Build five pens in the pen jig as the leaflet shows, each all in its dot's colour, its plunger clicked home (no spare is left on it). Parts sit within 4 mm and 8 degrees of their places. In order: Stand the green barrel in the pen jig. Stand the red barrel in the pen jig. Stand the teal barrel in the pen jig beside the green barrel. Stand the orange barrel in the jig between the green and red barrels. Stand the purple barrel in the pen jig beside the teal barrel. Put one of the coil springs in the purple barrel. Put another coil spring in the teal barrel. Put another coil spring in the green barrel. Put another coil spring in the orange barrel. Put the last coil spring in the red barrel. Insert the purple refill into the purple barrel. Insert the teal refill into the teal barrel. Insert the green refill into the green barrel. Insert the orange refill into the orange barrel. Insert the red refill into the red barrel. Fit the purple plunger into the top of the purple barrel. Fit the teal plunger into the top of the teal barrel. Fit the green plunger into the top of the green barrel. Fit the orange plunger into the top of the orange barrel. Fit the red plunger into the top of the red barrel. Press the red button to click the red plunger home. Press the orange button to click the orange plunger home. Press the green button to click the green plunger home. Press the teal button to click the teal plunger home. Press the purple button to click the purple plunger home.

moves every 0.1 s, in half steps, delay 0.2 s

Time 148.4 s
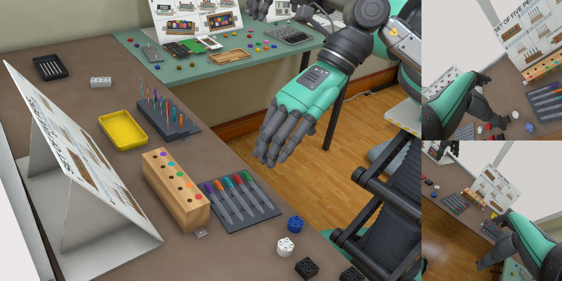C537 R547576486500600499417500444096t515488623i521606624m504606625r487607622l472604602e589585559 L537594380500600500582500557096t515512623i521394624m504394625r487393622l472396602e628580358

hold
Lm500502500
Li498500500m500519499r500511501l500502501
Li496500500m500544485r500542494l502524507
Li495500500m502555462r502563467l506554496
Lm502540457r503550448l507560468
Li498500500m502516470l505537455
Lm501504488l501510465
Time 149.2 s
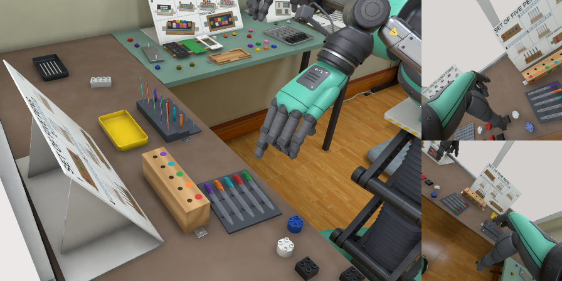C537 R547576486500600499417500444096t515488623i521606624m504606625r487607622l472604602e589585559 L537594380500600500582500557075t515512623i517395624m505448598r488451601l476439605e628580358

Lm500501494l500500486
Lm500500495r500499495l500499494
Rm500498500
Ri498500500m500481499r500489501l500498501 Lr500500498
Ri496500500m500456485r500458494l502476507 Lr500500499
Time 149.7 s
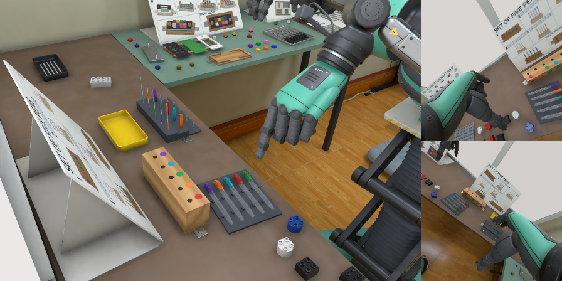C537 R547576486500600499417500444096t515488623i521606624m504606625r487607622l472604602e589585559 L537594380500600500582500557072t515512623i515394624m506456575r490460568l478461561e628580358

Ri495500500m502445462r502437467l506446496
Rm502460457r503450448l507440468
Ri498500500m502483470l505463455
Rl501490465
Rm500499494l500500486
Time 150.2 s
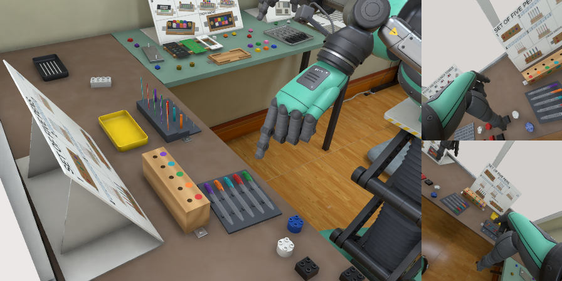C537 R547576486500600499417500444072t515488623i516604624m506545585r490540580l478541586e589585559 L537594380500600500582500557072t515512623i515394624m506456574r490460566l479461560e628580358

Rm500500495r500501495l500501494
B503501506
B510504521
B517508537
L497504490 B520510543
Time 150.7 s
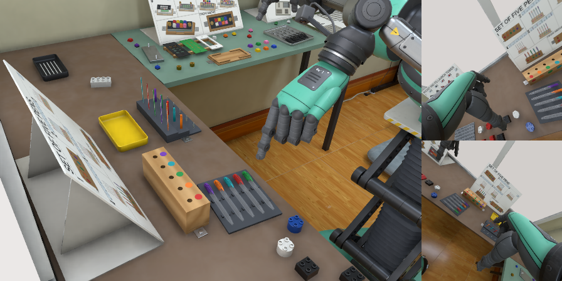C537 R547576485500600499418500443072t515488623i515605624m506543574r490540567l479539560e589585559 L538594378500600499581500558072t515512623i515394624m506456574r490460566l479461560e628580357

B517508536
B509504519
hold
hold
hold
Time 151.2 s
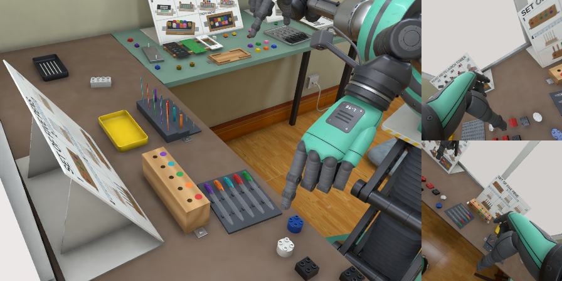C537 R539577462501600500425501434072t515488623i515606624m506543574r490540566l479539560e573585542 L543595356501600501575499566072t515512623i515394624m506456574r490460566l479461560e635580346

hold
hold
hold
hold
R503498505
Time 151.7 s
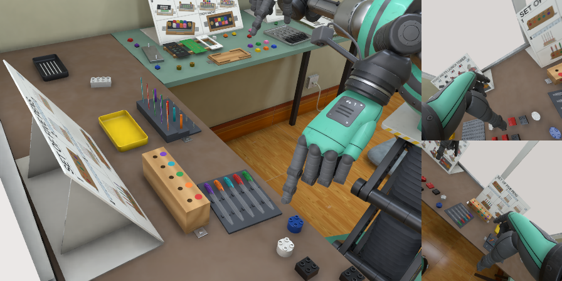C537 R540577464501600500425500434072t515488623i515606624m506543574r490540566l479539560e574585542 L543594357500600500575500566072t515512623i515394624m506456574r490460566l479461560e635580347

hold
hold
R498502497
R492508491497502499500
R481522479494508497500
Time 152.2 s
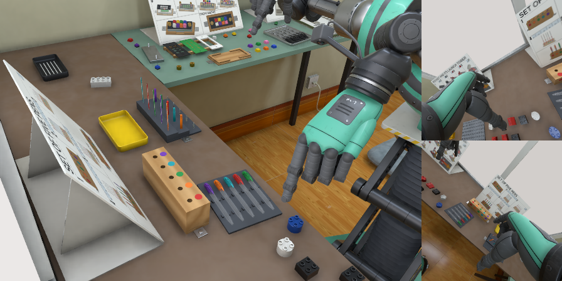C537 R540576465501600499425500434072t515488623i515606624m506543574r490540566l479539560e574585542 L543594358500600500575500566072t515512623i515394624m506456574r490460566l479461560e635580347

R467542463487512494500
R457562449483516491500
R454580439481520490500e501516497
R455594434478522490500e501518497
R462606434475520489500e505520501
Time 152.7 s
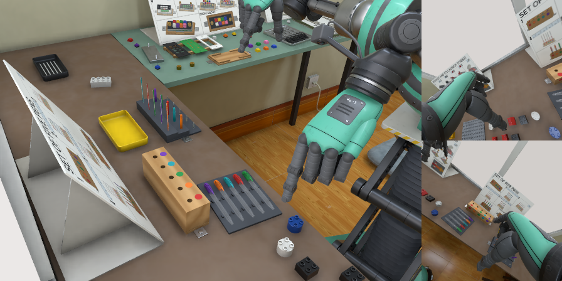C537 R533586456505599491419499442072t515488623i515606624m506543574r490540566l479539560e574586543 L543594358500600500575500566072t515512623i515394624m506456574r490460566l479461560e635580347

R473612437474518487500e510518506
R490618443474514487500e511524503
R502606448474512487500e511522503
R512594456477510488500e509516504
R518576467482506489500e508516502
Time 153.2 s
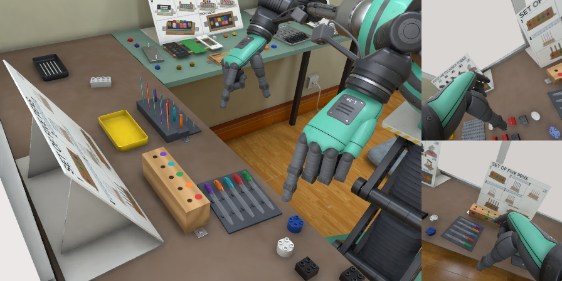C537 R526614440513595470411498455072t515488623i515606624m506543574r490540566l479539560e574590542 L543594358500600500575500566072t515512623i515394624m506456574r490460566l479461560e635579347

R517554477486504492500e506510503
R511526487491502496500e506506503
R508516498e503504501
hold
R500502500
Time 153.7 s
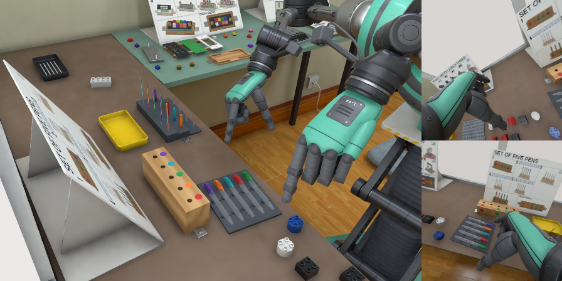C537 R530629433519589459409500459072t515488623i515606624m506543574r490540566l479539560e576593543 L543594358500600500575500566072t515512623i515394624m506456574r490460566l479461560e635580346

hold
hold
R502512499t500505501i500495501 L508510502509496499500t500495501i500505501
R502526499t500511502i500490502e504514500 L517522506519492501500t500489502i500510502e516514484
R502544499499500498500t500512501i500488501 L528538509533486502500t500489501i500512501e530520471
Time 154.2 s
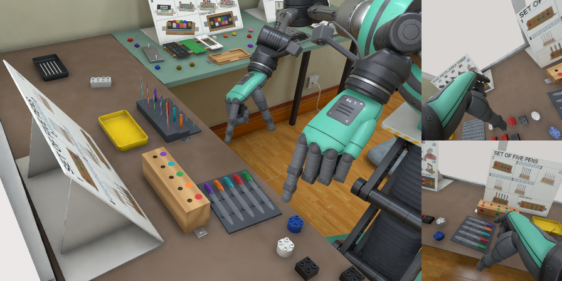C537 R530629433519589459409500459071t515488623i515605624m506543574r490540566l479539560e576593543 L543594358500600500575500566072t515512623i515395624m506456574r490460566l479461560e635580347

R501554497t500512500i500487500 L534548511544482505500t500488500i500513500
R502554499t500510500i500489500e504516500 L536554511553478504500t500490500i500511500
R502542499t500511500i500488500 L536554511555478503500t500489500i500512500
R500526500t500512500i500488500 L535550510557476502500t500488500i500512500
R500514500t500510500i500488500 L533546509558476504500t500489500i500512500
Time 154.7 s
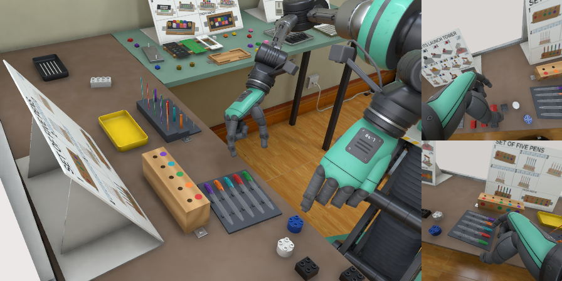C537 R530641433519589459409501459044t515506625i515586625m506543574r490540566l479539560e576596543 L550605362495594533565478573044t515494625i515414625m506456574r490460566l479461560e642588340

R500506500t500509500i500488500 L531544505558476504500t500490500i500512500
Rt500509500i500488500 L528542505558478504500t500491500i500512500
Rt500509500i500495500 L526538506558478504500t500491500i500505500
Rt500511500i500494500 L525536507555478503500t500490500i500506500e553572511
Rt500504499i500493499 L525536507552478502500t500496499i500507499e553566516
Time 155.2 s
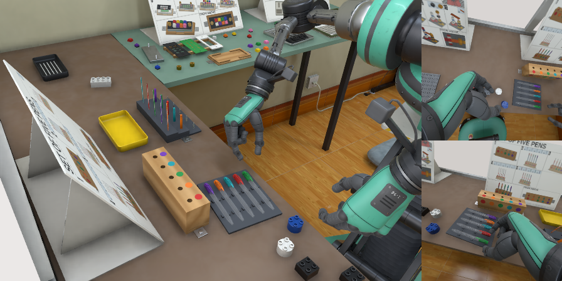C537 R530644433519589459409501459019t515522625i516567626m506543574r490540566l479539560e576597542 L557615366481567572552445565018t515478625i516433626m506456574r490460566l479461560e655606337

Rt501517495i502479494m500500498r500500498l500500498 L523534508548480503500t501483495i502521494m500500498r500500498l500500498
Rt500501500i500498500m500501500r500500499l501500500 L520532507539484503500t500497500i500501500m500500501r499500500l501500500
Rt501511497i502492497m500500499r500500499l500500499 L517528506530488504500t500491498i501506498m500500499r500500499l500500499
Rt499495502i498510503m500500501r500500501l500500501 L515520505520492502500t499505502i498490503m500500501r500500501l500500501
L510514506512496500500
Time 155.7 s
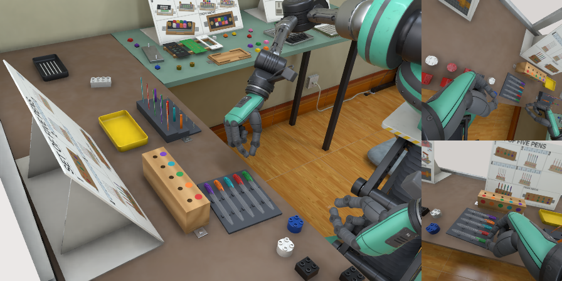C537 R530644433519589459409500459000t516534623i516555624m506544573r490540565l479539559e576596542 L562623368465533588544423546000t516465623i516445624m506456574r490460565l479461559e668621340

Rm500500501
hold
Li500499500
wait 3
R500510496
R498522492498500501500
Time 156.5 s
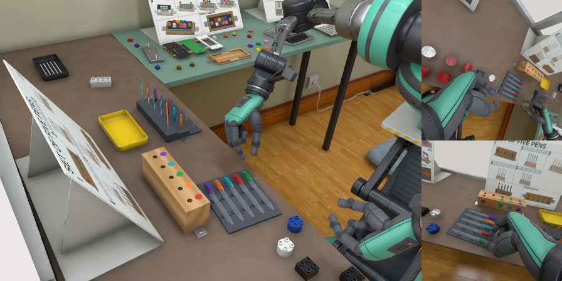C537 R530644433519589459409500459007t515531624i515562626m506544574r490540566l479539560e576596542 L564625369463526589543420542007t515469624i515438626m506456574r490460566l478461560e672625342

R498536489
R498544489
R498542489
R500534493
R501524495
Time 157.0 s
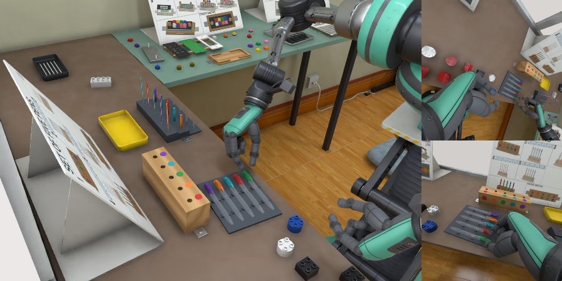C537 R530652431519589458409500458007t515531624i515562626m506544574r490540566l479539560e573595541 L564625369463526589543420542007t515469624i515438626m506456574r490460566l478461560e672625342

R502514496
R502506499
hold
hold
hold
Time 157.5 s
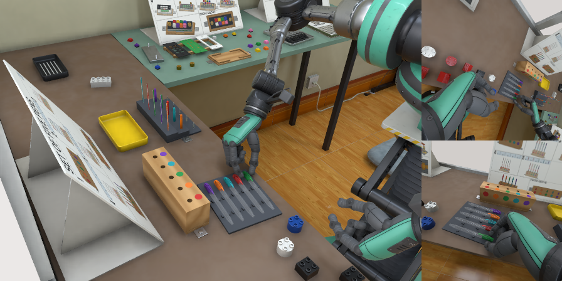C537 R530656430519589458409500458007t515531624i515562626m506544574r490540566l479539560e570593539 L564625369463526589543420542007t515469624i515438626m506456574r490460566l478461560e672625342

Ri500501500
Rt500504500i500496500
R499500498t500505500i501494500
R497502499502498499500t500505500i501494500
R497502499t501500500i501494500
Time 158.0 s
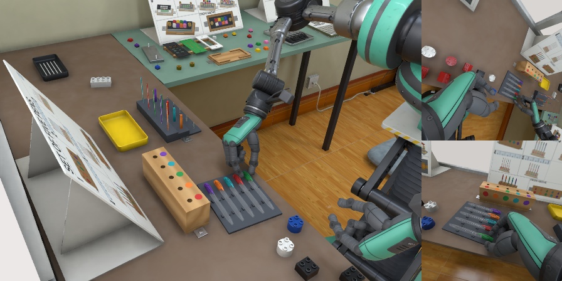C537 R530656430519589458409500458004t515533624i515560626m506544574r490540566l479539560e570593539 L564625369463526589543420542007t515469624i515438626m506456574r490460566l478461560e672625342

R496502500i500494500
Rt500505499i500496499
Rt500511497i501494497m500500498r500500498l500500499
Rt501516495i502492496m500500497r500500497l501500497
Rt501517495i502492496m500500497r500500497
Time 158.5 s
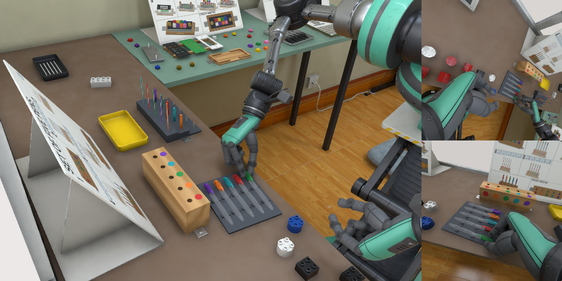C537 R529656430519589459409500458002t515532625i516553626m506544574r490540566l478539560e569592538 L564625369463526589543420542007t515469624i515438626m506456574r490460566l478461560e672625342

Rt501515495i501493496m500500497r500500497l501501497
Rm500500497r500500497
Rm500500497r500500497l500500498
Rm500500497r500500497l500500498
hold
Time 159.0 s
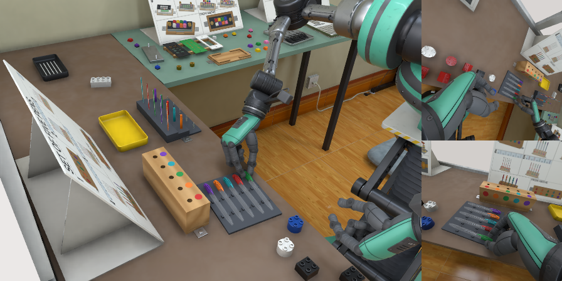C537 R529656430519589459409500458001t515533625i516553626m506544570r490540562l479540556e569592538 L564625369463526589543420542007t515469624i515438626m506456574r490460566l478461560e672625342

R500496500m500500497r500501497l500501498
R500486500
R499464498506498506500t501512497i501492497m500500497l500501498
R498440497514496513500t501508498i501495498m500501498r499501499
R493420492529492523500m500501500r499502500l500501500
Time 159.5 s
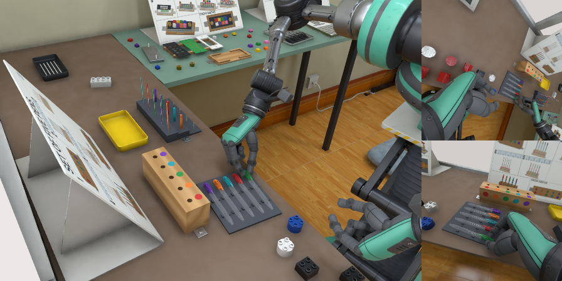C537 R529655430520589459409501458000t514534624i516554625m506544565r491541557l479541552e570592539 L564625369463526589543420542007t515469624i515438626m506456574r490460566l478461560e672625342

R485410486541488532500i501495499m500500501l500500501
R475406480549484537500t501506498i501494498
R467408475551484540500t501507498i501492497m500500499r500501499l500500499
R461416472551484540500t501508498i501491497e440394412
R456422468551484540500t502505499i501495499e452396405
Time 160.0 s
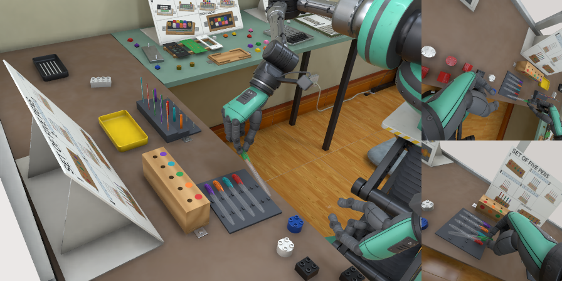C537 R525634427499599489415494448000t515537624i517553625m506544565r490542557l478541552e561583532 L564625369463526589543420542007t515469624i515438626m506456574r490460566l478461560e672625342

R451432463551486537500t501504499i500497499m500500501r500500501l501499501e463404399
R446438462551486540500r500499502l501499502
R441450458551484540500t501505498i500496498
R436458456551484540500t501506498i501494498
R431470456547486538500t501507498i501493498m500500499r500501499l500501499
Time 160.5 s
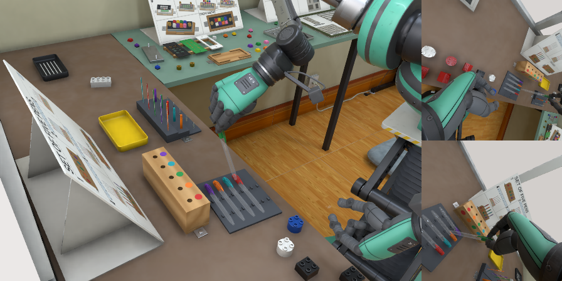C537 R511616420464589529425492434000t515537624i516554625m506545565r490542558l478541553e550558509 L564625369463526589543420542007t515469624i515438626m506456574r490460566l478461560e672625342

R429482457543486535500t501508498i501492497r500501498e494480409
R435492463536488530500t502509497i502491496m500500498l500501498e490504427
R444502470530490524500t502510497i502491496e489518444
R457506481519492517500
R472506491510496510500r500500499
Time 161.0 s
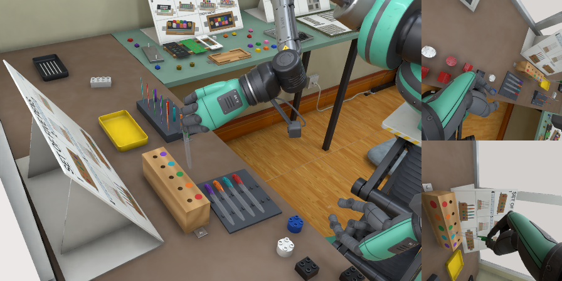C537 R494609409438558552435498424000t515537624i517553625m506545563r490543557l478542551e548549485 L564625369463526589543420542007t515469624i515438626m506456574r490460566l478461560e672625342

R486502496506498506500
R496502500t501506498i500494498
Rt502503499i500497499m500500501r500500501l501499501
Rm500500502r500499502l501499502
Rm500499503r500499502
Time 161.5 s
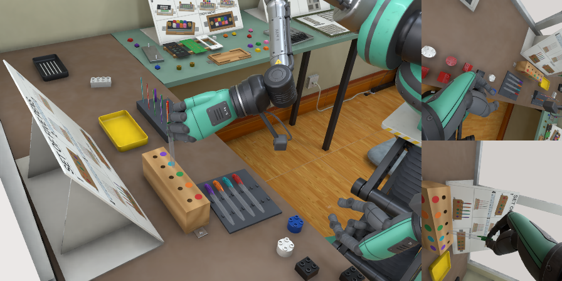C537 R489610407433549555437501422000t515538624i517553625m506545563r490543556l478542551e548551478 L564625369463526589543420542007t515469624i515438626m506456574r490460566l478461560e672625342

Rr500499502l500500502
hold
hold
R499504498495500499500
R498508497492500498500
R498512497492500498500
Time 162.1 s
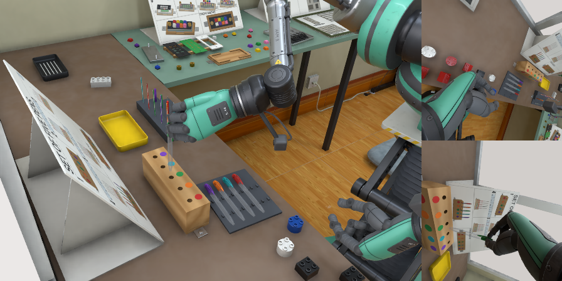C537 R489610407433550555437501422000t516537624i517554625m506544566r490541559l478541554e547551479 L564625369463526589543420542007t515469624i515438626m506456574r490460566l478461560e672625342

R499514498495500499500
R500512500
R500510500
hold
hold
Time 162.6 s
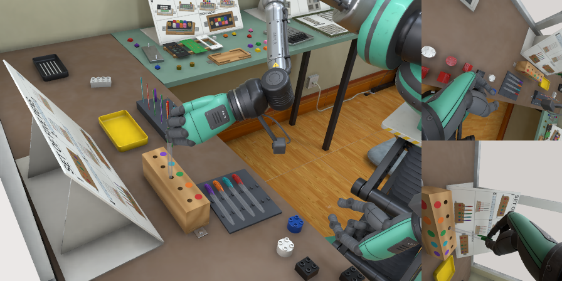C537 R488613407433553552437497422000t516537624i517554625m506544566r490541559l478541554e547552479 L564625369463526589543420542007t515469624i515438626m506456574r490460566l478461560e672625342

Rt500504499m500500501
hold
hold
R500502500496506498500t500503499i500497499r500500501
R497506499492516493500m500500501l501499501
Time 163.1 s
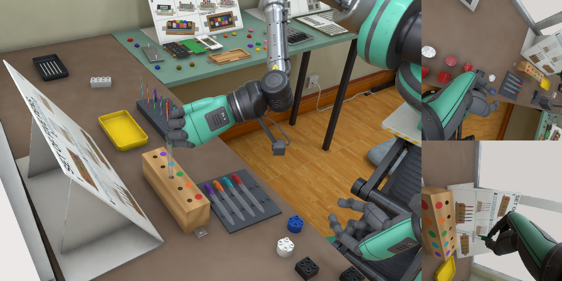C537 R488614406433553552437497422000t515537624i517554625m506544567r490541559l478541554e547552479 L564625369463526589543420542007t515469624i515438626m506456574r490460566l478461560e672625342

R495506499485528486500
R491504496480538481500
R489500497474550478500
R489498497466558478500
R488494500463560480500e497522474
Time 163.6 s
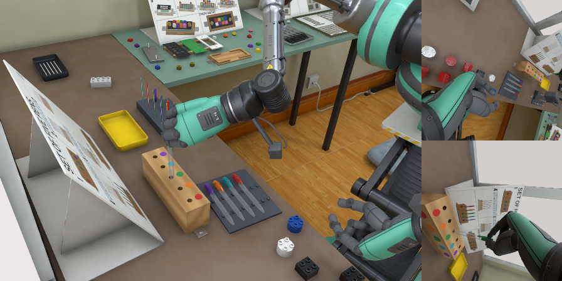C537 R488615406448564557424497435000t515537624i516554625m506544568r490541560l479540555e546554475 L564625369463526589543420542007t515469624i515438626m506456574r490460566l478461560e672625342

R488494503461560483500e492532482
R488494507459560489500e492528491
R491494508458562494500
R494494510458562499500
R495496512457562502500
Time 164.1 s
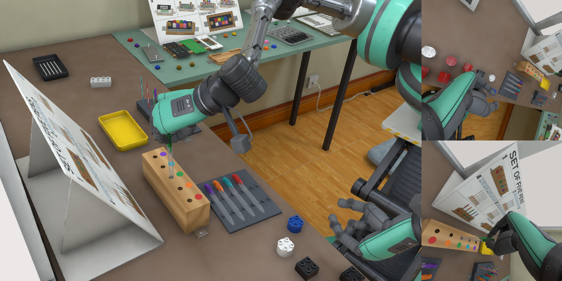C537 R486616406489587548402497482000t515537624i516554625m506544568r490541560l479540555e545560468 L564625369463526589543420542007t515469624i515438626m506456574r490460566l478461560e672625342

R498498517457560506500
R501498518459562512500
R507498517461562516500e500490528
R509498516463562519500
R512500514466562524500
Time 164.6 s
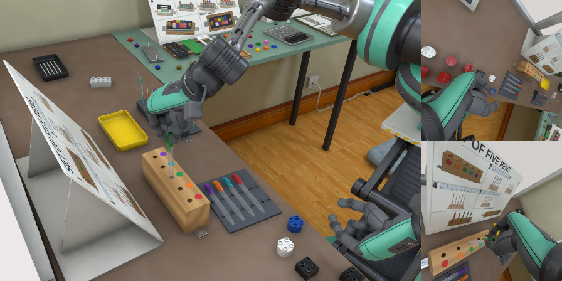C537 R486616408503599513407498536000t515537624i516554625m506544568r490541560l479540555e544561472 L564625369463526589543420542007t515469624i515438626m506456574r490460566l478461560e672626342

R515504510468560528500e503488512
R513502506474552527500
R511500503481542523500
R508500502490530515500
R507500500493518508500
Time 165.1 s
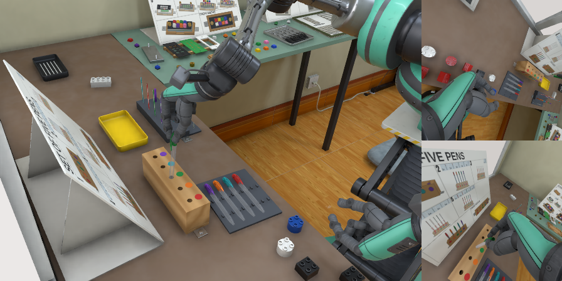C537 R488616410481597486437499578000t515537624i516554625m506544568r490541560l479540555e545558476 L564625369463526589543420542007t515469624i515438626m506456574r490460566l478461560e672625342

R503500501498508504500
hold
hold
hold
hold
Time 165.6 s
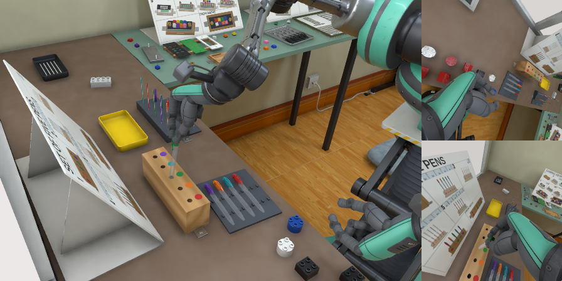C537 R489616410471595484450499587000t515537624i516554625m506544568r490541560l479540555e545558475 L564625369463526589543420542007t515469624i515438626m506456574r490460566l478461560e672625342

R502500503498498501500
R501502506497496502500
R500506504497496502500
R501508502
R499508498
R496508498500502500500
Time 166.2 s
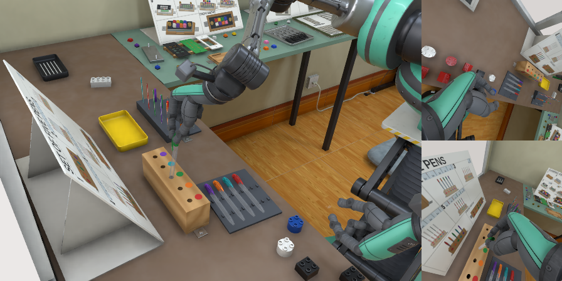C537 R489617411471594482448500585000t515537624i516554625m506544568r490541560l479540555e545558477 L564625369463526589543420542007t515469624i515438626m506456574r490460566l478461560e672625342

R494510497
R493514495500502500500
R490518494502504499500
R489522493501504497500
R489524493502504496500
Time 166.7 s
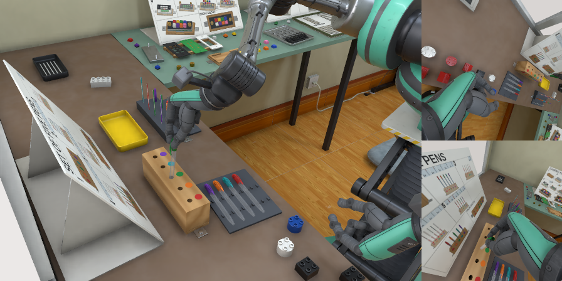C537 R488620410471594483449500586000t515537624i516554625m506544568r490541560l479540555e544560476 L564625369463526589543420542007t515469624i515438626m506456574r490460566l478461560e672625342

R489524493502504496500
R493520495
R496516498
R498510501
R499506503
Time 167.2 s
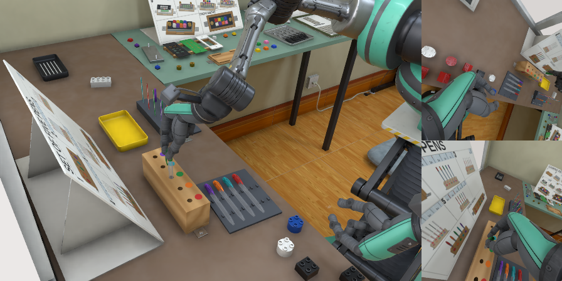C537 R485626409473595485452500588000t515537624i516554625m506544568r490541560l479540555e544562470 L564625369463526589543420542007t515469624i515438626m506456574r490460566l478461560e672625342

hold
hold
R500500500
hold
hold
Rt500502500i500499500
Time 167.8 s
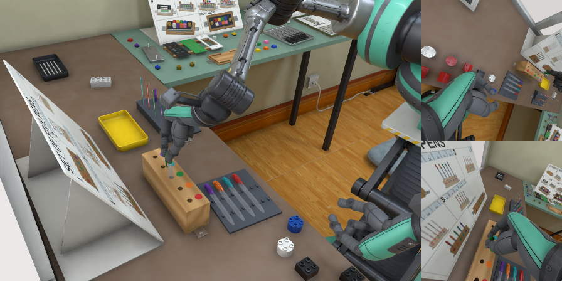C537 R485627409473595485452500588000t515537624i516554625m506544568r490541560l479540555e544563470 L564625369463526589543420542007t515469624i515438626m506456574r490460566l478461560e672625342

Rt499500500i500499500
Rt500499500i500501500
Rt500498500i500502500
Rt501498500i500503500
Rt500497500i499503500
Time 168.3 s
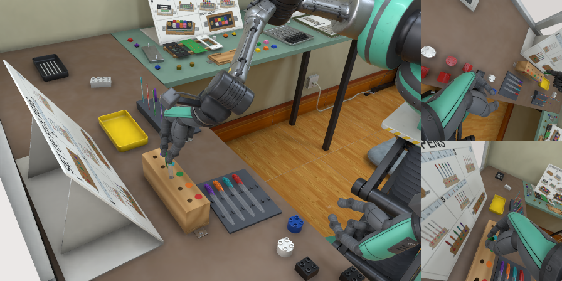C537 R485627409473595485452500588000t515535624i516555625m506544568r490541560l479540555e544563470 L564625369463526589543420542007t515469624i515438626m506456574r490460566l478461560e672625342

Rt500497500i499506500m500500502r500500502l500500502
Rm500499503r500499504l500499503
Rm500500505r500499504l500499504
Ri500502500m500499503r500499503
R500498500m500500502r500500502
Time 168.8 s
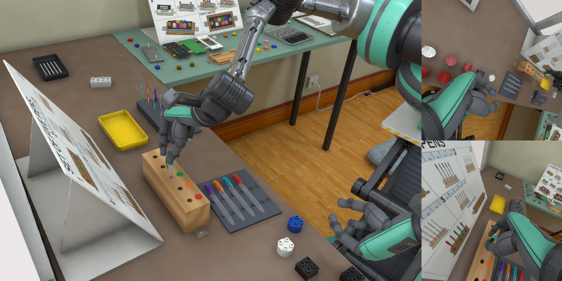C537 R485627409473595485452500588006t515532624i516561625m506543570r490541563l479539557e544563470 L564625369463526589543420542007t515469624i515438626m506456574r490460566l478461560e672625342

Rm500500502l500500501
R502496499
R502494499
R500486500
R501476502
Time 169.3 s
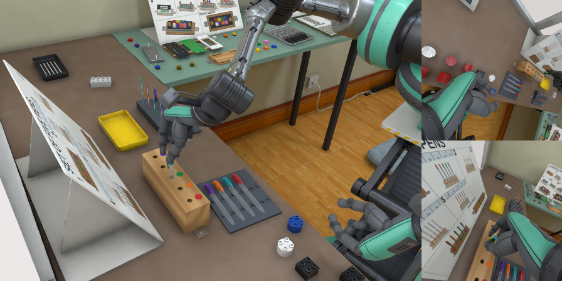C537 R485627409473595485452500588006t515532624i516562625m507543574r490540565l479539559e544563470 L564625369463526589543420542007t515469624i515438626m506456574r490460566l478461560e672625342

R501468502499496498500
R504466502497490499500
R509464504498478501500
R519460510497464502500
R530462515494452501500
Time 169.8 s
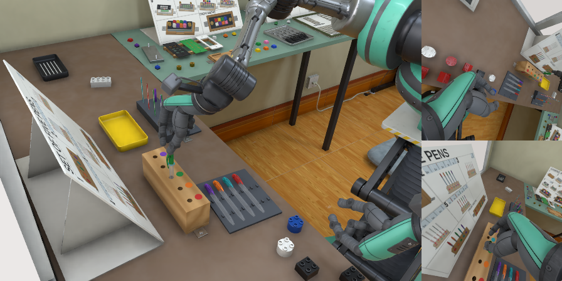C537 R485620409474595483448501585006t515532624i516562625m507543574r490540566l479539559e544561472 L564625369463526589543420542007t515469624i515438626m506456574r490460566l478461560e672625342

R537470520492446502500
R543486523494444501500
R548498528494442501500
R551512528494442501500
R555524531492442502500
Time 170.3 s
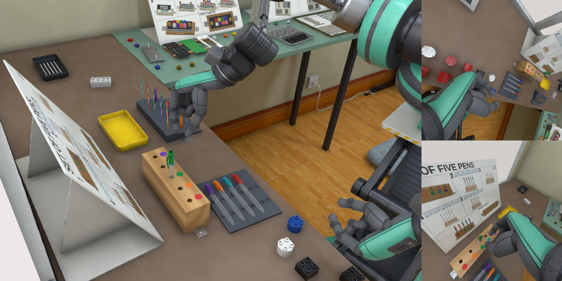C537 R494613413483594469417503555006t515532624i516562625m507543574r490540566l479539560e546558494 L564625369463526589543420542007t515469624i515438626m506456574r490460566l478461560e672625342

R557540534492442502500
R558550536492442502500
R558564536492444502500
R558576536492444502500
R552582535494448501500
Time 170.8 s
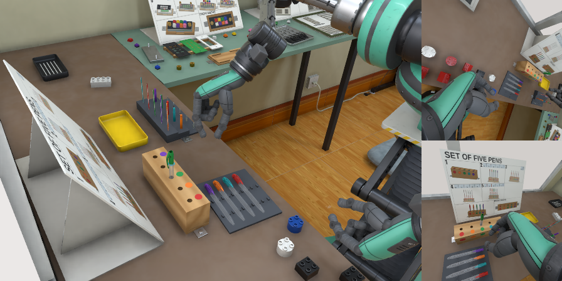C537 R508622421499591459400502508006t515532624i516562625m507543574r490540566l479539560e553571521 L564625369463526589543420542007t515469624i515438626m506456574r490460566l478461560e672625342

R546580531494452501500
R538572526496460500500
R530558520496468500500
R519542512496478500500
R510524506498486501500e513518506
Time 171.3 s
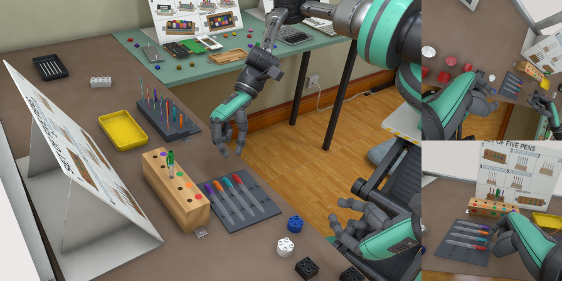C537 R521641429515589458406501467006t515532624i516562625m507543574r490540566l479539560e567588537 L564625369463526589543420542007t515469624i515438626m506456574r490460566l478461560e672625342

R505514501500492500500
hold
R501502502
hold
hold
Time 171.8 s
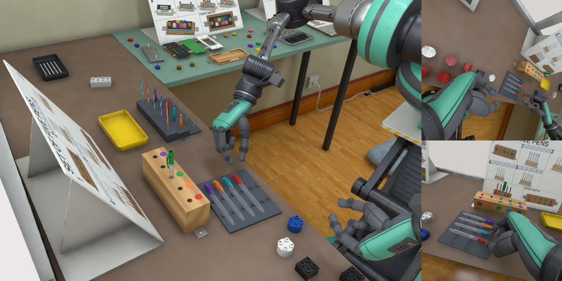C537 R523646430519589459409500458006t515532624i516562625m507543574r490540566l479539560e570592539 L564625369463526589543420542007t515469624i515438626m506456574r490460566l478461560e672625342

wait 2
Re504518500
Re509532499
R501498497e511542498
Re514548497
Re518556495
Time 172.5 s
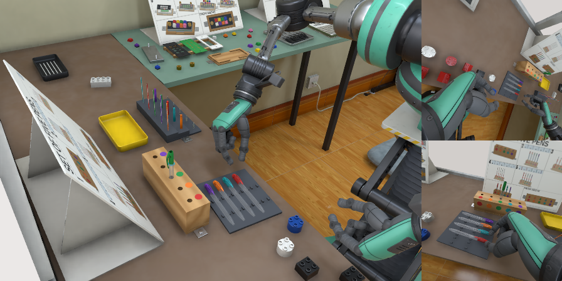C537 R523646431519589459409500458006t515532624i516562625m507543574r490540566l479539560e571595539 L564625369463526589543420542007t515469624i515438626m506456574r490460566l478461560e672625342

R501498497e520562491
R502500499500498500500e520562486
Re515544489
R500500500
hold
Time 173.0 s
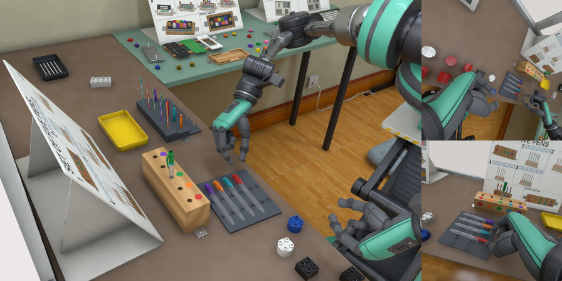C537 R523646431519589459409500458006t515532624i516562625m507543574r490540566l479539560e575609537 L564625369463526589543420542007t515469624i515438626m506456574r490460566l478461560e672625342

hold
hold
R501508497
R500518493498498501500
R500530488498496501500
R500536488500496500500
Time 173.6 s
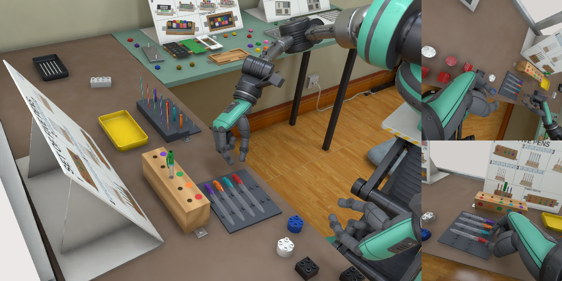C537 R523647430519589459409500458006t515532624i516562625m507543574r490540566l479539560e576611536 L564625369463526589543420542007t515469624i515438626m506456574r490460566l478461560e672625342

R501534490
R501526495500498500500
R502518496
R501512497
hold
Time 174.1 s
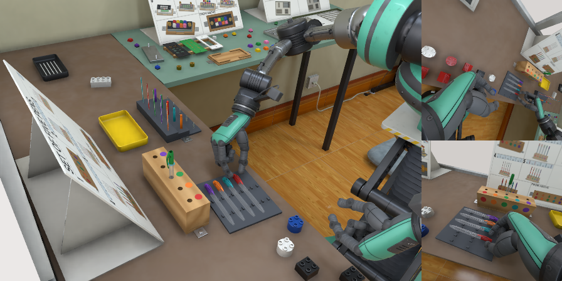C537 R523655428520589459410500455006t515532624i516562625m507543574r490540566l479539560e574612535 L564625369463526589543420542007t515469624i515438626m506456574r490460566l478461560e672625342

hold
hold
R500500500t500502500i500498500
R500502500t500504500i500496500
R499502498t500504500i500496500
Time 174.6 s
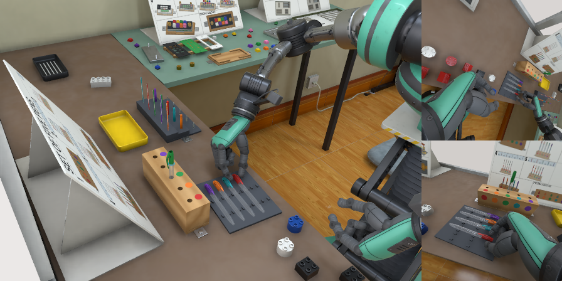C537 R523656428520589459411500455006t515532624i516562625m507543574r490540566l479539560e574612534 L564625369463526589543420542007t515469624i515438626m506456574r490460566l478461560e672625342

R497502499t499504500i500496500
R497502499t499504500i500496500
Rt499504500i500496500
Rt499501500i500499500
Rt500505498i501495498m500500499l500500499
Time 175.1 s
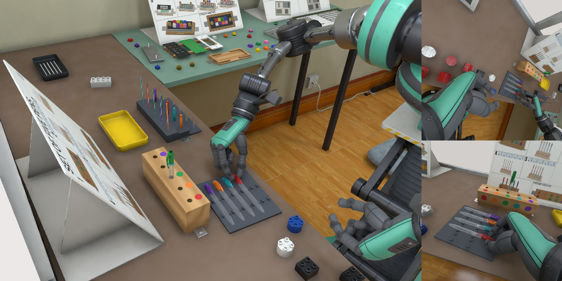C537 R523656428520589459411500455000t516535624i516558625m507543574r490540566l479539560e574612534 L564625369463526589543420542007t515469624i515438626m506456574r490460566l478461560e672625342

Rt500508497i501493497m500500497r500500498l500500498
Rr500500497l501500497
Rt500508498i501494498m500500497
Rm500500497r500500497l501501498
R500502500m500500497l500501498
R500496500
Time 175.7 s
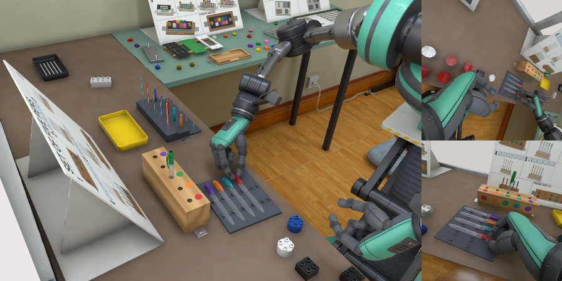C537 R523656428520589459411500455000t516537624i516555625m507543571r490540563l479539557e574612534 L564625369463526589543420542007t515469624i515438626m506456574r490460566l478461560e672625342

R500488500m500500498r499501498
R499468498505500504500
R500442496513496511500i501493498m500501498l500501499
R500430488522494518500t500506498i501494498m500501498r500501498l500501498
R499432482526492522500t500507498i501493498m500501498
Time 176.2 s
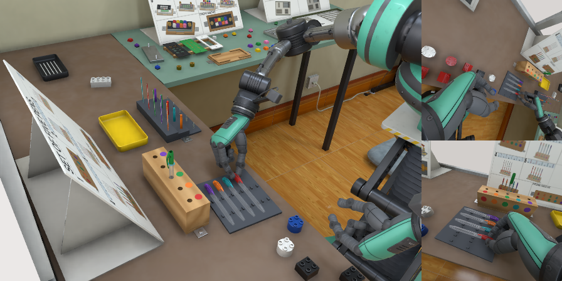C537 R523654428520590460411500455000t516538624i516555625m507544568r490541560l479540555e573612534 L564625369463526589543420542007t515469624i515438626m506456574r490460566l478461560e672625342

R495438480529492523500t501508497i502492497m500500497r500501498l500501498e444448470
R491440480530492524500t501509497i502491497r500501498e454496452
R488436475531490526500t501508497i501492497m500500498e460548426
R486430464535488528500t501507498i500493498l500500499e457570398
R484428456539488533500t501504499i500496499l501500500e450550381
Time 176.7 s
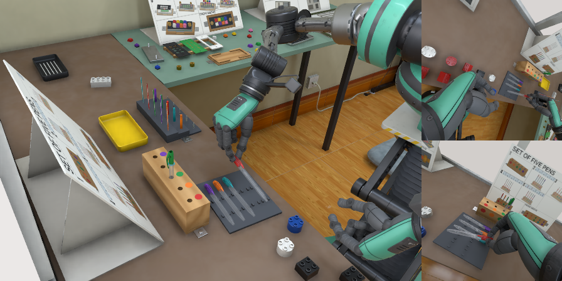C537 R521638425504598482414495450000t515538624i517555625m507545564r490542557l478542552e561602528 L564625369463526589543420542007t515469624i515438626m506456574r490460566l478461560e672625342

R479426447544486537500t501506498i501494498m500500501r500500501l501499501
R474430443546486540500t501507498i501493498
R471436438547486542500t501508497i501492497r500500499l500500499
R469446435550486543500t501509497i501491497m500500499
R466456432550486543500t502511496i502490496
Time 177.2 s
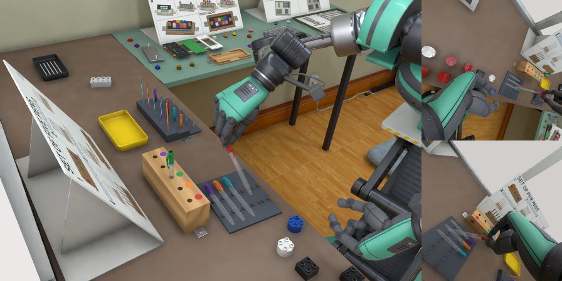C537 R515621415477596516422492438000t516538624i516555625m507545564r490542558l479541552e550611499 L564625369463527589543420542007t515469624i515438626m506456574r490460566l478461560e672625342

R463468431546486540500
R464482433542486538500
R465492439538488534500
R469502451529490527500
R476506463520492519500
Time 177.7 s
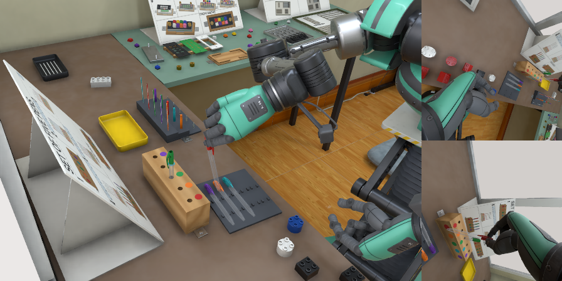C537 R505610400445568548432496427000t516539624i517554625m507545563r490542556l478542551e545603474 L564625369463526589543420542007t515469624i515438626m506456574r490460566l478461560e672625342

R484508477511494512500
R491504489t501508497i501492497r500501500
R497502495501498502500t501505499i500496499
Rt501504499i500497499m500500501r500500501l500500501
Rt501504499m500500502r500499502l501499502
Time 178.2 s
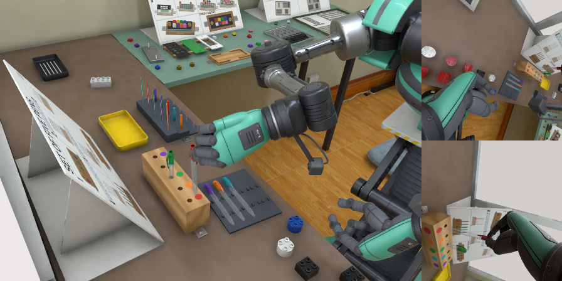C537 R499610391433550555437500423000t516539624i517554625m507545563r490543556l478542551e546601465 L564625369463526589543420542007t515469624i515438626m506456574r490460566l478461560e672625342

Rm500499503
Rr500499502l501499502
hold
hold
R499504503
R497508506498500501500
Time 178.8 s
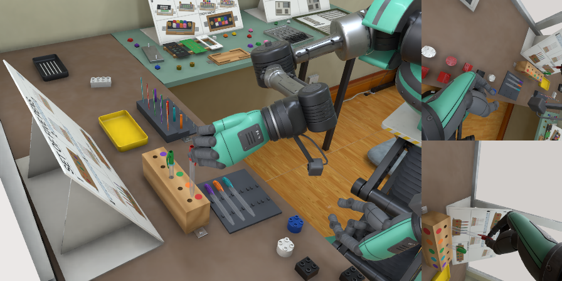C537 R499610391433550554437500422000t516538624i516555625m507544566r490542559l479540554e546601465 L564625369463526589543420542007t515469624i515438626m506456574r490460566l478461560e672625342

R495512507
R495512507496500500500
R496514505
R498514504
R499512503
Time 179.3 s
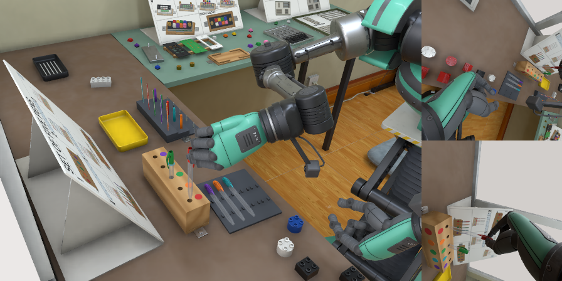C537 R498612392432551554437498422000t516538624i516555625m507544566r490542559l479540554e546602467 L564625369463526589543420542007t515469624i515438626m506456574r490460566l478461560e672625342

R500510500
hold
hold
hold
R500502500497508495500
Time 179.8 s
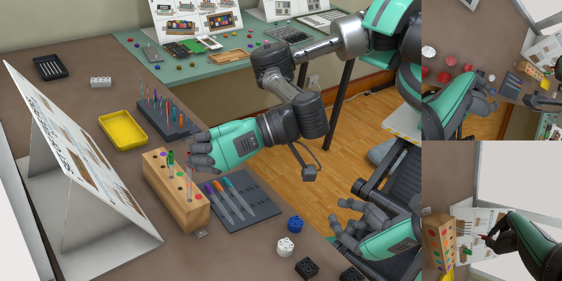C537 R497615393433551553437498422000t516538624i516555625m507544566r490542559l479540554e546604468 L564625369463526589543420542007t515469624i515438626m506456574r490460566l478461560e672625342

R497504499492516491500t500503499m500500501r500500501
R494506497487528485500l500500501
R493504495480540481500
R491500496472550479500m500500501
R487494498466558478500
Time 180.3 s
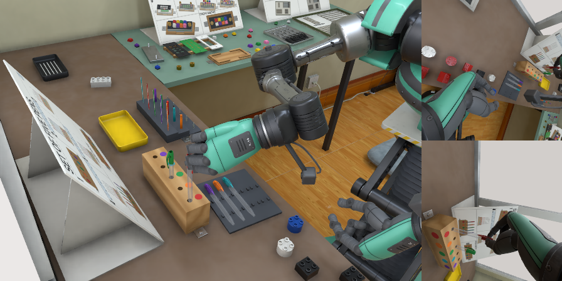C537 R497616393442557557429498429000t516538624i516555625m507544567r490542560l479540554e547604464 L564625369463526589543420542007t515469624i515438626m506456574r490460566l478461560e672625342

R487494501461562481500
R488492503459562484500
R489494504456562488500
R490494506457560493500
R492494507460556498500
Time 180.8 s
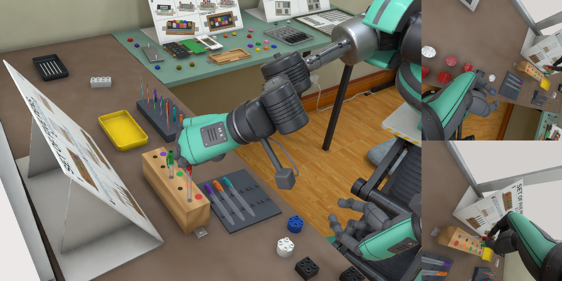C537 R496617392483582555404498473000t516538624i516555625m507544568r490542560l479540555e551601450 L564625369463526589543420542007t515469624i515438626m506456574r490460566l478461560e672625342

R496494509462554501500e495486503
R499496510462554506500e472456535
R500500516462558510500e460438555
R503502521460562514500e465442559
R506502519459562517500e474456552
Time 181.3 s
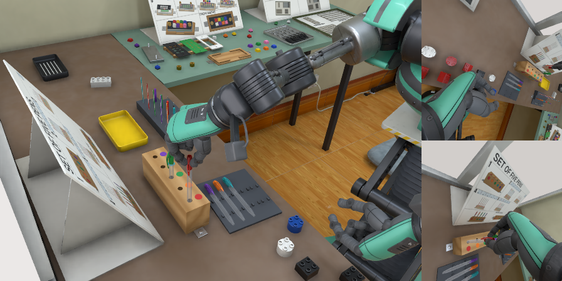C537 R495617393504597525403498524000t516538624i516555625m507544568r490542560l479540555e550596449 L564625369463526589543420542007t515469624i515438626m506456574r490460566l478461560e672625342

R512500516462562522500e482462540
R514502513466562524500t501504499e487466530
R516502507471556526500t501505499i501495499e492466518
R515502505479546524500i501495498m500500499r499500499l500500499e496470509
R511502503485534518500e499476498
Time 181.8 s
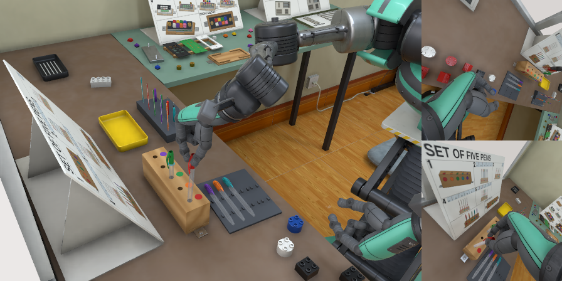C537 R496617396489599492430498571000t516538624i516555625m507544568r490542560l479540555e544585461 L564625369463526589543420542007t515469624i515438626m506456574r490460566l478461560e672625342

R505500501491522512500i501495498e501484497
R503500501496512505500t500504499i500496499
Rr500500501
Rm500500501l501500501
hold
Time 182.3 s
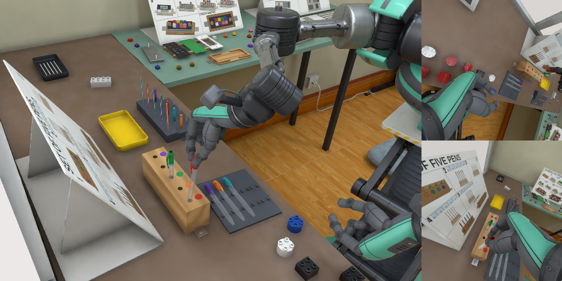C537 R498617396472595485452499588000t516538624i516555625m507544567r490541559l478540554e544580462 L564625369463526589543420542007t515469624i515438626m506456574r490460566l478461560e672625342

hold
R504500502498496504500
R506502503496494505500
R506504503
R503506501
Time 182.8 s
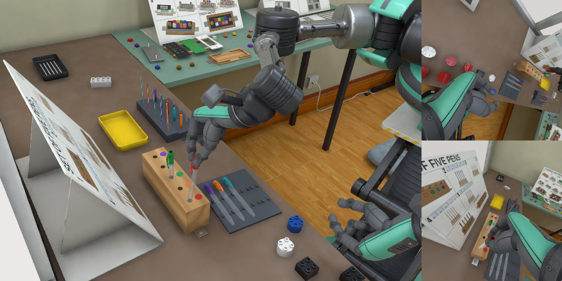C537 R498617396471595485452499588000t516538625i516555625m507544568r490541560l479540555e543580462 L564625369463526589543420542007t515469624i515438626m506456574r490460566l478461560e672625342

R497508499
R496508498
R495510496500502500500
R493514495
R489520493502502499500
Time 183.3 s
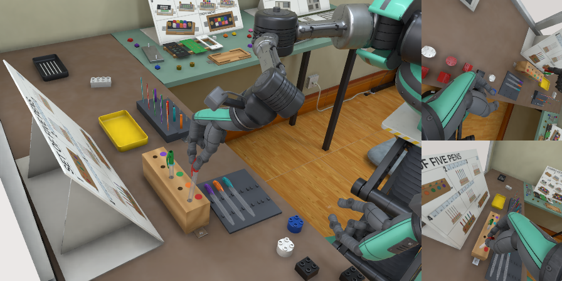C537 R498619396470594483450500587000t516538625i516555625m507544568r490541560l479540555e543581463 L564625369463526589543420542007t515469624i515438626m506456574r490460566l478461560e672625342

R487522494501502497500
R487524494502504496500
R490522494502504496500
R494520494
R496516498
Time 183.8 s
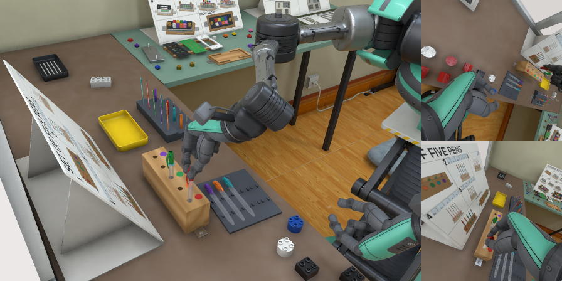C537 R495624395472595485453500588000t516538625i516555625m507544568r490541560l479540555e544583460 L564625369463526589543420542007t515469624i515438626m506456574r490460566l478461560e672625342

R499512498
R500506500
hold
R500500500
hold
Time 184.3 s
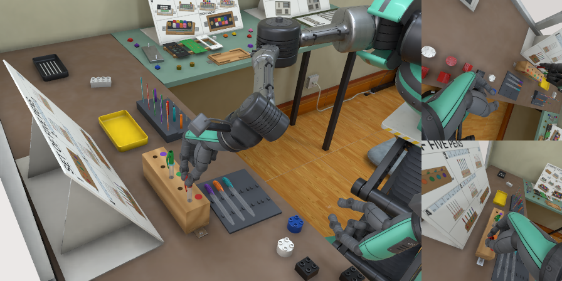C537 R495628394472595486453500588000t516538625i516555625m507544568r490541560l479540555e545584458 L564625369463526589543420542007t515469624i515438626m506456574r490460566l478461560e672625342

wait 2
Rt500502499i500498499
Rt500499500i500499500
Ri500501500
Rt500499500i500502500
Rt500498500i500503500
Rt500497500i499503500
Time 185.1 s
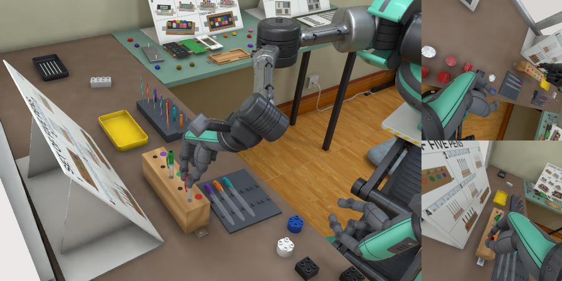C537 R495628394472595486453500588000t516536625i516556626m507544568r490541560l479540555e545585458 L564625369463526589543420542007t515469624i515438626m506456574r490460566l478461560e672625342

Rt500495500i499505500m500500502r500500502l500500502
Rm500499503l500499502
Rm500499504r500500502l500499503
Ri500502500m499499503r500500502
Rm499500502r500500502
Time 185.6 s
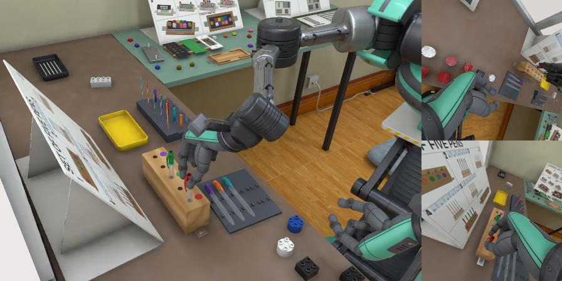C537 R495628394472595486453500588005t516532625i515561625m507544570r490541562l478540556e545585458 L564625369463526589543420542007t515469624i515438626m506456574r490460566l478461560e672625342

R501498502t499500500m500501502r500500502l501500502
R501496502
R500494500r500499501
R500486500r500499501e500486500
R500476500
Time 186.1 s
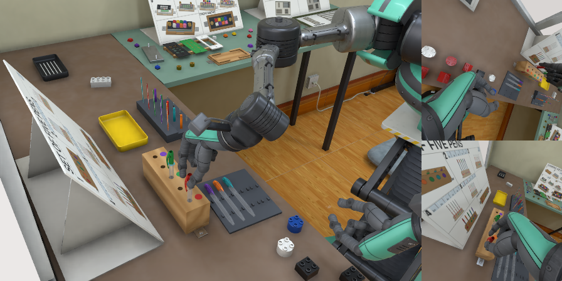C537 R495627394472595486453500588007t515531625i516563625m507544574r490541565l479539559e545584459 L564625369463526589543420542007t515469624i515438626m506456574r490460566l478461560e672625342

R501468502500496500500
R502468503497488499500
R505466509496476500500
R509466520497460502500
R516468528497448502500
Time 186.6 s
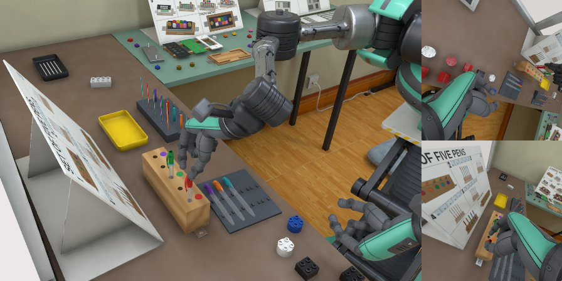C537 R495621394473595483448501586007t515531625i516563625m507544574r490540566l479539560e544581460 L564625369463526589543420542007t515469624i515438626m506456574r490460566l478461560e672625342

R520476535494444501500
R522486538494446501500e495496609
R524500542494444501500e504500611
R526512545496442500500e513506615
R529524550496442500500e524512622
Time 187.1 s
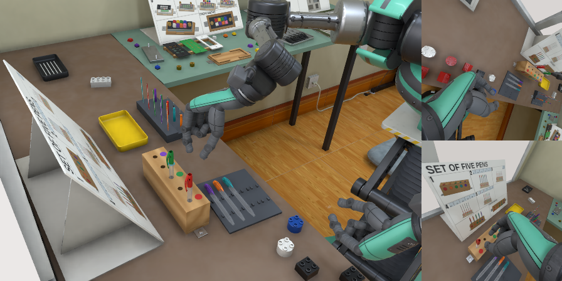C537 R499615401482593469416502555007t515531625i516563625m507544574r490540566l479539560e541580482 L564625369463526589543420542007t515469624i515438626m506456574r490460566l478461560e672625342

R531536554494442501500
R532548556493442500500
R533562557493442500500
R531572558493442500500
R529580555494446501500
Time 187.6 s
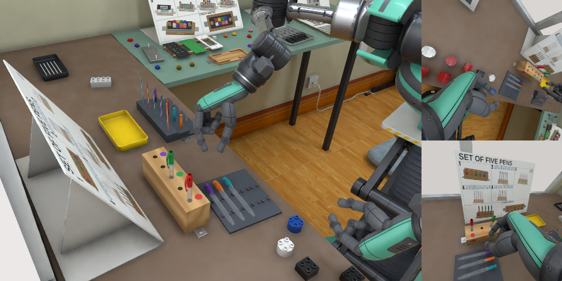C537 R507623413499591460400502507007t515531625i516563625m507544574r490540566l479539560e548582512 L564625369463526589543420542007t515469624i515438626m506456574r490460566l478461560e672625342

R524580551494450501500
R520572544493458500500
R514558533495466499500
R508542523497476499500
R503526512498484501500
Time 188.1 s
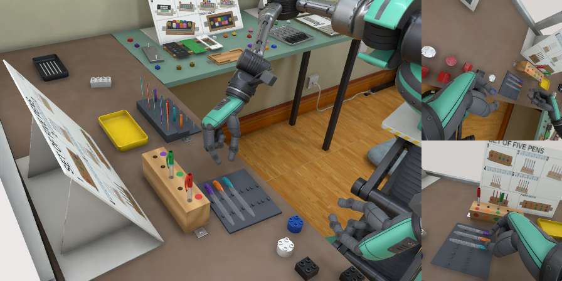C537 R515642426516590459407500464007t515531625i516563625m507544574r490540566l479539560e561582531 L564625369463526589543420542007t515469624i515438626m506456574r490460566l478461560e672625342

R501512506
hold
R500500500
hold
hold
hold
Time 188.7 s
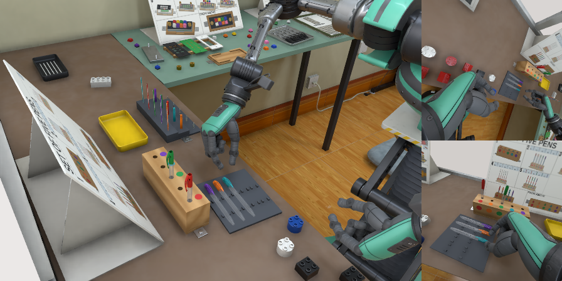C537 R516646429520589460411500455007t515531625i516563625m507544574r490540566l479539560e563582533 L564625369463526589543420542007t515469624i515438626m506456574r490460566l478461560e672625342

R501508497
R503518494499502498500
R504530491
R503536489
R502534492500502500500
R503528494
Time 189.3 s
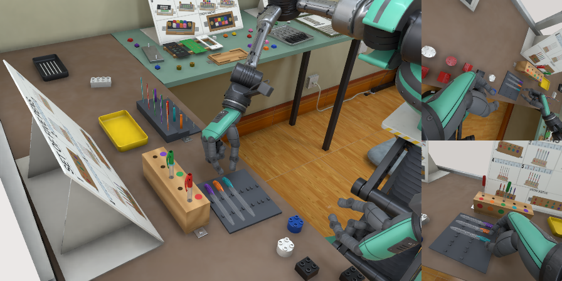C537 R516650427520589459410500456007t515531625i516563625m507544574r490540566l479539560e561583532 L564625369463526589543420542007t515469624i515438626m506456574r490460566l478461560e672625342

R502518496
R502512499
hold
hold
hold
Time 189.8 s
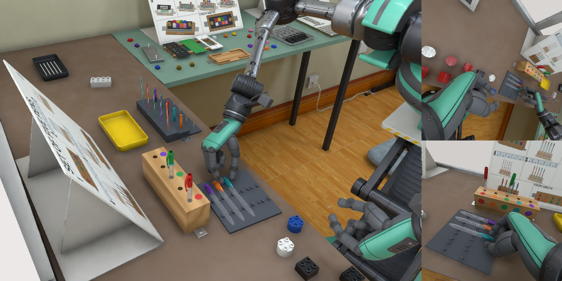C537 R517656426520589459410500457007t515531625i516563625m507544574r490540566l479539560e559585530 L564625369463526589543420542007t515469624i515438626m506456574r490460566l478461560e672625342

R499504498t500503500i500498500
R496504498t499505500i500495500
Rt499505500
R495504499t499506500i501495500
Rt499506499i501495500
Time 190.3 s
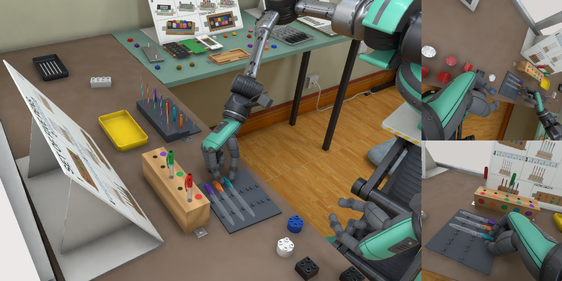C537 R516656426520589459410500457003t516533625i516560626m507544574r490540566l479539560e559585530 L564625369463526589543420542007t515469624i515438626m506456574r490460566l478461560e672625342

Rt499506499i501495500
Rt498504499i500497499
R498504501t499508497i501494497m500500498r500500499l500500499
Rt499509497i501493497m500500497r500500497l500500497
Rt499510497i501493498m500500497
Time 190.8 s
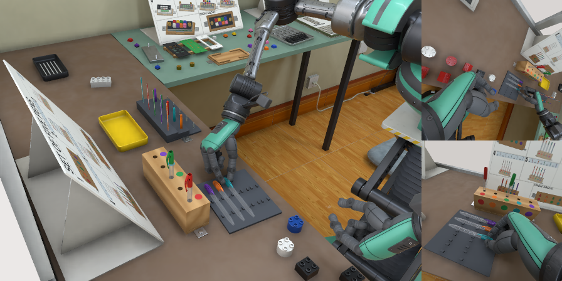C537 R516656425520589459410500457000t517536625i516556626m507544574r490540566l479539560e559585529 L564625369463526589543420542007t515469624i515438626m506456574r490460566l478461560e672625342

Rm500500497r500500497l501500497
Rm500500497r500500497l501501498
Rm500500497r500501498
R498498501
R498488501r500501499l500501499
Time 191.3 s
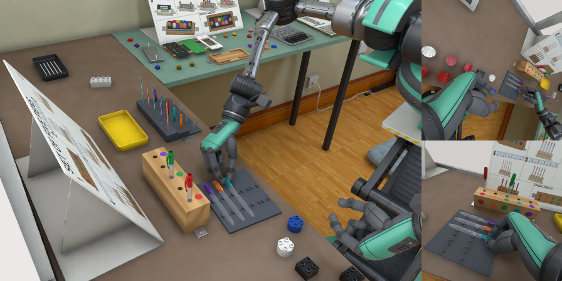C537 R516656425520589459410500457000t517537625i516555626m507544569r490540561l479540556e559585529 L564625369463526589543420542007t515469624i515438626m506456574r490460566l478461560e672625342

R498470501506498503500
R499446498513496511500i501492497m500500499l500500499
R495424496526492522500i502491497m500500498r500501498l500500498
R487408494539488533500t502510497i502490496m500500497r500501497
R480402493548486539500t502511496i502489496m500500497l500501498
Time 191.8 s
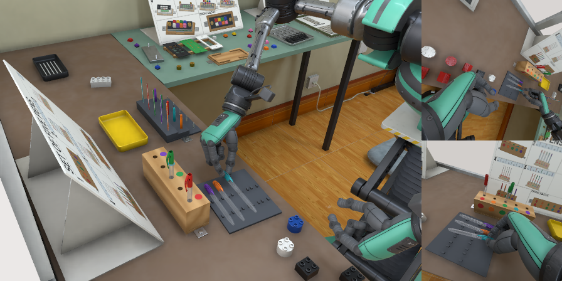C537 R515649426516592465411499455000t515538624i516555625m507544567r490542560l479541554e559584530 L564625369463526589543420542007t515469624i515438626m506456574r490460566l478461560e672625342

R474404492551486540500t502512496r500501498l500501498e463492452
R472410491551486540500m500501498e460488442
R467418491552486542500t501511496e461484440
R466428492552486542500
R462436490552486542500
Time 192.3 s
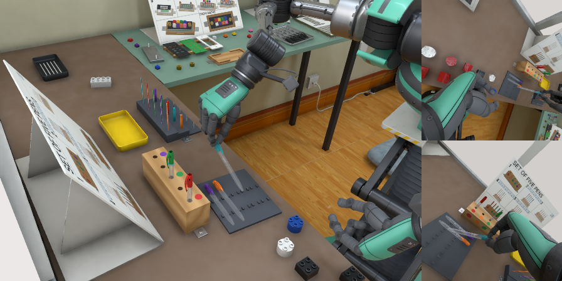C537 R509628425490600501417492444000t516539624i517555625m507544564r490543557l478542551e553582522 L564625369463526589543420542007t515469624i515438626m506456574r490460566l478461560e672625342

R458448487551486540500
R453460486551486540500
R449472483548486539500
R447482480544488537500
R449494476539490533500
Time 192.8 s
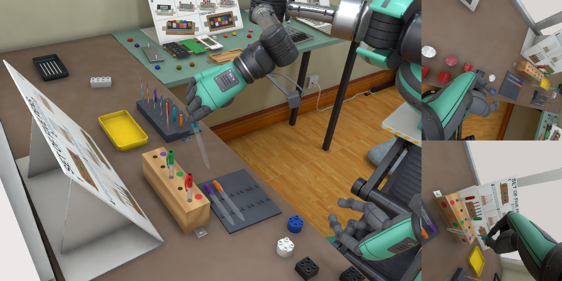C537 R497612424453578542429494430000t516539624i517555625m507545563r490543557l478542551e545579506 L564625369463526589543420542007t515469624i515438626m506456574r490460566l478461560e672625342

R453502474531490526500e489496453
R461506476522492518500t502511497r499500499
R473504485510496510500
R488502491503498505500
Rt502507497i501492497
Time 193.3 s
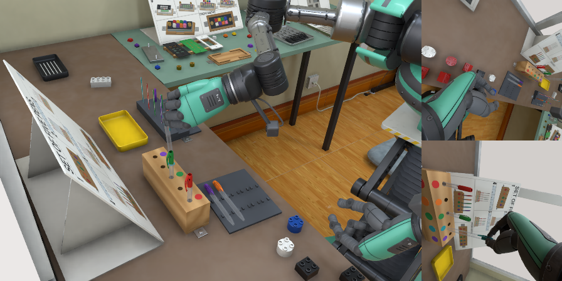C537 R485610419436553555435500424000t516539624i517555625m507545563r490543556l478542551e542579494 L564625369463526589543420542007t515469624i515438626m506456574r490460566l478461560e672625342

R500500500t501504498i500495498m500500501r500500501l500500501
Rm500499502r500499502l501499502
Rm500499503
Rr500499502
hold
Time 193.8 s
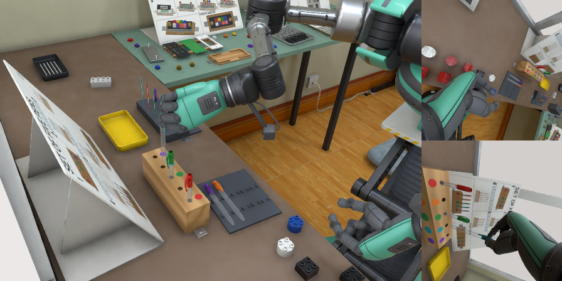C537 R483610418434550556436500424000t517538624i516555625m507544565r490542558l478541553e542579493 L564625369463526589543420542007t515469624i515438626m506456574r490460566l478461560e672625342

hold
R498504501502500499500
R495510503
R495516503502500496500
R495516503
R498514501
R500512500
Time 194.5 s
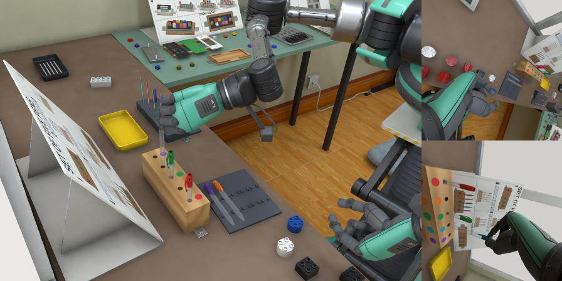C537 R482613419435551556436502424000t517538624i516555625m507544566r490542559l479541553e542579493 L564625369463526589543420542007t515469624i515438626m506456574r490460566l478461560e672625342

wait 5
R500498500
hold
hold
R499502498496506498500t500505499i500496499m500500501r500500501l500500501
R497504499493516492500
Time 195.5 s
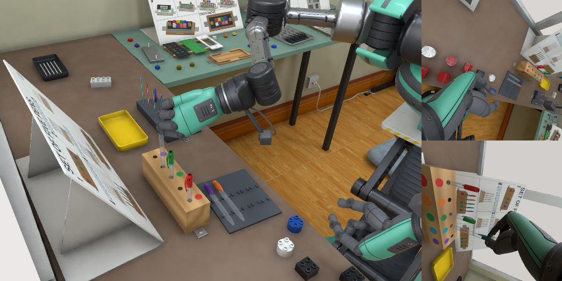C537 R482615419435551556436502424000t517538624i516555625m507544566r490542559l479541553e542580493 L564625369463526589543420542007t515469624i515438626m506456574r490460566l478461560e672625342

R495506499487528485500m500500501
R492504498480538481500r500500501l501500501
R491502496471550477500
R489498497466558478500e499496445
R488494500463562480500e502494451
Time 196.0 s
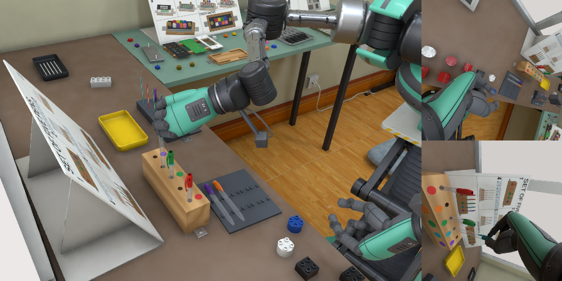C537 R481616418450561561423502436000t516538624i516555626m507544567r490542560l478541554e541581487 L564625369463526589543420542007t515469624i515438626m506456574r490460566l478461560e672625342

R488492503459562484500e501496458
R489494504456562488500e502500471
R491496508457562493500
R492494509456560500500
R495496512456560504500
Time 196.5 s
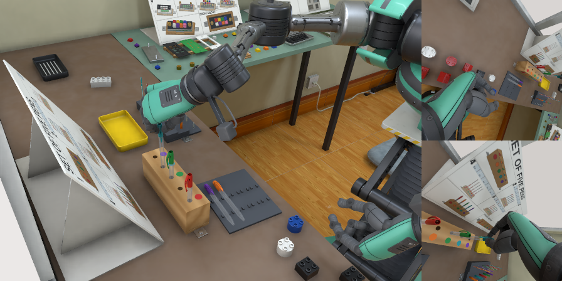C537 R480616418493586551401502483000t516538624i516555626m507544567r490542560l479540555e541580476 L564625369463526589543420542007t515469624i515438626m506456574r490460566l478461560e672625342

R498496517457562509500
R501496518458562510500
R505498518459562517500
R509500516461562520500e499512531
R512502514464562525500e500512528
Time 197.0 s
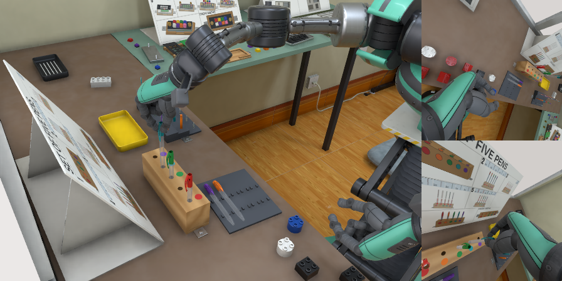C537 R480616420506599514407501536000t516538624i516555626m507544567r490542560l479540555e541583478 L564625369463526589543420542007t515469624i515438626m506456574r490460566l478461560e672625342

R515500510468560528500e501516518
R515500505474552527500e502516511
R511500503481542523500e502512503
R508502502488528516500e500508500
R506502499493518508500
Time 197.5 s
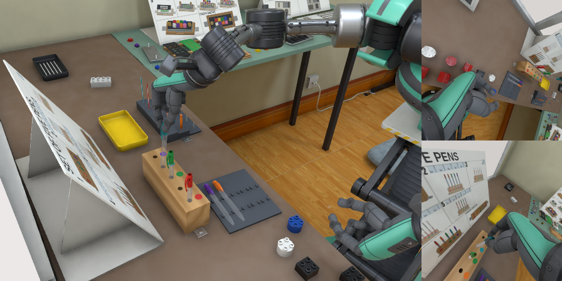C537 R482616422483598486437500577000t516538624i516555626m507544567r490542560l479540555e541587484 L564625369463526589543420542007t515469624i515438626m506456574r490460566l478461560e672625342

hold
hold
R500498500500500500500
hold
hold
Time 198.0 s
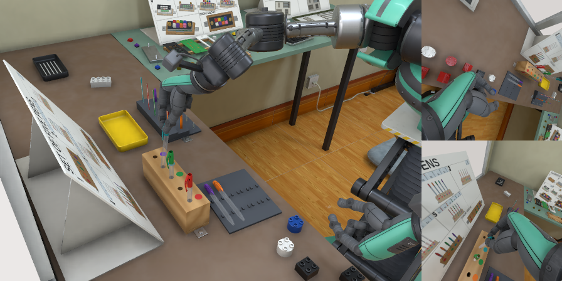C537 R483617422473595484449500586000t516538624i516555626m507544567r490542560l479540555e541588483 L564625369463526589543420542007t515469624i515438626m506456574r490460566l478461560e672625342

R503502505498502504500
R506506506496504505500
R506508506498502504500
R501508502
R499508498
R496508498
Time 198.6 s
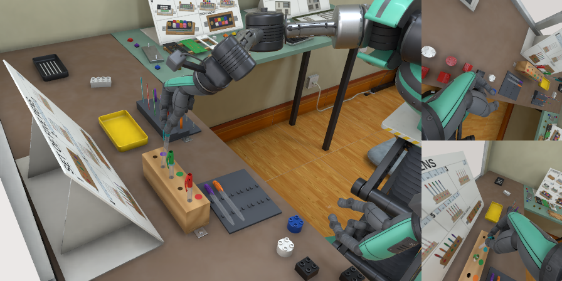C537 R483618423470594483450500587000t516538624i516555626m507544567r490542560l479540555e541589485 L564625369463526589543420542007t515469624i515438626m506456574r490460566l478461560e672625342

R495510496
R493514495
R490518494
R487522494501498497500
R489524493502498496500
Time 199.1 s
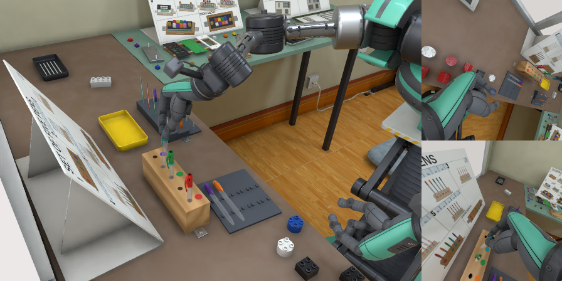C537 R482620422471594483450500587000t516538624i516555626m507544567r490542561l479540555e541590484 L564625369463526589543420542007t515469624i515438626m506456574r490460566l478461560e672625342

R489524493502498496500
R493520495
R496516498
R500512500
R500508500500500500500
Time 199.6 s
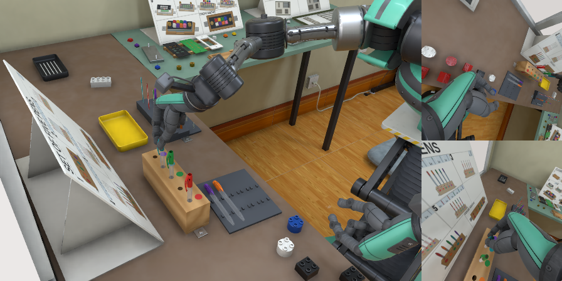C537 R479626420473595484449500586000t516538624i516555626m507544567r490542561l479540555e542591482 L564625369463526589543420542007t515469624i515438626m506456574r490460566l478461560e672625342

hold
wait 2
Rt500502499i500497499
Rt500501500i500499500
Rt500499500i500501500
Rt500498500i500502500
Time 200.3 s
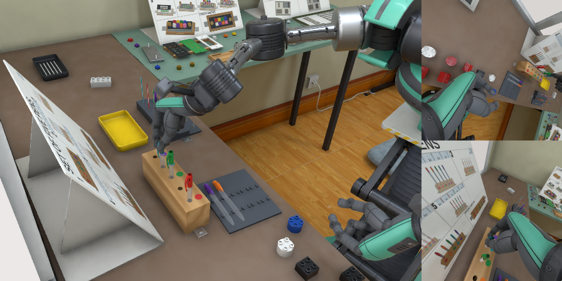C537 R479628420473595484449500586000t516538624i516555626m507544567r490542560l479540555e542592481 L564625369463526589543420542007t515469624i515438626m506456574r490460566l478461560e672625342

Rt500498500i500503500
Rt500497500i499503500
Rt500495500i499505500m500500502r500500502l500500502
Rt499496500m500499504
Rt499497500m499499505r500500502
Rr500500502l500500502
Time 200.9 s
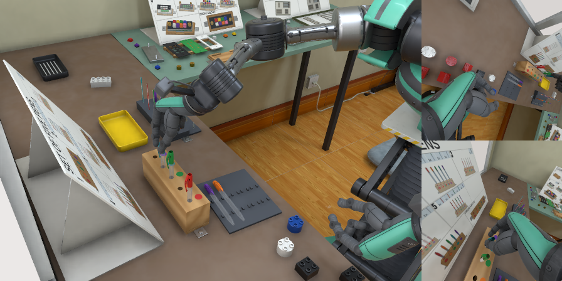C537 R479628420473595484449500586003t516534625i516560626m507544568r490542561l479540555e542592481 L564625369463526589543420542007t515469624i515438626m506456574r490460566l478461560e672625342

Rm500500502r500500502
Rm500500502
R500498500r500499501l500499501
Rr500499501
R502496499
R503494501r500499501l501500501
R501484502
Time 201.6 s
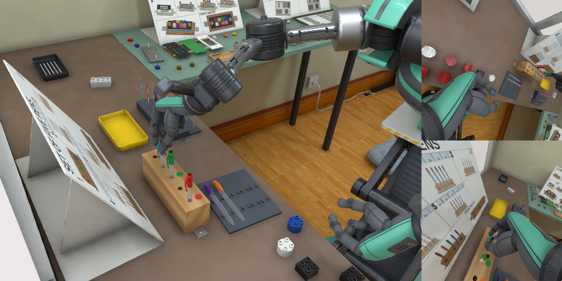C537 R479628420473595484449500586007t515531625i515562626m506543574r490541565l478539559e542592481 L564625369463526589543420542007t515469624i515438626m506456574r490460566l478461560e672625342

R499472503
R501466502500496500500
R505466501500488500500
R511466503498472501500e501484541
R522464506494454501500e504484571
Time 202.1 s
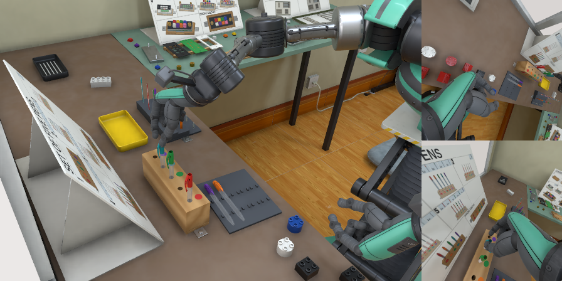C537 R479622421474595483447500585007t515531625i515562626m506543574r490540566l479539560e541591482 L564625369463526589543420542007t515469624i515438626m506456574r490460566l478461560e672625342

R532468512494442501500e510488589
R539480512494440501500e516494592
R543492510492440502500e523494593
R547508510492438502500
R549522513492436502500
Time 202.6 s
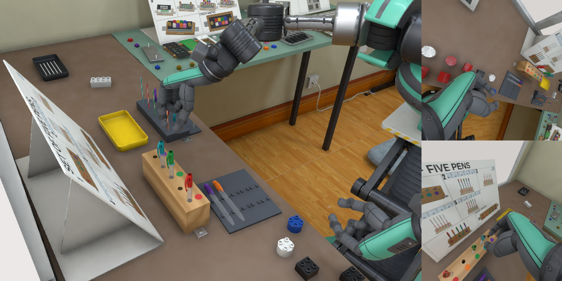C537 R486615422482594470417502556007t515531625i515562626m506543574r490540566l479539560e543588498 L564625369463526589543420542007t515469624i515438626m506456574r490460566l478461560e672625342

R551538512494436501500
R551554512493436500500
R551570512491436501500
R547582514491438501500
R542588513491442501500
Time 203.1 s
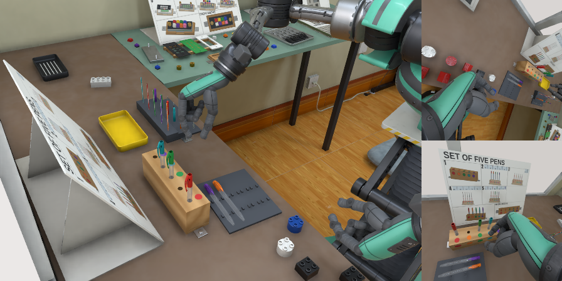C537 R499624424501591459400502504007t515531625i515562626m506543574r490540566l479539560e552586520 L564625369463526589543420542007t515469624i515438626m506456574r490460566l478461560e672625342

R533584509493452500500
R521574509494462501500
R512554505496474500500
R506532503498486501500
R503516501500494500500
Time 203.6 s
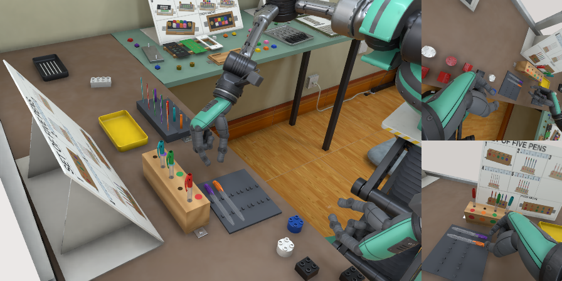C537 R508642426517589459407500464007t515531625i515562626m506543574r490540566l479539560e559584530 L564625369463526589543420542007t515469624i515438626m506456574r490460566l478461560e672625342

R501506502500498500500
hold
hold
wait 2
R501508495
R505516488499498498500
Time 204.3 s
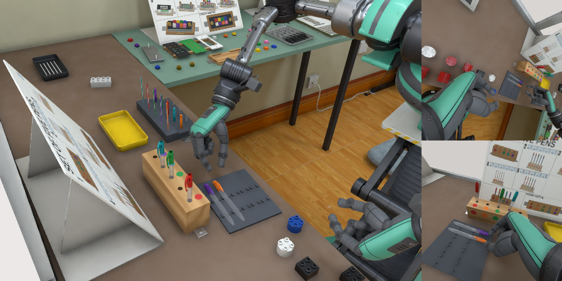C537 R509646427519589459410500457007t515531625i515562626m506543574r490540566l479539560e560584530 L564625369463526589543420542007t515469624i515438626m506456574r490460566l478461560e672625342

R507528484
R507534484
R506534487
R504528491
R501520495
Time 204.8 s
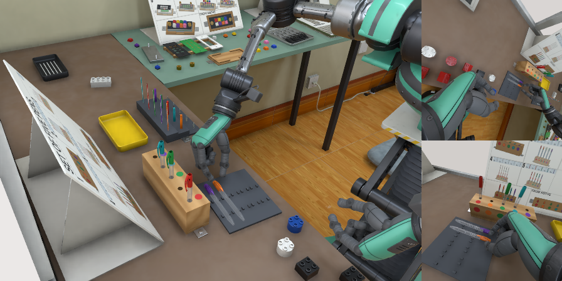C537 R510652424520589459410501456007t515531625i515562626m506543574r490540566l479539560e558587528 L564625369463526589543420542007t515469624i515438626m506456574r490460566l478461560e672625342

R501512497
R500504500
hold
hold
hold
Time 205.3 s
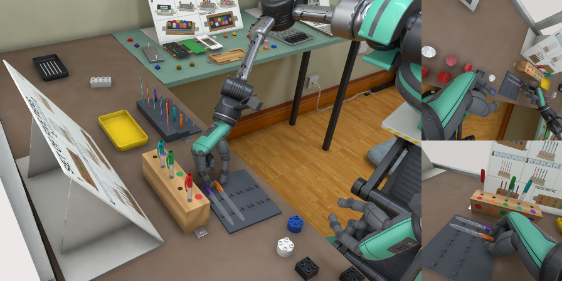C537 R511656423520589459410500456007t515531625i515562626m506543574r490540566l479539560e557589526 L564625369463526589543420542007t515469624i515438626m506456574r490460566l478461560e672625342

R500502500t500503500i501496500
R498504501t500505500i501494500
Rt500506500i501494500
R496504500t499506500i501494500
R496504500501500502500t498506500i500494500
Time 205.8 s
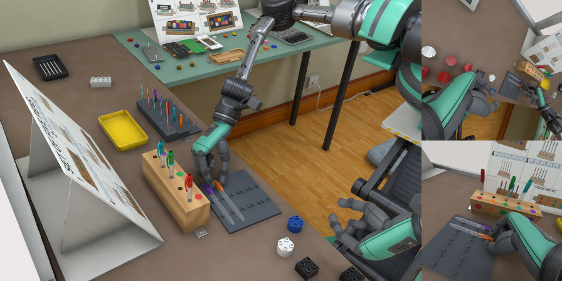C537 R511656423520589459410500456002t516534625i516558626m506543574r490540566l479539560e557589526 L564625369463526589543420542007t515469624i515438626m506456574r490460566l478461560e672625342

Rt498504499i500496499
Rt499509497i501493497m500500498r500500499l500500499
Rt499509496i501493497m500500497r500500497l500500497
Rt499512496i502491497m500500497
Rt499511497m500500497r500500497l501500497
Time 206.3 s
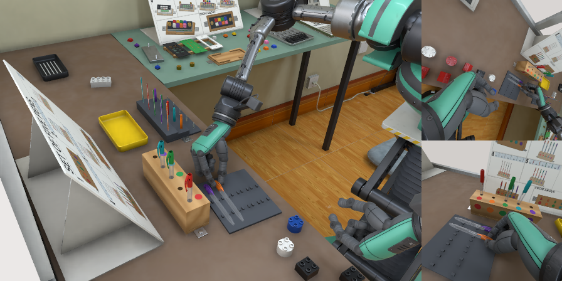C537 R510656423520589459410500456000t517536625i516555626m506543573r490540565l479539559e557589526 L564625369463526589543420542007t515469624i515438626m506456574r490460566l478461560e672625342

Rm500500497r500501497
hold
Rm500501498l500501498
R500498500
R500490500
R499470498505500504500
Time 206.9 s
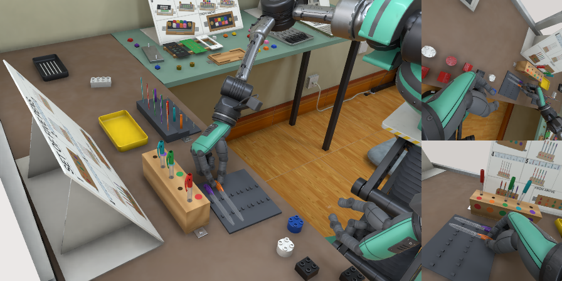C537 R510656423519589459410500456000t517537625i517554626m506544568r490541561l479540555e557589526 L564625369463526589543420542007t515469624i515438626m506456574r490460566l478461560e672625342

R498446497513496511500i501490497m500500499r500501498
R496424493526492522500t500508497i500491497m500500498l500500499
R494410485539488531500t501509497i501490497m500500497r500501498
R490400478547486538500t502511496i502489496r500501498l500501498e468496456
R487400473551486540500t502512496i502488496m500501498e459500436
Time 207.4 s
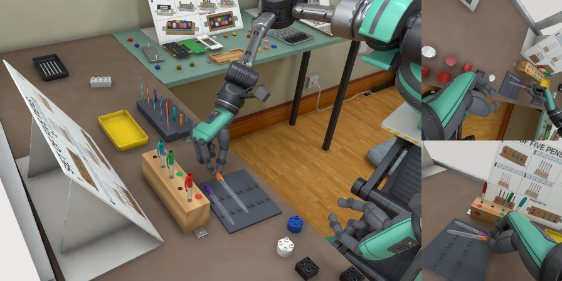C537 R509645422512595471412497453000t515538625i516554626m506544566r490542559l478541553e556587526 L564625369463526589543420542007t515469624i515438626m506456574r490460566l478461560e672625342

R486406471552486542500t502513496i502487495m500501498r500501498
R487418469551486540500l500500499
R485426465551486540500
R485436462552486542500i502488496
R483448459552486542500
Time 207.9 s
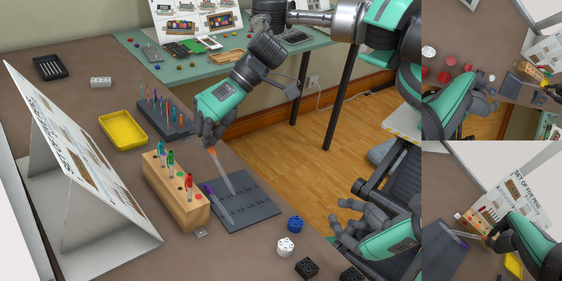C537 R505624417483598509419492442000t515538625i516553626m506545563r490543556l478542552e547587511 L564625369463526589543420542007t515469624i515438626m506456574r490460566l478461560e672625342

R481458455550486543500
R479472455548486539500e487484417
R479484455544488537500e492484426
R477494460539490531500
R478502466531492526500
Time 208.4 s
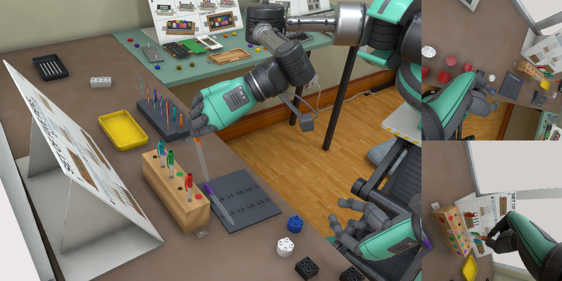C537 R498610408447571546431495428000t516538625i516554626m506545563r490543556l478541551e541585488 L564625369463527589543420542007t515469624i515438626m506456574r490460566l478461560e672625342

R481506474522492518500
R486504483511494512500
R491502492506498506500t503509497i502491497
Rt503506498i501494498m500500501l501500501
Rm500499502r500499502
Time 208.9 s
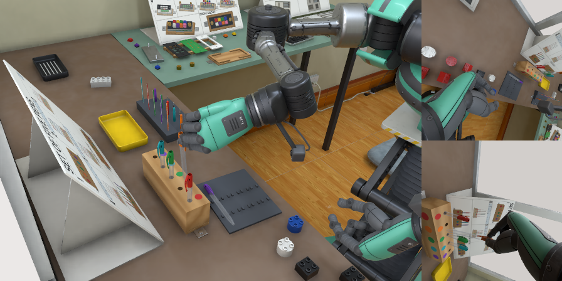C537 R493610401434550556435500424000t516538625i516554626m506545563r490543556l478541551e541584477 L564625369463526589543420542007t515469624i515438626m506456574r490460566l478461560e672625342

Rt501507498m500499503l501499502
Rr500499502
hold
hold
R498506501
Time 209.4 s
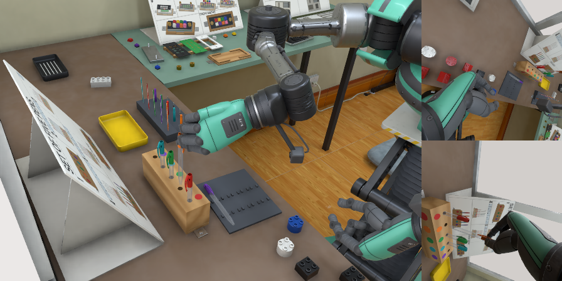C537 R493610401434550556435500424000t517538625i516554626m506544566r490542558l479540553e541584476 L564625369463526589543420542007t515469624i515438626m506456574r490460566l478461560e672625342

R497512502
R497516502499500498500
R498516501
R498514501
R500512500
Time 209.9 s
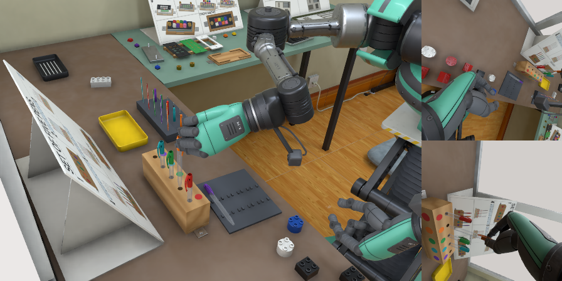C537 R492612401434551556435500424000t517538625i516554626m506544566r490542559l479540553e541585476 L564625369463526589543420542007t515469624i515438626m506456574r490460566l478461560e672625342

hold
hold
hold
R500502500495506496500
R497504499491516492500t500506498i500494498m500500501r500500501l500500501
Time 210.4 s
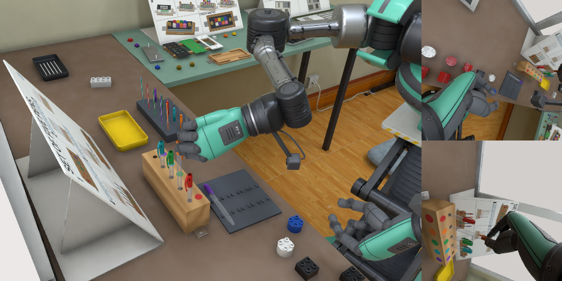C537 R492615401434551556435500424000t517538625i516554626m506544566r490542559l479540553e541586477 L564625369463526589543420542007t515469624i515438626m506456574r490460566l478461560e672625342

R494506497485528486500
R491504496480538481500m500500502l500500501
R489502497474548478500
R487498498466556478500e510494448
R487494501460560479500
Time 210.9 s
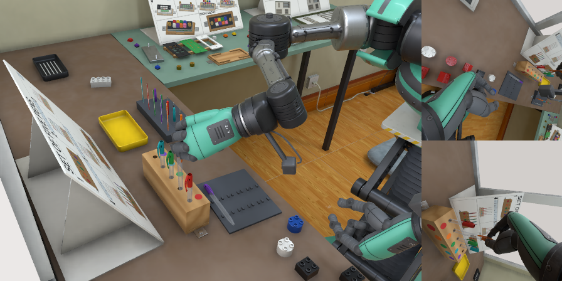C537 R491616401453564561420500439000t516537625i516554626m506544568r490542560l479540554e542587471 L564625369463526589543420542007t515469624i515438626m506456574r490460566l478461560e672625342

R488490503458562483500
R490494506458562487500
R492496507457562493500
R492496509456560500500
R494496513455560503500
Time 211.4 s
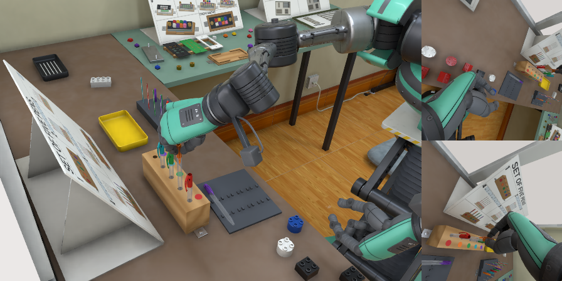C537 R490616401495588547401501489000t516537625i516554626m506544568r490542560l478540554e544586460 L564625369463526589543420542007t515469624i515438626m506456574r490460566l478461560e672625342

R498496517456562507500
R502498520458562510500e495514524
R505498518459562517500e494516526
R509498516461562520500e493506532
R514502513466562524500e491490533
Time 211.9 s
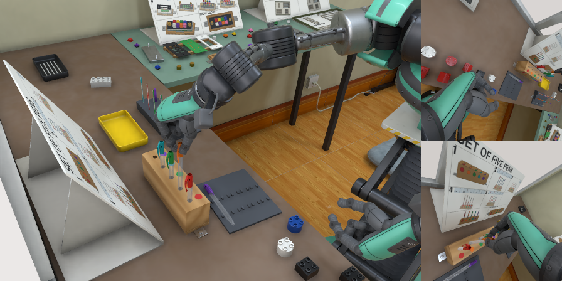C537 R490617403505599510409500542000t516538625i516554626m506544568r490542560l478540554e544590462 L564625369463526589543420542007t515469624i515438626m506456574r490460566l478461560e672625342

R515500510469560527500e491472528
R514502508474552527500e493470520
R512500505480542521500e496470514
R508502502487530514500e498478501
R505500501493518508500i501494498
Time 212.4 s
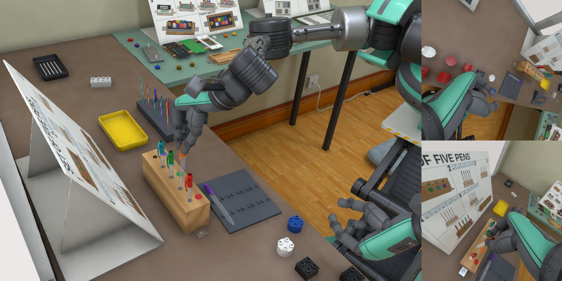C537 R492617405480597485440500580000t516538625i516554626m506544568r490542560l478540554e542587470 L564625369463526589543420542007t515469624i515438626m506456574r490460566l478461560e672625342

R503500501498508504500
hold
Rr500500501
R500498500500500500500
hold
hold
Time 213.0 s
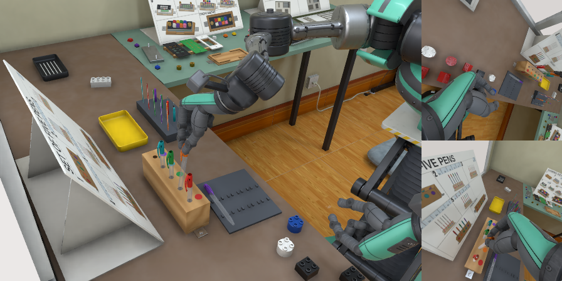C537 R493617405473595484450500587000t516538625i516554626m506544568r490542560l479540554e542584470 L564625369463526589543420542007t515469624i515438626m506456574r490460566l478461560e672625342

R504500500499500503500e500494507
R508502502498500504500
R505506501498500504500
R501508502
R499508498
R496508498500502500500
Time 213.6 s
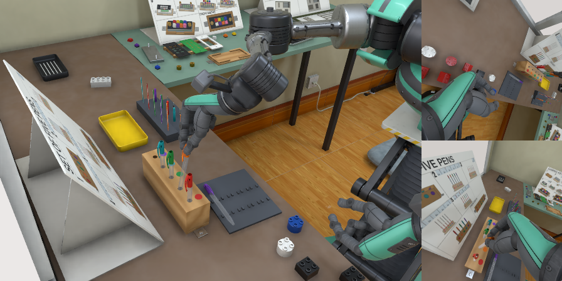C537 R494617405470594483450500587000t516538625i516554626m506544568r490542561l479540554e542584471 L564625369463526589543420542007t515469624i515438626m506456574r490460566l478461560e672625342

R495512496500504500500
R493514495500504500500
R490518494499504498500
R487520494501506497500
R489524493502506496500
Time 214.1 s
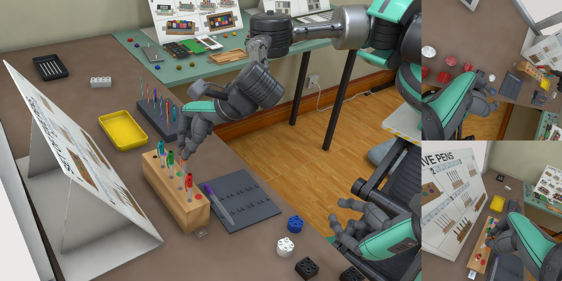C537 R492620404470594483452500588000t516538625i516554626m506544568r490542561l479540554e542585470 L564625369463526589543420542007t515469624i515438626m506456574r490460566l478461560e672625342

R489524493502506496500
R493520495
R496516498
R499510498
R500506500
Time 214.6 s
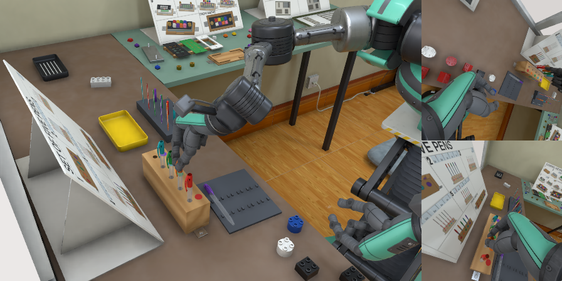C537 R490626403472595486456500590000t516538625i516554626m506544568r490542561l479540554e543587465 L564625369463526589543420542007t515469624i515438626m506456574r490460566l478461560e672625342

R500502500
hold
R500500500
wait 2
Rt500503499i500497499
Rt501500500i500499500
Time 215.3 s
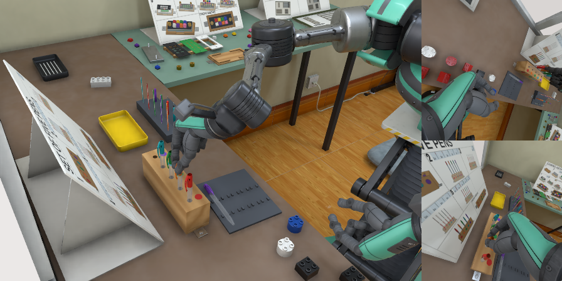C537 R490628403472595486456500590000t516538625i516554626m506544568r490542561l479540554e543588465 L564625369463526589543420542007t515469624i515438626m506456574r490460566l478461560e672625342

Rt500499500i500501500
Rt500498500i500501500
Rt500498500i500502500
Rt500497500i500503500
Rt499494500i499508500m500500502r500500502l500500502
Rt499496499i499507499r500499503l500499503
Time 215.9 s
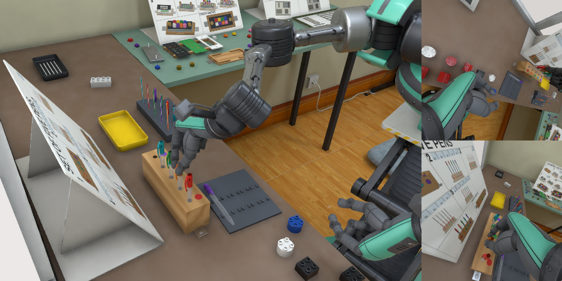C537 R490628403472595486456500590000t516535625i516556626m506544568r490542561l479540554e543588465 L564625369463526589543420542007t515469624i515438626m506456574r490460566l478461560e672625342

Ri499504499m500500502r500498503l500499504
Rt499500500m500500502r500499503
Rm500500502
R500498500m500500502r500500502
R500496500m500500502l501500501
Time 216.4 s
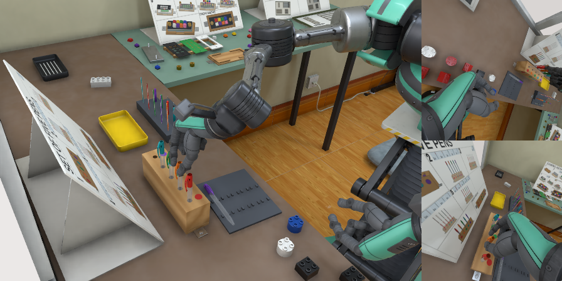C537 R490628403472595486456500590008t515530624i515562625m506544571r490540565l478539559e543588465 L564625369463526589543420542007t515469624i515438626m506456574r490460566l478461560e672625342

R500492500
R503486501
R503476501m500499501
R501466502500496500500
R502462503500488500500
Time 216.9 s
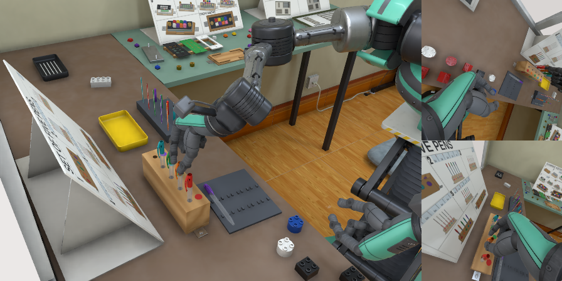C537 R490626403472595486456500590008t515531625i515563625m506544574r491540566l479539560e543587465 L564625369463526589543420542007t515469624i515438626m506456574r490460566l478461560e672625342

R506464510499474503500e491482544
R512464516496458505500e489484573
R517470525496448505500e492490595
R521478529495444503500
R522492531495442503500
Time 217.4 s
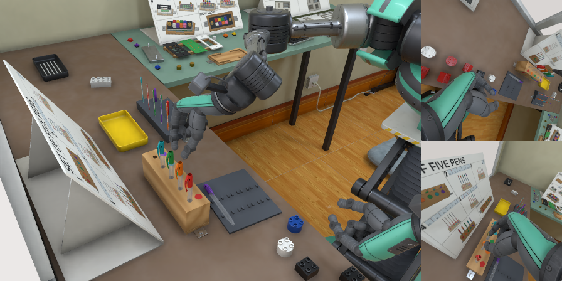C537 R491617404474594478437501578007t515531625i515563625m506543574r491540566l479539560e541584473 L564625369463526589543420542007t515469624i515438626m506456574r490460566l478461560e672625342

R522500531496442505500
R522510531496442505500
R522520531495442503500
R522530534493442504500
R520542535493442504500
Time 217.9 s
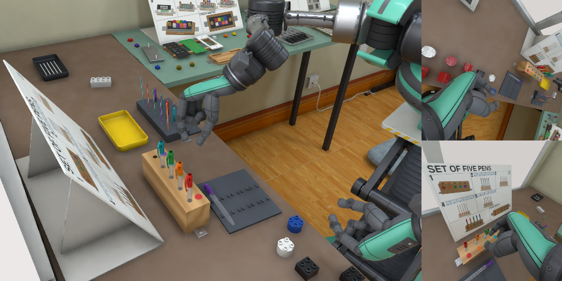C537 R497616411485592464407500538007t515531625i515563625m506543574r491540566l479539560e543584499 L564625369463526589543420542007t515469624i515438626m506456574r490460566l478461560e672625342

R517554534493442504500
R516566532495440503500
R513576531495442503500
R509582527493448504500
R503578521493458504500
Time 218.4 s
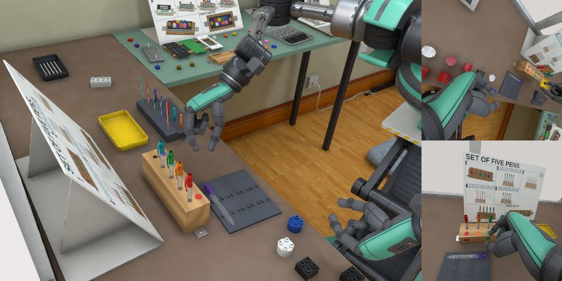C537 R503629419502590457401496487007t515531625i515563625m506543574r491540566l479539560e553584522 L564625369463526589543420542007t515469624i515438626m506456574r490460566l478461560e672625342

R497568515494468501500
R496550509497478499500
R496530505498488501500
R499516503
R499506503500498500500
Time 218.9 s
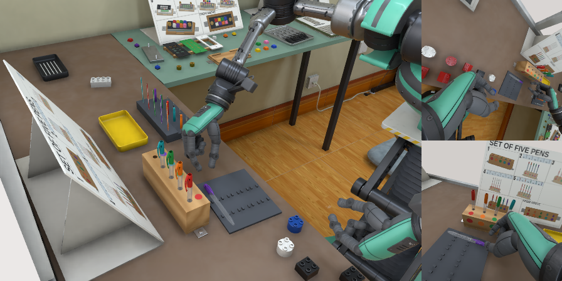C537 R503644424513589456409493459007t515531625i515563625m506543574r491540566l479539560e558585528 L564625369463526589543420542007t515469624i515438626m506456574r490460566l478461560e672625342

hold
hold
hold
hold
R502508496
R504516491
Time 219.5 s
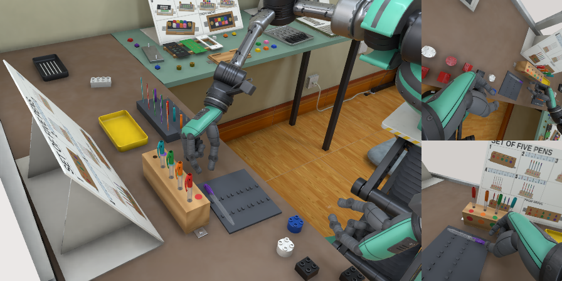C537 R503646424514589456410493457007t515531625i515563625m506543574r491540566l479539560e558585528 L564625369463526589543420542007t515469624i515438626m506456574r490460566l478461560e672625342

R506528487
R506534487500502500500
R506534490
R503528494
R502520496
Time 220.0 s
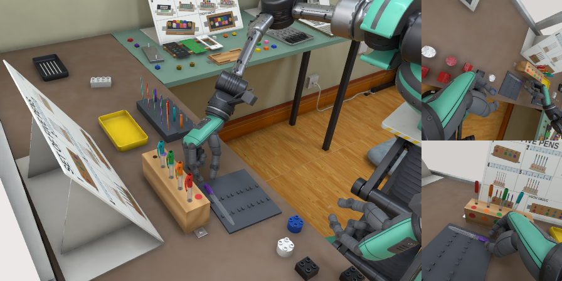C537 R504652422514589456410493457007t515531625i515563625m506543574r491540566l479539560e556587526 L564625369463526589543420542007t515469624i515438626m506456574r490460566l478461560e672625342

R502512499
R502506499
hold
hold
R500502500
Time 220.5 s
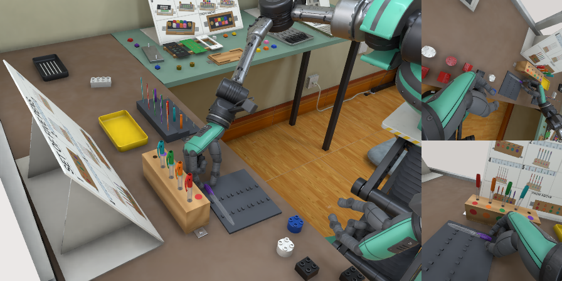C537 R505656421514589456410493457007t515531624i515563625m506543574r491540566l479539560e555589524 L564625369463526589543420542007t515469624i515438626m506456574r490460566l478461560e672625342

hold
Rt500505500i501496500
R497502499
Rt500505500i501496500
R496502498t499505500i500496500
Rt499505500i500496500
R497502499t499505500i500495500
Rt499504499i500497499
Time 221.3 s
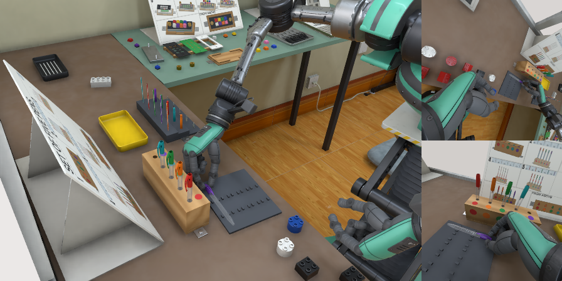C537 R504656421514589456410493457000t516536625i516558625m506543574r491540566l479539560e555589524 L564625369463526589543420542007t515469624i515438626m506456574r490460566l478461560e672625342

Rt500507497i501493497m500500498r500501498l500500498
Ri501494497m500500497r500500497
Rt500510497i502492498m500500497l500500497
Ri501492498m500500497r499500497
Rm500500497l500500498
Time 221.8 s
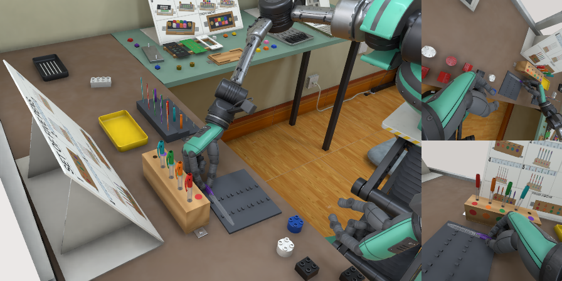C537 R504656421514589456410493457000t516538625i516555625m506543573r491540564l479539558e555589524 L564625369463526589543420542007t515469624i515438626m506456574r490460566l478461560e672625342

hold
Rm500501498r500501498l500501498
R500494500
R500482500
R500460500507498505500i502491497m500500499r500501499
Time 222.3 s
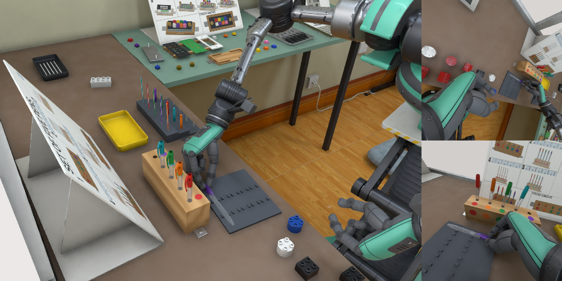C537 R504656421514589456410493457000t516539625i516555626m506544568r490541561l478540555e555589524 L564625369463526589543420542007t515469624i515438626m506456574r490460566l478461560e672625342

R504438502516496512500t500507498i501492498m500500498r500501498l500500499
R506418506529492523500i501493498
R508412509540490530500t500508497i501492497
R505412513545490534500t501510497i502491497m500500499l501501499
R502416515546490536500t502511496i502490496m500500498r500501498l501501498e486482483
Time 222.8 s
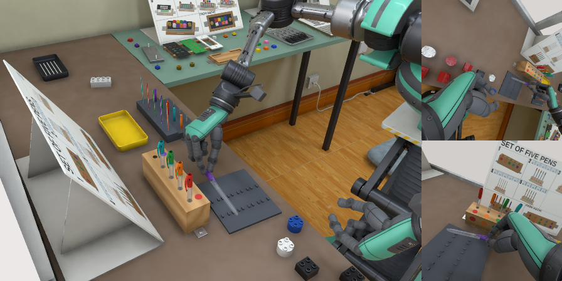C537 R505643422506595470412490453000t515539625i516555626m507544566r490542559l478540553e556586525 L564625369463526589543420542007t515469624i515438626m506456574r490460566l478461560e672625342

R497420515548488535500t502512496i502489496m500500497l500501498
R493424516548488535500t502513496i502488496
R489434513547490533500
R482440513548490535500i501488495
R475448509548490535500r500501499
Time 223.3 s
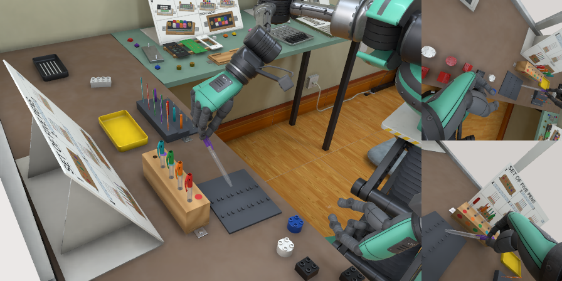C537 R503623427478597508421487441000t515540625i517555626m507545563r490543557l478542551e553583521 L564625369463526589543420542007t515469624i515438626m506456574r490460566l478461560e672625342

R470456508548490535500
R461466504547490533500
R453474499547490533500
R442484492544490532500
R437494487538490529500
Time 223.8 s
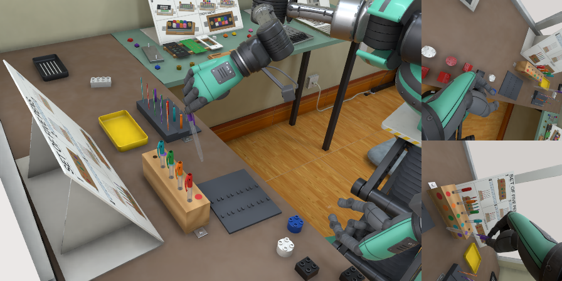C537 R494611430451576541430493429000t515540625i516555625m507545563r490543556l478542551e547582512 L564625369463526589543420542007t515469624i515438626m506456574r490460566l478461560e672625342

R442504483529492523500
R451508482521496516500
R466508485510498510500
R481506490503498505500
R494502497t502511496i502490497m500501499
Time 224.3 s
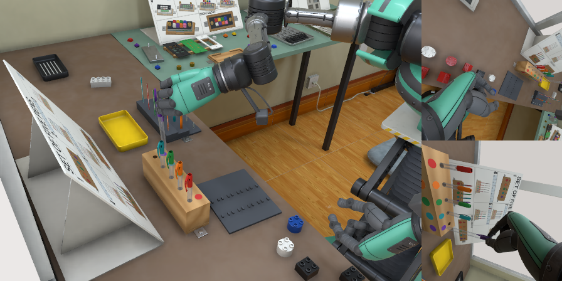C537 R480609428435552556434500425000t515540625i516555625m507545563r490543556l478542551e544583502 L564625369463527589543420542007t515469624i515438626m506456574r490460566l478461560e672625342

Rt502507498i501493498m500501500
Rt502506498i501494498m500500502r500499501l501499501
R500500500t501505498m500499503r500499502l501499502
Rr500499503
Rt500507498m500499502
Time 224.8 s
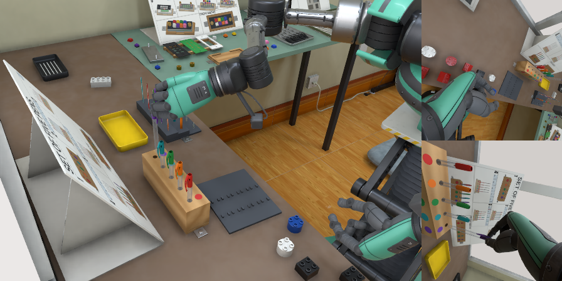C537 R478610427434550556435499424000t516539625i516556626m507545564r490543557l478541552e543583500 L564625369463526589543420542007t515469624i515438626m506456574r490460566l478461560e672625342

hold
hold
R497502502501500502500
R492506502
R493512504
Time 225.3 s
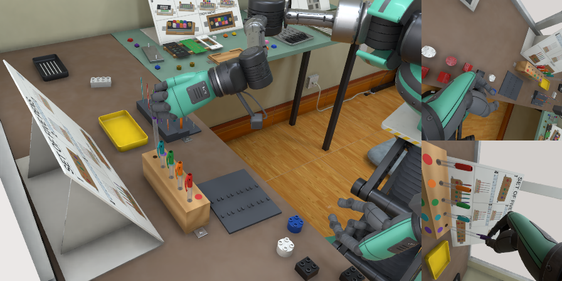C537 R478610427434550556435499424000t516539625i516555626m507544566r490542559l479541553e543583500 L564625369463526589543420542007t515469624i515438626m506456574r490460566l478461560e672625342

R497514502
R498514501
R500510500
hold
Rt503507498i501492498
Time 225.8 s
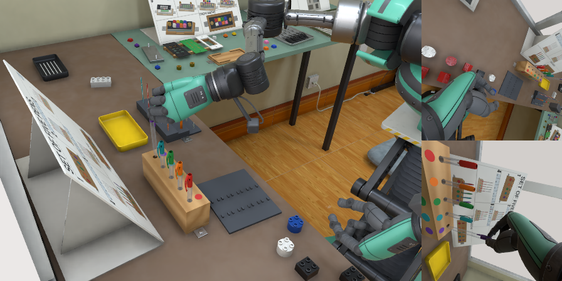C537 R477613427434550556435499424000t515539625i516556626m507544567r490542559l479541553e543584501 L564625369463526589543420542007t515469624i515438626m506456574r490460566l478461560e672625342

R498504501t503508497i501491497m500501499r500500499
Rt504509497i502490497m500501498l500500499
Rt504511497i502489496m500501498r499501498l500501499
Rt504512496i502488495m500500498l500501498
R499502503m500500498r500501498
R499500503
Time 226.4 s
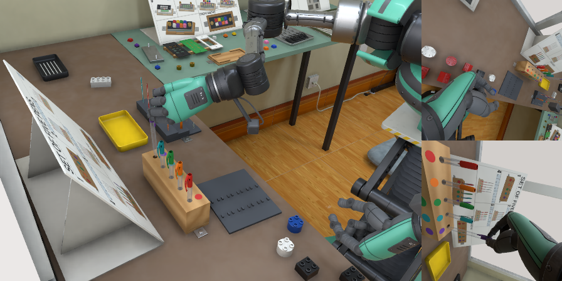C537 R477613427433549556435499424000t515540624i516555626m507545565r490542558l479541553e543584500 L564625369463526589543420542007t515469624i515438626m506456574r490460566l478461560e672625342

Ri502488496r500500499
hold
hold
R500498500
R500496500
R500490500
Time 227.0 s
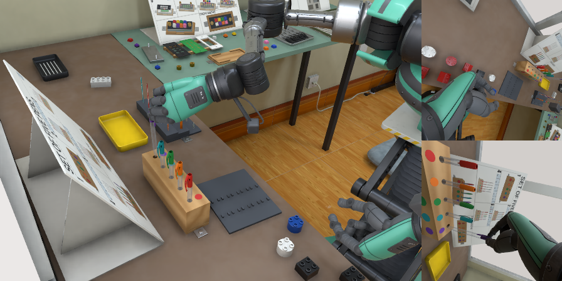C537 R477613427434550556435499424000t515540624i516555626m507545563r490543556l478542551e543584501 L564625369463526589543420542007t515469624i515438626m506456574r490460566l478461560e672625342

R499488503499500503500t502508497i502491497
R499488503498500504500t501505498i501494498m500500501r500500501l500500501
R500494504496500505500m500500502r500499502e502492508
R501496502496500505500m500499503r500499502l501499502
Rt501507498r500499502
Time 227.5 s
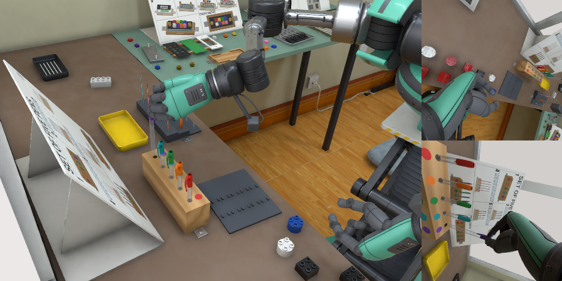C537 R477611428433549556435498424000t517539624i517555626m507545563r490543556l478542551e544584501 L564625369463526589543420542007t515469624i515438626m506456574r490460566l478461560e672625342

hold
hold
hold
R500502500504500495500
R501508497508500493500
R501510497506500494500
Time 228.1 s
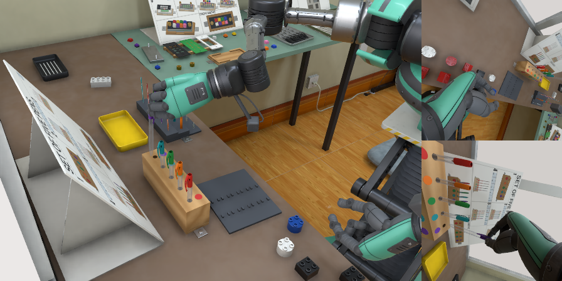C537 R477610428432549555435495424000t517539625i516555626m507544566r490542559l479541553e544583502 L564625369463526589543420542007t515469624i515438626m506456574r490460566l478461560e672625342

R501512497
R500512500
R500510500
Rm500500501l500500501
Rt502508498i501492497
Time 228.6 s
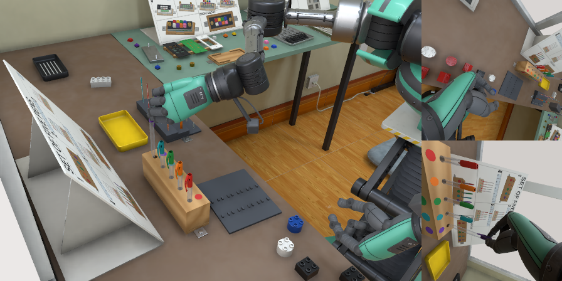C537 R477613427434549556435500424000t516539624i516555626m507544566r490542559l479541553e543583500 L564625369463526589543420542007t515469624i515438626m506456574r490460566l478461560e672625342

Rt503509498i502491497m500501499r500500499l500500499
R499506503t503510497i502490496m500501498r500501498l500501498
R499506503t503511496i502489496m500500497
R499504503t503512496i502487496m500500498r500501498
R498500501m500500498l500500499
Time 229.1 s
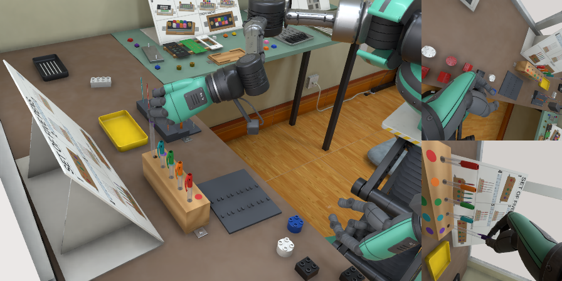C537 R477613427434549556435500424000t515539625i516555626m507545566r490542558l478541553e543584500 L564625369463526589543420542007t515469624i515438626m506456574r490460566l478461560e672625342

Ri502487495
hold
hold
hold
R499498503
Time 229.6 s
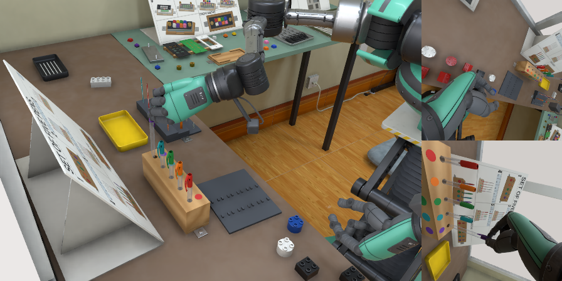C537 R477613427434549556435500424000t516539625i516555626m507545563r490543556l478541551e543584500 L564625369463526589543420542007t515469624i515438626m506456574r490460566l478461560e672625342

R499494503
R498490501
R500488500501500497500t502509497i501492497
R501488502500500496500t501506498i501495498m500500501l501500501
R501490502500500493500m500500502r500499502
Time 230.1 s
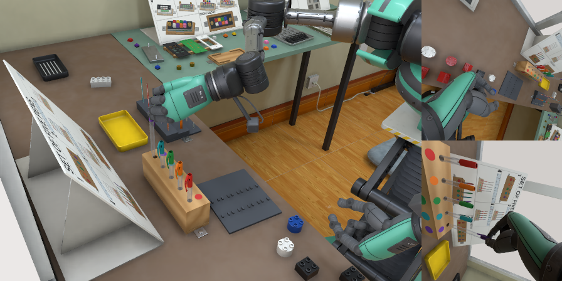C537 R477612427434549557435500424000t516539625i516554625m507545563r490543556l478541551e543583500 L564625369463526589543420542007t515469624i515438626m506456574r490460566l478461560e672625342

Rm500500503l501499502
Rr500499502
hold
R500498500
hold
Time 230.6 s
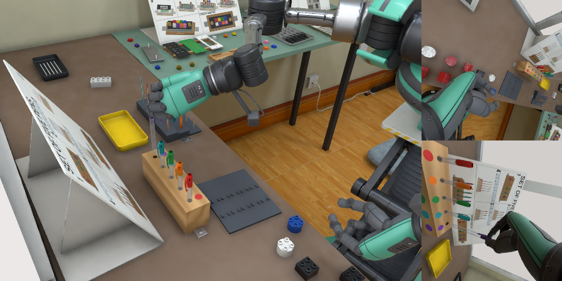C537 R477610428436552557435503424000t516539625i516555625m507545566r490542559l479540553e543583500 L564625369463526589543420542007t515469624i515438626m506456574r490460566l478461560e672625342

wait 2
R500504500
R502510499502500499500
R502514499
R500514500
R500512500
R501508502
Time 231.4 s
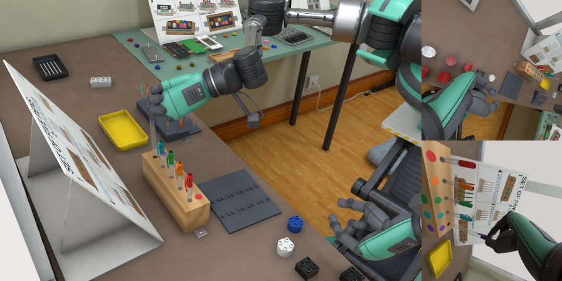C537 R477612428436551557435504424000t516539625i516555625m507545566r490542559l479540553e543583500 L564625369463526589543420542007t515469624i515438626m506456574r490460566l478461560e672625342

hold
R501502502
hold
hold
hold
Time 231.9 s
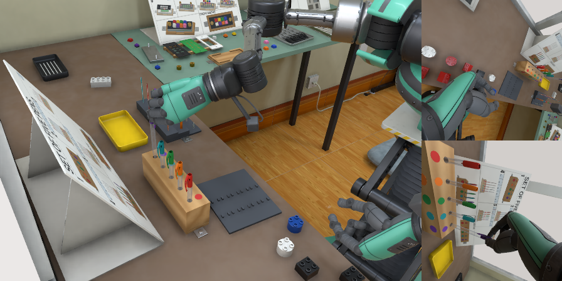C537 R477614428436551557435504424000t516539625i516555625m507545566r490542559l479540553e543584500 L564625369463526589543420542007t515469624i515438626m506456574r490460566l478461560e672625342

R499502498498506497500t501505499m500499501r500500501l500500501
R496504498493516492500
R495506496485528486500m500499501
R493504495480538481500i500495499
R489500497474550478500
R487496498466558478500e493492444
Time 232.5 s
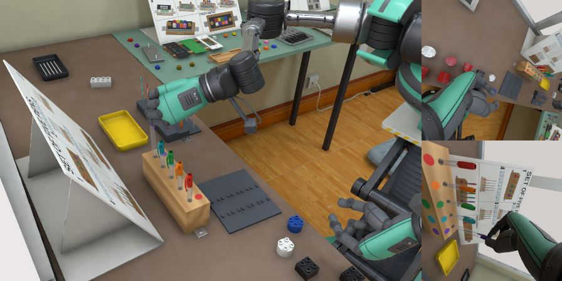C537 R476615428445557560428504431000t516538625i516555625m507544567r490542560l478540554e542584496 L564625369463526589543420542007t515469624i515438626m506456574r490460566l478461560e672625342

R488494500460560479500
R489492502459562484500
R489494504457562490500
R490494506457562493500
R492494509457560497500
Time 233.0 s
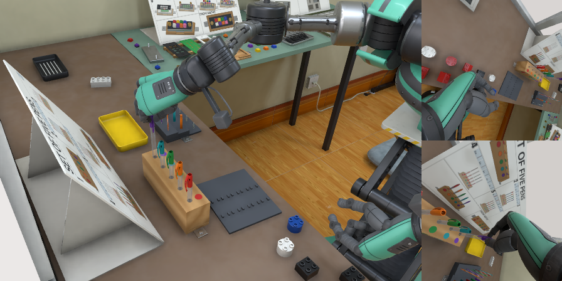C537 R475616427483580558406504466000t516539625i516556626m507543567r490542560l478540554e541583483 L564625369463526589543420542007t515469624i515438626m506456574r490460566l478461560e672625342

R495496512457560502500
R498498517457562509500e500506516
R501498518459562512500e502506527
R505498518460562518500t500505498i501494498m500500501r500500501l501500501e502510531
R509498516462562522500e502516531
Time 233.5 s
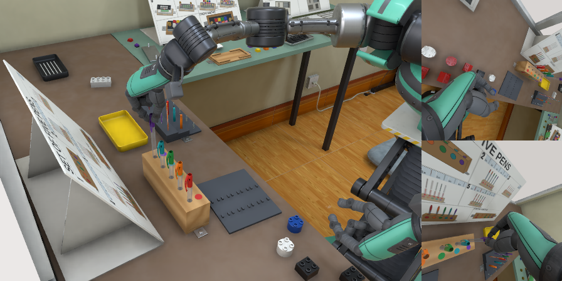C537 R474616428508597521403503524000t517539625i516556626m507543567r490542560l478540554e541584481 L564625369463526589543420542007t515469624i515438626m506456574r490460566l478461560e672625342

R511500512464562525500e504516530
R515502510467560526500
R513500506473552525500
R512500505481542523500
R507500500488530516500
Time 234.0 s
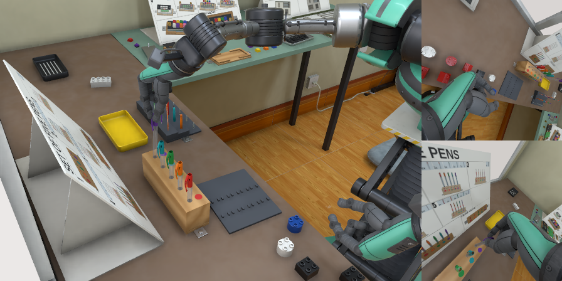C537 R476616431490599488429501570000t516538625i516555626m507543568r490542561l479540555e542588489 L564625369463526589543420542007t515469624i515438626m506456574r490460566l478461560e672625342

R505502501493518508500
R502500499498508504500
hold
hold
hold
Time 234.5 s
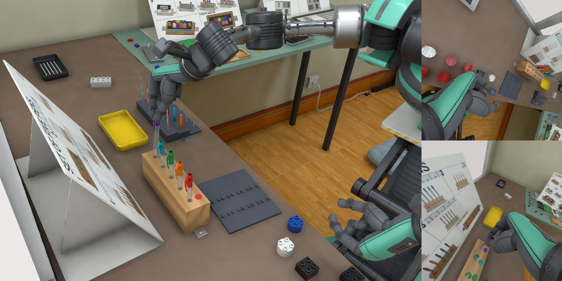C537 R477616431473595482447501585000t516538625i516555626m507543568r490542561l479540555e542590490 L564625369463526589543420542007t515469624i515438626m506456574r490460566l478461560e672625342

hold
R506504503499504503500
R512506505498508504500
R509508504498506504500
R503506501
R497508499
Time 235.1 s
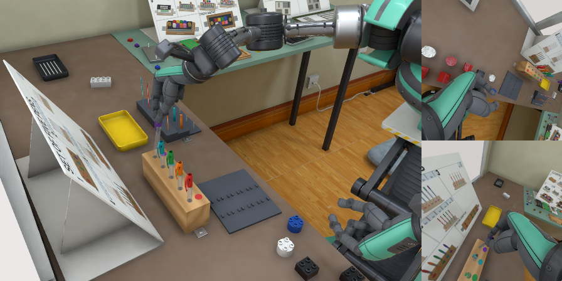C537 R478617431471594483450501587000t516538625i516555626m507543568r490542561l479540555e542591490 L564625369463526589543420542007t515469624i515438626m506456574r490460566l478461560e672625342

R496508498t499506498
R495512496
R493514495
R489520493501498497500
R488522491
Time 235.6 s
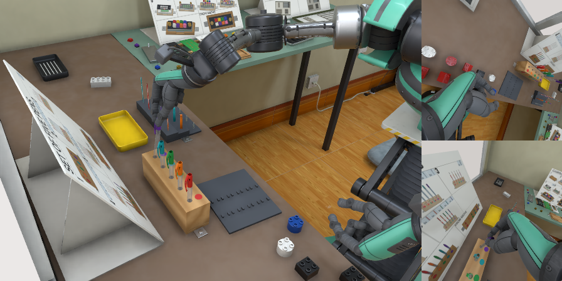C537 R478619431471594483450500587000t516538625i516555626m507543568r490542561l479540555e542592490 L564625369463526589543420542007t515469624i515438626m506456574r490460566l478461560e672625342

R488524491502498496500
R490524494502498496500
R493522495
R496516498
R499510498
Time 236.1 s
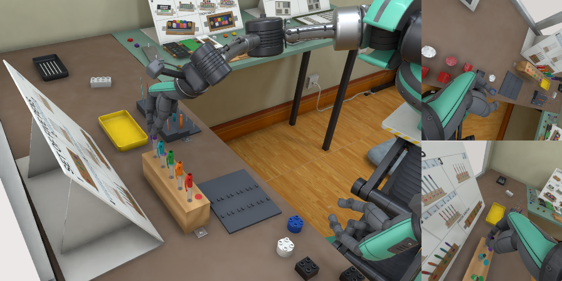C537 R475624429474595484449501586000t515539624i516555626m507543568r490542561l479540555e542593487 L564625369463526589543420542007t515469624i515438626m506456574r490460566l478461560e672625342

R500506500
hold
hold
hold
Rt500503499i500497499 L498500504
Rt501500500i500499500 L491502508
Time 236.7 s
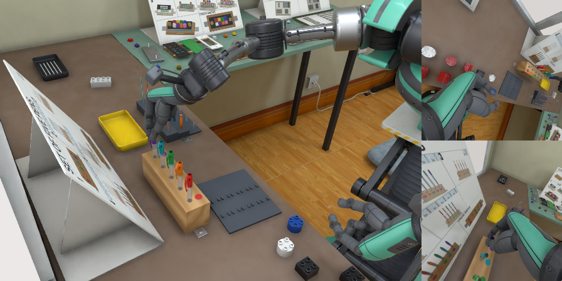C537 R474627429474595483449501586000t515539624i516555626m507543568r490542561l479540555e542594487 L564625369463526589543420542007t515469624i515438626m506456574r490460566l478461560e672625342

Rt500499500i500501500 L485506513
R500498500t500498500i500502500 L479508519
R500494500t500498500i500502500 L476508523
R500490500t500497500i500503500 L474508524
R501480502t500495500i499506500m500500502r500500502l500500502 L474508524
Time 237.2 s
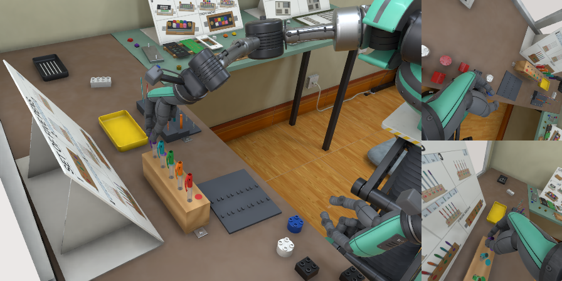C537 R474627429474595483449501586000t515537625i516557626m507543568r490542561l479540555e542594487 L560626372463526589543420542007t515469624i515438626m506456574r490460566l478461560e670626343

R501472502m500499503r500499503 L473508522
R500464504502498499500m499500504r500498503 L473508522
R502464508502496499500r500499503l500500502e498480508 L473508522
R503460521503488498500m500500502 L474510524
R507458540506478499500m500500502 L474510524
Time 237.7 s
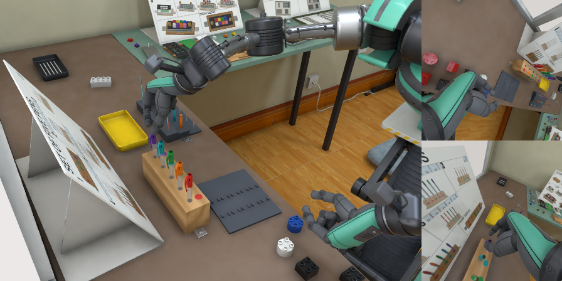C537 R474621429474595484448501585007t515532625i515563626m506543572r490540564l479540557e542593487 L554628378463526589543420542007t515469624i515438626m506456574r490460566l478461560e664626346

R508458569510466497500r500500501l500499501 L474508524
R512464593512458493500 L474508524
R512480609514454492500 L474508524
R512498613514452492500l500500501 L474508524
R510518614514452492500 L473508522
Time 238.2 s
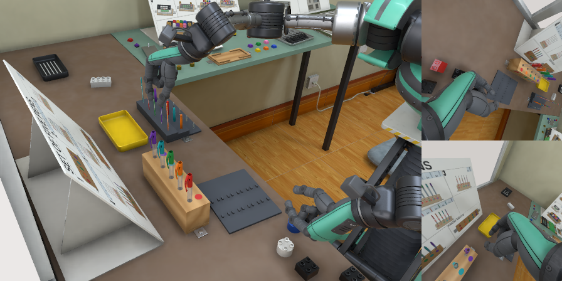C537 R477611444482597485428497569007t515531625i515563626m506543574r490540566l479539559e544588502 L547631383463526589543420542007t515469624i515438626m506456574r490460566l478461560e658627349

R508530611512454493500 L474508524
R505544605509458492500 L473508522
R503550602509460492500 L473508522
R501558598510464494500 L473508522
R498562598509466495500e560472549 L474510524
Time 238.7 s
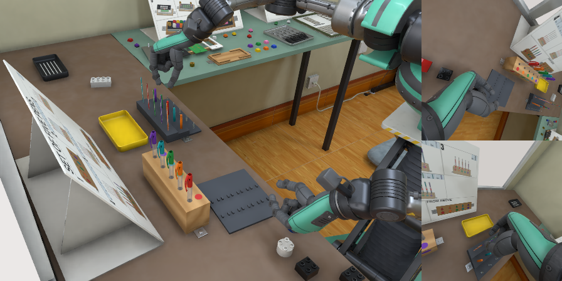C537 R479618473493599490407496535007t515531625i515563626m506543574r490540566l478539560e560580531 L540633389463526589543420542007t515469624i515438626m506456574r490460566l478461560e652626353

R497564596507470496500e551480537 L474508524
R495562595505472497500 L473508522498498501500
R493560589505476497500 L476508523
R493552580505482497500 L480508521
R494540566503486498500 L483506514
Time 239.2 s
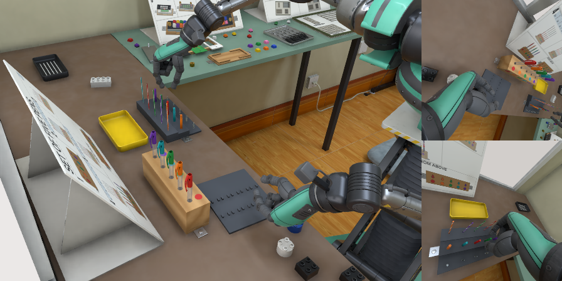C537 R479633498498600497400499508007t515531625i515563626m506543574r490540566l478539560e574573542 L533636395462527589543420542007t515469624i515438626m506456574r490460566l478461560e646625357

R493528552502490499500 L485504511
R495518535 L491502508
R498510520502498499500 L496500505
hold
R501500502 L500500500
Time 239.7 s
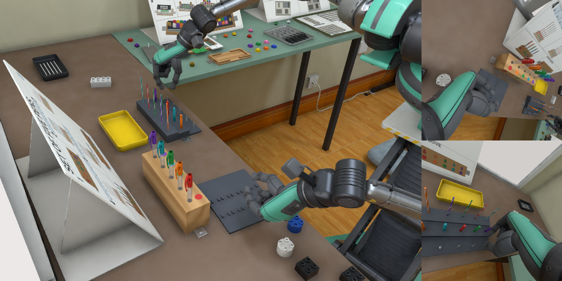C537 R478641512500600499400500498007t515531625i515563626m506543574r490540566l478539560e577572544 L530637399462527589543421543007t515469624i515438626m506456574r490460566l478461560e642624360

hold
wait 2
R501510502
R500524504
R500538507
R500546507500502500500
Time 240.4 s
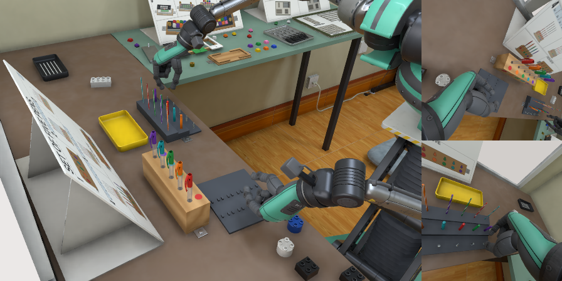C537 R478642512501600500400501498007t515531625i515563626m506543574r490540566l478539560e577572544 L530637399462527589543421543007t515469624i515438626m506456574r490460566l478461560e642624360

R501544506
R501534506
R500520504
R499512503
hold
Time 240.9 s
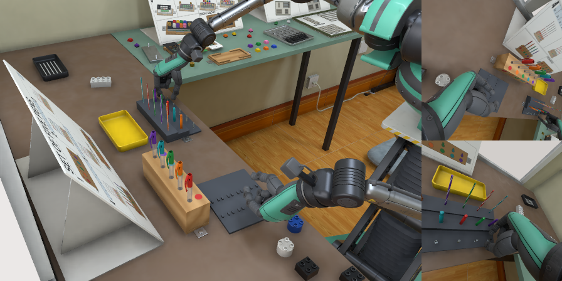C537 R478652514501600500400501499007t515531625i515563626m506543574r490540566l478539560e575573543 L530637399462527589543420543007t515469624i515438626m506456574r490460566l478461560e642624360

R500502500
hold
hold
hold
R502500499499502503500t500506500i501493500
hold
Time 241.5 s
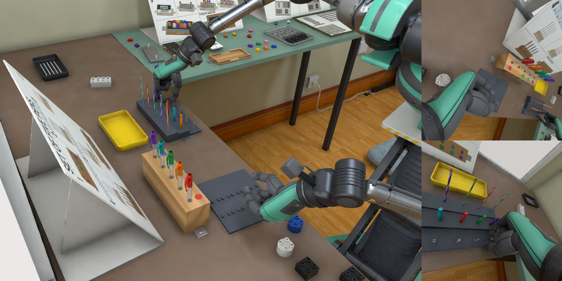C537 R478654514501600500400501499007t515531625i515563626m506543574r490540566l478539560e575573543 L530637399462527589543421543007t515469624i515438626m506456574r490460566l478461560e642624360

R503500501501502502500t500506500i501492500
Rt500505499i501493499
Rt500505500i501494499
Rt499505500
Rt500503500
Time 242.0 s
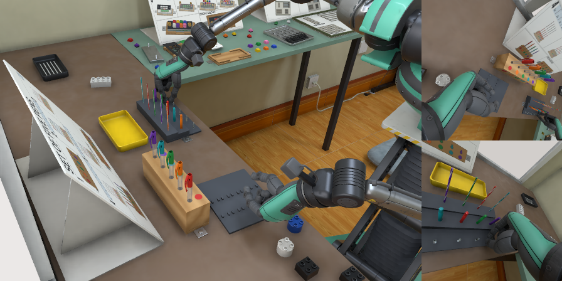C537 R478654514499600500400499500000t515539624i517553626m506543574r490540566l478539560e575573543 L530637399462527589543421543007t515469624i515438626m506456574r490460566l478461560e642624360

Rt500502499i500496499m500500499r500500499l501500499
Rt500502499m500500498r500500498l501500498
hold
Rl500500499
Rm500500499
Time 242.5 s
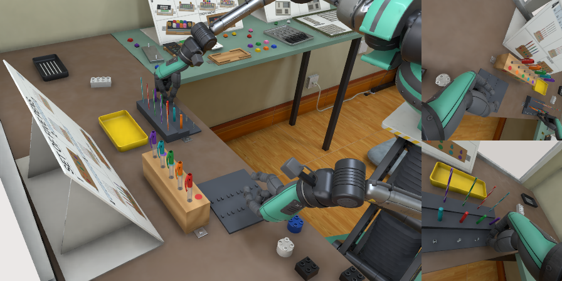C537 R478654514499600500400499500000t515540625i516552626m506543573r490540565l479539558e575573543 L530637399462527589543421543007t515469624i515438626m506456574r490460566l478461560e642624360

hold
Rt500502499i500498499
Rt500498499i499503500m500500501
Rt500493500i498511501m500500502r500500502l500500501
Rt500493500i498513501m500500503l500500502
Rt500494500i498513500
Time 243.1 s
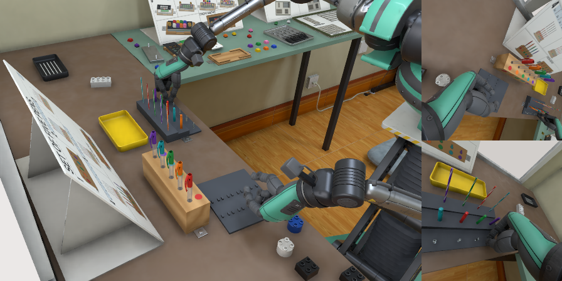C537 R478654514499600500400499500000t515538625i517551625m506543572r490540564l479539558e575573543 L530637399462527589543420543007t515469624i515438626m506456574r490460566l478461560e642624360

Ri499505498
Ri500502499
hold
hold
hold
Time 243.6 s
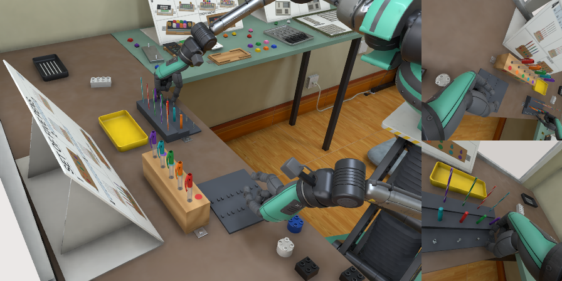C537 R478654515499600500400499500007t515531624i515563625m506543575r490540566l479539560e575573543 L530637399462527589543421543007t515469624i515438626m506456574r490460566l478461560e642624360

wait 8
R496498505
R493496511501500502500
R494498510
hold
R500500500
hold
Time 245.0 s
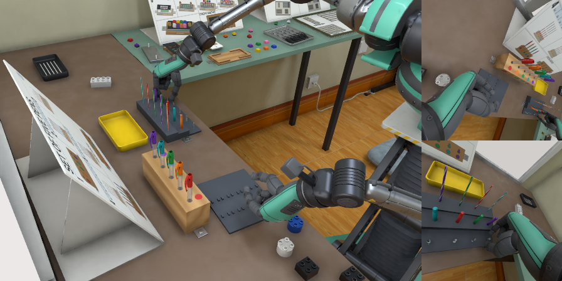C537 R477654516499600501400499500007t515531624i515563625m506543575r490540566l479539560e575573543 L530637399462527589543421543007t515469624i515438626m506456574r490460566l478461560e642624360

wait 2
Rt500505500i500495500
hold
R500498500501500497500t500505500i501495500
Rt500505500i501495500
R500498500500500500500t500504500i501495500
Rt500501500i500495500
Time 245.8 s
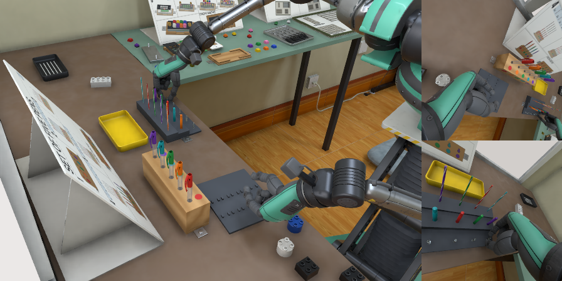C537 R477654516500600501400500500000t515536624i516557626m506543575r490540566l479539560e575573543 L530637399462527589543421543007t515469624i515438626m506456574r490460566l478461560e642624360

Rt500503499i500498499m500500499
Rm500500498r500500499l500500499
Rt500505499i500497499r500500498l500500498
Rm500500498
hold
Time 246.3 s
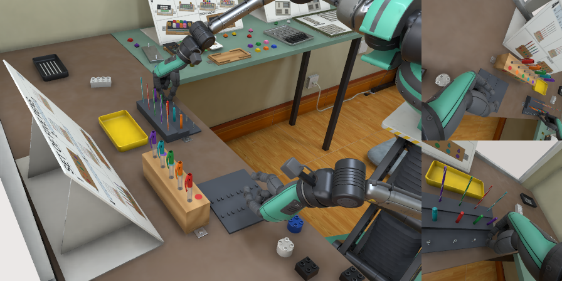C537 R477654516499600501400499500000t515538625i516554625m506543573r490540566l479539559e575573543 L530637399462527589543421543007t515469624i515438626m506456574r490460566l478461560e642624360

hold
R500500500
hold
hold
R500502500
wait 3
R500490500
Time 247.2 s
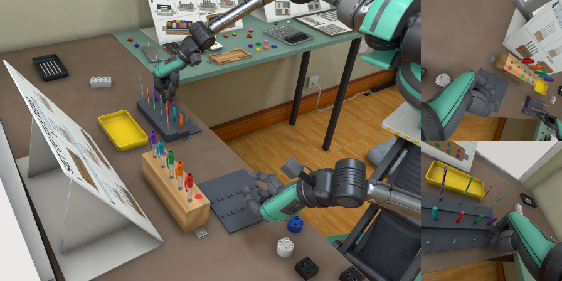C537 R477654516499600501400499500000t514538625i516554626m506543572r491540564l479539558e575573543 L530637399462527589543421543007t515469624i515438626m506456574r490460566l478461560e642624360

R500478500
R500452500
R500428500
R499402498500498500500e523494512
R499392491500496500500
R501400462500486500500
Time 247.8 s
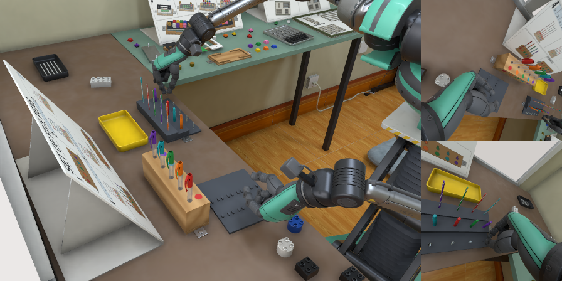C537 R477645516499600501400499500000t514538625i516554626m506543572r491540564l479539558e577571544 L529637399462527589543420543007t515469624i515438626m506456574r490460566l478461560e642624360

R500420428500476500500
R499448402502468499500
R498470388500464500500
R500484383499462498500
R501486384499462498500
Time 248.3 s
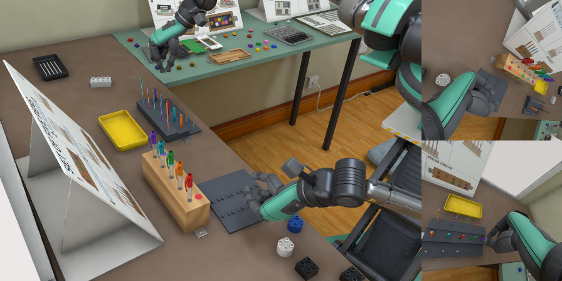C537 R477624504499600501401499486000t514538625i516554626m506543572r491540564l479539558e577572544 L530637399462527589543421543007t515469624i515438626m506456574r490460566l478461560e642625360

R501484384500464500500
R502484383498464501500
R502486383498462501500
R501486384500462500500
R500486383500462500500
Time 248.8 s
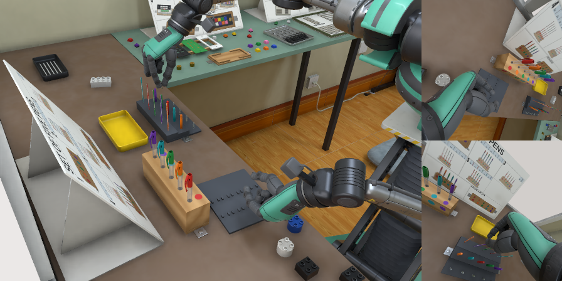C537 R476620474500600501411500455000t514538625i516554626m506543572r491540564l479539558e565578535 L530637399462527589543421543007t515469624i515438626m506456574r490460566l478461560e642625360

R499486385498464501500
R500486392498466501500
R502486402500468500500
R500488419500474500500e469506437
R499492438498480501500
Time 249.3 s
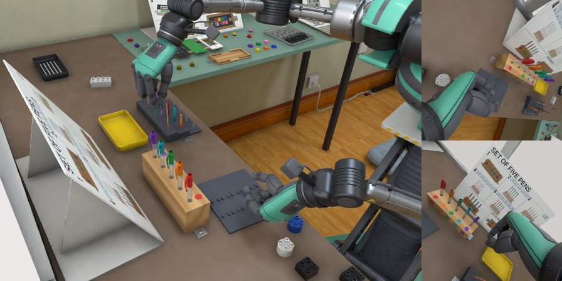C537 R476618445500600500430500429000t514538625i516554626m506543572r491540564l479539558e551585519 L529637399462527589543421543007t515469624i515438626m506456574r490460566l478461560e642625360

R500494461498488501500
R501498478498492501500
hold
R501498497
hold
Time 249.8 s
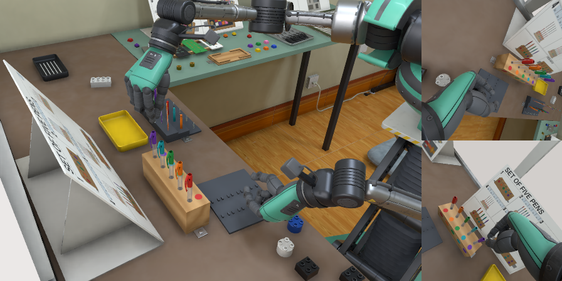C537 R476616430501600500442500419000t514538625i516554626m506543572r491540564l479539558e546586507 L530637399462527589543420543007t515469624i515438626m506456574r490460566l478461560e642625360

hold
hold
hold
R500506500
R497514499
R496522498
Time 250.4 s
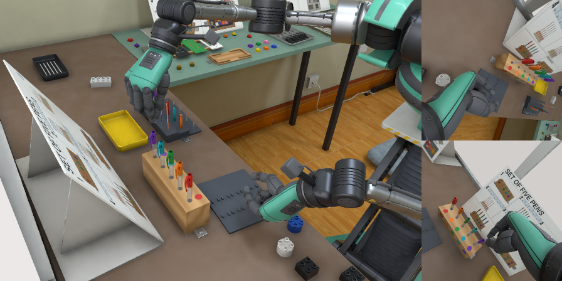C537 R476616430500600499442500418000t514538625i516554626m506543572r491540564l479539558e546586507 L530637399462527589543420543007t515469624i515438626m506456574r490460566l478461560e642625360

R498524497
R500524496
R501518497
R500512500
R501506502
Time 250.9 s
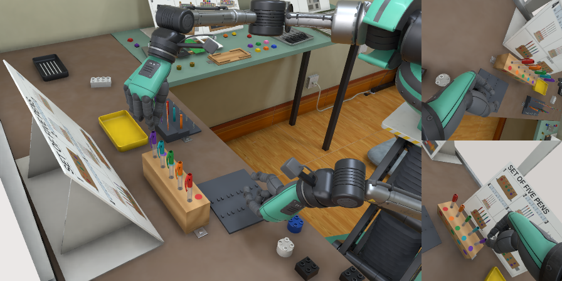C537 R475621429500600500442500418000t514538625i516554626m506543572r491540564l479539558e546588507 L530637399462527589543420543007t515469624i515438626m506456574r490460566l478461560e642625360

hold
R500500500
R500500500
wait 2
Rt500501500i500498500
Rt499500500i500499500
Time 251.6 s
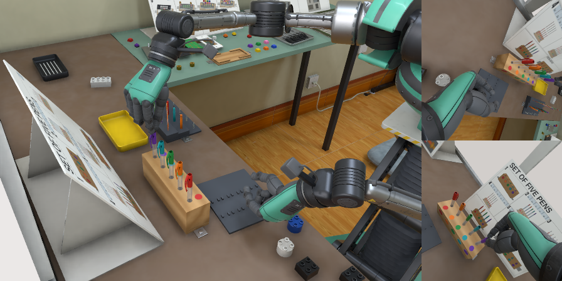C537 R475623429500600500442500418000t514538625i516554626m506543572r491540564l479539558e546588507 L530637399462527589543420543007t515469624i515438626m506456574r490460566l478461560e642625360

Rt500499500i500501500
Rt500498500i500502500
Rt501498500i500503500
Rt500497500i499503500
Rt501493499i499507499m500500501r500500501l500500501
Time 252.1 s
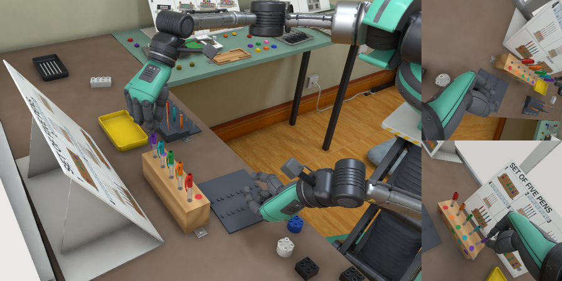C537 R475623429500600500442500418000t514537625i516555626m506543572r491540564l479539558e546588507 L530637399462527589543420543007t515469624i515438626m506456574r490460566l478461560e642625360

Rt500495499m500500502
Rr500500501
hold
Rr500500501
R502498499
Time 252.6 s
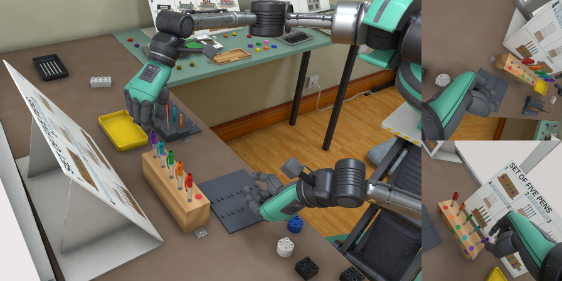C537 R475623429500600500442500418007t515531624i515562625m506543574r491540565l478539559e546588507 L530637399462527589543420543007t515469624i515438626m506456574r490460566l478461560e642625360

R500496500t501500500l501500501
R500492500
R501484502
R502474503500502500500
R503476526500510500500
R506488559502522499500
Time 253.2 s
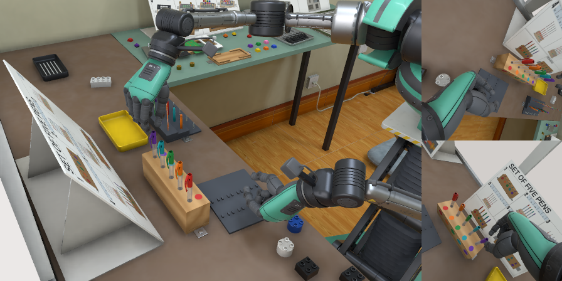C537 R475622429500600500442500418008t515530624i515563625m506544574r491540566l479539560e546588507 L530637399462527589543420543007t515469624i515438626m506456574r490460566l478461560e642625360

R509504592502532499500
R511514611500538500500
R513518619500540500500
R513518619500542500500
R512516618502542499500
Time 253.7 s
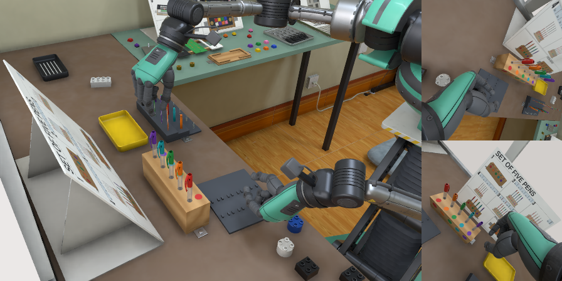C537 R477619445500600500427500431008t515530624i515563625m506544574r491540566l479539560e552585521 L530637399462527589543420543007t515469624i515438626m506456574r490460566l478461560e642625360

R512518618502542499500
R512518618502542499500e559468551
R512518618500542500500e561472546
R512516618500542500500
R510520619502542499500
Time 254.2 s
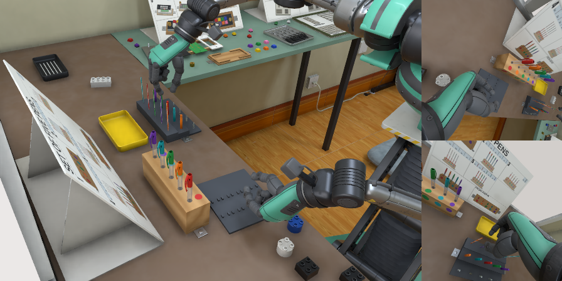C537 R480624476499600501407500462008t515530624i515563625m506544574r491540566l479539560e568576538 L530637399462527589543420543007t515469624i515438626m506456574r490460566l478461560e642625360

R509536608502538499500
R505562589502532499500
R503584561500522500500
R499596531
R496588509500504500500
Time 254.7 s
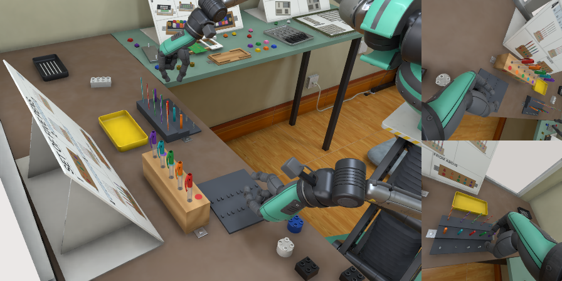C537 R483631503499600501400499495008t515530624i515563625m506544574r491540566l479539560e580570545 L530637399462527589543421543007t515469624i515438626m506456574r490460566l478461560e642625360

R497574499
R497550499
R499530498
R500514500
hold
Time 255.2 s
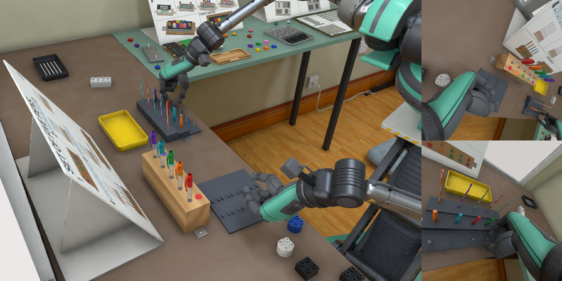C537 R482652508499600501400499500008t515530624i515563625m506544574r491540566l479539560e576572544 L529637399462527589543420543007t515469624i515438626m506456574r490460566l478461560e642625360

hold
hold
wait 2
R497500499t500504500i501496500
hold
Ri500496500
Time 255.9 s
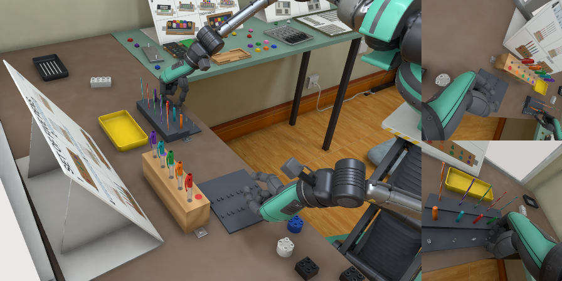C537 R482653508499600501400499500008t515531624i515562625m506544574r491540566l479539560e576572543 L530637399462527589543421543007t515469624i515438626m506456574r490460566l478461560e642625360

Rt500503500i500496500
Rt499503500i500496500
Rt500503500i501495500
Rt500503500i501495500
Rt500504500i500495500
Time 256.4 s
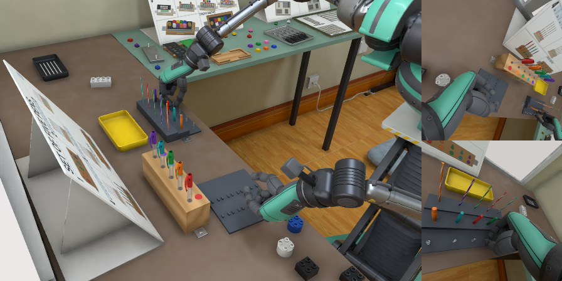C537 R482654507499600501400499500000t515536624i516556625m506543574r491540566l479539560e575572543 L530637399462527589543421543007t515469624i515438626m506456574r490460566l478461560e642625360

Rt500501500i500498499
Ri500498499m500500499r499500499l500500499
Rr499500498l500500498
R500500500500498500500i500501499m500500498
R502500499
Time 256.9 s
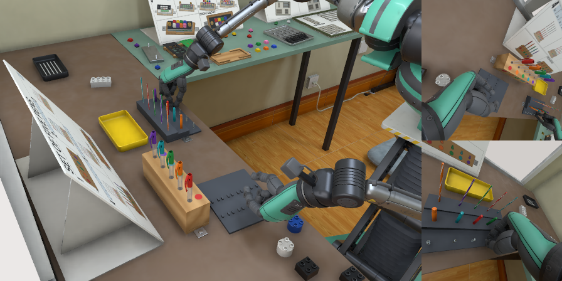C537 R482654508499600501400499500000t515536625i517552626m506543573r490540566l479539559e576572543 L530637399462527589543420543007t515469624i515438626m506456574r490460566l478461560e642625360

hold
R502494499
R501486502
R501466502
R500440500e517494509
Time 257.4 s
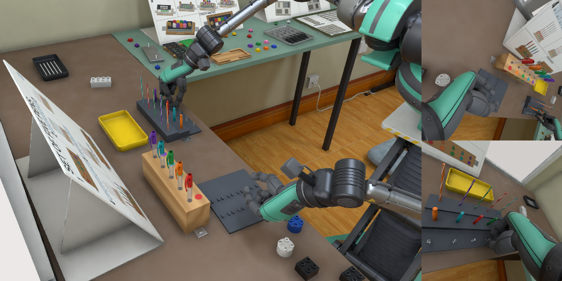C537 R482653507499600501400499499000t515535625i517551626m506543572r490540564l479539558e576572543 L529637399462527589543420543007t515469624i515438626m506456574r490460566l478461560e642625360

R501414497e523492512
R500394496500498500500e522490510
R500394477500492500500e513496506
R500408444500482500500e494504497
R500434412500472500500
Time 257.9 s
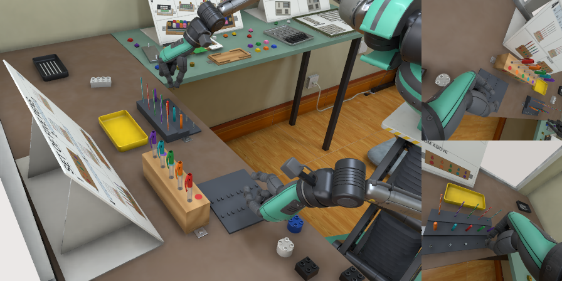C537 R482634507499600501400499499000t515535625i517551625m506543572r490540564l479539558e580570545 L530637399462527589543421543007t515469624i515438626m506456574r490460566l478461560e642625360

R499462394502466499500
R500478387500464500500
R501486384500462500500
R501486384499462498500
R501486382499462498500
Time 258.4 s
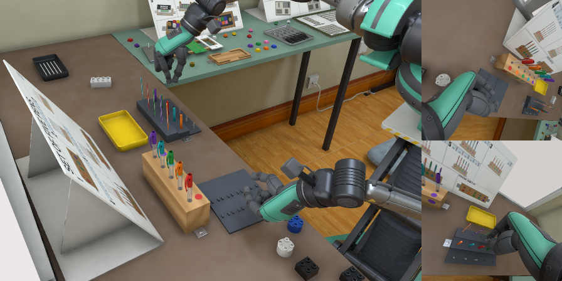C537 R482622483499600501404499473000t515535625i517551625m506543572r490540564l479539558e574573542 L530637399462527589543420543007t515469624i515438626m506456574r490460566l478461560e642625360

R500486383500462500500
R500486383498464501500
R500484383498464501500
R502484383500462500500
R500486387500464500500
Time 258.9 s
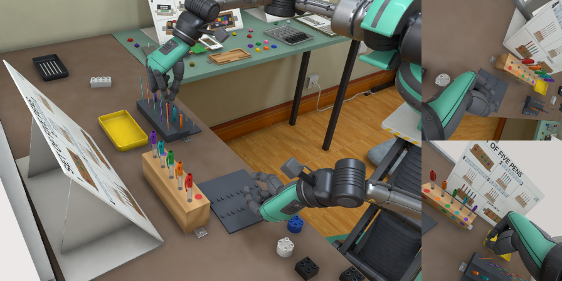C537 R481619453500600501417500444000t515535625i517551625m506543572r490540564l479539558e559581530 L530637399462527588543421543007t515469624i515438626m506456574r490460566l478461560e642625360

R500488396498466501500e458516423
R501488409498472501500e467508431
R501488430499478503500
R502494451500484500500
R499496470500490500500
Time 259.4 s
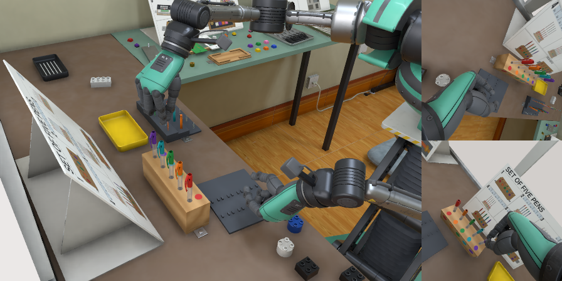C537 R481616427501600500437501422000t515535625i517551625m506543572r490540564l479539558e547587510 L529637399462527589543421543007t515469624i515438626m506456574r490460566l478461560e642624360

R500498484
hold
hold
hold
hold
hold
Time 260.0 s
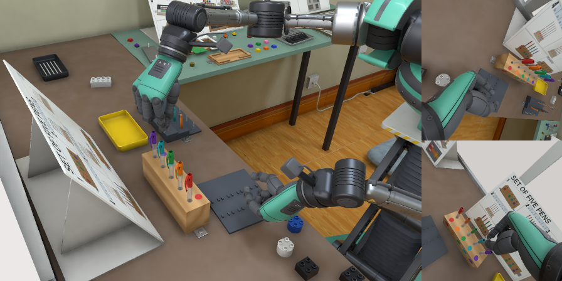C537 R481616421501600501442501419000t515535625i517551625m506543572r490540564l479539558e545588503 L530637399462527589543421543007t515469624i515438626m506456574r490460566l478461560e642625360

R497506499
R495512499
R493522495
R492526493
R495524496
R499518498
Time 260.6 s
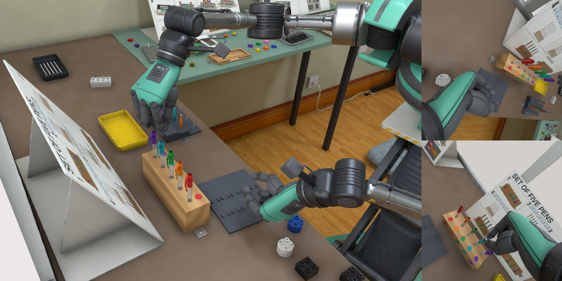C537 R480619420501600501442501419000t515535625i517551625m506543572r490540564l479539558e544589503 L530637399462527589543421543007t515469624i515438626m506456574r490460566l478461560e642625360

R500512500
R500508500
hold
hold
hold
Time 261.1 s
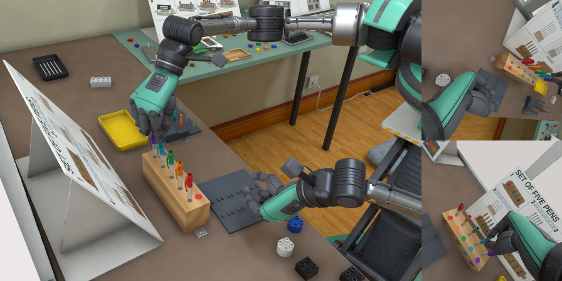C537 R479623420501600501442501419000t515535625i517551625m506543572r490540564l479539558e545590502 L530637399462527589543421543007t515469624i515438626m506456574r490460566l478461560e642625360

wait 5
R501478502
R501460502
R502458499
R502472499
R500484500
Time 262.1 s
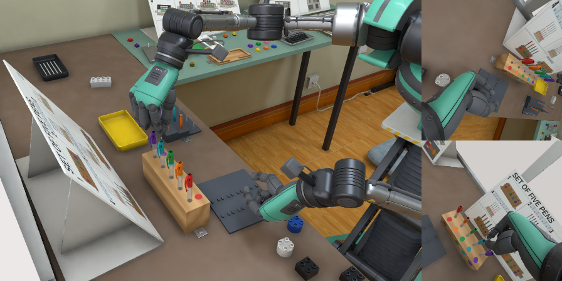C537 R479618420501600501442501419000t515535625i517551625m506543572r490540564l479539558e544589502 L530637399462527589543420543007t515469624i515438626m506456574r490460566l478461560e642625360

hold
hold
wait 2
R502508499
R502516499
R500524500
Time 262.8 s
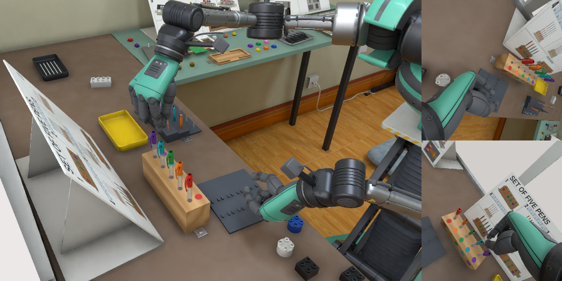C537 R479615420501600501442501419000t515535625i517551625m506543572r490540564l479539558e544588501 L530637399462527589543420543007t515469624i515438626m506456574r490460566l478461560e642625360

R500526500
R500526500
R500520500
R501514502
R500506500
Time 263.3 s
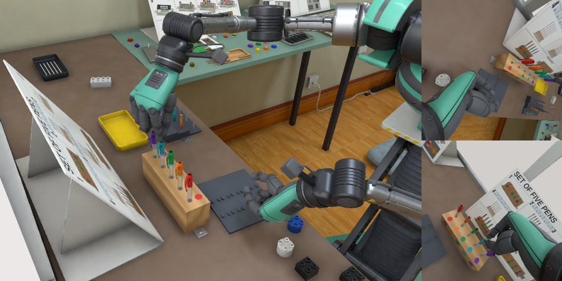C537 R479622420501600501442501419000t515535625i517551625m506543572r490540564l479539558e544590502 L530637399462527589543420543007t515469624i515438626m506456574r490460566l478461560e642625360

hold
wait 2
Rt501501499i500501500
Rt501500500i500501500
Rt500499500
Rt500499500i500503501
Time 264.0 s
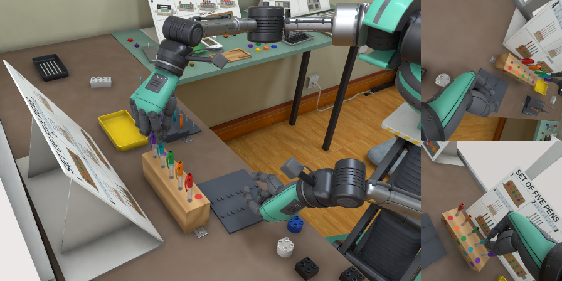C537 R479623420501600501442501419000t515534625i517550625m506543572r490540564l479539558e545590502 L530637399462527589543420543007t515469624i515438626m506456574r490460566l478461560e642625360

Rt500499500i499504501
Rt500498500i499505502
Rt500493500i498513501m500500501r500500501l500500501
Rt500495499i499512500m500500502
Rt500499499i499508499
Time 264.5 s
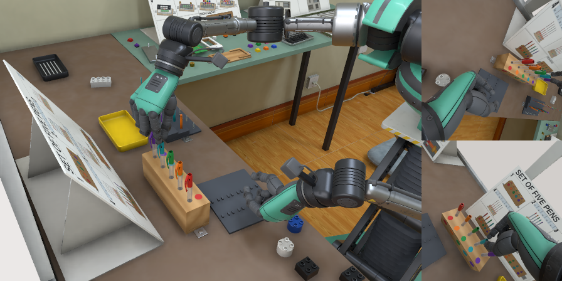C537 R479623420501600501442501419001t515532625i516552626m506543572r490540564l479539558e545590502 L530637399462527589543420543007t515469624i515438626m506456574r490460566l478461560e642625360

Rt500503499i500502499r500500501l500500501
Rt500503500
hold
hold
hold
R503496501
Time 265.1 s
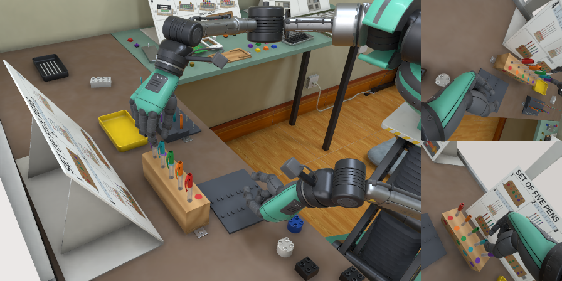C537 R479623420501600501442501419008t515531624i516563625m506544574r490540566l478539560e545590502 L530637399462527589543420543007t515469624i515438626m506456574r490460566l478461560e642625360

R503492501
R501484502
R500474504
R503476526500508500500
R507490561500520500500
R510506594500532500500
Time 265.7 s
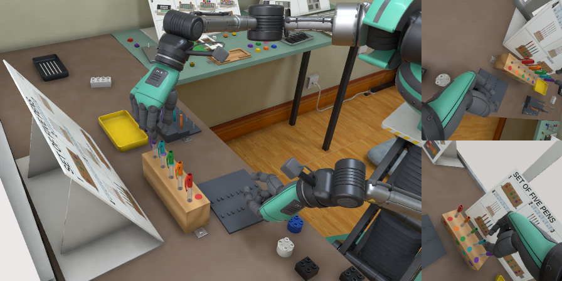C537 R479619420500600501442501419008t515531624i516563625m506544574r490540566l478539560e544590502 L530637399462527589543420543007t515469624i515438626m506456574r490460566l478461560e642625360

R511514611500538500500
R512518618500540500500
R513518619500542500500
R515518618500542500500
R514518617499542498500
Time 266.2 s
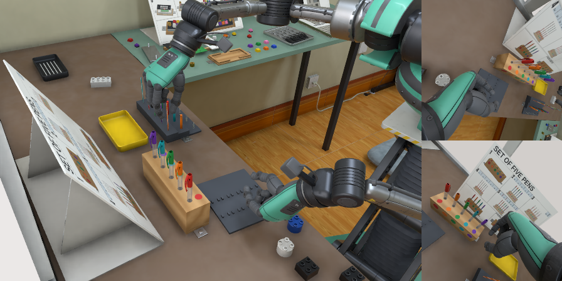C537 R482621442499600500423500437007t515531624i516563625m506544574r490540566l478539560e553585522 L530637399462527589543421543007t515469624i515438626m506456574r490460566l478461560e642625360

R512518618499540498500e565460562
R511518620500540500500
R513518619500542500500
R512522618502542499500
R511536607502538499500
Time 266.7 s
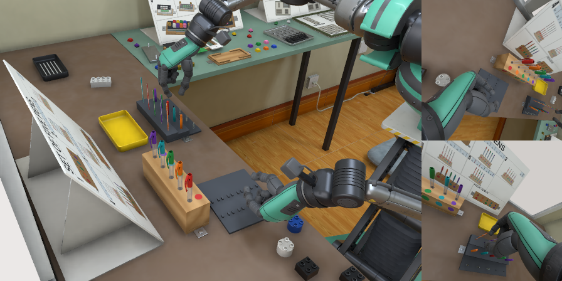C537 R485625476498600500404498472007t515531624i516563625m506544574r490540566l478539560e570575539 L530637399462527589543420543007t515469624i515438626m506456574r490460566l478461560e642625360

R506562591500532500500
R504584563500522500500
R497594532500512500500
R495590507e480522493
R496574498
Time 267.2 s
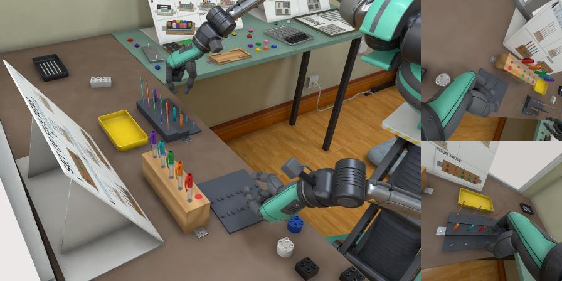C537 R488639498498600500400498499007t515531624i516563625m506544574r490540566l478539560e580568545 L530637399462527589543421543007t515469624i515438626m506456574r490460566l478461560e642625360

R496550498
R500530500
R500514500500500500500
hold
hold
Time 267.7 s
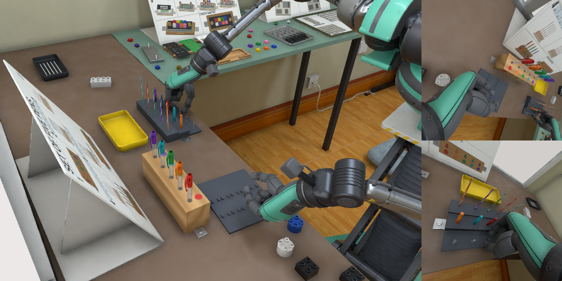C537 R487653499498600500400498499007t515531624i516563625m506544574r490540566l478539560e576572543 L530637399462527589543421543007t515469624i515438626m506456574r490460566l478461560e642625360

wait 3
Rt500504500i500496500
R501498502501500497500
Rt500504500i500496500
Rt500504500i500495500m500500501
Rt500504500
Rt500504500i501495500
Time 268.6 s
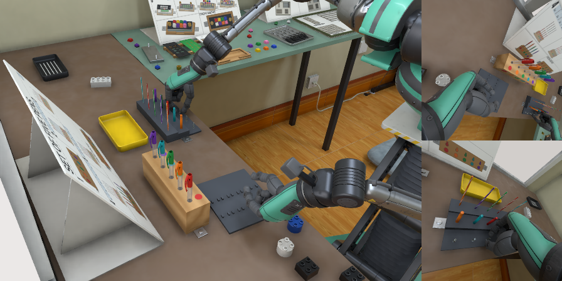C537 R487654499500600501400500499002t515534624i516559625m506544574r490540566l478539560e576572543 L530637399462527589543421543007t515469624i515438626m506456574r490460566l478461560e642625360

Rt500504500i501495500
Rt500502499i500498499m500500499
Ri500499499m500500498r500501499l501500499
Ri500499499r500501498
Ri500501499m500500498l501500498
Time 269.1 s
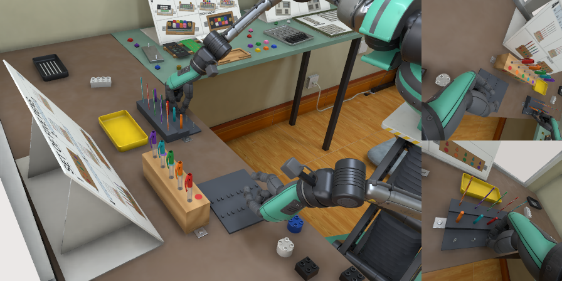C537 R487654499500600501400500499000t515538625i516554626m506543574r490540566l478539560e575572543 L530637399462527589543421543007t515469624i515438626m506456574r490460566l478461560e642625360

Ri500502499
Rl500500499
R502494499
R502486499
R500466500t501501500i500499500
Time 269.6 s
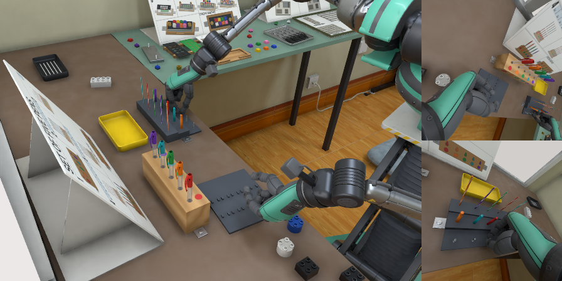C537 R487654499500600501400500499000t515537624i516554625m506544572r490540564l479540558e575572543 L530637399462527589543421543007t515469624i515438626m506456574r490460566l478461560e642625360

R500440500
R500414500i500498500
R501394497t500501500
R500394477500492500500
R500408444500482500500
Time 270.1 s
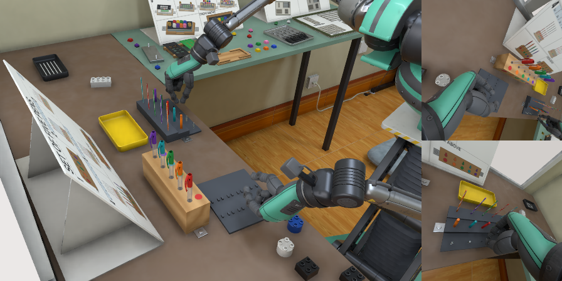C537 R487643499500600501400500500000t516537624i516555625m506544572r490540564l479540558e579570545 L530637399462527589543420543007t515469624i515438626m506456574r490460566l478461560e642625360

R500434415500472500500t500502499
R500460396500466500500
R499478385500464500500
R500486383500462500500i500498499
R500486383500462500500
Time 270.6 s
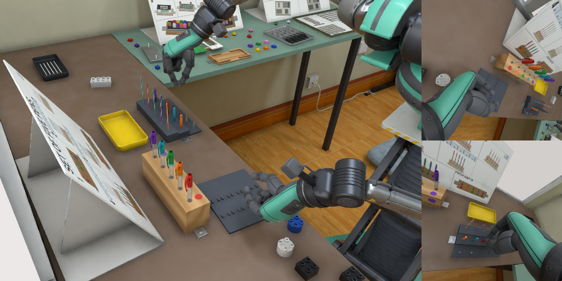C537 R487623483499600500401499483000t515538624i516555626m506543572r490540564l479540558e575571543 L530637399462527589543421543007t515469624i515438626m506456574r490460566l478461560e642625360

R500486383500462500500
R500484383500462500500t500502500
R500486383500462500500
R501486384498464501500
R501486384498464501500e451530422
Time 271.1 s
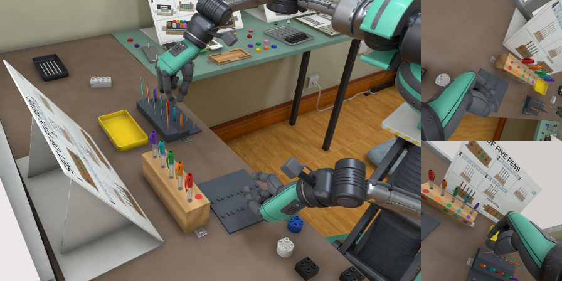C537 R486620453500600501412501452000t515538624i516554625m506544572r490540564l479540558e560581531 L530637399462527588543421543007t515469624i515438626m506456574r490460566l478461560e642625360

R500484387498464501500e454522416
R501486393500466500500e461516416
R501490409500472500500
R500490428498478501500
R500492452498484501500
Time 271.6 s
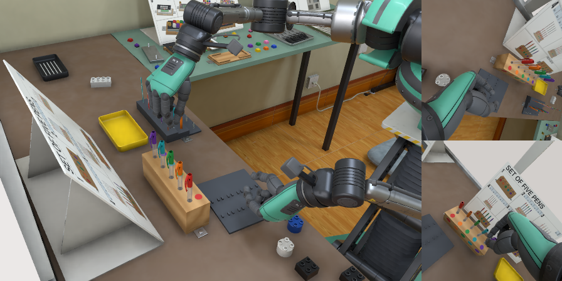C537 R486617425501600501432501427000t515538624i516554625m506544572r490540564l479540558e547588510 L530637399462527589543420543007t515469624i515438626m506456574r490460566l478461560e642624360

R500496472499490503500
R501496486
R500498496500498500500
hold
R500500500
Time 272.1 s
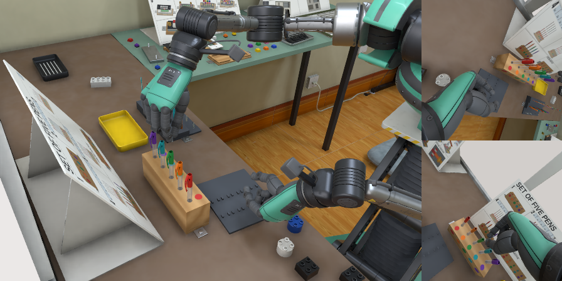C537 R486616413500600501442501419000t515538624i516554625m506544572r490540564l479540558e544589499 L530637399462527589543421543007t515469624i515438626m506456574r490460566l478461560e642624360

hold
hold
R500506500
R500514500
R499522498
R501526497
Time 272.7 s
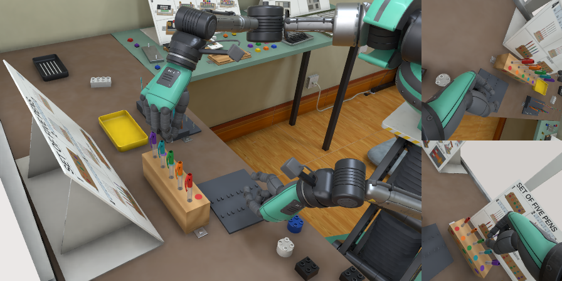C537 R486616412501600501442501418000t515538624i516554625m506544572r490540564l479540558e544589499 L530637399462527589543421543007t515469624i515438626m506456574r490460566l478461560e642624360

R501526497
R500520500
R500512500
R500508500
hold
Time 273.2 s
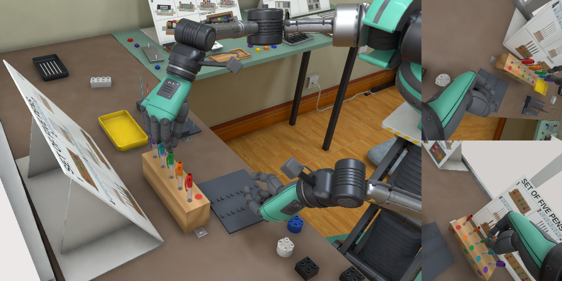C537 R485622412501600501442501418000t515538624i516554625m506544572r490540564l479540558e544591499 L530637399462527589543420543007t515469624i515438626m506456574r490460566l478461560e642624360

hold
hold
Ri500499500
Rt500501500
Rt500499500i500501500
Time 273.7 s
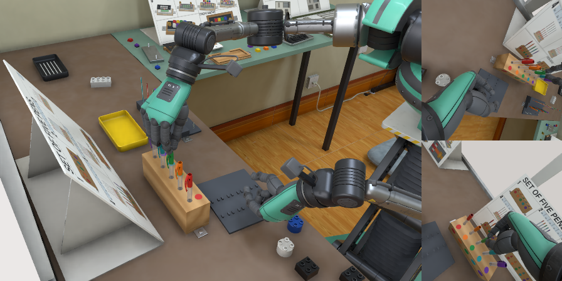C537 R485623412501600501442501418000t515538624i516554625m506544572r490540564l479540558e544592499 L530637399462527589543420543007t515469624i515438626m506456574r490460566l478461560e642624360

Rt500498500
Rt500498500i500502500
Rt500497500i499503500
Rt500495500i499506500m500500501r500500501l500500501
Ri499506500m500500502
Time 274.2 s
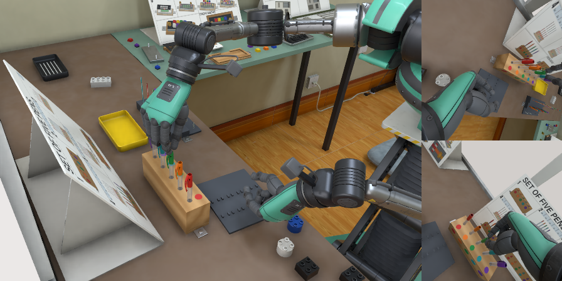C537 R485623412501600501442501418000t515536624i516556625m506544572r490540564l479540558e544592499 L530637399462527589543420543007t515469624i515438626m506456574r490460566l478461560e642624360

Rr500500502l500500501
Rl500500501
Rm500500501
R500498500
R500496500
R500494500
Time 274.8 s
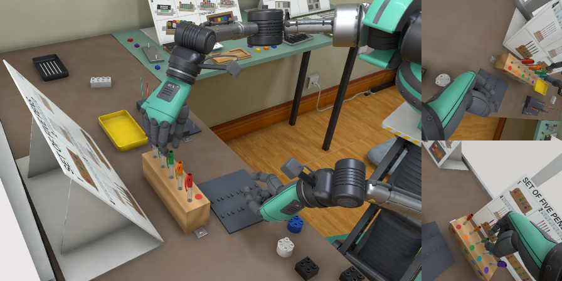C537 R485623412501600501442501418007t515531624i515562625m506544574r490540566l478540559e544592499 L530637399462527589543420543007t515469624i515438626m506456574r490460566l478461560e642624360

R501490502
R502480503500502500500
R503474512500504500500
R505482541498514501500
R507496577500526500500
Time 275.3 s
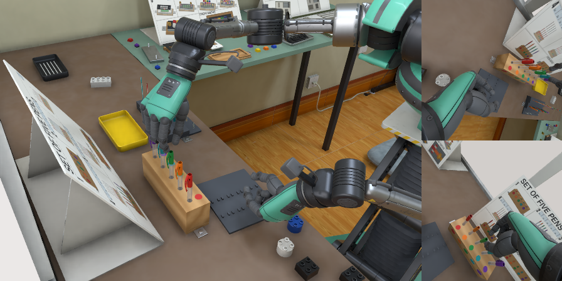C537 R485620412501600501442501419007t515531624i515562625m506544574r490540566l478540559e544591499 L530637399462527589543420543007t515469624i515438626m506456574r490460566l478461560e642624360

R511510604500536500500
R513514615500540500500
R512518618500542500500
R512518618499542498500
R512518618501542497500
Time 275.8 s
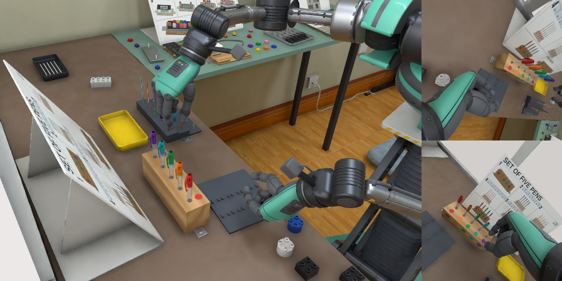C537 R488621434499600500422500437007t515531624i515562625m506544574r490540566l478540559e550587517 L530637399462527589543420543007t515469624i515438626m506456574r490460566l478461560e642624360

R510518619502542499500
R510518619500542500500e565458562
R512518618500542500500e568460553
R512520618499540498500e568462546
R512526613502540499500
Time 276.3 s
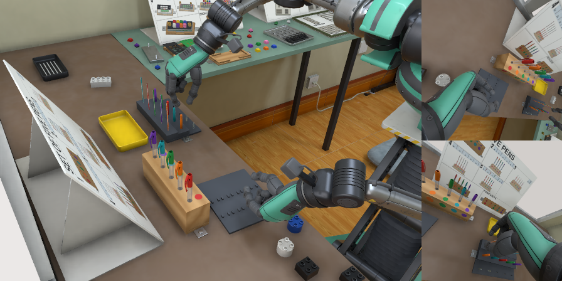C537 R491625464499600500405499469007t515531624i515562625m506544574r490540566l478540559e566576537 L530637399462527589543420543007t515469624i515438626m506456574r490460566l478461560e642624360

R507548597502536499500
R504574576502528499500
R498592545500516500500
R497594518
R497582502500502500500
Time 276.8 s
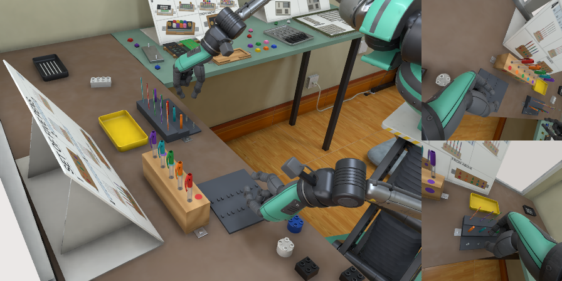C537 R493637489499600500400499499007t515531624i515562625m506544574r490540566l478540559e579568545 L530637399462527589543421543007t515469624i515438626m506456574r490460566l478461560e642625360

R497562499
R499540498500500500500
R501522497
R500508500
hold
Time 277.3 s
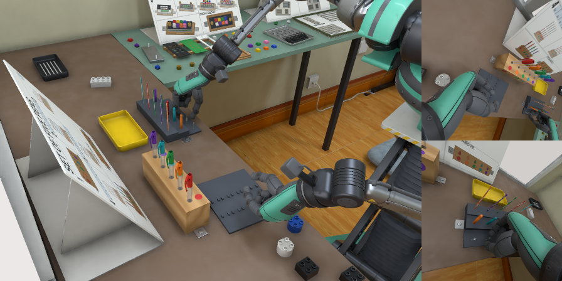C537 R492654490499600500400499500007t515531624i515562625m506544574r490540566l478540559e575571543 L530637399462527589543421543007t515469624i515438626m506456574r490460566l478461560e642625360

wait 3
R498498501t500505500i500495500
hold
R497498499t500505500i501495500
Rt500505500i501495500
Rt500505500i501495500
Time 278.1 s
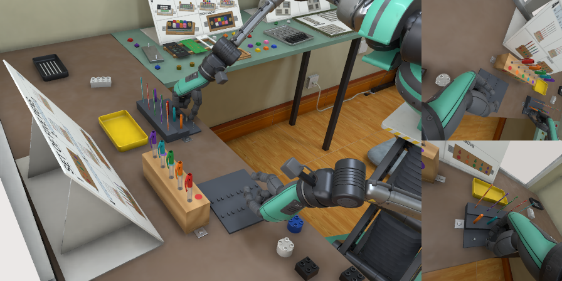C537 R492654490499600500400499500002t515535624i516559626m506544574r490540566l478540559e575571542 L530637399462527589543421543007t515469624i515438626m506456574r490460566l478461560e642625360

Rt500503500i500495500
Rt500503499i500498499m500500499
Ri500498499m500500498r500500499l501500499
Rr500500498
Ri500501499m500500498
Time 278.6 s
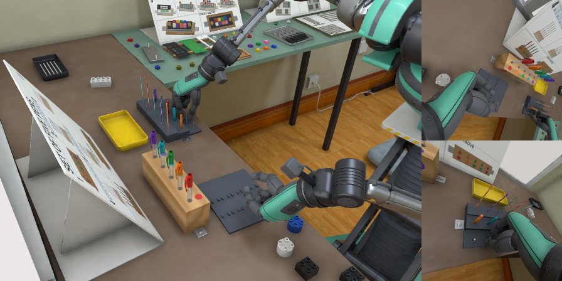C537 R492654490499600500400499500000t515538625i516554626m506544574r490540566l478540559e574571542 L530637399462527589543421543007t515469624i515438626m506456574r490460566l478461560e642625360

Ri500501499l500500499
Ri500501499r500500499
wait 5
R503490501
R503478501
R501452502500498500500
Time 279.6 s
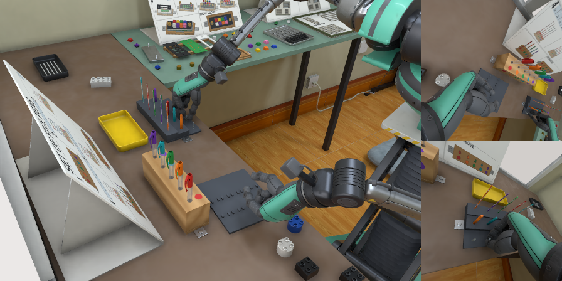C537 R492654490499600500400499500000t515537625i516552626m506544572r490540564l478540558e574571542 L530637399462527589543421543007t515469624i515438626m506456574r490460566l478461560e642625360

R500428500e520492511
R499404498
R498392489500496500500
R501402462502488499500
R501420430502476499500
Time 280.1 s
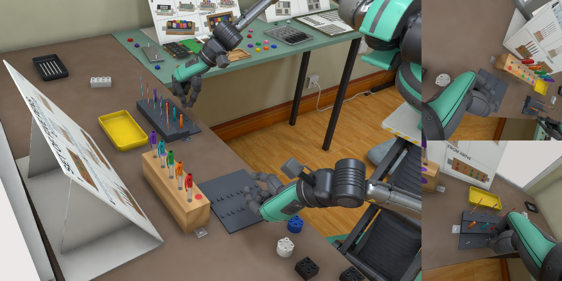C537 R492640490499600500400499499000t514537625i517552626m506544572r490540564l478540558e578569544 L530637399462527589543421543007t515469624i515438626m506456574r490460566l478461560e642624360

R499448402501468497500
R498470388499464498500
R500482383500464500500
R501484384498464501500
R501486384500462500500
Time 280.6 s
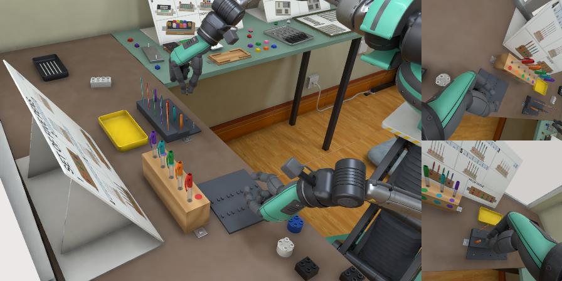C537 R492623472500600500402500479000t514537625i517552626m506544572r490540564l478540558e572573541 L530637399462527589543420543007t515469624i515438626m506456574r490460566l478461560e642624360

R500486383500462500500
R500486383498462501500
R500484383498464501500
R501486384498464501500
R500484383498462501500
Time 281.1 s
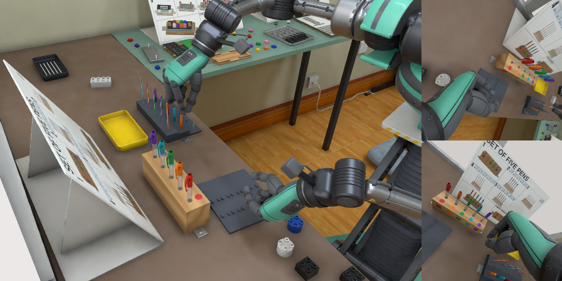C537 R491620442501600500414501449000t514537625i517552626m506544572r490540564l478540558e556584526 L530637399462527588543421543007t515469624i515438626m506456574r490460566l478461560e642624360

R500486392500464500500e462520409
R501486401501468502500e470508416
R500490419499476503500
R501492437498482501500
R501494462498488501500
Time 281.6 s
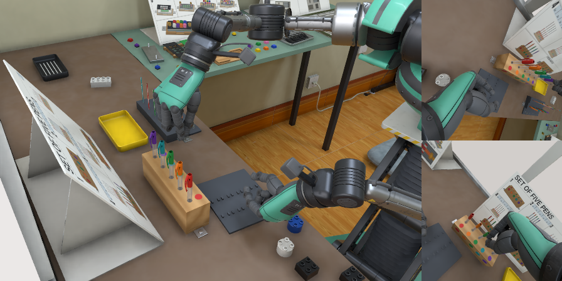C537 R491617414502600501434502425000t514537625i517552626m506544572r490540564l478540558e545590503 L530637399462527589543420543007t515469624i515438626m506456574r490460566l478461560e642625360

R500496479498492501500
hold
R501498497
hold
hold
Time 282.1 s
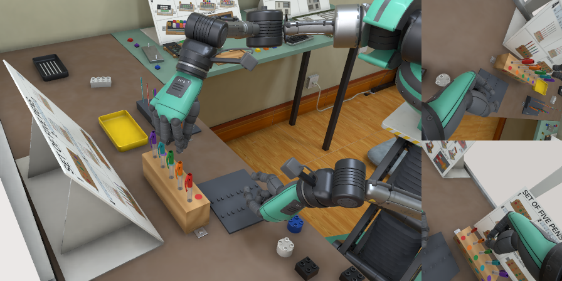C537 R491616404501600500442501418000t514537625i517552626m506544572r490540564l478540558e543591494 L530637399462527589543420543007t515469624i515438626m506456574r490460566l478461560e642624360

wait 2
R500506500
R499514498
R496522498
R497524495
R498524497
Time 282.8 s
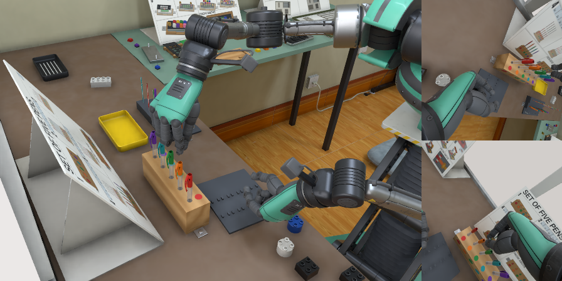C537 R491617404501600500442501418000t514537625i517552626m506544572r490540564l478540558e543591494 L530637399462527589543421543007t515469624i515438626m506456574r490460566l478461560e642624360

R499518498
R498512501
R501506502
hold
hold
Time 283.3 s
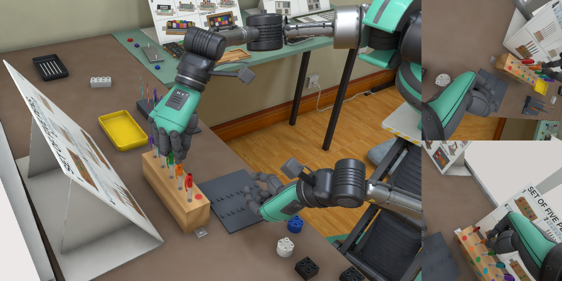C537 R490622403501600500442501418000t514537625i517552626m506544572r490540564l478540558e543593494 L530637399462527589543420543007t515469624i515438626m506456574r490460566l478461560e642624360

R500500500
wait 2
Rt501502499
Rt501500500
Rt500499500
R500498500t500499500i500503501
Rt500499500i500504501
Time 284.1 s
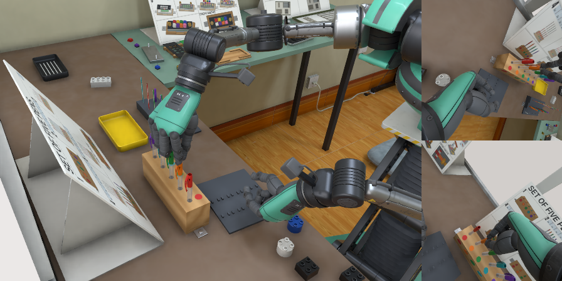C537 R490623403501600500442501418000t515535625i517551625m506544572r490540564l478540558e543593494 L530637399462527589543420543007t515469624i515438626m506456574r490460566l478461560e642624360

Rt500498500i499505501
Rt500493499i498512500m500500501r500500501l500500501
Rt500494499m500500502r500500502
Rt500498499i499508499l500500501
Rt501502500i500502499l501500501
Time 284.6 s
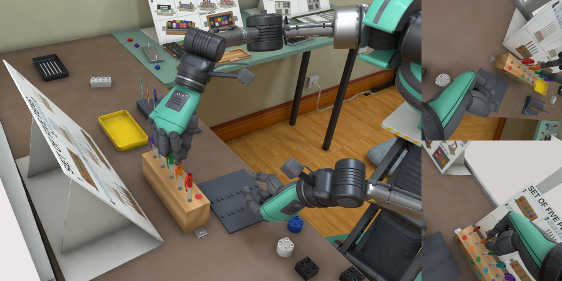C537 R490623403501600500442501418003t515532625i516555627m506544572r490540564l478540558e543593494 L530637399462527589543420543007t515469624i515438626m506456574r490460566l478461560e642624360

Rm500500501
Rt500502500
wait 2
R500496500
R500492500
R501484502
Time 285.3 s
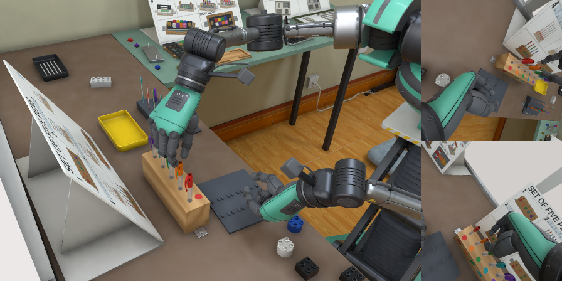C537 R490623403501600500442501418007t515531624i515562625m507544574r490540566l479539559e543593494 L530637399462527589543420543007t515469624i515438626m506456574r490460566l478461560e642624360

R503474505500502500500
R503476526500510500500
R506488559500520500500
R509506592500530500500
R511514611500538500500
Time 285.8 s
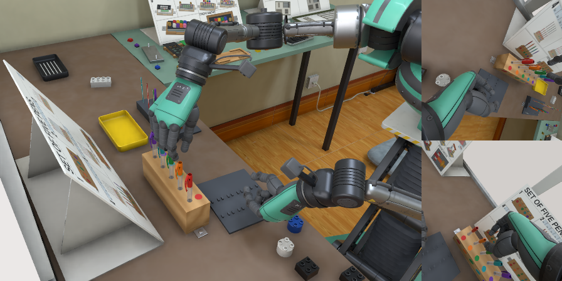C537 R490619405501600500440501420007t515531624i515562625m507544574r490540566l479539559e543592495 L530637398462527589543420543007t515469624i515438626m506456574r490460566l478461560e642624360

R513518619500542500500
R513518619502542499500
R513518619501542497500
R510518619501542497500
R511518620502542499500
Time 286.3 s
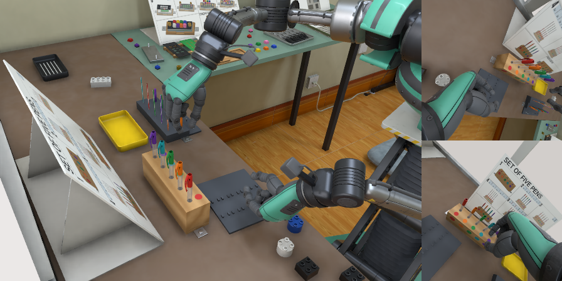C537 R493621429500600500420499440007t515531624i515562625m507544574r490540566l479539559e552587520 L530637399462527589543420543007t515469624i515438626m506456574r490460566l478461560e642624360

R513518619502540499500
R513518619500540500500e571452559
R512520618500542500500
R509536608500538500500
R505562589501532497500
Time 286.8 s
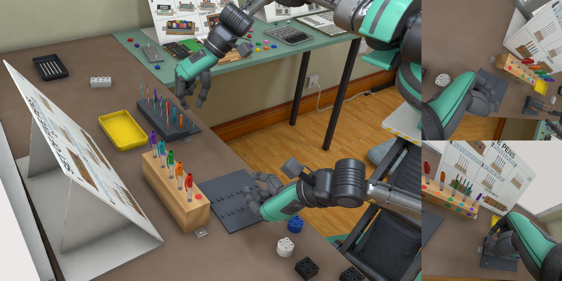C537 R496626462499600500403499475007t515531624i515562625m507544574r490540566l479539559e568574538 L530637399462527589543420543007t515469624i515438626m506456574r490460566l478461560e642625360

R503586561501522497500
R499596531502512499500
R498588508500504500500
R497574499
R497552499
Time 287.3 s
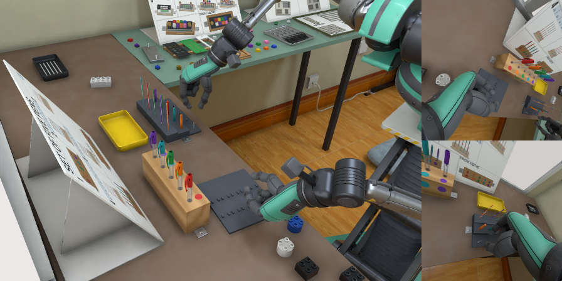C537 R498642482500600500400500499007t515531624i515562625m507544574r490540566l479539559e576569543 L530637399462527589543421543007t515469624i515438626m506456574r490460566l478461560e642625360

R499530498
R500514500
R500504500
hold
hold
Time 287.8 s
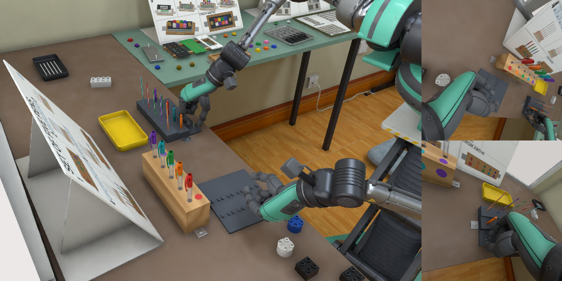C537 R497654482500600500400500499007t515531624i515562625m507544574r490540566l479539559e573572541 L530637399462527589543421543007t515469624i515438626m506456574r490460566l478461560e642625360

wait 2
R501498497t500504500i500496500
R500496496
Rt500504500i500496500
R500498500500502500500t500504500i500496500
Rt500504500i500496500
Rt500504500i501495500
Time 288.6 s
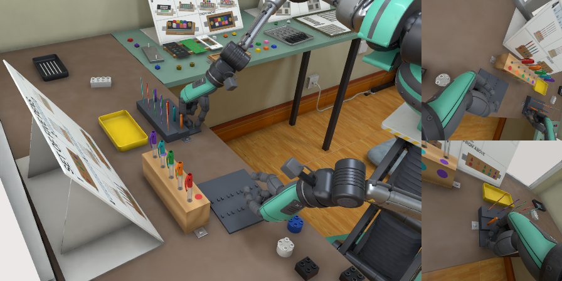C537 R497654481500600500400500499002t515535624i516559625m507544574r490540566l479539559e572572541 L530637399462527589543421543007t515469624i515438626m506456574r490460566l478461560e642625360

Rt500504500i501495500
Rt500501500i500497500
Rt500502499i500498499m500500499r500500499
Rm500500498l500500499
Ri500499499r500500498
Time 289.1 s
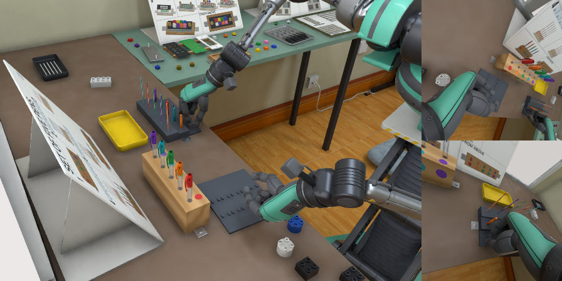C537 R497654481500600500400500500000t515538625i516554626m507544574r490540566l479539559e572572541 L530637399462527589543421543007t515469624i515438626m506456574r490460566l478461560e642625360

Rm500500498l500500499
hold
R500494500
R500486500
R500466500
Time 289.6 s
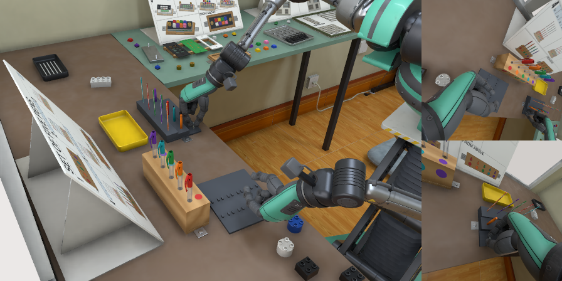C537 R497654481500600500400500500000t515538624i516555626m507544572r490540564l479540558e572572541 L530637399462527589543421543007t515469624i515438626m506456574r490460566l478461560e642625360

R500440500
R502416499500498500500e520490511
R502396496
R500394477500492500500
R500410447502482499500
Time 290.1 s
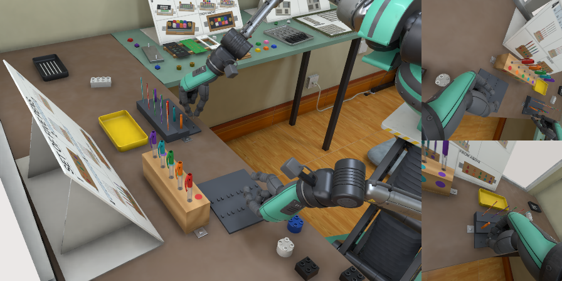C537 R497643481499600500400499500000t515538624i516555626m507544572r490540564l479540558e576570543 L530637398462527589543420543007t515469624i515438626m506456574r490460566l478461560e642625360

R499436413502472499500
R499462394500466500500
R499478385500464500500
R500484383500462500500
R500486383500462500500
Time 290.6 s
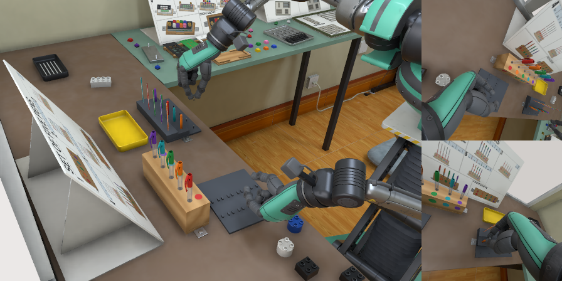C537 R497623465500600500401500483000t515538624i516555626m507544572r490540564l479540558e570573540 L530637399462527589543420543007t515469624i515438626m506456574r490460566l478461560e642624360

R501486384498462501500
R501486384498464501500
R500484383498464501500
R500484383501462502500
R500486383501462502500
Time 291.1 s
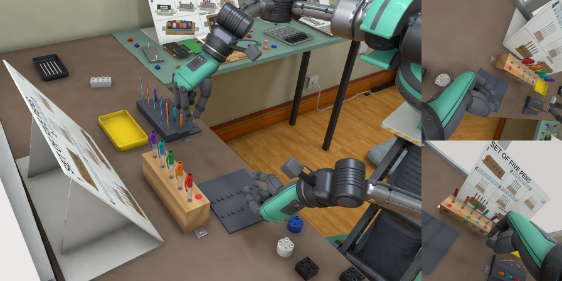C537 R496620436501600500412501452000t515538624i516555626m507544572r490540564l479540558e554585523 L530637399462527588543421543007t515469624i515438626m506456574r490460566l478461560e642624360

R500486387498464501500e465516407
R502488395498468501500
R502488411498472501500
R501490430498476501500
R500492452498484501500
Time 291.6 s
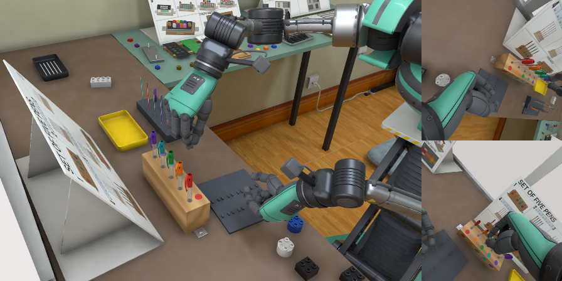C537 R496617407501600501432501427000t515538624i516555626m507544572r490540564l479540558e544592499 L530637399462527589543420543007t515469624i515438626m506456574r490460566l478461560e642625360

R499496470498492501500
R499498487498496501500
R500500496
hold
hold
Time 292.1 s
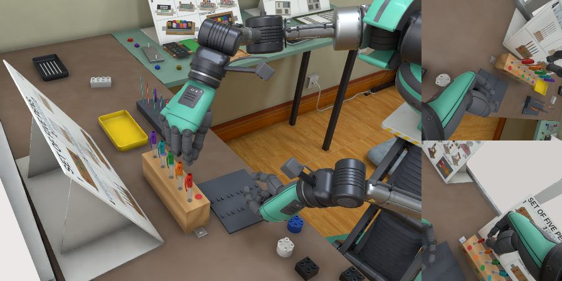C537 R496616395501600501441501419000t515538624i516555626m507544572r490540564l479540558e542592488 L530637398462527589543421543007t515469624i515438626m506456574r490460566l478461560e642625360

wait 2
R500504500
R497512499
R496522498
R496526498
R499524498
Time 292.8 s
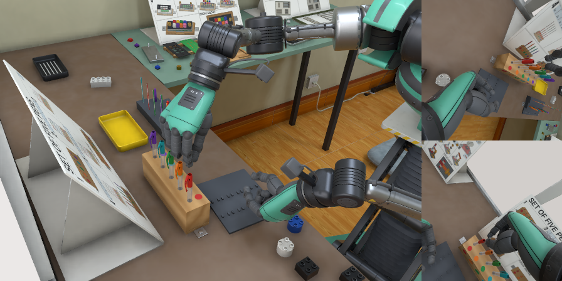C537 R496617395501600500442500419000t515538624i516555626m507544572r490540564l479540558e542593488 L530637399462527589543421543007t515469624i515438626m506456574r490460566l478461560e642625360

R500520500
R500512500
R500506500
R502502499
hold
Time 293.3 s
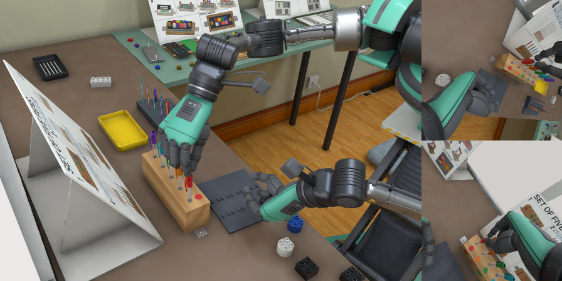C537 R495623395501600500442501419000t515538624i516555626m507544572r490540564l479540558e542595488 L530637399462527589543420543007t515469624i515438626m506456574r490460566l478461560e642625360

hold
hold
Rt500501500i500499500
Rt501500500i500499500
Rt500499500i500501500
Rt500498500i500502500
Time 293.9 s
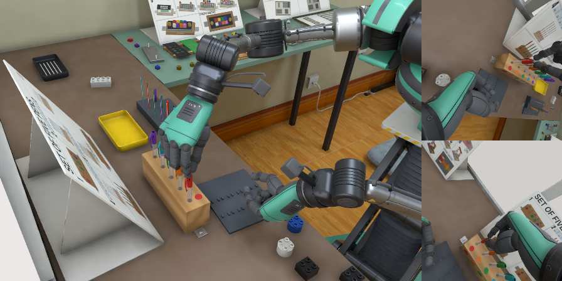C537 R495623394501600500442501419000t515538624i516555626m507544572r490540564l479540558e542595488 L530637399462527589543421543007t515469624i515438626m506456574r490460566l478461560e642625360

Rt500497500i500503500
Rt500496500i500504500
Rt500495500i499506500m500500501r500500501l500500501
Rm500500502r500500502
hold
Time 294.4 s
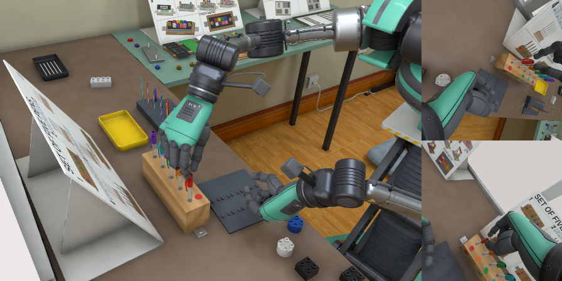C537 R495623394501600500442501419002t515534624i516559626m507544572r490540564l479540558e542595488 L530637399462527589543420543007t515469624i515438626m506456574r490460566l478461560e642625360

Rm500500502l500500501
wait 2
R500498500
hold
R500496500
R500492500
R501484502
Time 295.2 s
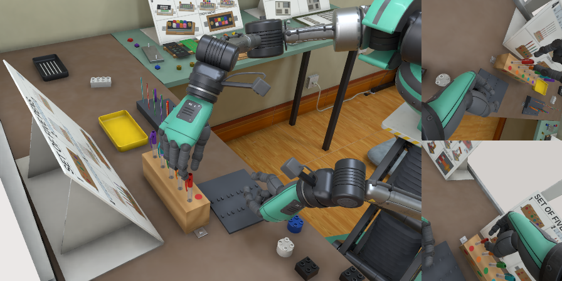C537 R495623394501600500442501419007t515531624i515563626m507544574r490540566l478539559e542595488 L530637399462527589543420543007t515469624i515438626m506456574r490460566l478461560e642625360

R500474504
R495474524500504500500
R486482556500508500500
R479494588500512500500
R476500606500514500500e517486585
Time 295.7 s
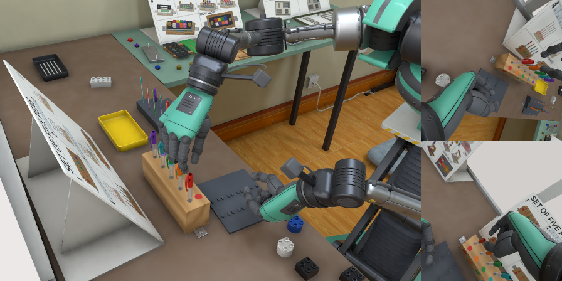C537 R495619396501600500441500419007t515531624i515563626m507544574r490540566l478539559e542593489 L530637398462527589543420543007t515469624i515438626m506456574r490460566l478461560e642625360

R472504613500516500500e523482588
R472504613500516500500e528482585
R472506613502516499500e532480581
R472506613502516499500
R471504614500516500500
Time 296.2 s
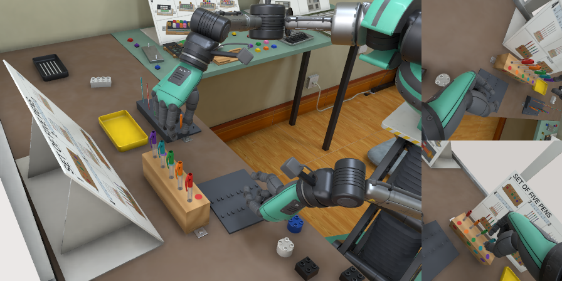C537 R489618421500600500432500427007t515531624i515563626m507544574r490540566l478539559e547590509 L530637399462527589543421543007t515469624i515438626m506456574r490460566l478461560e642624360

R473504614500516500500
R473504614499516498500
R472504613499516498500
R472504613500516500500
R472504613502518499500
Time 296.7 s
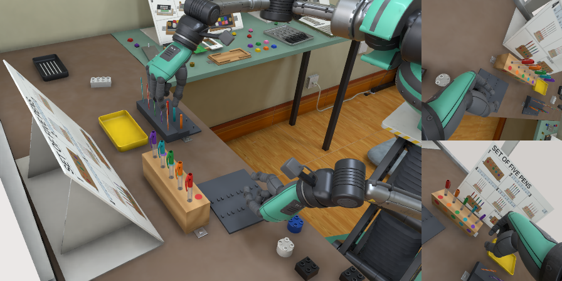C537 R482619450500600500422500437007t515531624i515563626m507544574r490540566l478539559e557583527 L530637399462527589543420543007t515469624i515438626m506456574r490460566l478461560e642624360

R475514604502516499500
R478532586500512500500
R486548556500508500500
R494554526
R499546505
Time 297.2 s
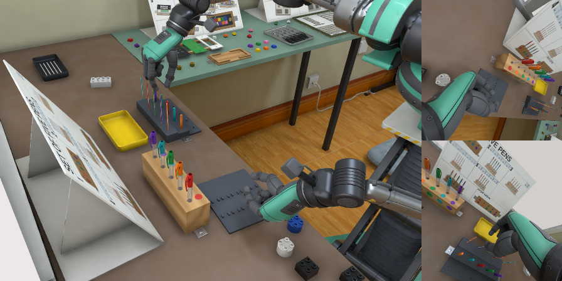C537 R476622477499600500415500448007t515531624i515563626m507544574r490540566l478539559e566575537 L530637399462527589543421543007t515469624i515438626m506456574r490460566l478461560e642624360

R500530500
R502516499
hold
hold
R500498500
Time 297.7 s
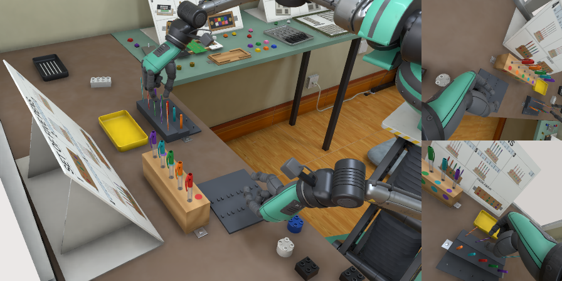C537 R475632481500600500414500450007t515531624i515563626m507544574r490540566l478539559e567575537 L530637399462527589543420543007t515469624i515438626m506456574r490460566l478461560e642624360

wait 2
R500500500498502501500t500505500i501493500
R499502498
Rt500505500i501493500
R500500500t500505500i501493499
Rt500504500
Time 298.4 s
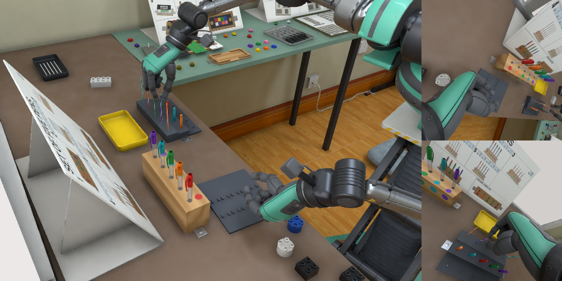C537 R475632480499600500413499450000t515535624i516557626m507544574r490540566l478539559e567575537 L530637399462527589543421543007t515469624i515438626m506456574r490460566l478461560e642624360

Rt500505500
Rt500503499i500496499m500500499
Rm500500498r500500498l501500498
Rm500500497
Rr500500497
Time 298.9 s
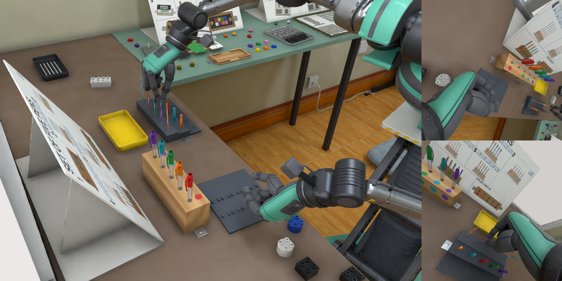C537 R475632481499600500413499450000t515538625i516553626m507544574r490540566l478539559e567575537 L530637399462527589543421543007t515469624i515438626m506456574r490460566l478461560e642624360

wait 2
R500498500
R499494498
R499486498e501508502
R500480500
R501472502
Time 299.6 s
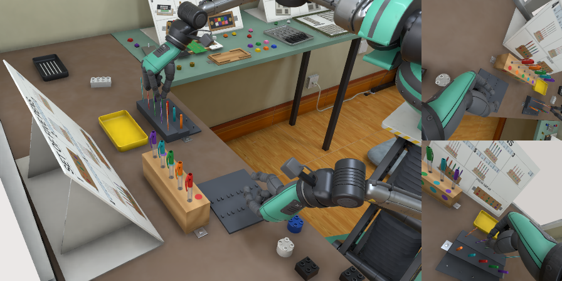C537 R475632480499600500413499450000t515538625i516553626m507544571r490540563l479539557e567575537 L530637399462527589543420543007t515469624i515438626m506456574r490460566l478461560e642624360

R501464502
R501454502
R502444503
R501422506
R500400504
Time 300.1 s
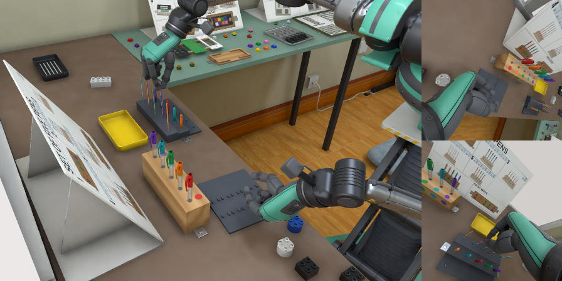C537 R475623481499600500413499450000t515538625i516553626m507544571r490540563l479539557e567575537 L530637399462527589543421543007t515469624i515438626m506456574r490460566l478461560e642625360

R500392493500496500500
R500400477501492502500
R501430442501486502500
R501462409501478502500
R502488391501474502500
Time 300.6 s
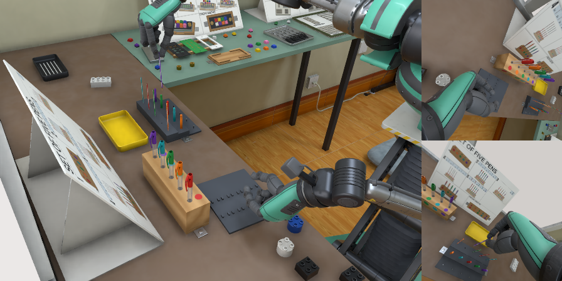C537 R475599478498600499415498448000t515538625i516553626m507544571r490540563l479539557e564576535 L530637399462527589543421543007t515469624i515438626m506456574r490460566l478461560e642625360

R503496388502474503500
R503498388502474503500
R504496390501474502500
R503496397499476503500
R504496406499478503500
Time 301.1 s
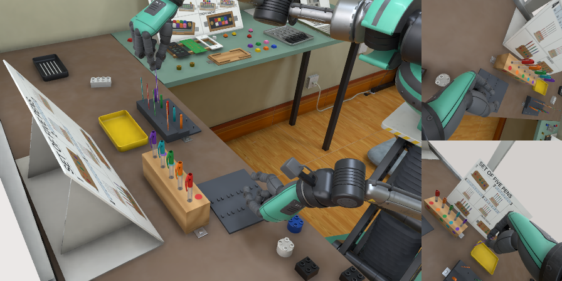C537 R475597451498600500429498430000t515538625i516553626m507544571r490540563l479539557e551584519 L530637399462527589543421543007t515469624i515438626m506456574r490460566l478461560e642625360

R503498425499482503500
R501498442501486502500
R500498463501492502500
R501500478
R502500492498498501500
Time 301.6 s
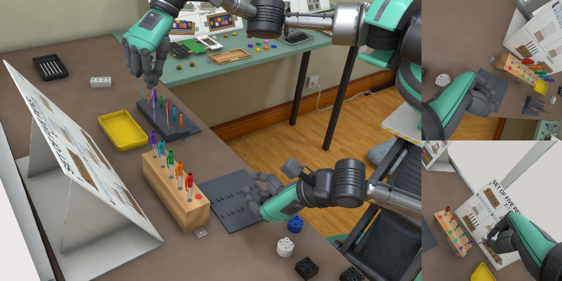C537 R475597431497600500441498419000t515538625i516553626m507544571r490540563l479539557e544587503 L530637399462527589543421543007t515469624i515438626m506456574r490460566l478461560e642625360

Rt501503499i500498499m500500499l500500499
hold
hold
hold
R500504500495500503500e504498516
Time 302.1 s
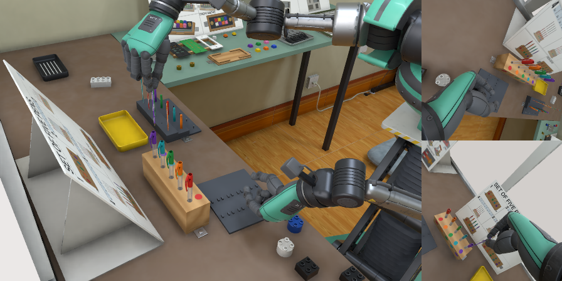C537 R475597429496600499442497419000t515538624i516553626m507544571r490540563l479540557e544587500 L530637399462527589543421543007t515469624i515438626m506456574r490460566l478461560e642625360

R501510502491500505500
R502516503493500504500
R503518501
R502516499
R499512498
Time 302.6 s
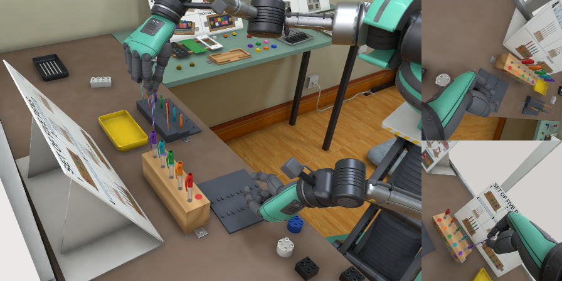C537 R475599429494600496442493419000t515538624i516553626m507544571r490540562l479540557e545587504 L530637399462527589543421543007t515469624i515438626m506456574r490460566l478461560e642624360

R500506500
hold
hold
hold
R500514500
R500530500
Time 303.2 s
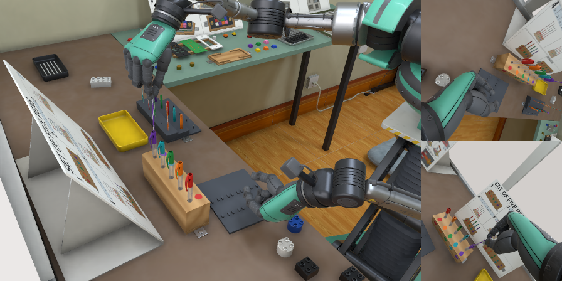C537 R475602429494600495442493419000t515538624i516553626m507544571r490540562l479540557e545588505 L530637399462527589543421543007t515469624i515438626m506456574r490460566l478461560e642624360

R501548502497500499500
R501560502
R501564502
R502560499
R502548499
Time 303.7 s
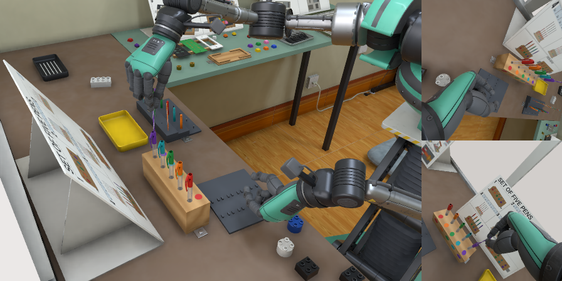C537 R475610429494600495442492419000t515538624i516553626m507544571r490540562l479540557e547591508 L530637399462527589543420543007t515469624i515438626m506456574r490460566l478461560e642624360

R502538499
R500524500
R501516502
hold
hold
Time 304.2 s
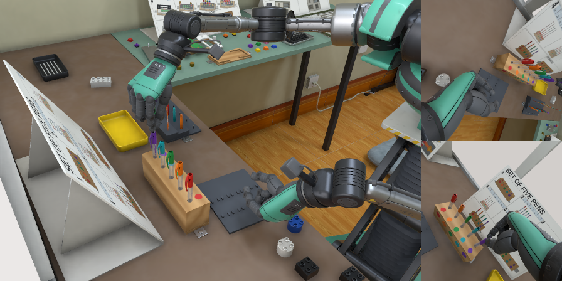C537 R475622429494600495442492419000t515538624i516553626m507544571r490540562l479540557e548594510 L530637399462527589543420543007t515469624i515438626m506456574r490460566l478461560e642624360

hold
Rt499501500i500498500
Rt500499500i500499500
Ri500501500
Rt500498500i500502500
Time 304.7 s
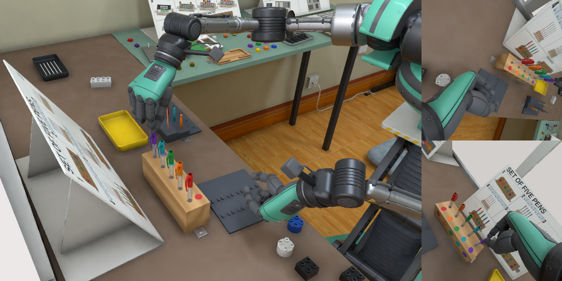C537 R475623429493600495442492419000t515538624i516554626m507544571r490540562l479540557e548594511 L530637399462527589543420543007t515469624i515438626m506456574r490460566l478461560e642624360

Rt500498500i499504500
Rt500498500i499507501
Rt500494499i498516500m500500501r500500501l500500501
Rt500495500i498514501m500500503r500500502l500500502
Rt500498500i500506499
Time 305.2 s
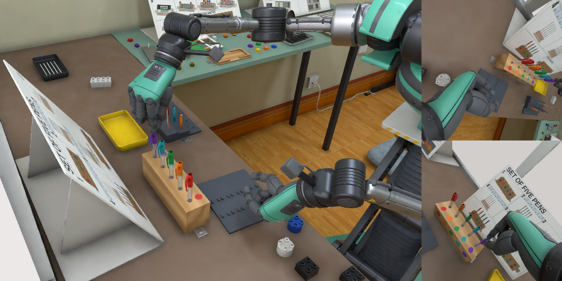C537 R475623429494600495442492419000t515535625i516552626m507544570r490540562l479540557e548594511 L530637399462527589543420543007t515469624i515438626m506456574r490460566l478461560e642624360

Ri500500499r500500502
Rr500500502l500500501
Rm500500501
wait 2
R500496500
R500492500
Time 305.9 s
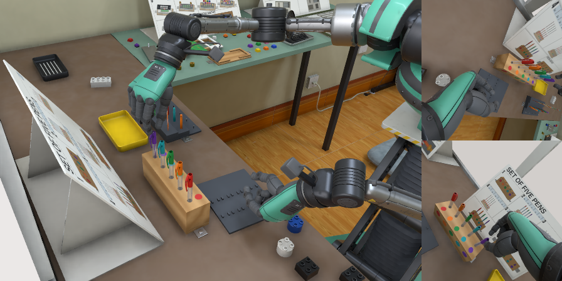C537 R475623429494600495442492419007t515531624i515563625m507544574r490540566l478539559e548594511 L530637399462527589543420543007t515469624i515438626m506456574r490460566l478461560e642624360

R500484500
R500474504
R495474524500504500500
R489482557502510499500
R481496587502514496500
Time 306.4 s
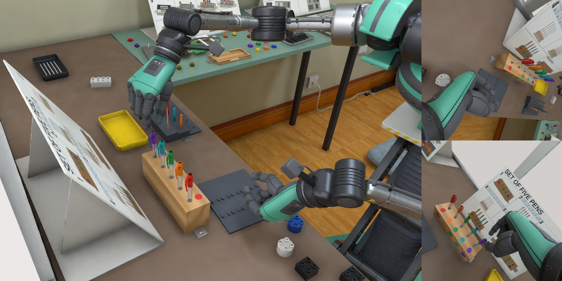C537 R475619430493600494442492419007t515531624i515563625m507544574r490540566l478539559e548593510 L530637399462527589543420543007t515469624i515438626m506456574r490460566l478461560e642624360

R476502606502516496500
R473506614501518497500
R474504616501520497500
R474504616502520496500
R474504616502518496500
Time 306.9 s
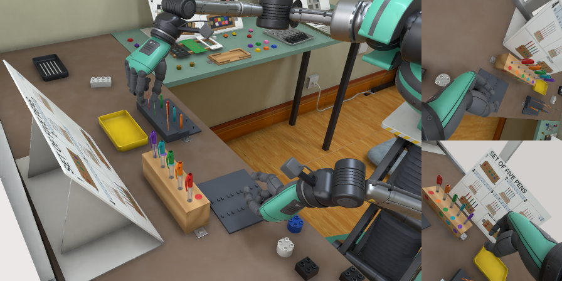C537 R470618454495600497432494427007t515531624i515563625m507544574r490540566l478539559e553588521 L530637399462527589543420543007t515469624i515438626m506456574r490460566l478461560e642624360

R474506616502518496500
R473506614501520497500
R473506614501520497500
R473504614502518496500
R476514606502516496500
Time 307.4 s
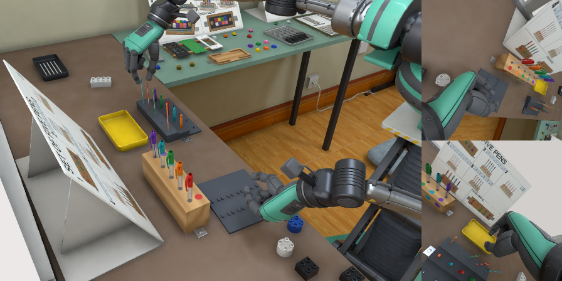C537 R464619483497600498420496440007t515531624i515563625m507544574r490540566l478539559e560581531 L530637399462527589543420543007t515469624i515438626m506456574r490460566l478461560e642624360

R479532588501514497500
R485548559501510497500
R495554528502506499500
R500548507
R502532499
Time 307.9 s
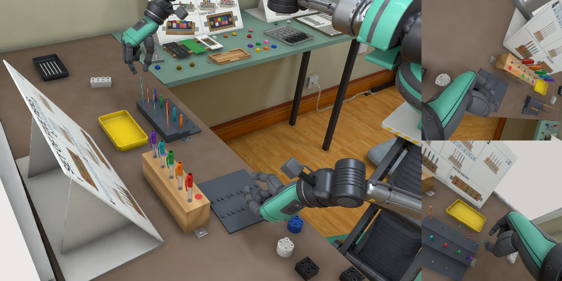C537 R459626505499600499414499450007t515531624i515563625m507544574r490540566l478539559e562579533 L530637399462527589543421543007t515469624i515438626m506456574r490460566l478461560e642624360

R501514497
R502504499
hold
R500500500
hold
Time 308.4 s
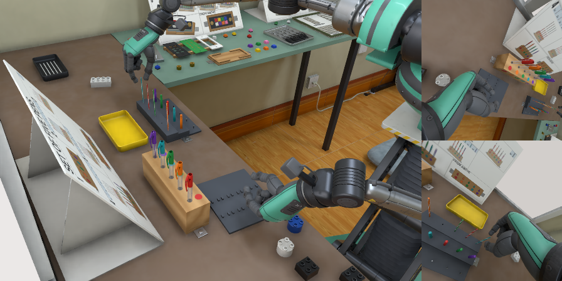C537 R459632506499600500413499450007t515531624i515563625m507544574r490540566l478539559e562579533 L530637399462527589543421543007t515469624i515438626m506456574r490460566l478461560e642624360

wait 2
R501500497t500505500i501495500
hold
R501500497t500505500i501495500
Rt500505500i500495500
Rt500505500i500495500
Rt500505500i501494500
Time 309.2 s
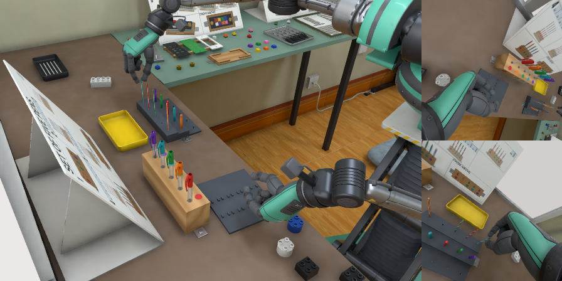C537 R459632505499600500413499450000t515536625i516558626m507544574r490540566l478539559e562580533 L530637399462527589543420543007t515469624i515438626m506456574r490460566l478461560e642624360

Rt500502499i501497499
Rt500503498i501496498m500500498r500500498l501500499
Ri500497498m500500497l501500498
Ri500498499r500500498
Rm500500498r500501498
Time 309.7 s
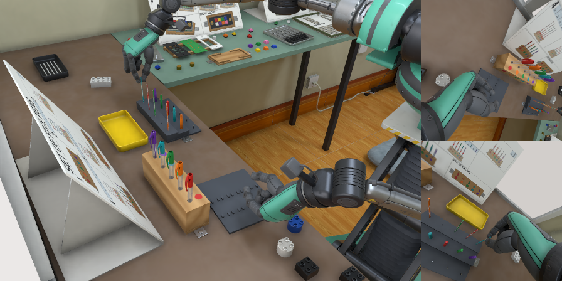C537 R459632505499600500413499450000t515539624i517554625m507544573r490540565l479539559e562580533 L530637399462527589543421543007t515469624i515438626m506456574r490460566l478461560e642624360

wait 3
R501494502
R501486502
R500478500
R502472499
R501464497
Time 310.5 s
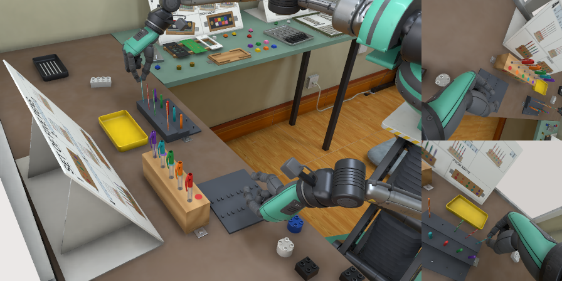C537 R459631505499600500413499450000t515540624i516554625m507544571r490541563l479539557e562579533 L530637399462527589543420543007t515469624i515438626m506456574r490460566l478461560e642624360

R500452500
R499438498501500502500
R499412498
R499388494
R505384476500496500500
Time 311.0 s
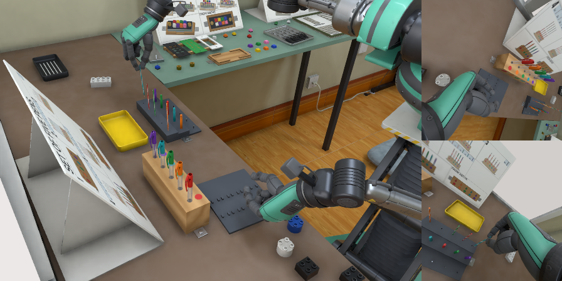C537 R459623505499600500413499450000t515540624i516554625m507544571r490541563l479539557e562579533 L530637399462527589543420543007t515469624i515438626m506456574r490460566l478461560e642624360

R512400452500492500500t501502500l500500499e470510469
R521438421500488500500e483504478
R530472395501484502500e489506485
R534498382500482500500
R534500382498482501500
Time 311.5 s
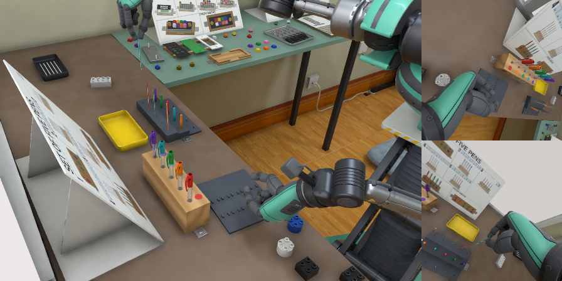C537 R461597496498600499415498447000t515539624i516554625m507544571r490541563l479540557e556581527 L530637399462527589543420543007t515469624i515438626m506456574r490460566l478461560e642625360

R534500382497482502500
R534498382497482502500
R533498380496482500500
R533498380496482500500
R534498382498482501500
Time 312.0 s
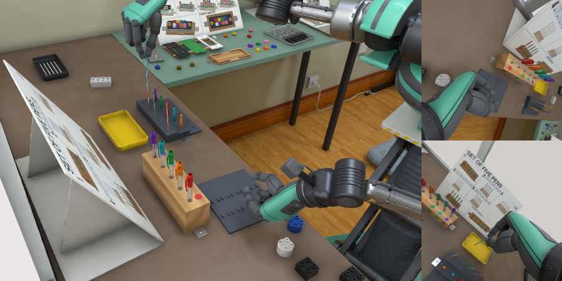C537 R469597466497600498425497434000t516539624i516554625m507544571r490541563l479540556e553584521 L530637399462527589543421543007t515469624i515438626m506456574r490460566l478461560e642625360

R532498383498482501500
R530498391497484502500
R528498401497484502500e482506448
R523498420498488501500e487500457
R517498437498490501500
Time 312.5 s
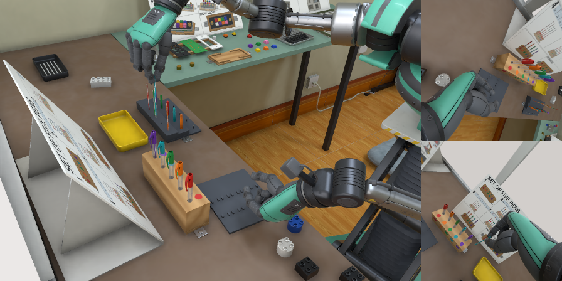C537 R476597436497600496436495423000t516539624i516554625m507544571r490541563l479540556e546589507 L530637399462527589543421543007t515469624i515438626m506456574r490460566l478461560e642625360

R512500461498494501500
R506500478
R502498492
hold
hold
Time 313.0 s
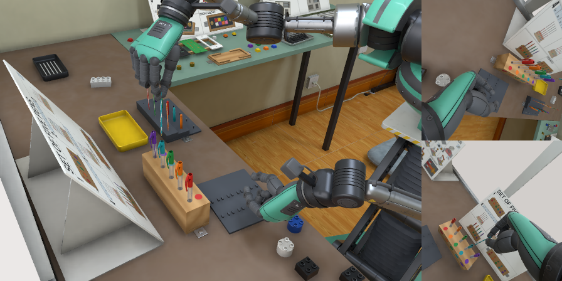C537 R480597421497600494442494419000t516539624i516554625m507544571r490541563l479540556e544589499 L530637399462527589543420543007t515469624i515438626m506456574r490460566l478461560e642624360

hold
R500500500
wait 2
R500506500502498499500
R500512500
R500516500502500499500
R501518502
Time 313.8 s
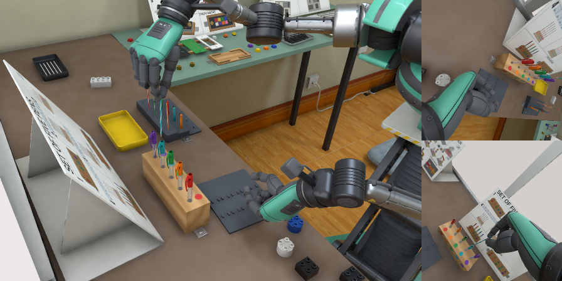C537 R480598421497600494442494419000t516539624i516554625m507544571r490541563l479540556e543589499 L530637399462527589543421543007t515469624i515438626m506456574r490460566l478461560e642624360

R501516502
R503514501
R502506499
hold
hold
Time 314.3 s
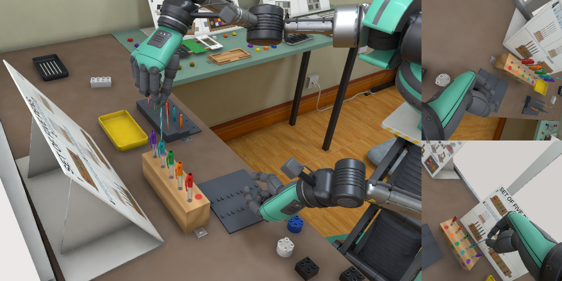C537 R480602421497600495442495419000t516539624i516554625m507544571r490541563l479540556e544591500 L530637399462527589543421543007t515469624i515438626m506456574r490460566l478461560e642624360

hold
R500512500
R500528500
R501548502
R501558502
R501564502
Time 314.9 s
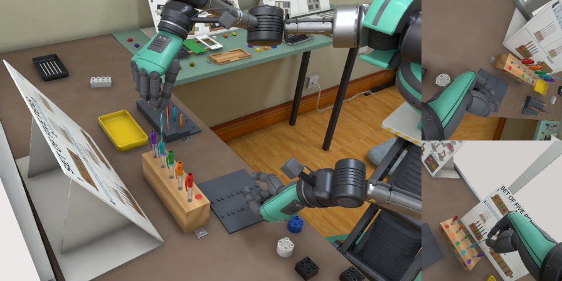C537 R480605421497600495442495419000t516539624i516554625m507544571r490541563l479540556e544592500 L530637399462527589543421543007t515469624i515438626m506456574r490460566l478461560e642624360

R501558502499500498500
R502548499
R502536499
R500524500
R500514500
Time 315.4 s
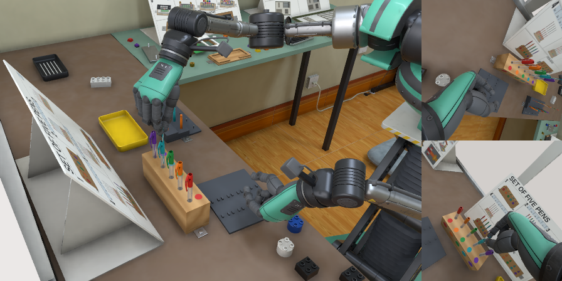C537 R480619421498600495442495419000t516539624i516554625m507544571r490541563l479540556e546596504 L530637399462527589543420543007t515469624i515438626m506456574r490460566l478461560e642624360

hold
hold
hold
hold
hold
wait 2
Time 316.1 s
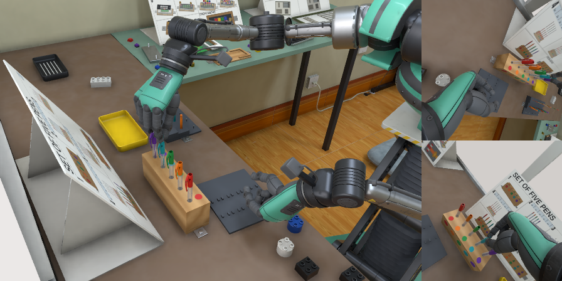C537 R480623421498600495442495419000t516539624i516554625m507544571r490541563l479540556e547597505 L530637399462527589543420543007t515469624i515438626m506456574r490460566l478461560e642624360

hold
R500498500t500501500i500499500
Rt499500500i500499500
Rt500499500i500501500
Rt500498500i500502500
Rt501497500i500503500
Rt500497500i499503500
Rt500494500i499506500m500500502r500500502l500500502
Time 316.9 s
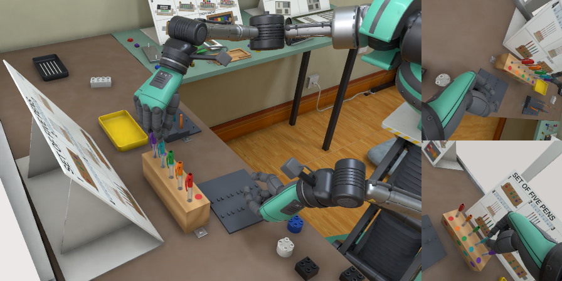C537 R480623421498600495442495419000t515538625i516556626m507544571r490541563l479540556e547597505 L530637399462527589543420543007t515469624i515438626m506456574r490460566l478461560e642624360

hold
Rr500500502
Rm499500502r500500502l500500501
Rl500500501
hold
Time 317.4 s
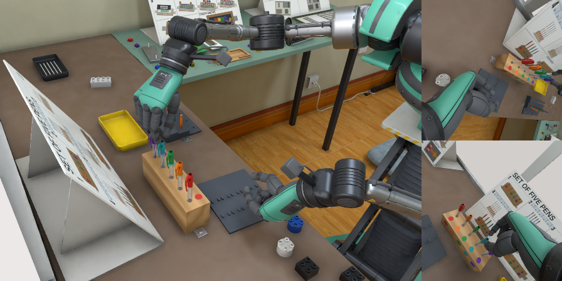C537 R480623421498600495442495419007t515531625i515562626m507544573r490541565l479539558e547597505 L530637399462527589543420543007t515469624i515438626m506456574r490460566l478461560e642624360

R501498502
hold
R500496500
R500492500
R499484503
R500474504
R496474525500506500500
R490484559502512499500
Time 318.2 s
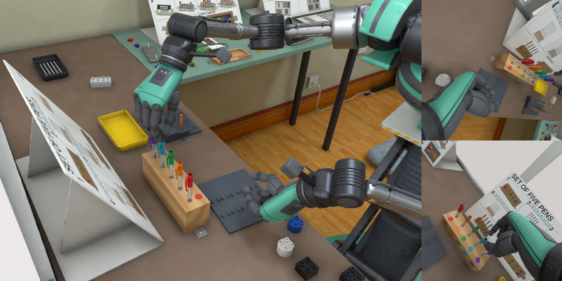C537 R480621421498600495442495419007t515531625i515562626m506544574r490541566l478539559e547597505 L530637399462527589543420543007t515469624i515438626m506456574r490460566l478461560e642624360

R484498592502516499500
R480504610503520498500
R480506618503522498500
R480508618503522498500
R480508618502522499500
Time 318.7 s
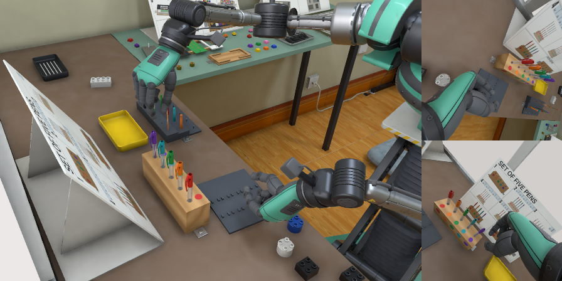C537 R477618441498600497432496427007t515531625i515562626m506544574r490541566l478539559e550593515 L530637399462527589543420543007t515469624i515438626m506456574r490460566l478461560e642624360

R478508619502522499500
R479508620503522498500
R479508620503522498500
R482516609503520498500e531460530
R483532591502518499500
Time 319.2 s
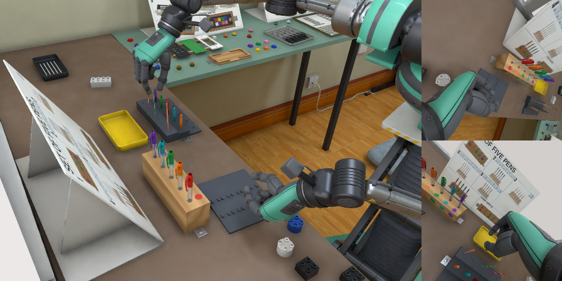C537 R472620471498600500420498441007t515531625i515562626m506544574r490541566l478539559e560581531 L530637399462527589543420543007t515469624i515438626m506456574r490460566l478461560e642624360

R489548562502512499500
R495556531502506499500
R500548507500502500500
R500532500
R502516499
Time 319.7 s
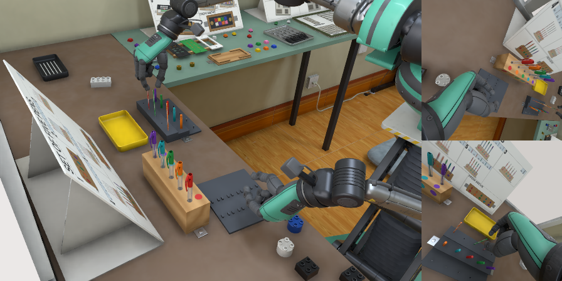C537 R469629488499600501414499450007t515531625i515562626m506544574r490541566l478539559e566574536 L530637399462527589543421543007t515469624i515438626m506456574r490460566l478461560e642625360

hold
hold
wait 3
Rt500506500i501494500
R502498499499500498500
Ri501494500
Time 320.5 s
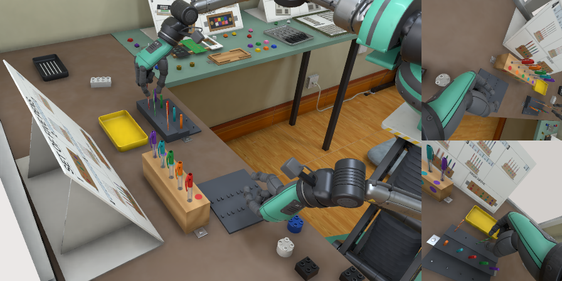C537 R469632488498600501413499450007t515531625i515562626m506544574r490541566l478539559e565574536 L530637399462527589543421543007t515469624i515438626m506456574r490460566l478461560e642625360

R500498500t499505500i500494500
Rt499505500i500494500
Rt500505500
Rt501503498i501495498
Rt501503498m500499498r500500498l501500499
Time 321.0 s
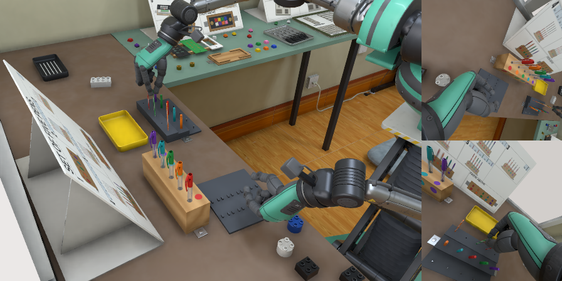C537 R469632488499600501413500450000t515539625i516554626m506544574r490541566l478539559e565575536 L530637399462527589543420543007t515469624i515438626m506456574r490460566l478461560e642625360

Rm500499497l501500498
Rr500500497
hold
hold
R501496502
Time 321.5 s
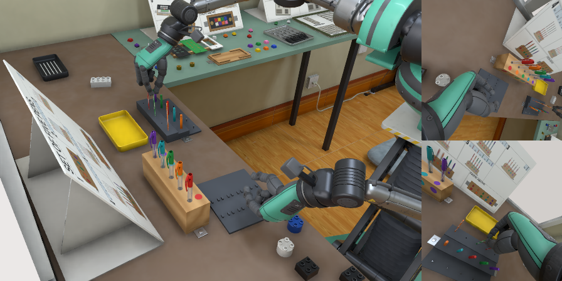C537 R469632488499600501413500450000t515538624i517553625m506543571r490541563l479539557e565575536 L530637399462527589543421543007t515469624i515438626m506456574r490460566l478461560e642625360

R501494502
R500486500
R502480499
R500470500
R500464500
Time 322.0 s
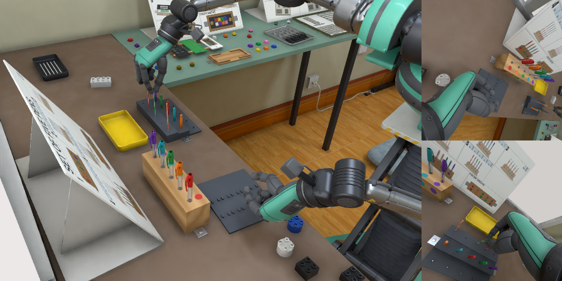C537 R469631488499600501413500450000t515538624i517553625m506543571r490541563l479539557e565574536 L530637399462527589543421543007t515469624i515438626m506456574r490460566l478461560e642625360

R500452500i500497499m501500499l500500499
R500436500
R499408498
R499388494
R505386472501496502500
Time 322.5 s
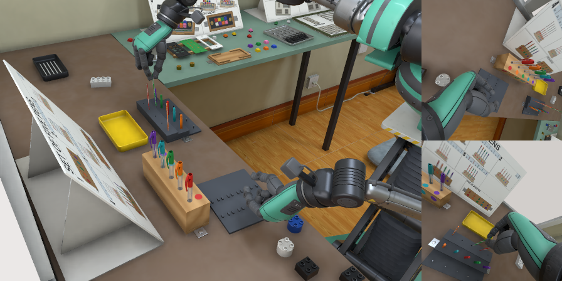C537 R469619488499600500413499450000t515539624i516553626m507543571r490541563l479539556e566574536 L530637399462527589543420543007t515469624i515438626m506456574r490460566l478461560e642625360

R511402447501492502500
R519440413499486503500
R524474389498482501500
R528496376498478501500
R529496373498478501500
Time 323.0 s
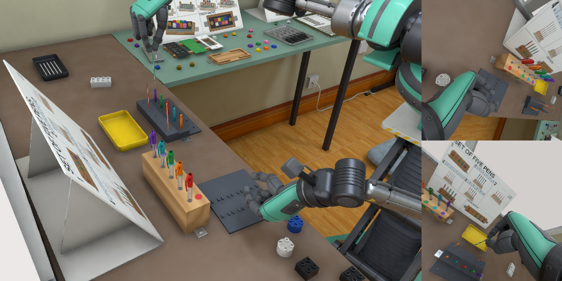C537 R472597475498600499417498445000t515539624i516553626m507543570r490541563l479539556e559580530 L530637399462527589543421543007t515469624i515438626m506456574r490460566l478461560e642625360

R530498375497480502500
R530498375497480502500
R531498376498478504500e469520430
R529496377498478504500e472512426
R527496386497480502500
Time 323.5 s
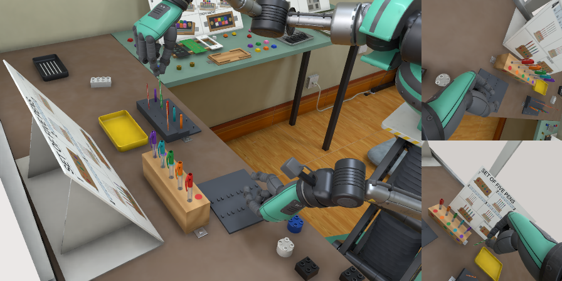C537 R478597443498600497428496430000t515539624i516553626m507543570r490541563l479539556e549590514 L530637399462527589543421543007t515469624i515438626m506456574r490460566l478461560e642625360

R524498397497484502500
R520500415498486501500
R515498434498490501500
R510498457498494501500
R506498478498496501500
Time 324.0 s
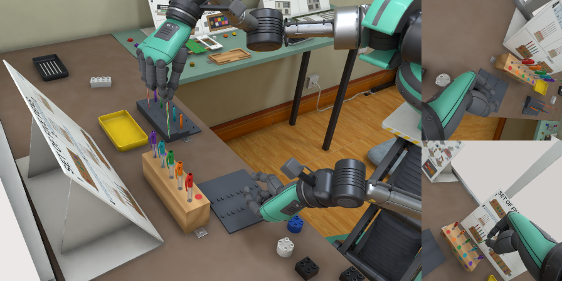C537 R484597416497600495440495420000t515539624i516553626m507543570r490541563l479539556e543592496 L530637399462527589543420543007t515469624i515438626m506456574r490460566l478461560e642624360

R502500492
hold
hold
hold
hold
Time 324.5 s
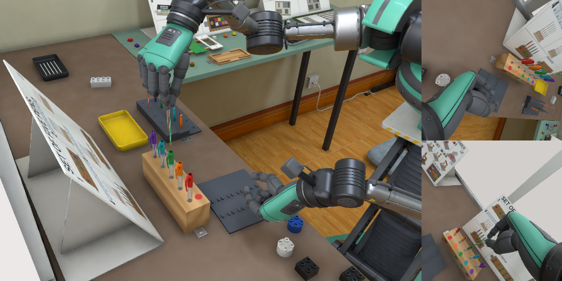C537 R485597412497600494442494419000t515539624i516553626m507543570r490541563l479539556e543593491 L530637399462527589543420543007t515469624i515438626m506456574r490460566l478461560e642624360

R504504500501500502500
R507512500503500505500
R506520499
R504522500500500504500
R503520501
R501516502
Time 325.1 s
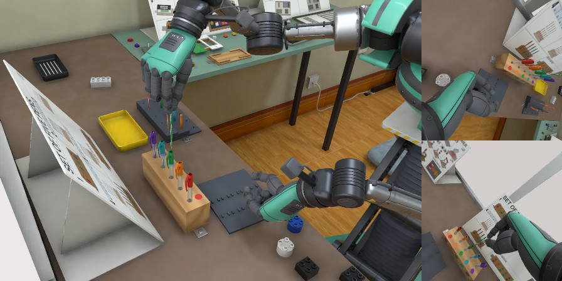C537 R486600412495600496442493419000t515539624i516553626m507543570r490541563l479539556e543594493 L530637399462527589543421543007t515469624i515438626m506456574r490460566l478461560e642624360

R500508500
hold
hold
hold
R500514500
R501528502
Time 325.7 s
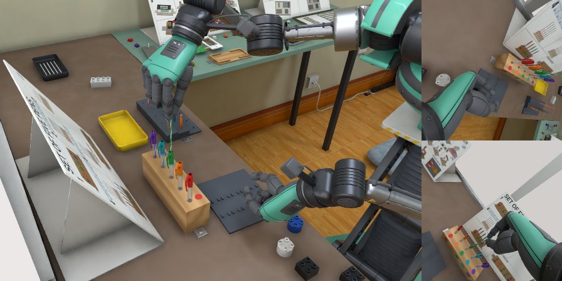C537 R486602412494600496442493419000t515539624i516553626m507543570r490541563l479539556e544595494 L530637399462527589543420543007t515469624i515438626m506456574r490460566l478461560e642624360

R501548502
R503558501
R502564499
R501558502
R501546502
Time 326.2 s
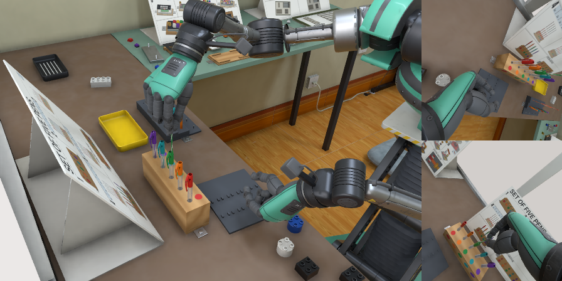C537 R486613412494600496442493419000t515539624i516553626m507543570r490541563l479539556e545599497 L530637399462527589543420543007t515469624i515438626m506456574r490460566l478461560e642624360

R501536502e503502512
R500524500e501498509
R500514500e500500504
R502506499e502504499
hold
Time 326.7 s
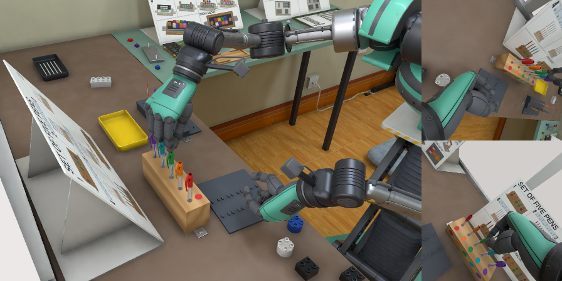C537 R486623412493600496442493419000t515539624i516553626m507543570r490541563l479539556e546601501 L530637399462527589543420543007t515469624i515438626m506456574r490460566l478461560e642625360

hold
hold
hold
Rt500502500i500499500
Rt500499500i500499500
Ri500501500
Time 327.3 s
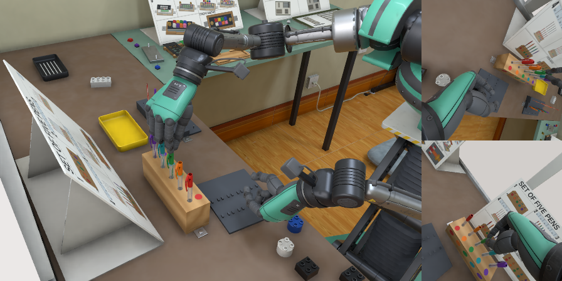C537 R486623412493600496442493419000t515539624i516553626m507543570r490541563l479539556e547602501 L530637399462527589543420543007t515469624i515438626m506456574r490460566l478461560e642624360

R500498500t500498500
Rt500498500i500503500
Rt500497500i500503500
Rt500494500i499508500m500500502r500500501l500500501
Rt500496500m500500503r500500502l500500502
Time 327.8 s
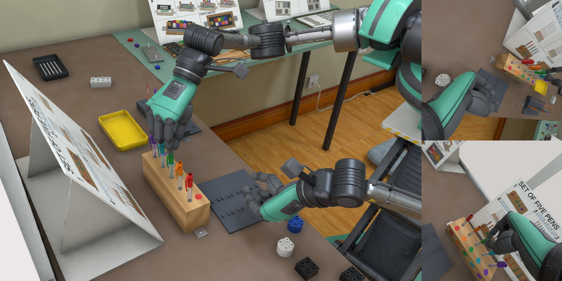C537 R486623412493600496442493419000t515536624i516555626m507543570r490541563l479539556e547602500 L530637399462527589543420543007t515469624i515438626m506456574r490460566l478461560e642624360

Rt500497500
Rr500500502l500500502
Rm499500501
hold
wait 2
R501496502
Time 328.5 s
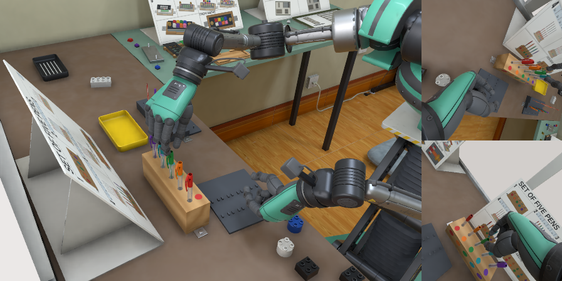C537 R486623412493600496442493419007t515531624i515562626m506543574r491541565l479539559e547602500 L530637399462527589543420543007t515469624i515438626m506456574r490460566l478461560e642624360

R501492502
R501484502
R501476502
R498474520502504499500
R494482550501512497500
R489494582501518497500
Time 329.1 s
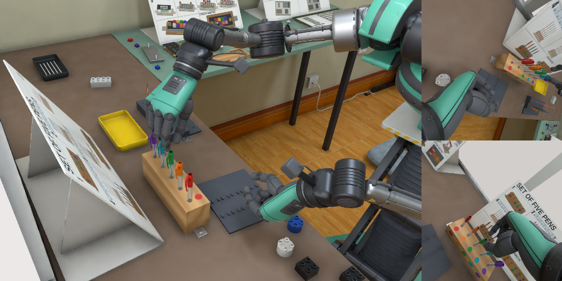C537 R486620413493600496442493419007t515531624i515562626m506543574r491541566l479539559e546601500 L530637399462527589543420543007t515469624i515438626m506456574r490460566l478461560e642624360

R489502601501520497500
R487506606502522496500
R487506606501522495500
R487508606501522495500
R488506608502524496500
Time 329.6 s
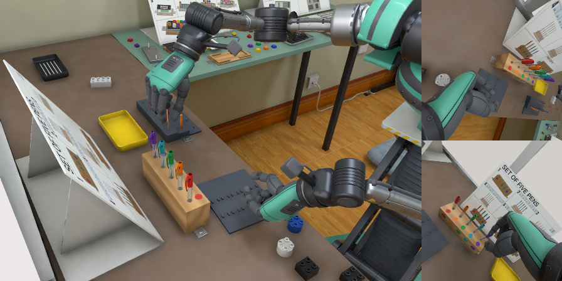C537 R484619435495600498429495429007t515531624i515562626m506543574r491541566l479539559e551596515 L530637399462527589543421543007t515469624i515438626m506456574r490460566l478461560e642624360

R488508608502524496500
R488508608501524495500
R488518597501520495500e540430537
R491536577502516496500
R494550550501510497500
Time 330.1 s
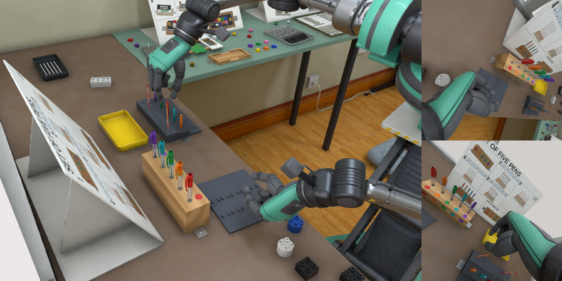C537 R481620462498600500417498445007t515531624i515562626m506543574r491541566l479539559e562578533 L530637399462527589543421543007t515469624i515438626m506456574r490460566l478461560e642624360

R498554524
R500544507500502500500
R500528500
R501514497
hold
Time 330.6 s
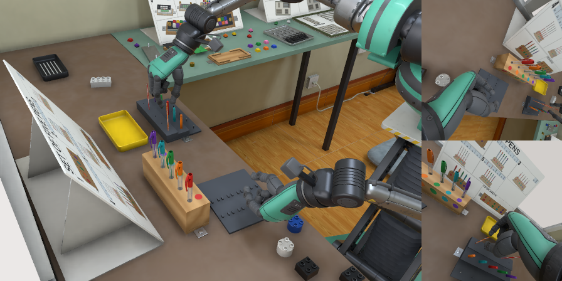C537 R480631471499600500413499450007t515531624i515562626m506543574r491541566l479539559e566571536 L530637399462527589543421543007t515469624i515438626m506456574r490460566l478461560e642625360

hold
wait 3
R500498500t500505500i501494500
R499496498
Rt500505500i501493500
Rt500505500i500494500
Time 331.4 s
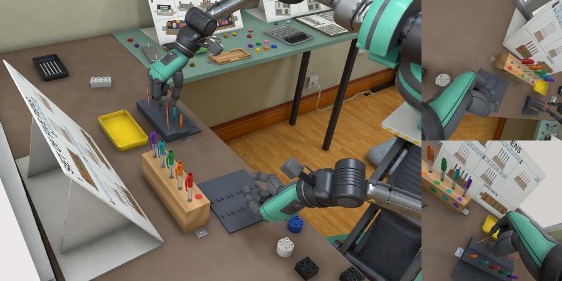C537 R480632471499600500413499450003t515533624i516560626m506543574r491541566l479539559e566572536 L530637399462527589543421543007t515469624i515438626m506456574r490460566l478461560e642625360

Rt500504500i501494499
Rt500505500
Rt500502499i500496499
Rt500503498i500496499m500500498r500500499l500500499
Rr500500498l500500498
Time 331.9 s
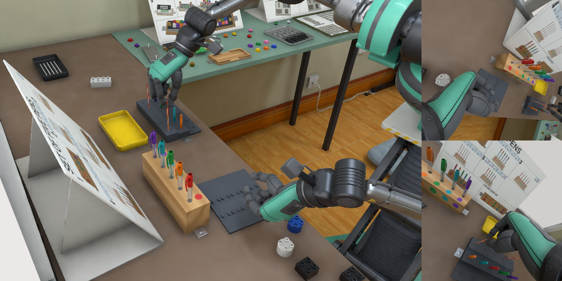C537 R479632470499600500413499450000t515538625i517553626m506543574r491541566l479539559e565572536 L530637399462527589543421543007t515469624i515438626m506456574r490460566l478461560e642625360

Rm500500497
Rr499500498
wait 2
R500496500
R500494500
R500488500
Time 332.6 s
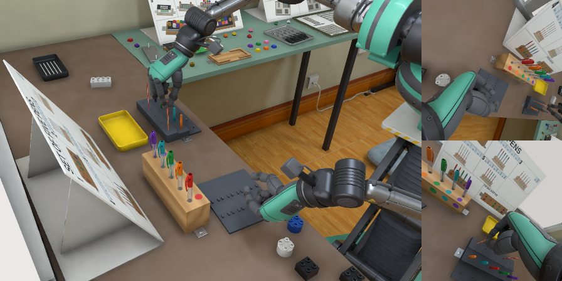C537 R479632470499600500413499450000t515537624i516552626m506543571r490540563l478539557e565572536 L530637399462527589543421543007t515469624i515438626m506456574r490460566l478461560e642625360

R500480500
R500470500
R500464500
R500454500
R500442500
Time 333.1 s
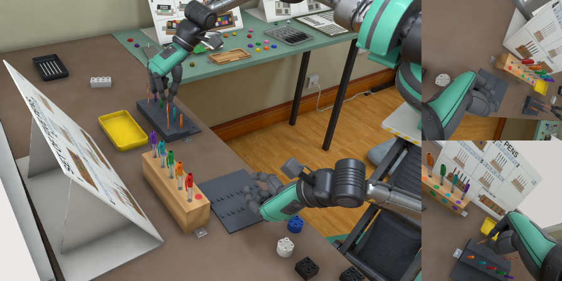C537 R479627470499600500413499450000t515537624i516552626m506543571r490540563l478539557e566572536 L530637399462527589543420543007t515469624i515438626m506456574r490460566l478461560e642625360

R498420501500498500500
R498398497
R501390481500496500500
R505400460501492502500
R511436431499486503500
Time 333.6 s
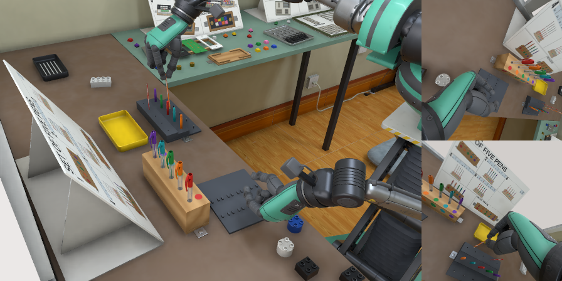C537 R479608470499600500414499450000t515538624i516552626m506543571r490540563l478539557e565572535 L530637399462527589543421543007t515469624i515438626m506456574r490460566l478461560e642625360

R517470405499482503500
R520490387499480503500
R522494381499478503500
R523496383498478504500
R522498386497478502500t501503500l501500499
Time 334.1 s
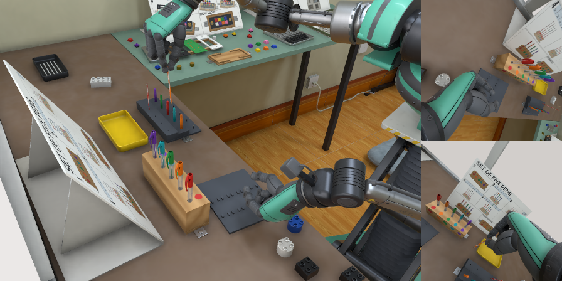C537 R482597449498600499421497439000t515538624i516552626m506543571r490540563l478539557e553589521 L529637399462527589543420543007t515469624i515438626m506456574r490460566l478461560e642625360

R523498388497480502500
R521496389498480504500
R520496394498480504500
R517498405497482502500
R515498422497486502500
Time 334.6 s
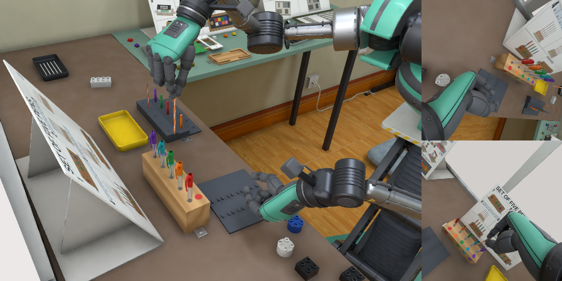C537 R487597420497600496434495425000t516538625i516552626m506543571r490540563l479539556e545596499 L530637399462527589543421543007t515469624i515438626m506456574r490460566l478461560e642625360

R512498440497488502500
R509498463498492501500
R505500481
R502498492
hold
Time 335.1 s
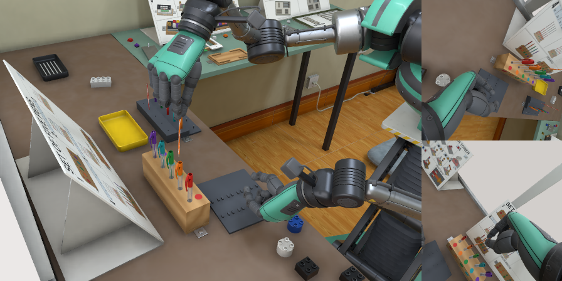C537 R490597403497600494442494419000t516538625i516552626m506543571r490540563l479539556e543596485 L530637399462527589543420543007t515469624i515438626m506456574r490460566l478461560e642625360

hold
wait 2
R499506503502500499500
R499512503
R500516500503500498500
R500516500
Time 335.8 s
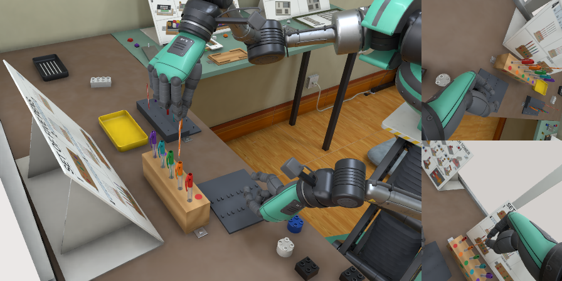C537 R490598403497600495442494419000t516538625i516552626m506543571r490540563l479539556e542596485 L530637399462527589543421543007t515469624i515438626m506456574r490460566l478461560e642625360

R500516500
R500514500
hold
hold
hold
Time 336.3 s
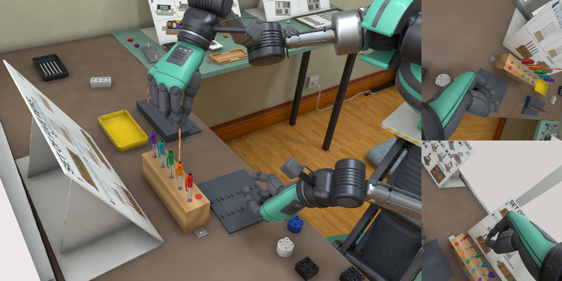C537 R490602403498600496442495419000t516538625i516552626m506543571r490540563l479539556e543597485 L530637399462527589543420543007t515469624i515438626m506456574r490460566l478461560e642625360

R501514502
R501530502
R501548502
R502558499
R502564499
R502560499499500498500
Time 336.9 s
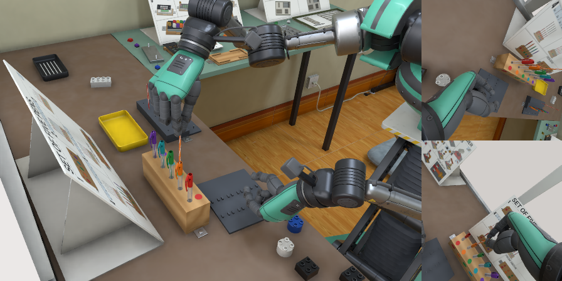C537 R490606403497600496442495419000t516538625i516552626m506543571r490540563l479539556e544600487 L530637399462527589543421543007t515469624i515438626m506456574r490460566l478461560e642625360

R501550502
R501538502e505508513
R500524500
R502514499
hold
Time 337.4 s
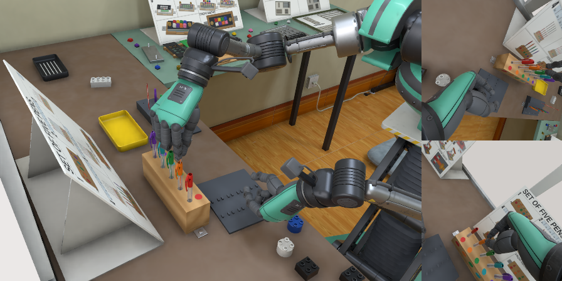C537 R490621403498600496442496419000t516538625i516552626m506543571r490540563l479539556e546605491 L530637399462527589543420543007t515469624i515438626m506456574r490460566l478461560e642625360

hold
hold
Rt500502499i500499499
Rt500499500i500499500
Ri500501500
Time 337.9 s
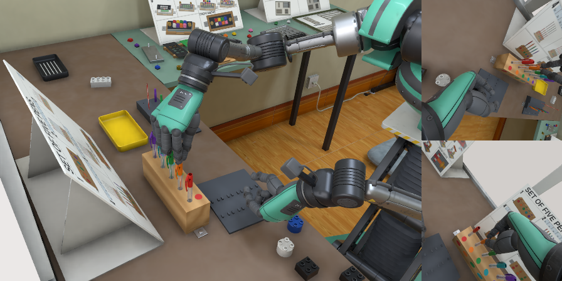C537 R491623403498600496442496419000t516538625i516552626m506543571r490540563l479539556e546606491 L530637399462527589543420543007t515469624i515438626m506456574r490460566l478461560e642624360

Rt500498500i500501500
Rt500498500i500502500
Rt500497500i499503500
Rt500493500i499509500m500500501r500500501l500500501
Rt500496500m500500502r500500502l500500502
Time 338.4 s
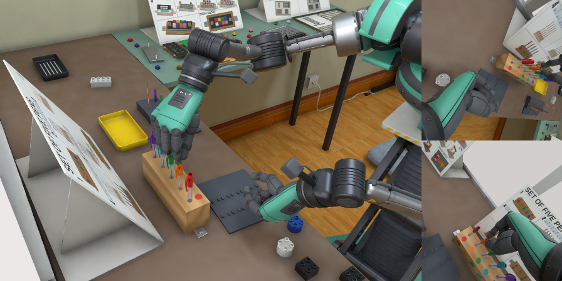C537 R491623403498600496442496419000t516535625i516554626m506543571r490540563l479539556e546606491 L530637399462527589543420543007t515469624i515438626m506456574r490460566l478461560e642624360

Rm500500502
Rm500500502r500500502l500500502
hold
Rr500500501
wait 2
R500496500
R500492500
R499484503
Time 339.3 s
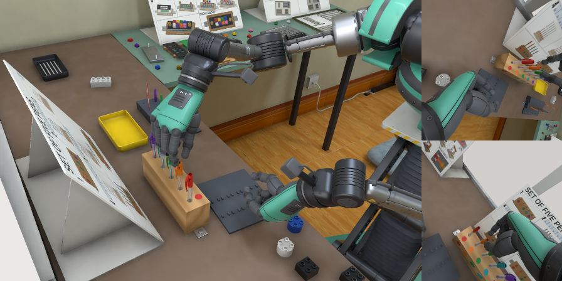C537 R491623403498600496442496419007t516531625i516562626m506543574r490540566l478539559e546606491 L530637399462527589543420543007t515469624i515438626m506456574r490460566l478461560e642624360

R500474507
R493472527500502500500
R484482560500508500500
R473496594502512499500
R468502613502514499500
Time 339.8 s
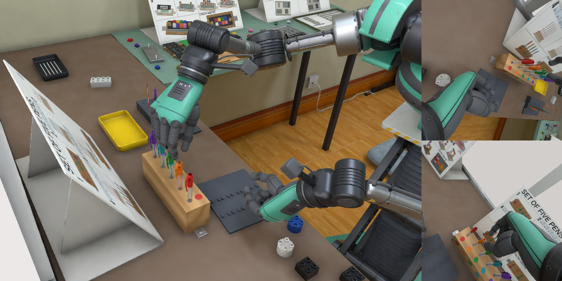C537 R490619405498600496442495419007t516531625i516562626m506543574r490540566l478539559e546604492 L530637398462527589543420543007t515469624i515438626m506456574r490460566l478461560e642624360

R465504619502516499500
R463504620502516499500
R464506622502516499500
R464506622501516497500e531452579
R466506621501518497500
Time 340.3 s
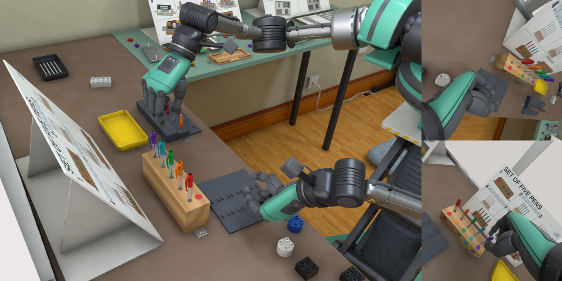C537 R482618432498600497432496427007t516531625i516562626m506543574r490540566l478539559e550600511 L530637399462527589543420543007t515469624i515438626m506456574r490460566l478461560e642624360

R464504622501518497500
R466506621502516499500
R466506621502516499500
R466506621502516499500e532416532
R464504622502518499500e522444518
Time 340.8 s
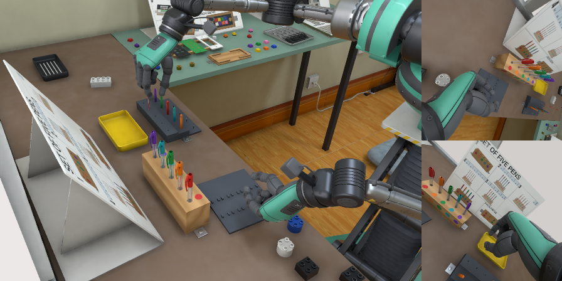C537 R473619463498600498422497437007t516531625i516562626m506543574r490540566l478539559e559585529 L530637399462527589543420543007t515469624i515438626m506456574r490460566l478461560e642624360

R465514612501516497500e515472510
R471530595502512499500
R481546567502508499500
R491554533
R500550507
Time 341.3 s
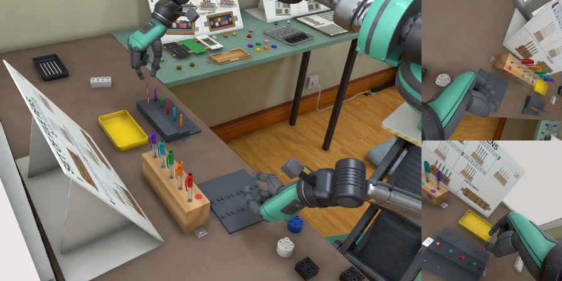C537 R465622492499600499415498448007t516531625i516562626m506543574r490540566l478539559e564571534 L530637398462527589543421543007t515469624i515438626m506456574r490460566l478461560e642625360

R502534499
R501516497
hold
hold
hold
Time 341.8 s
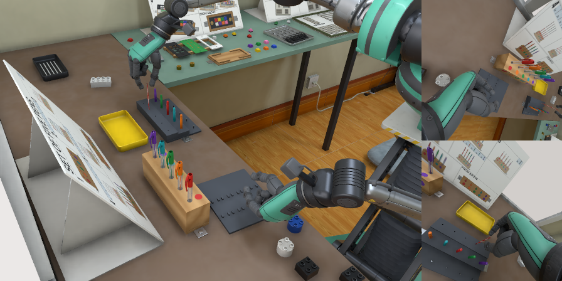C537 R464632496499600500414499449007t516531625i516562626m506543574r490540566l478539559e564573534 L530637399462527589543420543007t515469624i515438626m506456574r490460566l478461560e642625360

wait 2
R503498501500502500500t499506500i500494500
hold
R502498499503502501500t500506500i501493500
Rt500506500i501493500
R502498499500500500500t500505500i501494500
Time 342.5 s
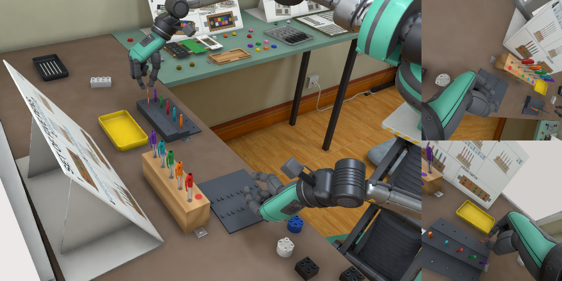C537 R464632496499600500413499450000t515536625i516557626m506543574r490540566l478539559e564573534 L530637399462527589543421543007t515469624i515438626m506456574r490460566l478461560e642625360

Rt500506499
R500500500t501503498i501496498m500500499r500500499l501500499
Rm500500498r500500498l501500498
R500500500
Rt500505500i500499500
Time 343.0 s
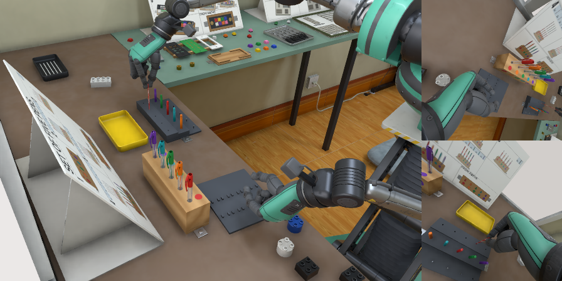C537 R464632496498600501413499450000t515539625i517551625m506543573r490540565l479539559e564572534 L530637399462527589543421543007t515469624i515438626m506456574r490460566l478461560e642625360

Rm500500499
hold
hold
hold
Rt501501499i500499500m500500501
Rt501495499i499505500m500500502r500500501l500500501
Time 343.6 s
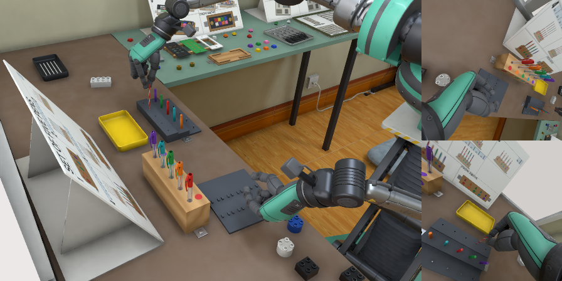C537 R464632496498600501413499450000t515540625i517552626m506543571r490540564l479539558e564573534 L530637399462527589543421543007t515469624i515438626m506456574r490460566l478461560e642625360

Rt500491499i498510500m500500503r500500502l500500502
Ri498513501
Ri499508499
hold
hold
hold
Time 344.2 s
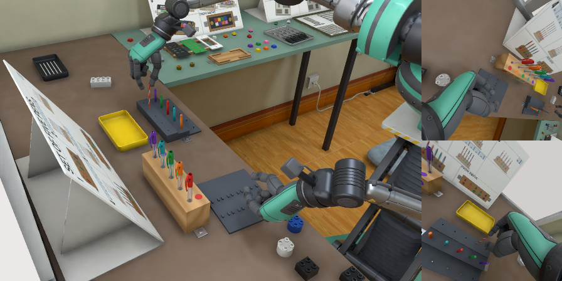C537 R464632496498600501413499450006t515532624i515562626m506544574r490540566l478539559e564573534 L530637399462527589543421543007t515469624i515438626m506456574r490460566l478461560e642625360

hold
hold
R500498500
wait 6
R507500496
R512500493
R509500492
R507500496
hold
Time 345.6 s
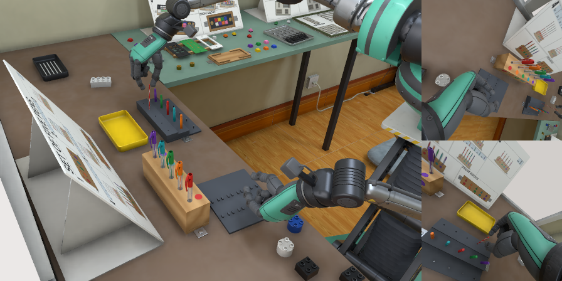C537 R465632495498600500413499450007t515531624i515562625m506544575r490540566l478539559e565571535 L530637399462527589543420543007t515469624i515438626m506456574r490460566l478461560e642625360

hold
hold
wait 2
R499498498t500505500i500495500
hold
Ri501495500
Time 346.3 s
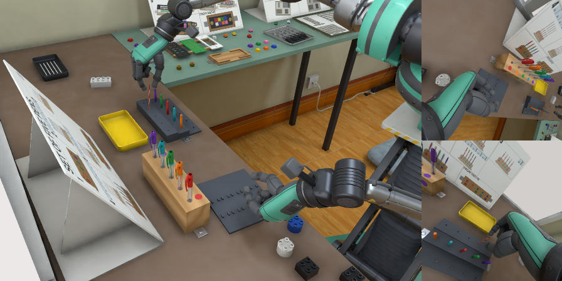C537 R466632495498600501413499450006t515532624i515562625m506544575r490540566l478539559e565570535 L530637399462527589543421543007t515469624i515438626m506456574r490460566l478461560e642625360

Rt501504500i501494500
Rt500503500
Rt500503500i500494499
Ri500497499
Rt500502499i500497499m500500499r500500499l500500499
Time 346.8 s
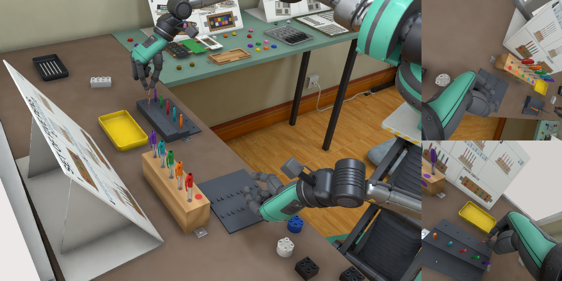C537 R466632495498600500413499450000t515538624i516554626m506543574r490540566l478539559e565571535 L530637399462527589543421543007t515469624i515438626m506456574r490460566l478461560e642625360

Rm500500497r500500498l500500498
Rt501503499i501497499
Rm500500498r500500498l501500498
hold
hold
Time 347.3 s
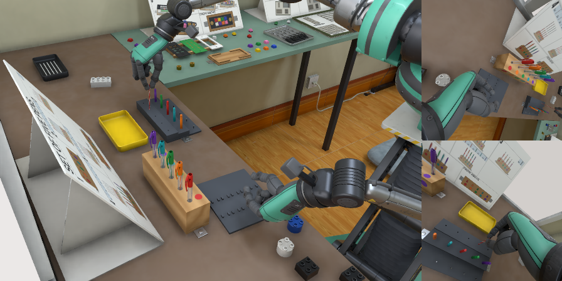C537 R466632495498600501413499450000t515538624i517553626m506544572r490540564l478539558e565571535 L530637399462527589543420543007t515469624i515438626m506456574r490460566l478461560e642625360

R498498501
R499494503
R499488503
R500480500502498499500
R501472497
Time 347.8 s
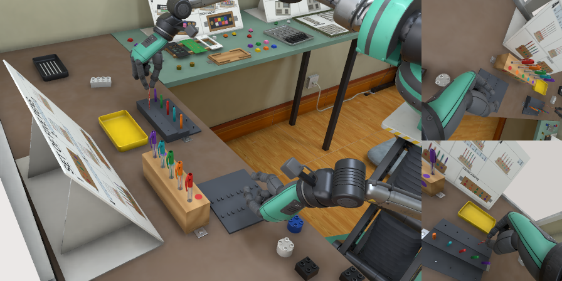C537 R466631495498600501413499450000t515538624i517553626m506544571r490540563l479539557e565571535 L530637399462527589543420543007t515469624i515438626m506456574r490460566l478461560e642625360

R504464495500500500500
R504452495
R506438494
R508412493
R509390488
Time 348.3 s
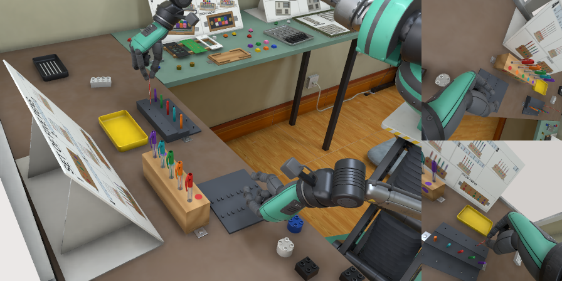C537 R466622494499600501413499450000t515538624i517553626m506544571r490540563l479539557e565569535 L530637399462527589543420543007t515469624i515438626m506456574r490460566l478461560e642625360

R516388468500496500500e493488492
R523408443499494498500e491492489
R529446414499490498500e483490482
R533478396498486497500e484486479
R534498386496484498500e485470474
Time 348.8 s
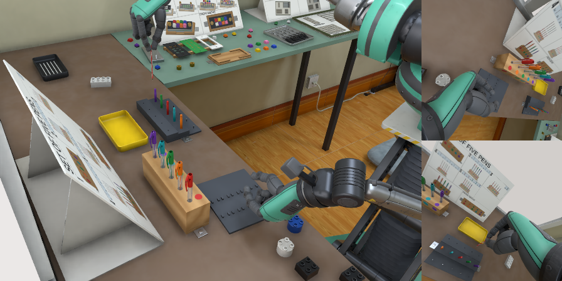C537 R470598485499600500415499448000t515538624i517553626m506544571r490540563l479539557e565566534 L530637399462527589543421543007t515469624i515438626m506456574r490460566l478461560e642625360

R535500383495484499500
R535498381495486499500
R535498381495486499500
R534498382495486499500
R534500382495484499500
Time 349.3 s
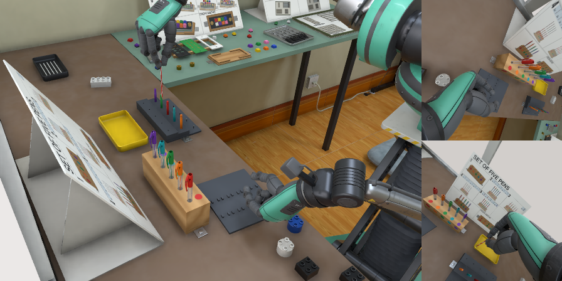C537 R478597455501600498423500437000t515538624i517553626m506544571r490540563l479539557e562558527 L530637399462527589543421543007t515469624i515438626m506456574r490460566l478461560e642625360

R534498382495484499500
R532498383495486499500
R532498383495486499500
R532498383495486499500
R529498389495486499500
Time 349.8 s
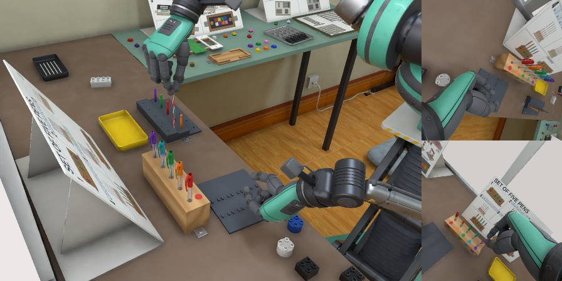C537 R486597427503600496431499428000t515538624i517553626m506544571r490540563l479539557e556548512 L530637399462527589543421543007t515469624i515438626m506456574r490460566l478461560e642625360

R526498400495486499500
R520498419496490498500
R515498438497492499500
R509498460
R506498478e502492483
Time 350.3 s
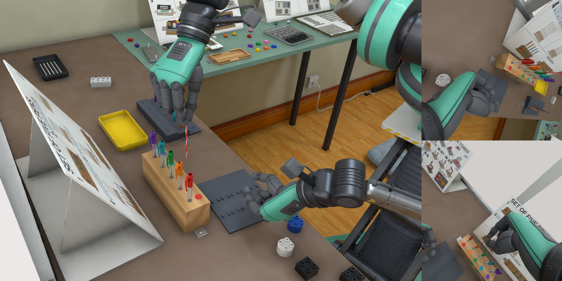C537 R494598399507600494441499419000t515538624i517553626m506544571r490540563l479539557e552544494 L530637398462527589543420543007t515469624i515438626m506456574r490460566l478461560e642625360

R501496490498500501500e502494492
R501498497e502496499
R500502500498500501500e499502503
Re501500502
hold
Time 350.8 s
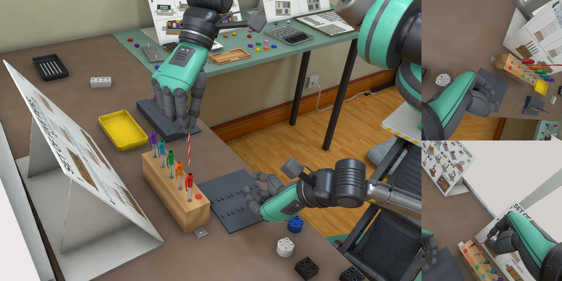C537 R495598394506600493442498418000t515538624i517553626m506544571r490540563l479539557e552543489 L530637399462527589543420543007t515469624i515438626m506456574r490460566l478461560e642625360

hold
hold
R501498502
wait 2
R502500496499500503500
R507500492498500504500
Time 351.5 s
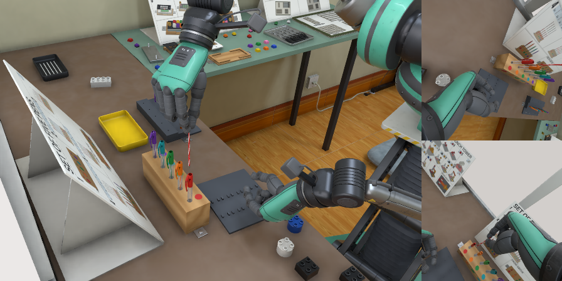C537 R495598394506599492442497418000t515538624i517553626m506544571r490540563l479539557e552543489 L530637399462527589543421543007t515469624i515438626m506456574r490460566l478461560e642625360

R508504491498500504500e496506505
R508510493e492512507
R502514496
R499514498
R500508500
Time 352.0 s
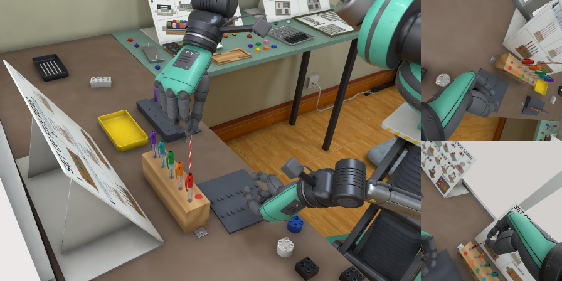C537 R496599393504600491442495419000t515538624i517553626m506544571r490540563l479539557e552544490 L530637398462527589543421543007t515469624i515438626m506456574r490460566l478461560e642624360

hold
hold
hold
hold
R500512500
R500528500
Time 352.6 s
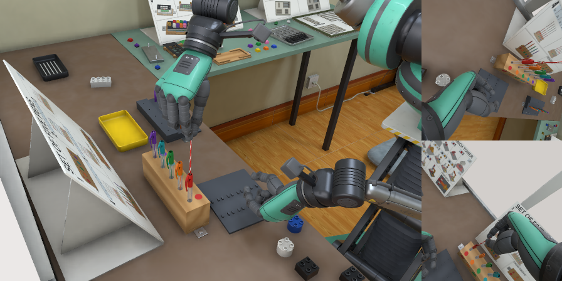C537 R497601393504599491442495419000t515538624i517553626m506544571r490540563l479539557e551544490 L530637399462527589543420543007t515469624i515438626m506456574r490460566l478461560e642624360

R501550502
R501560502
R501564502498500501500
R501558502
R501548502
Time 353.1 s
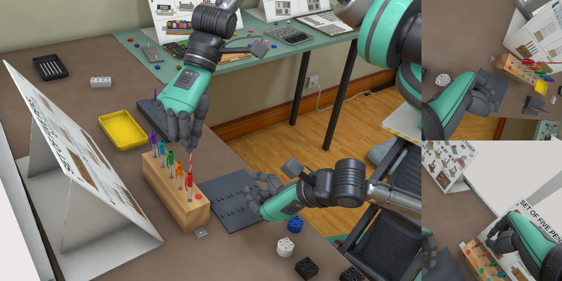C537 R497609393504600491442495418000t515538624i517553626m506544571r490540563l479539557e550547490 L530637399462527589543421543007t515469624i515438626m506456574r490460566l478461560e642624360

R502536499
R502524499
R502514499
R501506502
hold
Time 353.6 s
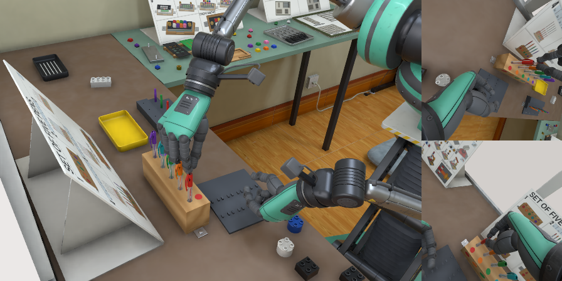C537 R497621393504599490442494418000t516538624i517553626m506544571r490540563l479539557e548550489 L530637399462527589543421543007t515469624i515438626m506456574r490460566l478461560e642624360

hold
hold
Rt500502500i500499500
Rt499500500i500499500
Rt500499500i500501500
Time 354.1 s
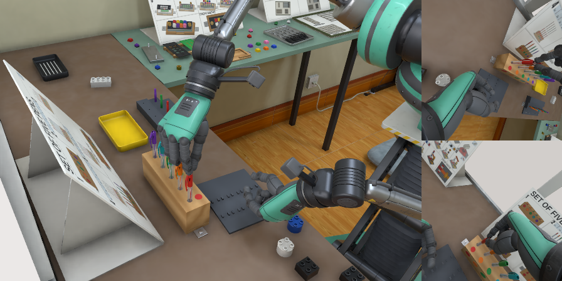C537 R497621393504599490443494418000t516538624i517553626m506544571r490540563l479539557e548550489 L530637399462527589543421543007t515469624i515438626m506456574r490460566l478461560e642624360

Rt500498500i500501500
Rt500497500i500503500
Rt500497500i500503500
Rt500495500i499508500m500500501r500500501l500500501
Rm500500502r500500502l500500502
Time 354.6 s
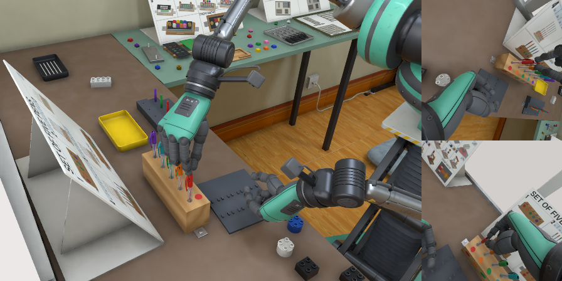C537 R497621393504599490442494418000t515536624i517555626m506544571r490540563l479539557e548550489 L530637399462527589543420543007t515469624i515438626m506456574r490460566l478461560e642624360

Rm500500502
Ri499502500m500500502r500500502l500500502
hold
hold
R500498500
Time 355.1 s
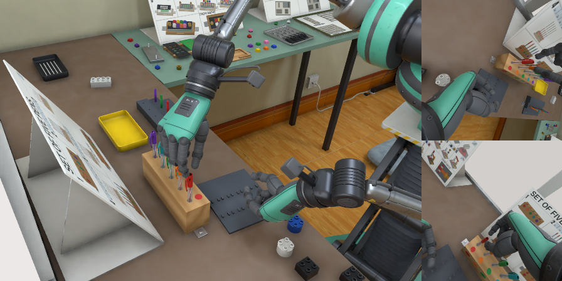C537 R497621393504599490442494418007t515531624i516562626m506544574r490540565l478539559e548550489 L530637399462527589543420543007t515469624i515438626m506456574r490460566l478461560e642624360

hold
R500496500
R500492500
R500484500
R502474499
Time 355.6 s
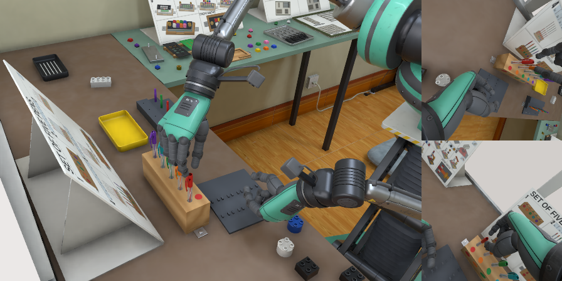C537 R497621393504599490442494418007t515531624i515563626m506544574r490540566l478539560e548550489 L530637399462527589543420543007t515469624i515438626m506456574r490460566l478461560e642624360

R498468517501502502500
R490472547503504501500
R481484583503508501500
R476498606502510499500
R473506617502512499500e520516583
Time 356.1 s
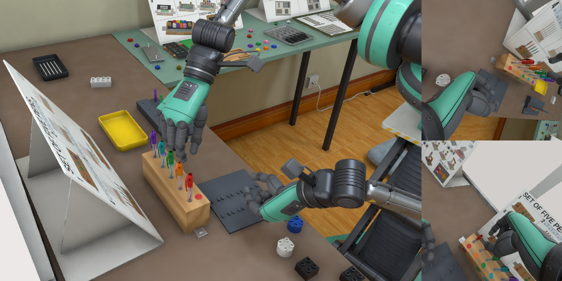C537 R495615399503600491441495420007t515531624i515563626m506544574r490540566l478539560e549548493 L530637398462527589543420543007t515469624i515438626m506456574r490460566l478461560e642624360

R473510617504512500500e523522581
R472510615504512500500e525530580
R472508615504512500500e524542578
R471508618504512500500
R472508620505512501500
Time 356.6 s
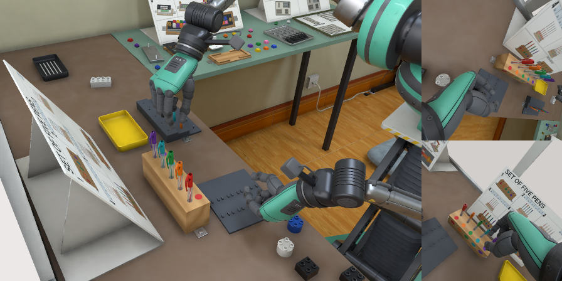C537 R488616428502600493432496426007t515531624i515563626m506544574r490540566l478539560e554554514 L530637398462527589543421543007t515469624i515438626m506456574r490460566l478461560e642625360

R475508604504512502500
R480506581503508501500
R484504560503506501500e504620523
R483502556505506501500e502640503
R480506574505508501500e511624498
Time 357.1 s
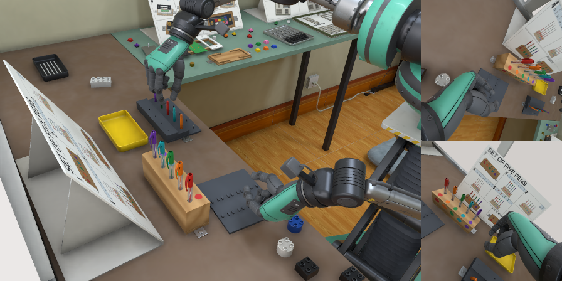C537 R481618455500600495426496433007t515531624i515563626m506544574r490540566l478539560e560572531 L530637399462527589543421543007t515469624i515438626m506456574r490460566l478461560e642625360

R474506600505510501500
R470508621504514500500
R469508626504514500500
R468508625504514500500
R469510624505514501500
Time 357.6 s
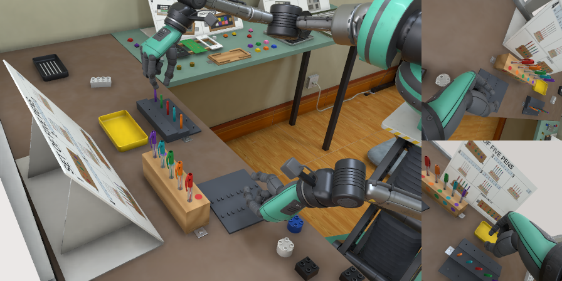C537 R476620477499600497420497440007t515531624i515563626m506544574r490540566l478539560e564599531 L530637399462527589543421543007t515469624i515438626m506456574r490460566l478461560e642625360

R469520619505512501500
R473540610505512501500
R478564586504510500500
R488586551
R493586520
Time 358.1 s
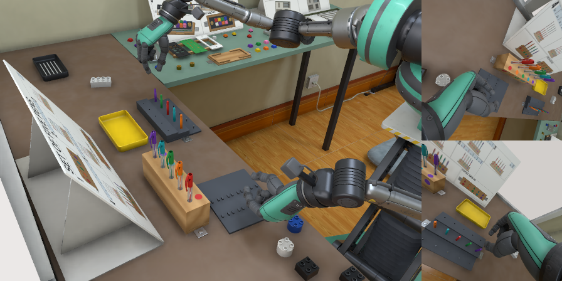C537 R469626506499600500414499448007t515531624i515563626m506544574r490540566l478539560e567605532 L530637399462527589543421543007t515469624i515438626m506456574r490460566l478461560e642625360

R499576505e513524499
R500552500e510514501
R503532501
R500514500
hold
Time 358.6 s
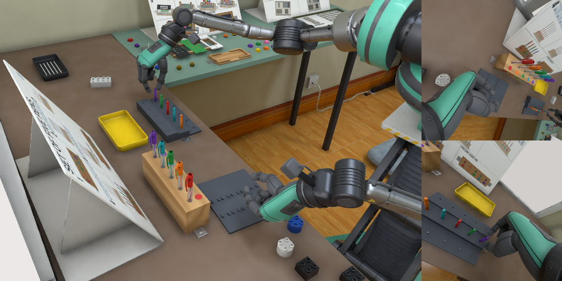C537 R468644510499600501414500449007t515531624i515563626m506544574r490540566l478539560e570611531 L530637399462527589543420543007t515469624i515438626m506456574r490460566l478461560e642625360

R500500500
hold
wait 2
R502502496
R503504494
R503506494
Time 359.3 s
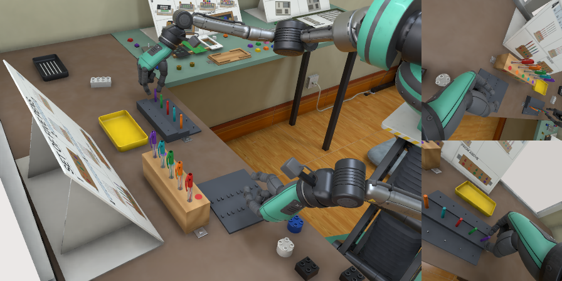C537 R468646510499600501414499449007t515531624i515563626m506544574r490540566l478539560e570612531 L530637399462527589543421543007t515469624i515438626m506456574r490460566l478461560e642625360

R502504496499500498500
R503502498
hold
hold
R500498500
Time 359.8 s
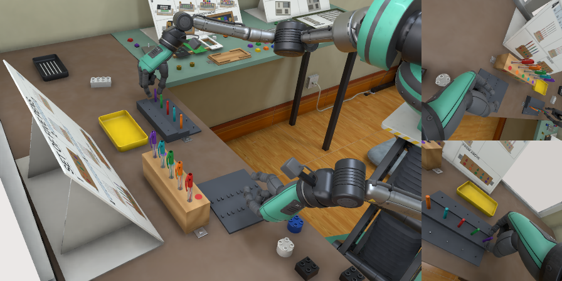C537 R468647509500600500414500450007t515531624i515563626m506544574r490540566l478539560e570612531 L530637399462527589543420543007t515469624i515438626m506456574r490460566l478461560e642625360

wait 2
R500498500502500499500t500505500i501494500
hold
Rt500505500i501493500
Rt500505500i501494500
Ri501494499
Rt500503499i500495498
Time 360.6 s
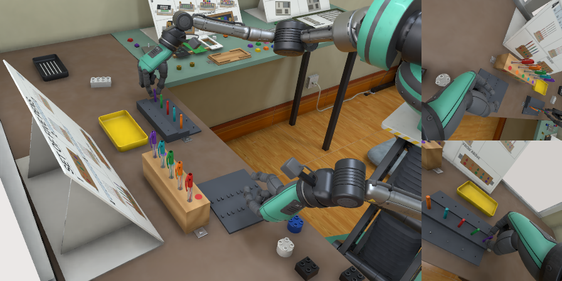C537 R468647509500600501414501450000t515536625i516557626m506544574r490540566l478539560e570612531 L530637399462527589543421543007t515469624i515438626m506456574r490460566l478461560e642625360

Rt501507497i501492496m500500498r500500498l501500498
Rt501509496i501491496m500500497r500500497
Rt501510497m500500497r500500497l501500497
Rm500500497r500500497
Rm500500497r500500497l501500498
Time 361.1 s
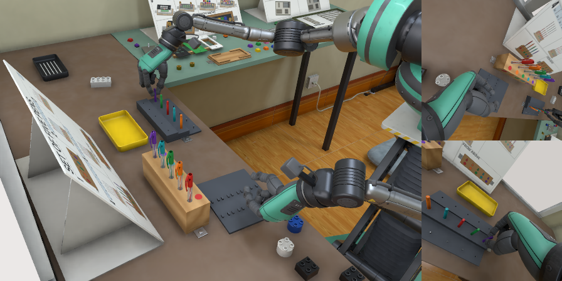C537 R468647509500600501414501450000t516537624i516554625m506544572r490540564l479539558e570612531 L530637399462527589543420543007t515469624i515438626m506456574r490460566l478461560e642625360

Rm500500497r500500497l500500498
hold
R500498500m500500497r500501497l500500498
R500494500
R500488500m500500497r500501498l500501498
R502480499
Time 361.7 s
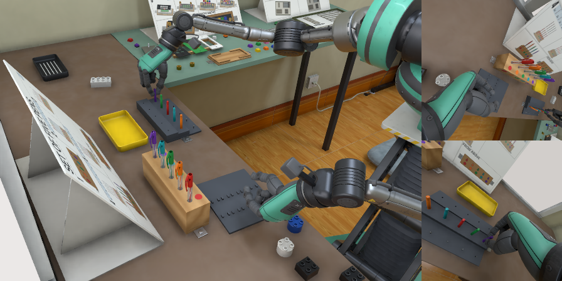C537 R468647509500600501414501450000t516538624i516554625m506544568r490540559l479539554e570612531 L530637399462527589543421543007t515469624i515438626m506456574r490460566l478461560e642625360

R502476499t500509497m500500497r500501498l500501498
R501472502
R501464502
R500450500t500508497m500501499r499502499l500501499
R502428499
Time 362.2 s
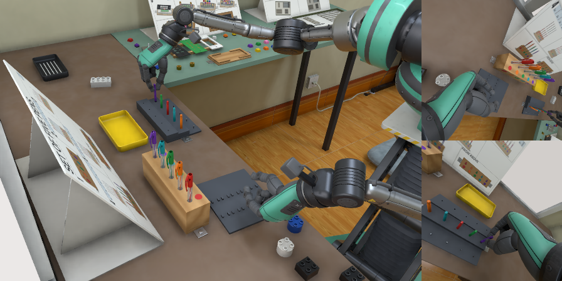C537 R468642509500600501414501450000t516538624i516554625m506544563r490542556l478541551e570610532 L530637399462527589543421543007t515469624i515438626m506456574r490460566l478461560e642625360

R502404499
R502392487502498499500
R503392468502496499500
R506414439500490500500
R511444411498486501500e485446502
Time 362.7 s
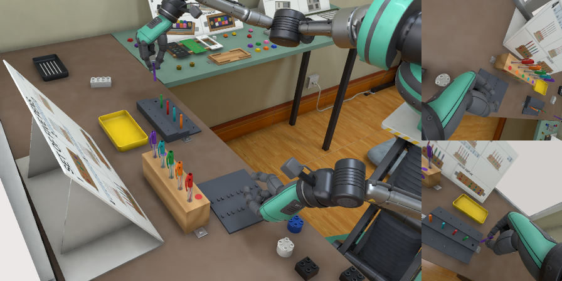C537 R468623508500600501414500449000t516537624i516554625m506545563r490543555l478542550e566603532 L530637399462527589543421543007t515469624i515438626m506456574r490460566l478461560e642625360

R512474392498482501500
R511490383498482501500
R512496380498482501500
R513498382497482499500
R512500385496482500500e484384472
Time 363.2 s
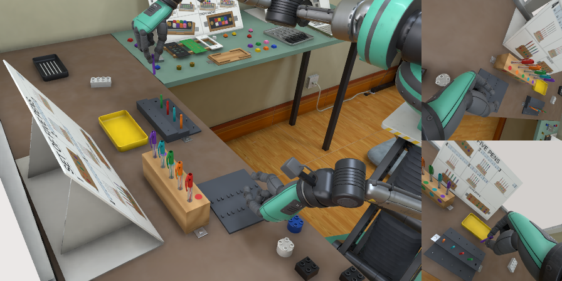C537 R470609486499600501421500439000t516537624i516554625m506545563r490543555l478542550e562588532 L530637399462527589543421543007t515469624i515438626m506456574r490460566l478461560e642625360

R511500387496482500500e480404456
R509500384496482500500e474428443
R509498384497482502500
R509498387497482502500
R508496394497484502500
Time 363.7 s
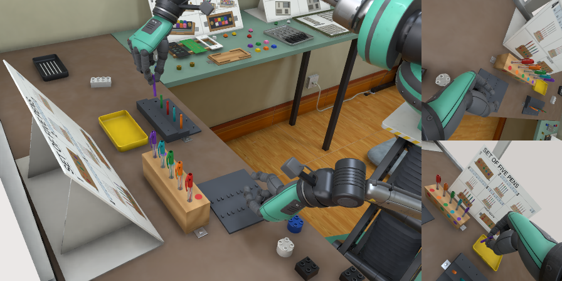C537 R473609456499600500431500427000t516538624i516554625m506545563r490543555l478542550e557562524 L530637399462527589543421543007t515469624i515438626m506456574r490460566l478461560e642625360

R506498409496486500500
R505498428497488502500
R503498450498492501500
R502498471498496501500
R501498486
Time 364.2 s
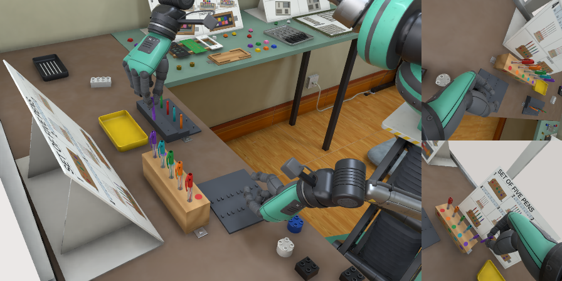C537 R475609431499600499442498419000t516538624i516554625m506545563r490543555l478542550e551554508 L530637398462527589543420543007t515469624i515438626m506456574r490460566l478461560e642625360

Rt499509498
hold
hold
hold
hold
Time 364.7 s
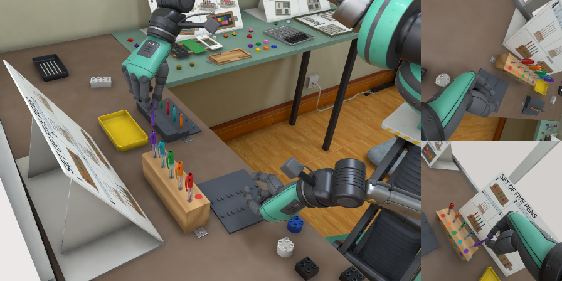C537 R475608426498600498443497418000t515538624i516554625m506545563r490543555l478542550e550554505 L530637399462527589543421543007t515469624i515438626m506456574r490460566l478461560e642625360

R501508502
R501516502501500502500
R499522503
R501522502
R501520502
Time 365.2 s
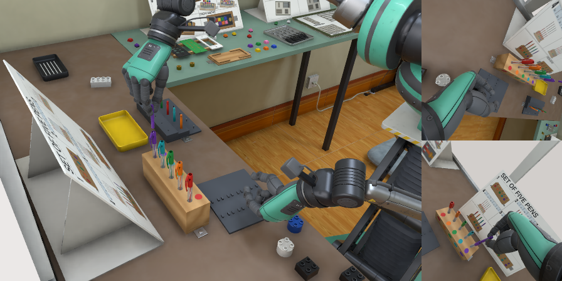C537 R475611426498600498443497418000t515538625i516554625m506545563r490543555l478542550e550554506 L530637399462527589543421543007t515469624i515438626m506456574r490460566l478461560e642625360

R500514500
R500510500
hold
hold
R501502502
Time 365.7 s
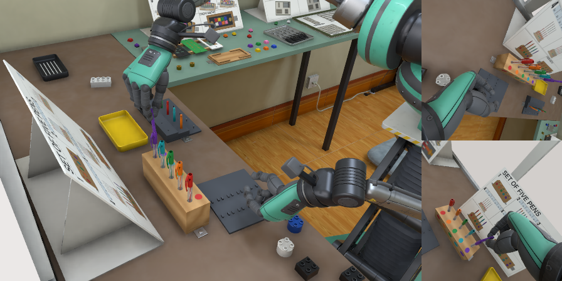C537 R475613427497600498443497418000t514538624i516554625m506545563r490543555l478542550e550555506 L530637399462527589543421543007t515469624i515438626m506456574r490460566l478461560e642625360

R500492500
R502480499
R502476499
R500478500
R500484500
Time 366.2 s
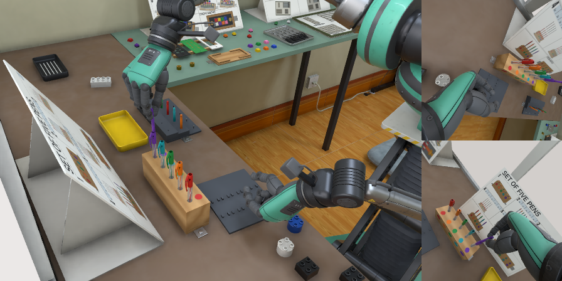C537 R475612427498600498443497418000t514538625i516554625m506545563r490543555l478542550e550555506 L530637399462527589543420543007t515469624i515438626m506456574r490460566l478461560e642625360

R500490500
R500492500t501509497i501492498
hold
hold
hold
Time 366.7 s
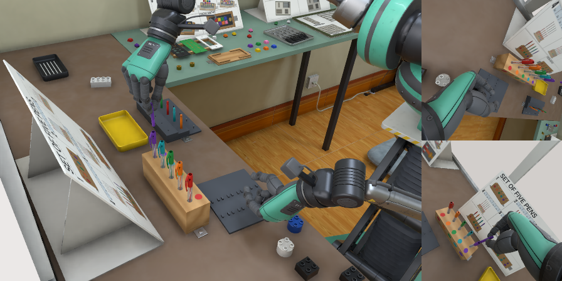C537 R475609427498600498443497418000t514538624i516555626m506545563r490543555l478542550e550554506 L530637399462527589543420543007t515469624i515438626m506456574r490460566l478461560e642625360

hold
hold
R502506503497500506500
R504514502493500511500
R506520503491500512500
R505520501493500511500
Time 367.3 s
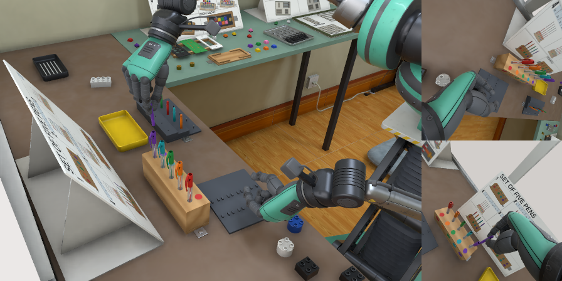C537 R475610427495600497444495418000t515538624i516555626m506545563r490543555l478542550e551554506 L530637398462527589543420543007t515469624i515438626m506456574r490460566l478461560e642625360

R503518501
R502514499
hold
R500504500
hold
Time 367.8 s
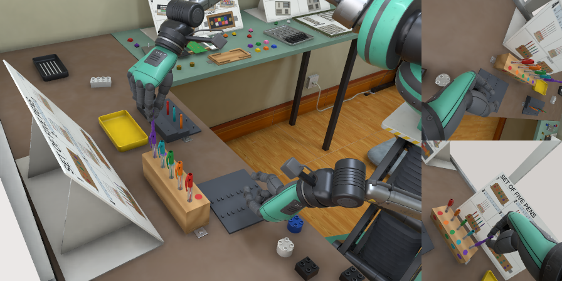C537 R476614427489599493444488418000t515538624i516555626m506545563r490543555l478542550e552557511 L530637399462527589543421543007t515469624i515438626m506456574r490460566l478461560e642625360

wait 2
R501504502
R501510502
R501516502
R502514499
R502510499
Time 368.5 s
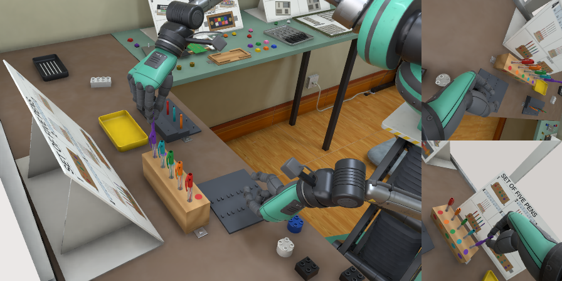C537 R476615427489599493444488418000t515538624i516555626m506545563r490543555l478542550e551557511 L530637399462527589543421543007t515469624i515438626m506456574r490460566l478461560e642625360

R500506500
hold
R500500500
hold
hold
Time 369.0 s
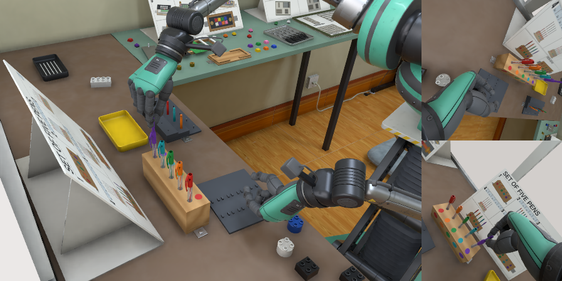C537 R476618427489599493444488418000t515538624i516555626m506545563r490543555l478542550e551558511 L530637399462527589543421543007t515469624i515438626m506456574r490460566l478461560e642625360

R502504499
R502508499
R500510500
R500508500t502508497
R500504500
hold
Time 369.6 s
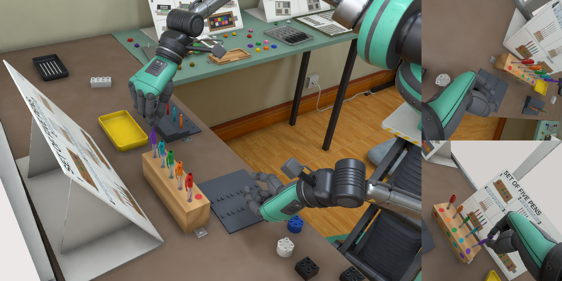C537 R476619427489599493444488418000t515538624i516555626m506545563r490543555l478542550e551558511 L530637399462527589543421543007t515469624i515438626m506456574r490460566l478461560e642625360

R501500502
hold
hold
hold
Rt500507498i501493498
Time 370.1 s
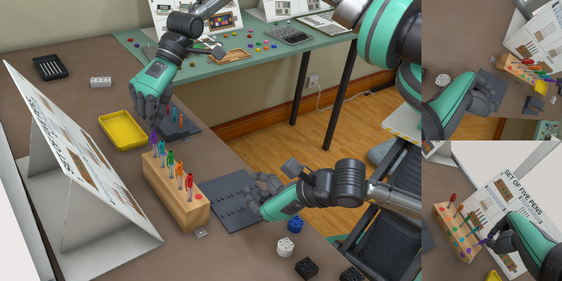C537 R476620427489599493444488418000t516538624i516555626m506545563r490543555l478542550e551558511 L530637399462527589543421543007t515469624i515438626m506456574r490460566l478461560e642625360

Rt500503499i500497499
Rt500499500i500501500
R500498500t500499500i500501500
Rt500498500i500502500
Rt500498500i500502500
Rt500495500i499506500m500500501r500499501l500500501
Rt500495500i499506499m500499505r500498504l500499503
Rt500497500m500499504l501497504
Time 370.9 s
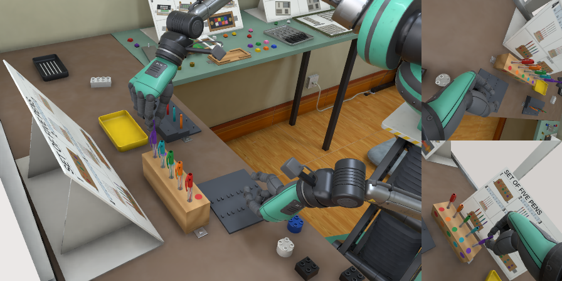C537 R476620427489599493444488418001t516535624i516557626m506545563r490543555l478542550e551558511 L530637399462527589543420543007t515469624i515438626m506456574r490460566l478461560e642625360

Rm500499507r500499506l501499504
Rm500501504l501500502
Rm500501504l500500502
R500498500m500500502r500500502l500500502
R500494500m500500502r500500502
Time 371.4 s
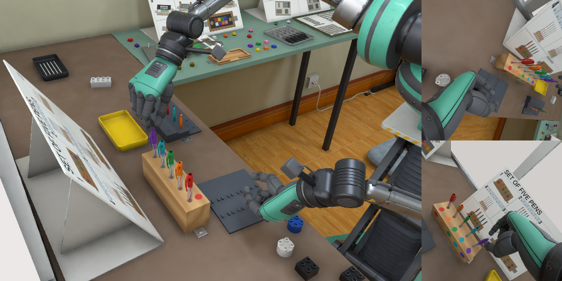C537 R476620427489599493444488418008t515531624i515563625m506544570r490541562l478540555e551558511 L530637399462527589543420543007t515469624i515438626m506456574r490460566l478461560e642625360

R502490499m500500502r500500502l501500502
R502480499r500500502
R502472503l500500502
R505472532501506497500m500499501r500499501l500500501
R509484564500514496500
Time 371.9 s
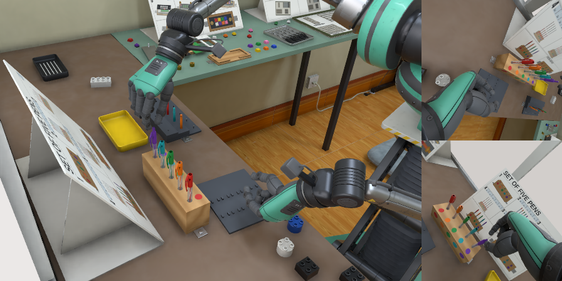C537 R476618427489599493444488418008t515531624i515563625m507544573r490541565l479540558e551558511 L530637399462527589543420543007t515469624i515438626m506456574r490460566l478461560e642625360

R514502593501520495500e534524571
R516516608503524494500e539548579
R517520601505522493500e531592574
R514520584503520494500e524646558
R512516576504518495500e521676529
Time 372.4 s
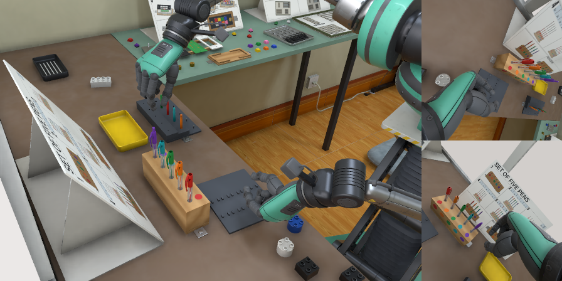C537 R478616444491599495434490426007t515531624i515563625m507543574r490540566l478540559e558563524 L530637399462527589543420543007t515469624i515438626m506456574r490460566l478461560e642625360

R512518590504522495500
R513526610505526493500
R513544615507526492500
R513564603507522492500
R508582569506516494500
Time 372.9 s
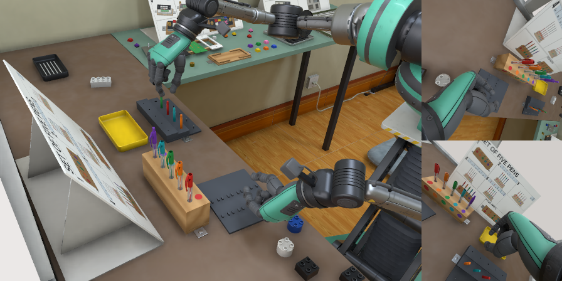C537 R481621468496600497420495440007t516531624i515563625m507543574r490540566l478540559e566602532 L529637398462527589543420543007t515469624i515438626m506456574r490460566l478461560e642625360

R503594537
R500586512
R502570503
R502542499
R502526499
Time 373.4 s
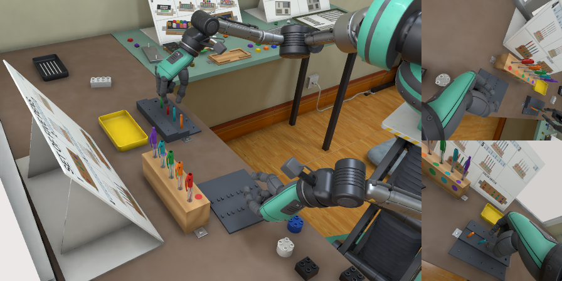C537 R483641483500600501414500449007t515531624i515563625m507543574r490540566l478540559e575616533 L530637399462527589543420543007t515469624i515438626m506456574r490460566l478461560e642625360

R500510500
hold
hold
hold
hold
R500498500498502501500t499505500i500496500
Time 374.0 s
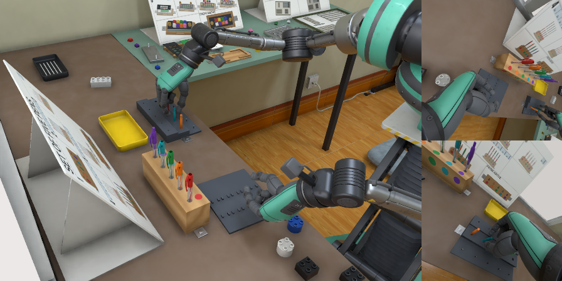C537 R483647483500600501414500449007t515531624i515563625m507543574r490540566l478540559e577618533 L530637399462527589543421543007t515469624i515438626m506456574r490460566l478461560e642625360

hold
R503500501i501496500
Rt500504500i500496500
Rt500504500i500496500
Rt500504500i500496500
Rt500501499i500498499
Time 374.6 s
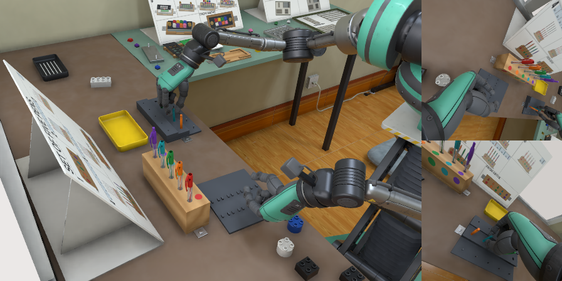C537 R484647483499600500414500450000t515536624i516558625m507543574r490540566l478540559e578618533 L530637399462527589543420543007t515469624i515438626m506456574r490460566l478461560e642625360

Rt501505498i501494498m500500499r500500499l501500499
Rt501508497i501492497m500500497r500500497l501500497
hold
Rm500500497r500500497l501500497
Rt501508498m500500497r500500497
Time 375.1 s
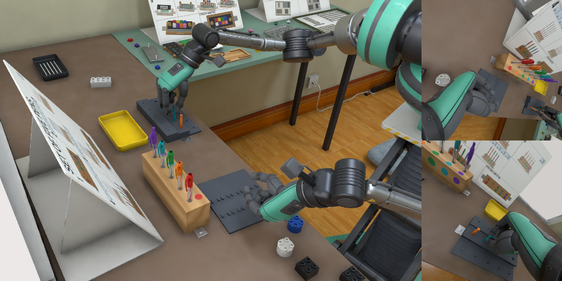C537 R484647483499600500414500450000t515538624i516556625m507544572r490540564l479540557e577618533 L530637399462527589543420543007t515469624i515438626m506456574r490460566l478461560e642625360

Rm500500497l500500498
R500496500t501504499i501497499m500500497r500500497l500500498
R500492500t500503499m500500497r500501498l500501499
R500488500m500500499
R500482500r500502500
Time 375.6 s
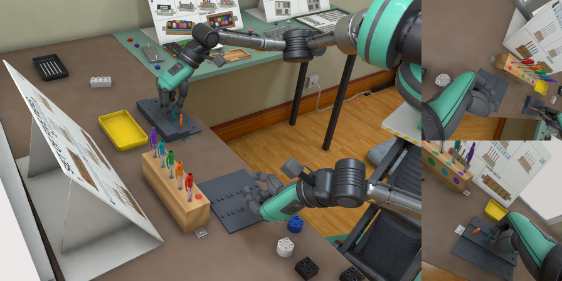C537 R484647483499600500414500450000t515538624i516556625m507544568r490540560l479540554e577618533 L530637399462527589543421543007t515469624i515438626m506456574r490460566l478461560e642625360

R500476500
R500470500
R500462500
R501450502
R501426502
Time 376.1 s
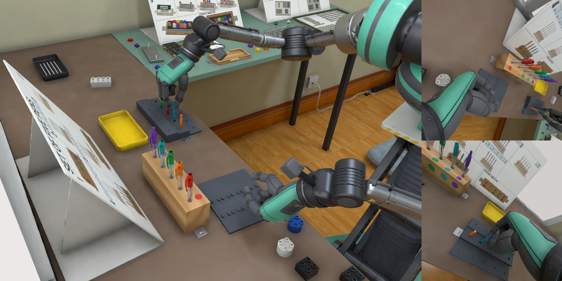C537 R483641483499600500414499450000t515538624i517556625m507544567r490542560l479541554e576617533 L530637399462527589543421543007t515469624i515438626m506456574r490460566l478461560e642625360

R500398500
R500384484502496499500e460436502
R498390457502490499500e455418503
R497416423499484498500
R497452394497480499500
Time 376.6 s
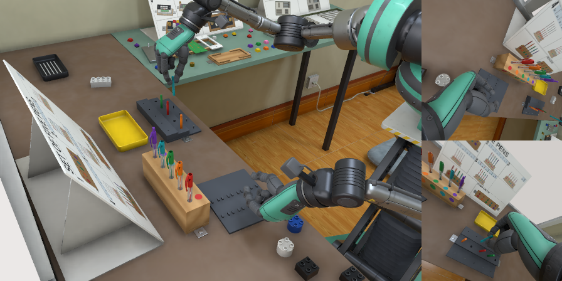C537 R483619481499600501414500448000t515538624i517556625m507544567r490542560l479541554e570609533 L530637399462527589543421543007t515469624i515438626m506456574r490460566l478461560e642625360

R497480377498476501500t502504499m500500501r500500501l500500501
R497494377498476501500t502505499i500496499e470332476
R494496381496476500500t501506498i500495498m500500499r500500499l500500499e474334450
R494498377496476500500t500507498i500494498e467374422
R493498379497476502500i501493498m500500497r499501497
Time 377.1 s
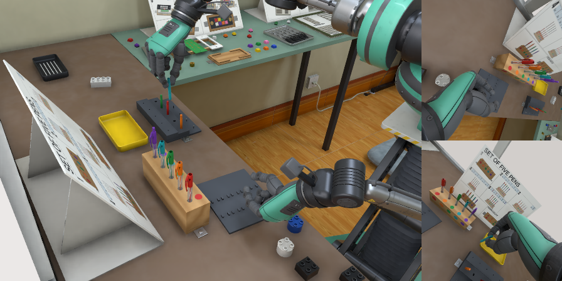C537 R482609454499600501426500433000t516538624i516557625m507544568r490542560l478541555e560576531 L529637399462527589543421543007t515469624i515438626m506456574r490460566l478461560e642625360

R493498387497478502500t500507498i501492498l500501498
R493498403495482503500m500501498r500501498
R495498422495486503500t500508497m500501498r500501498
R497498446497488502500
R499498466
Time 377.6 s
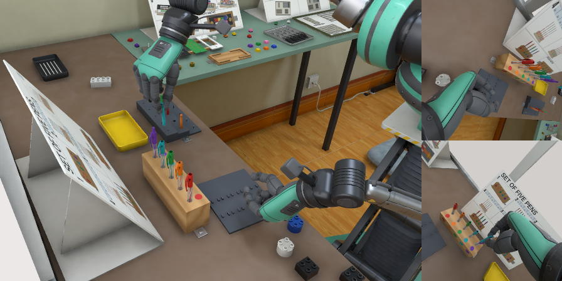C537 R481609425499600499440498420000t516539624i516556626m507544564r490543557l478542552e552554510 L529637398462527589543420543007t515469624i515438626m506456574r490460566l478461560e642625360

R500500484
R499500494498498501500
hold
hold
hold
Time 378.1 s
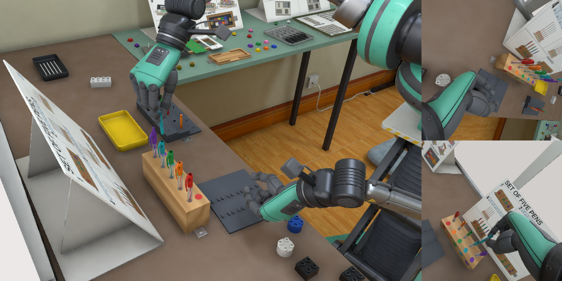C537 R480609418498600498443497418000t516539624i516556626m507545563r490543556l478542551e550553503 L530637399462527589543421543007t515469624i515438626m506456574r490460566l478461560e642625360

hold
R504508502496502505500
R505516501492502509500
R506520503491500512500t499507498i502491497m500500499l500500499
R505520501492498509500
R503518501
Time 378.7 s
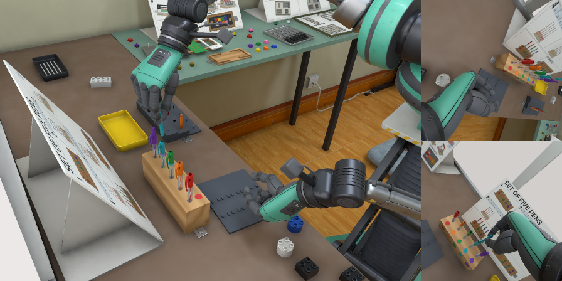C537 R480610419495600495443493418000t516539624i516556626m507545563r490543556l478542551e550554506 L530637398462527589543420543007t515469624i515438626m506456574r490460566l478461560e642625360

R502516499t499507498i500493497
Rt499504499i500496499m500500502r500499501l501500501
Ri500497499m500499503r500499502l501499502
Rm500499504r500499503l501499503
Rt500504499r500499503
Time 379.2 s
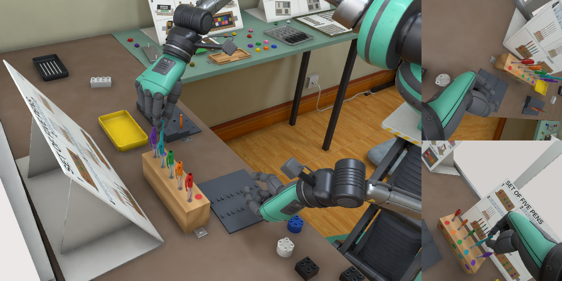C537 R481614419491599491444488418000t515538624i516556625m507545563r490543556l478542551e551556508 L530637399462527589543420543007t515469624i515438626m506456574r490460566l478461560e642625360

hold
hold
R500500500
R501506502
R501510502
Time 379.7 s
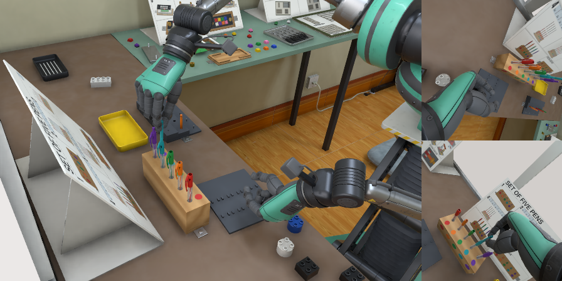C537 R481614419491599491444488418000t515538624i516556626m507544567r490541560l479541554e551556509 L530637399462527589543420543007t515469624i515438626m506456574r490460566l478461560e642625360

R502514503
R501514502
R501512502
R503508501
Ri501495498
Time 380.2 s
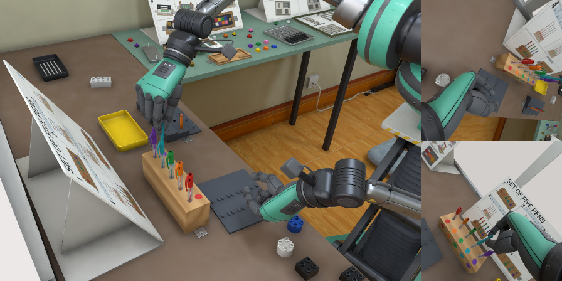C537 R481617419491599491444488418000t515538624i516556626m507544567r490541560l479541554e550557509 L530637399462527589543420543007t515469624i515438626m506456574r490460566l478461560e642625360

hold
Rt500506498i501494498
Rr500500499
hold
Ri501493498m500500499
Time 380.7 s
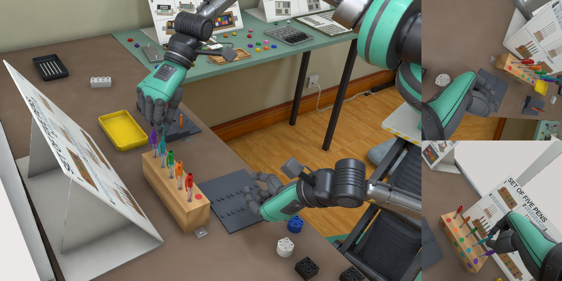C537 R481618419491599491444488418000t515538624i516556625m507544567r490541560l479541554e550557509 L530637399462527589543421543007t515469624i515438626m506456574r490460566l478461560e642625360

hold
R501498502
R501500502501500502500r500501499
R501500502
R503500501
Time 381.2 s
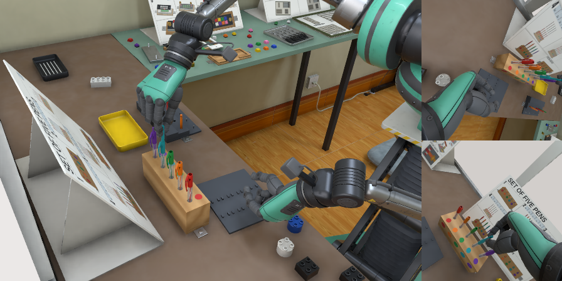C537 R481618419491599491444488418000t515538624i516556625m507544566r490541559l479541554e550557509 L530637399462527589543420543007t515469624i515438626m506456574r490460566l478461560e642625360

hold
R501498502
Rt501505499i501495499
Rm500500501r500499501
Rt500504499
Ri501495498l500500501
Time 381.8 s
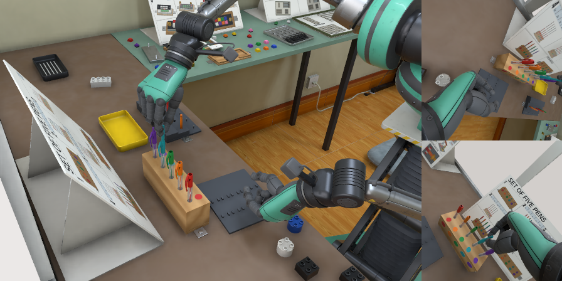C537 R481618420490599492445488418000t515539624i516556626m507544566r490542559l479541554e551557509 L530637399462527589543420543007t515469624i515438626m506456574r490460566l478461560e642625360

Rr500500501
hold
hold
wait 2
R503504501
R503508501
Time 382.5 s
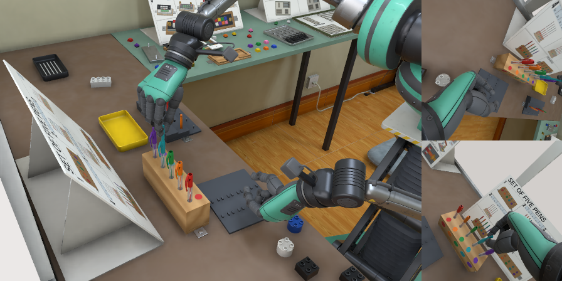C537 R481618420490599492444488418000t515538625i516556626m507544567r490541560l478541555e551557509 L530637399462527589543420543007t515469624i515438626m506456574r490460566l478461560e642625360

R501510502
R500510500t501504499i501494498m499500501
Rt501505499i501493498
R499504498t501506498i501492497m500500499r500500499l501500499
Rt501504499i501494498m500500499
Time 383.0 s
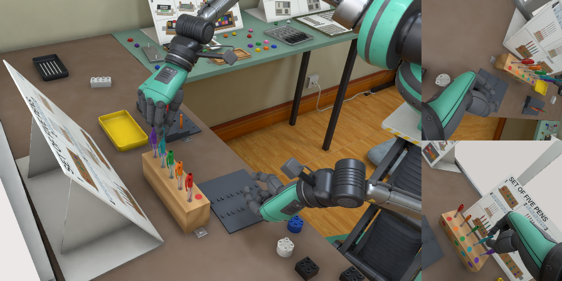C537 R482620420490599491445487418000t515539624i516556626m507544567r490541560l478541555e550558509 L530637399462527589543420543007t515469624i515438626m506456574r490460566l478461560e642625360

R499500498
Ri500495499m500500501r500500501l500500501
hold
hold
Rt500502499i501498499
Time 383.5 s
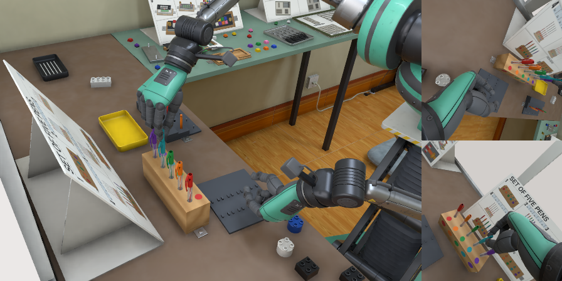C537 R481620419490599492445488418000t515538625i516556626m506544567r490541560l479541554e550558509 L530637399462527589543421543007t515469624i515438626m506456574r490460566l478461560e642625360

Rt499500500i501500500m500500499r500500499l500500499
Rt500499500i500501500
Rt500498500i500502500
R500498500t500498500i499502500
Rt500497500i499503500
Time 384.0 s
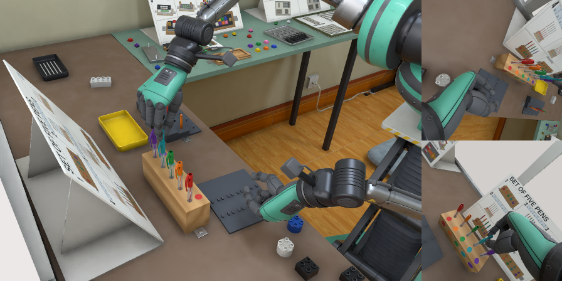C537 R481620419490599492445488418000t515537625i516557626m506544567r490541560l478541554e550558509 L530637399462527589543420543007t515469624i515438626m506456574r490460566l478461560e642625360

Rt500494500i499505500m500500502r500500502l500500502
Rt500495500m500499505r500499504l501498503
Rt500497500r500499505
Rm500499503r500499503l501499503
Rm500500502r500500502l500500502
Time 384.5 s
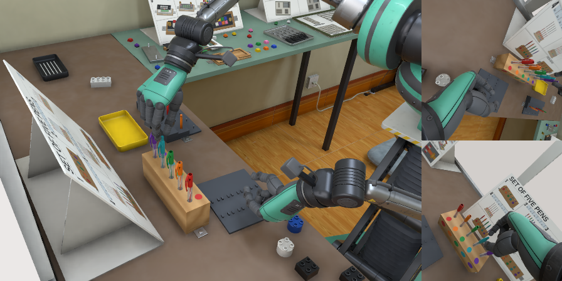C537 R481620419490599492445488418007t515531625i515562626m506543571r491541562l479539556e550558509 L530637399462527589543420543007t515469624i515438626m506456574r490460566l478461560e642625360

Rm500500502r500500502
Rl500500501
R501498502
R501496502
R500492500
R502484499
R502472499
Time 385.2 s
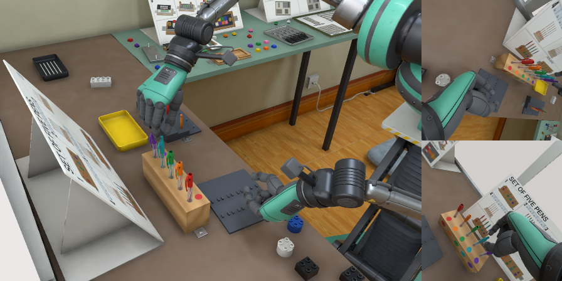C537 R481620419490599492445488418008t515531625i515563626m507543574r491540566l479539559e550558509 L530637399462527589543420543007t515469624i515438626m506456574r490460566l478461560e642625360

R499470519500504500500
R496476549501508497500
R492490583501512497500
R491506604501516495500
R491514616503518494500
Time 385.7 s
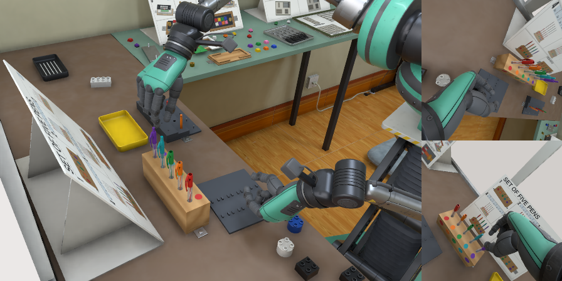C537 R481614425491599492441488420008t515531625i515563626m507543574r491540566l479539559e552557512 L530637398462527589543420543007t515469624i515438626m506456574r490460566l478461560e642625360

R490518619503518494500
R489516617504518495500
R488518615504518495500
R487516618506518494500
R487518623506520494500
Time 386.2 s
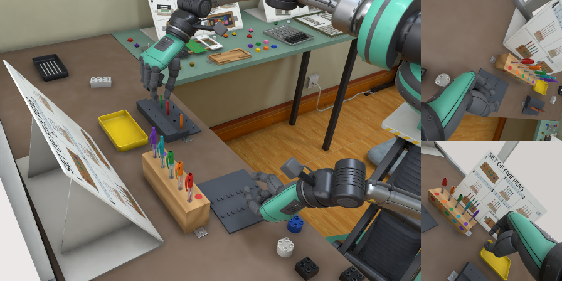C537 R478617455494600495429492430008t515531625i515563626m507543574r491540566l479539559e560576530 L530637399462527589543420543007t515469624i515438626m506456574r490460566l478461560e642625360

R487518625506520494500
R488520624506520494500
R487528618506518494500
R488548608507516496500
R492572583505514497500
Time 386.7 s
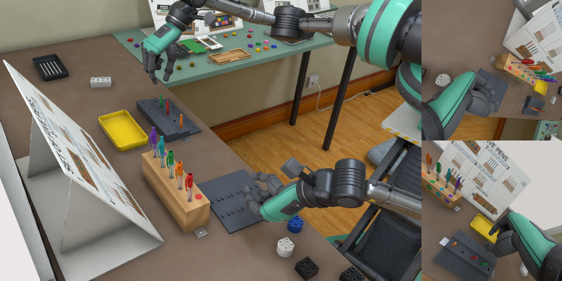C537 R475621483498600498419497442008t515531625i515563626m507543574r491540566l479539559e567602534 L530637398462527589543420543007t515469624i515438626m506456574r490460566l478461560e642625360

R496590549
R498588520e520526502
R500574504
R500552500
R499530498
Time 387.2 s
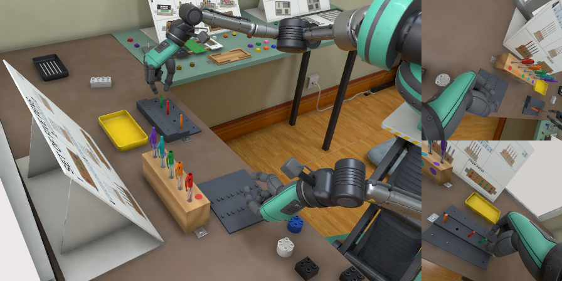C537 R474639500500600500414500449008t515531625i515563626m507543574r491540566l479539559e573611534 L530637399462527589543420543007t515469624i515438626m506456574r490460566l478461560e642625360

R500516500
hold
hold
hold
hold
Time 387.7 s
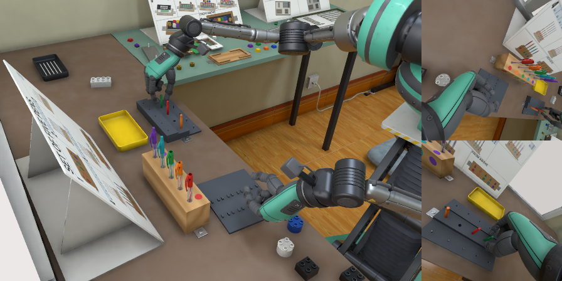C537 R474647500500600501414500449008t515531625i515563626m507543574r491540566l479539559e574613534 L530637399462527589543421543007t515469624i515438626m506456574r490460566l478461560e642625360

hold
R500498500t500506500i501493500
R497496499
Rt500506500i501493500
Rt500506499i501493499
Rt500506499
Rt500505498i500495498r499500499
Rt501509497i501491497m500500498r499500497l500501498
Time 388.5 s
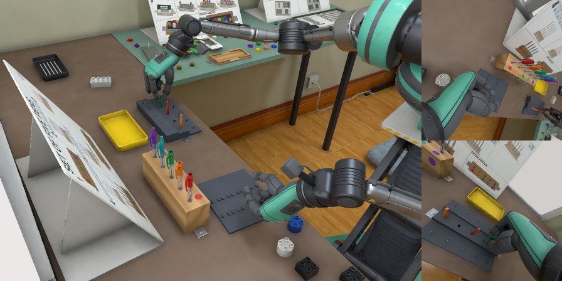C537 R473647500500600501414500449000t515537625i516555626m506543574r491540566l479539559e574612534 L530637399462527589543420543007t515469624i515438626m506456574r490460566l478461560e642625360

Ri501490496m500500497r500500497l501500497
Rt501509497m500500497r500500497l501500497
Ri502490497m500500497r500500497l501501498
Rt500509497m500500497r500500497l501500498
Rm500500497r500500497l500500498
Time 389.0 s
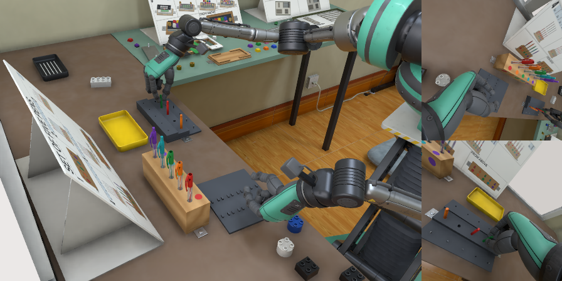C537 R473647500500600501414500449000t515538624i516554626m507543571r490540563l479539556e574612534 L530637399462527589543421543007t515469624i515438626m506456574r490460566l478461560e642625360

hold
R500498500m500500497r500501497l500500498
R500494500
R500488500m500500497r500501498l500501498
R500480500
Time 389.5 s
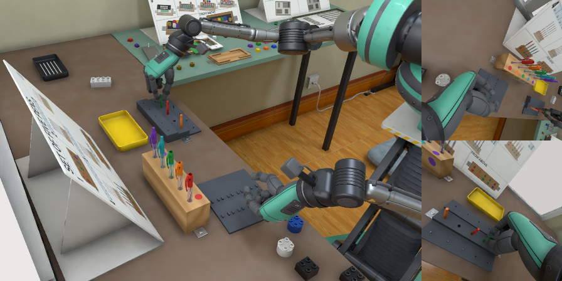C537 R473647500500600501414500449000t515538624i517554626m507543567r490540559l479539553e574612534 L530637399462527589543421543007t515469624i515438626m506456574r490460566l478461560e642625360

R500474500m500501498r500501499l500501499
R500470500
R503464501
R503452501m500501499r499501499l500501499
R501432502
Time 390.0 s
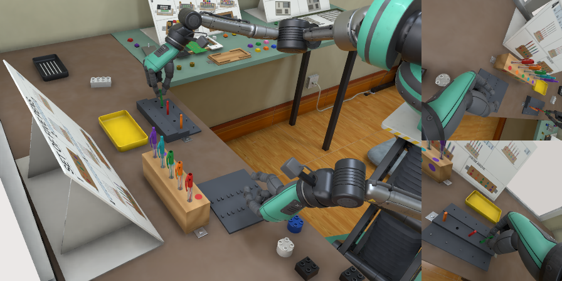C537 R473641500500600501414500449000t515538624i517554626m507544563r490542557l478541551e573611534 L530637399462527589543421543007t515469624i515438626m506456574r490460566l478461560e642625360

R500408500
R501392490
R505392472500496500500
R508412445500492500500
R512444417500488500500e478444499
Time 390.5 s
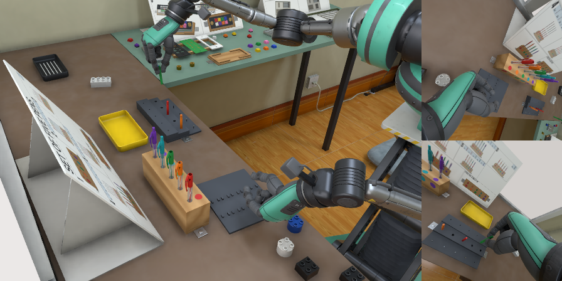C537 R473620499499600500414500449000t515538624i517554626m507545563r490542556l478542551e569605534 L530637399462527589543421543007t515469624i515438626m506456574r490460566l478461560e642625360

R515472397499486498500
R519488388499484498500
R518496386498484501500
R518498386498484501500
R516498387496484500500
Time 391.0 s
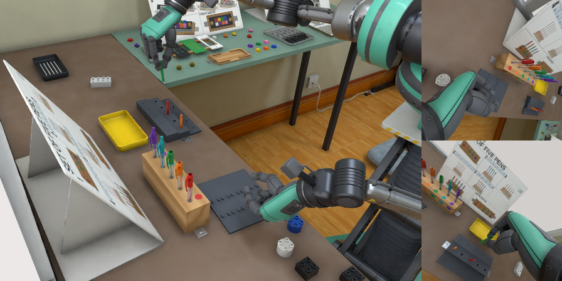C537 R477610476500600501420500440000t515538624i517554626m507545563r490542556l478542551e563590533 L530637399462527589543420543007t515469624i515438626m506456574r490460566l478461560e642624360

R516496387496484500500e478402466
R514496388497484502500e475414452
R516498387498484501500
R514496388496484500500
R513496386496484500500
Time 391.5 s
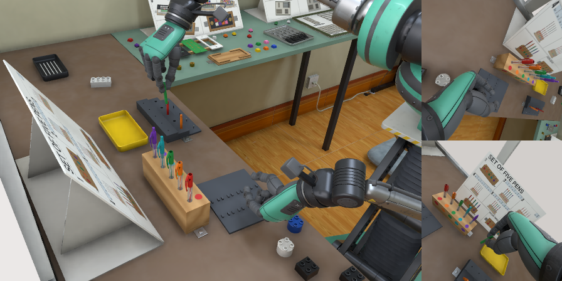C537 R480609447499600500430499429000t515538624i517554626m507545563r490542556l478542551e558567526 L530637399462527589543421543007t515469624i515438626m506456574r490460566l478461560e642625360

R513496391497484502500
R513496398497484502500
R510498413497488502500
R509498431498490501500
R506498450498494501500
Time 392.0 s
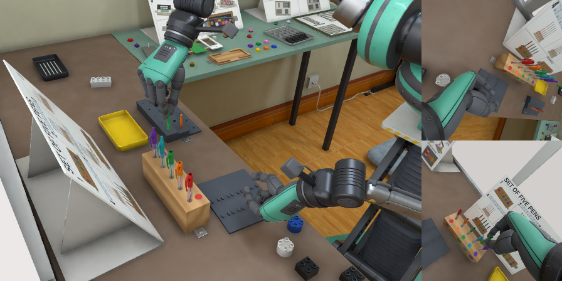C537 R484608419499600498440498420000t515538624i517554626m507545563r490542556l478542551e551554508 L530637398462527589543421543007t515469624i515438626m506456574r490460566l478461560e642625360

R502498471498496501500
R501498486
R500498496
hold
hold
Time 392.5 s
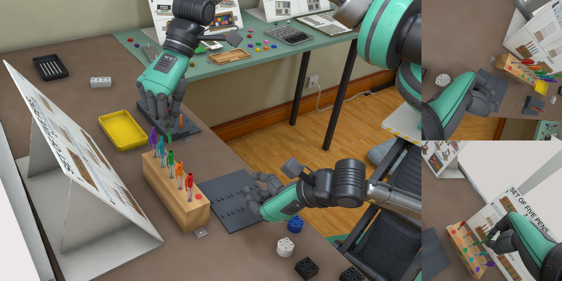C537 R485608410499600498444497417000t515538624i517554626m507545563r490542556l478542551e549552499 L530637399462527589543421543007t515469624i515438626m506456574r490460566l478461560e642625360

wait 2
R503504501498500504500
R505510501492500507500
R508516502492500509500
R508518502490500510500
R507518500492500507500
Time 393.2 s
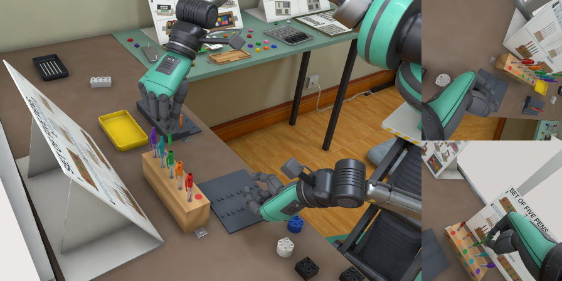C537 R486609410496600494444493418000t515538624i517554626m507545563r490542556l478542551e550552501 L530637398462527589543420543007t515469624i515438626m506456574r490460566l478461560e642625360

R504518500496500505500
R502516499
R500512500
hold
hold
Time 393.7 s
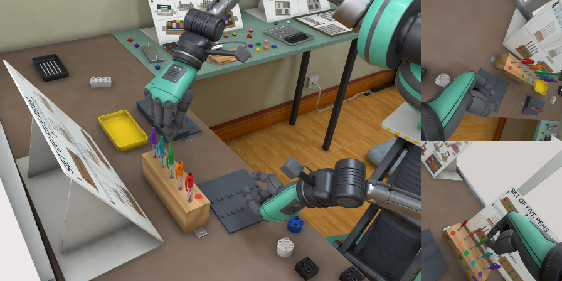C537 R486614410491599490445487418000t515538624i517554626m507545563r490542556l478542551e550554504 L530637399462527589543420543007t515469624i515438626m506456574r490460566l478461560e642625360

hold
R500506500
R500512500
R501516502
R501514502t501508498i501490496r500501500
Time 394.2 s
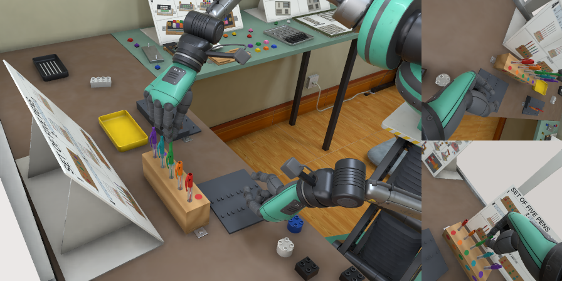C537 R486615410491599490445487418000t515538624i517554626m507545563r490542556l478542551e550554504 L530637399462527589543421543007t515469624i515438626m506456574r490460566l478461560e642625360

R500510500
R500506500
hold
hold
hold
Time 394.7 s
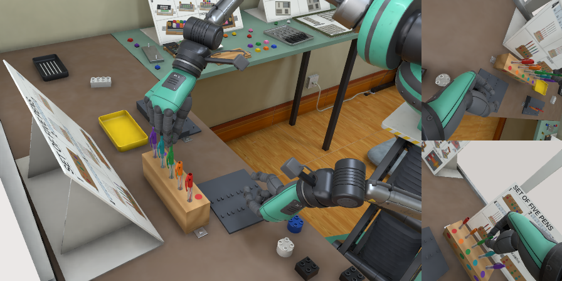C537 R486618410491599490445487418000t516537625i516554626m507545563r490543556l478542551e549555504 L530637399462527589543421543007t515469624i515438626m506456574r490460566l478461560e642625360

hold
R500504500
R500508500
R500510500
R500508500
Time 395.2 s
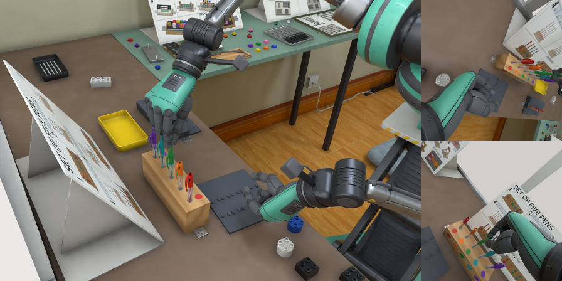C537 R486619410491599490445487418000t516537625i516554626m507545563r490543556l478542551e549555504 L530637399462527589543421543007t515469624i515438626m506456574r490460566l478461560e642625360

hold
R500502500
hold
hold
hold
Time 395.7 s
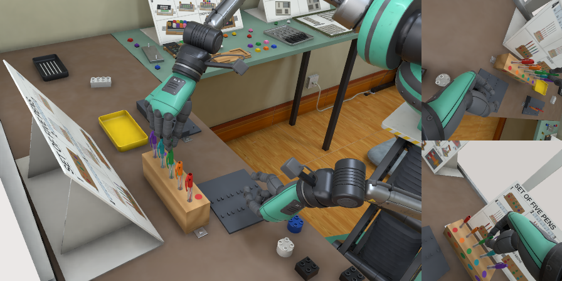C537 R486620410491599490445487418000t516537625i516554626m507545563r490543556l478542551e549555504 L530637399462527589543421543007t515469624i515438626m506456574r490460566l478461560e642625360

Rt499508497i501492497
Rt500503499i501497499
Rt500499500i500501500
hold
Rt500498500i500501500
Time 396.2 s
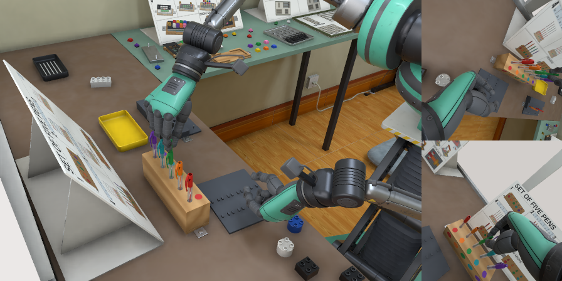C537 R486620410491599490445487418000t516537625i516555626m507545563r490543556l478542551e549555504 L530637399462527589543421543007t515469624i515438626m506456574r490460566l478461560e642625360

Rt500497500i500502500
Rt500495500i499505500m500500501
Rt500495500i499507500m500500502r500500503l500499501
Rt499497500m500499507r500498506l501498505
Rt499499500m500499504r500499504l500499504
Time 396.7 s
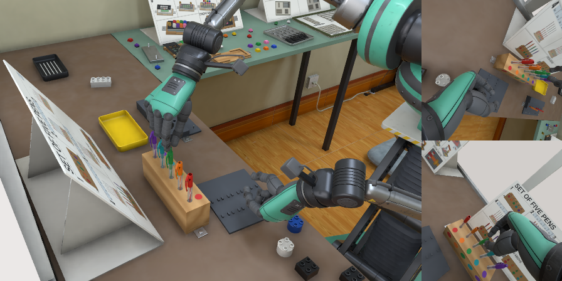C537 R486620410491599490445487418005t516532625i516559626m507545563r490543556l478542551e549555504 L530637399462527589543420543007t515469624i515438626m506456574r490460566l478461560e642625360

Rm500499507r500498505l501499506
Rt500501500
R502498499m500500505r500498503l501499504
R502494499r500500502l500500502
R500490500r500500502
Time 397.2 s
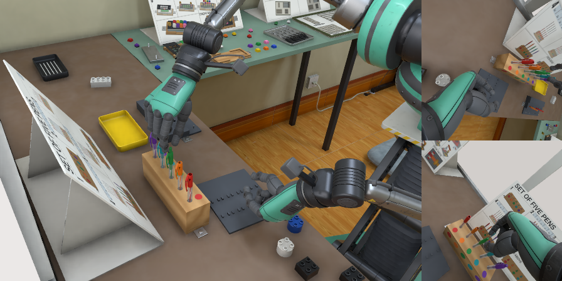C537 R486620410491599490445487418008t515531625i515563626m507543572r490541564l479539558e549555504 L530637399462527589543420543007t515469624i515438626m506456574r490460566l478461560e642625360

R500480500
R502472503
R503472526499504498500
R504482555502510496500
R503496586504518495500
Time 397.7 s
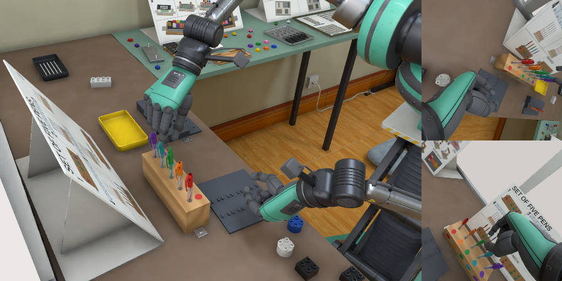C537 R486616410491599490444487418007t515531625i515563626m507544574r490540566l478539560e550555504 L530637399462527589543420543007t515469624i515438626m506456574r490460566l478461560e642625360

R504510604504520495500
R505520613503522494500
R506522614505522493500
R504520608506522494500
R506518598507518496500
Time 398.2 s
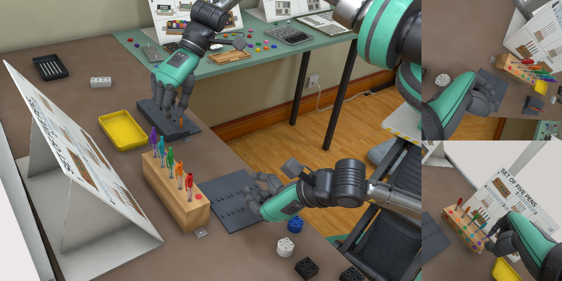C537 R487617434493600493431491428007t515531625i515563626m507544574r490540566l478539560e556561521 L530637399462527589543420543007t515469624i515438626m506456574r490460566l478461560e642625360

R503518597506518494500e533676525
R502520607506522494500e541646511
R502536612508524493500
R503556602506520494500
R503576574507514496500
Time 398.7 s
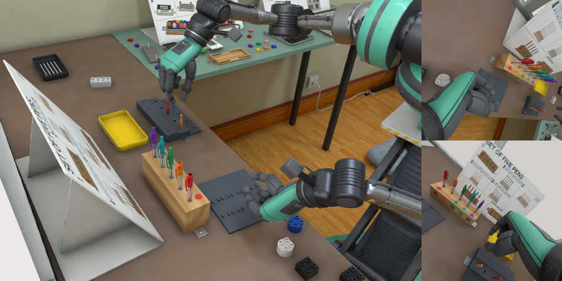C537 R488622461497600497419496442007t515531625i515563626m507544574r490540566l478539560e565599533 L529637399462527589543420543007t515469624i515438626m506456574r490460566l478461560e642625360

R502588543505508497500
R500586516
R500574504
R500550500
R500530500
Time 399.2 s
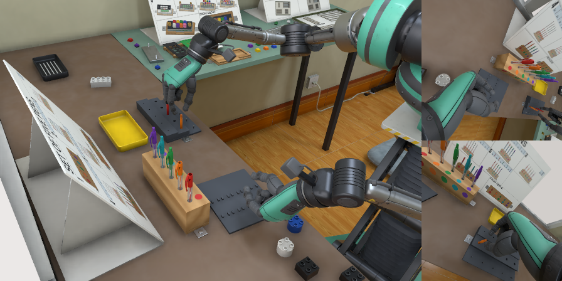C537 R488641474500600500414500449007t515531625i515563626m507544574r490540566l478539560e575614534 L530637399462527589543421543007t515469624i515438626m506456574r490460566l478461560e642625360

R500514500
R500506500
hold
hold
hold
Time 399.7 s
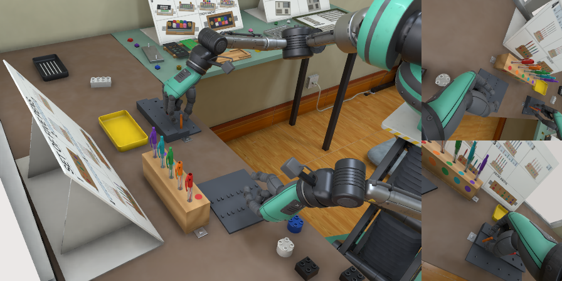C537 R488647474500600501414500449007t515531625i515563626m507544574r490540566l478539560e577616534 L530637399462527589543421543007t515469624i515438626m506456574r490460566l478461560e642625360

hold
R503498501498502501500t500506500i501494500
hold
Rt500506500i501493500
Rt500506500i500493500
Rt500506499i500493499
Rt500505498i500495498
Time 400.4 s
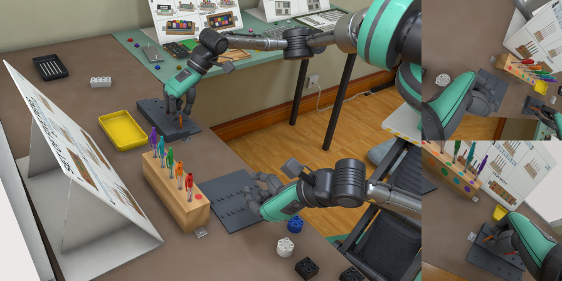C537 R489647474499600500414500449000t515537625i516557626m507544574r490540566l478539560e578617534 L530637399462527589543421543007t515469624i515438626m506456574r490460566l478461560e642625360

Rt501509496i502491496m500500497r500500497l501500498
Rt501510496i502491496
Rt501511497i502490497m500500497r500500497l501500497
Rt501510497m500500497r500500497
Rm500500497l501500497
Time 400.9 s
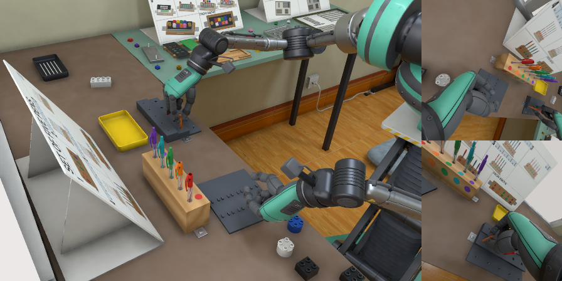C537 R489647474499600500414500449000t515538624i517555626m507544571r490540563l479539558e578617534 L530637399462527589543420543007t515469624i515438626m506456574r490460566l478461560e642625360

Ri501489496m500500497r500500497
hold
R500496500t500509497m500500497r500501497l500500498
R500492500
R500488500
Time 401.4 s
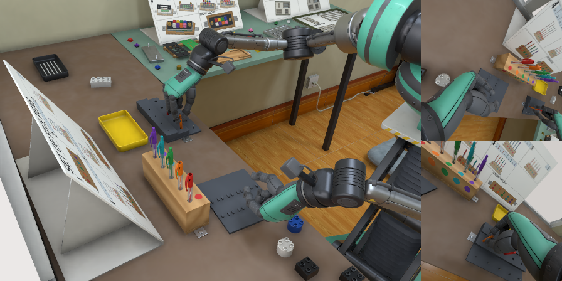C537 R489647474499600500414500449000t516539624i516555626m507544567r490540560l479539554e578617534 L530637399462527589543421543007t515469624i515438626m506456574r490460566l478461560e642625360

R502482499m500501498r500501498l500501499
R503476501
R501470502
R500462500m500500499r499501499l500501499
R500450500
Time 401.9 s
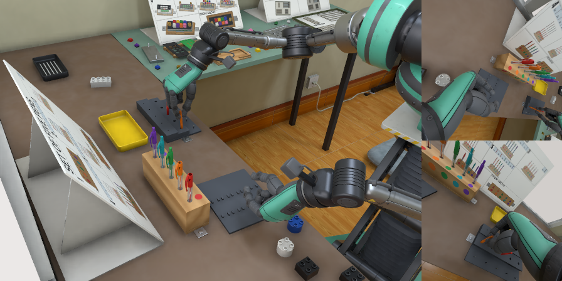C537 R489643475499600500414500450000t515539625i516555626m507545564r490541557l479540552e577616534 L530637399462527589543421543007t515469624i515438626m506456574r490460566l478461560e642625360

R500430500
R501402502502500499500e471456503
R502388487502498499500e462440501
R502390464500494500500e455426498
R503416434500488500500e456416495
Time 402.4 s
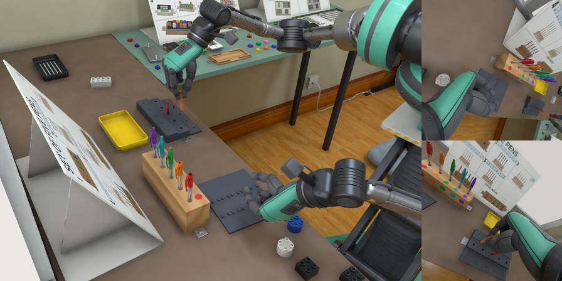C537 R489625474500600500414500449000t515539625i516555626m507545563r490542556l478541551e573611534 L529637399462527589543421543007t515469624i515438626m506456574r490460566l478461560e642625360

R504448406500482500500e457394493
R504476387497480499500e461366488
R504492382497480499500
R504496382497480499500
R504498382497480502500
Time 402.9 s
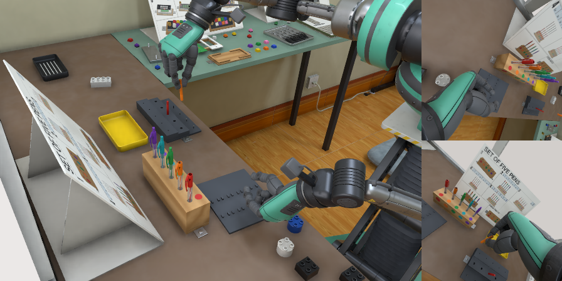C537 R489610453500600500421500439000t515539625i516555626m507545563r490542556l478541551e562586533 L530637399462527589543420543007t515469624i515438626m506456574r490460566l478461560e642625360

R503498381497480502500
R503498381497478502500
R502498383496480500500
R502498391496482500500
R502498407497484502500
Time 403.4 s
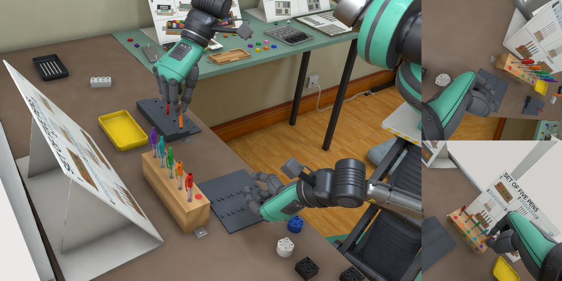C537 R490609423499600500434499425000t515539625i516555626m507545563r490542556l478541551e554554514 L530637399462527589543420543007t515469624i515438626m506456574r490460566l478461560e642625360

R501498426497486502500
R501498449497490502500
R501498469
R501500486498498501500
hold
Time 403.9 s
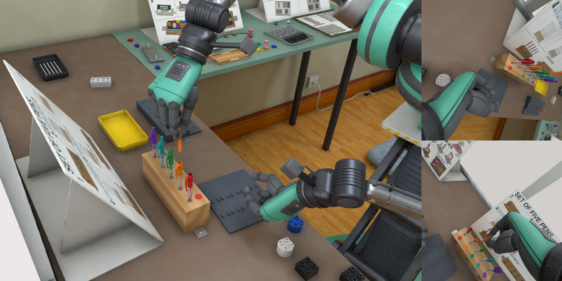C537 R491609403499600498443498418000t516539625i516555626m507545563r490542556l478541551e550550496 L530637398462527589543420543007t515469624i515438626m506456574r490460566l478461560e642625360

R500500500
hold
hold
R500500500
Rt499509497r500501499l500501500
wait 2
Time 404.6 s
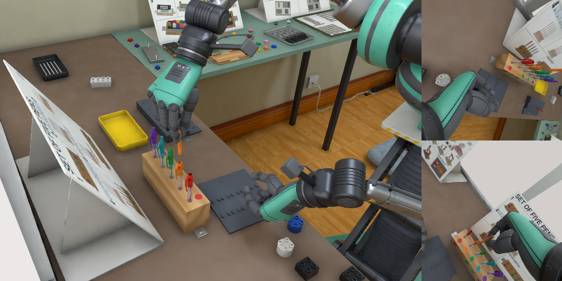C537 R491609401498600497443497418000t515539625i516555626m507545563r490542556l478541551e549550495 L530637399462527589543420543007t515469624i515438626m506456574r490460566l478461560e642625360

R502506499498500501500
R503514498497500502500
R503520498495500503500
R503520498
R502518499
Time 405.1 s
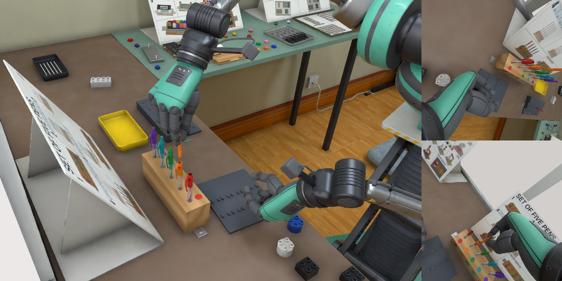C537 R491611401498600496443495418000t515538624i516555626m507545563r490543556l478542551e549550495 L530637399462527589543420543007t515469624i515438626m506456574r490460566l478461560e642625360

R502514499
R500508500
hold
hold
hold
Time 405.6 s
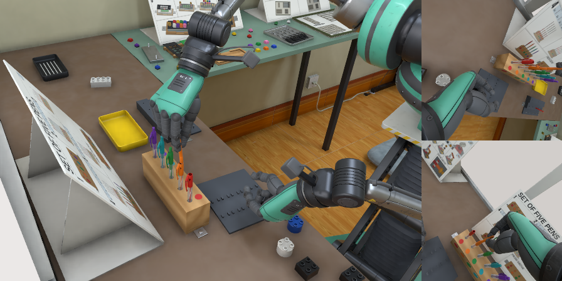C537 R491613401497600494444494418000t515539624i516555626m507545563r490543556l478542551e549551496 L530637399462527589543421543007t515469624i515438626m506456574r490460566l478461560e642625360

R500500500
R500494500
R500486500
R500478500
R503478501
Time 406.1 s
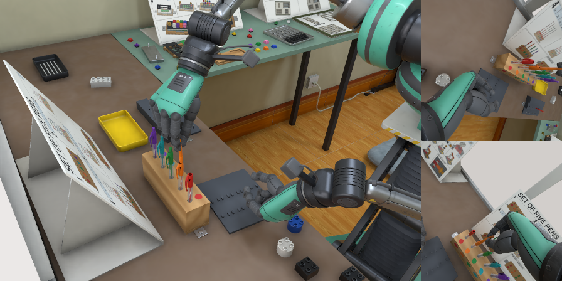C537 R491613401497600495443494418000t515539624i516555626m507545563r490543556l478542551e549551496 L530637399462527589543420543007t515469624i515438626m506456574r490460566l478461560e642625360

R503482501
R500488500
R500490500
R500496500
hold
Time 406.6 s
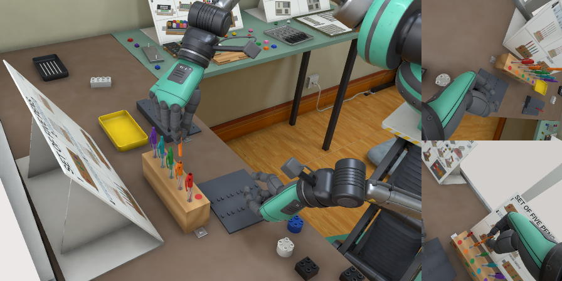C537 R491609401497600495443494418000t515539624i516555626m507545563r490543556l478542551e549550496 L530637399462527589543421543007t515469624i515438626m506456574r490460566l478461560e642625360

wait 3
R500506500499500503500
R503514501
R503522501498500501500
R501522502498500501500
R499520503498500501500
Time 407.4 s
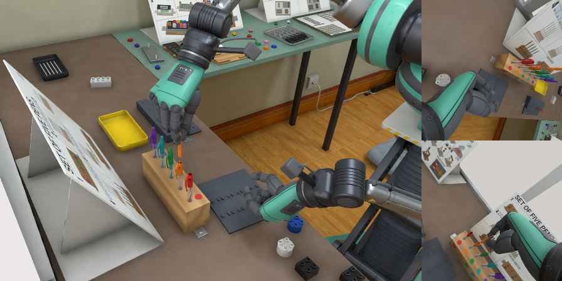C537 R491610401496600495444493418000t515539624i516555626m507545563r490543556l478542551e549550496 L530637399462527589543420543007t515469624i515438626m506456574r490460566l478461560e642625360

R501516502
hold
hold
R498506501
hold
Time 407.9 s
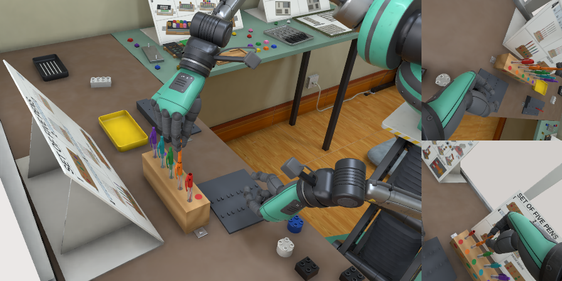C537 R492613401495600493444491418000t515539624i516555626m507545563r490543556l478542551e549551497 L530637399462527589543421543007t515469624i515438626m506456574r490460566l478461560e642625360

hold
R503504501
R503502501
R504502502
R503502505
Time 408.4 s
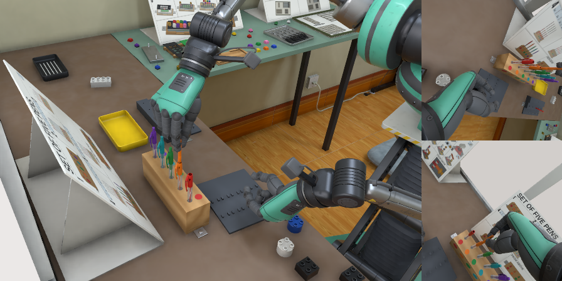C537 R492613401495600493444491418000t515539624i516555626m507545563r490543556l478542551e549551497 L530637399462527589543421543007t515469624i515438626m506456574r490460566l478461560e642625360

R499502505
R494502506
R494502501
R495502499
R497502495
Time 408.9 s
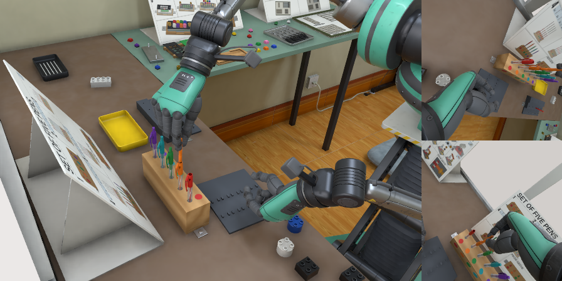C537 R492613401495600493444492418000t515539624i516555626m507545563r490543556l478542551e549551497 L530637399462527589543421543007t515469624i515438626m506456574r490460566l478461560e642625360

R500502493
R504502495
R506502499
R504502502
R503500505
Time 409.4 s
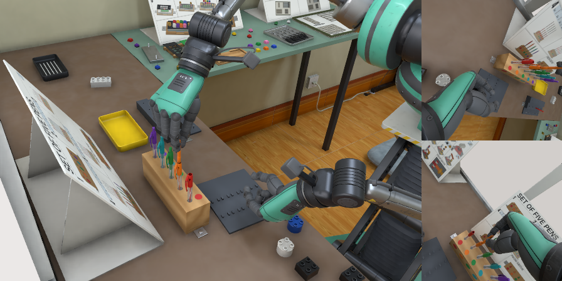C537 R491613400495600493444492418000t515539624i516555626m507545563r490543556l478542551e549551496 L530637399462527589543421543007t515469624i515438626m506456574r490460566l478461560e642625360

R500492504
R499484503
R497478499
R499478498
R502482499
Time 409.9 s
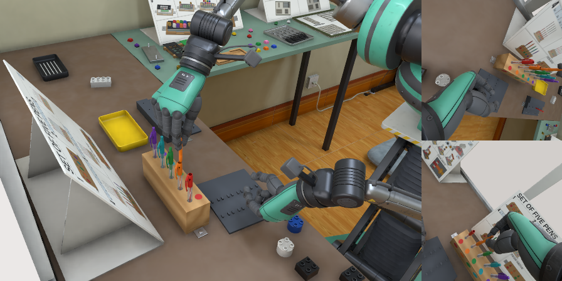C537 R492612401495600493444492418000t515539624i516555626m507545563r490543556l478542551e549551497 L530637399462527589543420543007t515469624i515438626m506456574r490460566l478461560e642625360

R500488500
R500492500
hold
hold
hold
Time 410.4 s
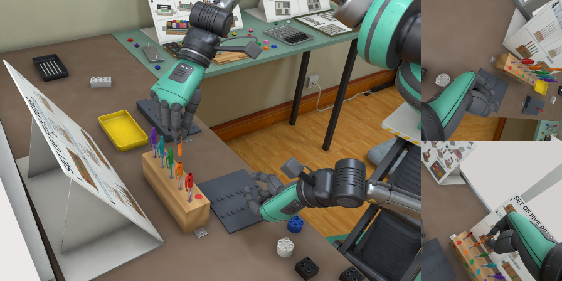C537 R491609401495600493444492418000t515539624i516555626m507545563r490543556l478542551e550550497 L530637399462527589543421543007t515469624i515438626m506456574r490460566l478461560e642625360

hold
R501508502
R501516502
R500522500498500501500
R500522500
R501520502
R501514502
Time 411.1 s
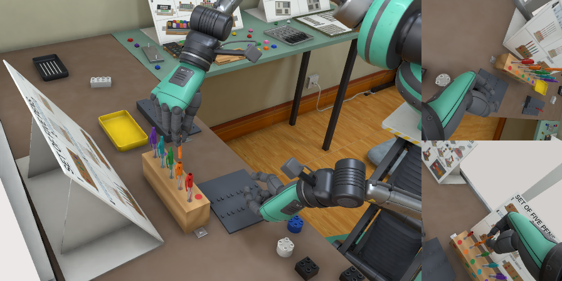C537 R491611401495600493444491418000t515539624i516555626m507545563r490543556l478542551e549551497 L530637399462527589543421543007t515469624i515438626m506456574r490460566l478461560e642625360

R500508500
hold
hold
hold
R500504500
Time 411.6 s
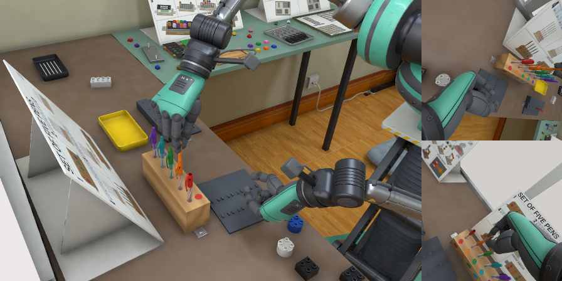C537 R491614401495600493444491418000t515539624i516555626m507545563r490543556l478542551e549552497 L530637399462527589543420543007t515469624i515438626m506456574r490460566l478461560e642625360

R500510500
R500514500
R502514499
R503510501
R501506502
hold
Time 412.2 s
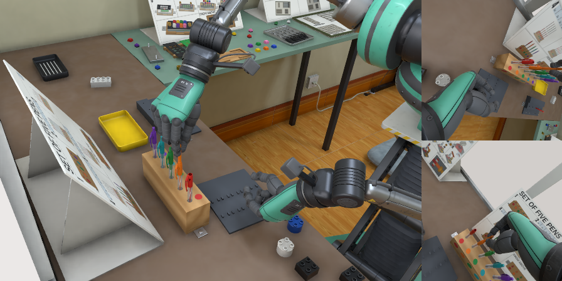C537 R491617401495600493444491418000t515539624i516555626m507545563r490543556l478542551e549552497 L530637399462527589543420543007t515469624i515438626m506456574r490460566l478461560e642625360

R500502500t501509497
hold
hold
hold
R500502500
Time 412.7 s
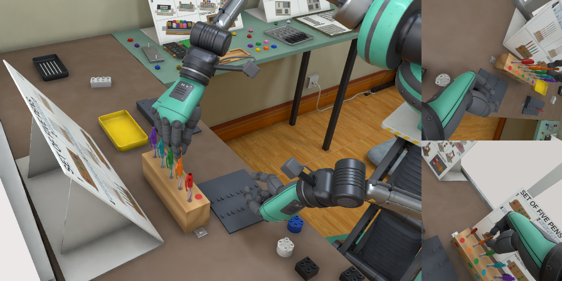C537 R491618401495600493444491418000t515538624i516555626m507545563r490543556l478542551e548552497 L530637399462527589543421543007t515469624i515438626m506456574r490460566l478461560e642625360

R500506500
R500510500
R500510500
hold
hold
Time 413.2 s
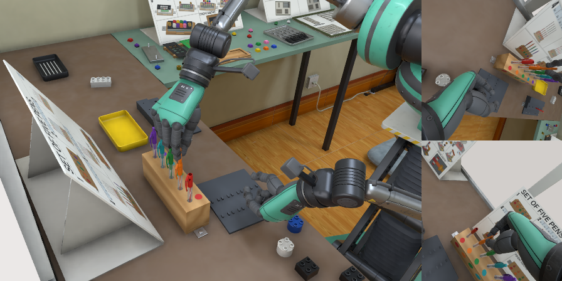C537 R491619401495600493444491418000t515538624i516555626m507545563r490543556l478542551e548553497 L530637399462527589543421543007t515469624i515438626m506456574r490460566l478461560e642625360

hold
Rt500507498i501492497
Rt500502499i500497499
Rt500499500i500501500
Rt500499500i500501500
Rt500499500i500502500
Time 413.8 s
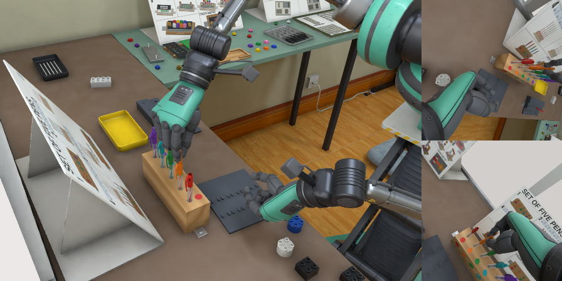C537 R491620401495600493444491418000t515538625i516555626m507545563r490543556l478542551e548553496 L530637399462527589543421543007t515469624i515438626m506456574r490460566l478461560e642625360

Rt500498500i500502500
Rt500494500i499506500m500500502r500499501l500499501
Rt500495500m500501504r500499502l500500503
Rm500500505r500498506l500499504
Rm499498507r500499504l501498506
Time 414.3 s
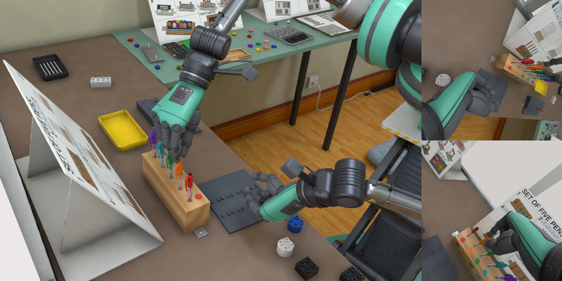C537 R491620401495600493444491418003t515534625i516559626m507545563r490543556l478542551e548553496 L530637399462527589543420543007t515469624i515438626m506456574r490460566l478461560e642625360

Rm499499506l501498504
Rm500500502r500498503l501500502
Rm500500502r500498503l501500502
Rm500500502r500499503
R500498500
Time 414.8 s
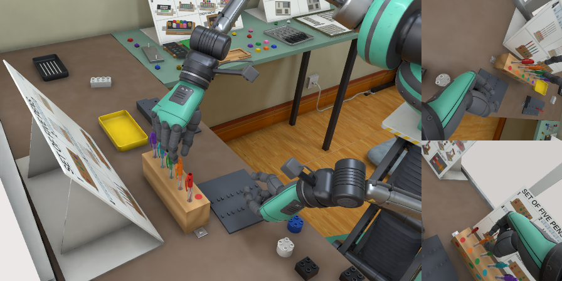C537 R491620401495600493444491418007t515531625i515563626m506544572r490541561l478540557e548553496 L530637399462527589543420543007t515469624i515438626m506456574r490460566l478461560e642625360

R500494500r500501501l500499501
R501488502m500500501r500501501
R503478501r500501501
R500470504
R496472530499504498500r500500501
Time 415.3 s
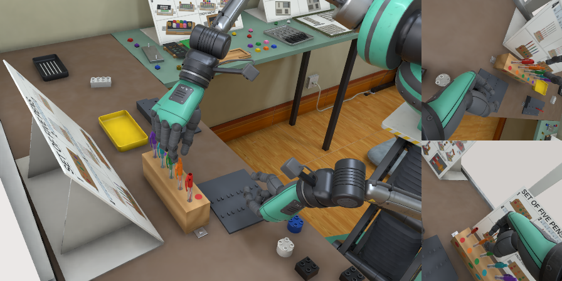C537 R491619401495600493444491418008t515531625i515563626m506544574r490540565l478539560e548553497 L530637399462527589543420543007t515469624i515438626m506456574r490460566l478461560e642625360

R492480562501510497500
R488496595502512496500
R485508610503514498500
R484516617503516498500
R485516615503516498500
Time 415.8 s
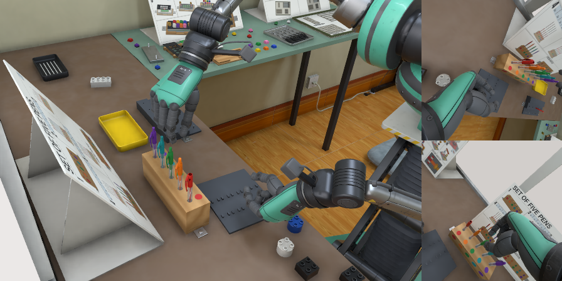C537 R490614412496600493439492421007t515531625i515563626m506544574r490540566l478539560e551553506 L530637398462527589543420543007t515469624i515438626m506456574r490460566l478461560e642625360

R485514615502516496500
R485514615502516496500
R483514616503516498500
R482516614505514497500
R482516614505514497500
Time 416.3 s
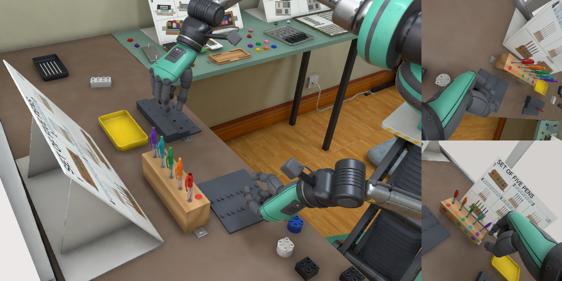C537 R485617442497600495428494431007t515531625i515563626m506544574r490540566l478539560e558570527 L530637399462527589543420543007t515469624i515438626m506456574r490460566l478461560e642625360

R482516617505516497500
R482516621505518497500
R482520621505518497500
R483538611506516499500
R485560594506512499500
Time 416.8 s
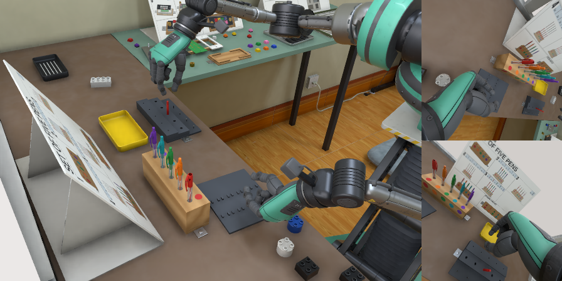C537 R482621469498600497420497440007t515531625i515563626m506544574r490540566l478539560e566601534 L530637399462527589543420543007t515469624i515438626m506456574r490460566l478461560e642625360

R489580562503508498500e526532506
R495588531e524526505
R499580510
R501564502
R500540500
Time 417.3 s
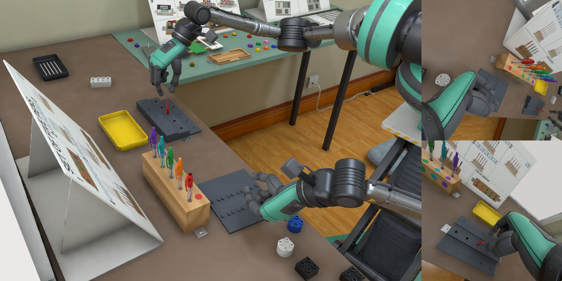C537 R478637491500600500414500449007t515531625i515563626m506544574r490540566l478539560e574611535 L530637399462527589543420543007t515469624i515438626m506456574r490460566l478461560e642625360

R500522500
R500508500
hold
hold
hold
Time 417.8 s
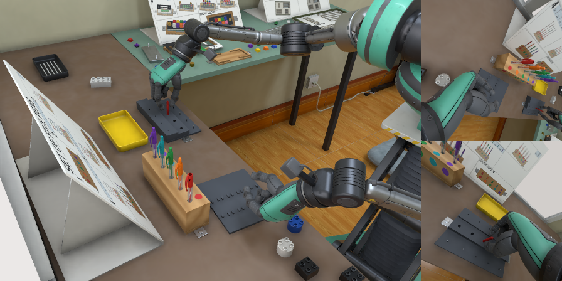C537 R478647492500600500414500449007t515531625i515563626m506544574r490540566l478539560e576614534 L530637399462527589543421543007t515469624i515438626m506456574r490460566l478461560e642625360

hold
R500498500500502500500t500506500i501493500
hold
R501498502t500506500i501492500
Rt500505500i501493499
Rt500502500i501496499
Rt500506498i501493498m500500499r500500499l501500499
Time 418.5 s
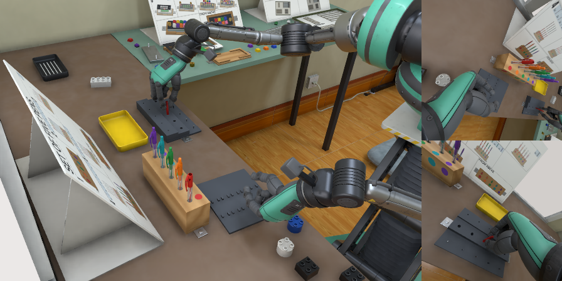C537 R478647492500600500414500449000t515536625i516556627m506544574r490540566l478539560e576614534 L530637399462527589543420543007t515469624i515438626m506456574r490460566l478461560e642625360

Rt501511496i501490496m500500497r500500497l501500497
Rt501510496
Rt501511496i502489496m500500497r500500497l501500497
Rt501507498i502492498m500500497r500500497l501500497
Ri501492498m500500497r500500497
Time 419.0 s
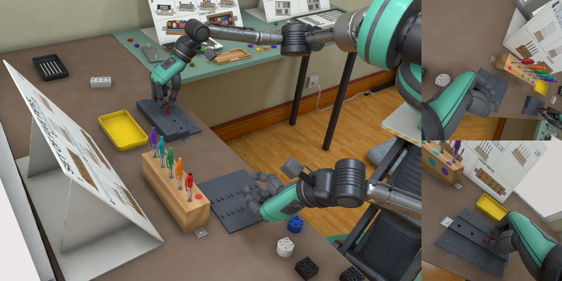C537 R478647492500600500414500449000t515538624i516554626m506544572r490540563l479539557e576614534 L530637399462527589543420543007t515469624i515438626m506456574r490460566l478461560e642625360

Ri501491497m500500497r500501497l500501498
Rt500508498m500500497
R500496500m500500497l500501499
R500494500t500509497r500501499l500501499
R500488500
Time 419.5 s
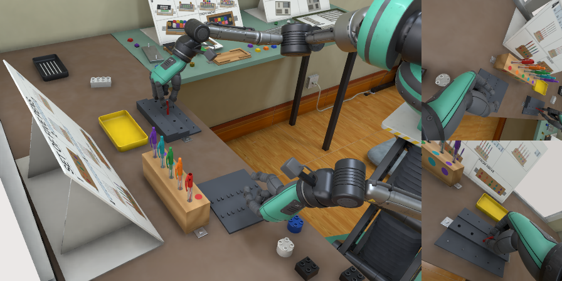C537 R478647492500600500414500449000t516537625i516554626m506544567r490541559l479540554e576614534 L530637399462527589543420543007t515469624i515438626m506456574r490460566l478461560e642625360

R500482500t500509497r499501499l500501499
R500474500i502490497m500501499r499501499
R500470500
R500462500r500501499l500500499
R500450500t500509497m500500499
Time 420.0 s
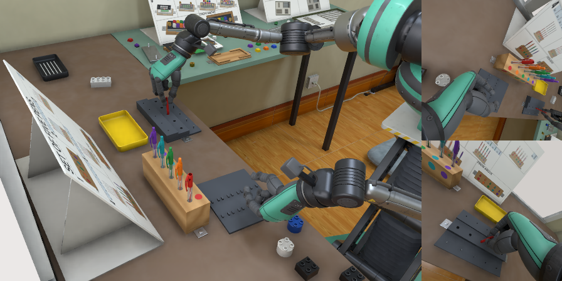C537 R478643492500600500414500449000t516538624i516554626m506545565r490542558l478541553e575613535 L530637399462527589543421543007t515469624i515438626m506456574r490460566l478461560e642625360

R503426501
R503400501t500510497r500500499
R504386486502498499500i501489496
R507388464502494499500m500500499r500501499
R511414431500492500500l500501499e469434499
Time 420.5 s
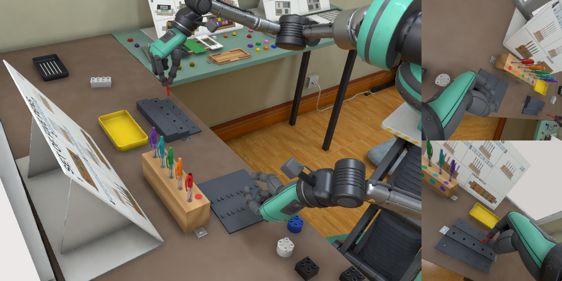C537 R479625491500600500414500449000t516538624i517554626m506545564r490542557l478541552e572609535 L530637399462527589543421543007t515469624i515438626m506456574r490460566l478461560e642625360

R518450402498488501500
R523480383500484500500
R524492378498484501500
R524496378498484501500
R524498378497484499500
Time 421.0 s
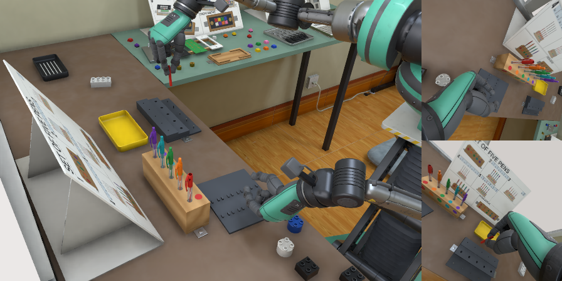C537 R482610470500600501419500441000t516537625i516554626m506545563r490543556l478542551e564593534 L530637399462527589543421543007t515469624i515438626m506456574r490460566l478461560e642625360

R523498379497484499500e475382461
R523498379496486500500e473398444
R522498377497486502500e472414431
R520496378497484502500e471428422
R520498378497484502500
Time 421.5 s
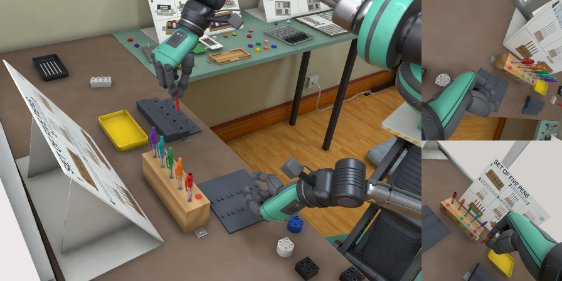C537 R488609439499600500428500431000t516537625i516554626m506545563r490543556l478542551e557566525 L530637399462527589543421543007t515469624i515438626m506456574r490460566l478461560e642625360

R520498378497484502500
R520498382497484502500
R518496391498486501500
R515496406498488501500
R512496424497490502500
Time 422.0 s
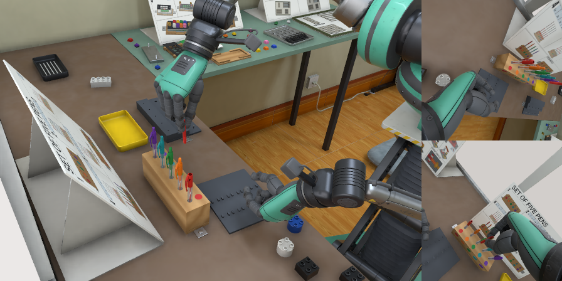C537 R493609408499600499438498421000t516537625i516554626m506545563r490543556l478542551e551551503 L530637399462527589543420543007t515469624i515438626m506456574r490460566l478461560e642624360

R509498447
R505498469497496499500
R503498485
hold
hold
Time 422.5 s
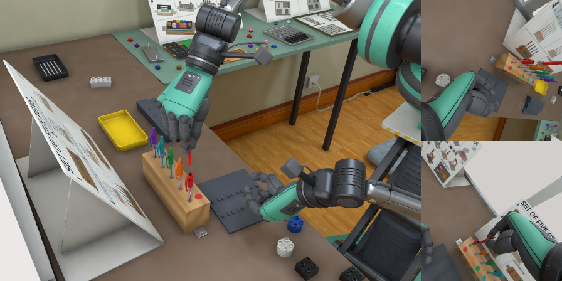C537 R496608392499600498444498417000t516537625i516554626m506545563r490543556l478542551e549549489 L530637398462527589543421543007t515469624i515438626m506456574r490460566l478461560e642624360

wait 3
R500506500499500503500
R503512501498500504500
R503516501498500504500
R504518500496500505500
R502518499
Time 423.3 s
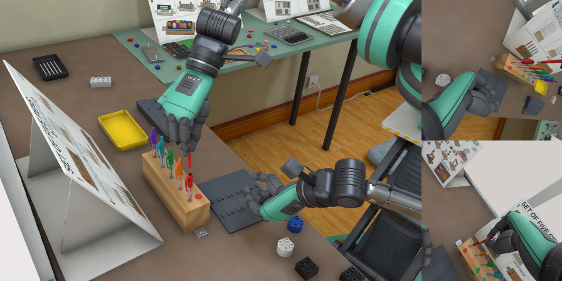C537 R496610392498600497444496417000t516537625i516554626m506545563r490543556l478542551e549549489 L530637399462527589543420543007t515469624i515438626m506456574r490460566l478461560e642624360

R502518499
R500514500
R500510500
R500506500
hold
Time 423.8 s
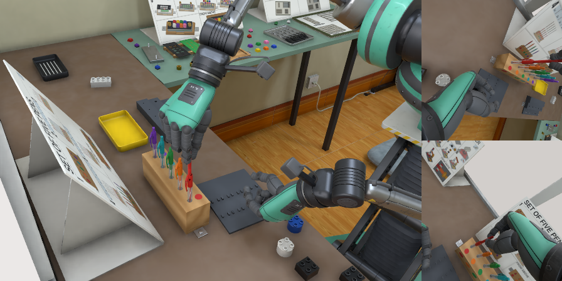C537 R496614392495600495444493417000t516537625i516554626m506545563r490543556l478542551e548550490 L530637399462527589543420543007t515469624i515438626m506456574r490460566l478461560e642624360

hold
hold
R503504501t499510497
R503510501
R500514500
R500514500
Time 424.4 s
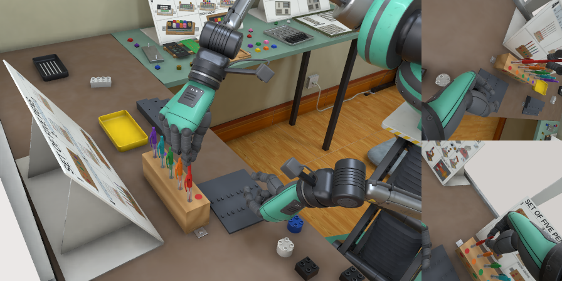C537 R496615392495600495444493417000t516537625i516554626m506545563r490543556l478542551e548550490 L530637399462527589543420543007t515469624i515438626m506456574r490460566l478461560e642624360

R500510500
R500506500
hold
hold
hold
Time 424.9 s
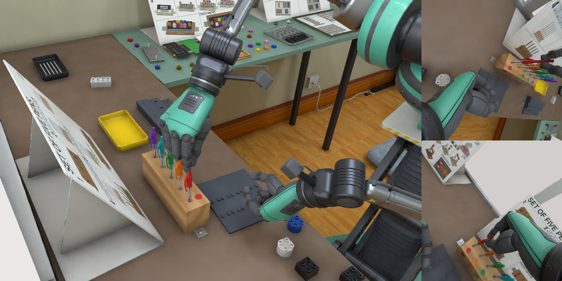C537 R496618392496600495444493417000t515537625i516554626m506545563r490543556l478542551e548551489 L530637399462527589543420543007t515469624i515438626m506456574r490460566l478461560e642624360

R500504500
R500508500
R501510502
R501508502
R500506500
hold
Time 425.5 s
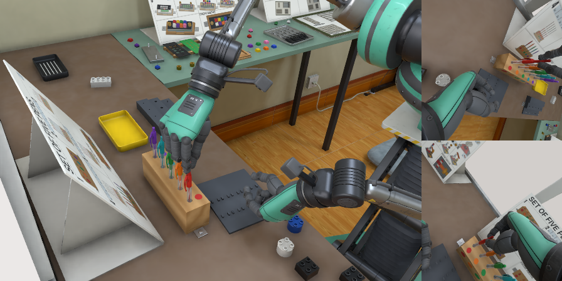C537 R496620392495600495444493417000t515537625i516554626m506545563r490543556l478542551e548551489 L530637399462527589543420543007t515469624i515438626m506456574r490460566l478461560e642624360

hold
hold
Rt500508497i502492497
Rt500503499i501497499
Rt500499500i500501500
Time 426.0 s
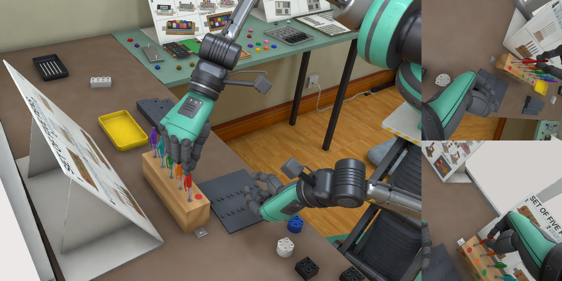C537 R496621392495600495444493417000t515537625i516554626m506545563r490543556l478542551e547551489 L530637399462527589543420543007t515469624i515438626m506456574r490460566l478461560e642624360

hold
Rt500498500i499501500
Rt500498500i500502500
Rt500495500i499506500m500500501r500499501l500500501
Rt500494500i499508500m500498504r500498503l501498503
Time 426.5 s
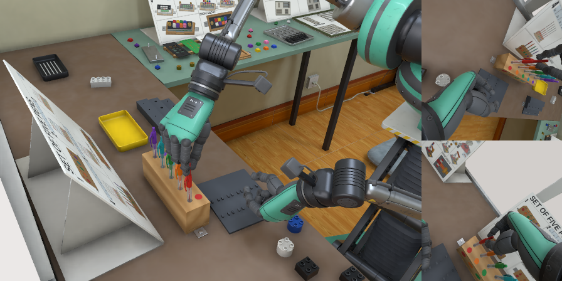C537 R496621392495600495444493417000t515535625i516556626m506545563r490543556l478542551e547551489 L530637399462527589543420543007t515469624i515438626m506456574r490460566l478461560e642624360

Rt500497500i499506500m500499507r500497504l501498506
Rm500500504r500499506l500499503
Rm500500502r500499504l501498503
Ri500499499m500500502r500500504l501499503
Rl501499503
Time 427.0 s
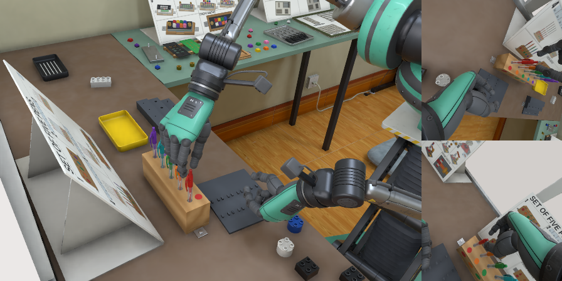C537 R496621392495600495444493417008t515530625i515563626m507544569r490541562l478540556e547551489 L530637399462527589543420543007t515469624i515438626m506456574r490460566l478461560e642624360

Rm500500502r500500502
R500498500m500500502l500500501
R500494500m500500502r500500501l500500501
R501490502m500500502
R501480502498500501500m500500502
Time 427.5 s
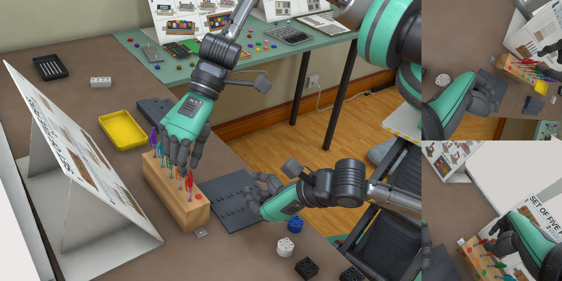C537 R496620392496600495444493417008t515530625i515562625m507543572r490540565l479539559e547551489 L530637399462527589543420543007t515469624i515438626m506456574r490460566l478461560e642624360

R501474502494500501500
R502476503480500505500
R504488507468500509500
R505496509466500508500
R504498507469500506500
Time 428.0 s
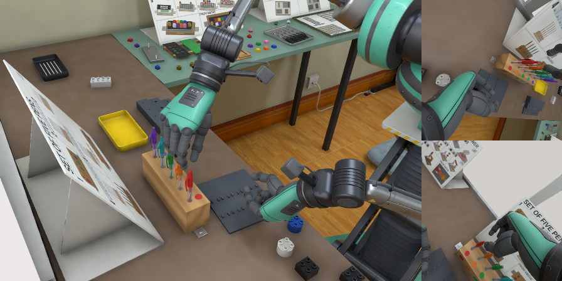C537 R496616392493599486444485418008t515530625i515562625m507543574r490540566l479539559e548551492 L530637398462527589543420543007t515469624i515438626m506456574r490460566l478461560e642624360

R502498503480500505500
R503500501489498502500
R503498501496498500500
hold
hold
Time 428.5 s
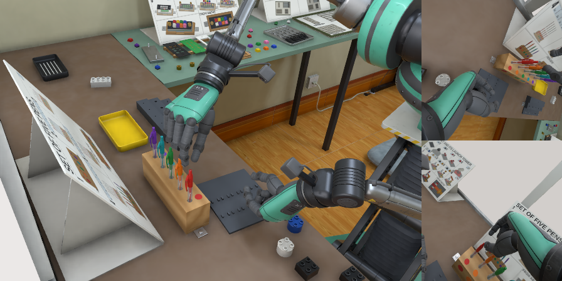C537 R497615393489594468446467422008t515530625i515562625m507543574r490540566l479539559e549553501 L530637399462527589543420543007t515469624i515438626m506456574r490460566l478461560e642624360

hold
Ri500501500
Rt512506500i500508501m499500502r500500501
Rt536521492i498537499m498508528r500499513l500501503
Rt548539478i504561487m496547551r497522546l497505526
Rt536551463i510563476m496592535r493573548l488538544
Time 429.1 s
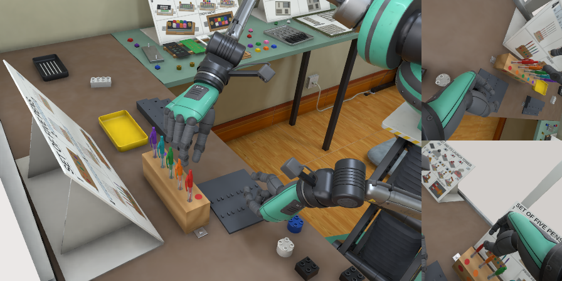C537 R497615393489594467446467422007t523534625i515568626m506543576r490540567l479539560e549554502 L530637399462527589543420543007t515469624i515438626m506456574r490460566l478461560e642624360

Rt505554457i509540477m500594501r493603513l485575526
Ri507517486m502558481l484572501
Rt491515487i503504496r499535479l489541485
Rt497500501i499494506m500498501r500507494l498510494
Rt499486510i492464523m499466516r501481514l499496503
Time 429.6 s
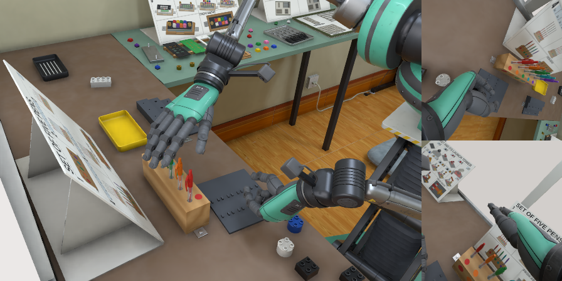C537 R497615393489594467446467422026t560601576i525639602m504646609r483640603l463612594e549554501 L530637399462527589543420543007t515469624i515438626m506456574r490460566l478461560e642624360

Rt490473514i491433526m500417505r503433519l504465514
Rt478462508i495424514m502409469r506404486l512431496
Rt467457495i499449502m503440452r506425452l515432467
Rt476469493i501476497m502480466r503467450l506461459
Rt487485494i500494499
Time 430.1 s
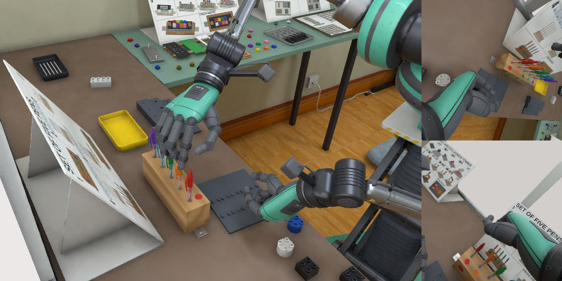C537 R497615393489594468446467422000t547577589i516576629m504564613r487573616l471578603e549554502 L530637399462527589543420543007t515469624i515438626m506456574r490460566l478461560e642624360

Rt494496497i500496499m500499494l503500491
R500500500t498498498i500496499l501500496
R500506500t498498499i501496499
R499512503
R499516503t499499500
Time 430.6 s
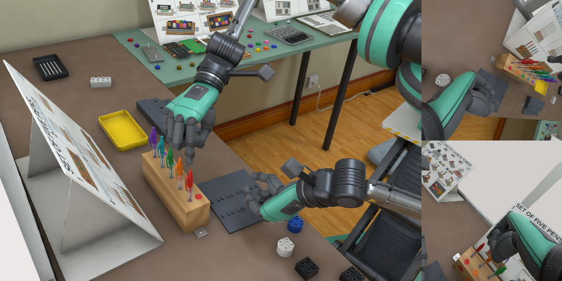C537 R497615393489594467446467422000t523546581i517550625m506544575r490540566l477538560e549554502 L530637399462527589543420543007t515469624i515438626m506456574r490460566l478461560e642624360

R499516503t499499500
R501516502
R501514502
R500514500
R500514500
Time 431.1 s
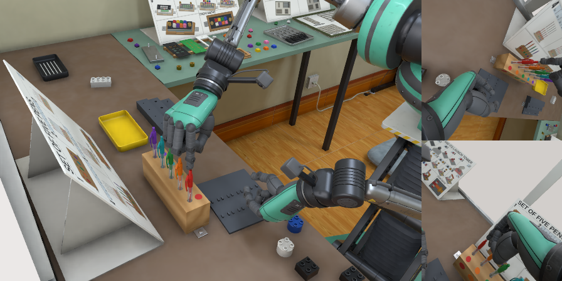C537 R497619393489594467446467422000t521544580i517548625m506544574r490540566l477538560e549554501 L530637399462527589543420543007t515469624i515438626m506456574r490460566l478461560e642624360

R500518500
R500520500
R500520500
R499524503
R498526504502502499500
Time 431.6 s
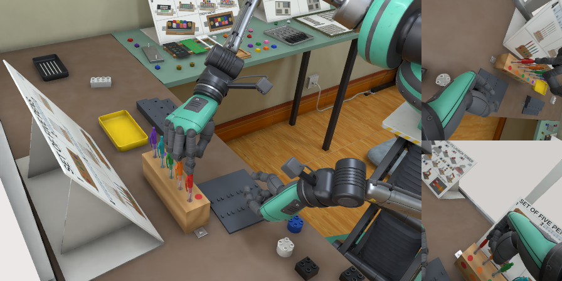C537 R497622393489594467447466423000t521544580i517548625m506544574r490540566l477538560e548555500 L530637399462527589543421543007t515469624i515438626m506456574r490460566l478461560e642624360

R497522502
R497510502i499499500
R497498502
R497486502
R499474503i500498499
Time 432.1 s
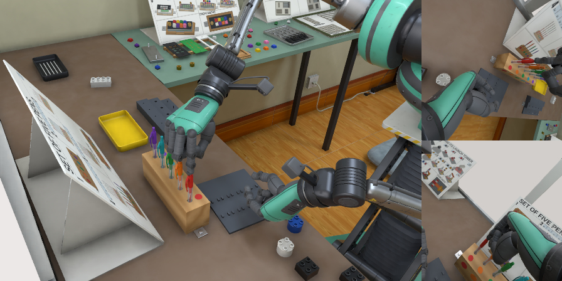C537 R497622393489594467446466423000t521544580i517548625m506544574r490540566l477538560e548556501 L530637399462527589543421543007t515469624i515438626m506456574r490460566l478461560e642624360

R499466505
R497464511i500501500
R490476522
R481488532500498500500
R479498533
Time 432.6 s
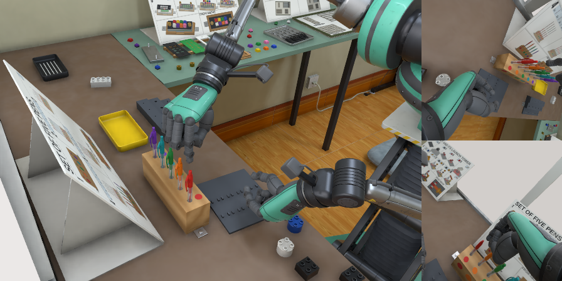C537 R496615395489594467446467423000t521544580i517547624m506544574r490540566l477538560e549554502 L530637399462527589543421543007t515469624i515438626m506456574r490460566l478461560e642624360

R482500529
R489500518
R494500510
R498500504
hold
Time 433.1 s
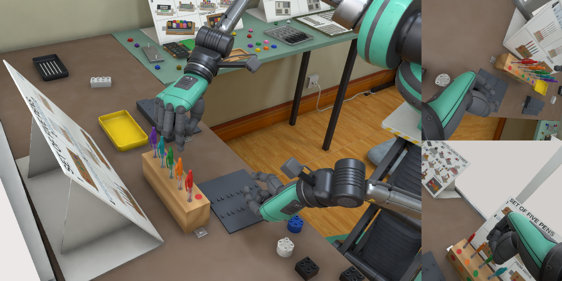C537 R492615401489594467446467422000t521544580i517548624m506544574r490540566l477538560e550558508 L530637399462527589543421543007t515469624i515438626m506456574r490460566l478461560e642624360

hold
hold
R500506500
R501512502
R499518503
R499518503
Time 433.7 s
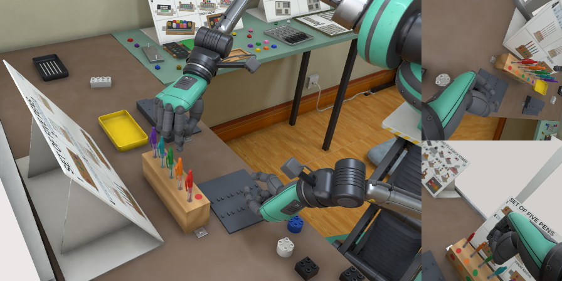C537 R491616402489594467446467422000t521544580i517548624m506544574r490540566l477538560e550559509 L530637399462527589543421543007t515469624i515438626m506456574r490460566l478461560e642624360

R499518503
R500514500
R502514499
R502516499
R500518500i499504502
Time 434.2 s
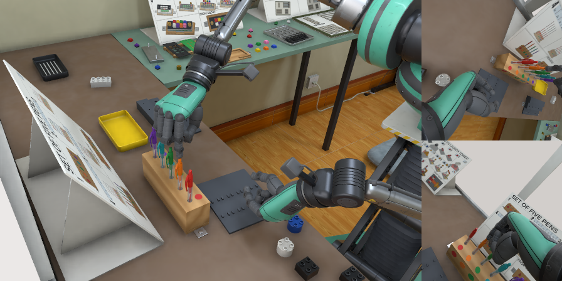C537 R491620402489594467446467422000t521544580i517548624m506544574r490540566l477538560e549560508 L530637399462527589543421543007t515469624i515438626m506456574r490460566l478461560e642624360

R500520500
R501522502
R499526503502502499500i500501500
Ri500499500
R497522502
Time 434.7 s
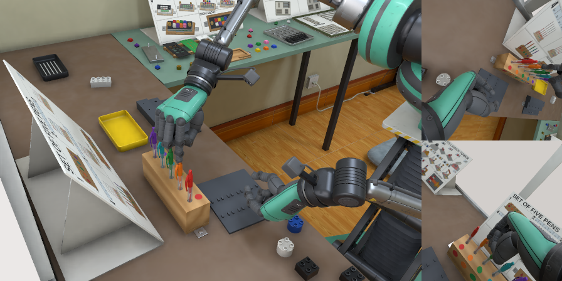C537 R491622402488593466447465423000t521544580i517551625m506544574r490540566l477538560e549560507 L530637399462527589543421543007t515469624i515438626m506456574r490460566l478461560e642624360

R498510501i500498500
R499498503i501496499
R498484501i501495498
R498472501
R499466505
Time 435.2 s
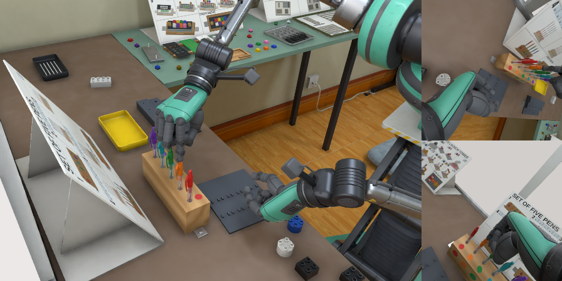C537 R491621402489594467446467423000t521544580i517547624m506544574r490540566l477538560e549559507 L530637399462527589543420543007t515469624i515438626m506456574r490460566l478461560e642625360

R495466512
R488476523
R479490533
R479500533500498500500
R483500526
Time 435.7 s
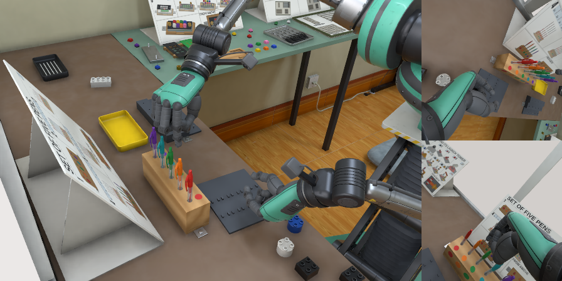C537 R489615405489594468446467423000t521544580i518545623m506544574r490540566l477538560e550560511 L530637399462527589543421543007t515469624i515438626m506456574r490460566l478461560e642624360

R491500517
R494498510
hold
hold
hold
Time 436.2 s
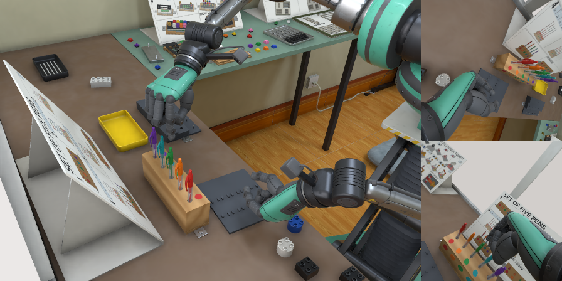C537 R486615411489594468446467423000t521544580i518545623m506544574r490540566l477538560e551564514 L530637399462527589543421543007t515469624i515438626m506456574r490460566l478461560e642624360

R500506500
R498514501
R499518503
R499518503501502502500
R501518502
R500514500
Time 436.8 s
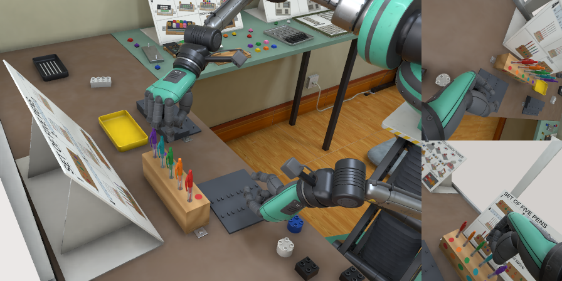C537 R486617411489594468446467423000t521544580i518545623m506544574r490540566l477538560e551565514 L530637399462527589543420543007t515469624i515438626m506456574r490460566l478461560e642624360

R500514500
R500516500
R500518500i500501501
R500520500
R501526502
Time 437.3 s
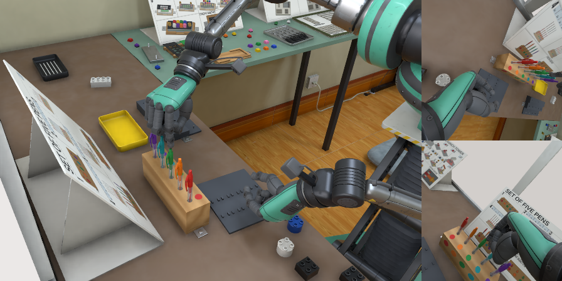C537 R486621411488594468446467423000t521544580i518545623m506544574r490540566l477538560e550565514 L530637399462527589543421543007t515469624i515438626m506456574r490460566l478461560e642624360

R499530503i499503501
Ri499504501
R498526501
R498514501
R498502501i499505502
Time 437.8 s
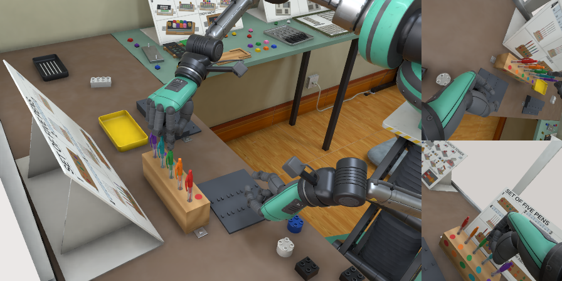C537 R486622411487593467446465423000t521544580i517546624m506544574r490540566l477538560e550565514 L530637399462527589543421543007t515469624i515438626m506456574r490460566l478461560e642624360

R498488501i499505502
R498474501
R498464504i500501500
R494466510i500497499
R486478524
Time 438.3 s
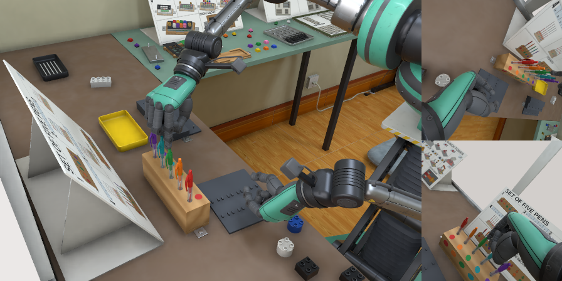C537 R485619411488594468446467423000t521544580i517552626m506544574r490540566l477538560e551565514 L529637398462527589543420543007t515469624i515438626m506456574r490460566l478461560e642625360

R480490534i500497499
R480500534
R485500527i500499500
R489500518
R494498510
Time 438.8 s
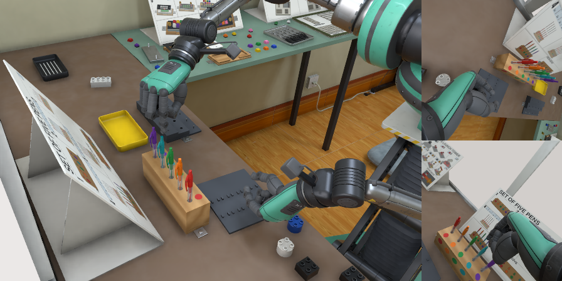C537 R482615417488594468446467423000t521544580i517548624m506544574r490540566l477538560e552567518 L530637399462527589543421543007t515469624i515438626m506456574r490460566l478461560e642624360

hold
R498500501
hold
R500500500
hold
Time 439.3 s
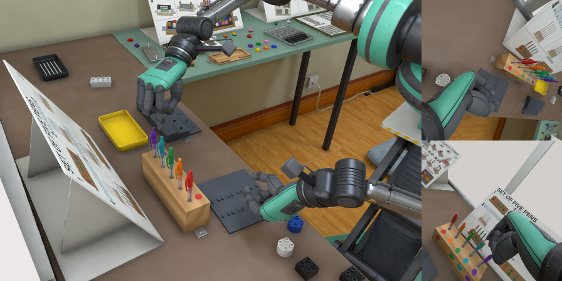C537 R480615420488594468446467423000t521544580i517548625m506544574r490540566l477538560e552568519 L530637399462527589543421543007t515469624i515438626m506456574r490460566l478461560e642624360

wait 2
R502506499499498498500
R502512499
R502516499
R502516499
R502514499
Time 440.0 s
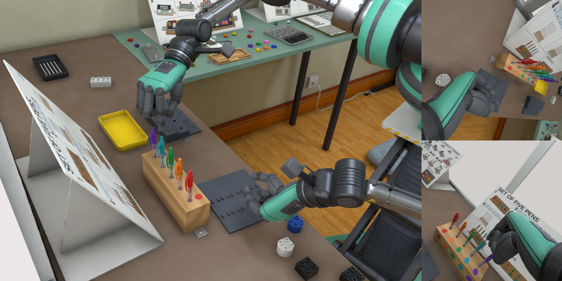C537 R480617419489594468446467422000t521544580i517548625m506544574r490540566l477538560e552568518 L530637399462527589543421543007t515469624i515438626m506456574r490460566l478461560e642624360

R502512499
R500510500
R501512502
R501512502
R501514502
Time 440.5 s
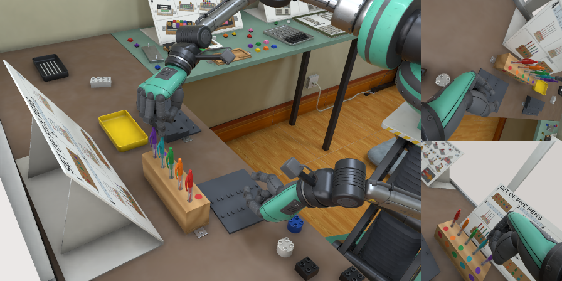C537 R481620419489594468446467423000t521544580i517548625m506544574r490540566l477538560e552569518 L530637399462527589543421543007t515469624i515438626m506456574r490460566l478461560e642624360

R500514500
R500514500
R500516500502500499500
R500520500
R498526501
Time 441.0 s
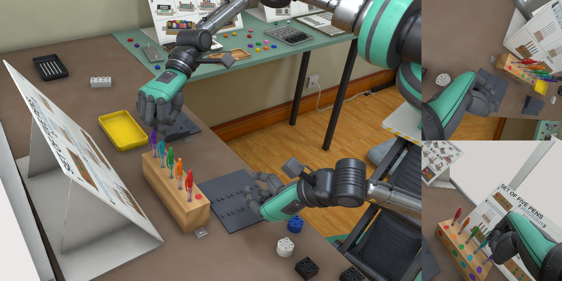C537 R481622419488594467446466423000t521544580i517548625m506544574r490540566l477538560e552569518 L530637399462527589543421543007t515469624i515438626m506456574r490460566l478461560e642624360

R499528503
R499528503
hold
hold
R499524503
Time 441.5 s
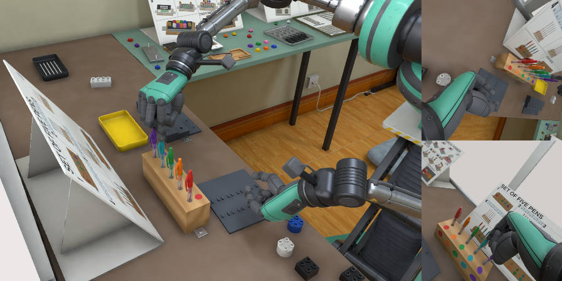C537 R481622419488594467446466423000t521544580i517548625m506544574r490540566l477538560e551570518 L530637399462527589543421543007t515469624i515438626m506456574r490460566l478461560e642624360

R499512503
R499498503
R498486501
R498474501
R499466505
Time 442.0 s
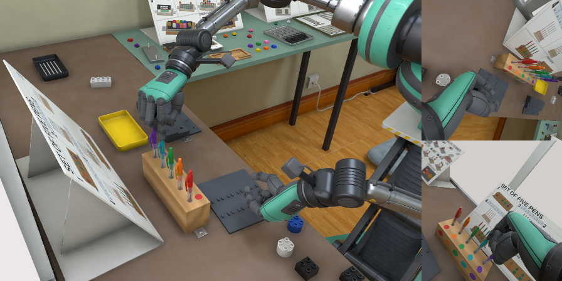C537 R481622419489594468446467422000t521544580i517548625m506544574r490540566l477538560e552569518 L530637399462527589543420543007t515469624i515438626m506456574r490460566l478461560e642625360

R495464512
R488478523
R479490533
R480500534
R484500528
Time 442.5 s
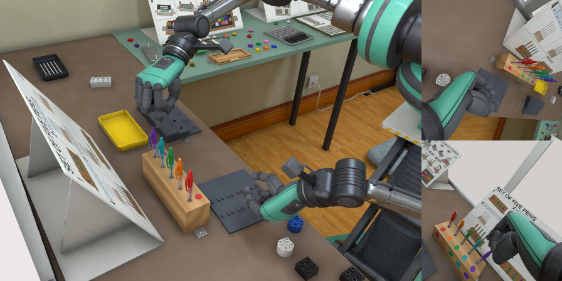C537 R479615423489594468446468422000t521544580i517548625m506544574r490540566l477538560e553569519 L530637399462527589543421543007t515469624i515438626m506456574r490460566l478461560e642624360

R491500517
R494498510
hold
hold
hold
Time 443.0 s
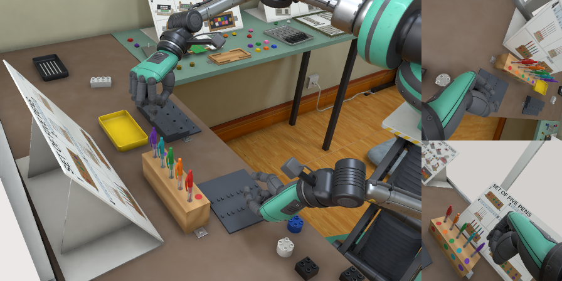C537 R476615428489594468446468422000t521544580i517548625m506544574r490540566l477538560e553571521 L530637399462527589543421543007t515469624i515438626m506456574r490460566l478461560e642624360

hold
R500506500
R500514500
R500520500
R500520500
R500516500
R500514500
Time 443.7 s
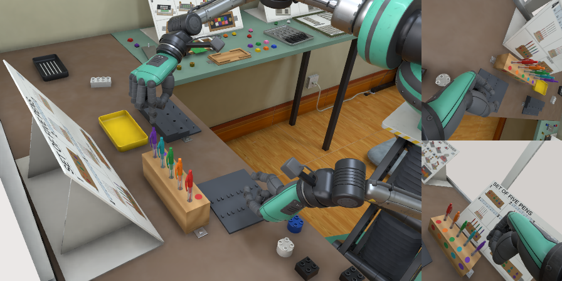C537 R476617428489594468446468422000t521544580i517548625m506544574r490540566l477538560e553571521 L530637399462527589543421543007t515469624i515438626m506456574r490460566l478461560e642624360

R501514502
R501516502
R501518502
R500520500
R500524500500500500500
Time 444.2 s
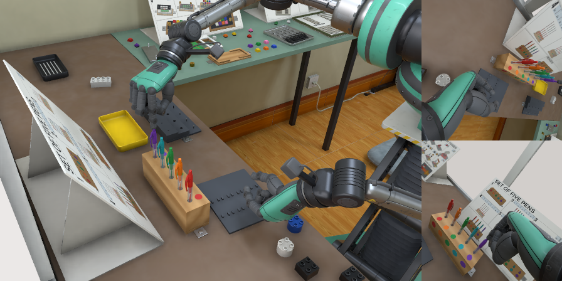C537 R475621428489594468446468422000t521544580i517548625m506544574r490540566l477538560e553572521 L530637399462527589543421543007t515469624i515438626m506456574r490460566l478461560e642624360

R500528500
hold
R499524503
R499512503
R499498503
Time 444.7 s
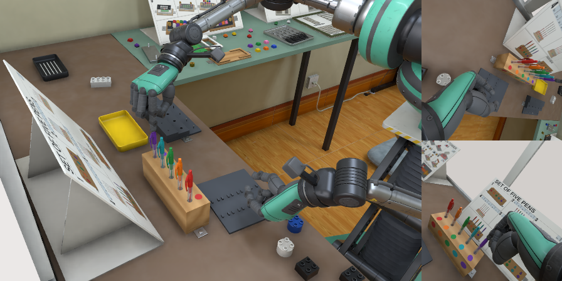C537 R476622428488594467446466423000t521544580i517549625m506544574r490540566l477538560e553572521 L530637399462527589543421543007t515469624i515438626m506456574r490460566l478461560e642624360

R501486502
R500474500i500499500
R502468499
R502470499
R502480499
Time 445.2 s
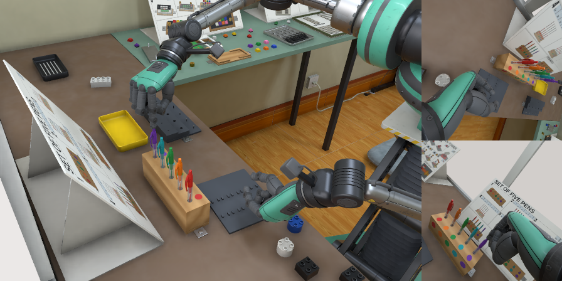C537 R475620428489594468446467423000t521544580i517548625m506544574r490540566l477538560e553572521 L529637399462527589543420543007t515469624i515438626m506456574r490460566l478461560e642625360

R500488500
R498494501
hold
hold
hold
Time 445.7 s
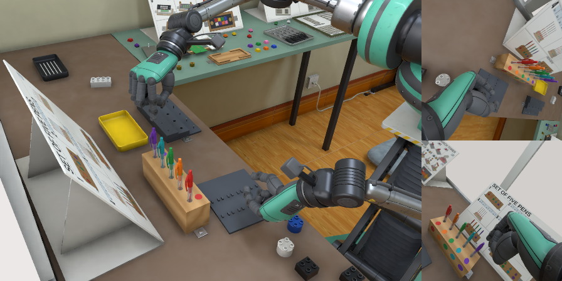C537 R475615428489594468446467423000t521544580i517547624m506544574r490540566l477538560e553571521 L530637399462527589543421543007t515469624i515438626m506456574r490460566l478461560e642624360

R511494515 L508492498t500505500i499494500
R522486531 L515482494t500511500i499489500
R536474555 L526472490t500515500i499484500
R547466574 L534464487t500513500i500487500e521498472
R555460588 L536462486
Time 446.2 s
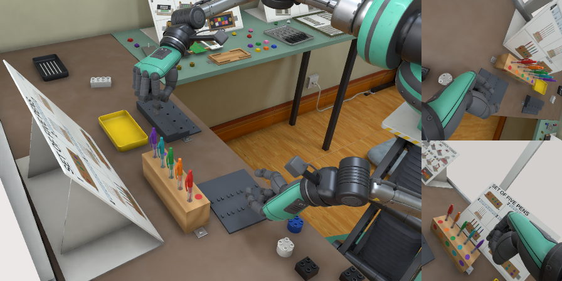C537 R478613432489594468446467423000t521544580i517546624m506544574r490540566l477538560e555573525 L531635398462527589543421543018t515476624i515430626m506456574r490460566l478461560e643625359

R556460590 L533464486
R550464580e551574533 L527470487
R543470567503498501500e543552523 L523476492
R532478548 L515484494
R522482534 L509488495
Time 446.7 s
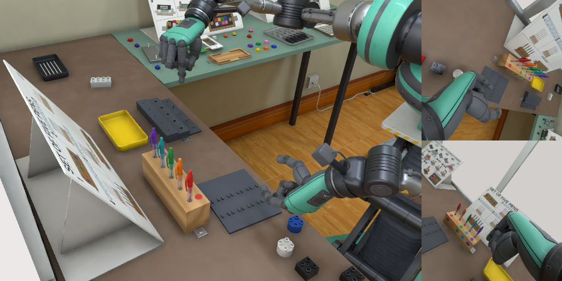C537 R491604453488594468445467423000t521544580i517546624m506544574r490540566l477538560e569594538 L539627394462527588543421543033t515486624i515420626m506456574r490460566l478461560e648624353

R511492519 L505496497
hold
hold
hold
hold
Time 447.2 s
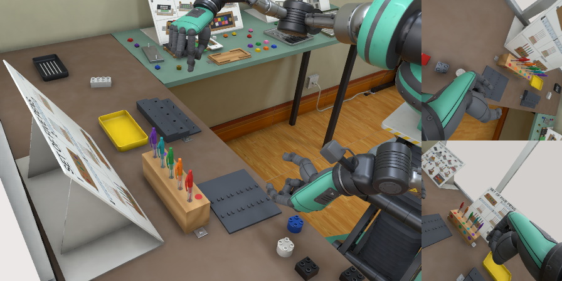C537 R495601459488594468446467422000t521544580i517546624m506544574r490540566l477538560e573599540 L541625394462527588543421543033t515486624i515420626m506456574r490460566l478461560e650624352

hold
hold
hold
hold
R502498499
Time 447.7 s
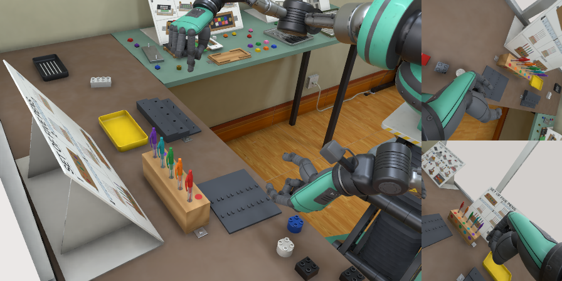C537 R495601459488594468446467422000t521544580i517546624m506544574r490540566l477538560e573599540 L541625394462527589543421543033t515486624i515420626m506456574r490460566l478461560e650624352

hold
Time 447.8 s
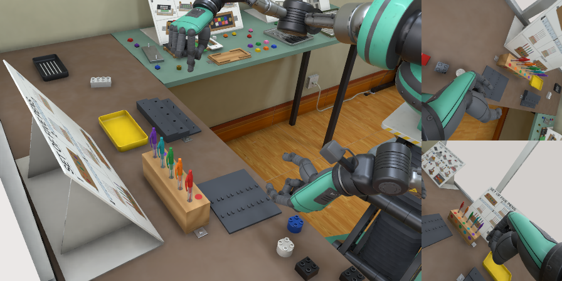C537 R495601459488594468446467422000t521544580i517546624m506544574r490540566l477538560e573599540 L541625394462527589543420543033t515486624i515420626m506456574r490460566l478461560e650624352

hold
hold
hold
hold
R500500500
done
